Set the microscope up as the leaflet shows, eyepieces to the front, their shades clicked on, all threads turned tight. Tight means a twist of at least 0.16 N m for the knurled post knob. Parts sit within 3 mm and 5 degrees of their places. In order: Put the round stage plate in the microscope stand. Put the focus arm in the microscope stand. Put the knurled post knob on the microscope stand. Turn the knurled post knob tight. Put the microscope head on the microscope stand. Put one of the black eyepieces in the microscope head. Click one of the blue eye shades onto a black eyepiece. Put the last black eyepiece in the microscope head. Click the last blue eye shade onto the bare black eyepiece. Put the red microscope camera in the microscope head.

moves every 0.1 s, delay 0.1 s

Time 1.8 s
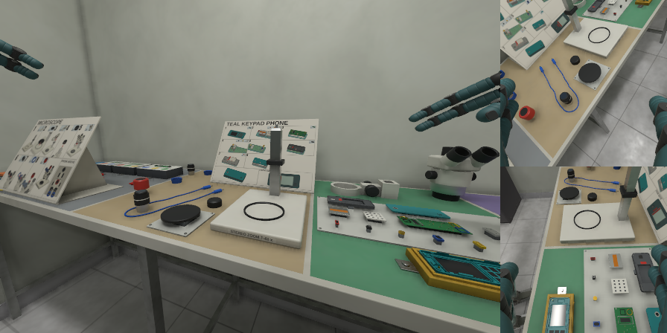C511 R580493322422557526532500595126t500425646i512574647m488574647e634496242 L406476315570560539524532408126t500575645i512426647m488426647e361484232 E505511

hold
R500496500 L500496500
R500487499501500500500e499490500 L500487499501500500500e502497504
R500477499e497480499 L500478498e503492506
R500471499502500500500e496473499 L500472498501500500500e503483504
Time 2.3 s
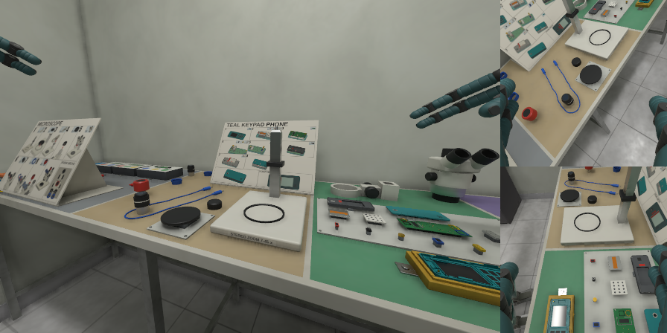C511 R580491321422557527532499595126t500425646i512574647m488574647e633496241 L406474314570559540524533409126t500575645i512426647m488426647e361486233 E505511

R499470499e496472499 L500471499501500500500e502479503
R500476499e496474498 L500476499e502479500
R500481500e495477498 L500481499e502480499
R499483500e494478498 L500482500e502481499
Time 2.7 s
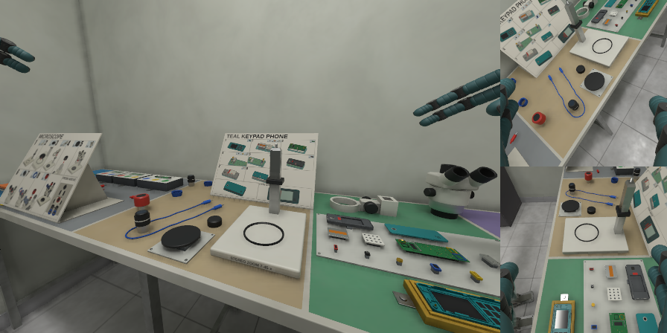C511 R580492319422556527532498595126t500425646i512574647m488574647e632497239 L406475312570559540524534409126t500575645i512426647m488426647e362490233 E505511

R500488501499500499500e493479497 L500487502499500500500e503483499
R500498502498500500500e491484497 L500497503498500500500e504487499
R500506502498500500500e494493498 L500505504498500501500e504496501
R500508502
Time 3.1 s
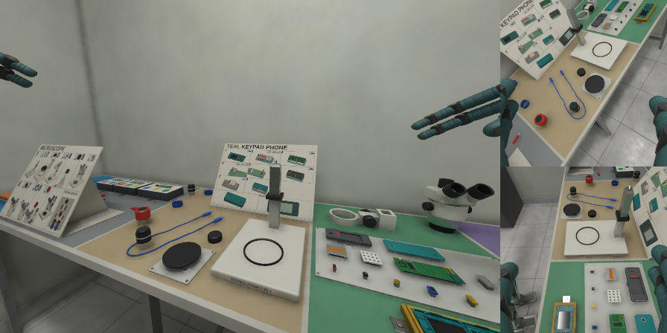C511 R580499319422556526532499595126t500425646i512574647m488574647e629500238 L406482312570559539524533408126t500575645i512426647m488426647e363494232 E505511

L500503501
hold
hold
R500498499 E495502
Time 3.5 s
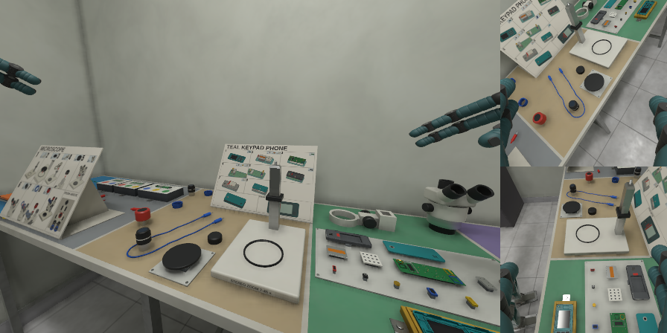C511 R580501320422557526532500595126t500425646i512574647m488574647e628500238 L406483313570560539524532408126t500575645i512426647m488426647e364494232 E505511

E473510
E442522
E411534
E394540
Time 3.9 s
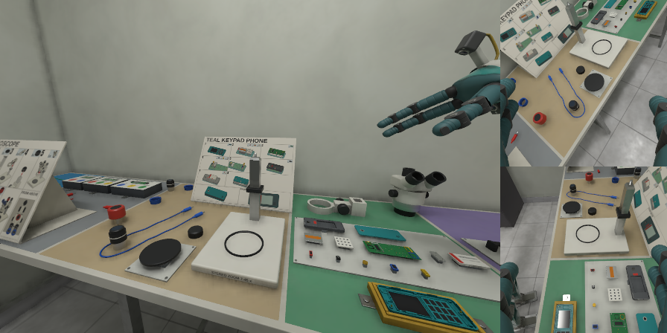C514 R565499330419557514517500598126t500425646i512574647m488574647e625499256 L394482298563560549537532413126t500575645i512426647m488426647e364493212 E497514

E396539
E418531
E451519
hold
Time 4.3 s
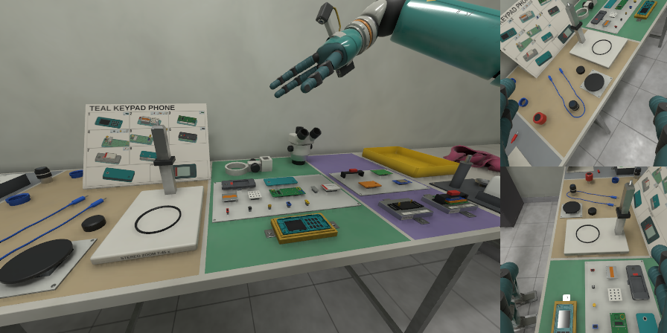C523 R517495347420557480476500597126t500425646i512574647m488574647e602495304 L374478248538560570569532435126t500575645i512426647m488426647e382489157 E473523

hold
hold
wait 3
E503500
E520500
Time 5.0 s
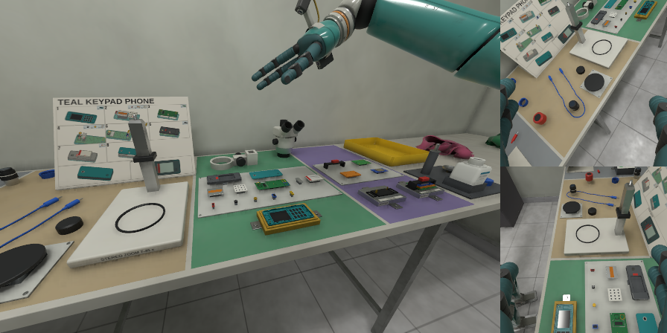C524 R512495348421557476471500596126t500425646i512574647m488574647e599494309 L373477242534560572572532439126t500575645i512426647m488426647e386489152 E470524

E548500
E581500
E611500
E633500
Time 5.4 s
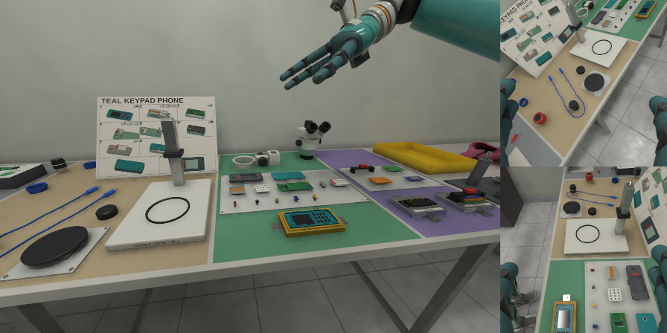C524 R532495344418557490488500599126t500425646i512574647m488574647e611494291 L378477263546560565561532427126t500575645i512426647m488426647e375489173 E480524

E645500
E646500
E635500
E613500
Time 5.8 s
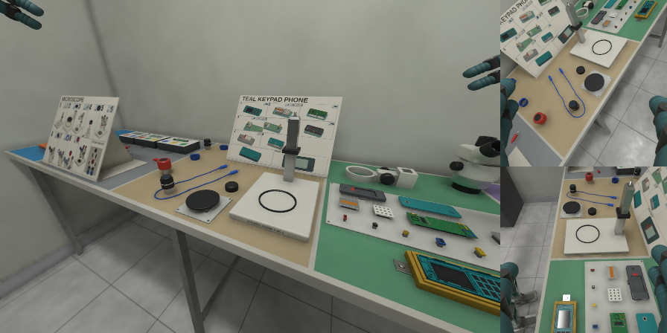C524 R600495299430557544553500585126t500425646i512574647m488574647e627494207 L429477334577560521501532405126t500575645i512426647m488426647e369489265 E519524

E582500
E548500
hold
hold
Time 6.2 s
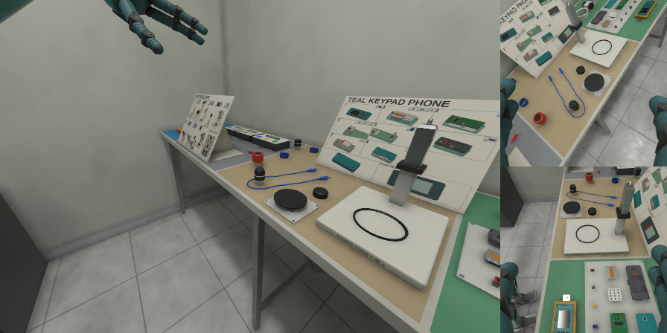C524 R618495262449557564578500562126t500425646i512574647m488574647e614494167 L468477352580560495470532410126t500575645i512426647m488426647e389489307 E538524

hold
hold
hold
hold
L510508509498496503500t500495500i500505500m500505500
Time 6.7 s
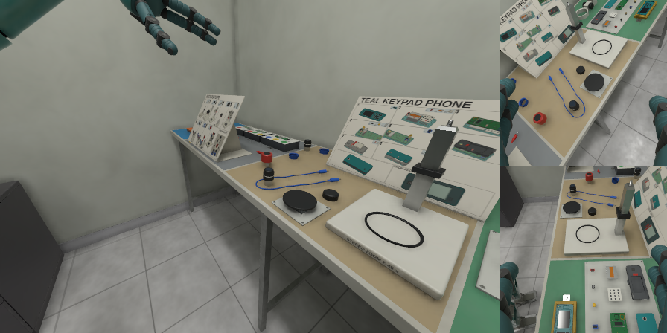C524 R619495259451557566580500560126t500425646i512574647m488574647e612494164 L472477353580560492467532411126t500575645i512426647m488426647e392489310 E540524

L521518520497491506500t500491501i500507501m500507501
L530526527496487508500t500490503i500508502m500508502
L535532531495484509500t500499500i500502500m500502500
L536537532495480510500t500499499i500503499m500503499
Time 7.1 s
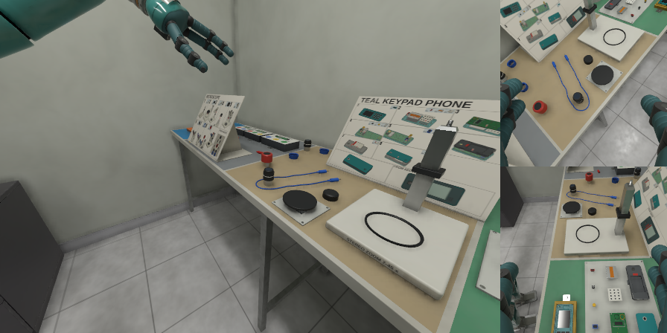C524 R619495259451557566580500560126t500425646i512574647m488574647e612494164 L484489364573569502481523405115t500566647i512434648m488434648e398485315 E540524

L536540530495478510500
L535543528496476510500t500498499i500503499m500503499
L534545526497474510500t500494501i500505501m500505501
L533548522498472510500t500479502i500516502m500516502
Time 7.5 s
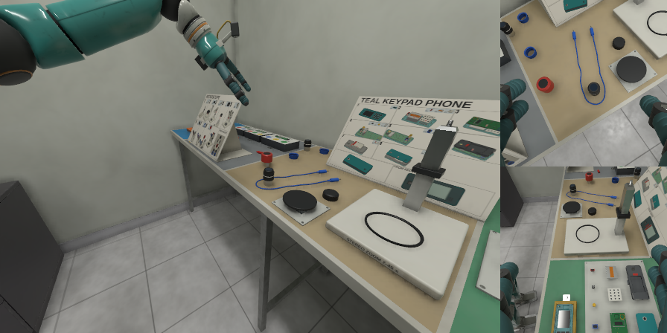C524 R619495259451557566580500560126t500425646i512574647m488574647e612494164 L497505376559579517508515401111t500565646i512437647m488437647e408486320 E540524

L530551519498471509500t500498501i500503501m500503501
L526553513500470508500t500506498i500495499m500495499
L521551507501470507500
L514542501502475505500
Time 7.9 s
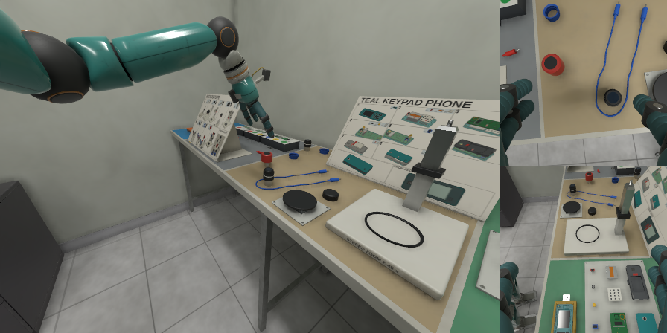C524 R619495259451557566580500560126t500425646i512574647m488574647e612494164 L508528383536586536547516413104t500561647i512440648m488440648e424493324 E540524

L507530498502482503500i500498499m500498499
L502516497502490501500
hold
hold
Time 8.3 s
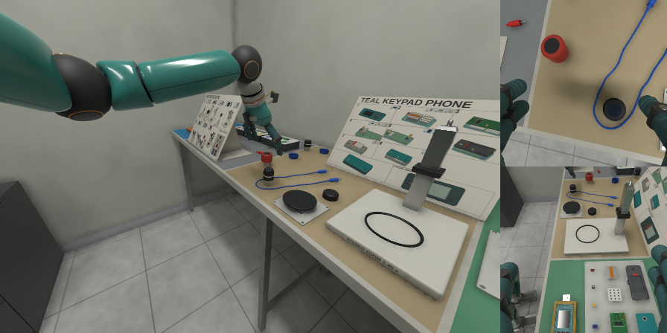C524 R619495259451557566580500560126t500425646i512574647m488574647e612494164 L511539383523586545565521427110t500564645i512437647m488437647e432500324 E540524

hold
hold
B506496501
L500500500 B516490502
B527483503
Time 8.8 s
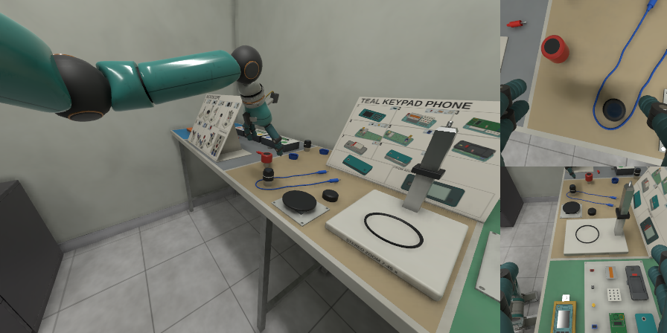C524 R619494259451557566580500560126t500425646i512574647m488574647e612495164 L511539383524586545565520427110t500564645i512437646m488437646e432500324 E540524

L505502501499500501500 B537478504
B545473505
B550470506
L500501501 B552468506
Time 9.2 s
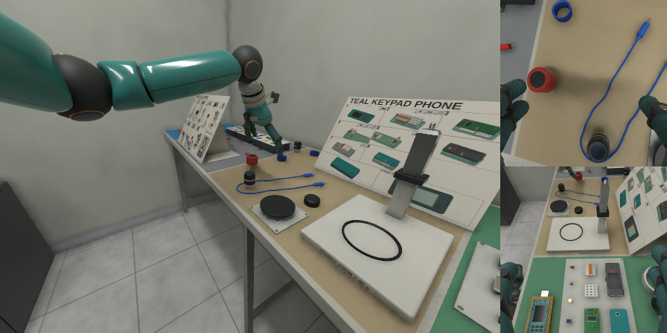C524 R619495259451557566580500560126t500425646i512574647m488574647e609494162 L511539383523587544565520426110t500564645i512437646m488437646e429500323 E540524

B552468506
B549470506
B544473505
B537478504
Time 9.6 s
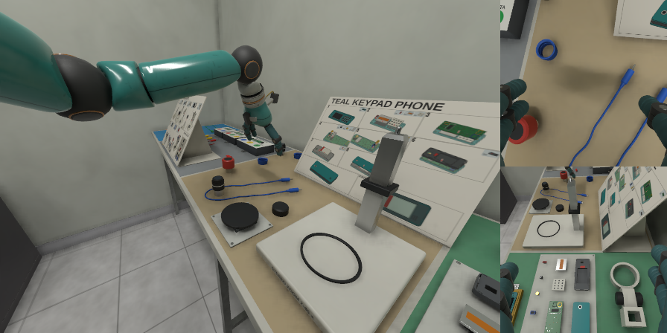C524 R619495259451557566580500560126t500425646i512574647m488574647e609494162 L510539383523587544565520426110t500564645i512437646m488437646e429500323 E540524

B527484503
B516490502
hold
hold
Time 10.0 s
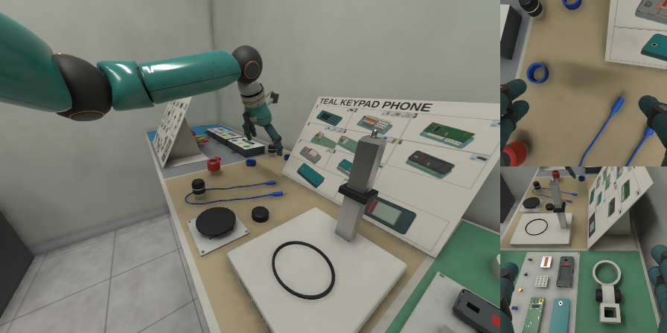C524 R619495259451557566580500560126t500425646i512574647m488574647e611494164 L510539383523587544565520426110t500564645i512437646m488437646e431500323 E540524

hold
L500500500
hold
hold
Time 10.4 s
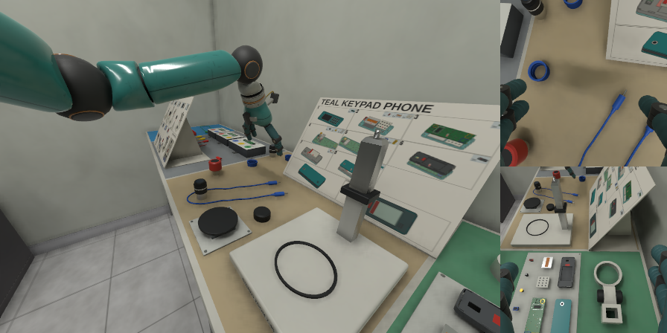C524 R619495259451557566580500560126t500425646i512574647m488574647e612494164 L511539383523587544565520426110t500564645i512437646m488437646e432500324 E540524

hold
hold
hold
L499500498500501501500
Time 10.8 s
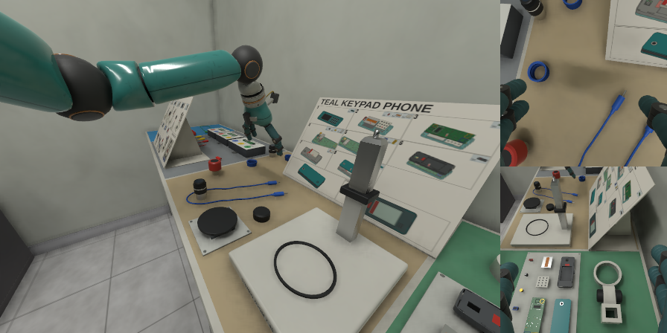C524 R619495259451557566580500560126t500425646i512574647m488574647e612494164 L511539383523587544565520426110t500564645i512437646m488437646e432500324 E540524

L493502486498504504500
L485505473495507507500
L479506461493511510500
L475508453492514512500
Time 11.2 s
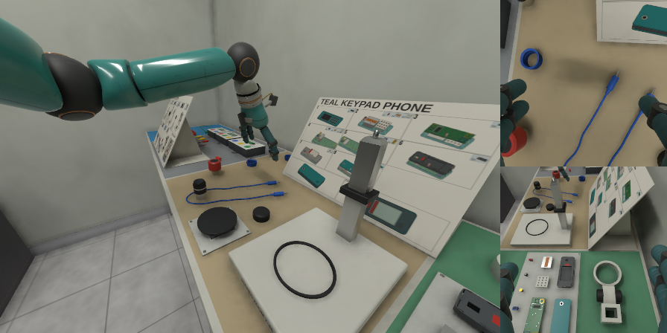C524 R619495259451557566580500560126t500425646i512574647m488574647e612494164 L506541375520590538557521421110t500564645i512437646m488437646e429499323 E540524

L473509449490516512500
L473509448489517512500e477492496
L473508448489517511500
L472509448488516510500
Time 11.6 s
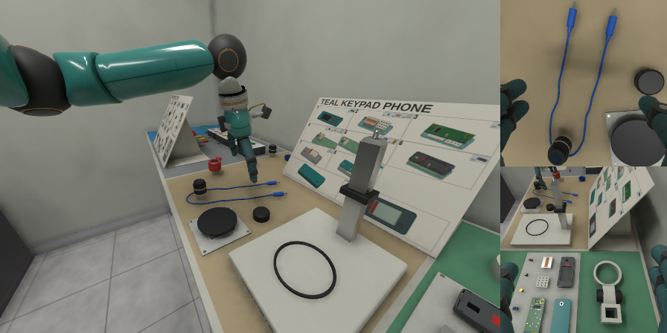C524 R619495259451557566580500560126t500425646i512574647m488574647e612495164 L494544351511597521532517407110t500564645i512437646m488437646e418498321 E540524

L473510450488516509500
L476509455489515508500
L484512468492510506500
L491516482495506503500
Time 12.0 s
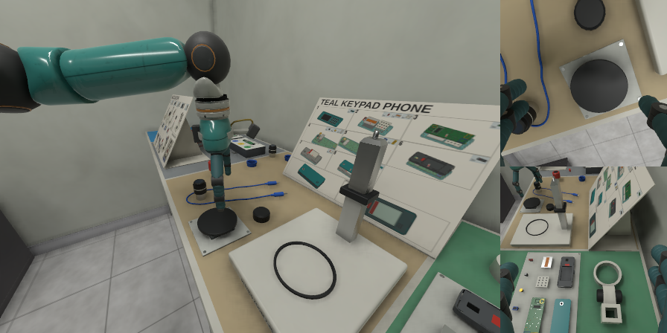C524 R619495259451557566580500560126t500425646i512574647m488574647e612495164 L483548330501600504508504400110t500564645i512437646m488437646e410496319 E540524

L497511493
hold
L500500500
hold
L500502500
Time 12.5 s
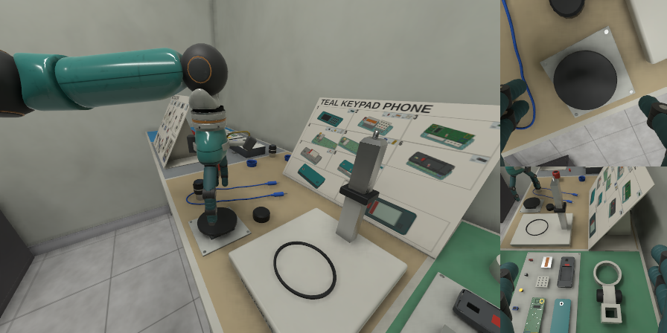C524 R619495259451557566580500560126t500425646i512574647m488574647e612494164 L482552327500600501505501400110t500564645i512437646m488437646e408497317 E540524

L499513499
L498525498t500496500i500504500m500504500
L498526498t500492501i500505501m500505501
L499521499t500497500i500503500m500503500
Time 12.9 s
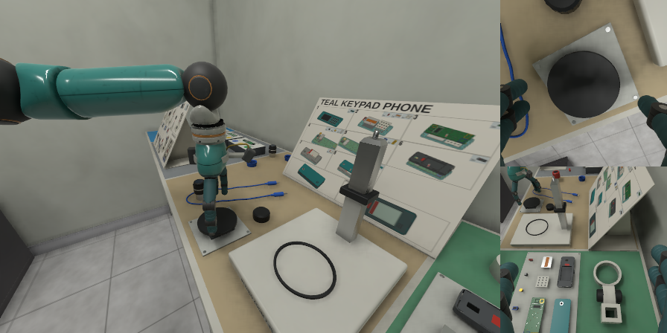C524 R619495259451557566580500560126t500425646i512574647m488574647e612494164 L481559327500600501505501400106t500562645i512439646m488439646e408500316 E540524

L500518500t500494501i500505501m500505501
L500516500t500502500i500500499m500500499
L500510500i500499500m500499500
hold
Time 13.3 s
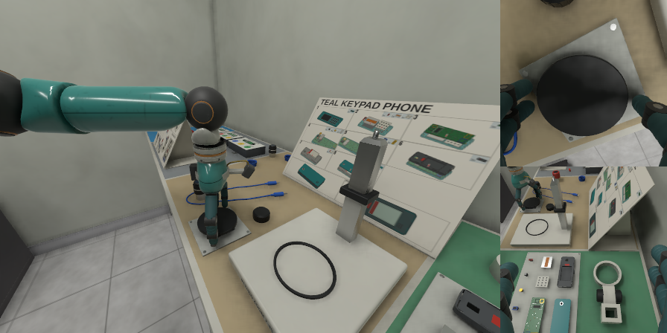C524 R619495259451557566580500560126t500425646i512574647m488574647e612494164 L481567326500600501505501400099t500559646i512442647m488442647e408504315 E540524

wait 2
Lt500495500i500504500m500504500
hold
Lt500495500i500505500m500505500
Li500505500m500505500
Li500505500m500505500
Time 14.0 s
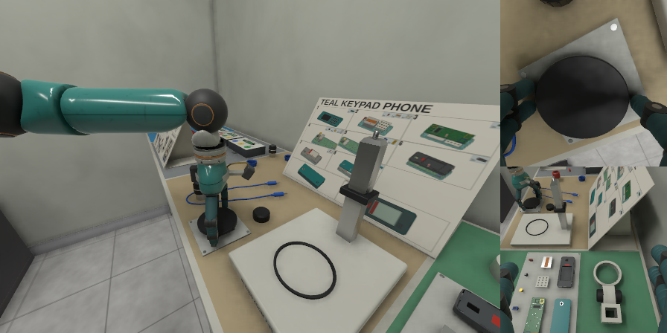C524 R619495259451557566580500560126t500425646i512574647m488574647e612494164 L481567326500600501505501400092t500555646i512446647m488446647e408504314 E540524

Lt500499500i500505500m500505500
Lt500498500i500505500m500505500
Lt500497500i500505500m500505500
Lt500496500i500505500m500505500
Lt500499500i500501500m500501500
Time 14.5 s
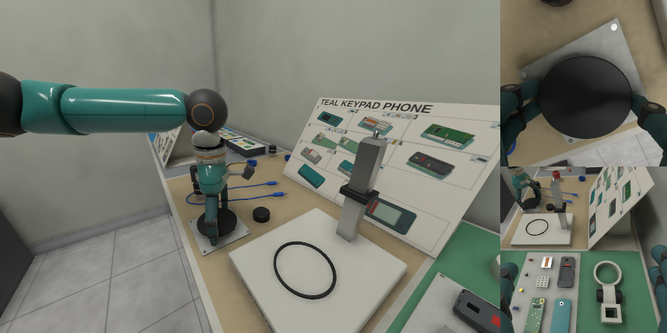C524 R619495259451557566580500560126t500425646i512574647m488574647e612494164 L481567326500600501505501400086t500554646i512451647m488451647e408504314 E540524

Lt500495500i500503500m500503500
Lt500491500i500506500m500506500
Lt500490500i500507500m500507500
Lt500489500i500509500m500509500
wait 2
L500485500
L502470499500501500500
L512467492500506500500
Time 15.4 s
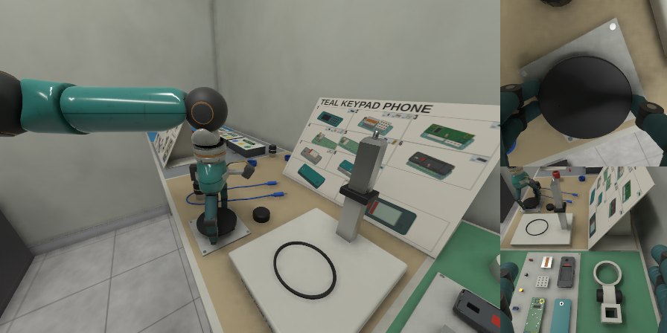C524 R619495259451557566580500560126t500425646i512574647m488574647e612494164 L481562326500600501505501400084t500553645i512452647m488452647e408502316 E540524

L522472485500512500500
L529480480500515501500
L532488477500517501500
L533493477500518500500
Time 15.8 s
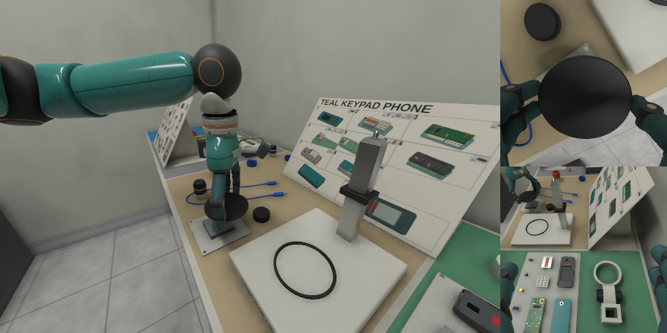C524 R619495259451557566580500560126t500425646i512574647m488574647e612494164 L490552321500600502489502401084t500553645i512452647m488452647e416501319 E540524

L534496477500518500500e536499509
L534499476500518500500e537494510
L534501477500518500500e537499505
L533504477500517500500e537505500
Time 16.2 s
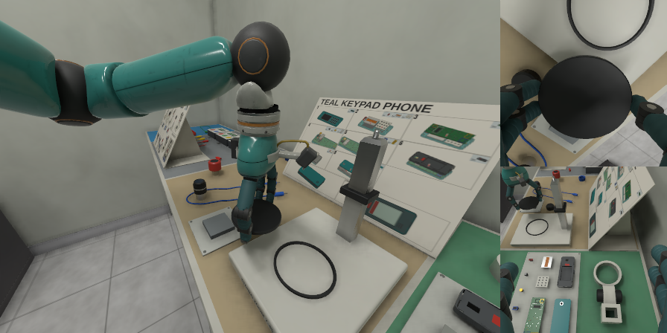C524 R619495259451557566580500560126t500425646i512574647m488574647e612494164 L507550309500600502459502409084t500553645i512452647m488452647e437502323 E540524

L532506477500517500500
L530511479500516500500
L525515483500513499500
L515519490500508499500
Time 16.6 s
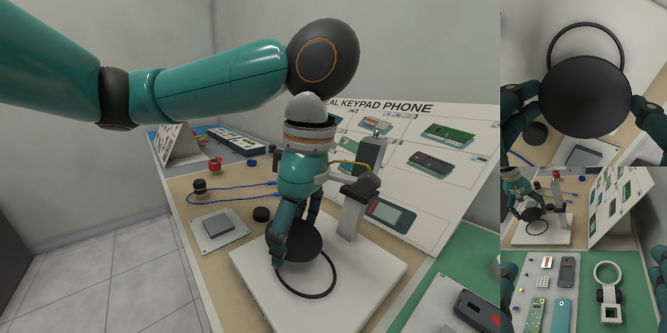C524 R619495259451557566580500560126t500425646i512574647m488574647e612494164 L519553301500600502440502420084t500553645i512452647m488452647e449504322 E540524

L505520497500503500500
L500513500500501500500
hold
hold
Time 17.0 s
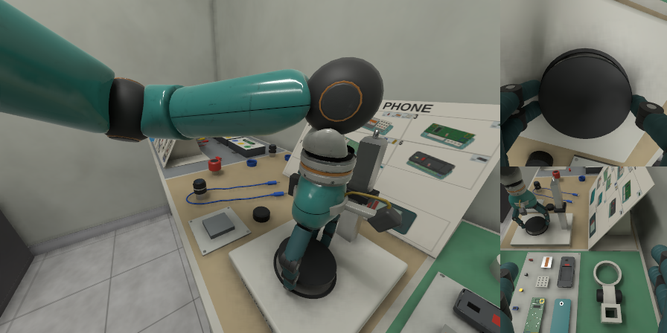C524 R619495259451557566580500560126t500425646i512574647m488574647e612494164 L523561298501600502434502425084t500553645i512452647m488452647e452508320 E540524

hold
L500501501
L500502501499500499500
L499503501
L499503501499500500500
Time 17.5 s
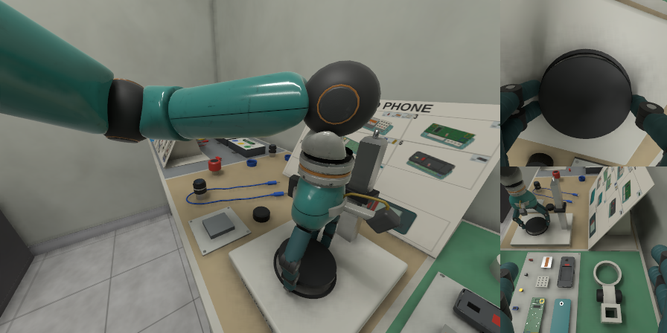C524 R619495259451557566580500560126t500425646i512574647m488574647e612494164 L523561298502600501434502425084t500553645i512452647m488452647e451508320 E540524

L500504501499500500500
L500504500
L500503500
hold
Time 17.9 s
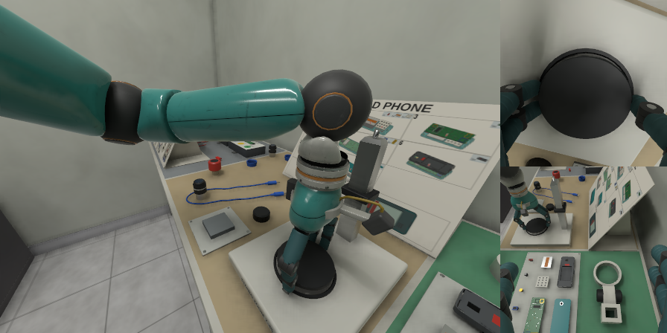C524 R619495259451557566580500560126t500425646i512574647m488574647e612494164 L523563299502600500434501425084t500553645i512452647m488452647e451509320 E540524

hold
Lt500492500i500506500m500506500
Lt500497500i500502500m500502500
Lt500501500i500499500m500499500
Lt500502500i500498500m500498500
Lt500503500i500497500m500497500
Lt500504500i500496500m500496500
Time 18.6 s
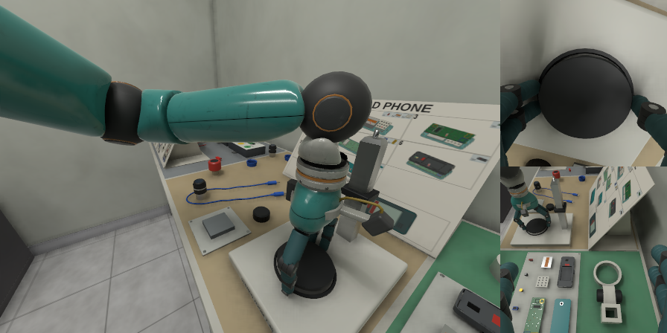C524 R619495259451557566580500560126t500425646i512574647m488574647e612494164 L523563299502600500434501425088t500555645i512450647m488450647e451509320 E540524

Lt500506500i500493500m500493500
Lt500504500
Lt500501500
Lt500498500
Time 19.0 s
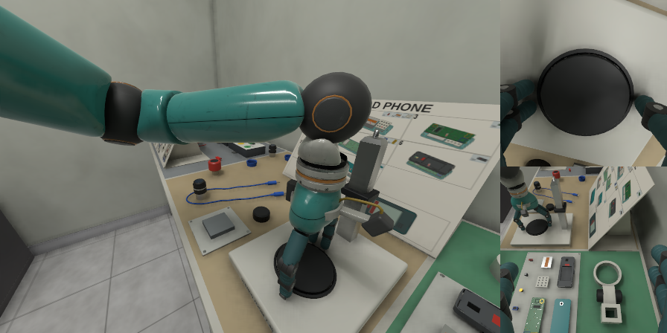C524 R619495259451557566580500560126t500425646i512574647m488574647e612494164 L523563299502600500434501425099t500560645i512443647m488443647e451509320 E540524

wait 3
E491500
E468502
E435504
E407505
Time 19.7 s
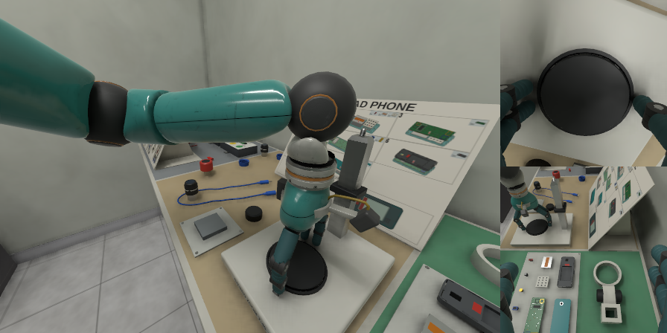C525 R616495267446557562575500566126t500425646i512574647m488574647e616494172 L517563300502600500440501420098t500558645i512443647m488443647e444509316 E536524

E392506
E397506
E420504
hold
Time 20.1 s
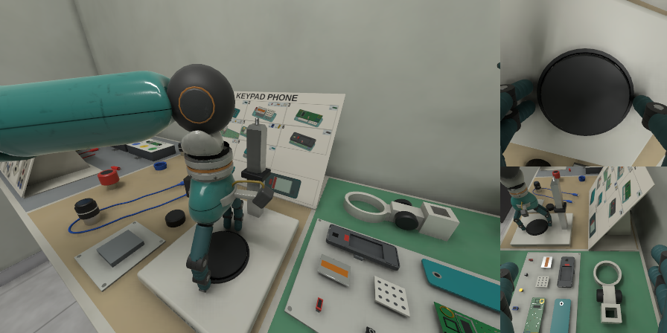C526 R588494313425557533540500592126t500425646i512574647m488574647e629494227 L484563300502600501479501402098t500558645i512443647m488443647e411508282 E510526

hold
hold
hold
hold
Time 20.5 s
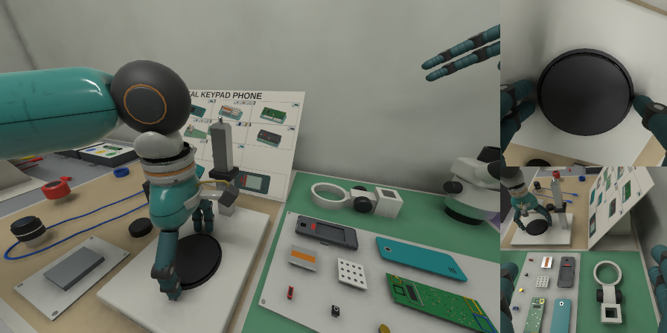C526 R578494322421557524530500596126t500425646i512574647m488574647e628494241 L476563298502600501490501400098t500558645i512443647m488443647e406508272 E504526

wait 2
R499505502492506500500t500506500i500494500m500494500 L500487500t500503500i500496500m500496500
R498509504483512499500t500512500i500488500m500488500 L497474500t500495500i500504500m500504500
R498512505478516499500t500511500i500489500m500489500 L485469501500505500500t500487500i500512500m500512500
R498514506476518499500t500509499i500490499m500490499 L471473502500510501500i500512500m500512500
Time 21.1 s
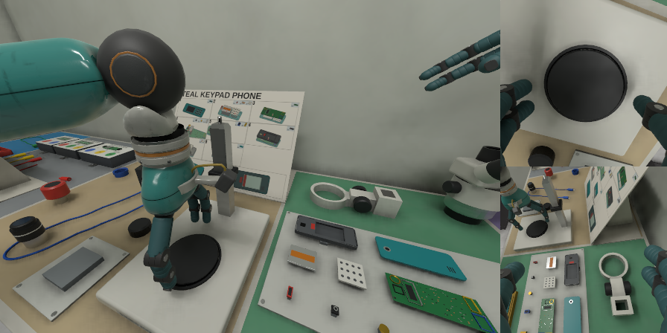C526 R577497323425562524541515590113t500434646i512564647m488564647e628492242 L475555298502600501489502401095t500556645i512444647m488444647e405506273 E504526

R497514506476519498500t500506500i500496500m500496500 L458481503499514501500t500492500i500512500m500512500
R497513506477520498500t500503500i500501500m500501500 L450488504499517501500t500496500i500505500m500505500
R497514506477521498500t500505502i500493501m500493501 L446496503499518501500t500497500i500505500m500505500
R497514506478522498500t500498500i500498500m500498500 L448501503499518501500t500495500i500505500m500505500
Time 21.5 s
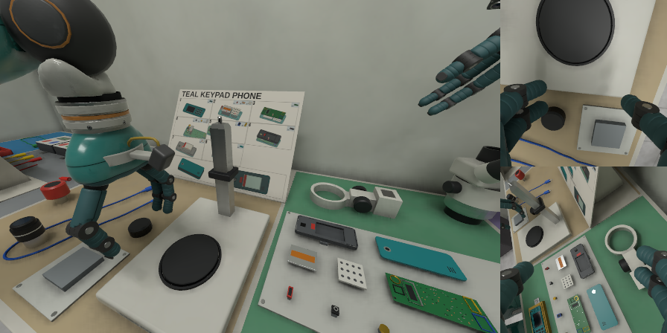C526 R576504326435573520568545558100t500442646i512559647m488559647e627487245 L453548299501600501464501407071t500545645i512457647m488457647e386494265 E504526

R497514506479523497500t500504500i500496500m500496500 L452506504499517501500t500503500i500503500m500503500
R497514506479523497500t500520499i500486500m500486500 L457509503500515501500t500497500i500507499m500507499
R497514506480523497500t500504500i500497500m500497500 L467510502500512500500t500499500i500501500m500501500
R497514506481524497500t500494499i500505499m500505499 L477509502500508500500t500494500i500502500m500502500
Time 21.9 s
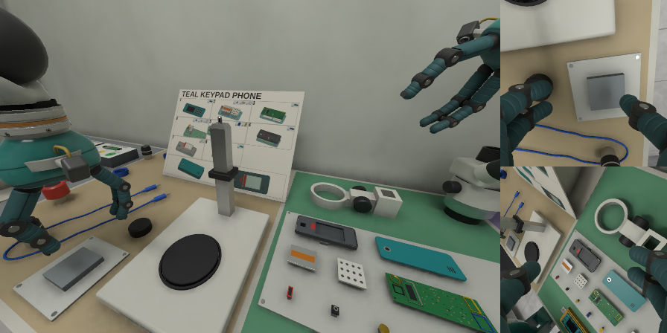C526 R575511328445582517583553515078t500453646i512548647m488548647e625485250 L434551300500600500444500417063t500543645i512462646m488463646e376489254 E504526

R497514506482525497500 L488505501500504501500t500497500i500499500m500498500
R497514506482526496500 Li500499500m500499500
R497514506483526496500i500502500m500502500
R497514506484526496500
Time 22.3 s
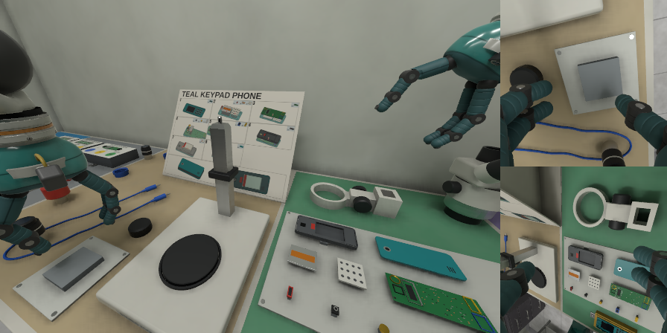C526 R574516331455588513584547474097t500442646i512557646m488557646e622484253 L431552300500600500441500419062t500540645i512462646m488461646e374488252 E504526

R497514506485527495500
R497514506486527495500
R497515506487528495500
R497515506488528494500
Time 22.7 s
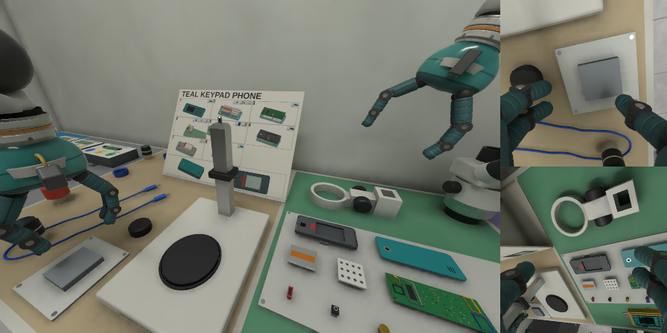C526 R573523333466594509567531433098t500442646i512557647m488557647e618483258 L431552300500600500441500419062t500540645i512461646m488461646e374488253 E504526

R497514506489528494500
R497514506490529494500
R497515505491529493500
R497514506492529493500
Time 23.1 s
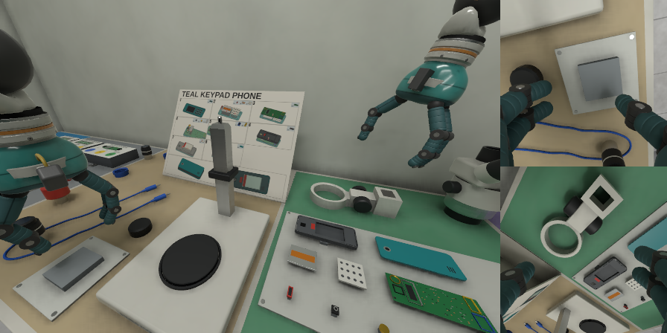C526 R572530336479598506533513406098t500442646i512557647m488557647e613483263 L431552300499600500441500419062t500540645i512461646m488461646e374488253 E504526

R497514506492529493500
R497515506493529493500
R497515506495530492500
R497514506496528492500e482507510
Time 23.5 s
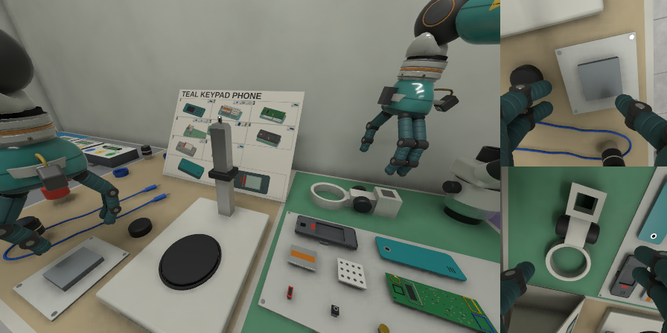C526 R571536338491600501489500401098t500442646i512557647m488557647e606484269 L431552300500600500441500419062t500540645i512461646m488461646e374488253 E504526

R498516504497520494500
R499519502498512497500
R500513501
R500504500500501500500
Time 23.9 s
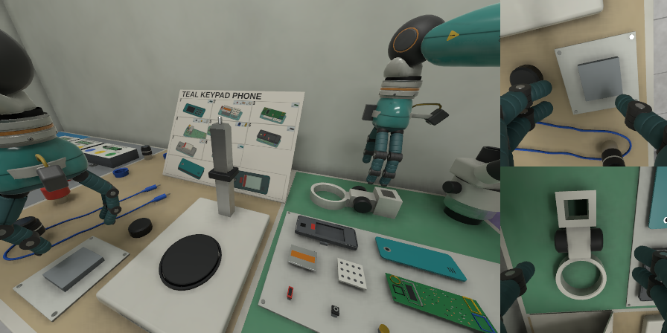C526 R571544340499600498463498407098t500442646i512557647m488557647e600487272 L431553300500600500441500419062t500540645i512461646m488461646e374488253 E504526

hold
hold
R501513502
R502526503t500505500i500496500m500496500
R502531502i500495500m500495500
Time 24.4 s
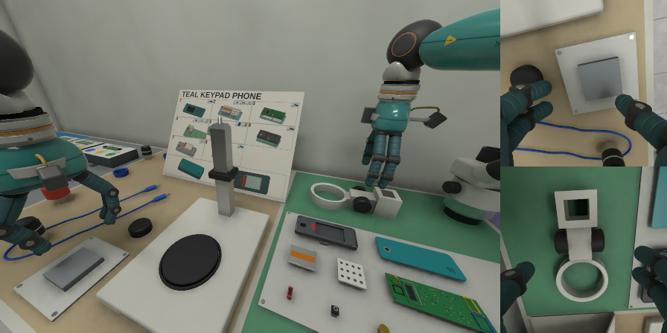C526 R571546340499600499463498407098t500442646i512557647m488557647e599488272 L431553300500600500441500419062t500540645i512461646m488461646e374488253 E504526

R501528502i500495500m500495500
R501523502t500508501i500494501m500494501
R501519501t500499500i500499500m500499500
R500516500t500504500i500494500m500494500
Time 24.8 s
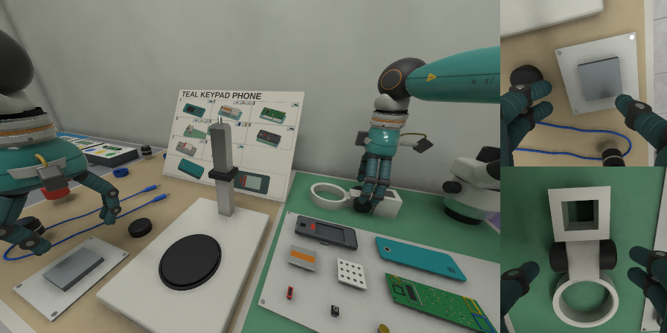C526 R572559341499600498463498407084t500450646i512551647m488551647e596494272 L431553300500600500441500419062t500540645i512461646m488461646e374488253 E504526

R500515500t500514499i500487499m500487499
R500509500t500499500i500502500m500502500
hold
Rt500491500i500508500m500508500
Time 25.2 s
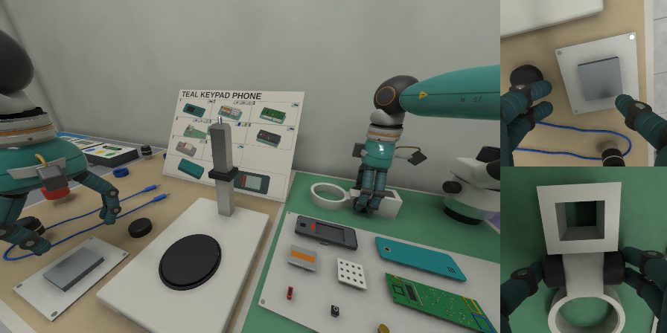C526 R572564341499600498463498407072t500455646i512545647m488545647e595496272 L431553300500600500441500419062t500540645i512461646m488461646e374488253 E504526

Rt500496500i500503500m500503500
Rt500504500i500496500m500496500
R500500500t500507500i500496500m500496500
Ri500496500m500496500
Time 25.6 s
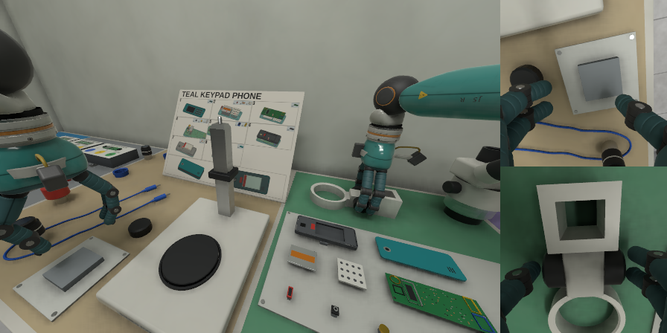C526 R572564341499600498463498407083t500450646i512549647m488549647e595496272 L431553300500600500441500419062t500540645i512461646m488461646e374488253 E504526

Ri500496500m500496500
Ri500496500m500496500
Ri500495500m500496500
Rt500502500i500495500m500495500
Rt500503500i500500499
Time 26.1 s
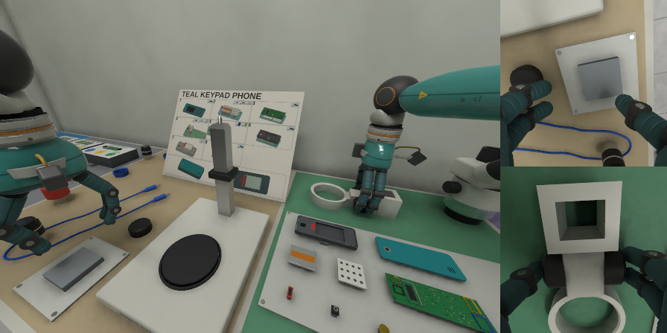C526 R572564341499600498463498407072t500455646i512544647m488544647e595496272 L431553300500600500441500419062t500540645i512461646m488461646e374488253 E504526

Ri500501500m500501500
Rt500505500i500495500m500495500
Rt500520497i500482498m500483498
Rt500534491i500471495m500471494
Rt500537489i500469494m500468493
Rt500539488i500467493m500466492
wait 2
R500484500
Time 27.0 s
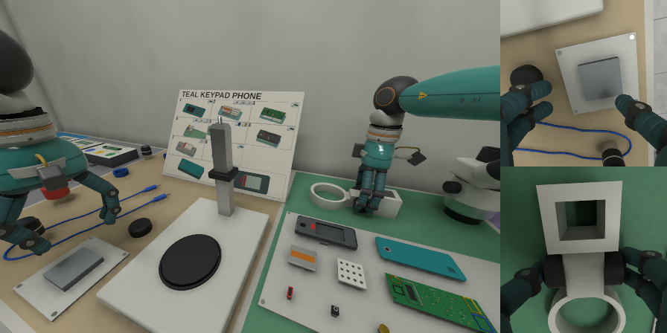C526 R572565341499600498463498407067t500458645i512542646m488542647e594496272 L431553300500600500441500419062t500540645i512461646m488461646e374488253 E504526

R498467498500499500500
R489456493501494500500
R478456484500489500500
R471459480500486500500
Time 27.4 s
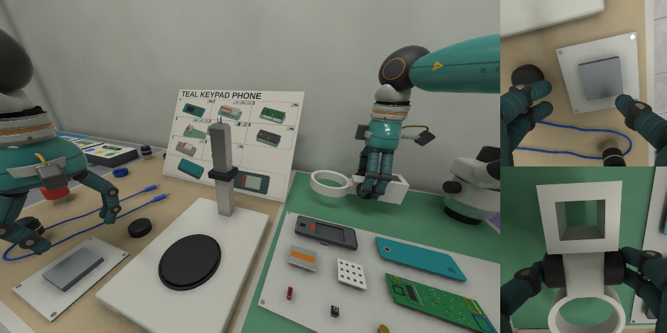C526 R568551338499600499469499405067t500458645i512542646m488542647e598491271 L431552300500600500441500419062t500540645i512461646m488461646e374488252 E504526

R467462479500484500500
R465465479499482500500
R464467480499482500500
R463469481500482500500
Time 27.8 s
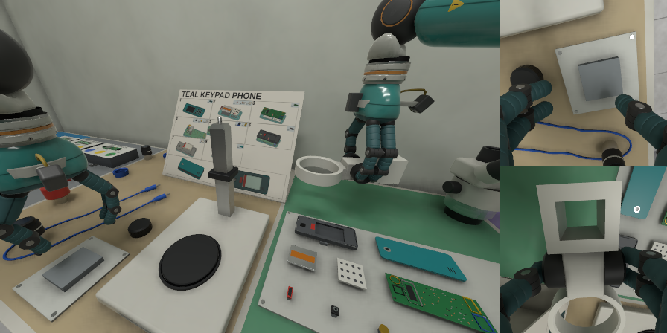C526 R552534328500600499497499400067t500458645i512542646m488542647e599484273 L431553300500600500441500419062t500540645i512461646m488461646e374488252 E504526

R462470482500481500500e489482510
R463472484499481500500e486478511
R464473486499482500500e484474511
R464475487500482500500e482477511
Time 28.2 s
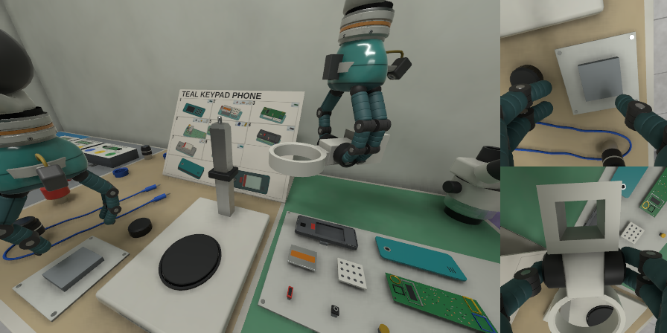C526 R536522321501600499526498403067t500458645i512542646m488542647e593475277 L431552300500600500441500419062t500540645i512461646m488461646e374488252 E504526

R464476488500481501500e479478510
R464478489499481500500e477477510
R464478491500482500500e474479509
R464482492499482500500e472487509
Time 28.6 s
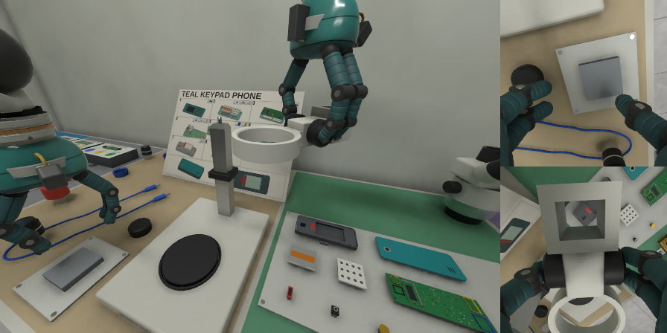C526 R520512316501600498552498415067t500458645i512542646m488542647e583466281 L431553300500600500441500419062t500540645i512461646m488461646e374488253 E504526

R464480493500482501500e471483507
R464483494500482501500e471479505
R465484496500482500500e469482504 L500500500
R465487497500481500500e466489503
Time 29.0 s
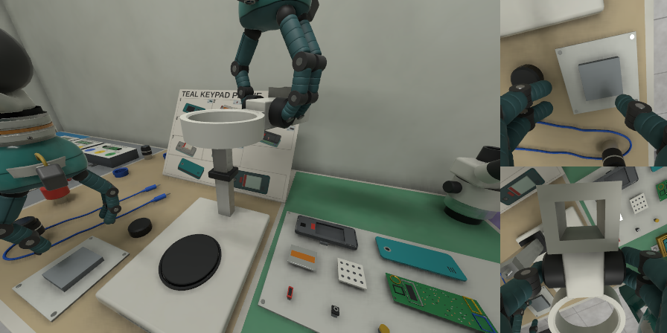C526 R506506313501600498572498430067t500458645i512542646m488542647e573460283 L431552300499600500441500419062t500540645i512461646m488461646e374488253 E504526

R464489499500481500500e465493502
R464490501500482500500e464493501
R467495503500483500500e465496500
R474501503500486500500e472499498
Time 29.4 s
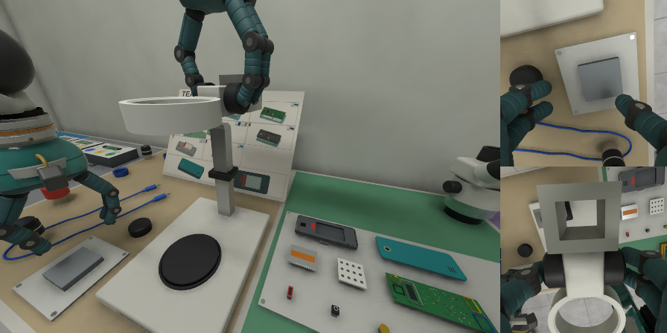C526 R490502313502600498588497453067t500458645i512542646m488542647e557456284 L431553300500600500441500419062t500540645i512461646m488461646e374488253 E504526

R482506503500490501500
R491506502500495501500
hold
hold
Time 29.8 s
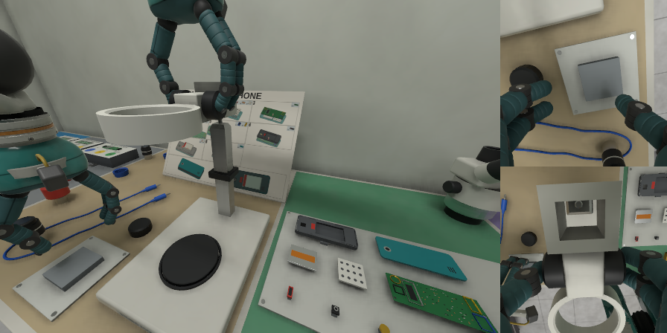C526 R483505314501600498594498465067t500458645i512542646m488542647e548457283 L431553300500600500441500419062t500540645i512461646m488461646e374488253 E504526

hold
hold
hold
R501498504
R501497507501500499500
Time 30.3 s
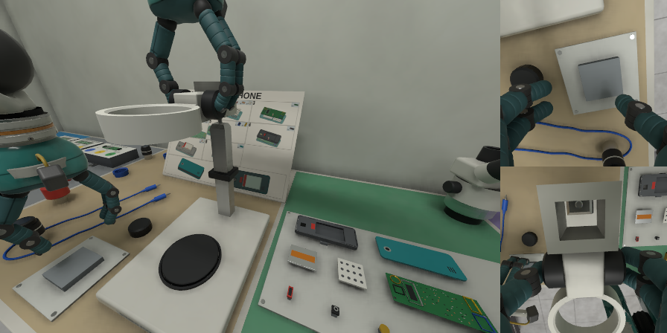C526 R483504315501600498594498465067t500458645i512542646m488542647e548457284 L431553300500600500441500419062t500540645i512461646m488461646e374488253 E504526

R501497505
hold
hold
R500498500
hold
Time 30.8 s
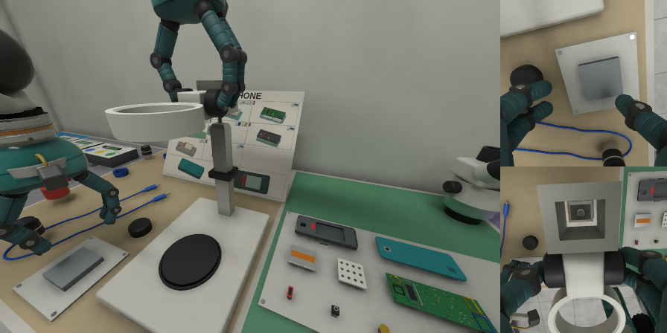C526 R484504317502600499594498465067t500458645i512542646m488542647e547457283 L431553300500600500441500419062t500540645i512461646m488461646e374488253 E504526

hold
R500500500499499501500
R500503500
R500506500
R500508500
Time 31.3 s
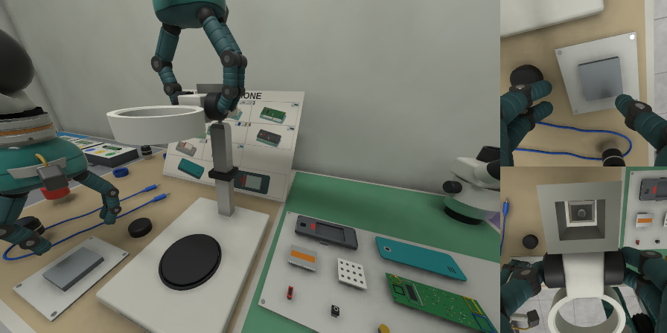C526 R484506317501600498594498466067t500458645i512542646m488542647e548458283 L431553300500600500441500419062t500540645i512461646m488461646e374488253 E504526

R500509500
R500510500
R500511500
R500511499
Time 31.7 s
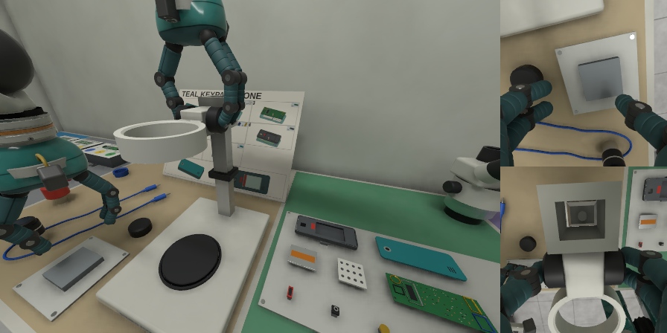C526 R483511317501600498594498466067t500458645i512542646m488542647e548460284 L431553300500600500441500419062t500540645i512461646m488461646e374488253 E504526

R501512500
R501515501
R499513501
R500510500
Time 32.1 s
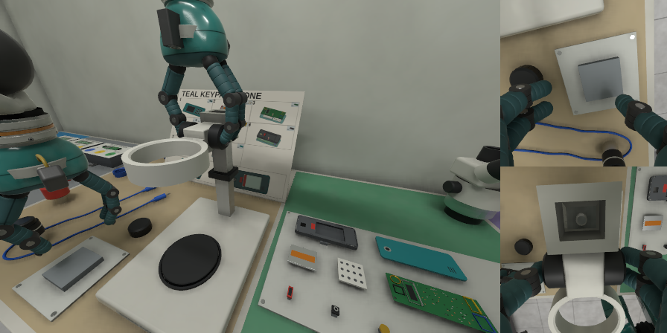C526 R483518316501600498594498466067t500458645i512542646m488542647e548464284 L431553300500600500441500419062t500540645i512461646m488461646e374488253 E504526

R500506500
hold
hold
hold
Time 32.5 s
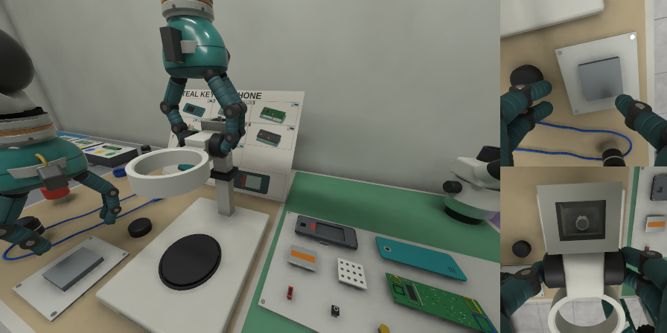C526 R484520317501600498594498466067t500458645i512542646m488542647e549465284 L431553300500600500441500419062t500540645i512461646m488461646e374488252 E504526

R500507500
R500518500
R500522500
R500520500
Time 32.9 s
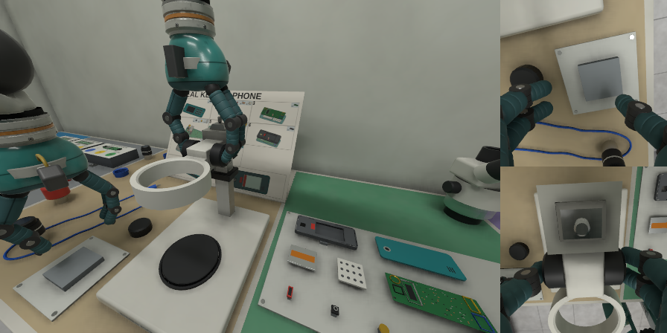C526 R484525317501600498594498466067t500458645i512542646m488542647e549467284 L431553300500600500441500419062t500540645i512461646m488461646e374488253 E504526

R500514500
R500510500
R500505500
hold
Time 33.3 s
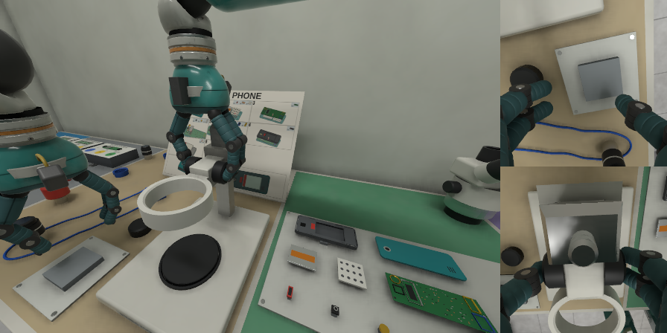C526 R484532317501600498594498466067t500458645i512542646m488542647e549472284 L431553300500600500441500419062t500540645i512461646m488461646e374488253 E504526

hold
hold
R500500500t500520497i500483498m500482498
Rt500501500i500500501m500500501
Rt500499500i500501500m500501500
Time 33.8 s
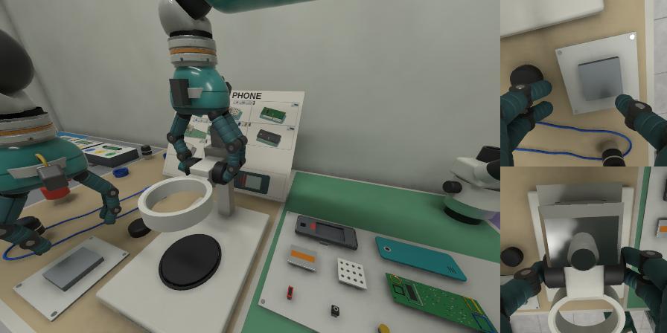C526 R484532317501600498594498466068t500457645i512543646m488542647e549472284 L431553300500600500441500419062t500540645i512461646m488461646e374488253 E504526

Rt500498500i500502500m500502500
Rt500497500i500503500m500503500
Rt500494500i500506500m500506500
Ri500505500m500505500
Rt500497500i500502500m500502500
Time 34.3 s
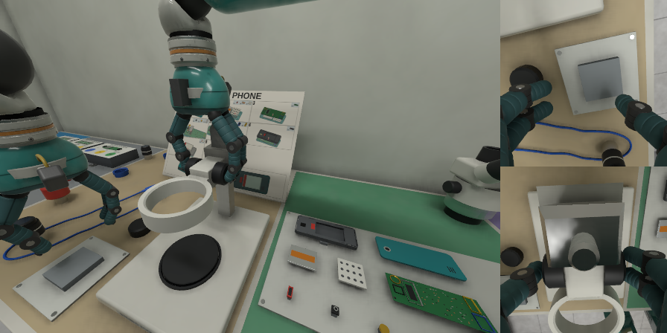C526 R484532317501600498594498466077t500453646i512547647m488547647e549472284 L431553300500600500441500419062t500540645i512461646m488461646e374488253 E504526

hold
hold
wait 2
R500484500t500496500i500503500m500503500 L504491507500503500500
R502467500i500504500m500504500 L509483515500506500500
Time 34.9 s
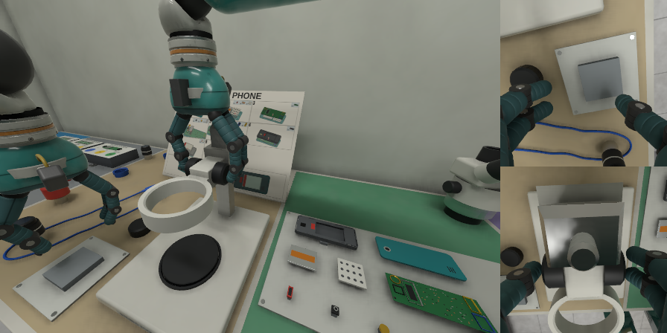C526 R484529317501600498594498466083t500449646i512550647m488550647e549470284 L432551301499600500439500420062t500540645i512461646m488461646e375488254 E504526

R514459497t500488500i500512500m500512500 L516481523500509500500
R529461493t500488500i500513500m500513500 L520485530499512500500
R544467491 L520494532500513500500
R554475491 L518505528500512500500
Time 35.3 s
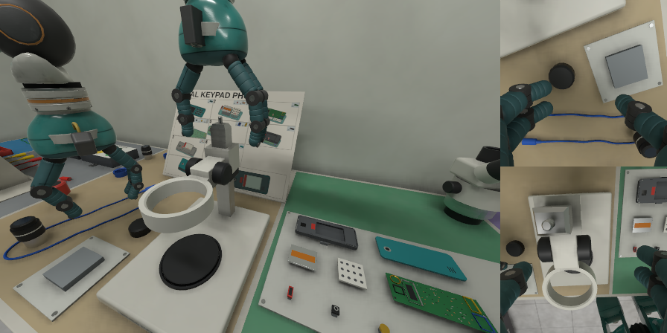C526 R495513314501600498594498466109t500437646i512563647m488563647e562462285 L439545313500600500427500432062t500540645i512461646m488461646e384488264 E504526

R558480493 L511513518500508500500
R559483496t500499500 L504515508
R560486498 L500511501501501500500
R561489500
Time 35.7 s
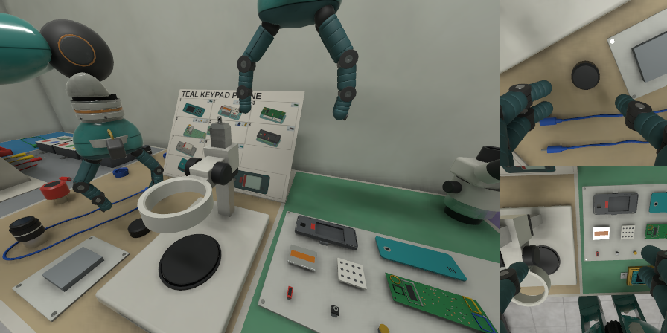C526 R518506312501600499594499466111t500435646i512564647m488564647e580459282 L442551318500600499422500437062t500540645i512461646m488461646e388491268 E504526

R561491503 L500500500
R561493505
R561496507
R561498509
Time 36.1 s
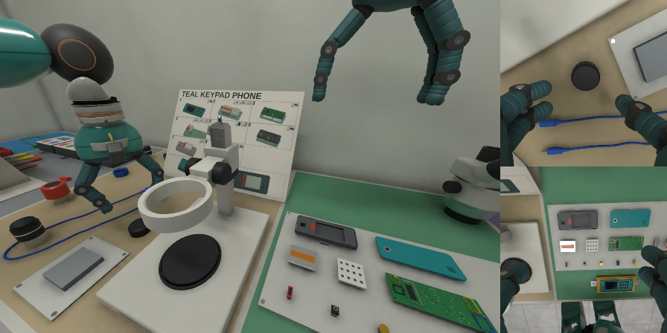C526 R549502314501600498594498466112t500435646i512564647m488564647e605458270 L442551318500600500422500437062t500540645i512461646m488461646e388492267 E504526

R561500511
R561502513
R560505515
R558507517
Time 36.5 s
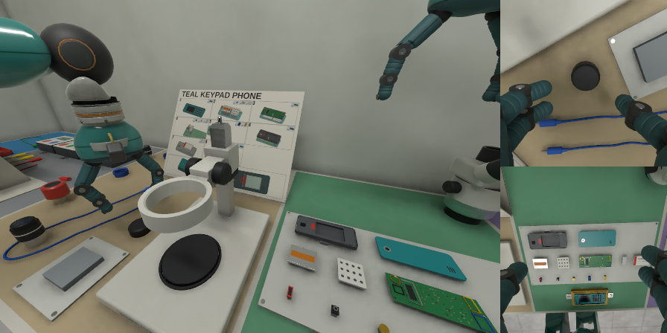C526 R572502319501600498594498466112t500435646i512564647m488564647e614458263 L442551318500600500422500437062t500540645i512461646m488461646e388492267 E504526

R555510519
R549512519
R539511516
R526508512
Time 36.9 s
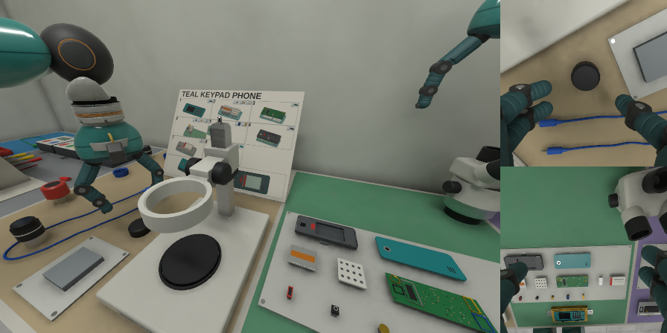C526 R596507327501600497594498466112t500435646i512564647m488564647e618460259 L442551318500600500422500437062t500540645i512461646m488461646e388492267 E504526

R513504506
hold
R500500500
hold
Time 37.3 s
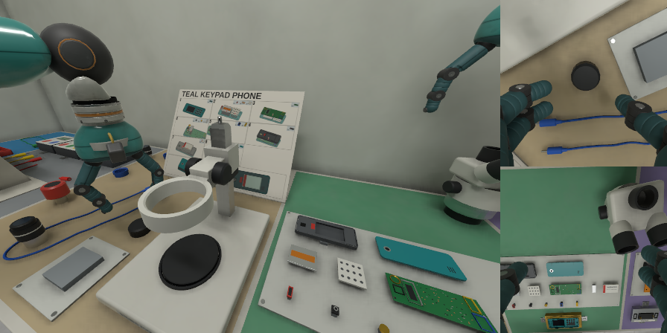C526 R601508330501600498594498466112t500435646i512564647m488564647e618461260 L442551318500600500422500437062t500540645i512461646m488461646e388492267 E504526

L500502500
L500511499
L499521497t500496500i500503500m500503500
L499524497t500497500i500502500m500502500
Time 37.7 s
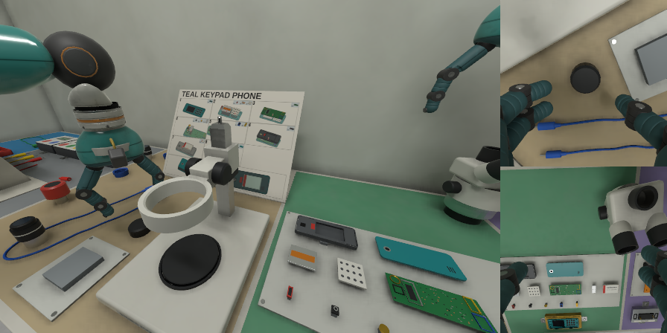C526 R601509330501600498594498466112t500435646i512564647m488564647e618461260 L442554318500600500422500437062t500540645i512461646m488461646e388493267 E504526

L500522498t500497500i500503500m500503500
L500519499t500497500
L500517499t500499500i500500501m500500501
L500515500i500501500m500501500
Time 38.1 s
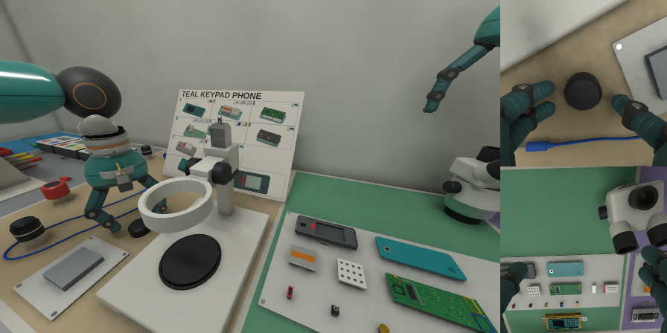C526 R601509330501600498594498466112t500435646i512564647m488564647e618461260 L442564317500600500422500437055t500536645i512464646m488464646e389497266 E504526

L500513500
L499508500
hold
hold
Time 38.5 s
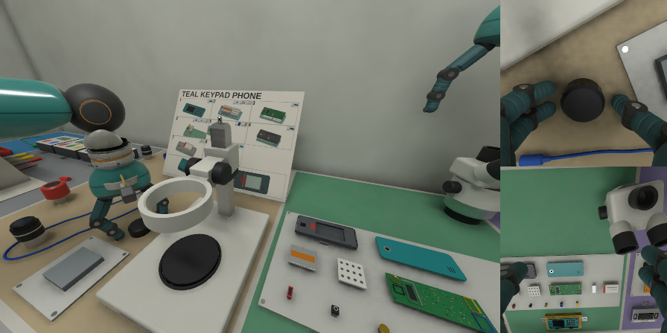C526 R601509330501600498594498466112t500435646i512564647m488564647e618461260 L442568317500600500422500437054t500536645i512464646m488465647e389500265 E504526

Lt500496500i500504500m500504500
Lt500495500i500505500m500505500
Lt500495500m500505500
Lt500495500i500505500m500505500
Lt500495500i500505500m500505500
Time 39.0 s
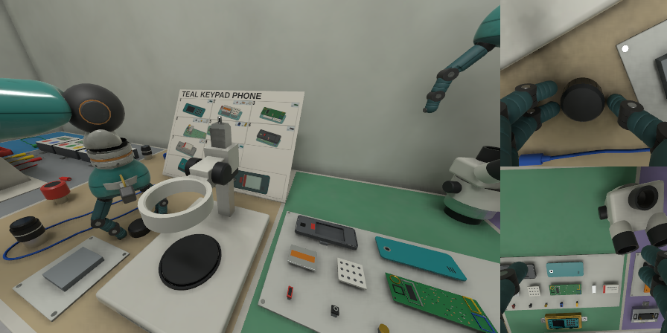C526 R601509330501600498594498466112t500435646i512564647m488564647e618461260 L442568317500600500422500437045t500531645i512467646m488470647e389500265 E504526

Lt500495500i500505500m500505500
Lt500495500i500505500m500505500
Lt500495500i500505500m500505500
Lt500501500i500505500m500501500
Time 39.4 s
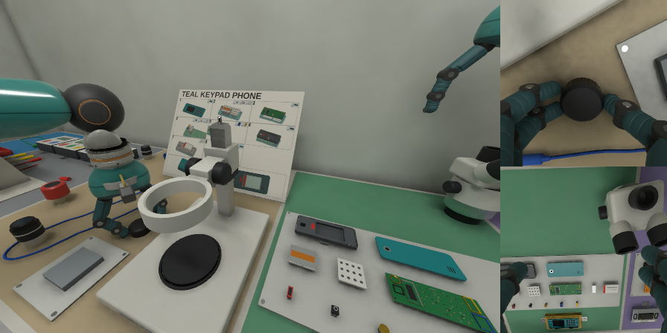C526 R601509330501600498594498466112t500435646i512564647m488564647e618461260 L442568317500600500422500437037t500527646i512471647m488474647e389500265 E504526

Lt500501500i500505500
Lt500498500i500501500
Lt500491498i500503499m500505499
Lt500485496i500508498m500510498
Lt500482494i500512497m500514496
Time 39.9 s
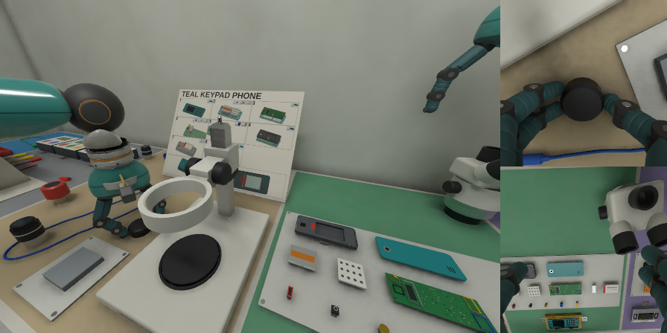C526 R601509330501600498594498466112t500435646i512564647m488564647e618461260 L442568317500600500422500437035t500526646i512473647m488474647e389500265 E504526

Li500513497
Lm500515496
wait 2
L501485499e498490503
L502468499
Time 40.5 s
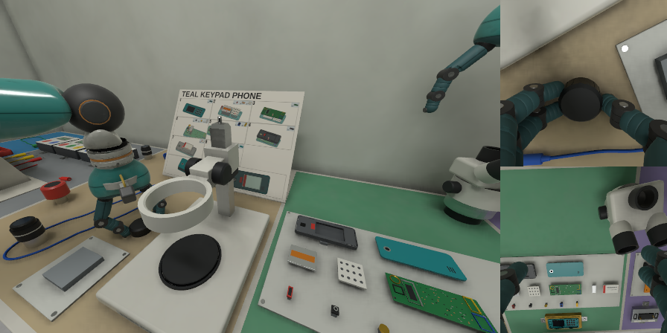C526 R601509330501600498594498466112t500435646i512564647m488564647e618461260 L442568317500600500422500437032t500524645i512474646m488474647e389500265 E504526

L506454497500497500500
L511449492500494500500
L516445490500491501500
L520444490500489501500
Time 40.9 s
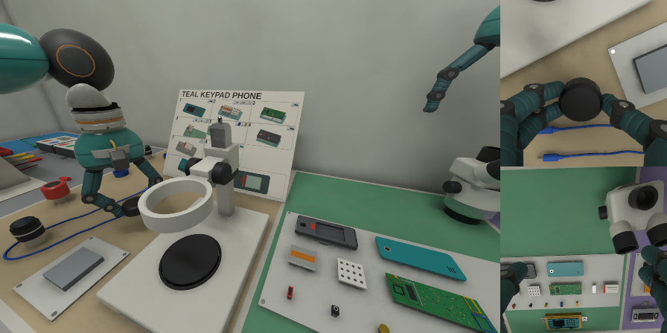C526 R601508330501600498594498466112t500435646i512564647m488564647e618461260 L445550315500600500425500434032t500524645i512474646m488474647e388491267 E504526

L524446492500488500500e511474516
L527446494500487500500e514464519
L529447497500485500500e519456520
L532449500500484500500e524453519
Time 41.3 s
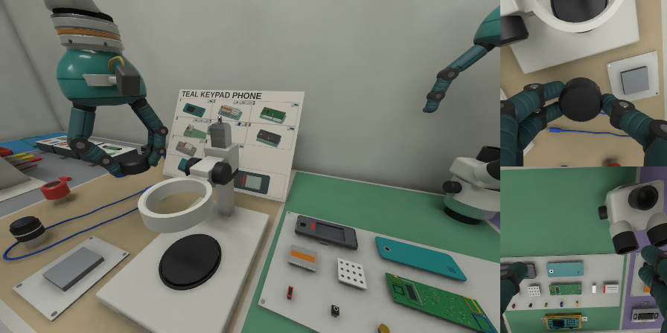C526 R601508330501600498594498466112t500435646i512564647m488564647e618461260 L455525312499600501438500421032t500524645i512474646m488474647e392479274 E504526

L536453506500482500500e530453518
L539457511500480500500e537461518
L543466519501479500500e544467517
L544477525501478500500e548474515
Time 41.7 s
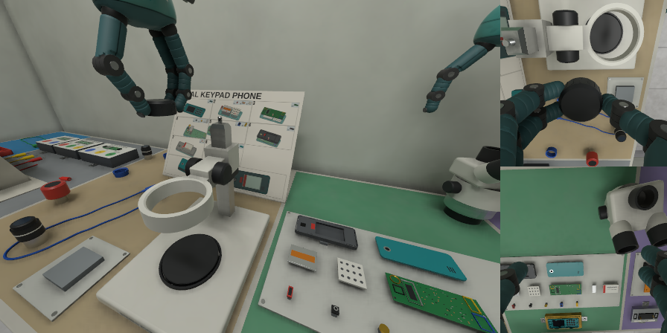C526 R601509330501600498594498466112t500435646i512564647m488564647e618461260 L473502315498600500466500406032t500524645i512474646m488474647e411456285 E504526

L538493527501482499500e543489512
L528509525501487499500
L514518516501493500500
L504521506501497500500
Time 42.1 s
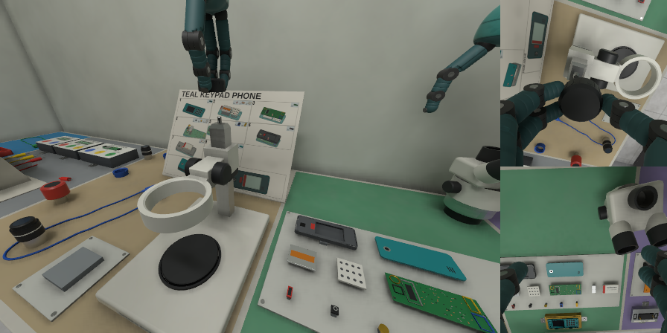C526 R601509330501600498594498466112t500435646i512564647m488564647e618461260 L487502326498600500490500401032t500524645i512474646m488474647e426455289 E504526

L500514501
hold
hold
hold
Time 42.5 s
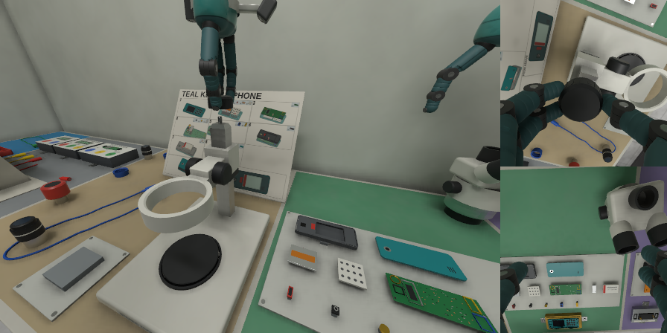C526 R601508330501600498594498466112t500435646i512564647m488564647e618461260 L488506327498600501491501400032t500524645i512474646m488474647e426457289 E504526

L500501499
L499502498499500499500
L498503498499500498500
L499503499499500498500
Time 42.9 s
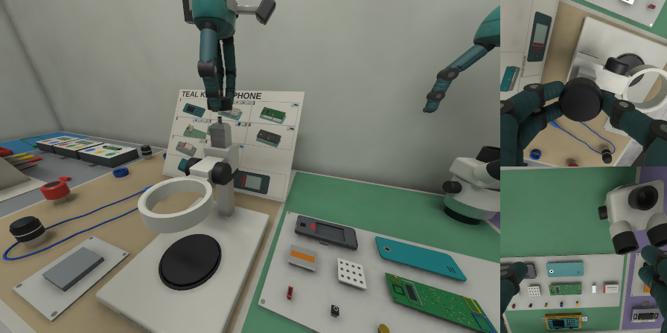C526 R601509330501600498594498466112t500435646i512564647m488564647e618461260 L487507327499600500491500400032t500524645i512474646m488474647e424458289 E504526

L500504499
L500505499499500499500
L499506499
L499506500
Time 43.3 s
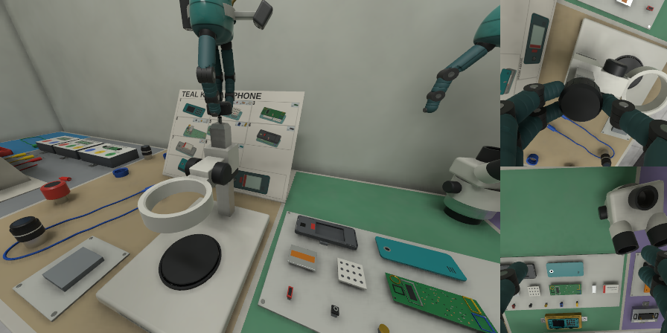C526 R601509330501600498594498466112t500435646i512564647m488564647e618461260 L487509326501600499491499400032t500524645i512474646m488474647e423459289 E504526

L500507500
L500507500
L500504500
hold
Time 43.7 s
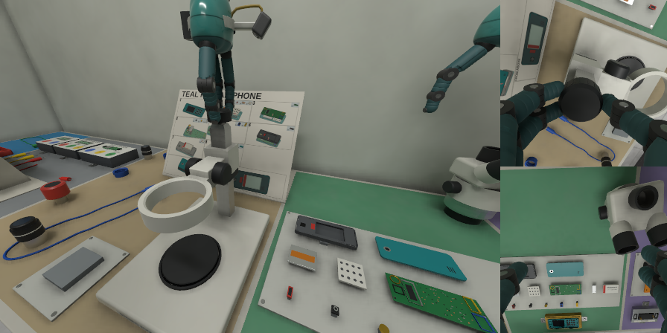C526 R601509330501600498594498466112t500435646i512564647m488564647e618461260 L487512326501600499491499400032t500524645i512474646m488474647e423460289 E504526

hold
hold
L500501500500522500500
L500501500500543500500t500486495m500513496
L500501500500550500500t500486496e500500500
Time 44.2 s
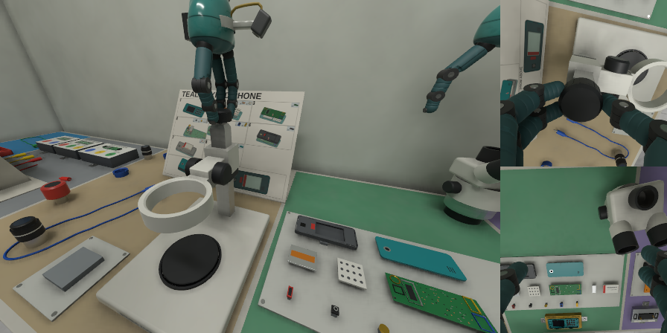C526 R601509330501600498594498466112t500435646i512564647m488564647e618461260 L487512326501600499460500408032t500524645i512474646m488474647e423461289 E504526

L500501500500551500500t500487496i500512497m500513497
L500501500500552500500i500511497m500512497
L501501500500552501500
L501501500500551501500
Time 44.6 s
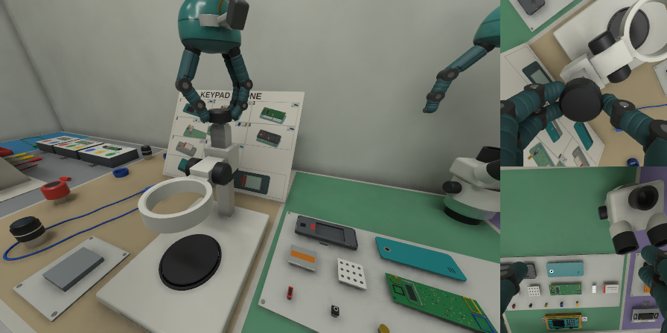C526 R601509330501600498594498466112t500435646i512564647m488564647e618461260 L487512327501600500407501463032t500524645i512474646m488475646e423462289 E504526

L501501500499551500500e501500501
L501501500499551500500
L501501500500551500500
L502501500500551500500
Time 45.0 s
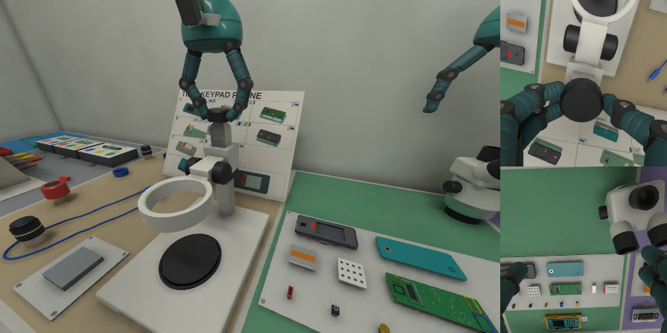C526 R601508330501600498594498466112t500435646i512564647m488564647e618461260 L487511327501600499404501529033t500524645i512475646m488475646e423461289 E504526

L502501499500551500500
L502501499500551500500e501499500
L502501499500551500500
L501501499500551500500i500509498m500510498
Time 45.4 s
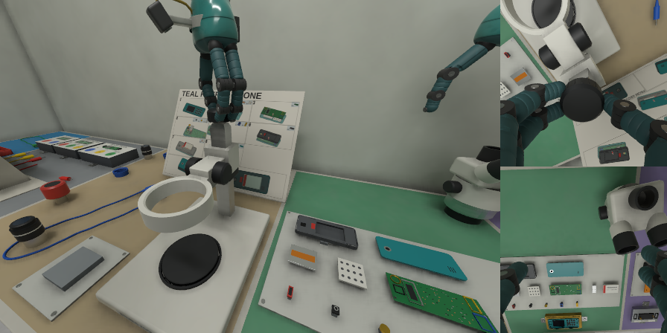C526 R601508330501600498594498466112t500435646i512564647m488564647e618461260 L487512327501600499452502588033t500525646i512475646m488476646e423462289 E504526

L501501499500551500500
L502501499500551500500
L502501498500551500500e501499500
L501501498500551500500
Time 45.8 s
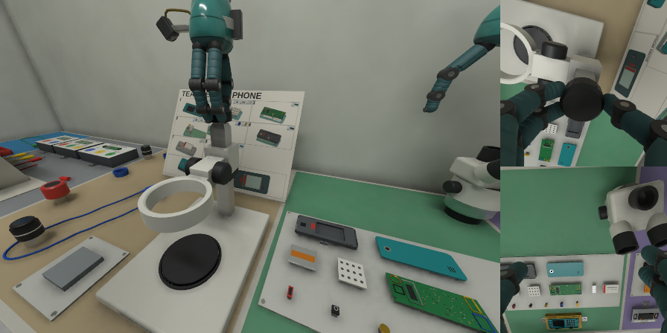C526 R601508330501600498594498466112t500435646i512564647m488564647e618461260 L487512327501600499536501593033t500525646i512475646m488475647e424463289 E504526

L501501498500548500500
L501501498500530500500
hold
hold
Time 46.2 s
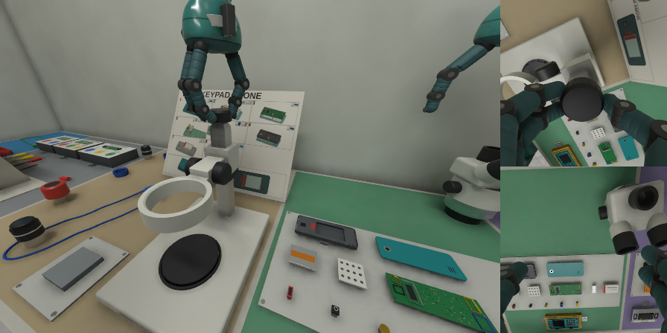C526 R601508330501600498594498466112t500435646i512564647m488564647e618461260 L488512327501600499574500568033t500525646i512475646m488475647e424463289 E504526

L501501499500500500500
hold
Lt500490497i500507498m500508498
Lt500496499i500502499m500503499
Lt500501500i500499500m500499500
Lt500502500i500498500m500498500
Lt500503500i500497500m500497500
L500501499t500504500i500496500m500496500
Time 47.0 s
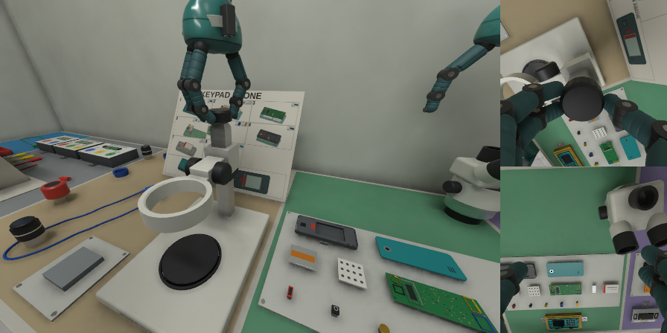C526 R601508330501600498594498466112t500435646i512564647m488564647e618461260 L488512327501600499574500567038t500528646i512472646m488473647e424463289 E504526

Lt500506500i500494500m500495500
Li500496500
Li500499500
Lt500501500
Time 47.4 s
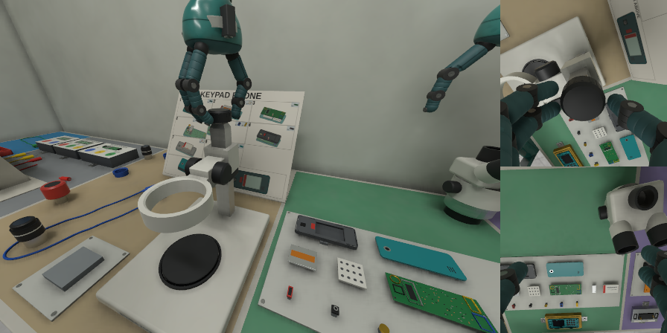C526 R601508330501600498594498466112t500435646i512564647m488564647e618461260 L488512327501600499574500567047t500533646i512468646m488469647e424463289 E504526

L500500500500496500500
L500500501500477500500
L500500501500458500500e500497500
L499500500500449500500
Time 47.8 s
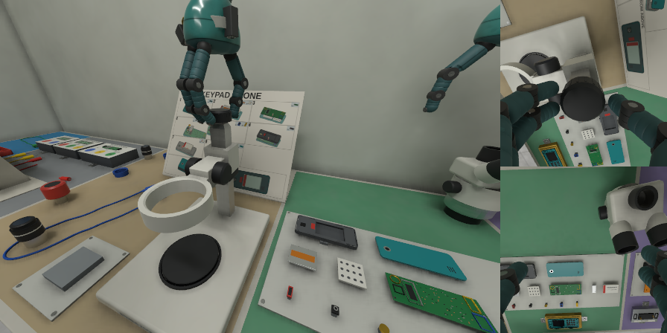C526 R601508330501600498594498466112t500435646i512564647m488564647e618461260 L488512327501600499547500588048t500533646i512468646m488468647e424463289 E504526

L499500500500447500500
L500500501500447500500
L500500500500447500500e500498499
L499500500500447500500
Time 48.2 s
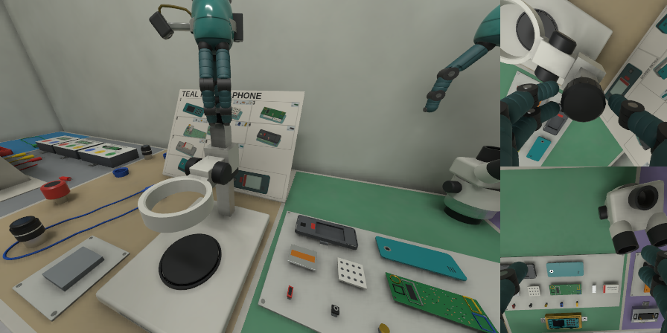C526 R601508330501600498594498466112t500435646i512564647m488564647e618461260 L487512327501600499478501598048t500533646i512468646m488468647e424463289 E504526

L499500500500447500500
L499501500500447499500
L500500500500447499500e498497500
L500500499500448500500
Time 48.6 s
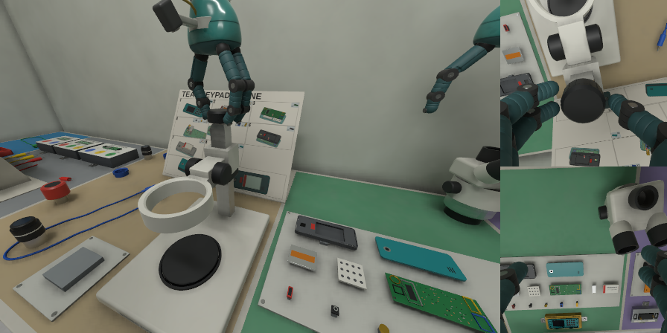C526 R601509330501600498594498466112t500435646i512564647m488564647e618461260 L487512327501600499414501552048t500533646i512468646m488468647e423463289 E504526

L500500499500448500500
L500500499500447500500
L499500499499447500500e499497499
L500500499500447499500
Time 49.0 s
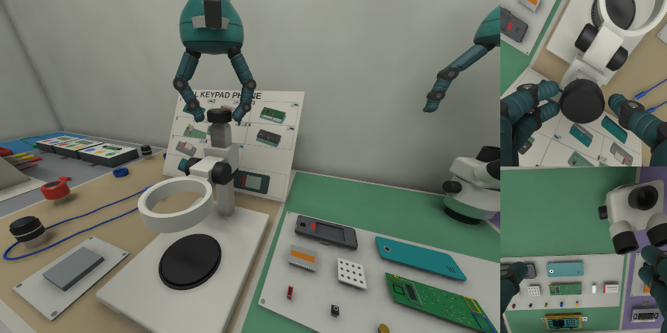C526 R601508330501600498594498466112t500435646i512564647m488564647e618461260 L487512326501600499406500465048t500533646i512468646m488468647e423461289 E504526

L500499500500447500500
L500501499500447500500
L501500499500447500500e500497500
L501500500500447500500
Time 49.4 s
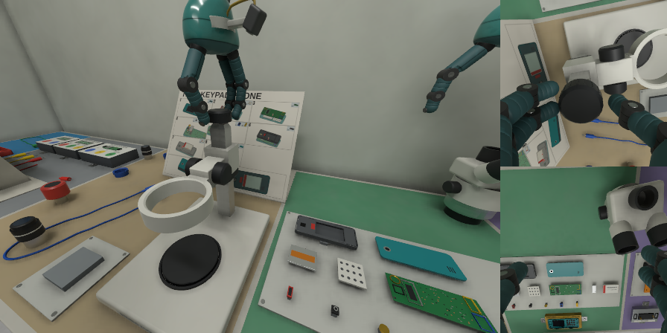C526 R601509330501600498594498466112t500435646i512564647m488564647e618461260 L487512326501600499452500412048t500533646i512468646m488468647e423461289 E504526

L501500500500447500500
L501500500500447499500
L500500500500447499500e499496499
L500500500500447500500
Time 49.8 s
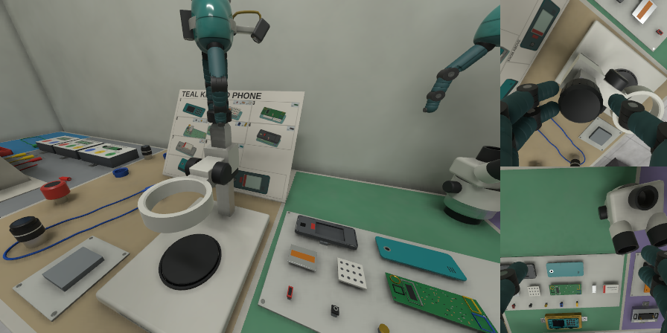C526 R601508330501600498594498466112t500435646i512564647m488564647e618461260 L487512326501600499531499405048t500533646i512468646m488468647e423461289 E504526

L501500500500447500500
L501501500500447500500
L501500501500447500500t500496500i500504500m500504500
L500499501500447500500t500495500m500505500e500495500
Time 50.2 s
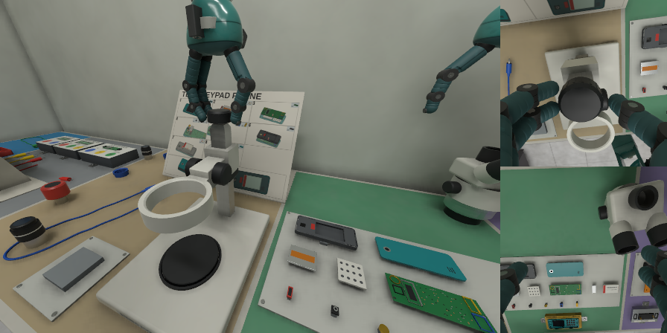C526 R601509330501600498594498466112t500435646i512564647m488564647e618461260 L488512326501600499590499457048t500533646i512468646m488468647e423460289 E504526

L500499501500451500500t500495500i500504500m500505500
L500500500500470500500t500495500i500504500m500505500
L500500500500489500500t500495500i500504500m500505500
Lt500495500i500499500m500505500
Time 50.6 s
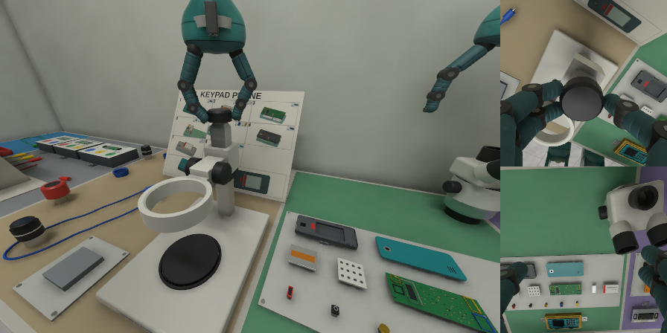C526 R601508330501600498594498466112t500435646i512564647m488564647e618461260 L488512326501600499599499512037t500527646i512473646m488474647e423458289 E504526

Lt500497499i500501500m500502499
Lt500492497i500505499m500506498
Lt500487496i500510498m500510497
L500500500500504500500t500487496i500510498
L500500499500523500500t500487496i500510497m500511497
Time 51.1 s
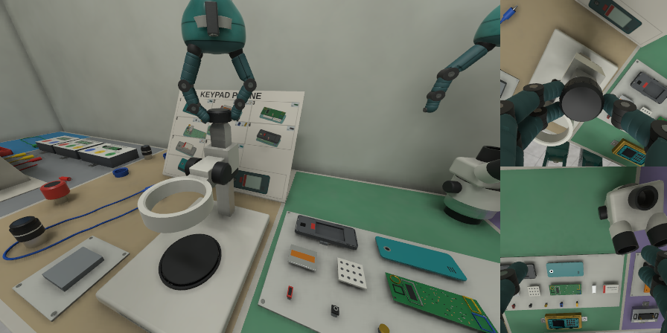C526 R601508330501600498594498466112t500435646i512564647m488564647e618461260 L488512326501600499599499512033t500525645i512474646m488475647e423458289 E504526

L500500499500542500500
L500500499500551500500
L500500499500553500500i500510498e499500500
L500500499500553500500
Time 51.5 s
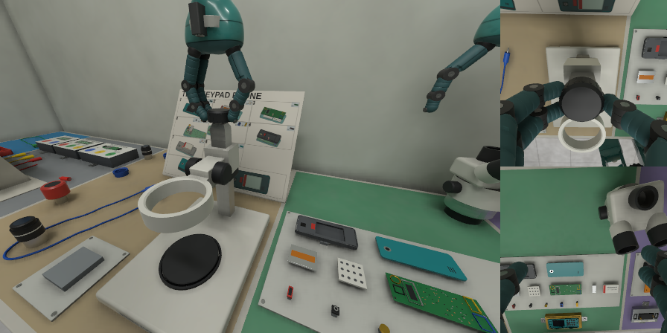C526 R601508330501600498594498466112t500435646i512564647m488564647e618461260 L487512326501600499582499443033t500525645i512474646m488475646e423459289 E504526

L500500500500553500500
L500500500500553500500
L500500500500553500500
L500500500500554500500e500499499
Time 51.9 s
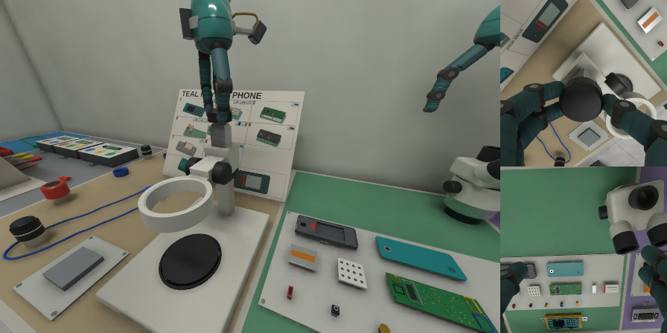C526 R601508330501600498594498466112t500435646i512564647m488564647e618461260 L487512326501600499515499401033t500525645i512474646m488475646e423461289 E504526

L500500500500553500500
L501500500500553500500
L501500500500553500500
L501500499500553500500
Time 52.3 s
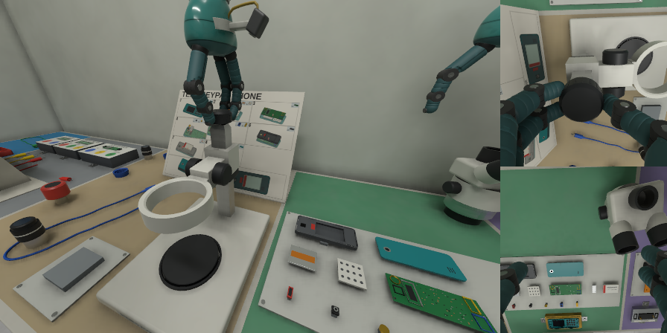C526 R601509330501600498594498466112t500435646i512564647m488564647e618461260 L487512327501600499439500421033t500525645i512474646m488475646e423462289 E504526

L501500499500553501500
L501500499500554501500e501499501
L501500499499554500500
L501500499499553500500
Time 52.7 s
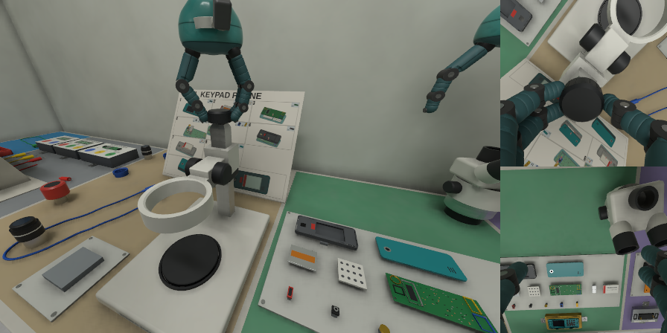C526 R601509330501600498594498466112t500435646i512564647m488564647e618461260 L487512327501600499401501489033t500525645i512474646m488475646e423462289 E504526

L501500499500553501500
L501500499500554501500e501499500
L501500499500554500500
L501500499500553500500
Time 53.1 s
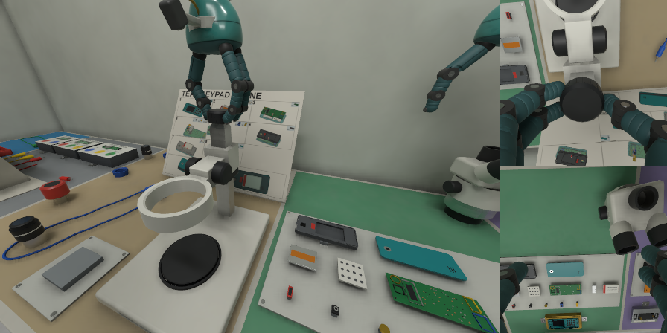C526 R601508330501600498594498466112t500435646i512564647m488564647e618461260 L487512327501600499418501557033t500525645i512475646m488476646e423462289 E504526

L501500499500553500500
L501500499500553500500e501499500
L500501498500554501500
L500500498500553501500
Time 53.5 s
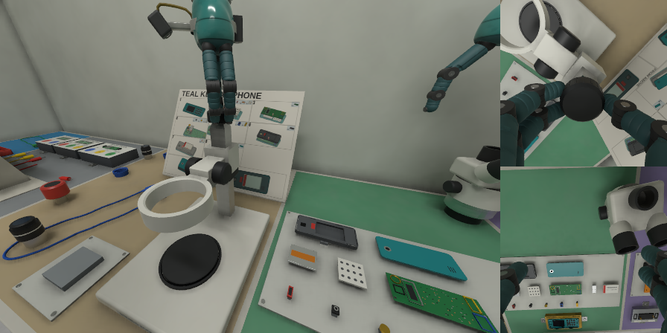C526 R601508330501600498594498466112t500435646i512564647m488564647e618461260 L487512327501600499484501599033t500525645i512475646m488476646e424463289 E504526

L500500499500553500500
L500501499500553500500
L500500499500550500500e500499500
L500500499500531500500
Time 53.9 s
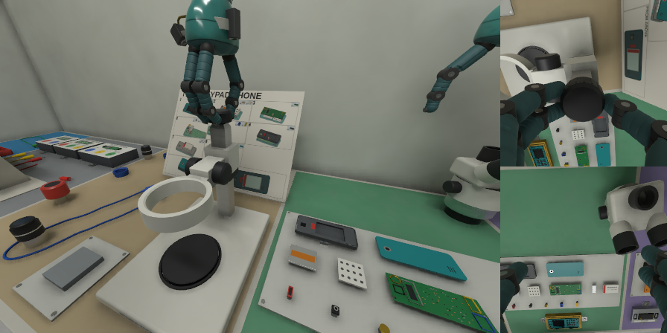C526 R601508330501600498594498466112t500435646i512564647m488564647e618461260 L488512327501600499567500574033t500526645i512475646m488476646e424463289 E504526

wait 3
Lt500493498i500505499m500504499
Lt500499500i500501500m500501500
Lt500501500i500498500m500499500
Lt500503500i500497500m500497500
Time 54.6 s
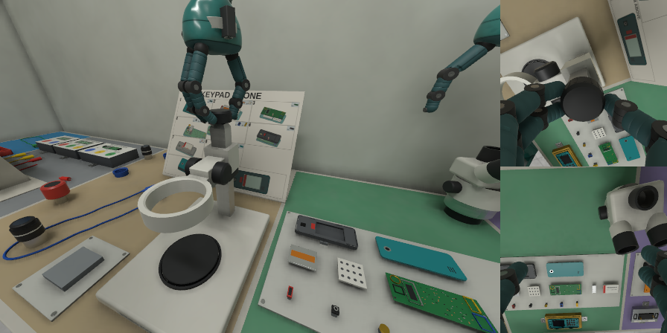C526 R601508330501600498594498466112t500435646i512564647m488564647e618461260 L488512327501600499573500568035t500527646i512474647m488476647e424463289 E504526

Lt500503500i500496500m500496500
Lt500505500i500495500m500494500
Lm500495500
hold
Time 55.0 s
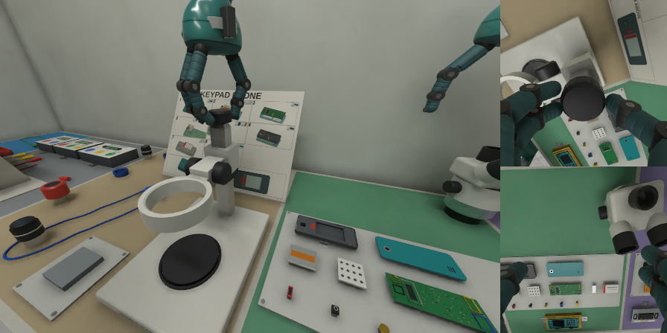C526 R601508330501600498594498466112t500435646i512564647m488564647e618461260 L488512327501600499573500568045t500532646i512469647m488470647e424463289 E504526

hold
Lm500499500
L500500501500488500500
L500500501500467500500
L500500500500452500500
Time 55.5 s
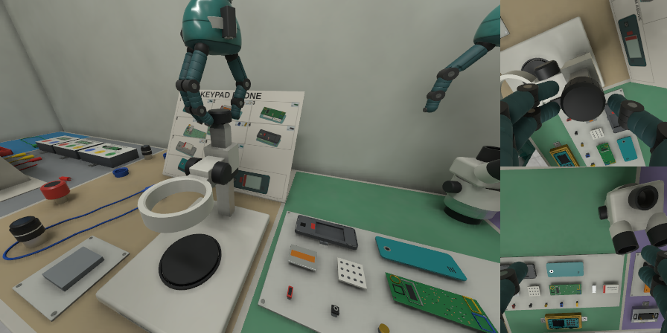C526 R601508330501600498594498466112t500435646i512564647m488564647e618461260 L488512327501600499562500578047t500533646i512468647m488468647e424463289 E504526

L499500500500448500500e500497500
L499500500500447500500
L499500501500447500500
L500501500500447500500
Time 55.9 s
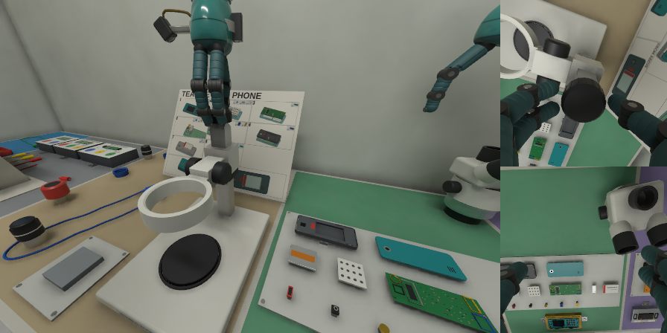C526 R601508330501600498594498466112t500435646i512564647m488564647e618461260 L487512327501600499498501600047t500533646i512468647m488468647e423463289 E504526

L500500500500447500500e499498500
L499500500500447500500
L499499500500447499500
L500499499500447499500
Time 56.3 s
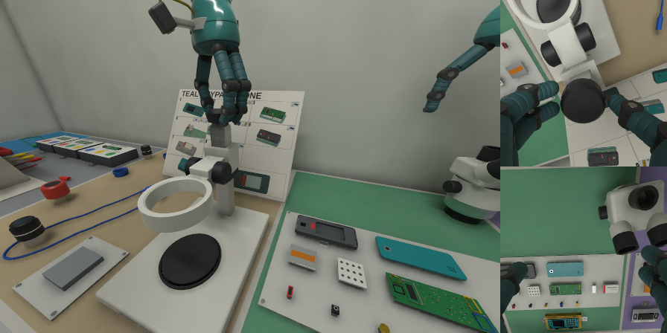C526 R601508330501600498594498466112t500435646i512564647m488564647e618461260 L487512327500600499427501568047t500533646i512468647m488468647e423462289 E504526

L500500499500447500500e500497499
L500501499500447500500
L500500500500447500500
L500501499499447500500e499498500
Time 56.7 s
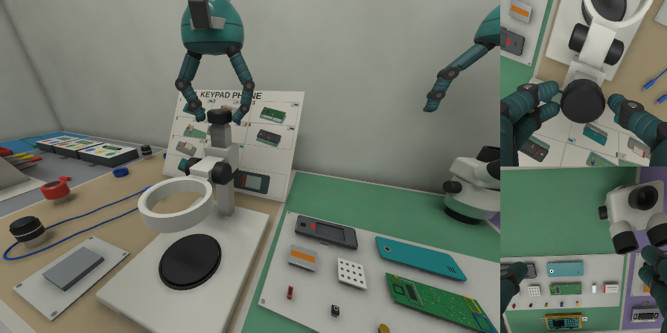C526 R601508330501600498594498466112t500435646i512564647m488564647e618461260 L487512327501600499400501494047t500533646i512468647m488468647e423462289 E504526

L500500499500447500500
L500499499500447500500
L500499499500447499500
L500500500500447500500e500497499
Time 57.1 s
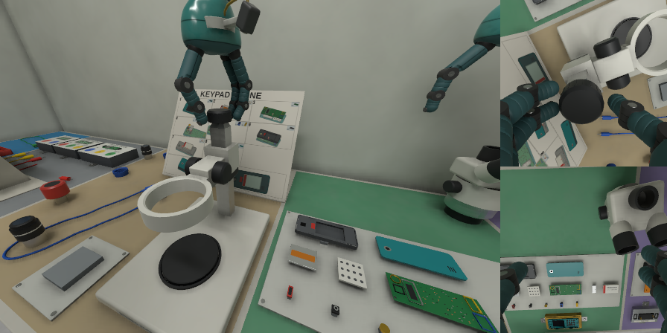C526 R601508330501600498594498466112t500435646i512564647m488564647e618461260 L487512326501600499435499424047t500533646i512468647m488468647e423461289 E504526

L500501500500448500500
L501500500500447500500
L501501500500447500500
L501500500500447500500e500497500
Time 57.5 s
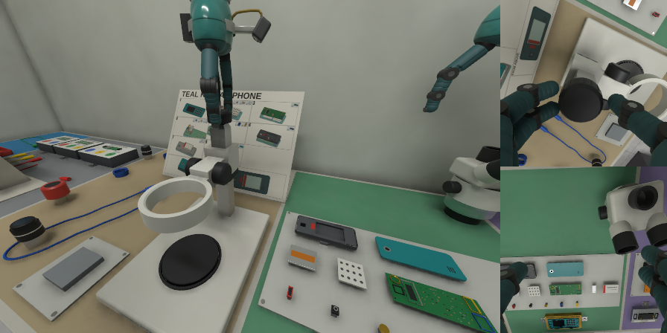C526 R601509330501600498594498466112t500435646i512564647m488564647e618461260 L487512326501600499511499401047t500533646i512468647m488468647e423461289 E504526

L501500500500448500500
L501500500500447500500
L501499500501447500500
L501499501501447500500t500495500i500505500m500505500e500496499
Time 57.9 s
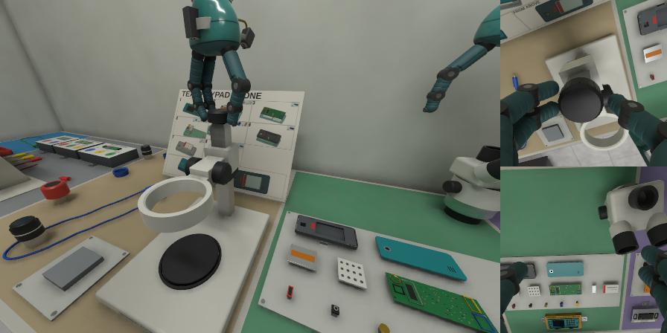C526 R601508330501600498594498466112t500435646i512564647m488564647e618461260 L488512326501600499579499439047t500533646i512468647m488468647e423460289 E504526

L500500501500447499500
L500500501500459499500t500495500i500505500m500505500
L500501500500480500500t500495500i500505500m500505500
Lt500495500i500505500m500505500
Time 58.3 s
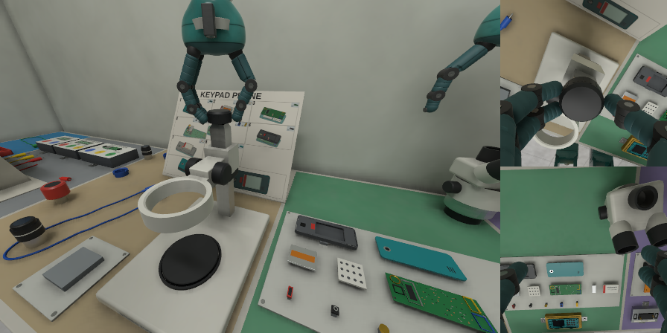C526 R601508330501600498594498466112t500435646i512564647m488564647e618461260 L488512326501600499600499508039t500528646i512472647m488473647e423459289 E504526

Lt500499500i500501500m500501500
Lt500494498i500504499m500504499
Lt500489496i500508497m500508497
Lt500486495i500511497m500510497
L500500500500512500500
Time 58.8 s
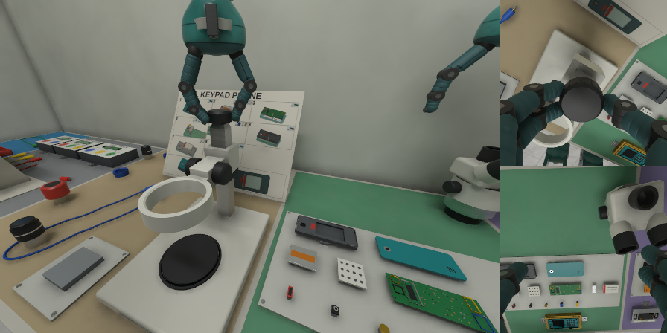C526 R601509330501600498594498466112t500435646i512564647m488564647e618461260 L488512326501600499599499512034t500525645i512474646m488474646e423459289 E504526

L500500499500534500500t500487496i500511497m500510497
L500500499500548500500e500499500
L500499499500552500500
L500499499500553500500
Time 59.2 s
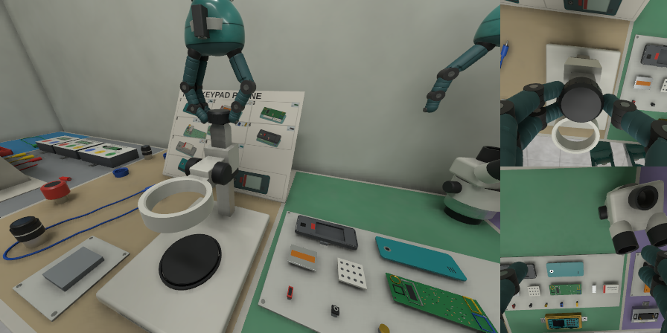C526 R601508330501600498594498466112t500435646i512564647m488564647e618461260 L488513326501600499587499451034t500525645i512474646m488475646e423459289 E504526

L500500500500554500500
R500500500 L500500500500553500500
L500500500500553500500e500499500
L500500500500553500500
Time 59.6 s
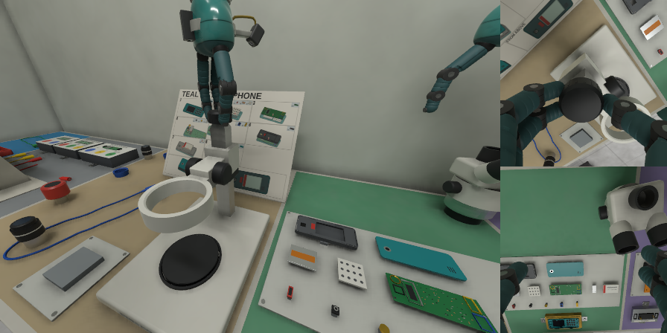C526 R601508330501600498594498466112t500435646i512564647m488564647e618461260 L487513326501600499535499406034t500525645i512474646m488475646e423461289 E504526

L500500500500554500500
L500500500500553501500
L501500500500553501500
L501500500500553500500
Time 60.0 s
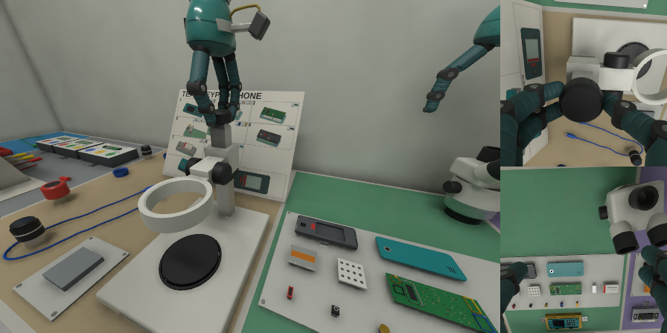C526 R601508330501600498594498466112t500435646i512564647m488564647e618461260 L487513326500600499456499410034t500525645i512474646m488475646e423461289 E504526

L501500500500553500500e500499500
L501500500500553500500
L501500499500553500500
L501500499500553500500
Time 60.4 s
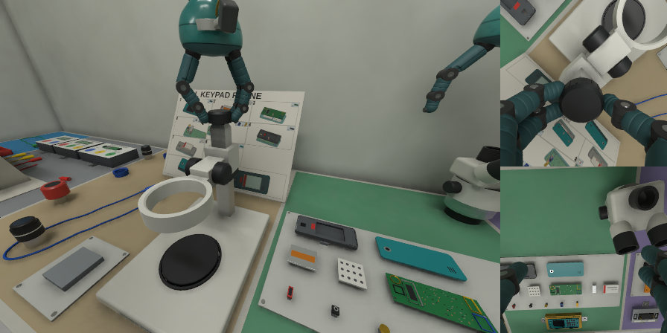C526 R601508330501600498594498466112t500435646i512564647m488564647e618461260 L487513327501600499405501470033t500525645i512474646m488475646e423462289 E504526

L501500499500554501500
L501500499500554501500e502499500
L501500499499553500500
L501500499499553500500
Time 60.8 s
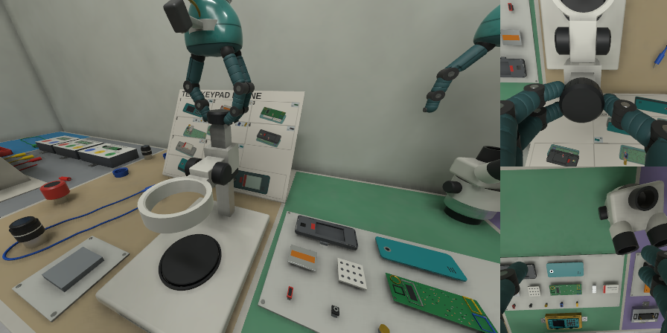C526 R601508330501600498594498466112t500435646i512564647m488564647e618461260 L487513327501600499418501557033t500525645i512474646m488475646e423463289 E504526

L501500499500553500500
L501500499500553500500
L501500498500553501500e501498500
L501500498500553501500
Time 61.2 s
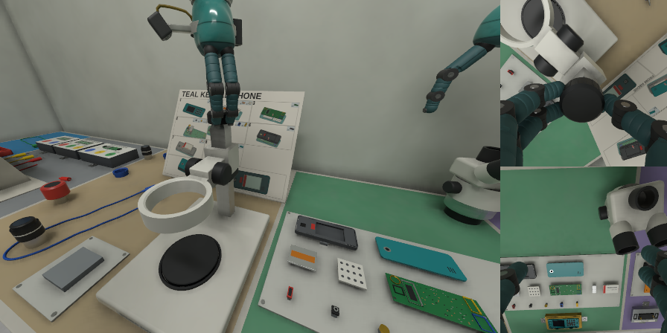C526 R601509330501600498594498466112t500435646i512564647m488564647e618461260 L487513327501600499475501597034t500526645i512475646m488475646e424464289 E504526

L501500498500553500500
L500500499500554500500
L500500499500553500500
L500500499500541500500
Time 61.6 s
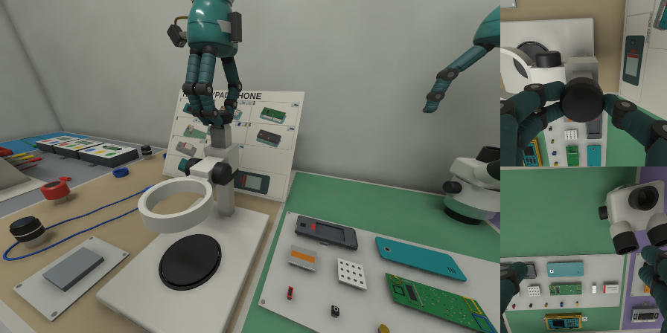C526 R601509330501600498594498466112t500435646i512564647m488564647e618461260 L488513327501600499553500585033t500526645i512475646m488475646e424464289 E504526

L500500499500520500500
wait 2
Lt500490497i500508498m500507498
Lt500497499i500503499m500502499
Lt500501500i500499500m500499500
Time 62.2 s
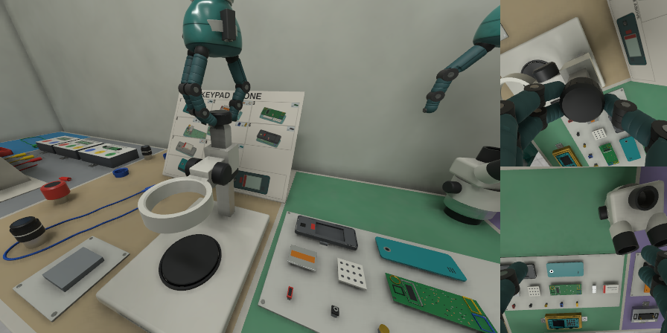C526 R601509330501600498594498466112t500435646i512564647m488564647e618461260 L488513327501600499574500568036t500527645i512473646m488474646e424464289 E504526

Lt500502500i500498500m500498500
Lt500503500i500497500m500497500
Lt500504500i500496500m500496500
Lt500505500i500496500m500496500
Lt500503500m500497500
hold
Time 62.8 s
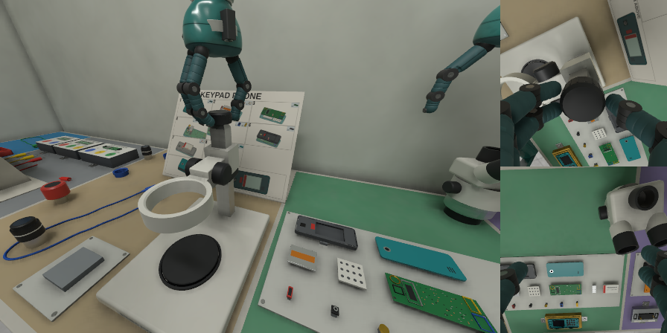C526 R601509330501600498594498466112t500435646i512564647m488564647e618461260 L488513327501600499574500568045t500532645i512469646m488470646e424464289 E504526

Lm500498500
L500500500500496500500
L500500500500478500500e500496500
L500500501500458500500
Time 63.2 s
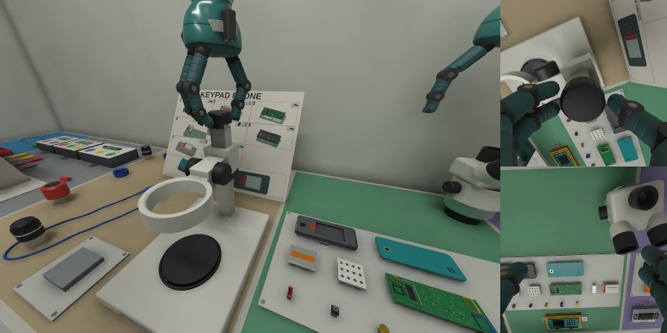C526 R601509330501600498594498466112t500435646i512564647m488564647e618461260 L488513327501600499568500573047t500533645i512469646m488468646e424464289 E504526

L499499501500449500500
L499500500499447500500
L499500500500447500500e499498500
L499500500500447500500
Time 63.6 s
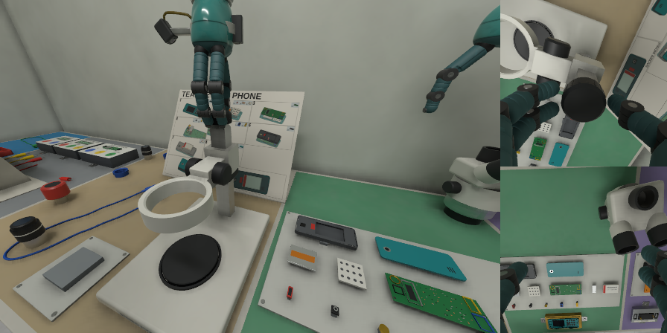C526 R601509330501600498594498466112t500435646i512564647m488564647e618461260 L487513327501600499499501600047t500533645i512469646m488468646e424464289 E504526

L499500500500447500500
L500500500500447500500e499498499
L500500500500447500500
L499500500500447499500
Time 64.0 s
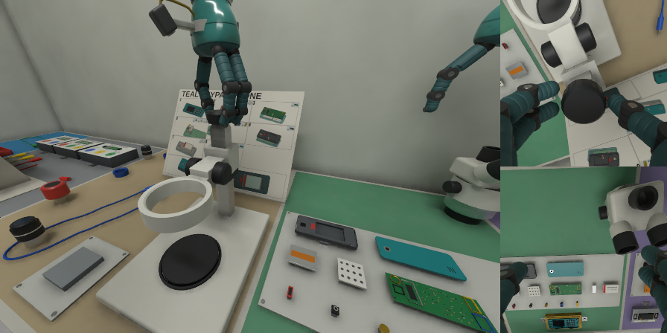C526 R601508330501600498594498466112t500435646i512564647m488564647e618461260 L487513327500600499427501568047t500533645i512469646m488468646e423463289 E504526

L499501499500447499500
L500500499500447500500e499497500
L500499499500448500500
L500499499500447500500
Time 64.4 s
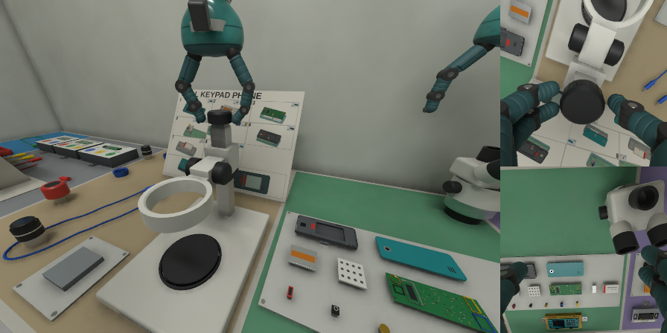C526 R601508330501600498594498466112t500435646i512564647m488564647e618461260 L487513326501600499401501485047t500533645i512469646m488468646e423462289 E504526

L500500500500447500500
L500501500500447500500e500497499
L500500499500447500500
L501499499500447500500
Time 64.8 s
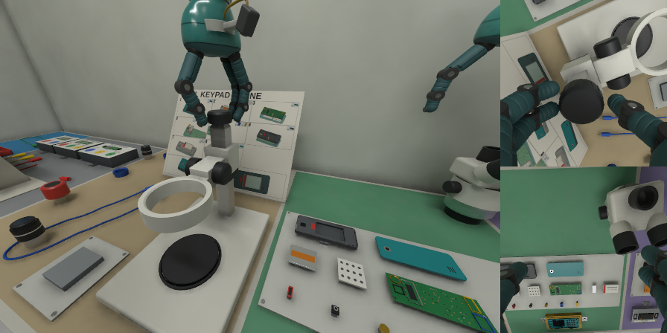C526 R601508330501600498594498466112t500435646i512564647m488564647e618461260 L487513326500600499435500424047t500533645i512469646m488468646e423462289 E504526

L501501499500447499500
L501500500500447499500e499497500
L501499500500447500500
L501500500500447500500
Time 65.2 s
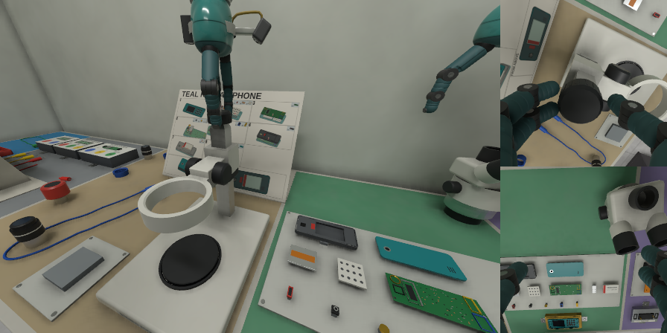C526 R601509330501600498594498466112t500435646i512564647m488564647e618461260 L487513326501600499521499402047t500533645i512469646m488468646e423460289 E504526

L500501500500447500500
L500500500500447500500e500497500
L501500500500447500500
L501500501500447500500t500496500i500504500m500503500
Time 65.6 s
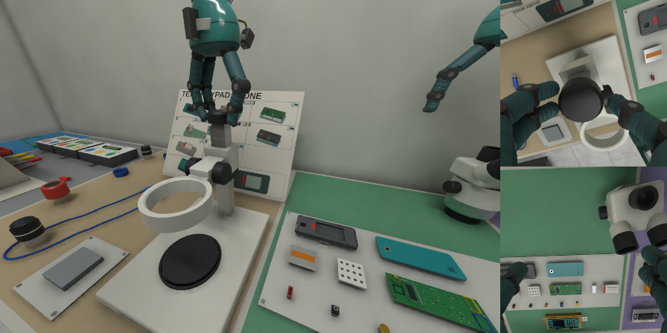C526 R601508330501600498594498466112t500435646i512564647m488564647e618461260 L487513326501600499579499439047t500533645i512469646m488468646e423460289 E504526

L501499501500447500500t500495500m500504500
L500499501500451500500t500495500i500504500e500496499
L500500500500470500500t500495500i500504500m500504500
L500500500500489500500t500495500i500499500m500504500
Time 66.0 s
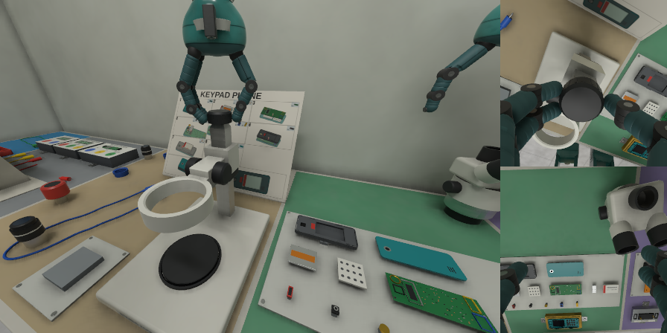C526 R601508330501600498594498466112t500435646i512564647m488564647e618461260 L488512326501600499599500511038t500527645i512472646m488472646e424459289 E504526

Lt500501500
Lt500501500m500500501
Lt500495499i500504500m500502500
Lt500489498i500508499m500506499
L500500500501504500500t500487496i500510498m500508498
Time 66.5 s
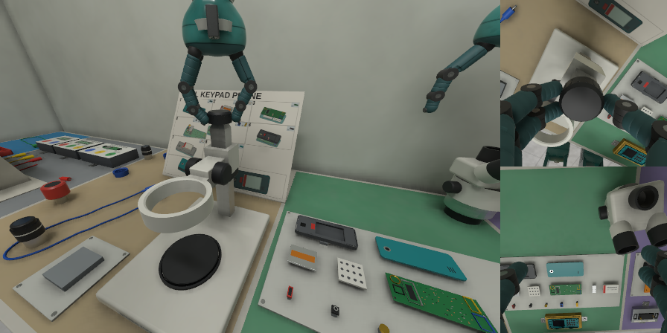C526 R601509330501600498594498466112t500435646i512564647m488564647e618461260 L488513326501600499599500512035t500525645i512473646m488474646e424459289 E504526

L500500500501522500500m500508498
L499500500500542500500t500488496i500510498m500509498
L499500500500551500500i500511498
L499500500500553500500m500510498
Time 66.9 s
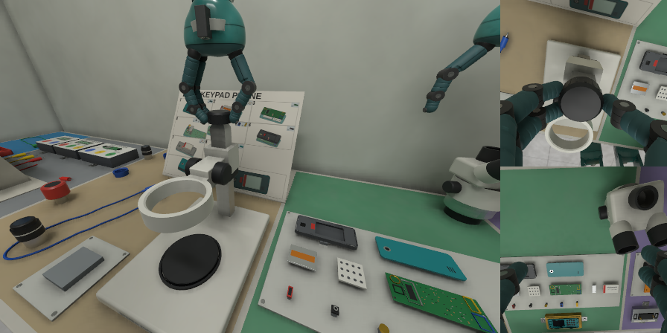C526 R601508330501600498594498466112t500435646i512564647m488564647e618461260 L488513326501600499595499469034t500524645i512473646m488474646e423460289 E504526

L499500500500553500500t500487496i500511497e499499500
L500500500500553500500
L500500500500553500500
L500500500500553500500
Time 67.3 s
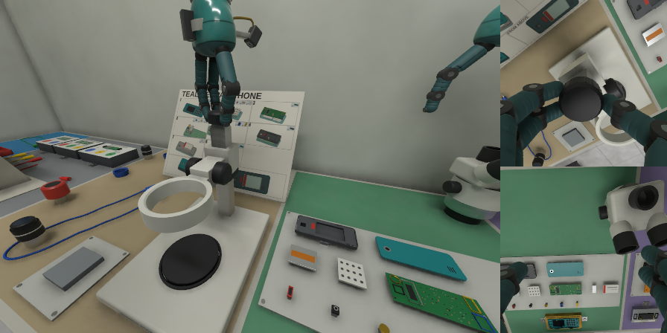C526 R601508330501600498594498466112t500435646i512564647m488564647e618461260 L487513326501600499544499410033t500524645i512473646m488474646e423460289 E504526

L501500500500553500500
L501500500500553500500e501500500
L501500500500553500500
L501500500500553500500
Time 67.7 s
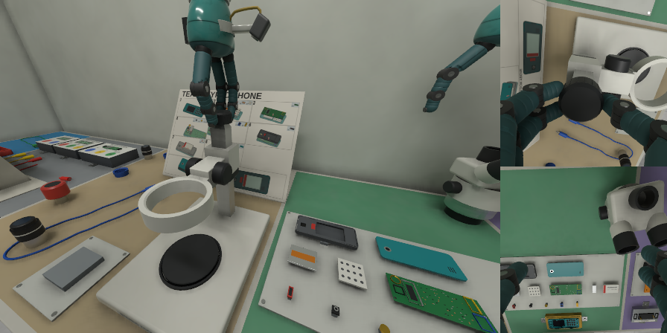C526 R601508330501600498594498466112t500435646i512564647m488564647e618461260 L487513326501600499465500406033t500524645i512473646m488474647e423461289 E504526

L501500500499554500500
L502500500499553501500
L502501499500553501500e501499500
L502501499500553500500
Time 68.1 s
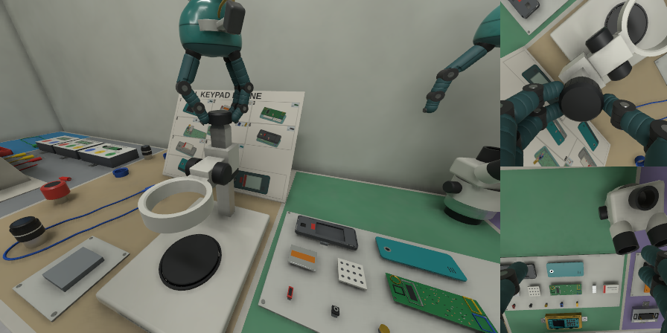C526 R601509330501600498594498466112t500435646i512564647m488564647e618461260 L487513327501600499405500469033t500525645i512473646m488475647e423462289 E504526

L502500499500554500500
L502500498499554500500
L501501498499553500500
L501501498500553500500e501499500
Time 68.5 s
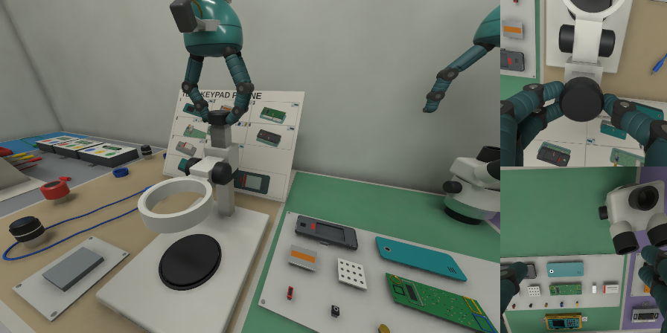C526 R601509330501600498594498466112t500435646i512564647m488564647e618461260 L487513327501600499408501539033t500525645i512474646m488475647e423463289 E504526

L501500498500554501500
L501500498500553501500
L501501498500552500500
L500501498500553500500
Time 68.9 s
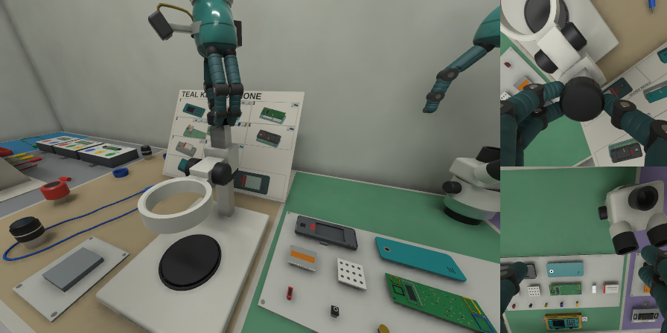C526 R601509330501600498594498466112t500435646i512564647m488564647e618461260 L487513327501600499464501593033t500525645i512474646m488475646e424463289 E504526

L500501498500554501500e500499501
L500501498500553501500
L500500498500553501500
L500500499500550500500
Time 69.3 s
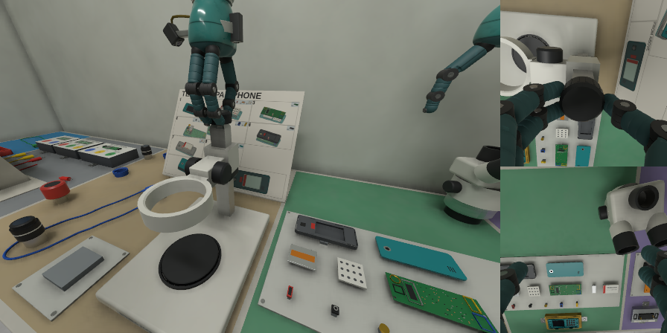C526 R601508330501600498594498466112t500435646i512564647m488564647e618461260 L488513327501600499552500585033t500525645i512474646m488475646e424463289 E504526

L499501499500531500500
hold
hold
hold
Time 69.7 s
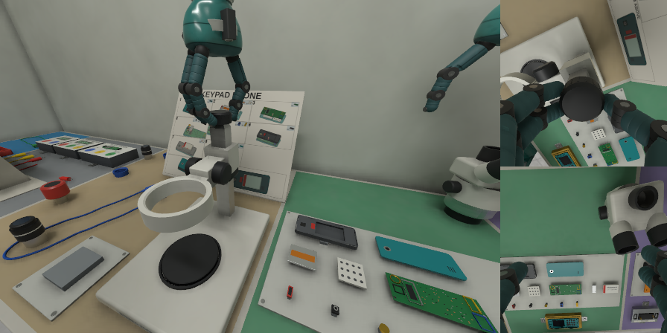C526 R601508330501600498594498466112t500435646i512564647m488564647e618461260 L488513327501600499573500568033t500525645i512474646m488475646e423464289 E504526

Lt500489497i500507498m500506498
Lt500496499i500502499m500502499
Lt500501500i500499500m500499500
Lt500502500i500498500m500498500
L500500500t500503500i500497500m500497500
Lt500504500i500496500m500496500
Lt500506499m500495500
Lt500504500
hold
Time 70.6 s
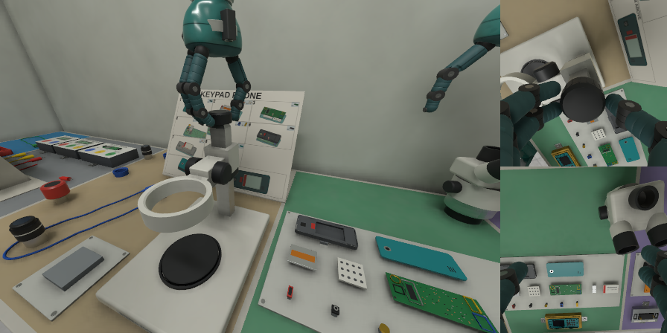C526 R601508330501600498594498466112t500435646i512564647m488564647e618461260 L488513327501600499573500569044t500531645i512469646m488470646e424464289 E504526

L500500500
L500500500500497500500
L500500500500479500500
L500500501499460500500i500499501e501497499
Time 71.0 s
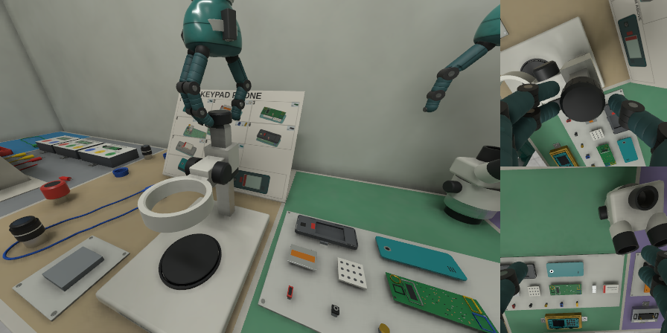C526 R601508330501600498594498466112t500435646i512564647m488564647e618461260 L488513327501600499569500573048t500533646i512469646m488468646e424464289 E504526

L499500501499451500500
L499500500500450500500
L499502500500450500500
L500500501500449500500e499497500
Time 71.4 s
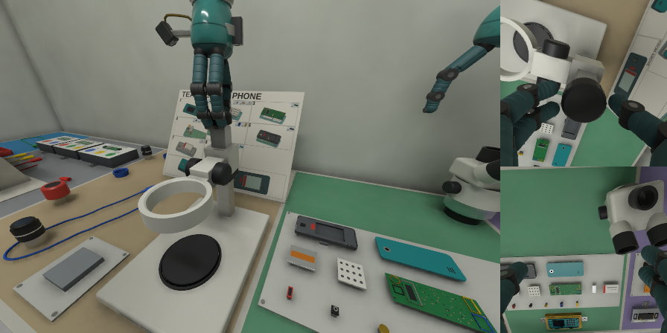C526 R601509330501600498594498466112t500435646i512564647m488564647e618461260 L487513327501600499502501600048t500533646i512468647m488468646e424464289 E504526

L500499500500449500500
L499499500500450500500
L499500500500450500500
L499500500500449500500
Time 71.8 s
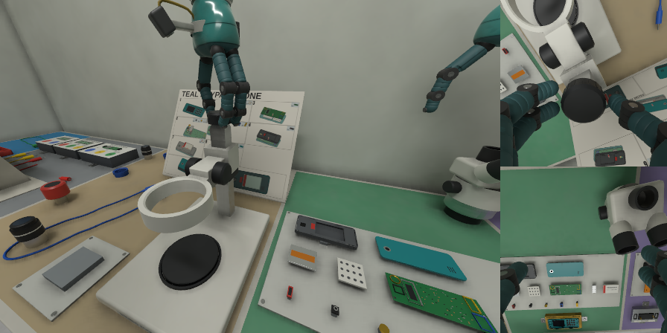C526 R601508330501600498594498466112t500435646i512564647m488564647e618461260 L487513327501600499432501573048t500533646i512468647m488468646e423463289 E504526

L500500499500449500500e499497499
L500500499500450500500
L500500499500450500500
L499501499500449500500
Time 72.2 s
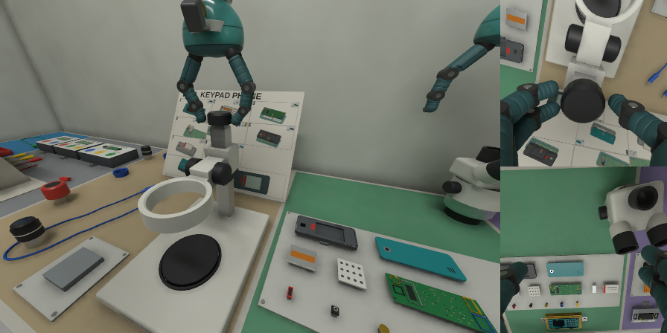C526 R601509330501600498594498466112t500435646i512564647m488564647e618461260 L487513327500600499400500496048t500533646i512468647m488468646e423463289 E504526

L500500499500449500500e498498500
L500500499500450499500
L500500499500450500500
L500499500500450500500
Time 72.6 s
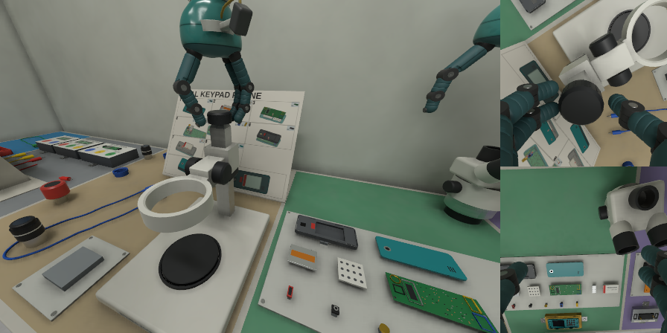C526 R601508330501600498594498466112t500435646i512564647m488564647e618461260 L487513326501600499425500434048t500533646i512468647m488468646e423462289 E504526

L501500500500449500500e500496499
L501501500500449500500
L501499500500449500500
L501501499500450500500
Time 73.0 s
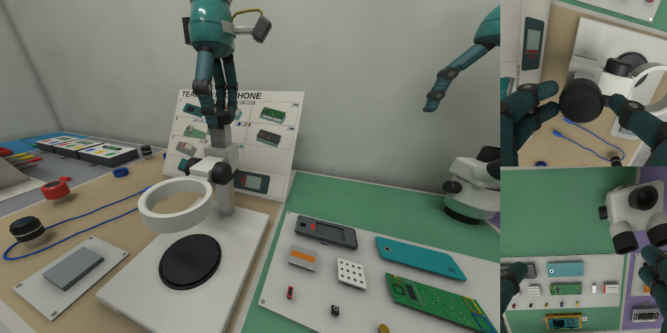C526 R601508330501600498594498466112t500435646i512564647m488564647e618461260 L487513326501600499492499400048t500533646i512468647m488468646e423461289 E504526

L501500500500450500500
L501500500500449500500t500496500i500505500m500504500e500496500
L501500500500449500500t500495500i500506500
L500500500500453500500t500495500i500506500m500504501
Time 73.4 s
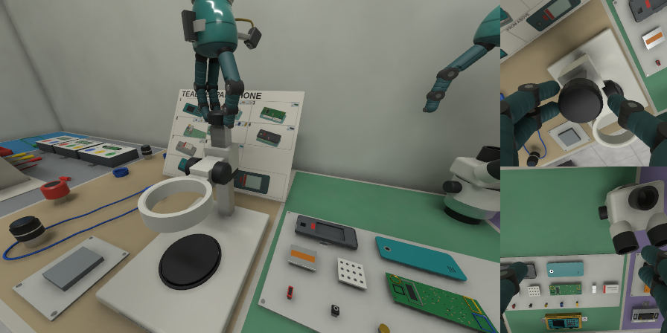C526 R601508330501600498594498466112t500435646i512564647m488564647e618461260 L488513326500600499564499423044t500532646i512470647m488470646e423460289 E504526

L500499500501471500500t500495500i500506500m500504501
Lt500495500i500500499m500505500
L500500500500499500500t500495500m500506500
Lt500499499i500503499m500502499
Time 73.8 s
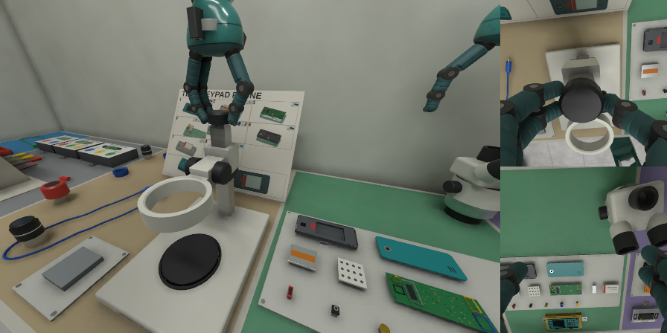C526 R601508330501600498594498466112t500435646i512564647m488564647e618461260 L488513326501600499587499450035t500526646i512472646m488474647e423460289 E504526

Lt500494498i500508499m500505498
Lt500489496i500512498m500509497
L500500499500504500500t500484495i500514497m500513497
L500500499500523500500m500512497
L500500499500544500500t500484495
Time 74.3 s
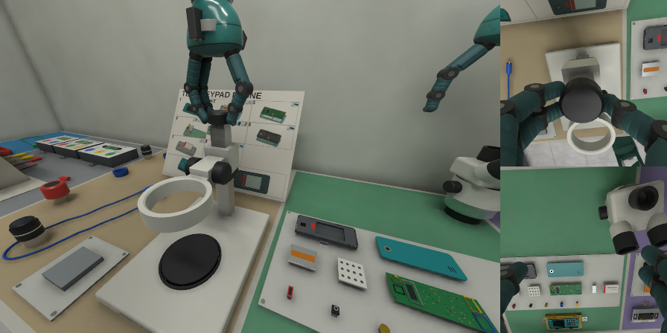C526 R601508330501600498594498466112t500435646i512564647m488564647e618461260 L487513326500600499583499444033t500525645i512474647m488475647e423460289 E504526

L500500499500553500500t500483494i500515496m500513496e500500499
L500500499500554500500
L500500500499554500500t500481493i500517495m500515495
L500500500499555500500t500480492i500518494m500517494
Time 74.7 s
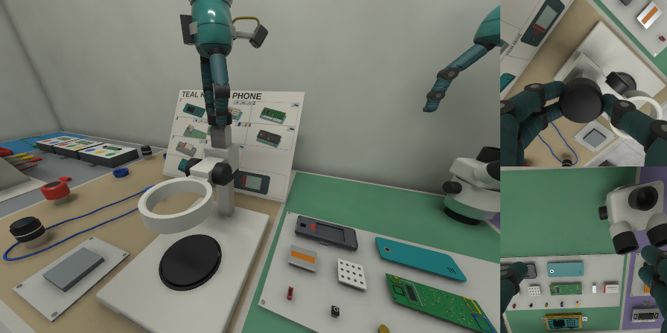C526 R601509330501600498594498466112t500435646i512564647m488564647e618461260 L487514326501600499519499402032t500524645i512474647m488475647e423461289 E504526

L500500500500555500500
L500500500500554500500m500516495e499499500
L500500499500555500500
L501500500500555500500
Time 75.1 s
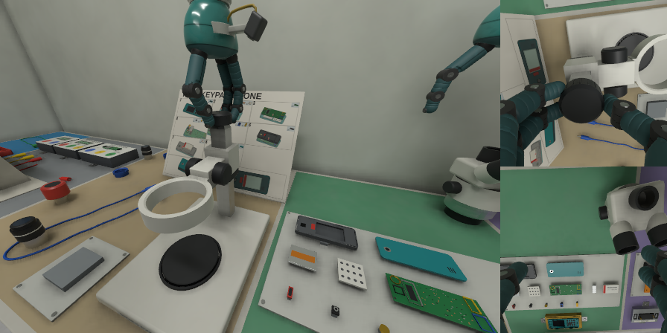C526 R601509330501600498594498466112t500435646i512564647m488564647e618461260 L487513326501600499440500420032t500524645i512475646m488476646e423462289 E504526

L501499500500555500500
L501500499500555501500
L501500499500555501500e501498500
L501500499500555500500
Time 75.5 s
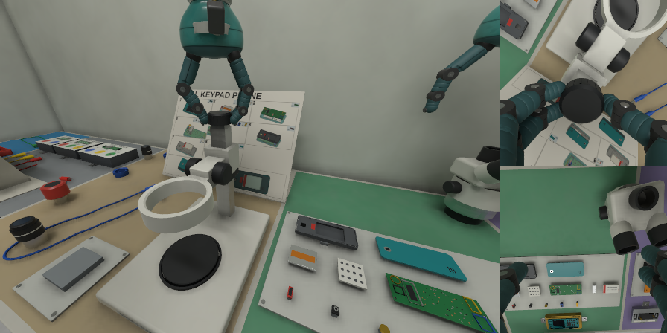C526 R601508330501600498594498466112t500435646i512564647m488564647e618461260 L487513327501600499400501491032t500525645i512475646m488476646e423463289 E504526

L501500499500554500500
L501500499500555500500
L501500499500555501500
L501500499500555501500
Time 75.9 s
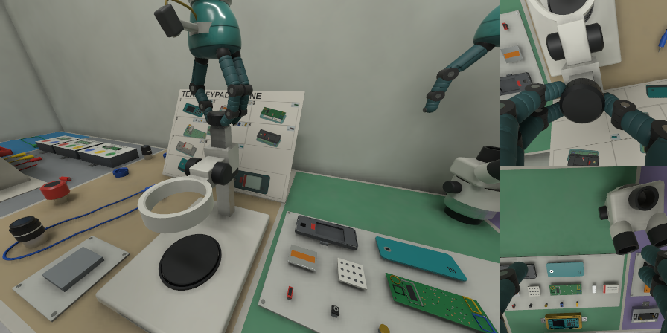C526 R601509330501600498594498466112t500435646i512564647m488564647e618461260 L487513327501600499426501567032t500525645i512475646m488476646e423463289 E504526

L501500499500555500500e501498500
L501500499500554500500
L501500499500554500500
L501500499500551500500
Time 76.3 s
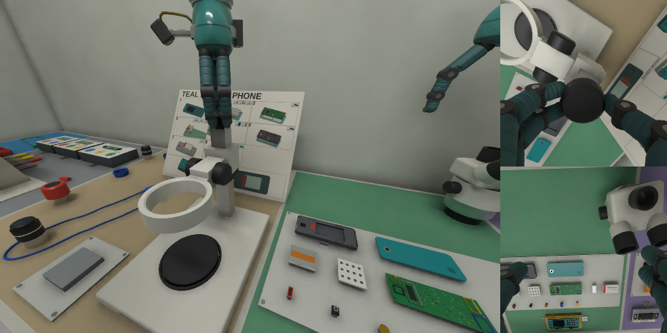C526 R601509330501600498594498466112t500435646i512564647m488564647e618461260 L487514327501600499499501600032t500525645i512475646m488477646e424463289 E504526

L501499499500532500500
L500500499500512501500
Lt500478492i500518495m500512496
hold
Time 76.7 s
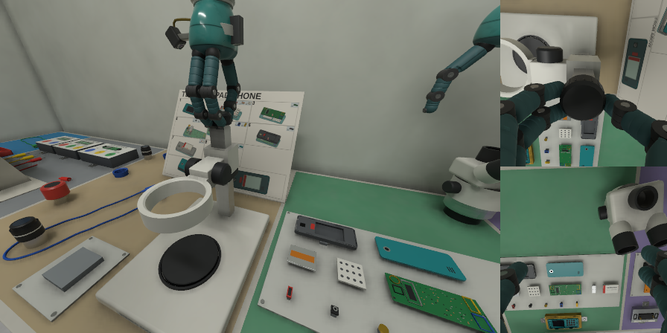C526 R601509330501600498594498466112t500435646i512564647m488564647e618461260 L488514327501600499537501593031t500525645i512474646m488479646e424464289 E504526

Lt500483495i500514497m500508498
Lt500494498i500505499m500503499
Lt500501500i500499500m500499500
Lt500502500i500498500m500498500
Lt500503500i500497500m500497500
Lt500504500i500496500m500496500
Lt500507500i500495500m500490500
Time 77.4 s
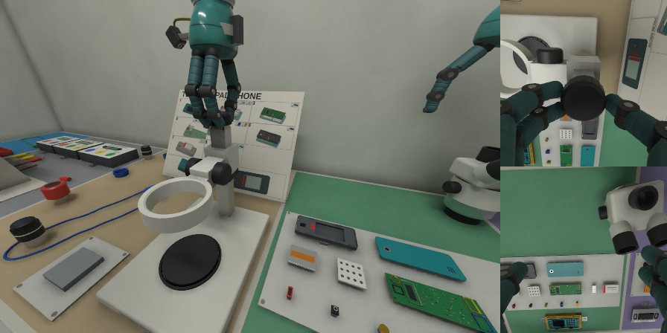C526 R601509330501600498594498466112t500435646i512564647m488564647e618461260 L488514327501600499537501593038t500529645i512472647m488476646e424464289 E504526

Lt500505500m500489500
Lm500494500
hold
hold
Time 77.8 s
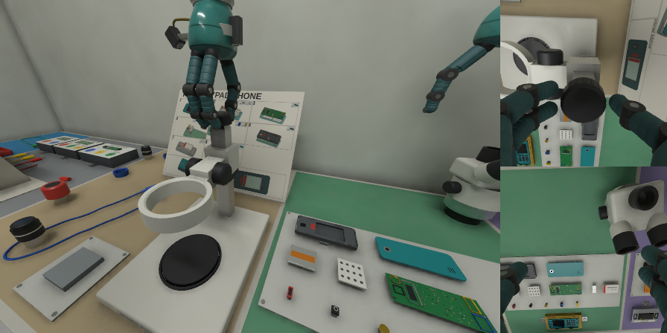C526 R601509330501600498594498466112t500435646i512564647m488564647e618461260 L488514327500600499537501593050t500534645i512467647m488466646e424464289 E504526

hold
E492499
E468495
E439490
E418487
E418486
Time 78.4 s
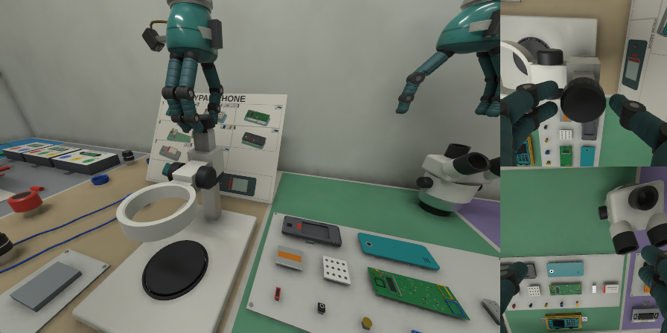C525 R588509340502600498597498477112t500435646i512564647m488564647e613461273 L476514324501600499526501596050t500534645i512467647m488466646e417464280 E497525

E440490
hold
hold
hold
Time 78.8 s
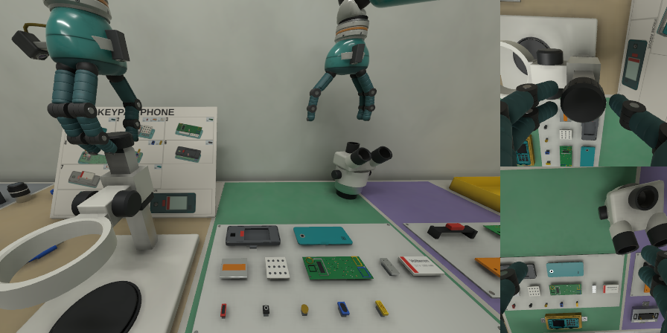C522 R552510360502600499600498505112t500435646i512564647m488564647e596463302 L450515313501600499498501600050t500534645i512467647m488466646e406466254 E481522

hold
hold
hold
R511503505503498501500 L498485499t500502500i500498500m500498500
R522506511507496502500 L493473496500499500500t500504500i500496500m500497500
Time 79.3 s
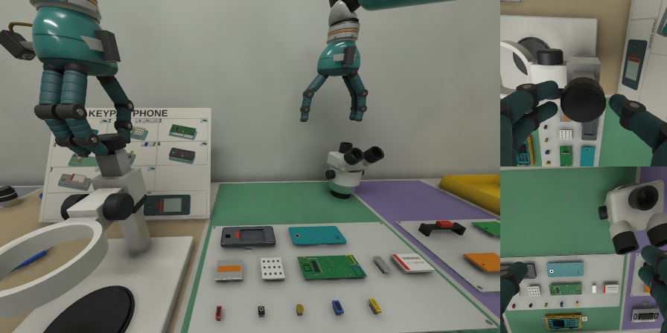C522 R552511362501600500600498508112t500435646i512564647m488564647e596463303 L448513312501600499496501600051t500535645i512467647m488466646e405464252 E480522

R533507515511494502500 L478476487499494501500i500496500e485485487
R538509517513492502500 L461488477497490502500e474490478
R537509517513492502500 L452496471495488502500e470496472
R534509516512493501500 L450500470495486502500e471492469
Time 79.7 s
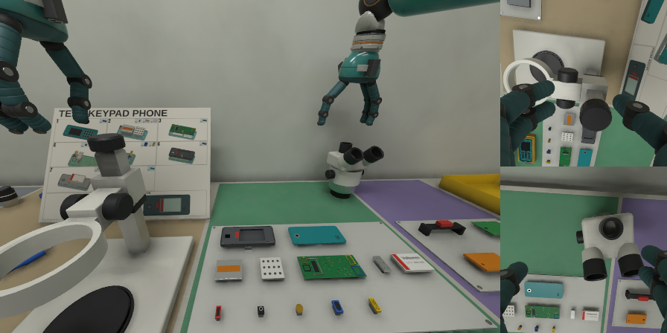C522 R565514368498599516598499517112t500435646i512564647m488564647e605463298 L436506305499600496486503599057t500538645i512464647m488464646e399460247 E480522

R522513510508496501500 L452503469495485503500e473488467
R510516504 L453508468495484504500e476494468
R503510502501499500500 L453512468495482505500e479500469
L455515468494481506500e481503469
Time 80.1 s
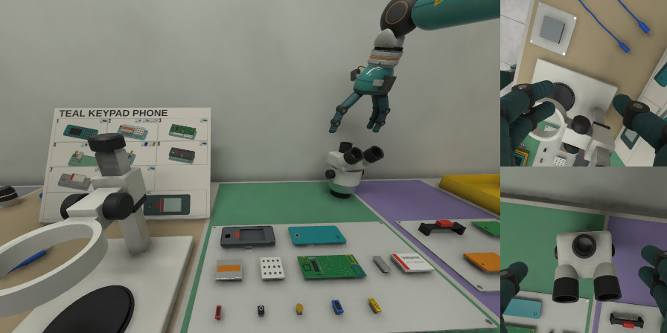C522 R574519372495597525597499522112t500435646i512564647m488564647e613465294 L414508290496599489462509592057t500538645i512463647m488464646e387457232 E480522

L458520467494480506500e484504472
L461526467494479507500e486506473
R500499500 L466531468495478509500e489507477
L471537470495477510500
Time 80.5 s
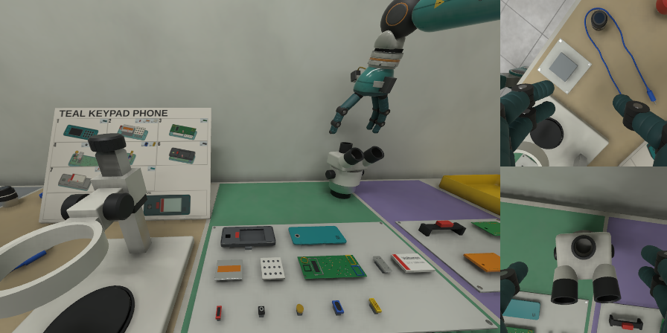C522 R574519373495597525597499523112t500435646i512564647m488564647e613465293 L396518275491597478434511575057t500538645i512463647m488464646e379459219 E480522

L480541474495479510500
L490542479496481509500
L498535486497486507500
R500500500 L501526492498490505500
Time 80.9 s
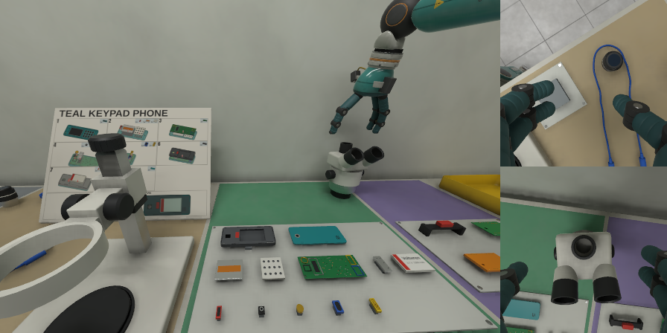C522 R574520373496597525597499523112t500435646i512564647m488564647e613465293 L389536264486593467414505550057t500538645i512463647m488464646e377465213 E480522

L502513497
L501504499
hold
L500500500500500500500
R500503500
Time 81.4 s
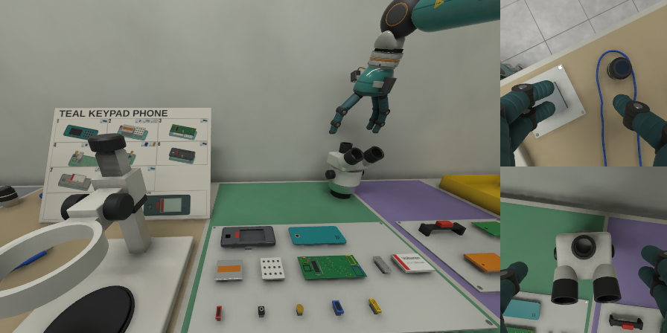C522 R574520373496597525597499523112t500435646i512564647m488564647e613465293 L390541262485593465411503545057t500538645i512463647m488464646e377468214 E480522

R500515501
R500528502
R500534503
R499534503t500505500i500497500m500498500
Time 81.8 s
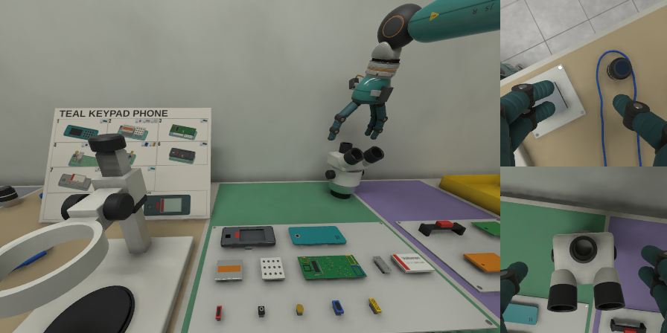C522 R574526373496597525597498523112t500435646i512564647m488564647e613468294 L390541262485593465411503545057t500538645i512463647m488464646e377468214 E480522

R499528502i500496500m500497500
R500521502
R500517502t500502500i500497500m500497500
R500517501m500499500
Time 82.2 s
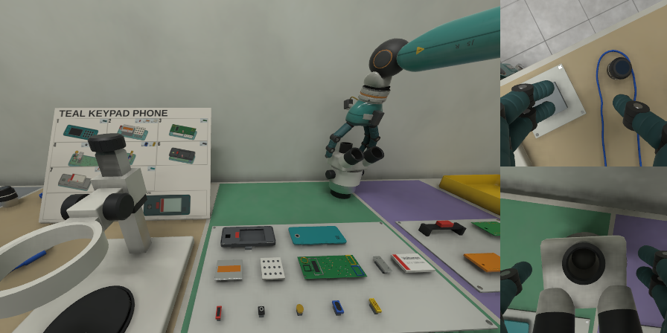C522 R573538374496597525597498523104t500439646i512561647m488561647e611473295 L390541262485593465411503545057t500538645i512463647m488464646e377468214 E480522

R500510501t500513501i500489501m500490501
R500503500t500501500i500498500m500499500
Rt500512501i500490501m500490501
R500500500500501500500t500494499i500505499m500503499
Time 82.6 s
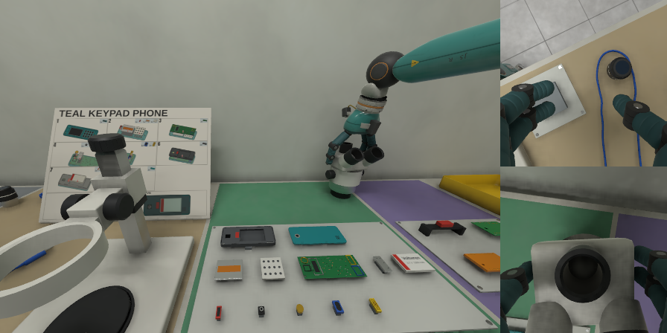C522 R573543374495597525597499523091t500447646i512554648m488556648e611476295 L390541262485593465411503545057t500538645i512463647m488464646e377468214 E480522

Ri500505499
Rt500491499
Rt500504499i500497499m500498499
Rt500508500
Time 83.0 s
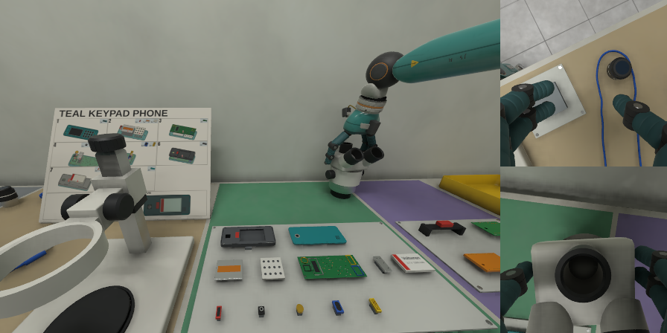C522 R573543375496597525598499522099t500441646i512557647m488557647e611476295 L390541262485593465411503545057t500538645i512463647m488464646e377468214 E480522

Ri500495500m500496500
Rt500503500i500494500m500495500
Rt500498500i500494500m500495500
Rt500495500i500499500m500495500
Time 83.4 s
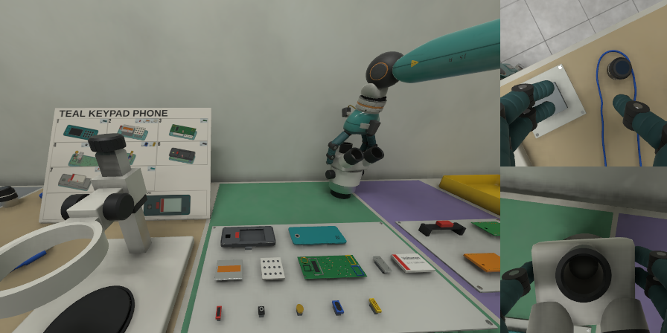C522 R573543375496597525598499522086t500448646i512551646m488552647e611476295 L390541262485593465411503545057t500538645i512463647m488464646e377468214 E480522

Rt500498500i500498500m500499500
Rt500515500i500488500m500489500
Rt500532497i500476499m500477499
Rt500540492i500468496m500468496
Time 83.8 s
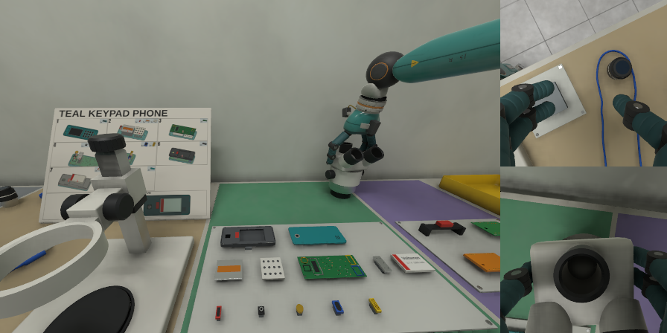C522 R573543375496597525598499522082t500449646i512549646m488549647e611476295 L390541262485593465411503545057t500538645i512463647m488464646e377468214 E480522

Ri500468496
Rt500541491i500466495m500467495
hold
hold
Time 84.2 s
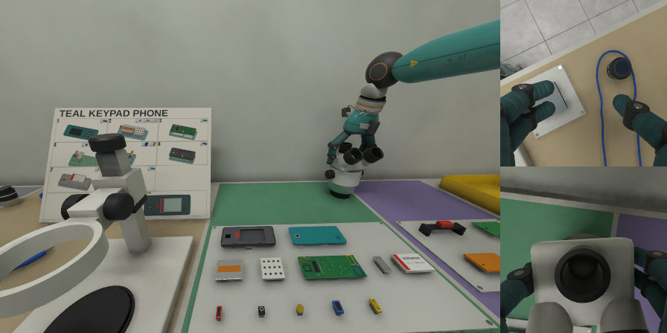C522 R573543375496597525598499522081t500450645i512549646m488549647e611476295 L390541262485593465411503545057t500538645i512463647m488464646e377468214 E480522

E502500
E517500
E546500
E580500
E609500
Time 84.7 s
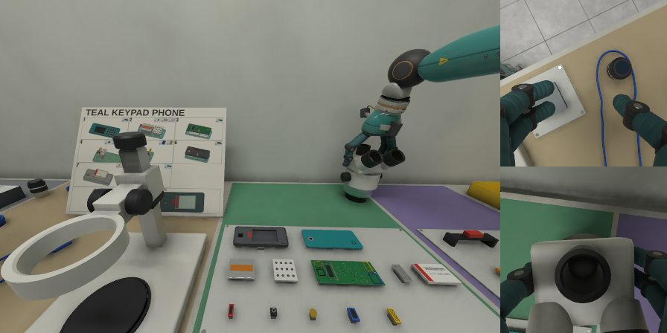C522 R589543366498597526599499511081t500450645i512549646m488549647e618476283 L395541275482593467416503554057t500538645i512463647m488464646e376468228 E486522

E624500
E623500
E607500
E577500
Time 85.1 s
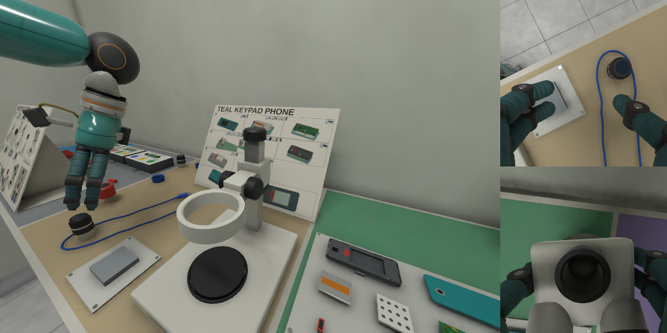C522 R651543295513597522589499455081t500450645i512549646m488549647e629476210 L438541325467593482459503591057t500538645i512463647m488464646e397468296 E520522

hold
hold
hold
hold
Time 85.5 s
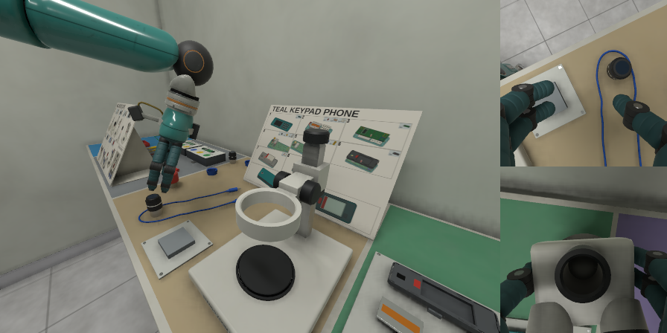C522 R659543273516597520582499442081t500450645i512549646m488549647e626476192 L453541334464593488473503596057t500538645i512463647m488464646e408468310 E528522

hold
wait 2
R500484499
R497468500
R486455505
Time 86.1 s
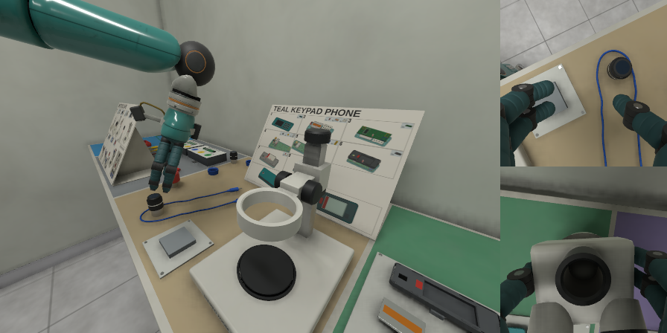C522 R659540272516597519582498442081t500450645i512549646m488549647e625475191 L454541334464593488474503596057t500538645i512463647m488464646e408468311 E528522

R471453506
R462458508500501500500
R458464509500502500500
R456470509
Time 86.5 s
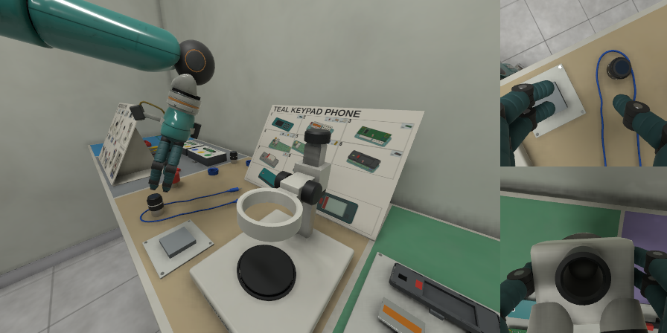C522 R644521275517596520581498441081t500450645i512549646m488549647e626466190 L454541334464593488473503596057t500538645i512463647m488464646e409468311 E528522

R456471509500501501500
R454473510500502501500
R452475510e497490516
R452477510500501500500e496490519
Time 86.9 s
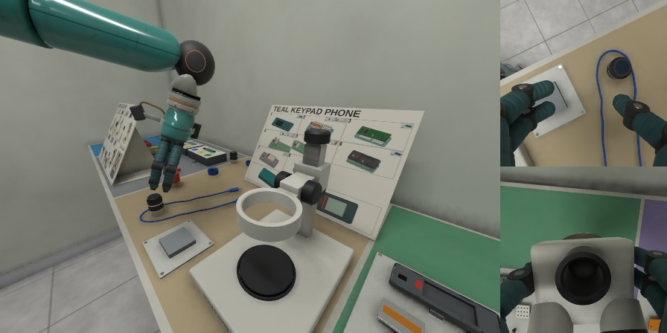C522 R627511279517596520579499439081t500450645i512549646m488549647e625463193 L454541334464593488473503596057t500538645i512463647m488464646e409468311 E528522

R452478510500501500500e495492522
R451479509500502500500e494493525
R451480509e492493528
R450482510499501501500e490493531
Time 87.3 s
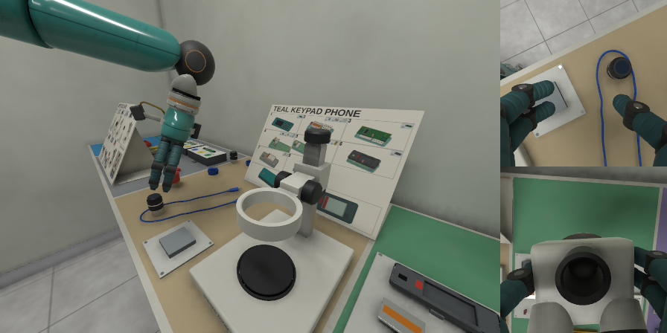C522 R606503283518596520578498437081t500450645i512549646m488549647e623459202 L454541334464593488474503596057t500538645i512463647m488464646e409468311 E528522

R450483510499501501500e487493533
R450485510500502500500e485493534
R450485510500502500500e482492535
R449488510e479486534
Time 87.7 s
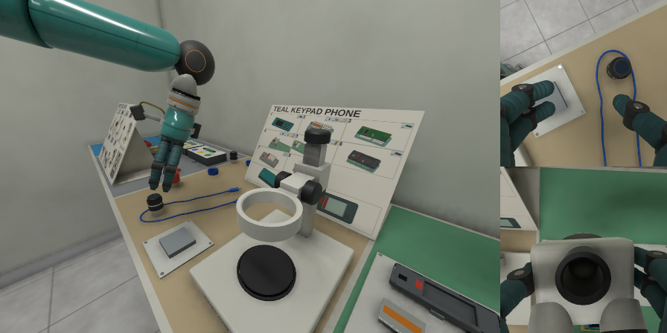C522 R581496288519596519576498435081t500450645i512549646m488549647e615456220 L454541334464593488474503596057t500538645i512463647m488464646e409468311 E528522

R449489510500501501500e477480531
R449491510500502500500e474484532
R449493510e470483532
R448494510500501501500e468480529
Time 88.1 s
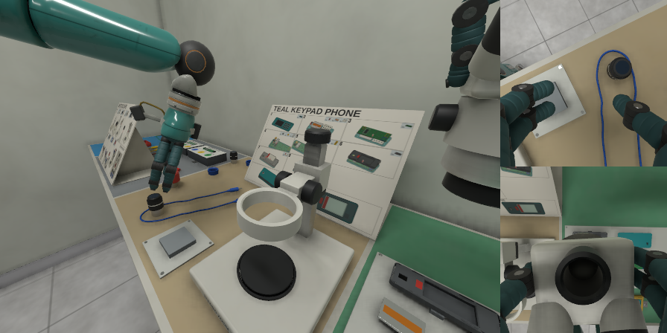C522 R558493293520596519575498434081t500450645i512549646m488549647e603448235 L454541334464593488474503596057t500538645i512463647m488464646e409468311 E528522

R449496509500502501500e466485528
R449498509e463493529
R449498510500501500500e461495527
R449502510500502500500e459497525
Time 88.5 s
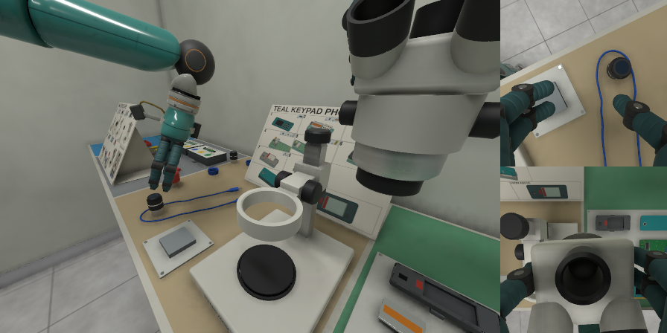C522 R538493296520596519573498432081t500450645i512549646m488549647e591445244 L454540334464593488473503596057t500538645i512463647m488464646e409468311 E528522

R450505510e458500523
R450508510501501501500e458502520
R454510508501502501500e460504517
R468513505e471506512
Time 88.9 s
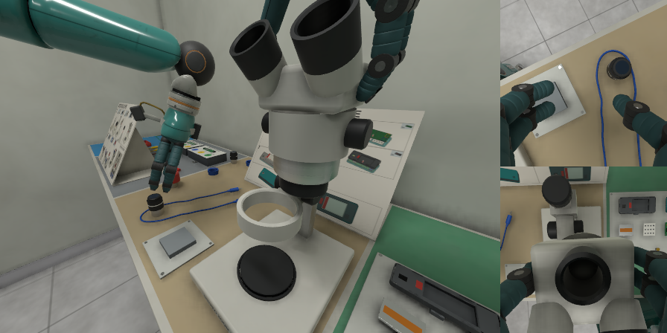C522 R514498301520596518571498430081t500450645i512549646m488549647e568446256 L454541334464593488474503596057t500538645i512463647m488464646e409468311 E528522

R482513503e483507507
R493507502e493504503
Re498500501
R500497499
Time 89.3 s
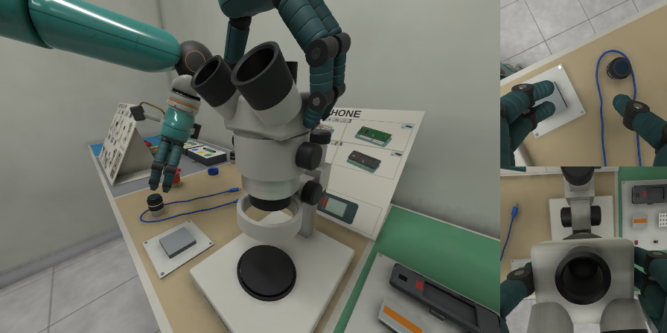C522 R509502303520596518571499429081t500450645i512549646m488549647e563448258 L454541334464593488474503596057t500538645i512463647m488464646e409468311 E528522

hold
hold
hold
R501503501498500501500
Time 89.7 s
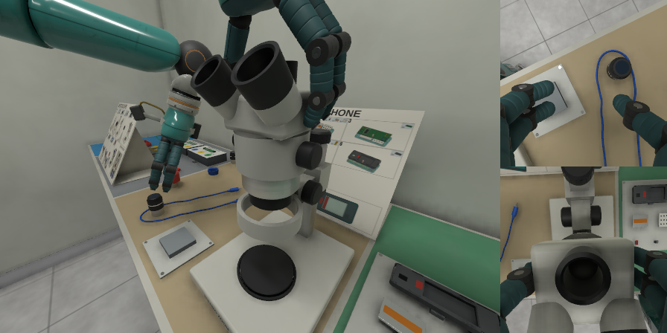C522 R509502302520596519571499429081t500450645i512549646m488549647e563448258 L454541334464593488473503596057t500538645i512463647m488464646e409468311 E528522

R502509503497500502500
R502512502497500502500
R501511501
R499511500499500501500
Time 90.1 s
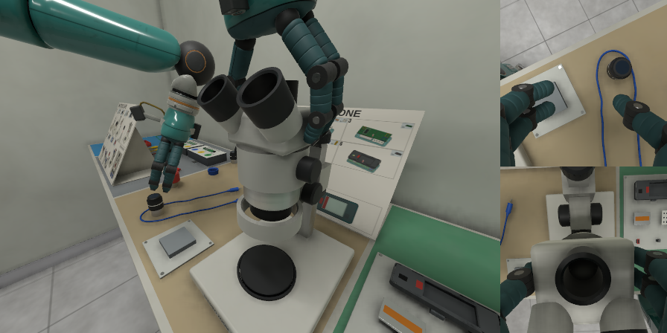C522 R510507303518597515571498430081t500450645i512549646m488549647e564451259 L454541334464593488474503596057t500538645i512463647m488464646e409468311 E528522

R499511499
R500512500
R500512500
R500511499
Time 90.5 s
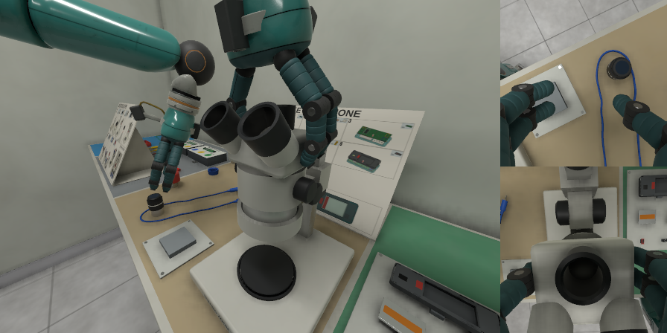C522 R510514304518597515571498429081t500450645i512549646m488549647e564454259 L454541334464593488473503596057t500538645i512463647m488464646e409468311 E528522

R500507499
R500503499
hold
hold
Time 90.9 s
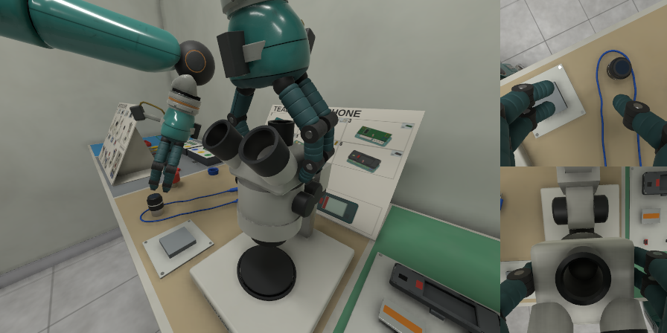C522 R510518304518597515571498430081t500450645i512549646m488549647e564457260 L454541334464593488474503596057t500538645i512463647m488464646e409468311 E528522

R500500499500500500500t500531495i500474497m500474497
Rt500511500i500491500m500491500
Rt500499500i500501500m500501500
Rt500498500i500502500m500502500
Rt500498500i500503500m500503500
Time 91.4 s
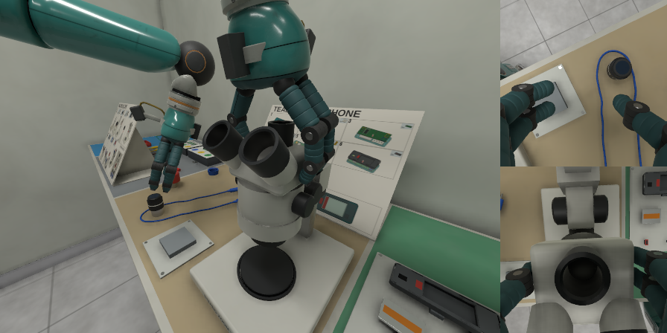C522 R510518304518597515571498429085t500448645i512550646m488550647e565457260 L454541334464593488474503596057t500538645i512463647m488464646e409468311 E528522

R500500500t500497500i500504500m500504500
Rt500494500i500506500m500506500
Rt500495500i500504500m500504500
Rt500498500
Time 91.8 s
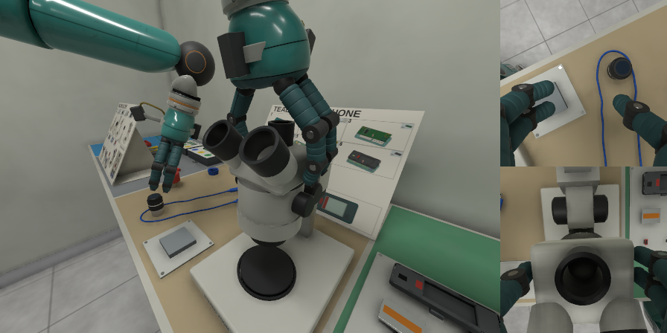C522 R510518304518597515571498430095t500443645i512555646m488555647e564457260 L454541334464593488474503596057t500538645i512463647m488464646e409468311 E528522

hold
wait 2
R500483500t500497500i500504500m500504500 L492499509500506503500
R502468501t500506500i500495500m500496500 L484499519500512506500
R517466507501500499500t500514500i500488500m500489500 L479499525499515508500
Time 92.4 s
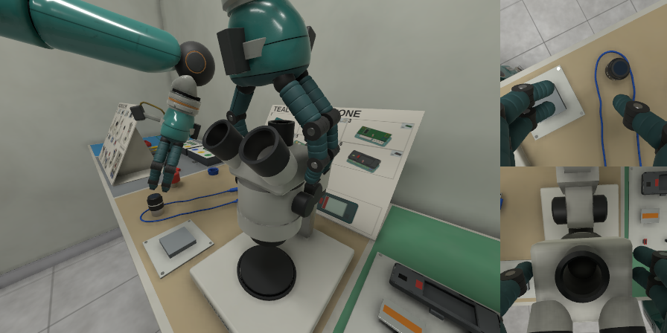C522 R510515303518597515571498430097t500442645i512557646m488557647e564456260 L452541335462592489477502597057t500538645i512463647m488464646e409468311 E528522

R535473513502500499500t500513500 L477500525499516509500
R550482517503500499500i500488500m500489500 L484506517500511507500
R557491518504500499500t500503500i500495500m500496500 L493512508500505503500e504502502
R560496516505499499500t500502500i500495500m500495500 L498510503500502501500
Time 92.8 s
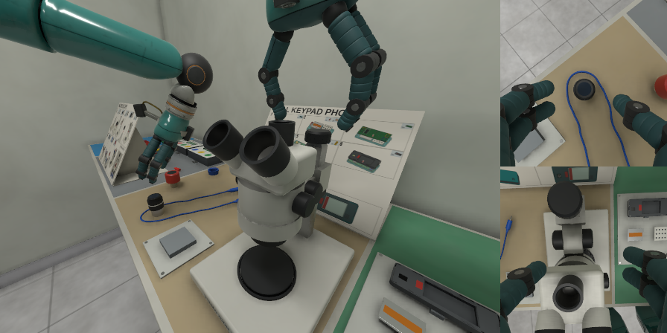C522 R524503309519597518571499429073t500455646i512545646m488546647e573450256 L443542345451587497497502600057t500538645i512463647m488464646e410469311 E528522

R560496514505499499500t500494500i500499500m500499500
R561494512504499498500t500505500i500490499m500490499
R562495510504499498500t500503500i500499500m500497500
R561495507505500499500m500499500
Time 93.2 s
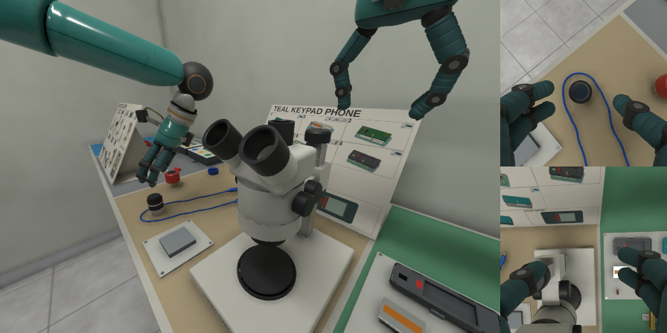C522 R554501316520595525572503431065t500456646i512537646m488539646e593450245 L443544346450586498499502600057t500538645i512463647m488464646e411469312 E528522

R562495504506500499500t500502500
R563495502505499498500
R562495499505499498500
R561494496506499498500
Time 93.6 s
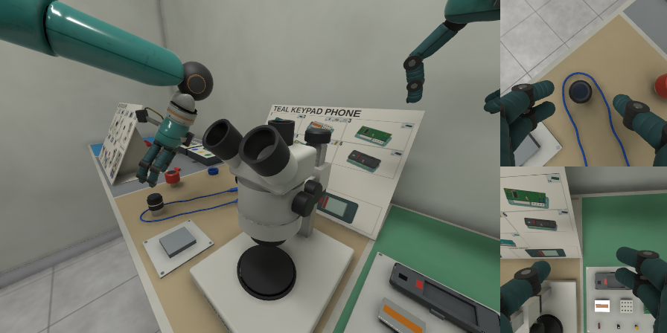C522 R578499318522592532573506432064t500458646i512540646m488540647e603451236 L443544346450587498499502600057t500538645i512463647m488464646e411469312 E528522

R561494493506499498500
R558494488505500499500
R553495485505500499500
R542496486504499498500
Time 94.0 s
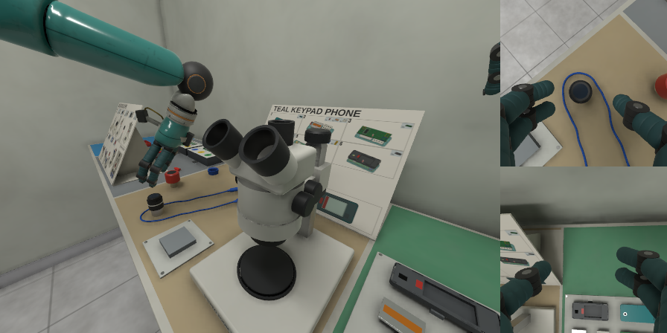C522 R608496314523589540574511433064t500459646i512540646m488540647e616453218 L443544346450587497499502600057t500538645i512463647m488464646e411469312 E528522

R528497488503500499500
R514498493
hold
hold
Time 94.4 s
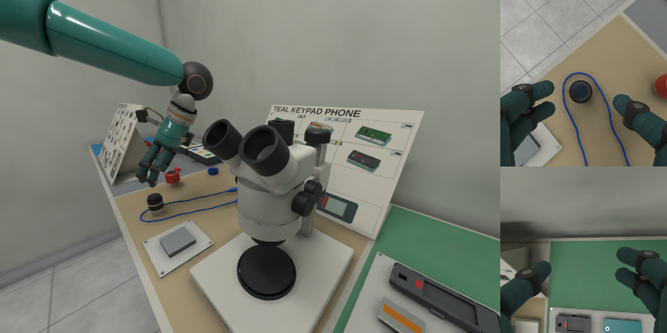C522 R619495310524587544574513434064t500459646i512540646m488540647e618454213 L443544346450587498499502600057t500538645i512463647m488464646e411469312 E528522

hold
hold
L498512499
L495525498t500496500i500504500m500504500
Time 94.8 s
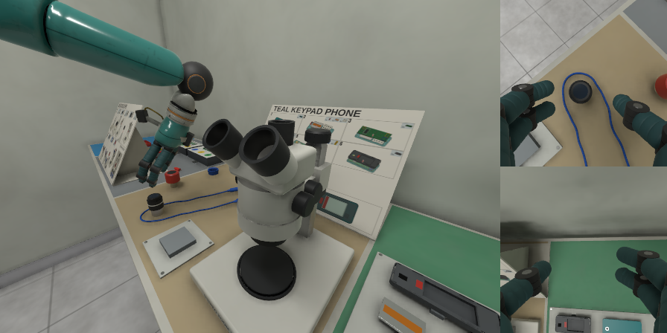C522 R619495310524587543574513434064t500459646i512540646m488540647e618453213 L443544346450587497499502600057t500538645i512463647m488464646e411469312 E528522

L494529498t500497500i500503500m500502500
L495526498t500490499i500508499m500508499
L495521499t500497500i500502500m500502500
L496518500t500490498i500508499m500508499
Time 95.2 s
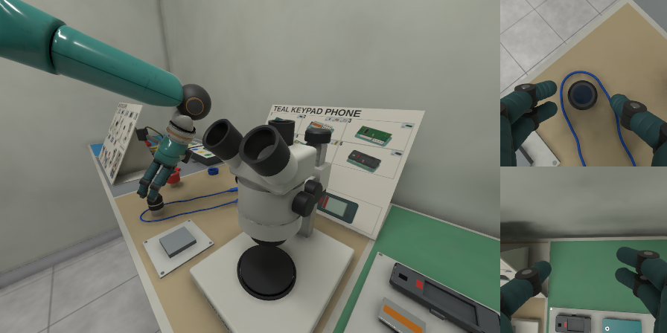C522 R619495310524587543574513434064t500459646i512540646m488540647e618453213 L441555345450587497499503600049t500534645i512467646m488467646e411474312 E528522

L497516500t500503501i500498501m500498501
L498514500
L499508500
Lt500502500
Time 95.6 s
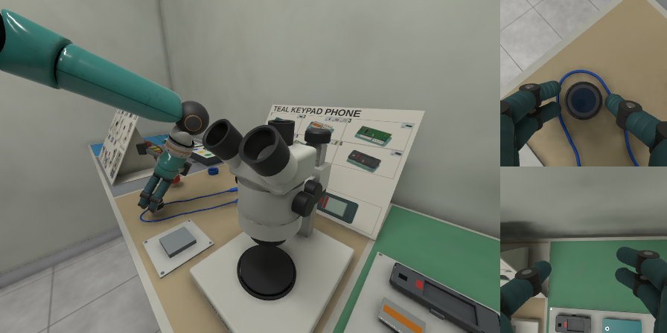C522 R619495310524587543574513434064t500459646i512540646m488540647e618453213 L439563345450586497499503600045t500532645i512469647m488469647e411478312 E528522

hold
hold
Lt500496500i500505500m500505500
Lt500495500i500506500
Lt500495500i500506500m500505500
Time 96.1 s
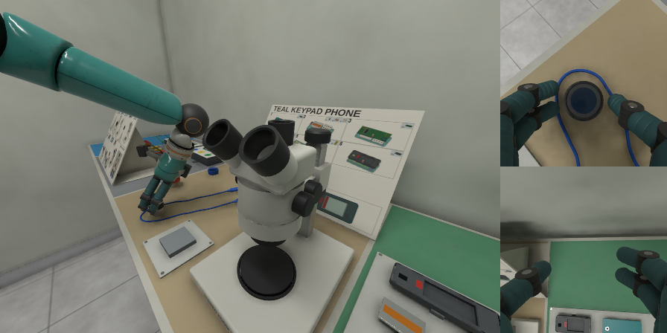C522 R619495310524587543574513434064t500459646i512540646m488540647e618453213 L439563344450587497499502600045t500532645i512469647m488470647e411478312 E528522

Lt500495500i500506500m500505500
Lt500495500i500506500m500505500
Lt500495500i500506500m500505500
Lt500495500i500506500m500505500
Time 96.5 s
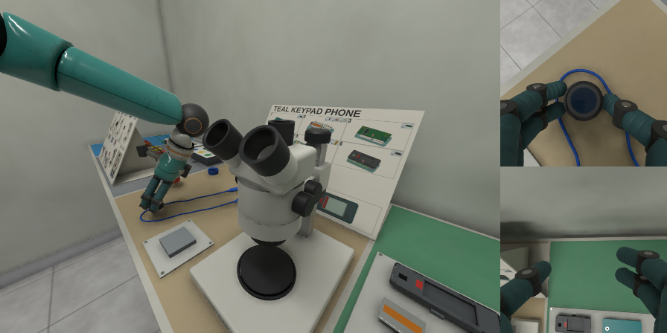C522 R619495310524587543574513434064t500459646i512540646m488540647e618453213 L439563344450587497499502600032t500525646i512477647m488476647e411478312 E528522

Lt500501500i500501499m500506500
Lt500494498i500506498m500504499
Lt500483494i500513495m500511496
Lt500473489i500519493m500517493
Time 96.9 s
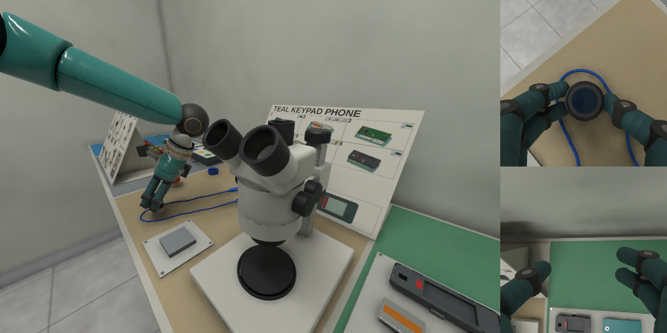C522 R619495310524587543574513434064t500459646i512540646m488540647e618454213 L439563344450587497499502600029t500525646i512479647m488478647e411478312 E528522

Lt500473488i500521492m500519492
Lt500473488m500520492
hold
Lt500474489
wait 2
L500484500
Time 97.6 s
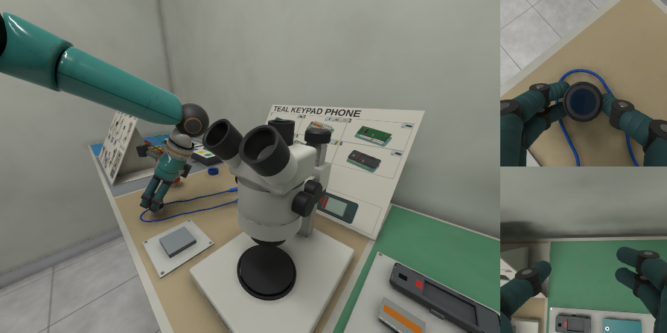C522 R619495310524587543574513434064t500459646i512540646m488540647e618453213 L439563344450587497499502600027t500523645i512479646m488479646e411478312 E528522

L503468500501499500500
L517459501505494496500
L533459500508489493500
L543460499510486491500e511483504
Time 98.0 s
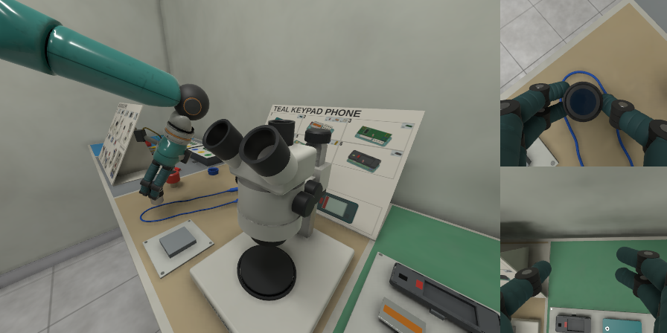C522 R619495310524587543574513434064t500459646i512540646m488540647e619453213 L442552345452588499495499600027t500523645i512479646m488479646e410473311 E528522

L548463496511483489500e514484504
L549465494511481488500
L550465492511480487500
L549466489510480487500
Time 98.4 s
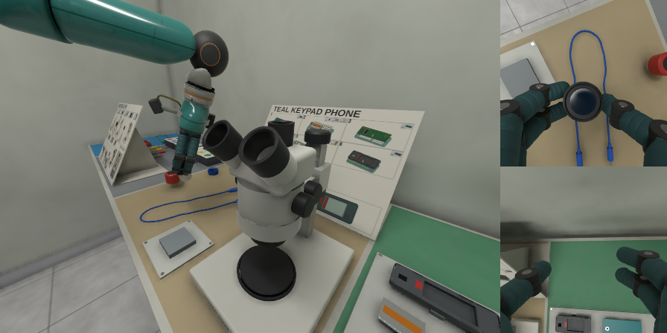C522 R619495310524587543574513434064t500459646i512540646m488540647e618454213 L466534343468595504465484592027t500523645i512479646m488479646e417466314 E528522

L549465487509480486500
L549466486509479485500
L548467484508478485500e518487503
L547467482506478485500e519487502
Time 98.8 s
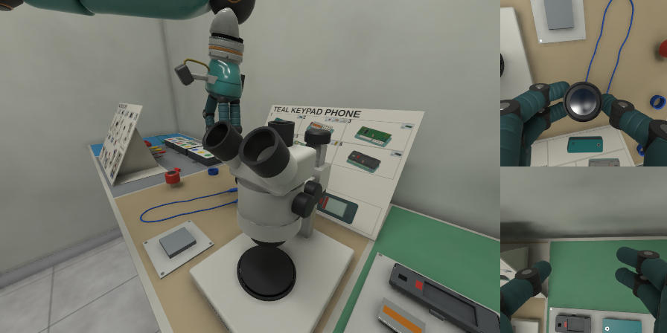C522 R619495310524587543574513434064t500459646i512540646m488540647e618454213 L485520339484598510439482577027t500523645i512479646m488479646e422462315 E528522

L547467480505478484500e519489502
L547468479504478483500e519489501
L546470476502478482500
L546469474501477482500
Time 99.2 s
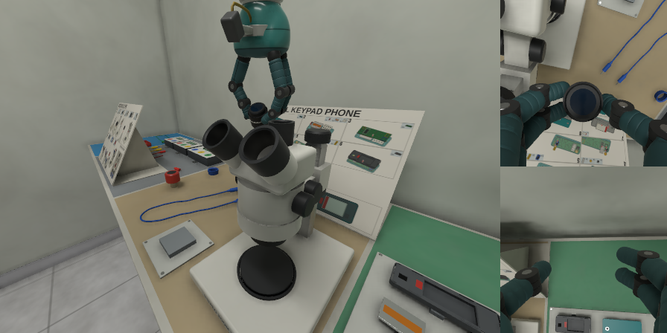C522 R619495310524587543574513434064t500459646i512540646m488540647e618454213 L507506331503599516414494550027t500523645i512479646m488479646e431457316 E528522

L544471473500477482500
R500501500 L544471470499478481500
L542472468498478481500
L539474466497479482500e524488496
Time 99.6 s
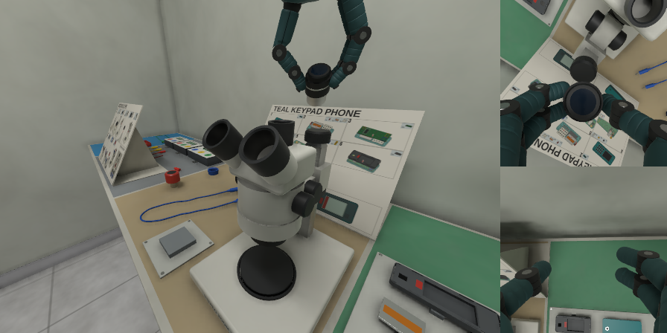C522 R619495310524587543574513434064t500459646i512540646m488540647e618454213 L527492319523595522404519518027t500523645i512479646m488479646e442453315 E528522

L535478466496482483500e523489495
L527483472497486486500
L518489480497490490500
L509495490498494494500
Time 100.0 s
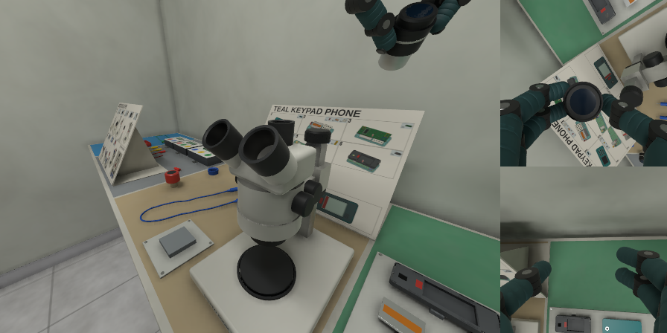C522 R619495310524587543574513434064t500459646i512540646m488540647e618454213 L544482304540588527411544489027t500523645i512479646m488479646e454448313 E528522

hold
hold
hold
hold
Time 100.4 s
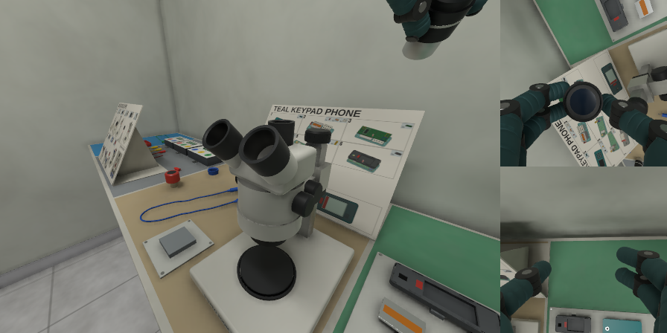C522 R619495310524587543574513434064t500459646i512540646m488540647e618454213 L546481302542587527413547485027t500523645i512479646m488479646e454448313 E528522

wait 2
B499503500
B499507501
B499510502
B499513502
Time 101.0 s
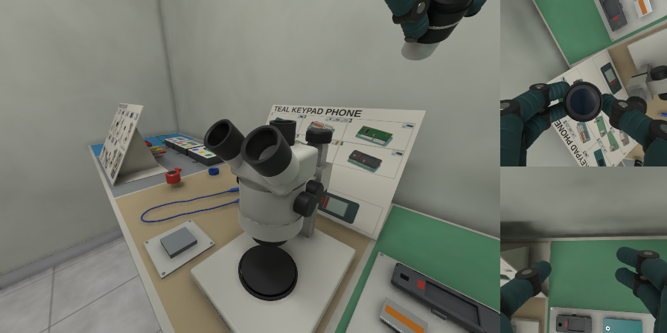C522 R619495310524587543574513434064t500459646i512540646m488540647e618454213 L546481303542587527413547485027t500523645i512479646m488479646e453448314 E528522

B498516502
B497518503
B497521504
B497524504
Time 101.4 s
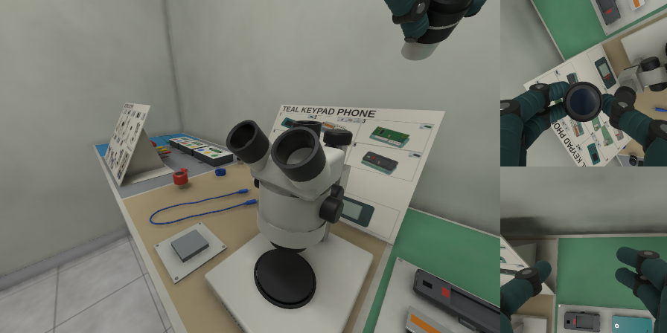C522 R619495310524587543574513434064t500459646i512540646m488540647e618454213 L546481303542587527413547485027t500523645i512479646m488479646e454448313 E528522

B497526504
B496529504
B496531505
B496533505
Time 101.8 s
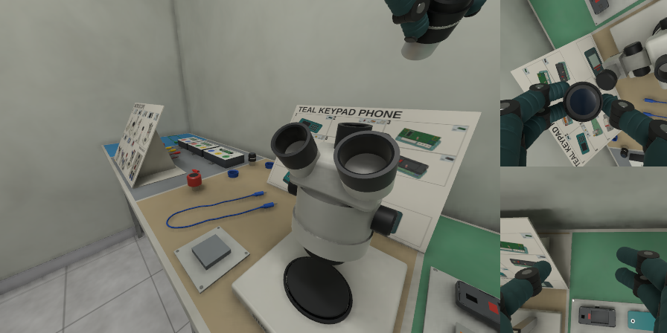C522 R619495310524587543574513434064t500459646i512540646m488540647e618454213 L546481303542587527413547485027t500523645i512479646m488479646e454448313 E528522

B496534505
B495535505
B495536506
B495537506
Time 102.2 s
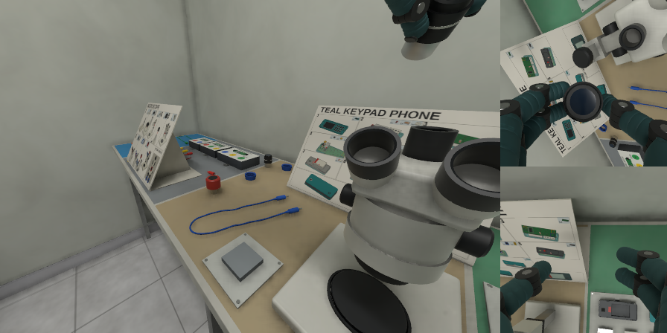C522 R619495310524587543574513434064t500459646i512540646m488540647e618453213 L546481303542587527413547485027t500523645i512479646m488479646e454448313 E528522

B495538506
B495539506
B495539506
B495538506
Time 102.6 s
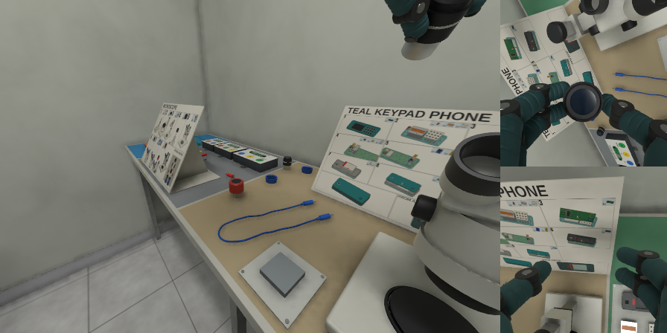C522 R619495310524587543574513434064t500459646i512540646m488540647e618454213 L546481303542587527413547485027t500523645i512479646m488479646e454448313 E528522

B495537506
B495537506
B496536506
B496535505
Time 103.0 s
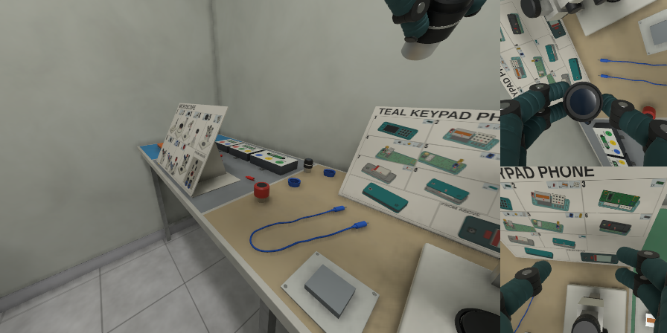C522 R619495310524587543574513434064t500459646i512540646m488540647e618454213 L546481303542587527413547485027t500523645i512479646m488479646e454448313 E528522

B496533505
B496531505
B496530505
B496527504
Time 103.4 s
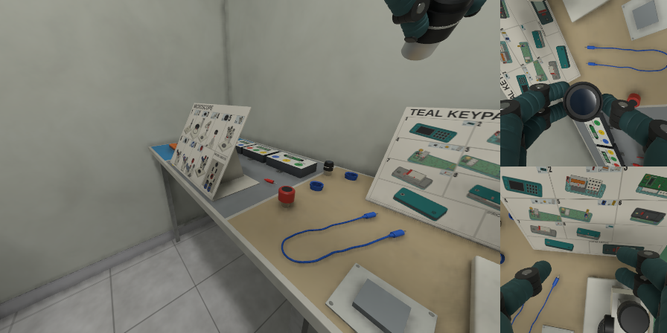C522 R619495310524587543574513434064t500459646i512540646m488540647e618454213 L546481303542587527413547485027t500523645i512479646m488479646e454448313 E528522

B497525504
B497522503
B497519503
B498516503
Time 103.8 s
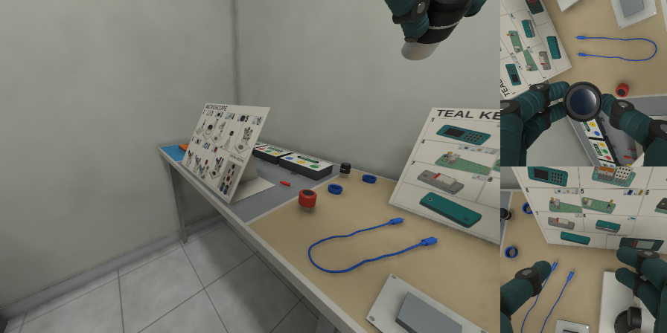C522 R619495310524587543574513434064t500459646i512540646m488540647e619454213 L546481303542587527413547485027t500523645i512479646m488479646e454448313 E528522

B499514502
B499511501
B499507501
B499504501
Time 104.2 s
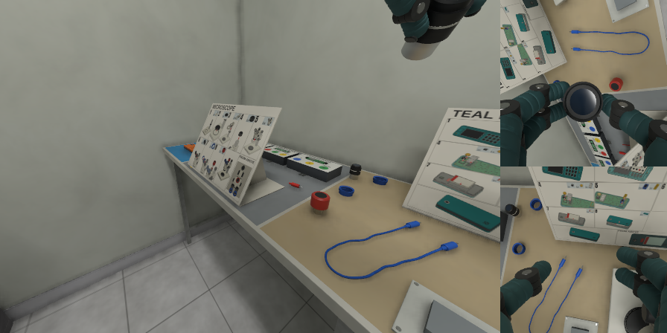C522 R619495310524587543574513434064t500459646i512540646m488540647e618454213 L546481303542587527413547485027t500523645i512479646m488479646e454448313 E528522

B500502500
B503503501
B508507502
B513512502
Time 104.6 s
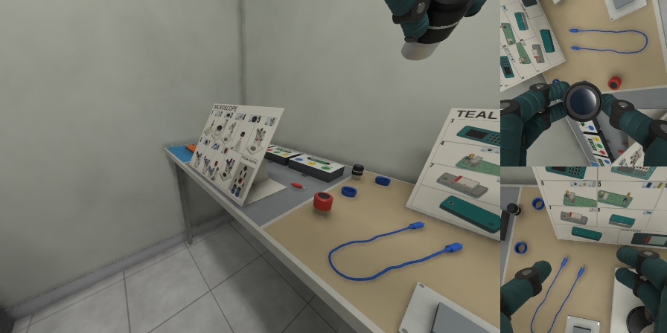C522 R619495310524587543574513434064t500459646i512540646m488540647e618454213 L546481302542587527413547485027t500523645i512479646m488479646e454448314 E528522

B518517503
L499500502 B522521504
B525525505
B528528506
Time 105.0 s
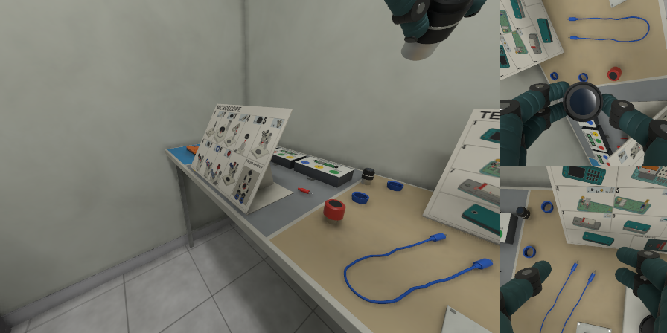C522 R619495310524587543574513434064t500459646i512540646m488540647e618454213 L546481303542587527413547485027t500523645i512479646m488479646e454448313 E528522

B532530506
B534532507
B536534507
B537536507
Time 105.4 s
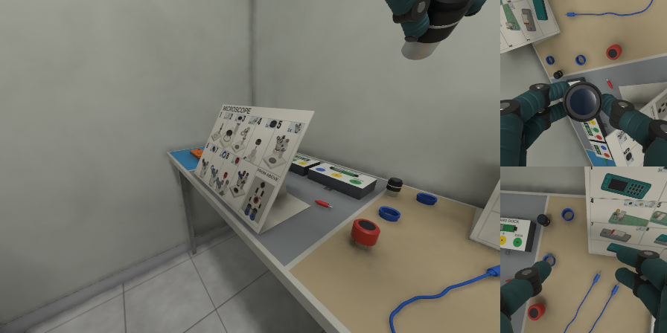C522 R619495310524587543574513434064t500459646i512540646m488540647e618454216 L546481302542587527413547485027t500523645i512479646m488479646e453448316 E528522

B538537507
B538537508
B538537508
B538536507
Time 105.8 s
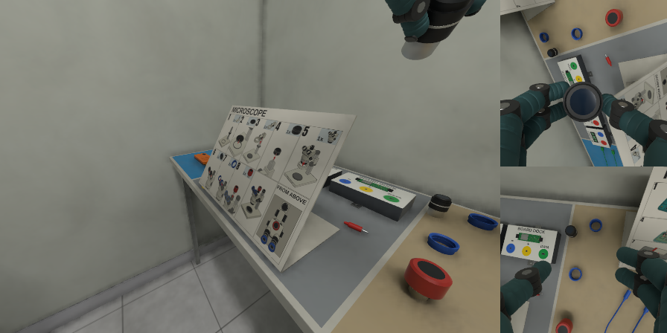C522 R619495310524587543574513434064t500459646i512540646m488540647e618454216 L546481302542587527413547485027t500523645i512479646m488479646e453448316 E528522

B536535507
B534533507
B532530506
B529527505
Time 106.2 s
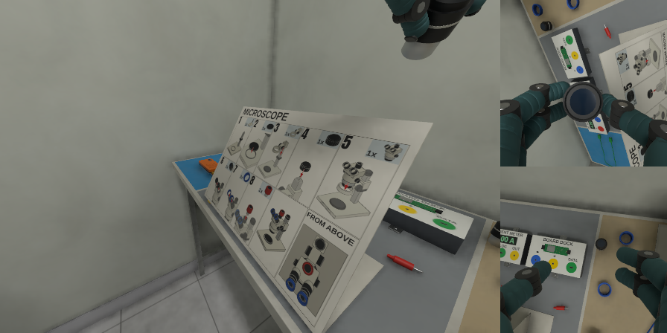C522 R619495310524587543574513434064t500459646i512540646m488540647e618453215 L546481303542587527413547485027t500523645i512479646m488479646e453448315 E528522

B525525505
Li500520494m500521492 B521521505
B518517504
B514512502
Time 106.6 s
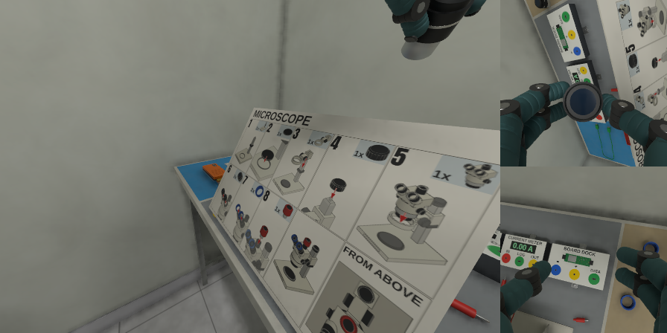C522 R619495310524587543574512434064t500459646i512540646m488540647e619453212 L546481303542587527413547485027t500523645i512479646m488479646e454448313 E528522

B509508501
B504504501
hold
hold
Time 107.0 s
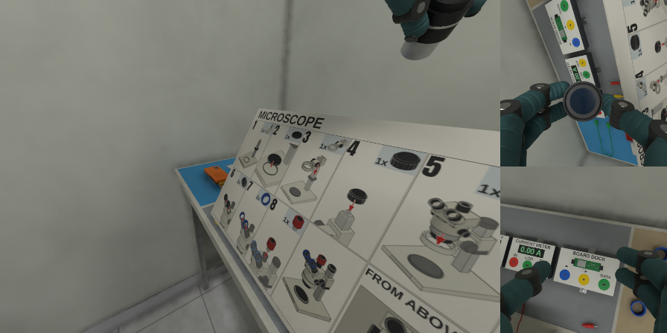C522 R619495310524587543574513434064t500459646i512540646m488540647e618453212 L546481303542587527413547485027t500523645i512479647m488479646e454448313 E528522

hold
hold
hold
hold
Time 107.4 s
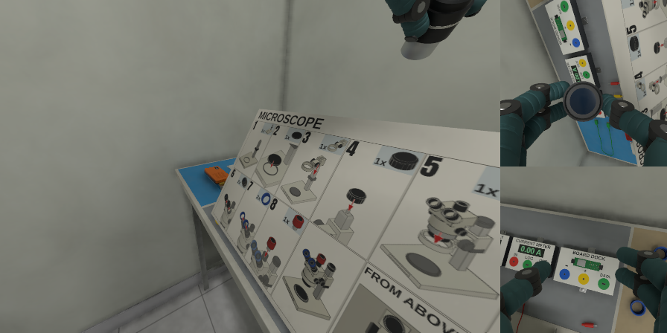C522 R619495310524587543574513434064t500459646i512540646m488540647e618454213 L546481302542587527413547485027t500523645i512479647m488479646e454448313 E528522

hold
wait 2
E496500
E477500
E446500
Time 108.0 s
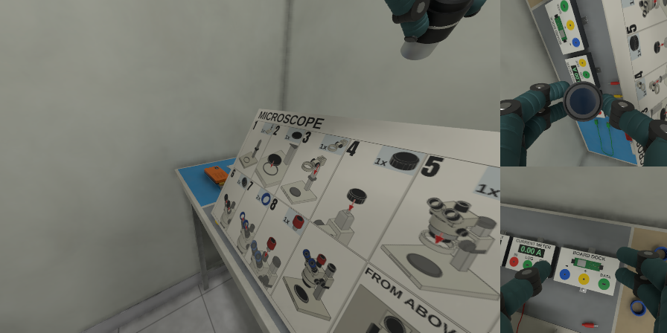C522 R618495311524587543574513434064t500459646i512540646m488540647e618454213 L545481303542587527413547485027t500523645i512479647m488479646e454448313 E528522

E413500
E391500
E385500
E398500
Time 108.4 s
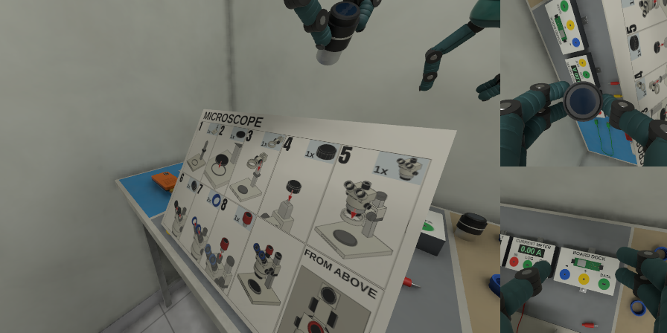C522 R579495348506587549593513466064t500459646i512540646m488540647e615454257 L514481313529587541425547454027t500523645i512479647m488479646e425448289 E506522

E427500
hold
hold
hold
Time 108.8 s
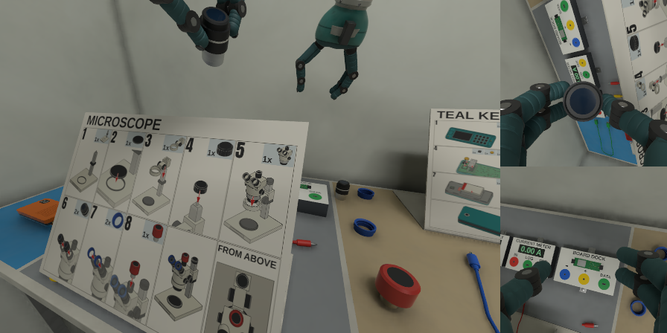C522 R540495365491587549599513495064t500459646i512540646m488540647e601454289 L488481313515587547442547434027t500523645i512479647m488479646e410448264 E489522

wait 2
Li500521492
hold
R505506501499502500500
R514516502497507500500
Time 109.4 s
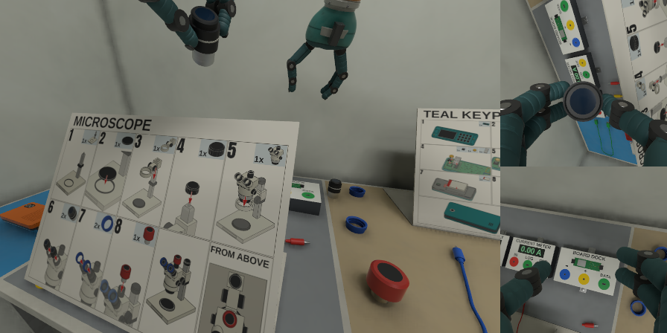C522 R537495366490587549599513497064t500459646i512540646m488540647e600454291 L486481313515587548443547432027t500523645i512479647m488479646e409448262 E488522

R524527503495511500500
R531535504494514500500
R535540504494517499500
R537542505494518498500
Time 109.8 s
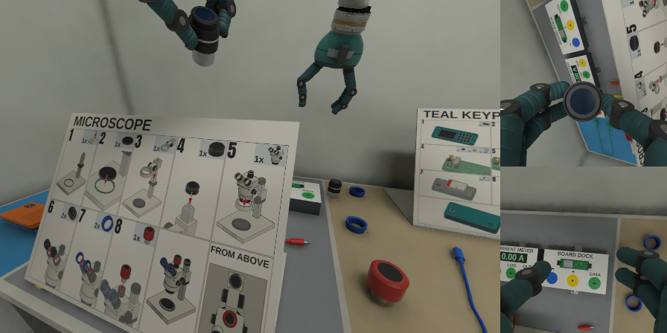C522 R549509367499591542597511477064t500459646i512540646m488540647e603459291 L486481313515587548443547432027t500523645i512479647m488479646e409448262 E488522

R537542505494518498500
R536542504495518498500
R537543504496518498500
R537543505496519498500
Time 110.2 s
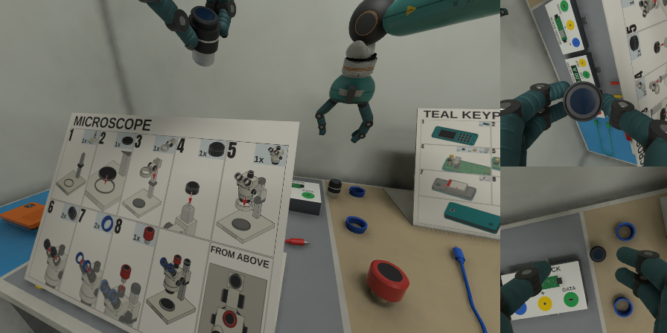C522 R566527369513594533587505451064t500459646i512540646m488540647e603467291 L486481313515587548443547432027t500523645i512479647m488479646e409448262 E488522

R536541505497518497500
R533539504497517496500
R526535503498513497500
R515528502499507498500
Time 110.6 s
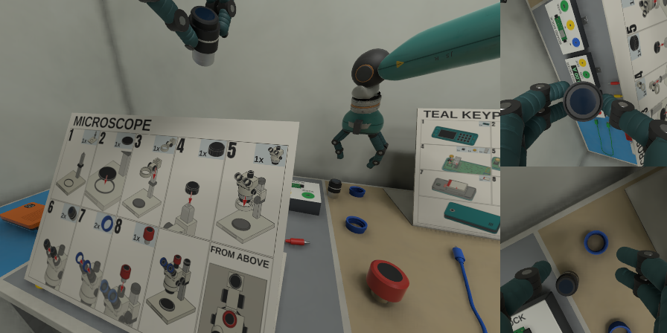C522 R581545371524594523571499429064t500459646i512540646m488540647e600475293 L486481313515587548443547432027t500523645i512479647m488479646e409448262 E488522

R507519501500503499500
hold
hold
R499500500
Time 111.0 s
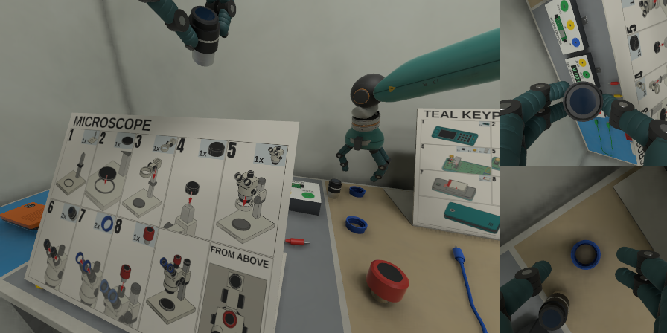C522 R584552371527594521567498426064t500459646i512540646m488540647e598478293 L486481313515587548443547432027t500523645i512479647m488479646e409448262 E488522

hold
hold
R502510500
R504521501t500504500i500497500m500497500
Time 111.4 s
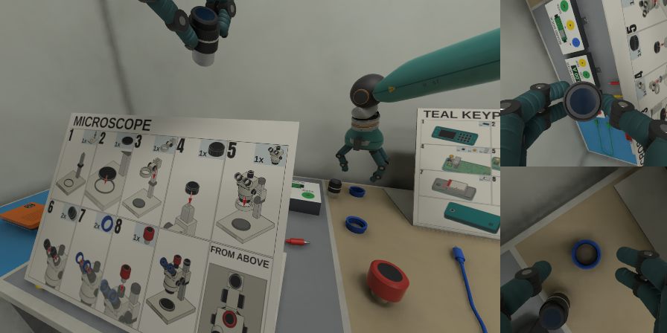C522 R584552371527594522568498426064t500459646i512540646m488540647e598478293 L486481313515587548443547432027t500523645i512479647m488479646e409448262 E488522

R504524501t500507499i500495500m500494500
R502520502t500503500i500497500m500497500
R502517501t500509498i500493499m500493499
R501515501t500499500i500499500m500501500
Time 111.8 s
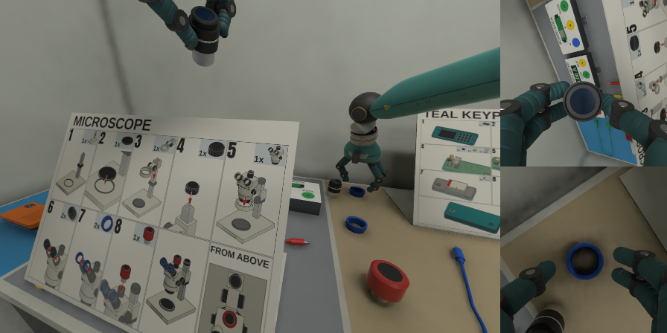C522 R586562372527594521567498426055t500464645i512536646m488536647e596483294 L486481313515587548443547432027t500523645i512479647m488479646e409448262 E488522

R501514501i500501500
R502513501
R501508500
hold
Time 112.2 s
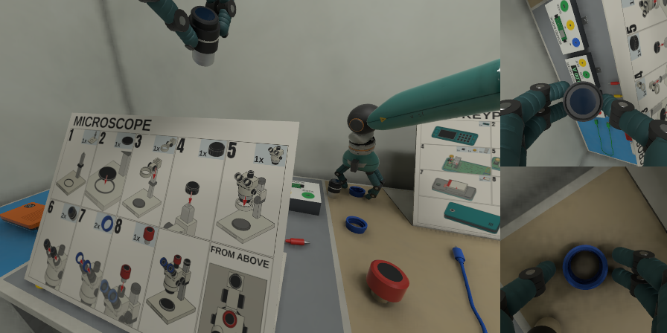C522 R586568372527594522568498426055t500463645i512536646m488536646e594487294 L486481313515587548443547432027t500523645i512479647m488479646e409448262 E488522

hold
Rt500504500i500496500m500496500
Rt500505500i500495500m500495500
hold
Rt500505500i500495500m500495500
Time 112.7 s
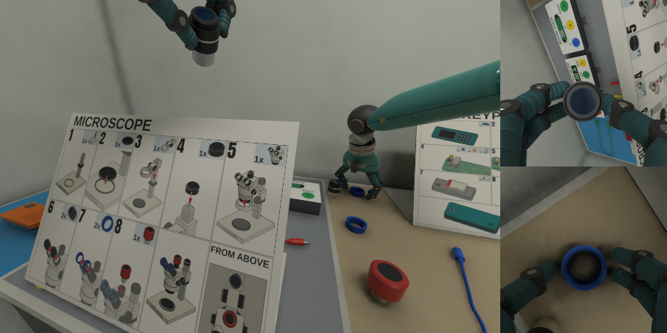C522 R586568372527594521568497426051t500466645i512534646m488535646e594487294 L486481313515587548443547432027t500523645i512479647m488479646e409448262 E488522

Rt500505500i500495500m500495500
Rt500505500
Rt500505500i500495500m500500501
Rt500505500i500496500m500501500
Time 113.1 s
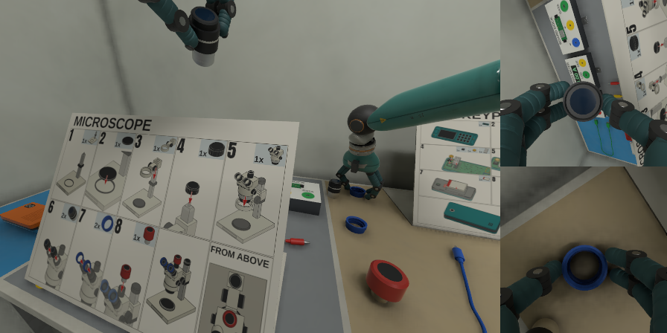C522 R587568372527594521568497426042t500472645i512528646m488533647e594487294 L486481313515587548443547432027t500523645i512479647m488479646e409448262 E488522

Rt500503499i500498499m500497499
Rt500510497i500492498m500490498
Rt500516494i500486496m500484497
Rt500517494i500484496
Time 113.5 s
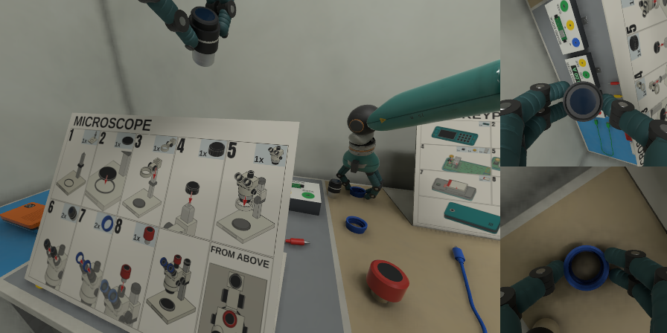C522 R586568372527594521568498426036t500475645i512528646m488529646e594487294 L486481313515587548443547432027t500523645i512479647m488479646e409448262 E488522

Rt500515495i500484496m500490498
Rt500512497i500486497m500493499
Ri500487497
hold
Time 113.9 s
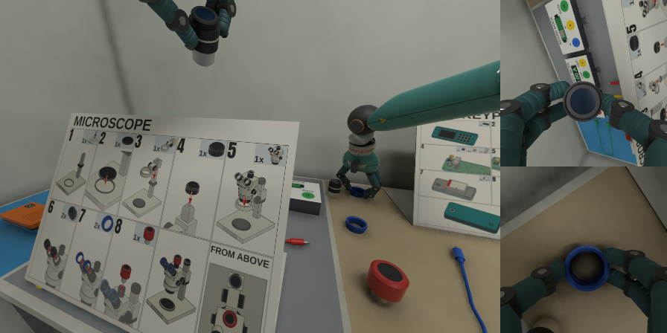C522 R586568372527594522568498426035t500475645i512527646m488528646e594487294 L486481313515587548443547432027t500523645i512479647m488479646e409448262 E488522

hold
R500485500
R499468500
R496454501502499502500
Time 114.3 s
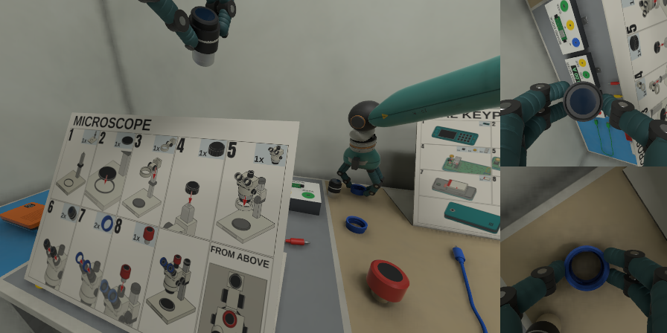C522 R586561372527594522568498426035t500475645i512527646m488528646e596483294 L486481313515587548443547432027t500523645i512479647m488479646e409448262 E488522

R491449500503499503500
R488444500504498503500
R486443499505498504500
R486443499505498505500e512470493
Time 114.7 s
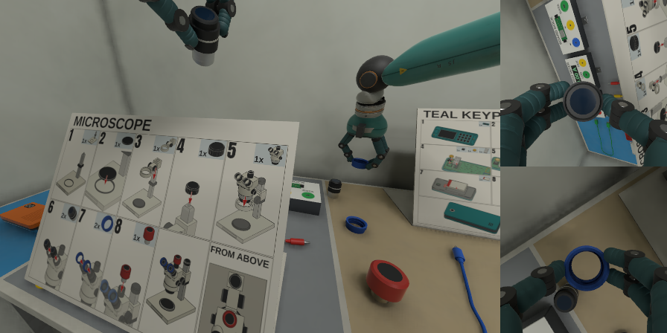C522 R581537372521593529570506428035t500475645i512527646m488528646e604471291 L486481313515587548443547432027t500523645i512479647m488479646e409448262 E488522

R485443500505497505500
R485443500505497505500
R485443499505498504500
R485443500505498504500m500494499
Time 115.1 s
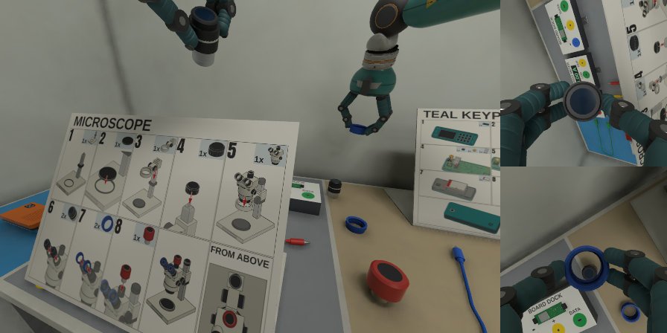C522 R574512372513592537571517432035t500475645i512527646m488528646e607459288 L486481313515587548443547432027t500523645i512479647m488479646e409448262 E488522

R485443500505497505500
R486443500505497505500
R486444500505497504500
R486446500505498504500
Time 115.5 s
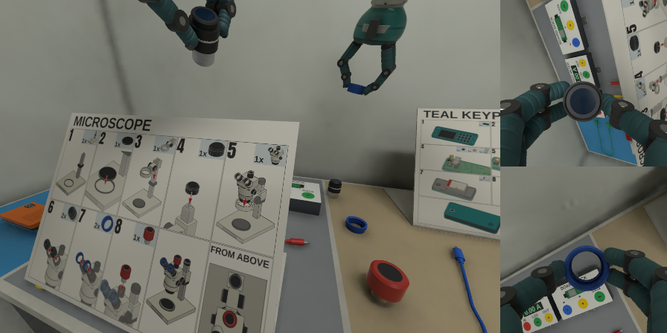C522 R568489372506590544572526436035t500475645i512527646m488528646e607453287 L486481313515587548443547432027t500523645i512479647m488479646e409448262 E488522

R487451500505498504500
R490462499504498503500
R493473500503499502500
R497486500
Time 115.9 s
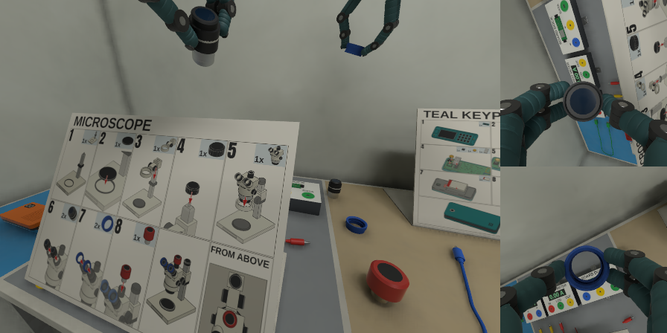C522 R563470372499587550573534441035t500475645i512527646m488528646e604446287 L486481313515587548443547432027t500523645i512479647m488479646e409448262 E488522

hold
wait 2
R500500500
B500500499
B499498492
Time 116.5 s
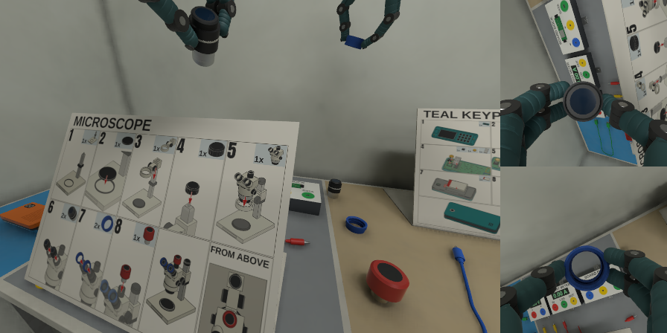C522 R562468372499586550573535441035t500475645i512527646m488528646e603445287 L486481313515587548443547432027t500523645i512479647m488479646e409448262 E488522

B497495480
B495492465
R503500500500500501500 B493489452
B491487442
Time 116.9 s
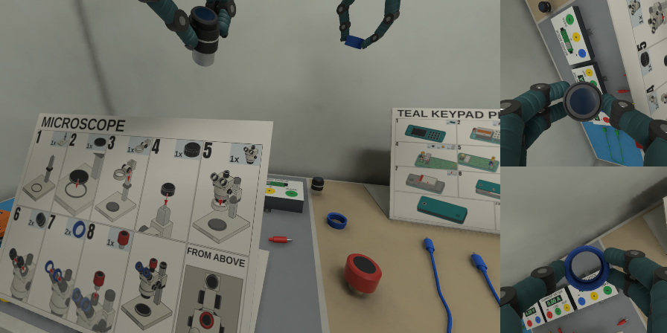C522 R562468372499587550573535441035t500475645i512527646m488528646e601444289 L486481313515587548443547432027t500523645i512479647m488479646e408448260 E488522

B490485435
B489484430
R500500499 B489484429
B489485430
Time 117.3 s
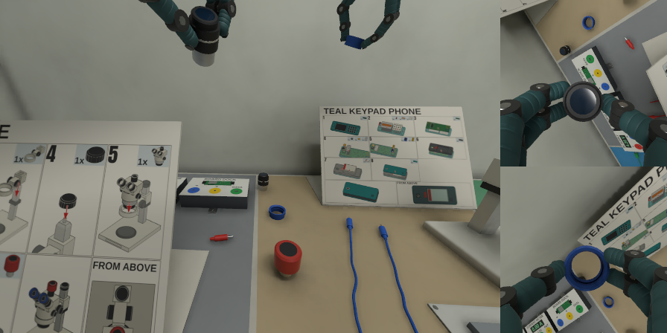C522 R562468372499587550572535441035t500475645i512527646m488528646e603445287 L486481313514587547443547432027t500523645i512479647m488479646e409448262 E488522

B490486435
B491488444
B493490455
B495492467
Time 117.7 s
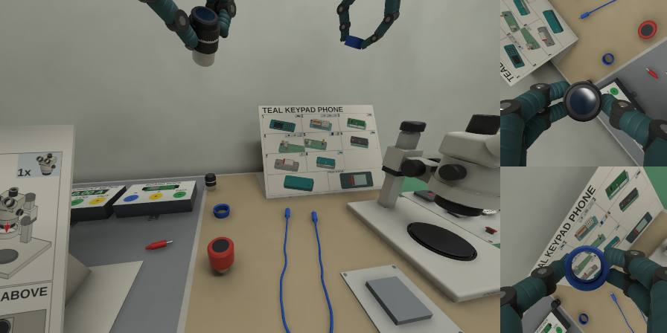C522 R562468372498586550572536441035t500475645i512527646m488528646e601445289 L486481313514587548443546432027t500523645i512479647m488479646e407448261 E488522

B498496481
B499498491
B500497489
B500493476
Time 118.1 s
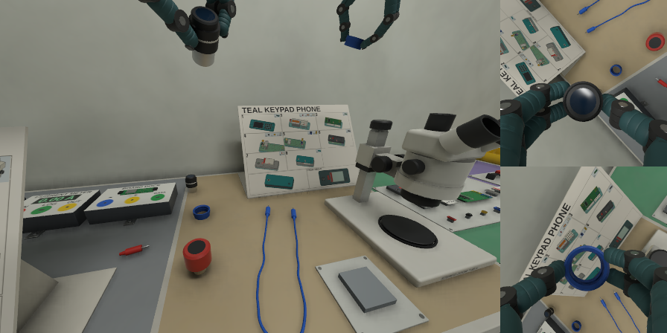C522 R562468372499587550573535441035t500475645i512527646m488528646e603445287 L486481313515587548443547432027t500523645i512479647m488479646e410448262 E488522

B500489461
B499485448
B499483439
B498481433
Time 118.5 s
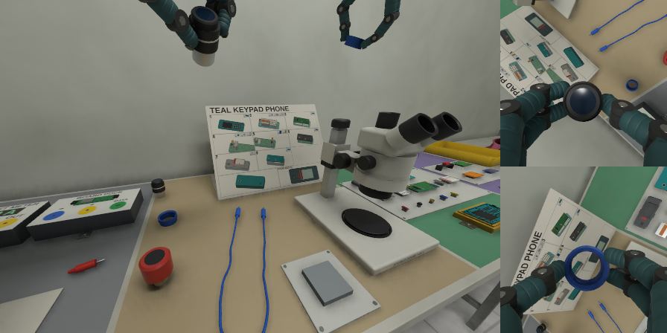C522 R562468372499587550572535441035t500475645i512527646m488528646e600445289 L486481313515587548443547432027t500523645i512479647m488479646e407448259 E488522

B498480430
B498480429
B499482433
B499484439
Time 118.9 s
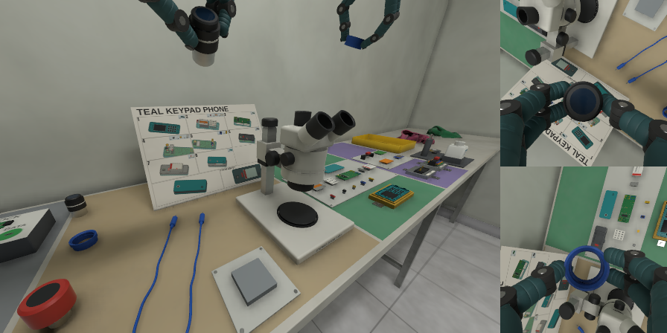C522 R562468372499587550572536441035t500475645i512527646m488528646e600445289 L486481313514587547443547432027t500523645i512479647m488479646e407448259 E488522

Lt500475490 B499486448
B499489460
B500492474
B500496488
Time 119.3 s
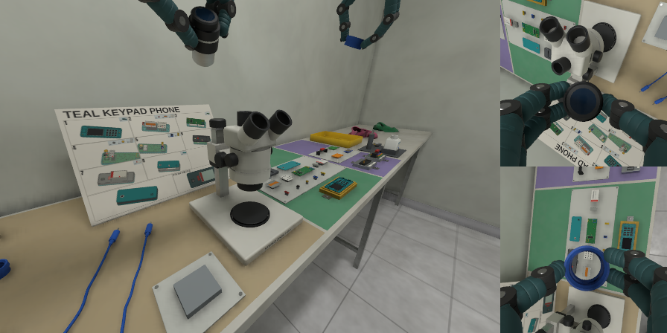C522 R562468372498586550572536441035t500475645i512527646m488528646e603445287 L486481313514587548443546432027t500523645i512479647m488479646e409448262 E488522

hold
hold
hold
hold
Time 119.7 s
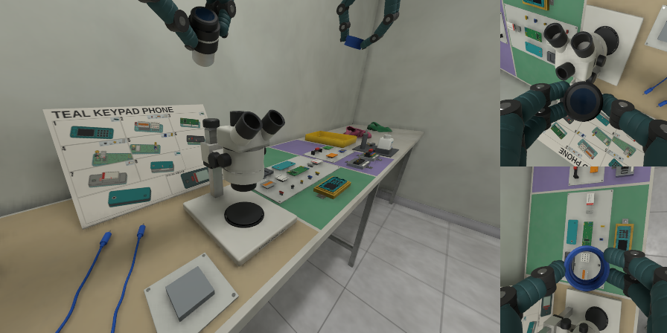C522 R562468372499587550572535441035t500475645i512527646m488528646e603445287 L486481313515587548443547432027t500523645i512479647m488479646e410448262 E488522

hold
hold
hold
L513507501496501506500
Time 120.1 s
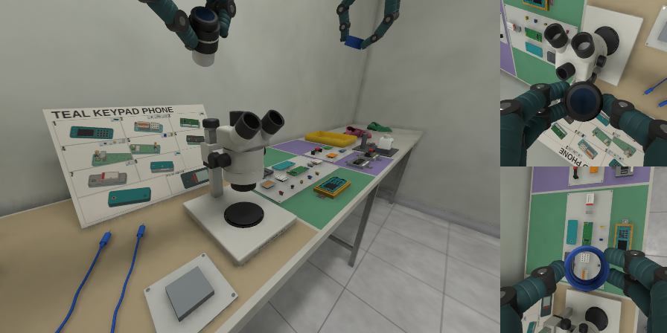C522 R562468372499587550572535441035t500475645i512527646m488528646e603445287 L486481313515587548443547432027t500523645i512479647m488479646e409448262 E488522

L529515502492502513500
L543521503489504519500
Ri500486496 L548524503487504521500
L542524503488504519500
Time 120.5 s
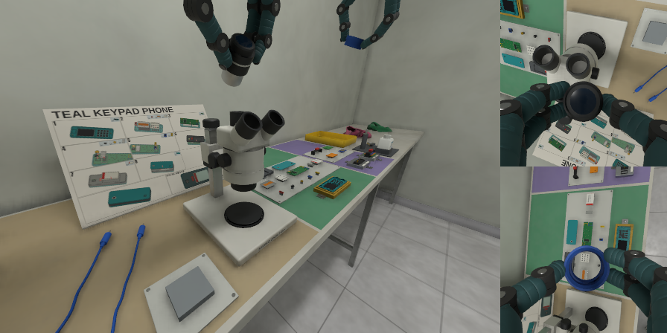C522 R562468372499587550572535441035t500475645i512527646m488528646e603445287 L500488314497594535432523430027t500523645i512479647m488479646e427446269 E488522

L530521504490503515500
L511518508495502508500
L496515510
L493509507
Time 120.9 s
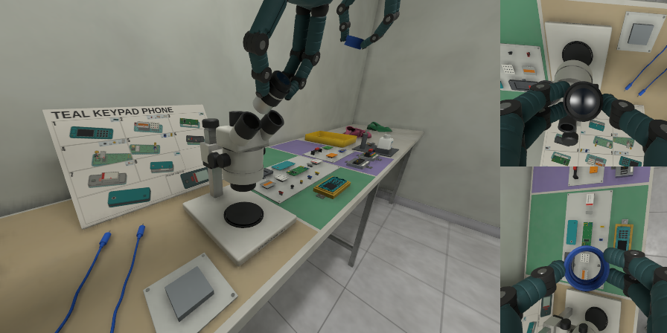C522 R562468372499587550572535441035t500475645i512527646m488528646e603445287 L509498317481595523427502432027t500523645i512479647m488479646e452449273 E488522

hold
hold
hold
L498503498499500499500
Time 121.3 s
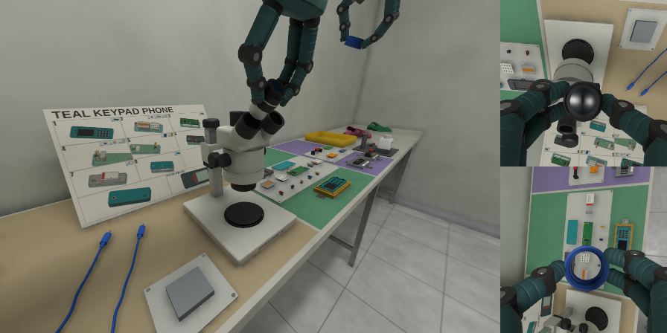C522 R562468372499587550572535441035t500475645i512527646m488528646e603445287 L508499317481595524427502432027t500523645i512479647m488479646e451449273 E488522

L496506496
L497505497499500499500
hold
hold
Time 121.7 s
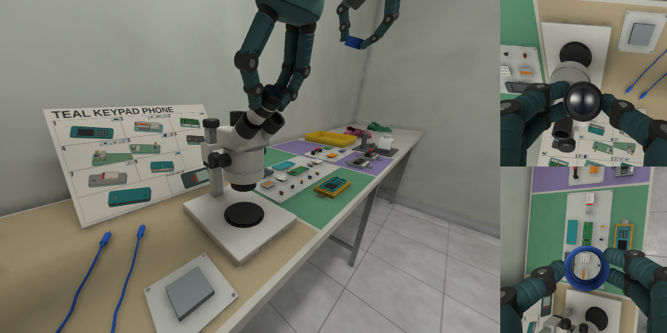C522 R562468372499587550572535441035t500475645i512527646m488528646e603445287 L507501316482596522427502432027t500523645i512479647m488479646e449450273 E488522

L501499500
hold
L500500501
L499502502501500500500
L498503503
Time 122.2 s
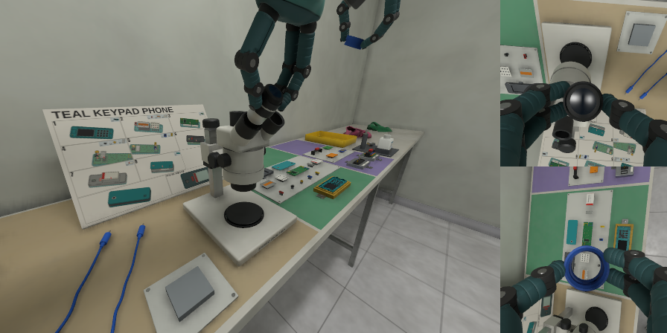C522 R562468372499587550572535441035t500475645i512527646m488528646e603445287 L507501316483596522427502432027t500523645i512479647m488479646e450450273 E488522

L497504504
L496506505
L495507505
L494508507
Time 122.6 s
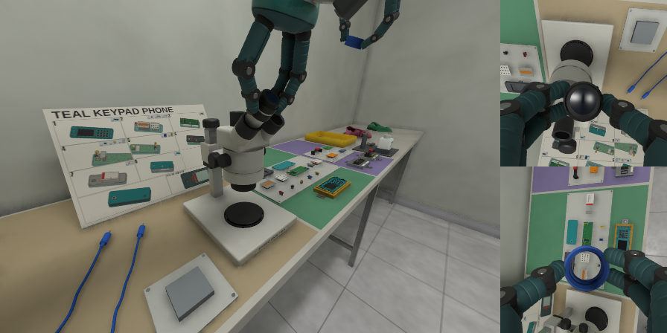C522 R562468372499587550572535441035t500475645i512527646m488528646e603445287 L506503318483596523427503432027t500523645i512479647m488479646e449451274 E488522

L494508507
L496505504500501500500
L499501501
hold
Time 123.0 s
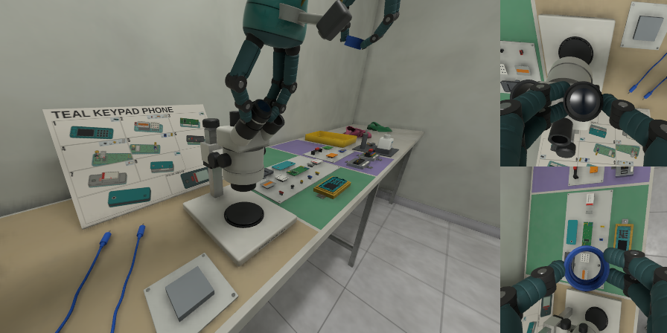C522 R562468372499587550572535441035t500475645i512527646m488528646e603445287 L504506320483596523427503432027t500523645i512479647m488479646e447453274 E488522

hold
Lt500481493i500516494m500516494
Lt500493498i500506498m500506498
Lt500501500i500499500m500499500
Lt500502500i500498500m500498500
Lt500503500i500497500m500497500
Lt500503500i500496500m500496500
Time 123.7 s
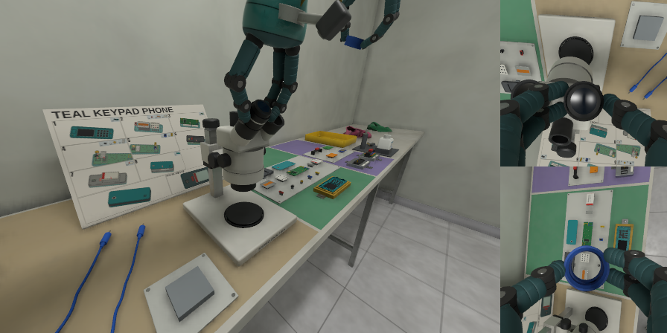C522 R562468372499587550572535441035t500475645i512527646m488528646e603445287 L504506320483596523426503432033t500526645i512477647m488477646e447453274 E488522

Lt500506500i500492500m500494500
Lt500504500i500494500m500495500
Lt500502500
Lm500498500
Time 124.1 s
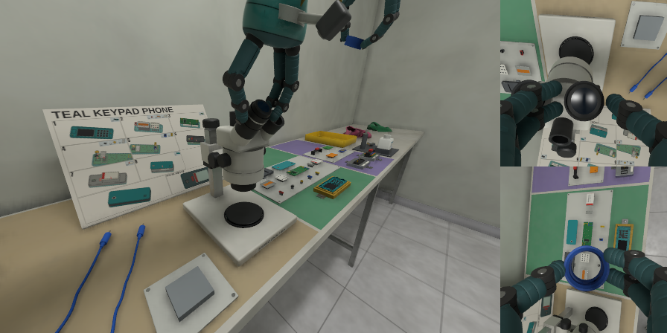C522 R562468372499587550572535441035t500475645i512527646m488528646e603445287 L504506320483596523426503432044t500531645i512470647m488470647e447453274 E488522

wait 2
E509498
E532494
E558488
Rm500495500 E574485
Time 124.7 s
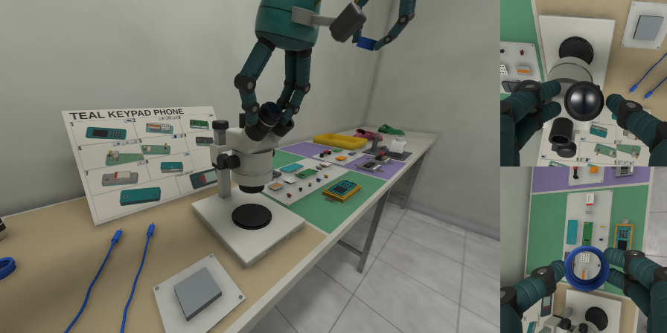C522 R573468367502587550568535436035t500475645i512527646m488528646e607445279 L511506320484596524422503438044t500531645i512470647m488470647e451454278 E492521

E568486
hold
hold
hold
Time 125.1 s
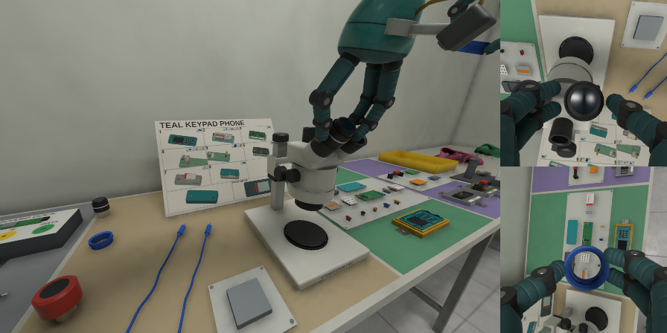C518 R607469344515587548549535420035t500475645i512527646m488528647e617446250 L534508314491596527408503460044t500531645i512470647m488470647e466455289 E507518

hold
hold
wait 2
L504488490t500504500i500497500m500496500e503490497
L505476483500499500500i500496500e504482494
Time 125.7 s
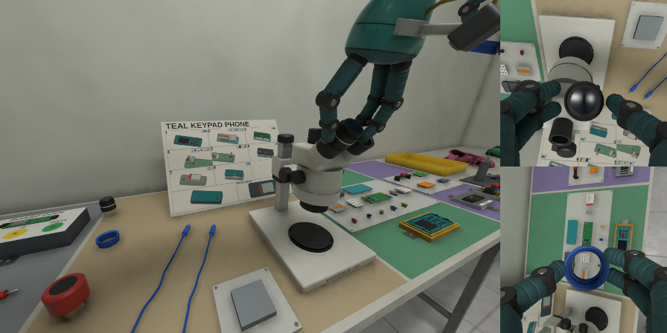C518 R608469343516587547548535420035t500475645i512527646m488528647e618446248 L536506312492596527408503461045t500532645i512469647m488469647e467453289 E508518

L491467495500498500500t500506500i500494500m500494500
L473463514500496500500
L460465527500495501500t500503500e470480503
L456470532500495501500e466476501
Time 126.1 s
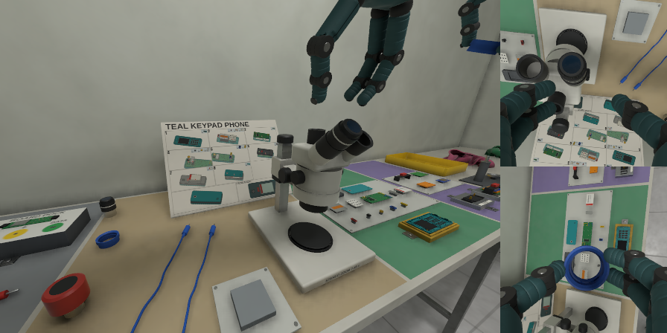C518 R608469343516587548548535420035t500475645i512527646m488528647e617446249 L529492314490596527409503458055t500537645i512464647m488464647e463447289 E508518

L453476531500495501500m500499500e464482501
L450481531500495501500e463491502
L448486530501495501500e462496501
L445492530501494501500e462499501
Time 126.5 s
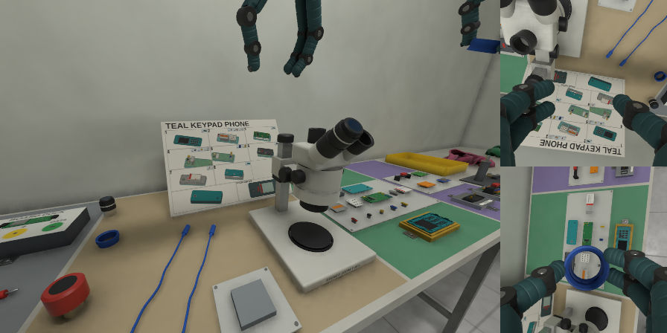C518 R608469343516586548548536420035t500475645i512527646m488528647e618446249 L507482328487595527413502451057t500538645i512464647m488463647e447439289 E508518

L445496528501494501500e463501499
L445502527500494501500e464504499
L445505525501494501500
L444511524501494501500
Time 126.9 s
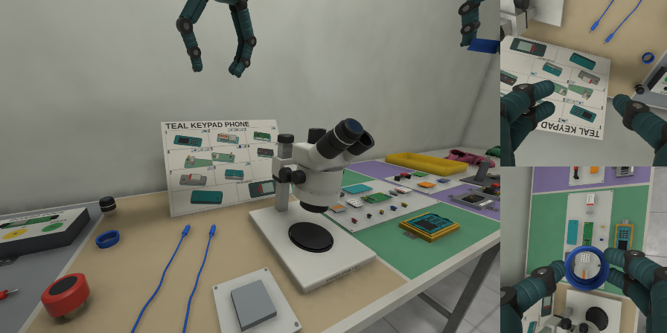C518 R608469343516586548548535420035t500475645i512527646m488528647e618446248 L483481340484595526418502443057t500538645i512464647m488463647e430440289 E508518

L445513522501494501500
L445518521501494501500
L446523519501494501500e469511493
L447526517501494501500e471511491
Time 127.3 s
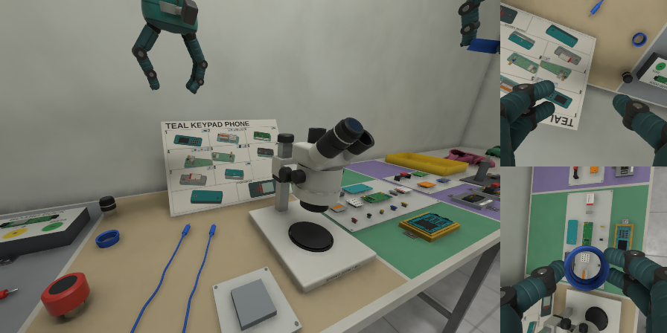C518 R608469343516587548548535420035t500475645i512527646m488528647e618446249 L458488349480595526423502436057t500538645i512464647m488463647e415445287 E508518

L448530515501495501500e472514491
L449533513501495501500e473517492
L450537512501495501500e476521493
L452537511501495501500
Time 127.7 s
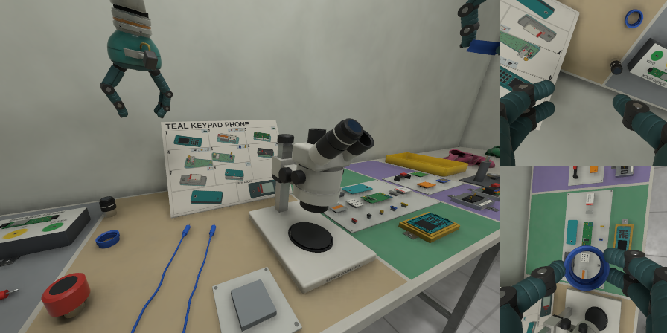C518 R608470343516587547548535420035t500475645i512527646m488528647e618446249 L435503356477594525429501430057t500538645i512464647m488463647e403451283 E508518

L454537509502495501500
L456543507501496501500
L458545505501496500500
L461546504501496500500
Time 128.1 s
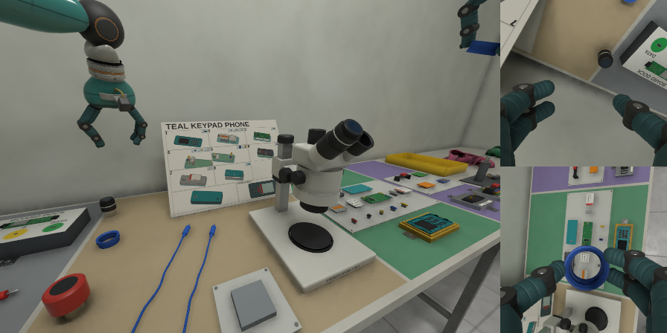C518 R608470343516587548548535420035t500475645i512527646m488528647e617446248 L412523359474593525435502424057t500538645i512464647m488463647e392463279 E508518

L463546502501497501500
L468544501501497501500
L479537500e496513498
L489528500
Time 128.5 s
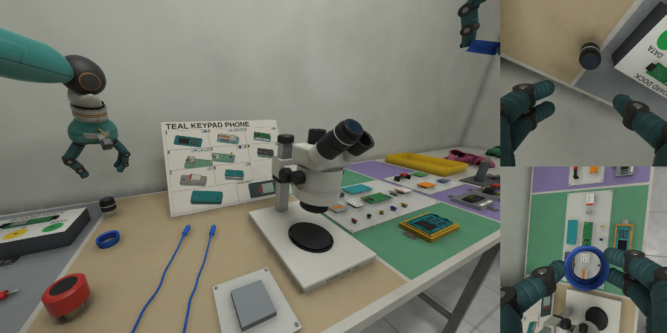C518 R608469343516587548548535420035t500475645i512527646m488528647e618446248 L399541359472593525438502422057t500538645i512464647m488463647e389470277 E508518

L496515500
hold
hold
hold
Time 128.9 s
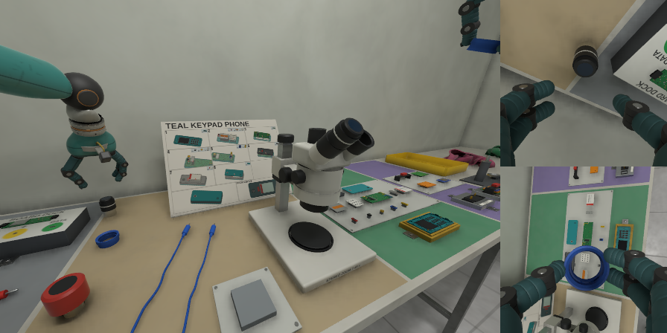C518 R608469343516586548548535420035t500475645i512527646m488528647e618446248 L397546359472593525438502422057t500538645i512464647m488463647e389472277 E508518

L500513500
L499525500t500496500i500504500m500504500
L499529500t500493499i500505499m500505499
L499525501t500497500i500503500m500503500
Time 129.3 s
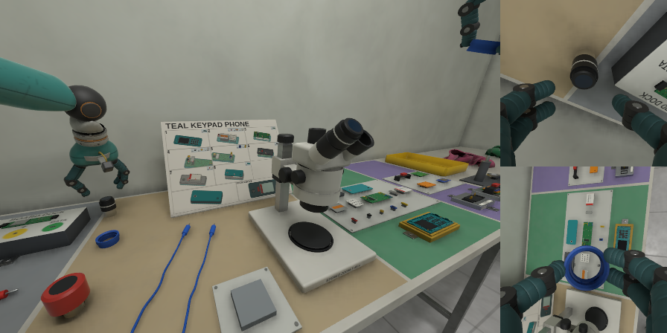C518 R608469343516587547548535420035t500475645i512527646m488528647e618446249 L397555359472593524438502421051t500535645i512466647m488466646e390476278 E508518

L499521501t500493499i500506499m500506499
L498517501t500501501i500501500m500500501
L499515501i500499500
L498514501
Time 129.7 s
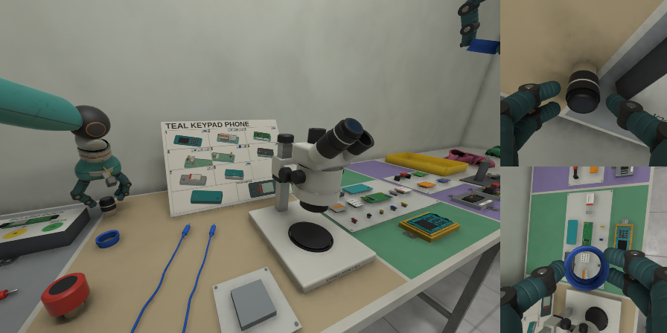C518 R608469343516587548548535420035t500475645i512527646m488528647e618446249 L396563360472593525438502421047t500533646i512469646m488468647e392481279 E508518

L499509501t500501500
hold
Rm500494498
hold
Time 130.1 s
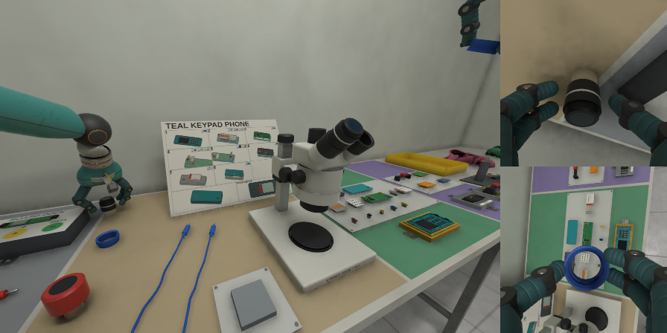C518 R608469343516587548548535420035t500475645i512527646m488528647e618446249 L396565360472593525438502422049t500534646i512468647m488467647e393483279 E508518

Lt500496500i500504500m500505500
Lt500495500i500505500
Lt500495500i500505500m500506500
Lt500495500i500505500m500506500
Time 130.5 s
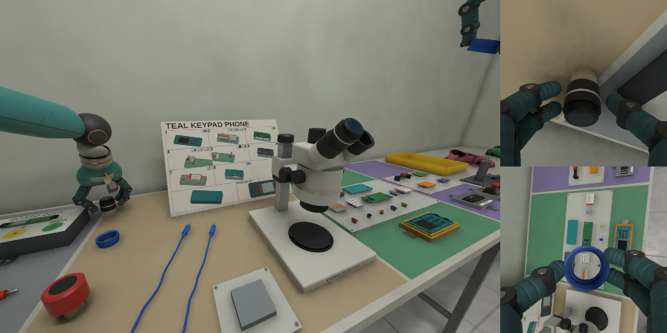C518 R608469343516587548548535420035t500475645i512527646m488528646e618446249 L396565360472593525438502421040t500529646i512472647m488472647e393483279 E508518

Lt500495500i500505500m500506500
Lt500495500i500505500m500506500
Lt500495500i500505500m500506500
Lt500499500i500505500m500501499
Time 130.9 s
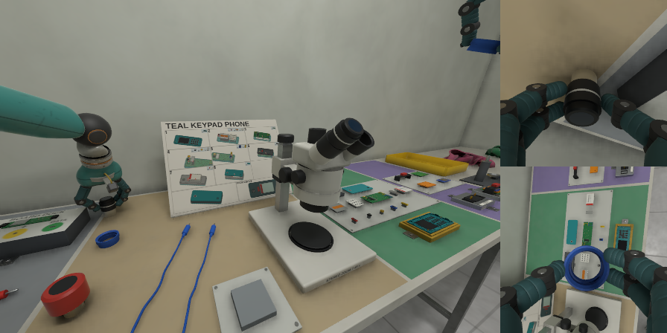C518 R608469343516587548548535420035t500475645i512527646m488528646e618446249 L396565360472593525438502421030t500525646i512477647m488477647e393483279 E508518

Li500505500
Lt500489496i500506498m500510497
Lt500479492i500512495m500517495
Lt500478492i500513495
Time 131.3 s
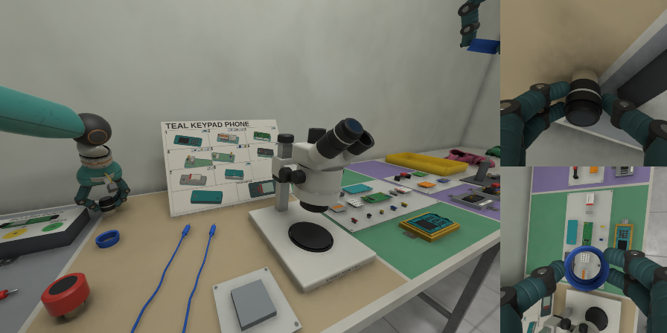C518 R608469343516587548548535420035t500475645i512527646m488528646e618446249 L396565360472593525438502421028t500524646i512479647m488478647e393483279 E508518

Lt500480492
Lt500481493m500516495
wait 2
L500484500
L503467500
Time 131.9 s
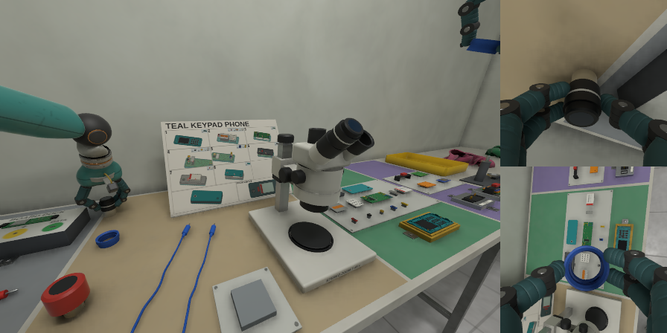C518 R608469343516587548548535420035t500475645i512527646m488528646e618446249 L396565360472593525438502421027t500523645i512479646m488478647e393483279 E508518

L512456500501503501500e493473497
L523453499501507501500t500480492i500514495m500517494e495472497
L532451499502509501500t500477490i500516494m500519493e498475498
L536451499502510502500t500475489i500518493m500521492e501477500
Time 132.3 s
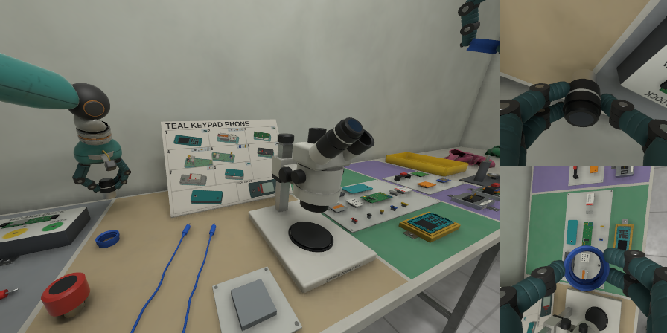C518 R608469343516587548548535420035t500475645i512527646m488528646e618446248 L403545360473592528433503426027t500523645i512479646m488478647e390470277 E508518

L539455497502511502500t500474488i500519493m500522492e504479502
L541457496502512502500
L543455496502513503500t500474489
L544460493502513504500
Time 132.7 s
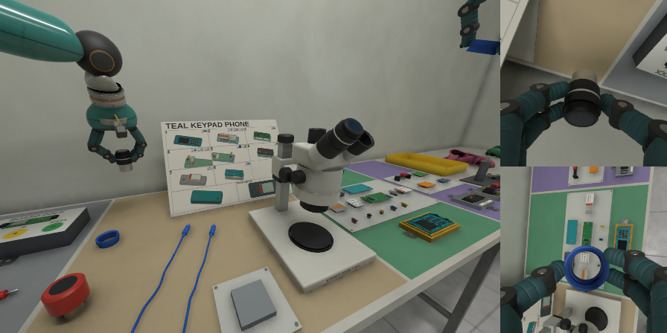C518 R608469343516587548548535420035t500475645i512527646m488528646e618446248 L418527359475590536422503437026t500522645i512479646m488478647e391463278 E508518

L546462492503513504500
L548464491503514504500
L549465490503514504500e518483508
L550467489504514505500e520482508
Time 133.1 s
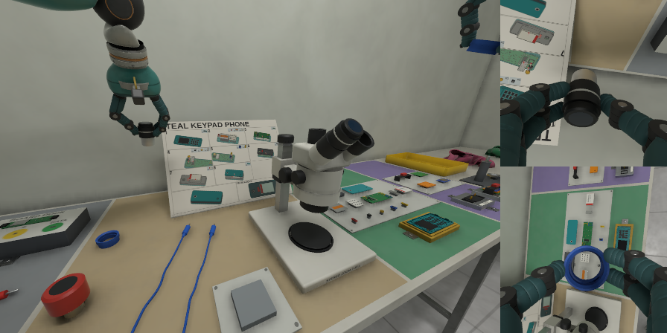C518 R608469343516587547548535420035t500475645i512527646m488528646e618446248 L442508356479587545409500458026t500522645i512479646m488478647e399454281 E508518

L551469487504514505500e523484508
L552471486504515506500e525485509
L553473485504515506500e528485509
L553479483504514507500e531488509
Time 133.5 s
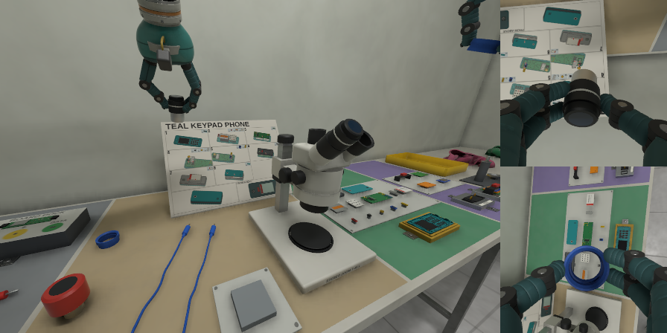C518 R608469343516587548548535420035t500475645i512527646m488528646e618447249 L465494351483582555402493479026t500522645i512479646m488478647e410448286 E508518

L554478482505514507500e534486507
L555483480505515508500e537487506
L555488479505515508500e539490506
L555489478506515508500e541490504
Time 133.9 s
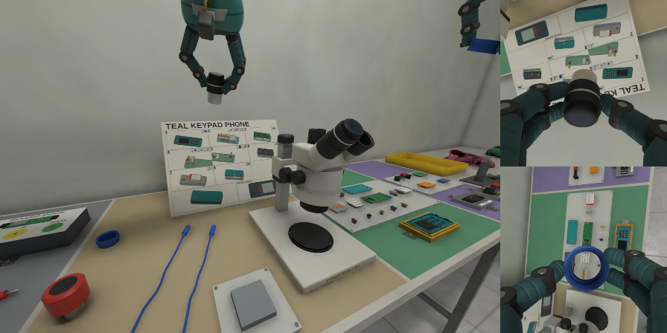C518 R608470343516587547548535420035t500475645i512527646m488528646e618446249 L489486343487576564402483501026t500522645i512479646m488478647e426442289 E508518

L555494477506514509500e544491502
L556497475506514509500e548492499
L555501474506514510500
L554505473507513510500
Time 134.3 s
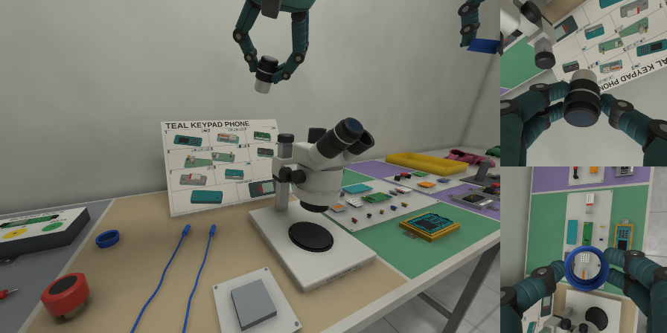C518 R608469343516587548548535420035t500475645i512527646m488528646e618446248 L511483334491569572406470517026t500522645i512479646m488478647e441439289 E508518

L553509472507512510500
L552513472506512510500
L549520471506512510500
L545525470506511509500e548509483
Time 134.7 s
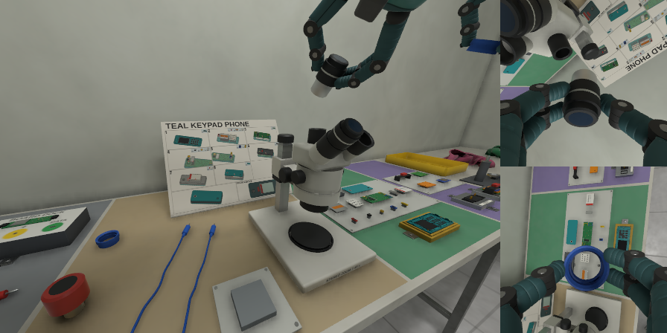C518 R608469343516587547548535420035t500475645i512527646m488528646e618446249 L535487322496561579417454531026t500522645i512479646m488478647e464439286 E508518

L538526474506509508500
L529523482505507506500
L514521496502504503500
L502517508500502501500
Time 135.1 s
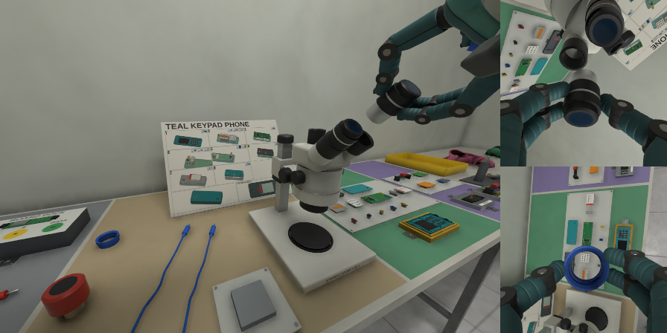C518 R608470343516587548548535420035t500475645i512527646m488528646e617446249 L553499311500553585429440538026t500522645i512479646m488478647e483446279 E508518

L497510509
L498503503500500500500i500520492
hold
L500500500
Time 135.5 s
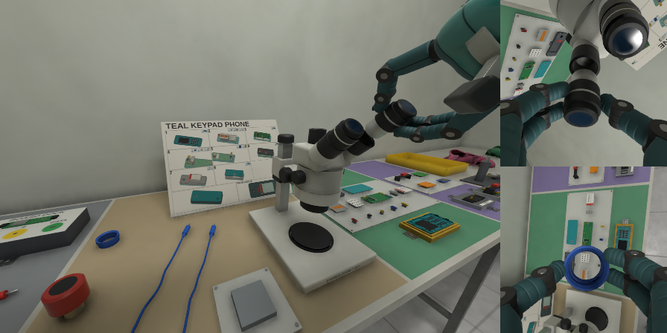C518 R608469343516587548548535420035t500475645i512527646m488528646e618446248 L552502314501553585430440538026t500522645i512479646m488478647e483448280 E508518

hold
hold
hold
hold
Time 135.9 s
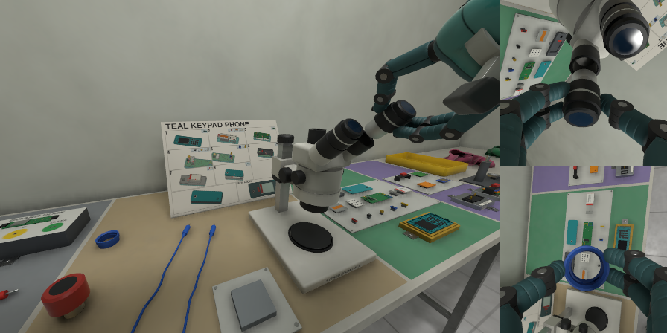C518 R608469343516587548548535420035t500475645i512527646m488528646e618446248 L552502314501553585430440538026t500522645i512479646m488478647e483448280 E508518

L500500500
hold
L499500501
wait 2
L499501500
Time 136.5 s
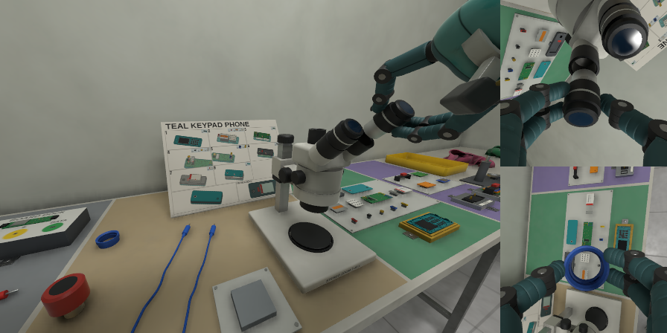C518 R608469343516587548548535420035t500475645i512527646m488528646e618446248 L552503314501553585430440538026t500522645i512479646m488478647e482448280 E508518

L498502500499500500500
L497503501498499500500
L498503502
L498504503
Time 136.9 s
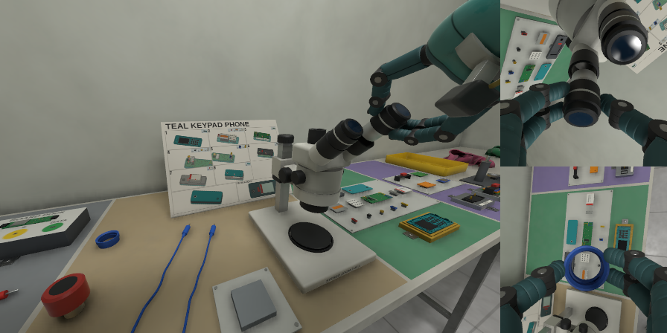C518 R608469343516587548548535420035t500475645i512527646m488528646e618446248 L551504315500555584429441539026t500522645i512479646m488478647e482448281 E508518

L497506505
L497507506
L497508508
L496509510
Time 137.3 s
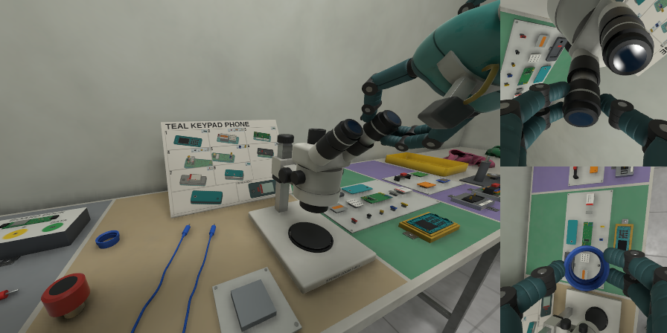C518 R608469343516587548548535420035t500475645i512527646m488528646e617446249 L550507317500555584429441539026t500522645i512479646m488478647e480450282 E508518

L496507508
hold
hold
Lt500481493i500516494m500517495
L500500501t500493498i500506498m500506498
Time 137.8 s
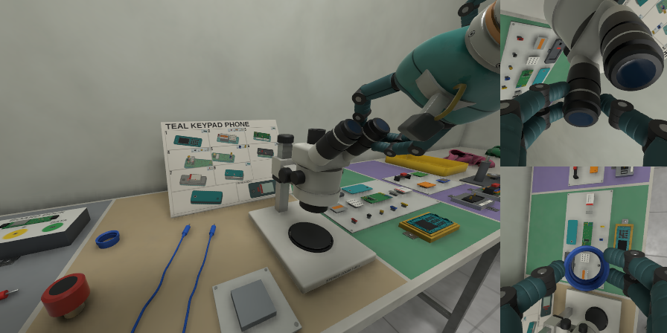C518 R608469343516587548548535420035t500475645i512527646m488528646e617446249 L549509319500555584429441539027t500523645i512479646m488478647e479451283 E508518

Lt500501500i500499500m500499500
Lt500502500i500498500m500498500
Lt500503500i500497500m500497500
Lt500504500i500497500m500497500
Lt500506500i500493500m500494500
Lm500496500
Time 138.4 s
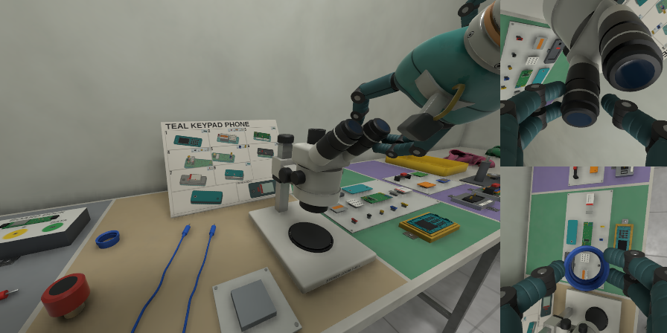C518 R608469343516587548548535420035t500475645i512527646m488528646e618446248 L549509319500555584429441539038t500528645i512473646m488472647e480451283 E508518

Li500496500
Li500499500
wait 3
L500500499
hold
L501500499
hold
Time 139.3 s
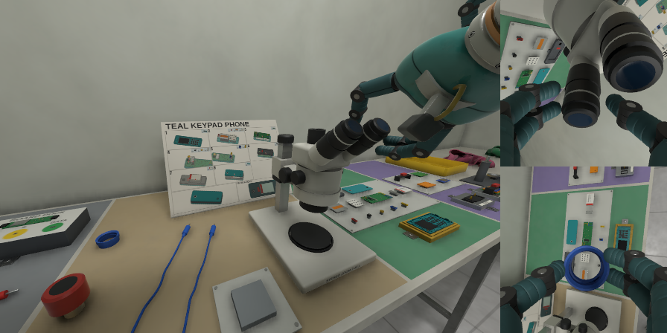C518 R608469343516587548548535420035t500475645i512527646m488528646e618446248 L549509319500555584429441539044t500531645i512470646m488470647e480451283 E508518

hold
hold
R486507503503503503500 L503490490t500504500i500497500m500496499
R471516505505506506500i500485495m500495499 L504480479499501500500t500505500i500496500
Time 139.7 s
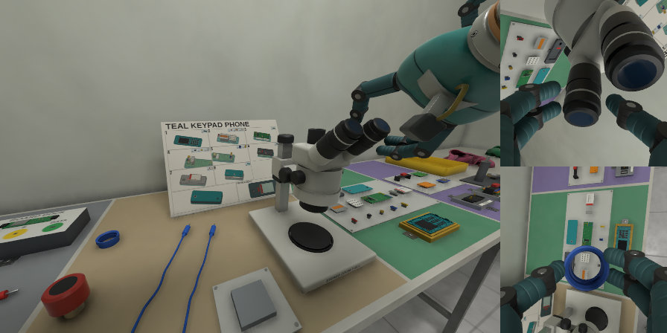C518 R608470343516586548547536420035t500475645i512527646m488528646e618446248 L549508318500555584429441538044t500531645i512470646m488470647e480451283 E508518

R459522499507507508500 L490476473498503503500t500510500i500491500m500491500e493477497
R452525489509508510500 L471478472496504506500i500492500
R450524479509509510500 L456484475495506508500
R451523473507508510500 L448491482494507510500
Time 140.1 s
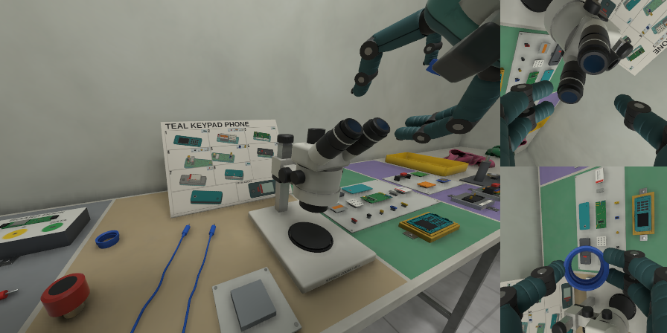C518 R589480340511582556532551420035t500475645i512527646m488528646e620451248 L542499307501558581435439545061t500540645i512462647m488462647e476443282 E508518

R452523467506507510500i500486496m500495500 L443498489493508511500
R456522463506507510500t500514496 L442504495492509511500m500499500
R459520459506507509500t500516495i500484496m500493499 L442509500492509511500
R461518458505506509500t500514496i500485496m500494499e502503499 L442513505493509511500e440497504
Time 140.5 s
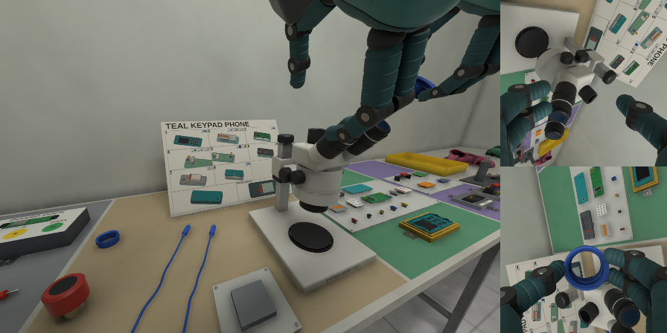C518 R566490323506576565513564424035t500475645i512527646m488528647e624455244 L514499302503567574454435561064t500541645i512460646m488460647e447437288 E508518

R467516462503504508500t500515495i500484495m500492498e499502502 L444516510493509511500
R473514469502503505500t500517494i500482495m500491498e497504506 L446520515493509510500
R481516487501502503500t500516495i500483495m500492498e494508511 L449523519493510509500
R489516505t500512496i500486496m500495499 L451525522494510508500
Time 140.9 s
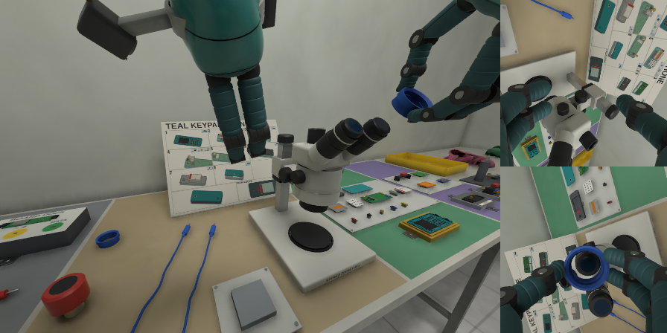C518 R555496310504573568504568427035t500475645i512527646m488528647e623456245 L493506306503574567472436572064t500541645i512460646m488460647e427438287 E508518

R495511508 L455528524494509508500
L457528527494509508500
L459529529495509507500
L460531530495509506500
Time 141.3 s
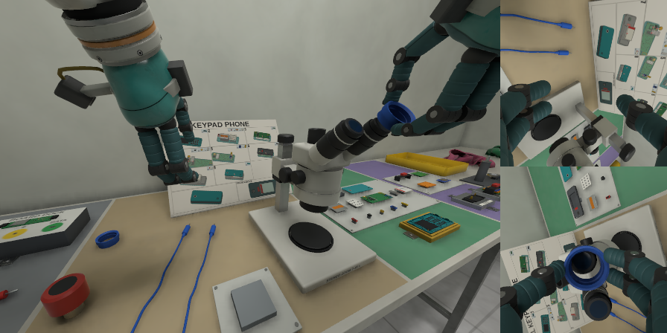C518 R553500312503574568504567426035t500475645i512527646m488528647e621459249 L473519317503580559490441580064t500541645i512460646m488460647e403444281 E508518

L464532532495508506500
L467533534496508505500
L472533534497507504500
L476530532497506504500
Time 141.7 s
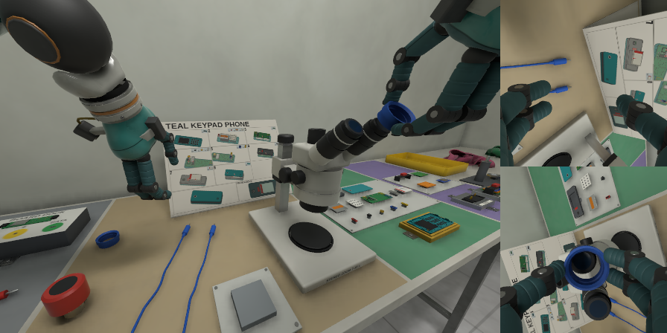C518 R553500312503574567504567426035t500475645i512527646m488528647e621459249 L457533331504585553504447585064t500541645i512460646m488460647e392451276 E508518

R500500500 L482523525497505503500
L488516517499503502500
L494508508500502501500
L498503502
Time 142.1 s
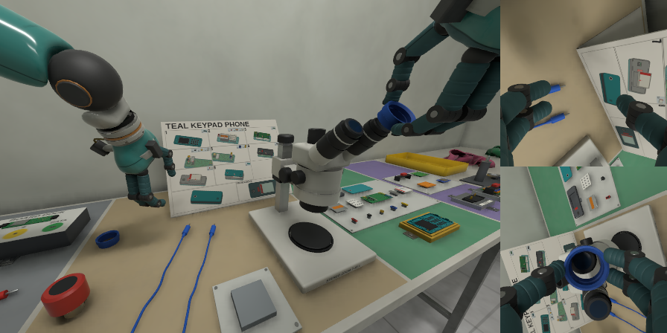C518 R553500312503574567504567426035t500475645i512527646m488528647e621459249 L450543341504587550512450586064t500541645i512460646m488460647e392456277 E508518

hold
L500500500
R500501501500500501500
R501501504500497503500
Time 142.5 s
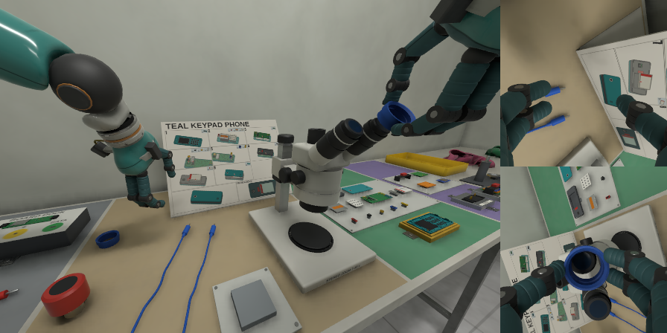C518 R553500312503574567504567426035t500475645i512527646m488528647e621459249 L450543341505586550512450586064t500541645i512460646m488460647e392456277 E508518

R503501506500496504500
R503500504500497503500
hold
R500500500
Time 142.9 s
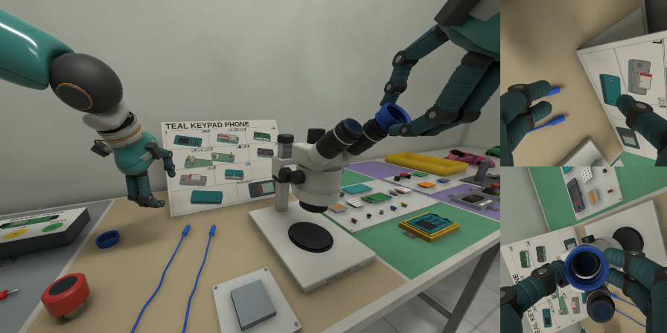C518 R554500314497574567504567426035t500475645i512527646m488528647e623460246 L450543341505586550512450586064t500541645i512460646m488460647e391456277 E508518

hold
hold
R500501501501500500500
R499502502
R498503503
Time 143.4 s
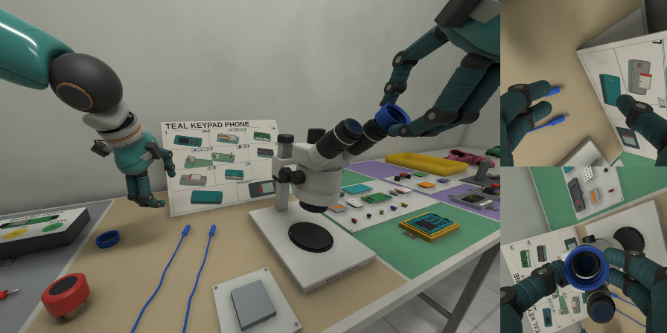C518 R553500315497573568504568427035t500475645i512527646m488528647e623460246 L450543341505586550512450586064t500541645i512460646m488460647e392456277 E508518

R498504504
R498505504
R499504503
R499502502
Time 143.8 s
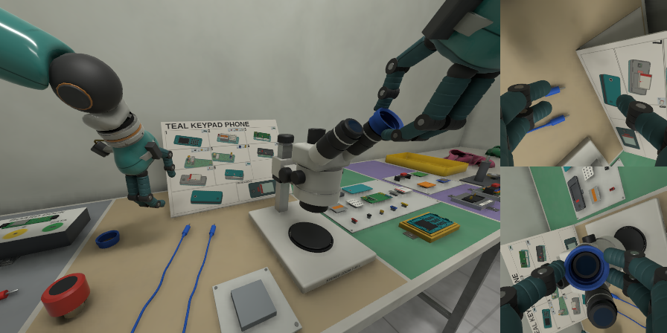C518 R553502316497573568504568427035t500475645i512527646m488528647e623461247 L450543341504586550512450586064t500541645i512460646m488460647e392456277 E508518

hold
Rt500513496i500485496m500494499
R500501501i500486496
Rt500509497i500490497m500496499
Rt500503499i500496499m500499500
Rt500499500i500501500m500501500
Rt500498500i500502500m500502500
Rt500497500i500503500m500504500
Rt500496500i500504500m500504500
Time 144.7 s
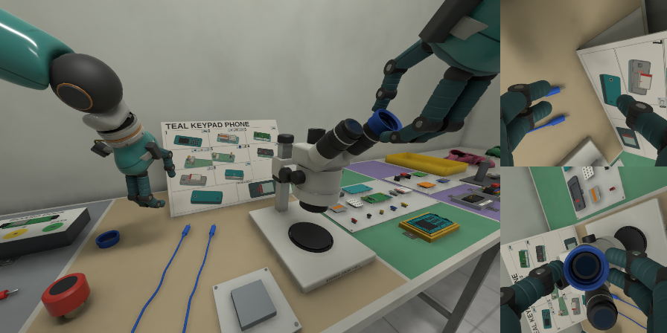C518 R553502316497573568504568427039t500473645i512529646m488530647e623462247 L450543341505586550512450586064t500541645i512460646m488460647e392456277 E508518

hold
Rt500496500i500501500m500501500
R500499499m500499500
R502496496500500501500i500500501m500499500
R504492493500498502500
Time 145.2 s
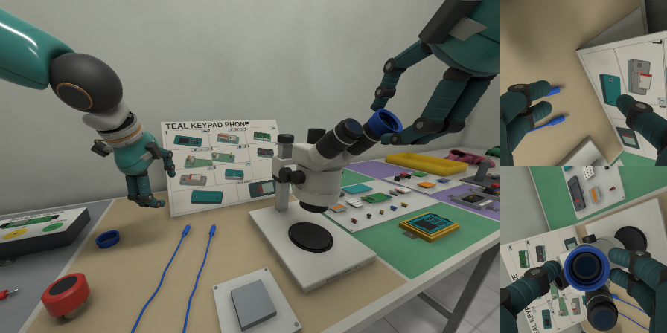C518 R553502316497573568504568427047t500468645i512532646m488533647e623462247 L450543341505586550512450586064t500541645i512460646m488460647e392456277 E508518

R504493493500494506500
R503496495499490510500
R503498497499489511500
R503498499500490511500
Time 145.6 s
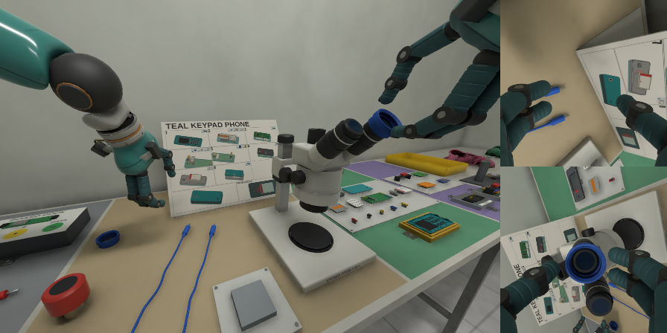C518 R554500314485573567504568427047t500467645i512532647m488532647e628460239 L450543341505586550512450586064t500541645i512460646m488460647e392456277 E508518

R502498500500494507500
R501499500
hold
Rt500504500i500495500m500496500
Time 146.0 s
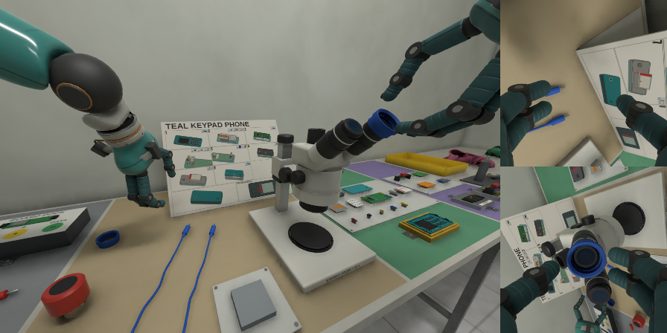C518 R554499313471571564504568427047t500467645i512532647m488532647e631460232 L450543341505586550512450586064t500541645i512460646m488460647e392456277 E508518

Rt500511500i500488500m500488500
Rt500511500i500488500m500488500
Rt500511500i500487500m500488500
Rt500503499i500497499m500497499
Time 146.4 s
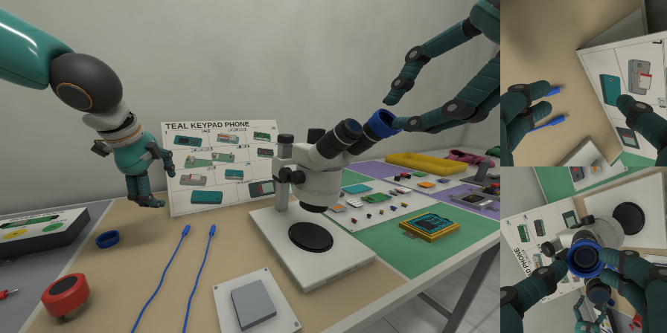C518 R554499313471571564504568427027t500477645i512521647m488522647e631460232 L450543341504586550512450586064t500541645i512460646m488460647e392456277 E508518

Rt500514495i500488496m500488496
Rt500504500i500496500m500495500
Ri500498501m500497501
Rt500501500i500499500m500499500
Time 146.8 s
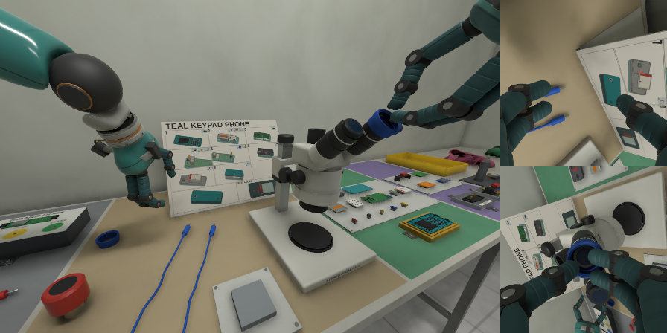C518 R554499313472571564504568427011t500485644i512513646m488514646e631460232 L450543341505586550512450586064t500541645i512460646m488460647e392456277 E508518

Rt500515493i500487495m500488495
Rt500502499i500497499m500497499
R499503503t500506498i500494498m500494498
R497506505t500491505i500508503m500507503
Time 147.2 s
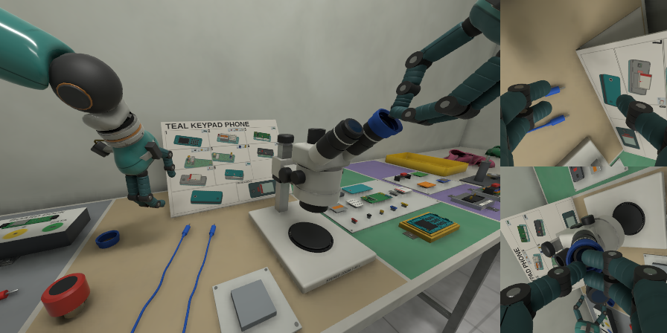C518 R554500314472571564504568427000t500492642i512507644m488508644e631461233 L450543341505586550512450586064t500541645i512460646m488460647e392456277 E508518

R497507506
R497506505
R496507506m500505502
R495509508t500494502i500506502m500506502
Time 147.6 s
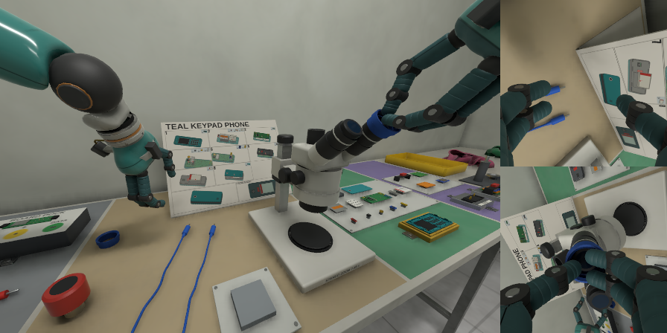C518 R553501315472571565504568427003t500489644i512510645m488509644e630463236 L450543341504586550512450585064t500541645i512460646m488460647e391456277 E508518

Ri500507503m500507503
R497508507t500493503m500508504
R499503503t500491503i500509504m500509504e500497499
R501498498t500490504i500510505m500510505
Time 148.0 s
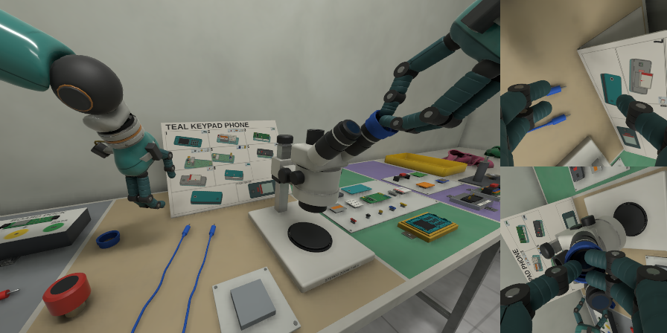C518 R553501316472571565504568427002t500489644i512509644m488509644e630463236 L450543341504586550512450586064t500541645i512460646m488460647e392456278 E508518

R503494495t500490504i500511505m500512505
R504492492t500490503i500510503m500511504
R502494494t500492502i500508502m500508502
Rt500501499i500499499m500499499
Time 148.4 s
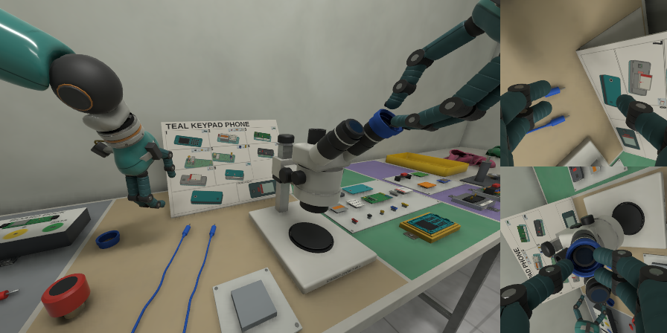C518 R555499312472571564504568427022t500480647i512519649m488519649e631460232 L450543341505586550512450586064t500541645i512460646m488460647e392456277 E508518

Rt500505498i500495498m500495498
Rm500494498
Rt500498499i500502499m500501499
R501499500t500491500i500509500m500509500
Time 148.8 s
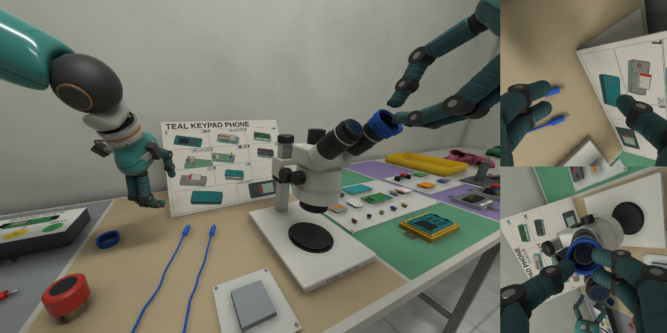C518 R554499312472571564504568427015t500483646i512516647m488516647e631460231 L450543341505586550512450586064t500541645i512460646m488460647e392456277 E508518

Ri500509500m500509500
hold
hold
hold
hold
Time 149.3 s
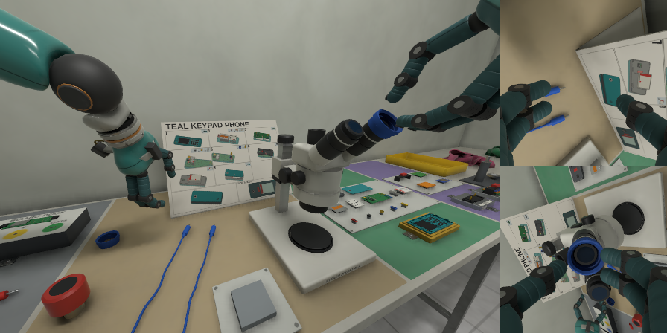C518 R555498312472571564504568427033t500474646i512525647m488525647e631459231 L450543341505586550512450586064t500541645i512460646m488460647e392456277 E508518

R500502502
R499503503t500505500i500495500m500495500
R499503502t500511500i500489500m500494500
Rt500506500i500494500m500494500
Rt500506500i500494500m500494500
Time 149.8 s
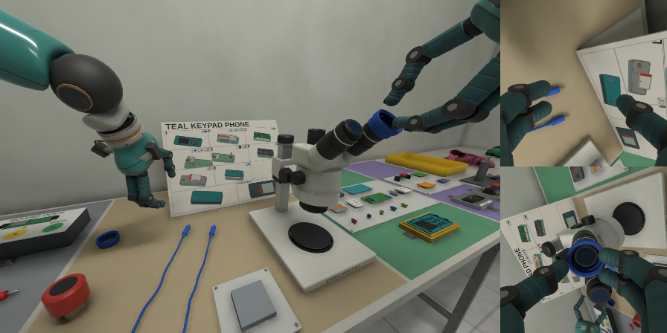C518 R554499313472571564504568427025t500479646i512521647m488521647e631460232 L450543341505586550512450586064t500541645i512460646m488460647e392456277 E508518

Rt500502499i500498499m500498499
Rt500508497i500494498m500495498
R499501501t500501500i500498500m500497500
R498503503t500505499i500496499m500495499
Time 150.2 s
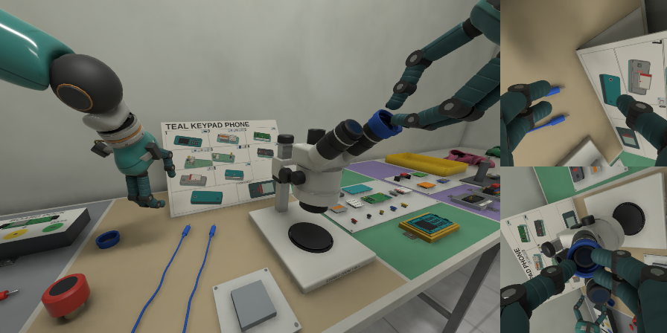C518 R554499313472571564504568427013t500485645i512515646m488516646e631460232 L450543341505586550512450586064t500541645i512460646m488460647e392456277 E508518

R498506505t500509496i500492497m500492497
R497507506t500498501i500501501m500500501
R496507506
R496507506
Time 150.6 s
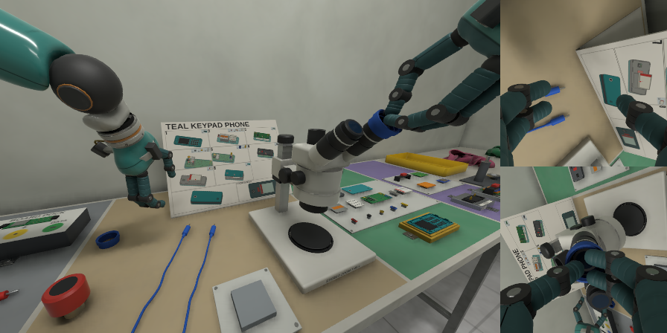C518 R553501315472571564504568427000t500492643i512509644m488509644e630462234 L450543341504586550512450586064t500541645i512460646m488460647e392456277 E508518

R495510509t500494502i500507502m500506502
R495510509t500493503i500508503m500507503
R496509507t500492503i500509504m500509504
R498504503t500491503i500511504m500510505
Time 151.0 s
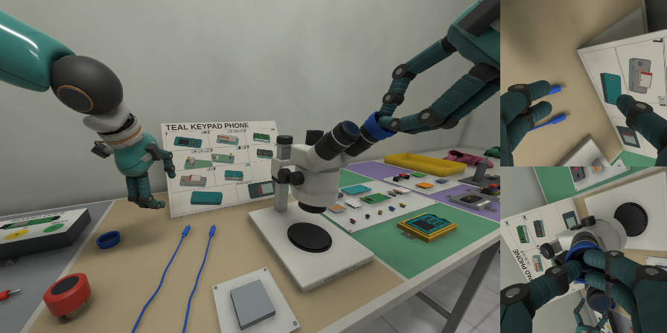C518 R553502316472571565504568427001t500490644i512508644m488508643e630463236 L450543341504586550512450586064t500541645i512460646m488460647e392457278 E508518

R501498498i500512504m500512505
R503493494t500489504i500513505m500513506
R504491491i500512504m500512504
R503493493t500493502m500508502
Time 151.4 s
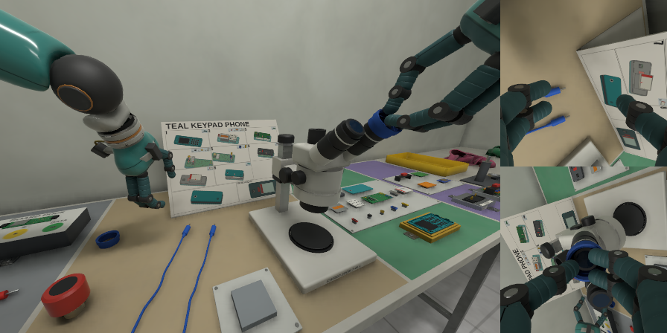C518 R554500314472571564504568427012t500485645i512515647m488514647e631461233 L450543341505587550512450586064t500541645i512460646m488460647e392456277 E508518

Rt500502500i500497499m500498499
Rt500505499i500493498m500494498
Rt500505498
R501500500t500499499i500501499m500500499 L498501499498500500500
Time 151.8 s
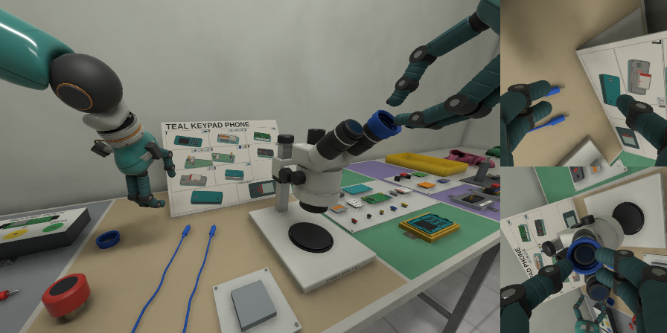C518 R555498312472571564504568427017t500483647i512517648m488517648e631460231 L450543341505586550512450586064t500541645i512460646m488460647e392456277 E508518

R508497497t500489499i500511499m500511499 L485503497493500501500
R516497497t500480500i500520500m500519500 L470506495486500502500
R524511507t500477500i500523500m500523500 L457509493480499502500
R530529518 L450512491476499503500
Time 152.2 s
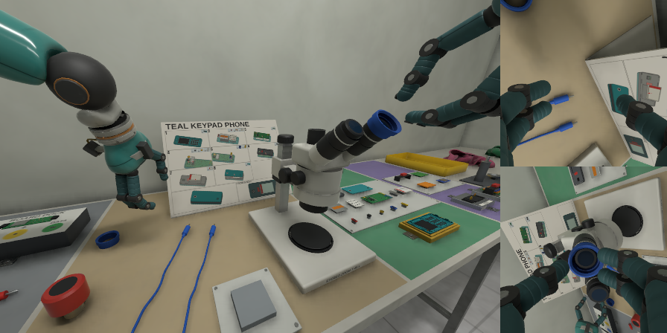C518 R558497312472571564504568427034t500473646i512525647m488525647e633459227 L443544339503591540513460591064t500541645i512460646m488460647e390455275 E508518

R532540521m500510499e504511494 L447512491475500503500
R529542520 L453511492477500502500
R525541517 L468514493484500501500e504509506
R521540514 L484517496491501500500
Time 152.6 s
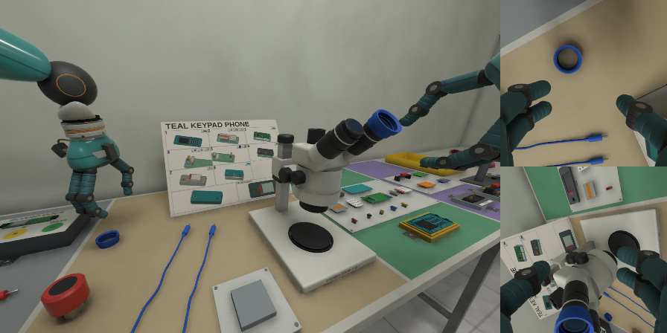C518 R571513320471571564504568427066t500458646i512541647m488541647e634463225 L421549335500600506512494599064t500541645i512460646m488460647e387457273 E508518

R516532510 L495511499
R511523507 L499504499499500501500
R505511503 L500500500
R501504501
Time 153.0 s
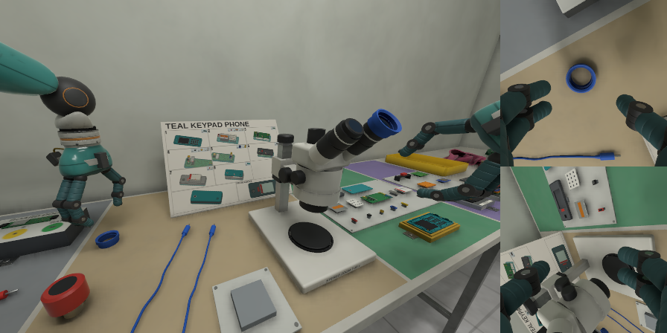C518 R579527325471571564504568427067t500457646i512541647m488542646e634470226 L417554333500600498513502599064t500541645i512460646m488460647e389459275 E508518

R500501500
hold
L500502499
L500512498
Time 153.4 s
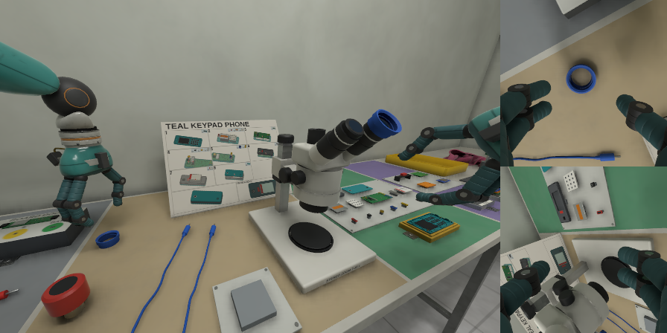C518 R579528325471571564504568427067t500457646i512541647m488542646e635470226 L417554333500600498513502599064t500541645i512460646m488460647e389459275 E508518

L500521498t500496500i500503500m500503500
L501524499t500493500i500505500m500505500
L500521499t500497500i500503500m500503500
L500518499t500492499i500507499m500507499
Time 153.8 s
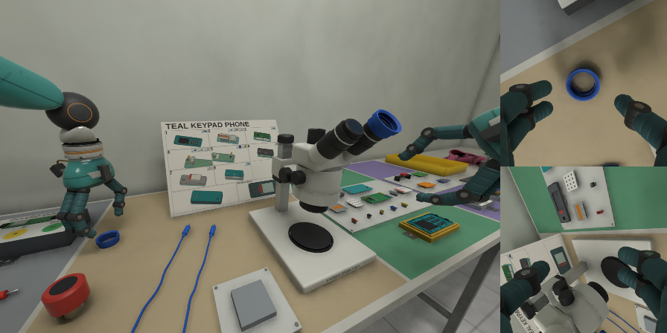C518 R579528325472571564504568427067t500457646i512541647m488542646e635470226 L417562333500600497513503599057t500537645i512463646m488463647e390465277 E508518

L500515500t500501500i500500501m500500499
L500515500i500499500m500499500
L500513500
L500508500i500499500
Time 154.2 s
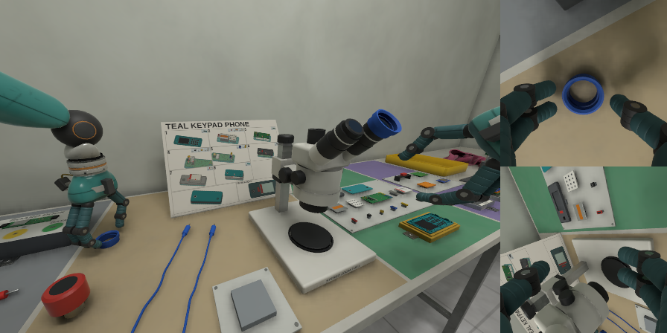C518 R579528325472571564504568427067t500457646i512541647m488542646e635470226 L417569332500600497513503599055t500536645i512464647m488465646e391469278 E508518

hold
hold
Lt500496500i500504500m500504500
Lt500495500i500505500m500505500
Li500505500m500505500
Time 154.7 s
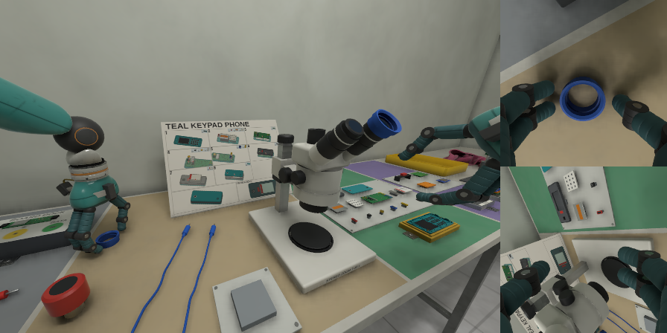C518 R579528325472571564504568427067t500457646i512541647m488542646e635470226 L417571332500600498513502599053t500536645i512465647m488466647e391469278 E508518

Lt500495500i500505500m500505500
Lt500495500i500505500m500505500
Li500505500m500505500
Lt500496500i500505500m500505500
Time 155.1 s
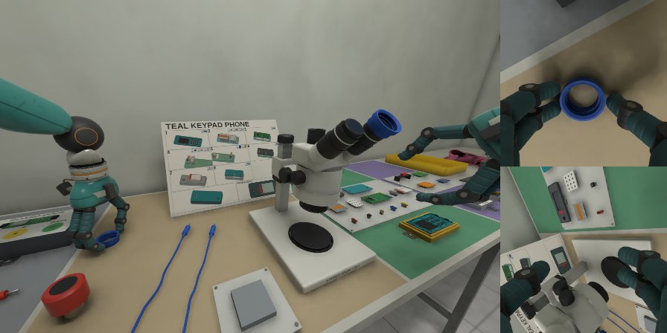C518 R579528325472571564504568427067t500457646i512541647m488542646e635470226 L417571332500600498513502599043t500530645i512470647m488471647e391469278 E508518

Lt500495500i500505500m500505500
Lt500500501i500501500m500501500
Lt500493498i500505498m500505498
Lt500485495i500511497m500511497
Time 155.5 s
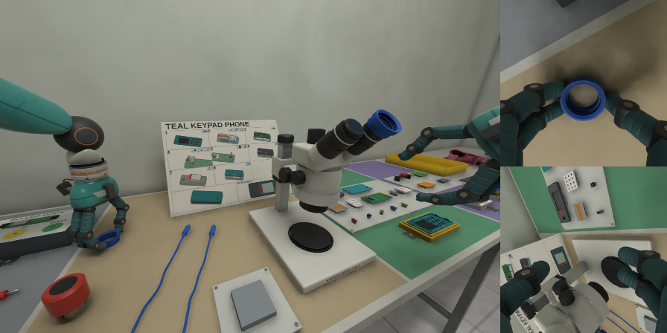C518 R579528325472571564504568427067t500457646i512541647m488542646e635470226 L417571332500600498513502599038t500529646i512474647m488474647e391469278 E508518

Lt500479493i500515496m500515496
hold
Li500516496m500515496
hold
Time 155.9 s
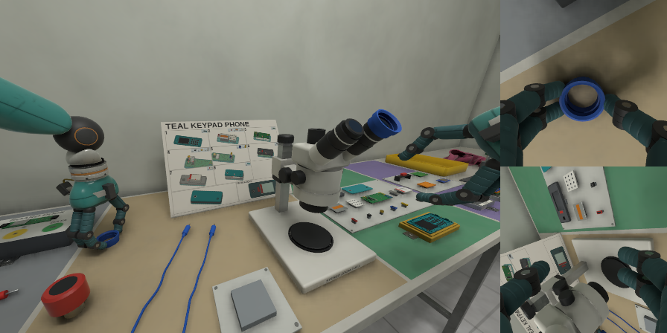C518 R579528325472571564504568427067t500457646i512541647m488542646e635470226 L417571332500600498513502599035t500526645i512474646m488474646e391469278 E508518

hold
L501484499e498487498
L503467498501500500500e494477494
L514459491503498501500e492471490
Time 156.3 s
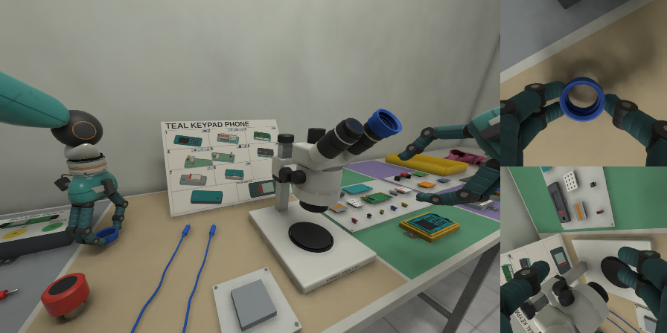C518 R579528325472571564504568427067t500457646i512541647m488542646e635470226 L417565332500600498513502599035t500526645i512475647m488475646e391467278 E508518

L528458482505496502500e494470489
L538459477506495503500e498471491
L543462476507494503500e503474495
L546465477507493503500e509477501
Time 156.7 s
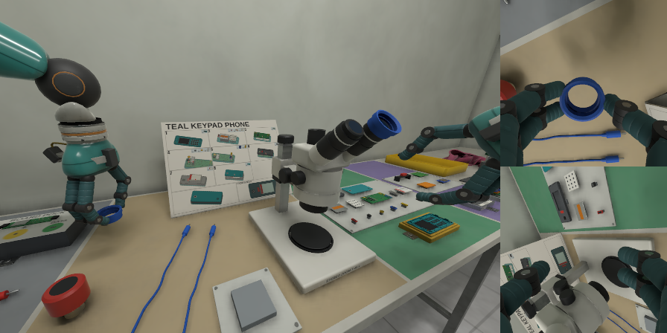C518 R579528325471571564504568427067t500457646i512541647m488542646e634470226 L433545323495600508506492600035t500526645i512475647m488475646e389451273 E508518

L548465479508493502500e515478505
L550466479509493502500e521479508
L550466480509493502500e528479511
L552468481509493502500e536479514
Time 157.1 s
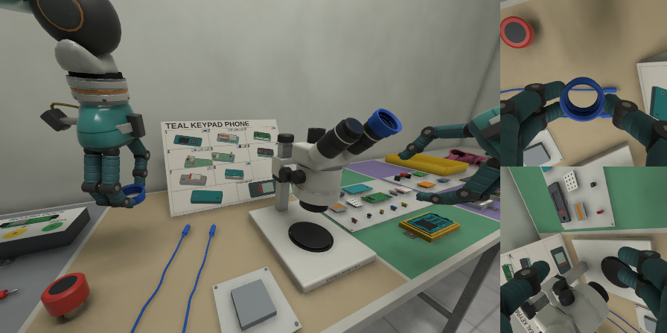C518 R579527325472571565504568427067t500457646i512541647m488542646e635470226 L452531316490598519498481598034t500526645i512475647m488475646e394444275 E508518

L553471481509493502500e543479515
L554470483509493502500e549478513
L554471484509493502500e555479510
L555472486510493501500e558480506
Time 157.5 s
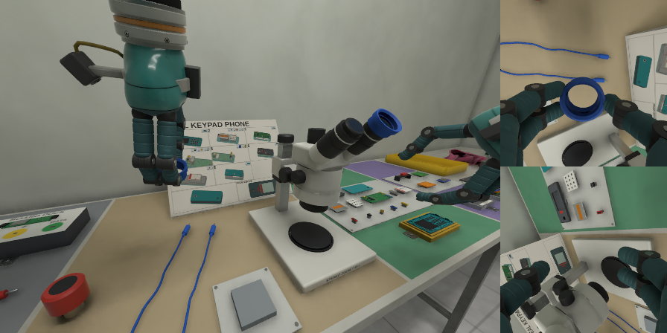C518 R579528325472571564504568427067t500457646i512541647m488542646e635470226 L475518308484594531489467594034t500526645i512475647m488475646e413434281 E508518

L556473487511493501500e562481501
L556477488511494501500e564485497
L558476489511494500500e565486490
L558479491511494500500
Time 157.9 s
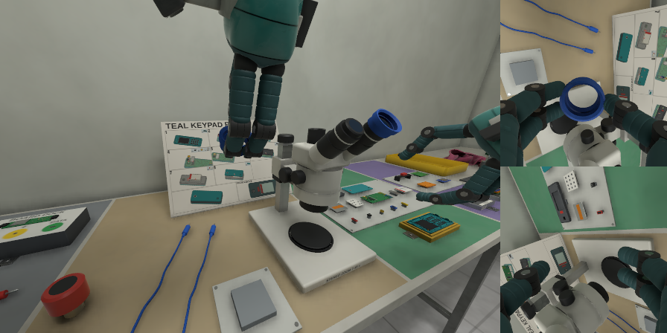C518 R579528325472571564504568427067t500457646i512541647m488542646e635470226 L500506303478587544481451585034t500526645i512475647m488475646e441426282 E508518

L560479492512494500500
L560483494512494500500
R500500500 L560485497512494500500e561505474
L554490501511495500500e555510473
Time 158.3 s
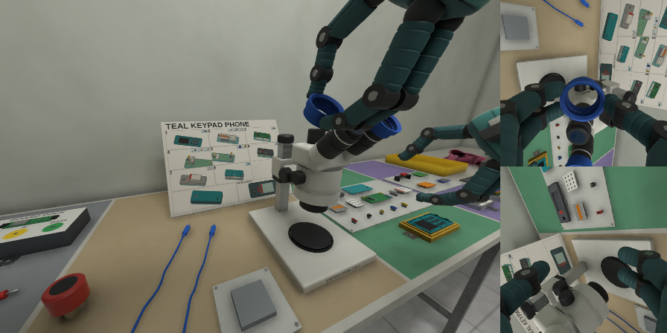C518 R579528325472571564504568427067t500457646i512541647m488542646e634470226 L526498301472578556474437573034t500526645i512475647m488475646e469424275 E508518

L544496505509496499500e545515478
L523504510506498499500
L504512514
L498509511
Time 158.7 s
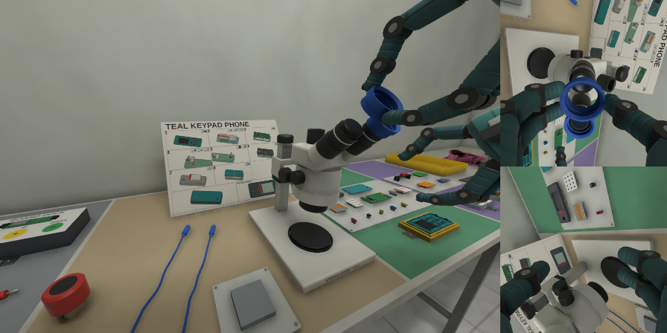C518 R579528325471571564504568427067t500457646i512541647m488542646e634470227 L541498304469571563470430564034t500526645i512475647m488475646e489430267 E508518

hold
hold
hold
L498502501
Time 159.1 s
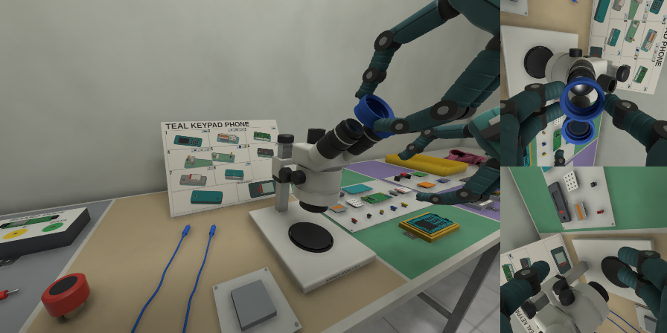C518 R579528325472571564504568427067t500457646i512541647m488542646e634470226 L541499306469571563470430564034t500526645i512475647m488475646e488431268 E508518

L497504502
L496505502
L497505501499499500500
L498503501
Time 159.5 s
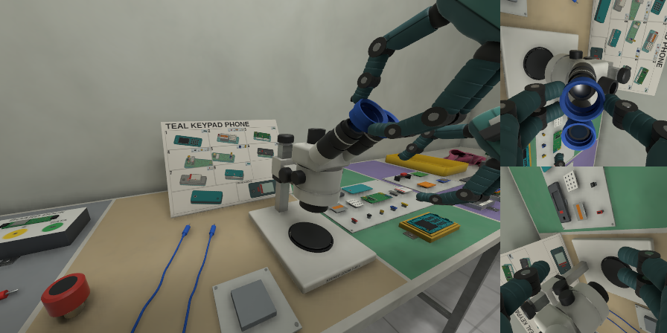C518 R579528325472571564504568427067t500457646i512541647m488542646e635470226 L539501307469571563469430565034t500526645i512475647m488475646e488432269 E508518

hold
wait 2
L500501500
L499502502
L499503503500500501500
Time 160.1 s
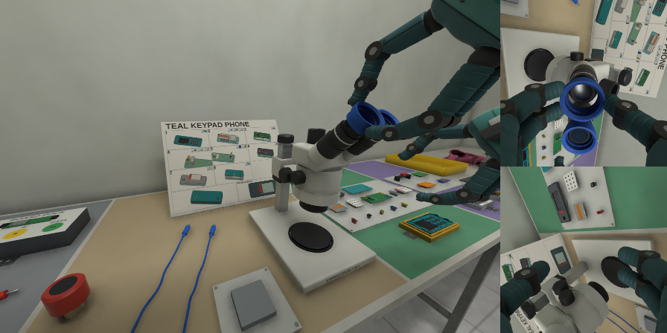C518 R579528325472571564504568427067t500457646i512541647m488542646e635470226 L539502307469572562469430565034t500526645i512475647m488475646e488432269 E508518

L498504504
L498504504
L498504504
hold
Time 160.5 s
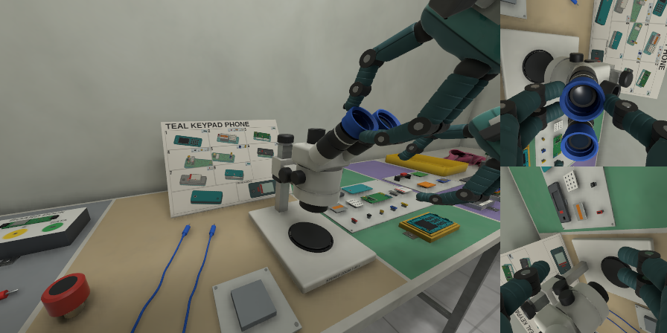C518 R579528325472571564504568427067t500457646i512541647m488542646e634470226 L538503308468571562470430565034t500526645i512475647m488475646e487433270 E508518

hold
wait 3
Lt500490497i500508498m500508498
Lt500501500i500501500m500501500
Lt500501500i500499500m500499500
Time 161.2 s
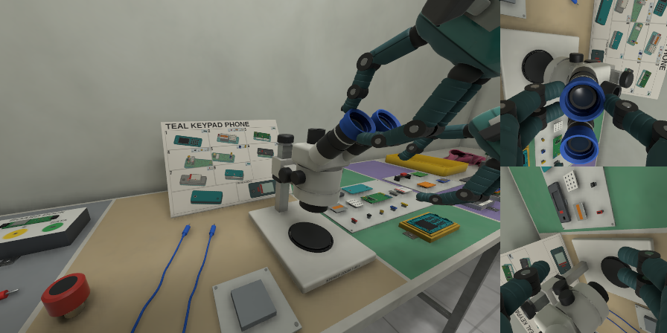C518 R579528325472571564504568427067t500457646i512541647m488542646e634470226 L538504309468571562470430565037t500528645i512474647m488474647e487434270 E508518

Lt500502500i500497500m500497500
Lt500503500i500496500m500496500
Lt500504500i500494500m500495500
Li500496500
hold
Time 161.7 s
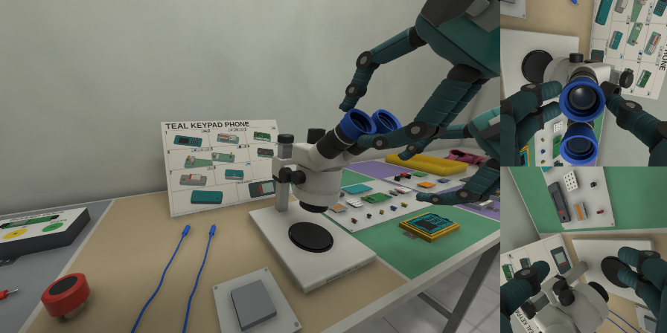C518 R579528325472571564504568427067t500457646i512541647m488542646e635470226 L538504309468571562470430565044t500531645i512470647m488470647e487434270 E508518

L501498498
L502495495
L503493494500500499500
L503492493500501498500
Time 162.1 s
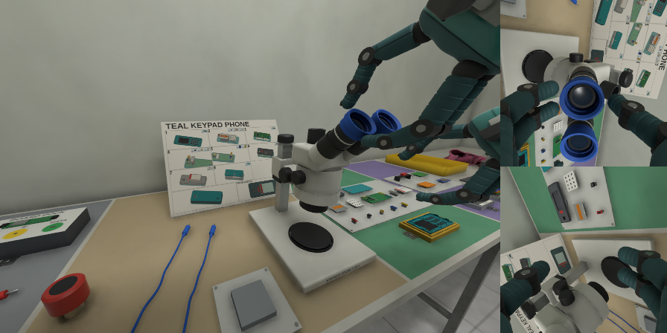C518 R579528325472571564504568427067t500457646i512541647m488542646e635470226 L538503308468571562470430565047t500533645i512468647m488468647e487433270 E508518

L501493495500502498500
L500497498
hold
Lt500496500i500505500m500504500
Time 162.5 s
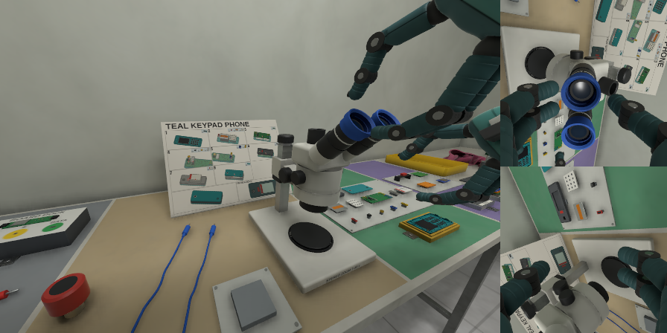C518 R579528325472571564504568427067t500457646i512541647m488542646e635470226 L539500306471572563469431565047t500533645i512468647m488468647e486431270 E508518

Lt500488500i500512500m500512500
Li500512500m500512500
Lt500488500i500513500m500512500
Lt500496499i500504499m500503499
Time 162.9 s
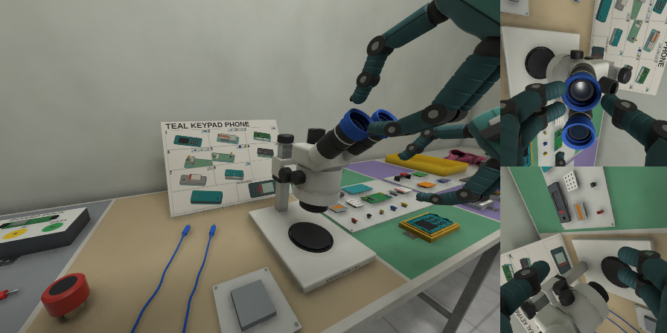C518 R579528325472571564504568427067t500457646i512541647m488542646e635470226 L539500306471572563469431565027t500522645i512479647m488478647e486431270 E508518

Lt500485495i500512496m500511497
Lt500497500i500502500m500502500
Lt500489496i500510497m500510497
Lt500503503i500499502m500500502
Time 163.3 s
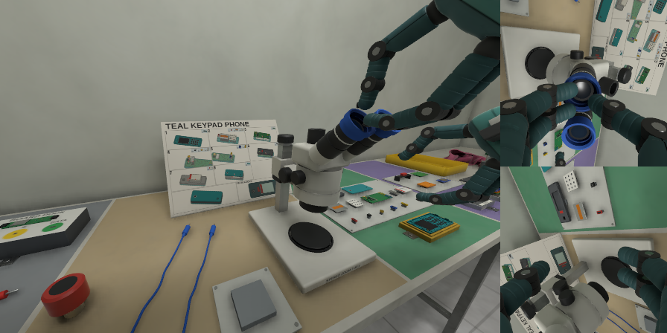C518 R579528325472571564504568427067t500457646i512541647m488542646e635470226 L539500306471572563469431565009t500513643i512487645m488486645e486431270 E508518

Lt500495499i500505499m500504499
Lt500486494i500511496m500511496
L499503503t500504502i500497501m500498501
L498506506
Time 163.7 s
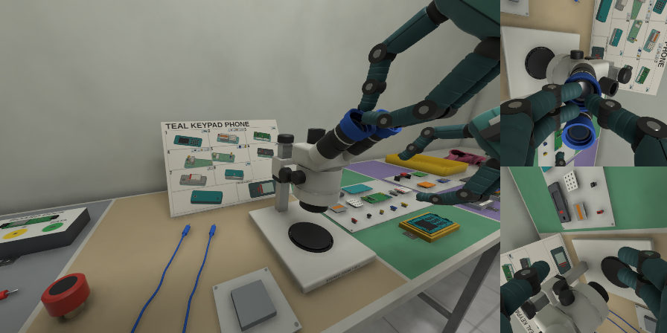C518 R579528325472571564504568427067t500457646i512541647m488542646e635470226 L539500306471572563469431565000t500506642i512493644m488491644e486431270 E508518

L498507507
L498506507
L497509509t500504501i500495502m500496502
L496511512t500505501m500495502
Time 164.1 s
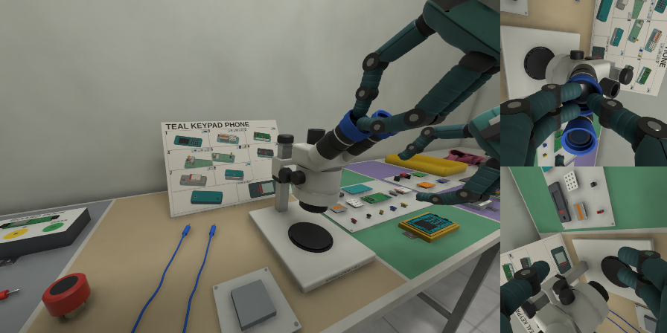C518 R579528325472571565504568427067t500457646i512541647m488542646e634470227 L539502308471572563469431565005t500512645i512490645m488490645e486433271 E508518

L496510512i500493503m500493503
L497508511t500505502i500491504m500491504
L498503506t500506502i500489505m500490505
L500498501i500488505m500489505
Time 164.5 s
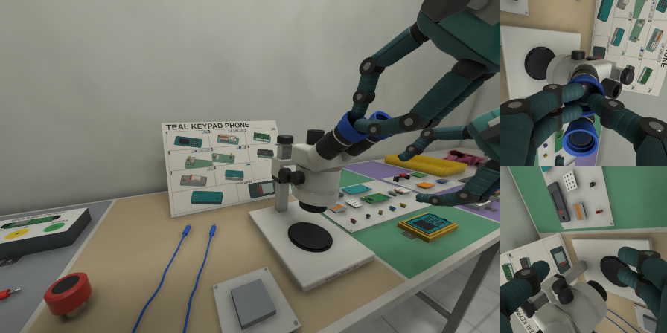C518 R579528325471571564504568427067t500457646i512541647m488542646e634471227 L539503308471572563469431566004t500513644i512492644m488491644e486433272 E508518

L502493496t500507502i500487505m500488505
L503491492i500488504m500488504e503492492
L502493493t500506502
Lt500499500i500502499m500502499
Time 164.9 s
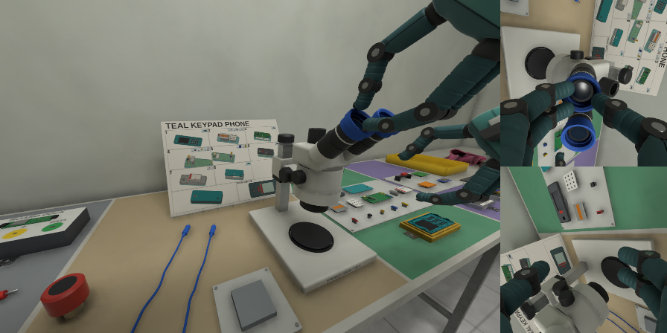C518 R579528325472571564504568427067t500457646i512541647m488542646e635470226 L539500306471572563469431565019t500518646i512481649m488481649e486431269 E508518

Lt500497499i500506498m500506498
Lt500496499i500506498m500506498
Li500504499 E502502
Li500502499m500502499 E514513
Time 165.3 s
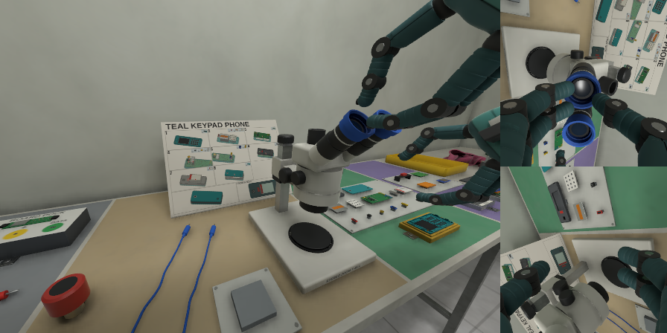C518 R579528325472571564504568427067t500457646i512541647m488542646e634470226 L539500305471572563469431565015t500517646i512484647m488484647e487430269 E508518

E529528
E535535
E526527
hold
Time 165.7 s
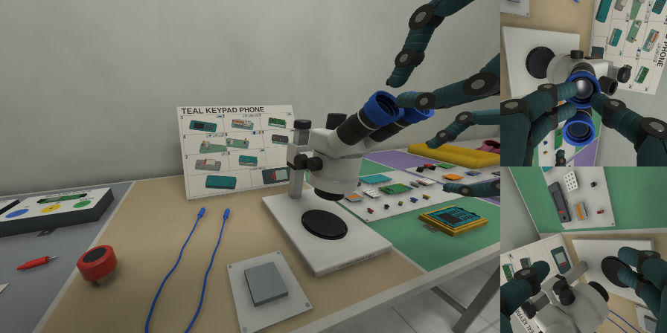C525 R589525316479571567496568427067t500457646i512541647m488542646e634468212 L548497301478572566477431568012t500515645i512486646m488486647e491428270 E514524

hold
hold
hold
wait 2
L494492494500496498500t500505500i500495500m500495500
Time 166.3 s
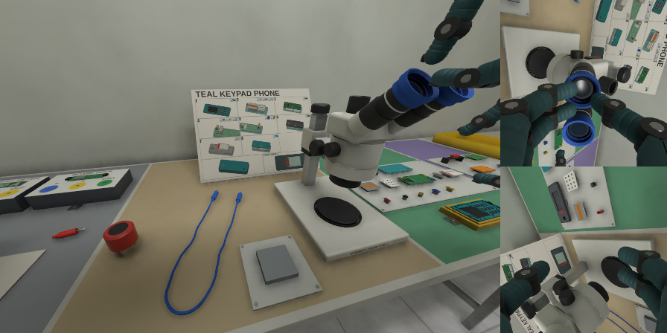C526 R592524314481571568494568427067t500457646i512541647m488542646e633467208 L550496300480572566479431569012t500515645i512486646m488486647e493427271 E516526

L485484490499492494500t500514500i500486500m500487500
L468483495499486487500t500521500i500479500m500479500
L451489502500479483500t500523500i500477500m500477500e457477519
L444497505500476482500e452480520
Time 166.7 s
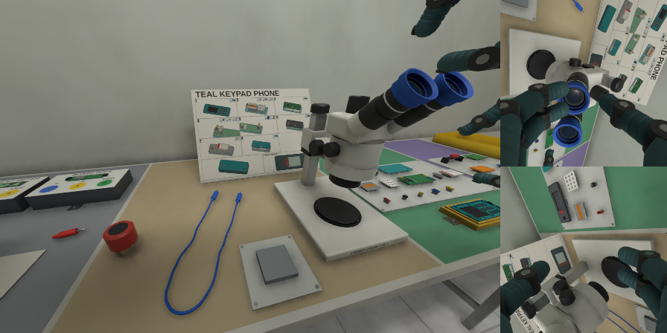C526 R592524314481571568494568427067t500457646i512541647m488542646e633467208 L540490297479575563459435564044t500531646i512470647m488471647e480419275 E516526

L443503505499475482500e450485519
L444507505499474482500e450490517
L444512505500473483500t500501500
L443518505500473484500
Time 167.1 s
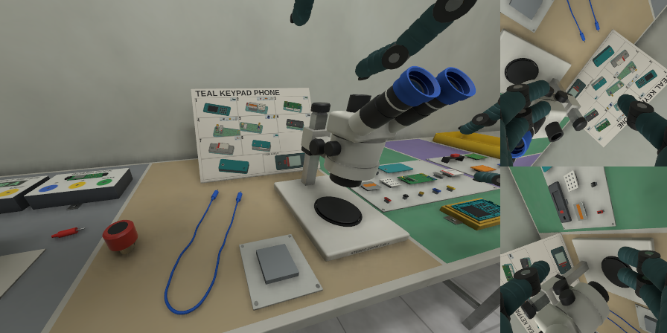C526 R592524314481571568494568427067t500457646i512541647m488542646e633467208 L515492299478581555422452540067t500543646i512459647m488459647e458414283 E516526

L444520505500473484500
L446523505500474485500e451506510
L447527505500474487500e454509508
L448529504500474488500e455513507
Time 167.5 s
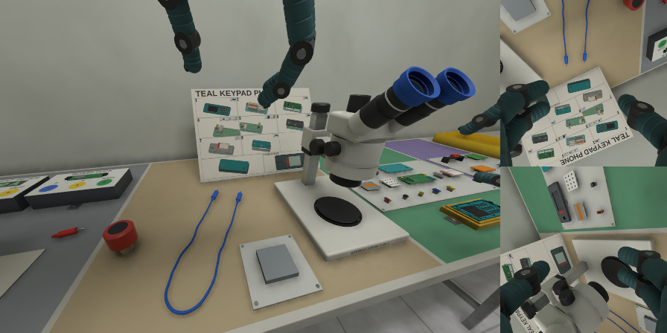C526 R592524314481571568494568427067t500457646i512541647m488542646e633467208 L493500300477585547405470508068t500543646i512458646m488458647e441416287 E516526

L450532504500475488500e455518506
L451534505500475489500e455522505
L452536505501476490500e457523502
L454540504501477491500
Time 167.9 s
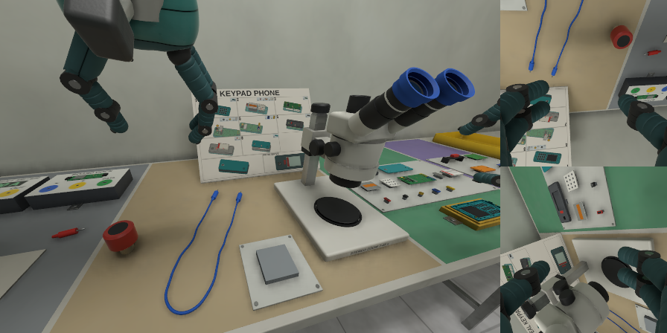C526 R592524314481571568494568427067t500457646i512541647m488542646e633467208 L467516302476590537407489466068t500543646i512458646m488458647e416426289 E516526

L457539504501478492500
L459542503500479493500
L465540503500482494500
L477533502500488496500
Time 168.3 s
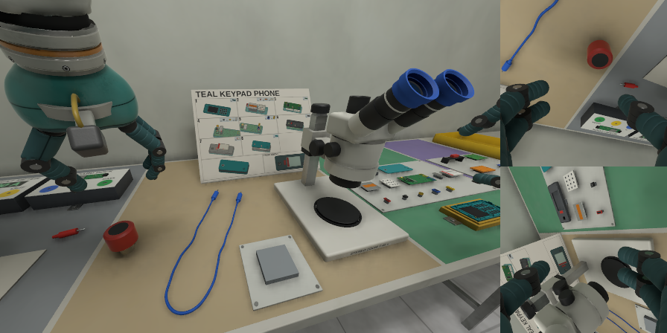C526 R592525314481571568494568427067t500457646i512541647m488542646e633467208 L451532302476592531420499440068t500543646i512458646m488458647e403436289 E516526

L489525501501494498500e497513504
L496514500
hold
L500500500
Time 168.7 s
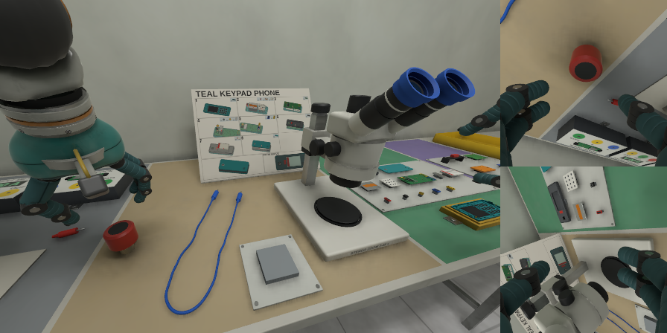C526 R592524314481571568494568427067t500457646i512541647m488542646e633467208 L444543303475593529428503430068t500543646i512458646m488458647e400442289 E516526

hold
L500502500
L500512500
L499522500t500496500i500504500m500504500
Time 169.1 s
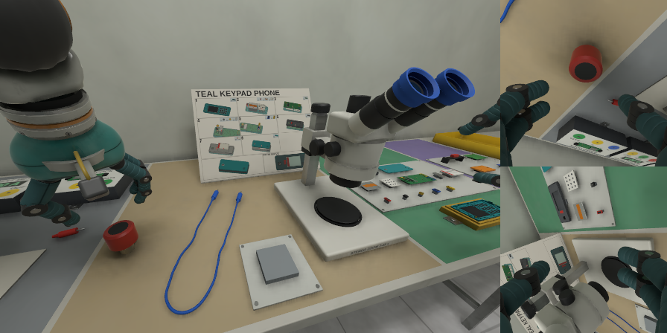C526 R592524314481571568494568427067t500457646i512541647m488542646e633467208 L444544303475593529428503431068t500543646i512458646m488458647e400442289 E516526

L498525500t500495500
L498523500t500483498i500513499m500513499
L498520501t500496500i500503500m500503500
L499516501t500502500i500499500m500499500
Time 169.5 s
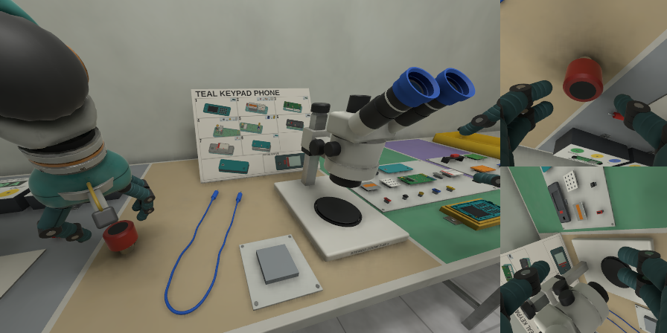C526 R592524314481571568494568427067t500457646i512541647m488542646e633467208 L443554303475593529428502430055t500536645i512464646m488464646e402449293 E516526

L499515501
L499514501t500504500e505507504
L499508501
hold
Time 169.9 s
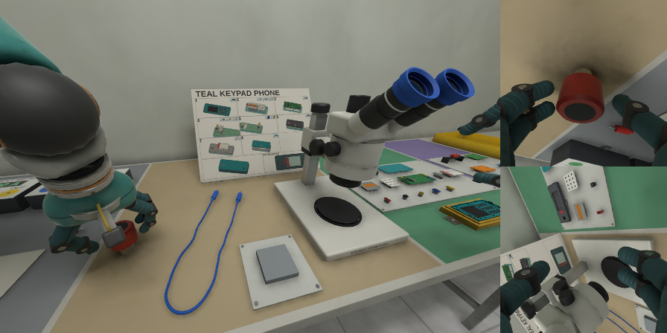C526 R592524314481571568494568427067t500457646i512541647m488542646e633467208 L443561303475593529428502430057t500538645i512463646m488463646e404454295 E516526

L500500500
hold
Lt500496500i500504500m500504500
Lt500495500i500505500m500505500
Lt500495500m500505500
Lt500495500i500505500m500505500
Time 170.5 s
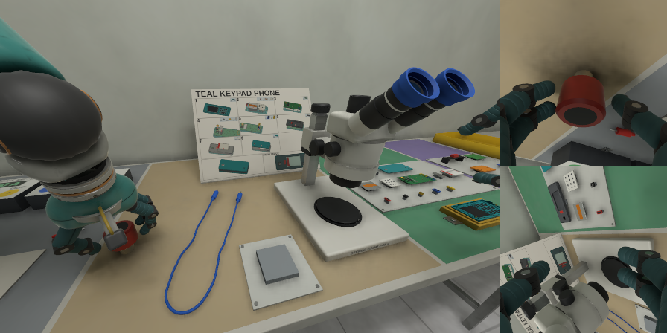C526 R592524314481571568494568427067t500457646i512541647m488542646e633467208 L443561303476593529428502430053t500536645i512466646m488466646e404454295 E516526

Lt500495500i500505500m500505500
Lt500495500i500505500m500505500
Lt500495500i500505500m500505500
Lt500501500i500505500m500499500
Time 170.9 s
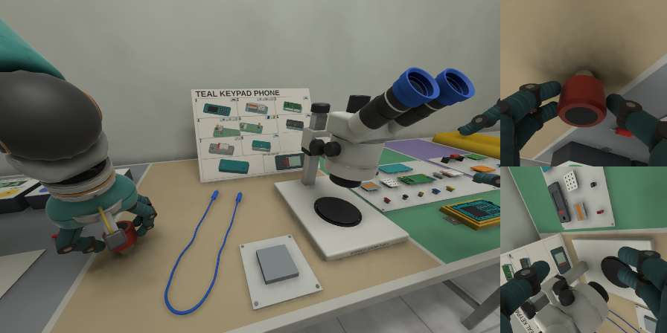C526 R592524314481571568494568427067t500457646i512541647m488542646e633467208 L443561303476593529428502430041t500530646i512472647m488471647e404454295 E516526

Lt500496499i500502499m500503499
Lt500487497i500508498m500510498
Lt500478493i500513496m500515496
Lt500478492i500516495m500517495
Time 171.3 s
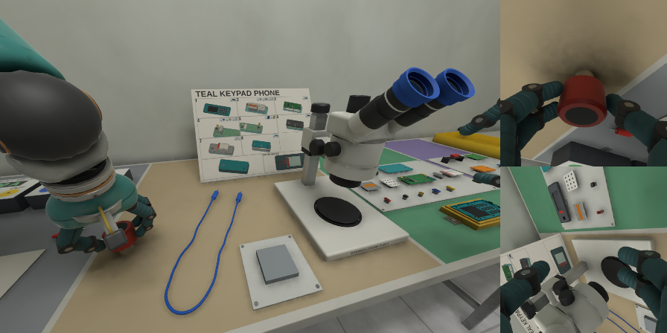C526 R592524314481571568494568427067t500457646i512541647m488542646e633467208 L443561303476593529428502430038t500528645i512473646m488472646e404454295 E516526

Lt500478492i500517495m500518495
hold
Lt500479493
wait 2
L500484500
L503467500499501500500
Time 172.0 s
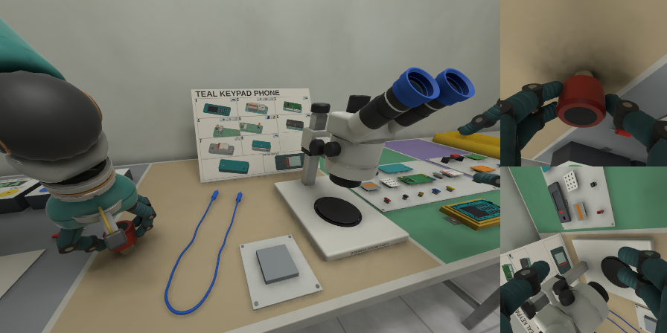C526 R592524314481571568494568427067t500457646i512541647m488542646e633467208 L443561303475593528428502430037t500527645i512473646m488472646e403452294 E516526

L514457503498506500500
L526456506498511500500
L536456509497514499500e513469496
L541458510496517499500
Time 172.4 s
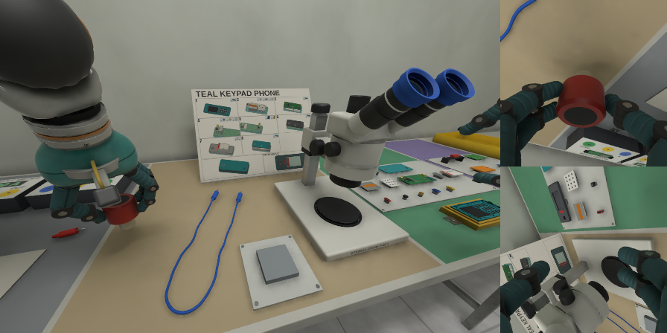C526 R592524314481571568494568427067t500457646i512541647m488542646e633467208 L449544305479593529422502437037t500527645i512473646m488472646e403443291 E516526

L544460511497518499500
L546461512498519499500
L546463512498520499500
L547464512498520499500
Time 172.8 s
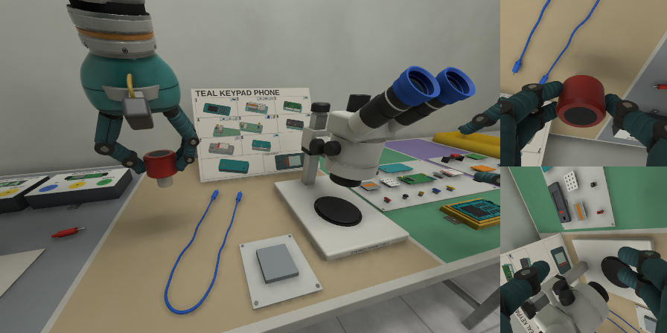C526 R592524314481571568494568427067t500457646i512541647m488542646e633466208 L468526310488595529408501461037t500527645i512473646m488472646e411432291 E516526

L548465512499520499500e525486500
L549467512499521499500e526488501
L550467512500522499500e527492502
L549471513500521499500e527497504
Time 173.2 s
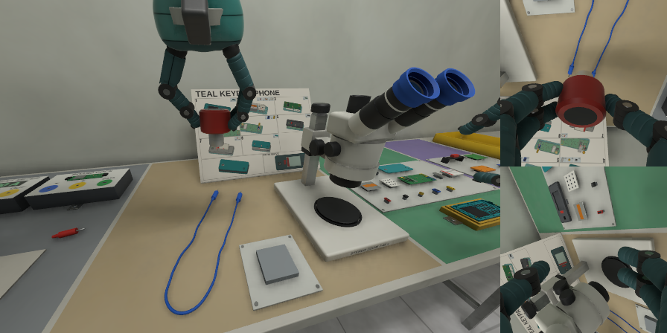C526 R592524314481571568494568427067t500457646i512541647m488542646e633467208 L490511316499596529400502491037t500527645i512473646m488472646e422426291 E516526

L551470514501522498500e529496502
L551474513502522499500
L552475513503522499500
L553477513503523498500
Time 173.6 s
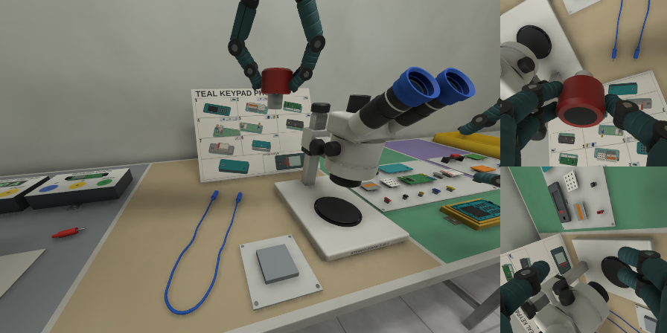C526 R592524314481571568494568427067t500457646i512541647m488542646e633467208 L516497323512595528404503528037t500527645i512473646m488472646e439425293 E516526

L554479514504523498500
L553483514505523498500e538509500
L548489512505521498500e536510499
L540497510504517498500e530512500
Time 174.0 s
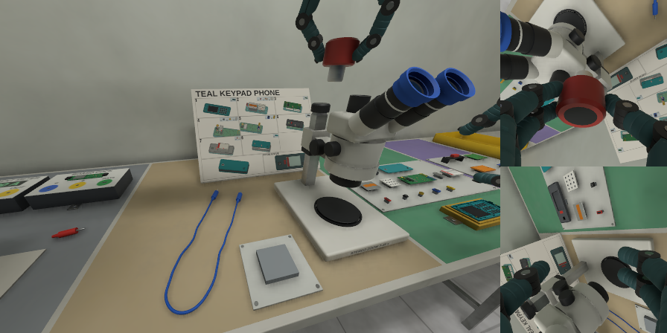C526 R592524314481571568494568427067t500457646i512541647m488542646e633467208 L537489328523594527417504556037t500527645i512473646m488472646e451429294 E516526

L523511507503510499500
L508516504
L501510501
hold
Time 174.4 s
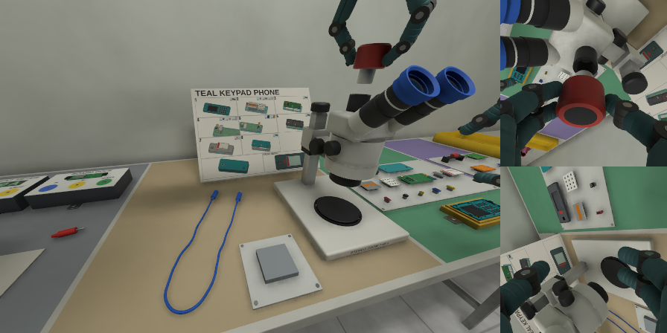C526 R592524314481571568494568427067t500457646i512541647m488542646e633466208 L548492331529592526428503569037t500527645i512473646m488472646e460434295 E516526

L500501500
hold
hold
hold
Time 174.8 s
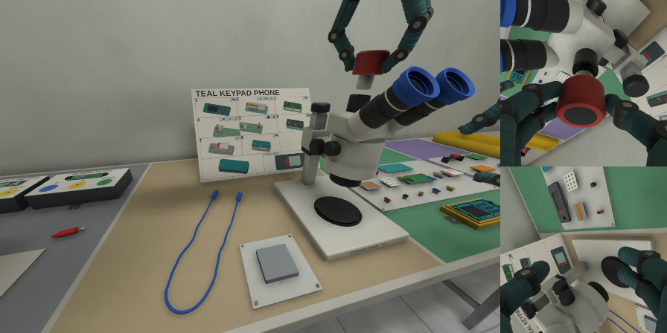C526 R592524314481571568494568427067t500457646i512541647m488542646e633467208 L548493331529592527428503569037t500527645i512473646m488472646e460434295 E516526

L499501500
L498503500499500500500
L499505500
L500506501499500500500
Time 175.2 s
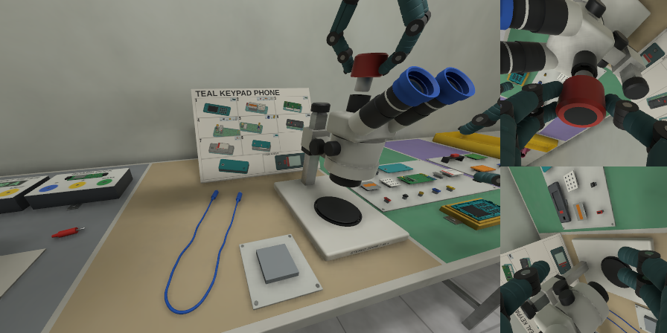C526 R592524314481571568494568427067t500457646i512541647m488542646e633467208 L548494331529592526428503569037t500527645i512473646m488472646e460434295 E516526

L500509500
L499510500
L499512500
L500513500
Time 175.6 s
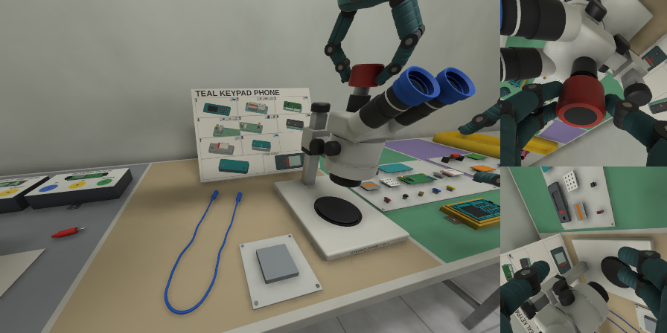C526 R592524314481571568494568427067t500457646i512541647m488542646e633467208 L548498332529592525428504569037t500527645i512473646m488472646e459436296 E516526

L500509500
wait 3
L500501500t500489497i500509498m500509498
Lt500500501i500501500m500501500
Lt500501500i500499500m500499500
Lt500502500i500497500m500497500
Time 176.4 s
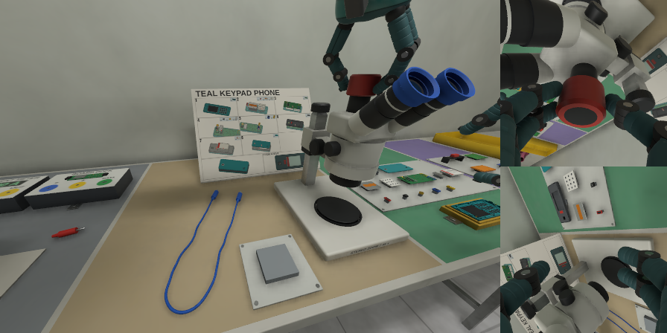C526 R592524314481571568494568427067t500457646i512541647m488542646e633467208 L548501331529592525428504569041t500529646i512472646m488471647e459438297 E516526

Lt500503499i500496500m500496500
Lt500506500i500494500m500494500
Lt500506500m500496500
Lm500498500
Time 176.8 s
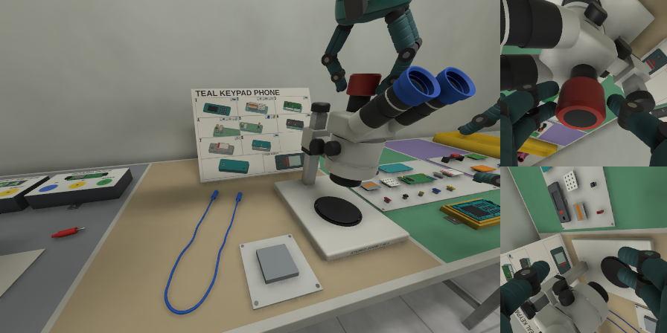C526 R592524314481571568494568427067t500457646i512541647m488542646e633467208 L548501331529592525428504569051t500534645i512466646m488465647e460438297 E516526

hold
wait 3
L500486500t500504500i500496500m500496500
L500471498e500486494
L497461490t500512500i500488500m500488500e496478491
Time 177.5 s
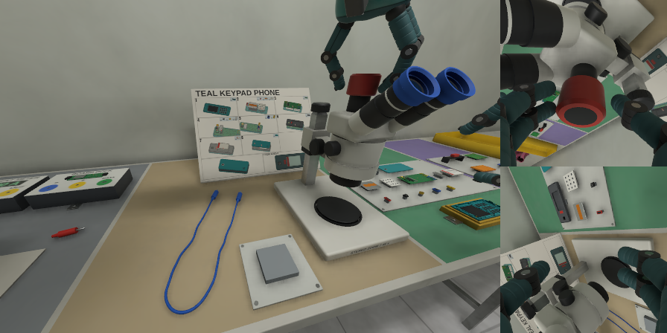C526 R592524314481571568494568427067t500457646i512541647m488542646e633467208 L548499331529592525428504569055t500537645i512464646m488465647e459437296 E516526

L494458480t500516500i500484500m500484500e492475490
L493459475e489475490
L493463474t500507500e490477490
L494471478e492482492
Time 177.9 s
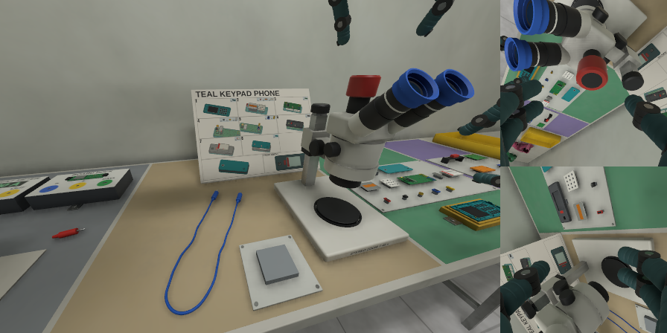C526 R592525314481571568494568427067t500457646i512541647m488542646e633467208 L546479323529592526428503569087t500553645i512448646m488449647e455425291 E516526

L495477484e494486493
L497490492
L500496498
hold
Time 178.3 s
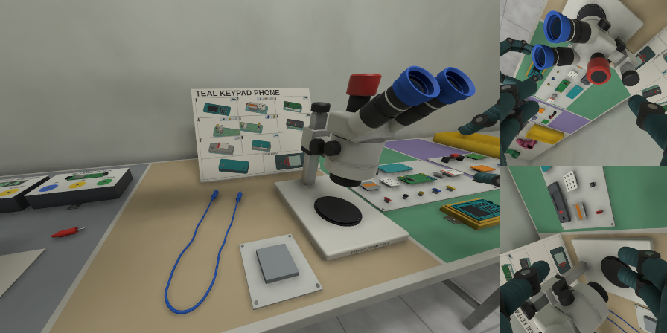C526 R592524314481571568494568427067t500457646i512541647m488542646e633466208 L544471317529592526428503569089t500554645i512447646m488447647e453421289 E516526

L500500500
hold
hold
hold
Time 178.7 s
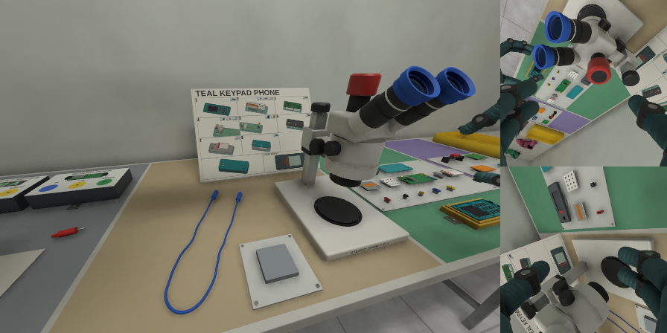C526 R592524314481571568494568427067t500457646i512541647m488542646e633466208 L544471317529592525428503569089t500554645i512447646m488447647e454421289 E516526

hold
hold
hold
hold
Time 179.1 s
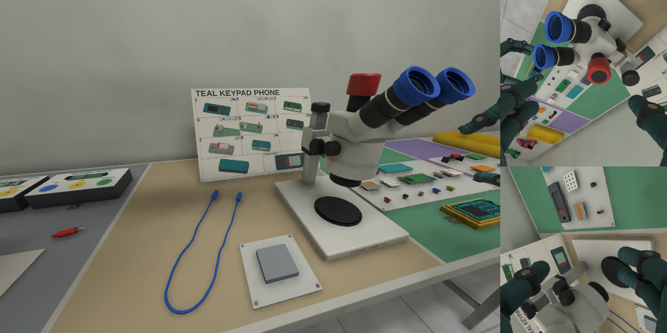C526 R592524314481571568494568427067t500457646i512541647m488542646e633466208 L544471317529592525428503569089t500554645i512447646m488447647e454421289 E516526

done
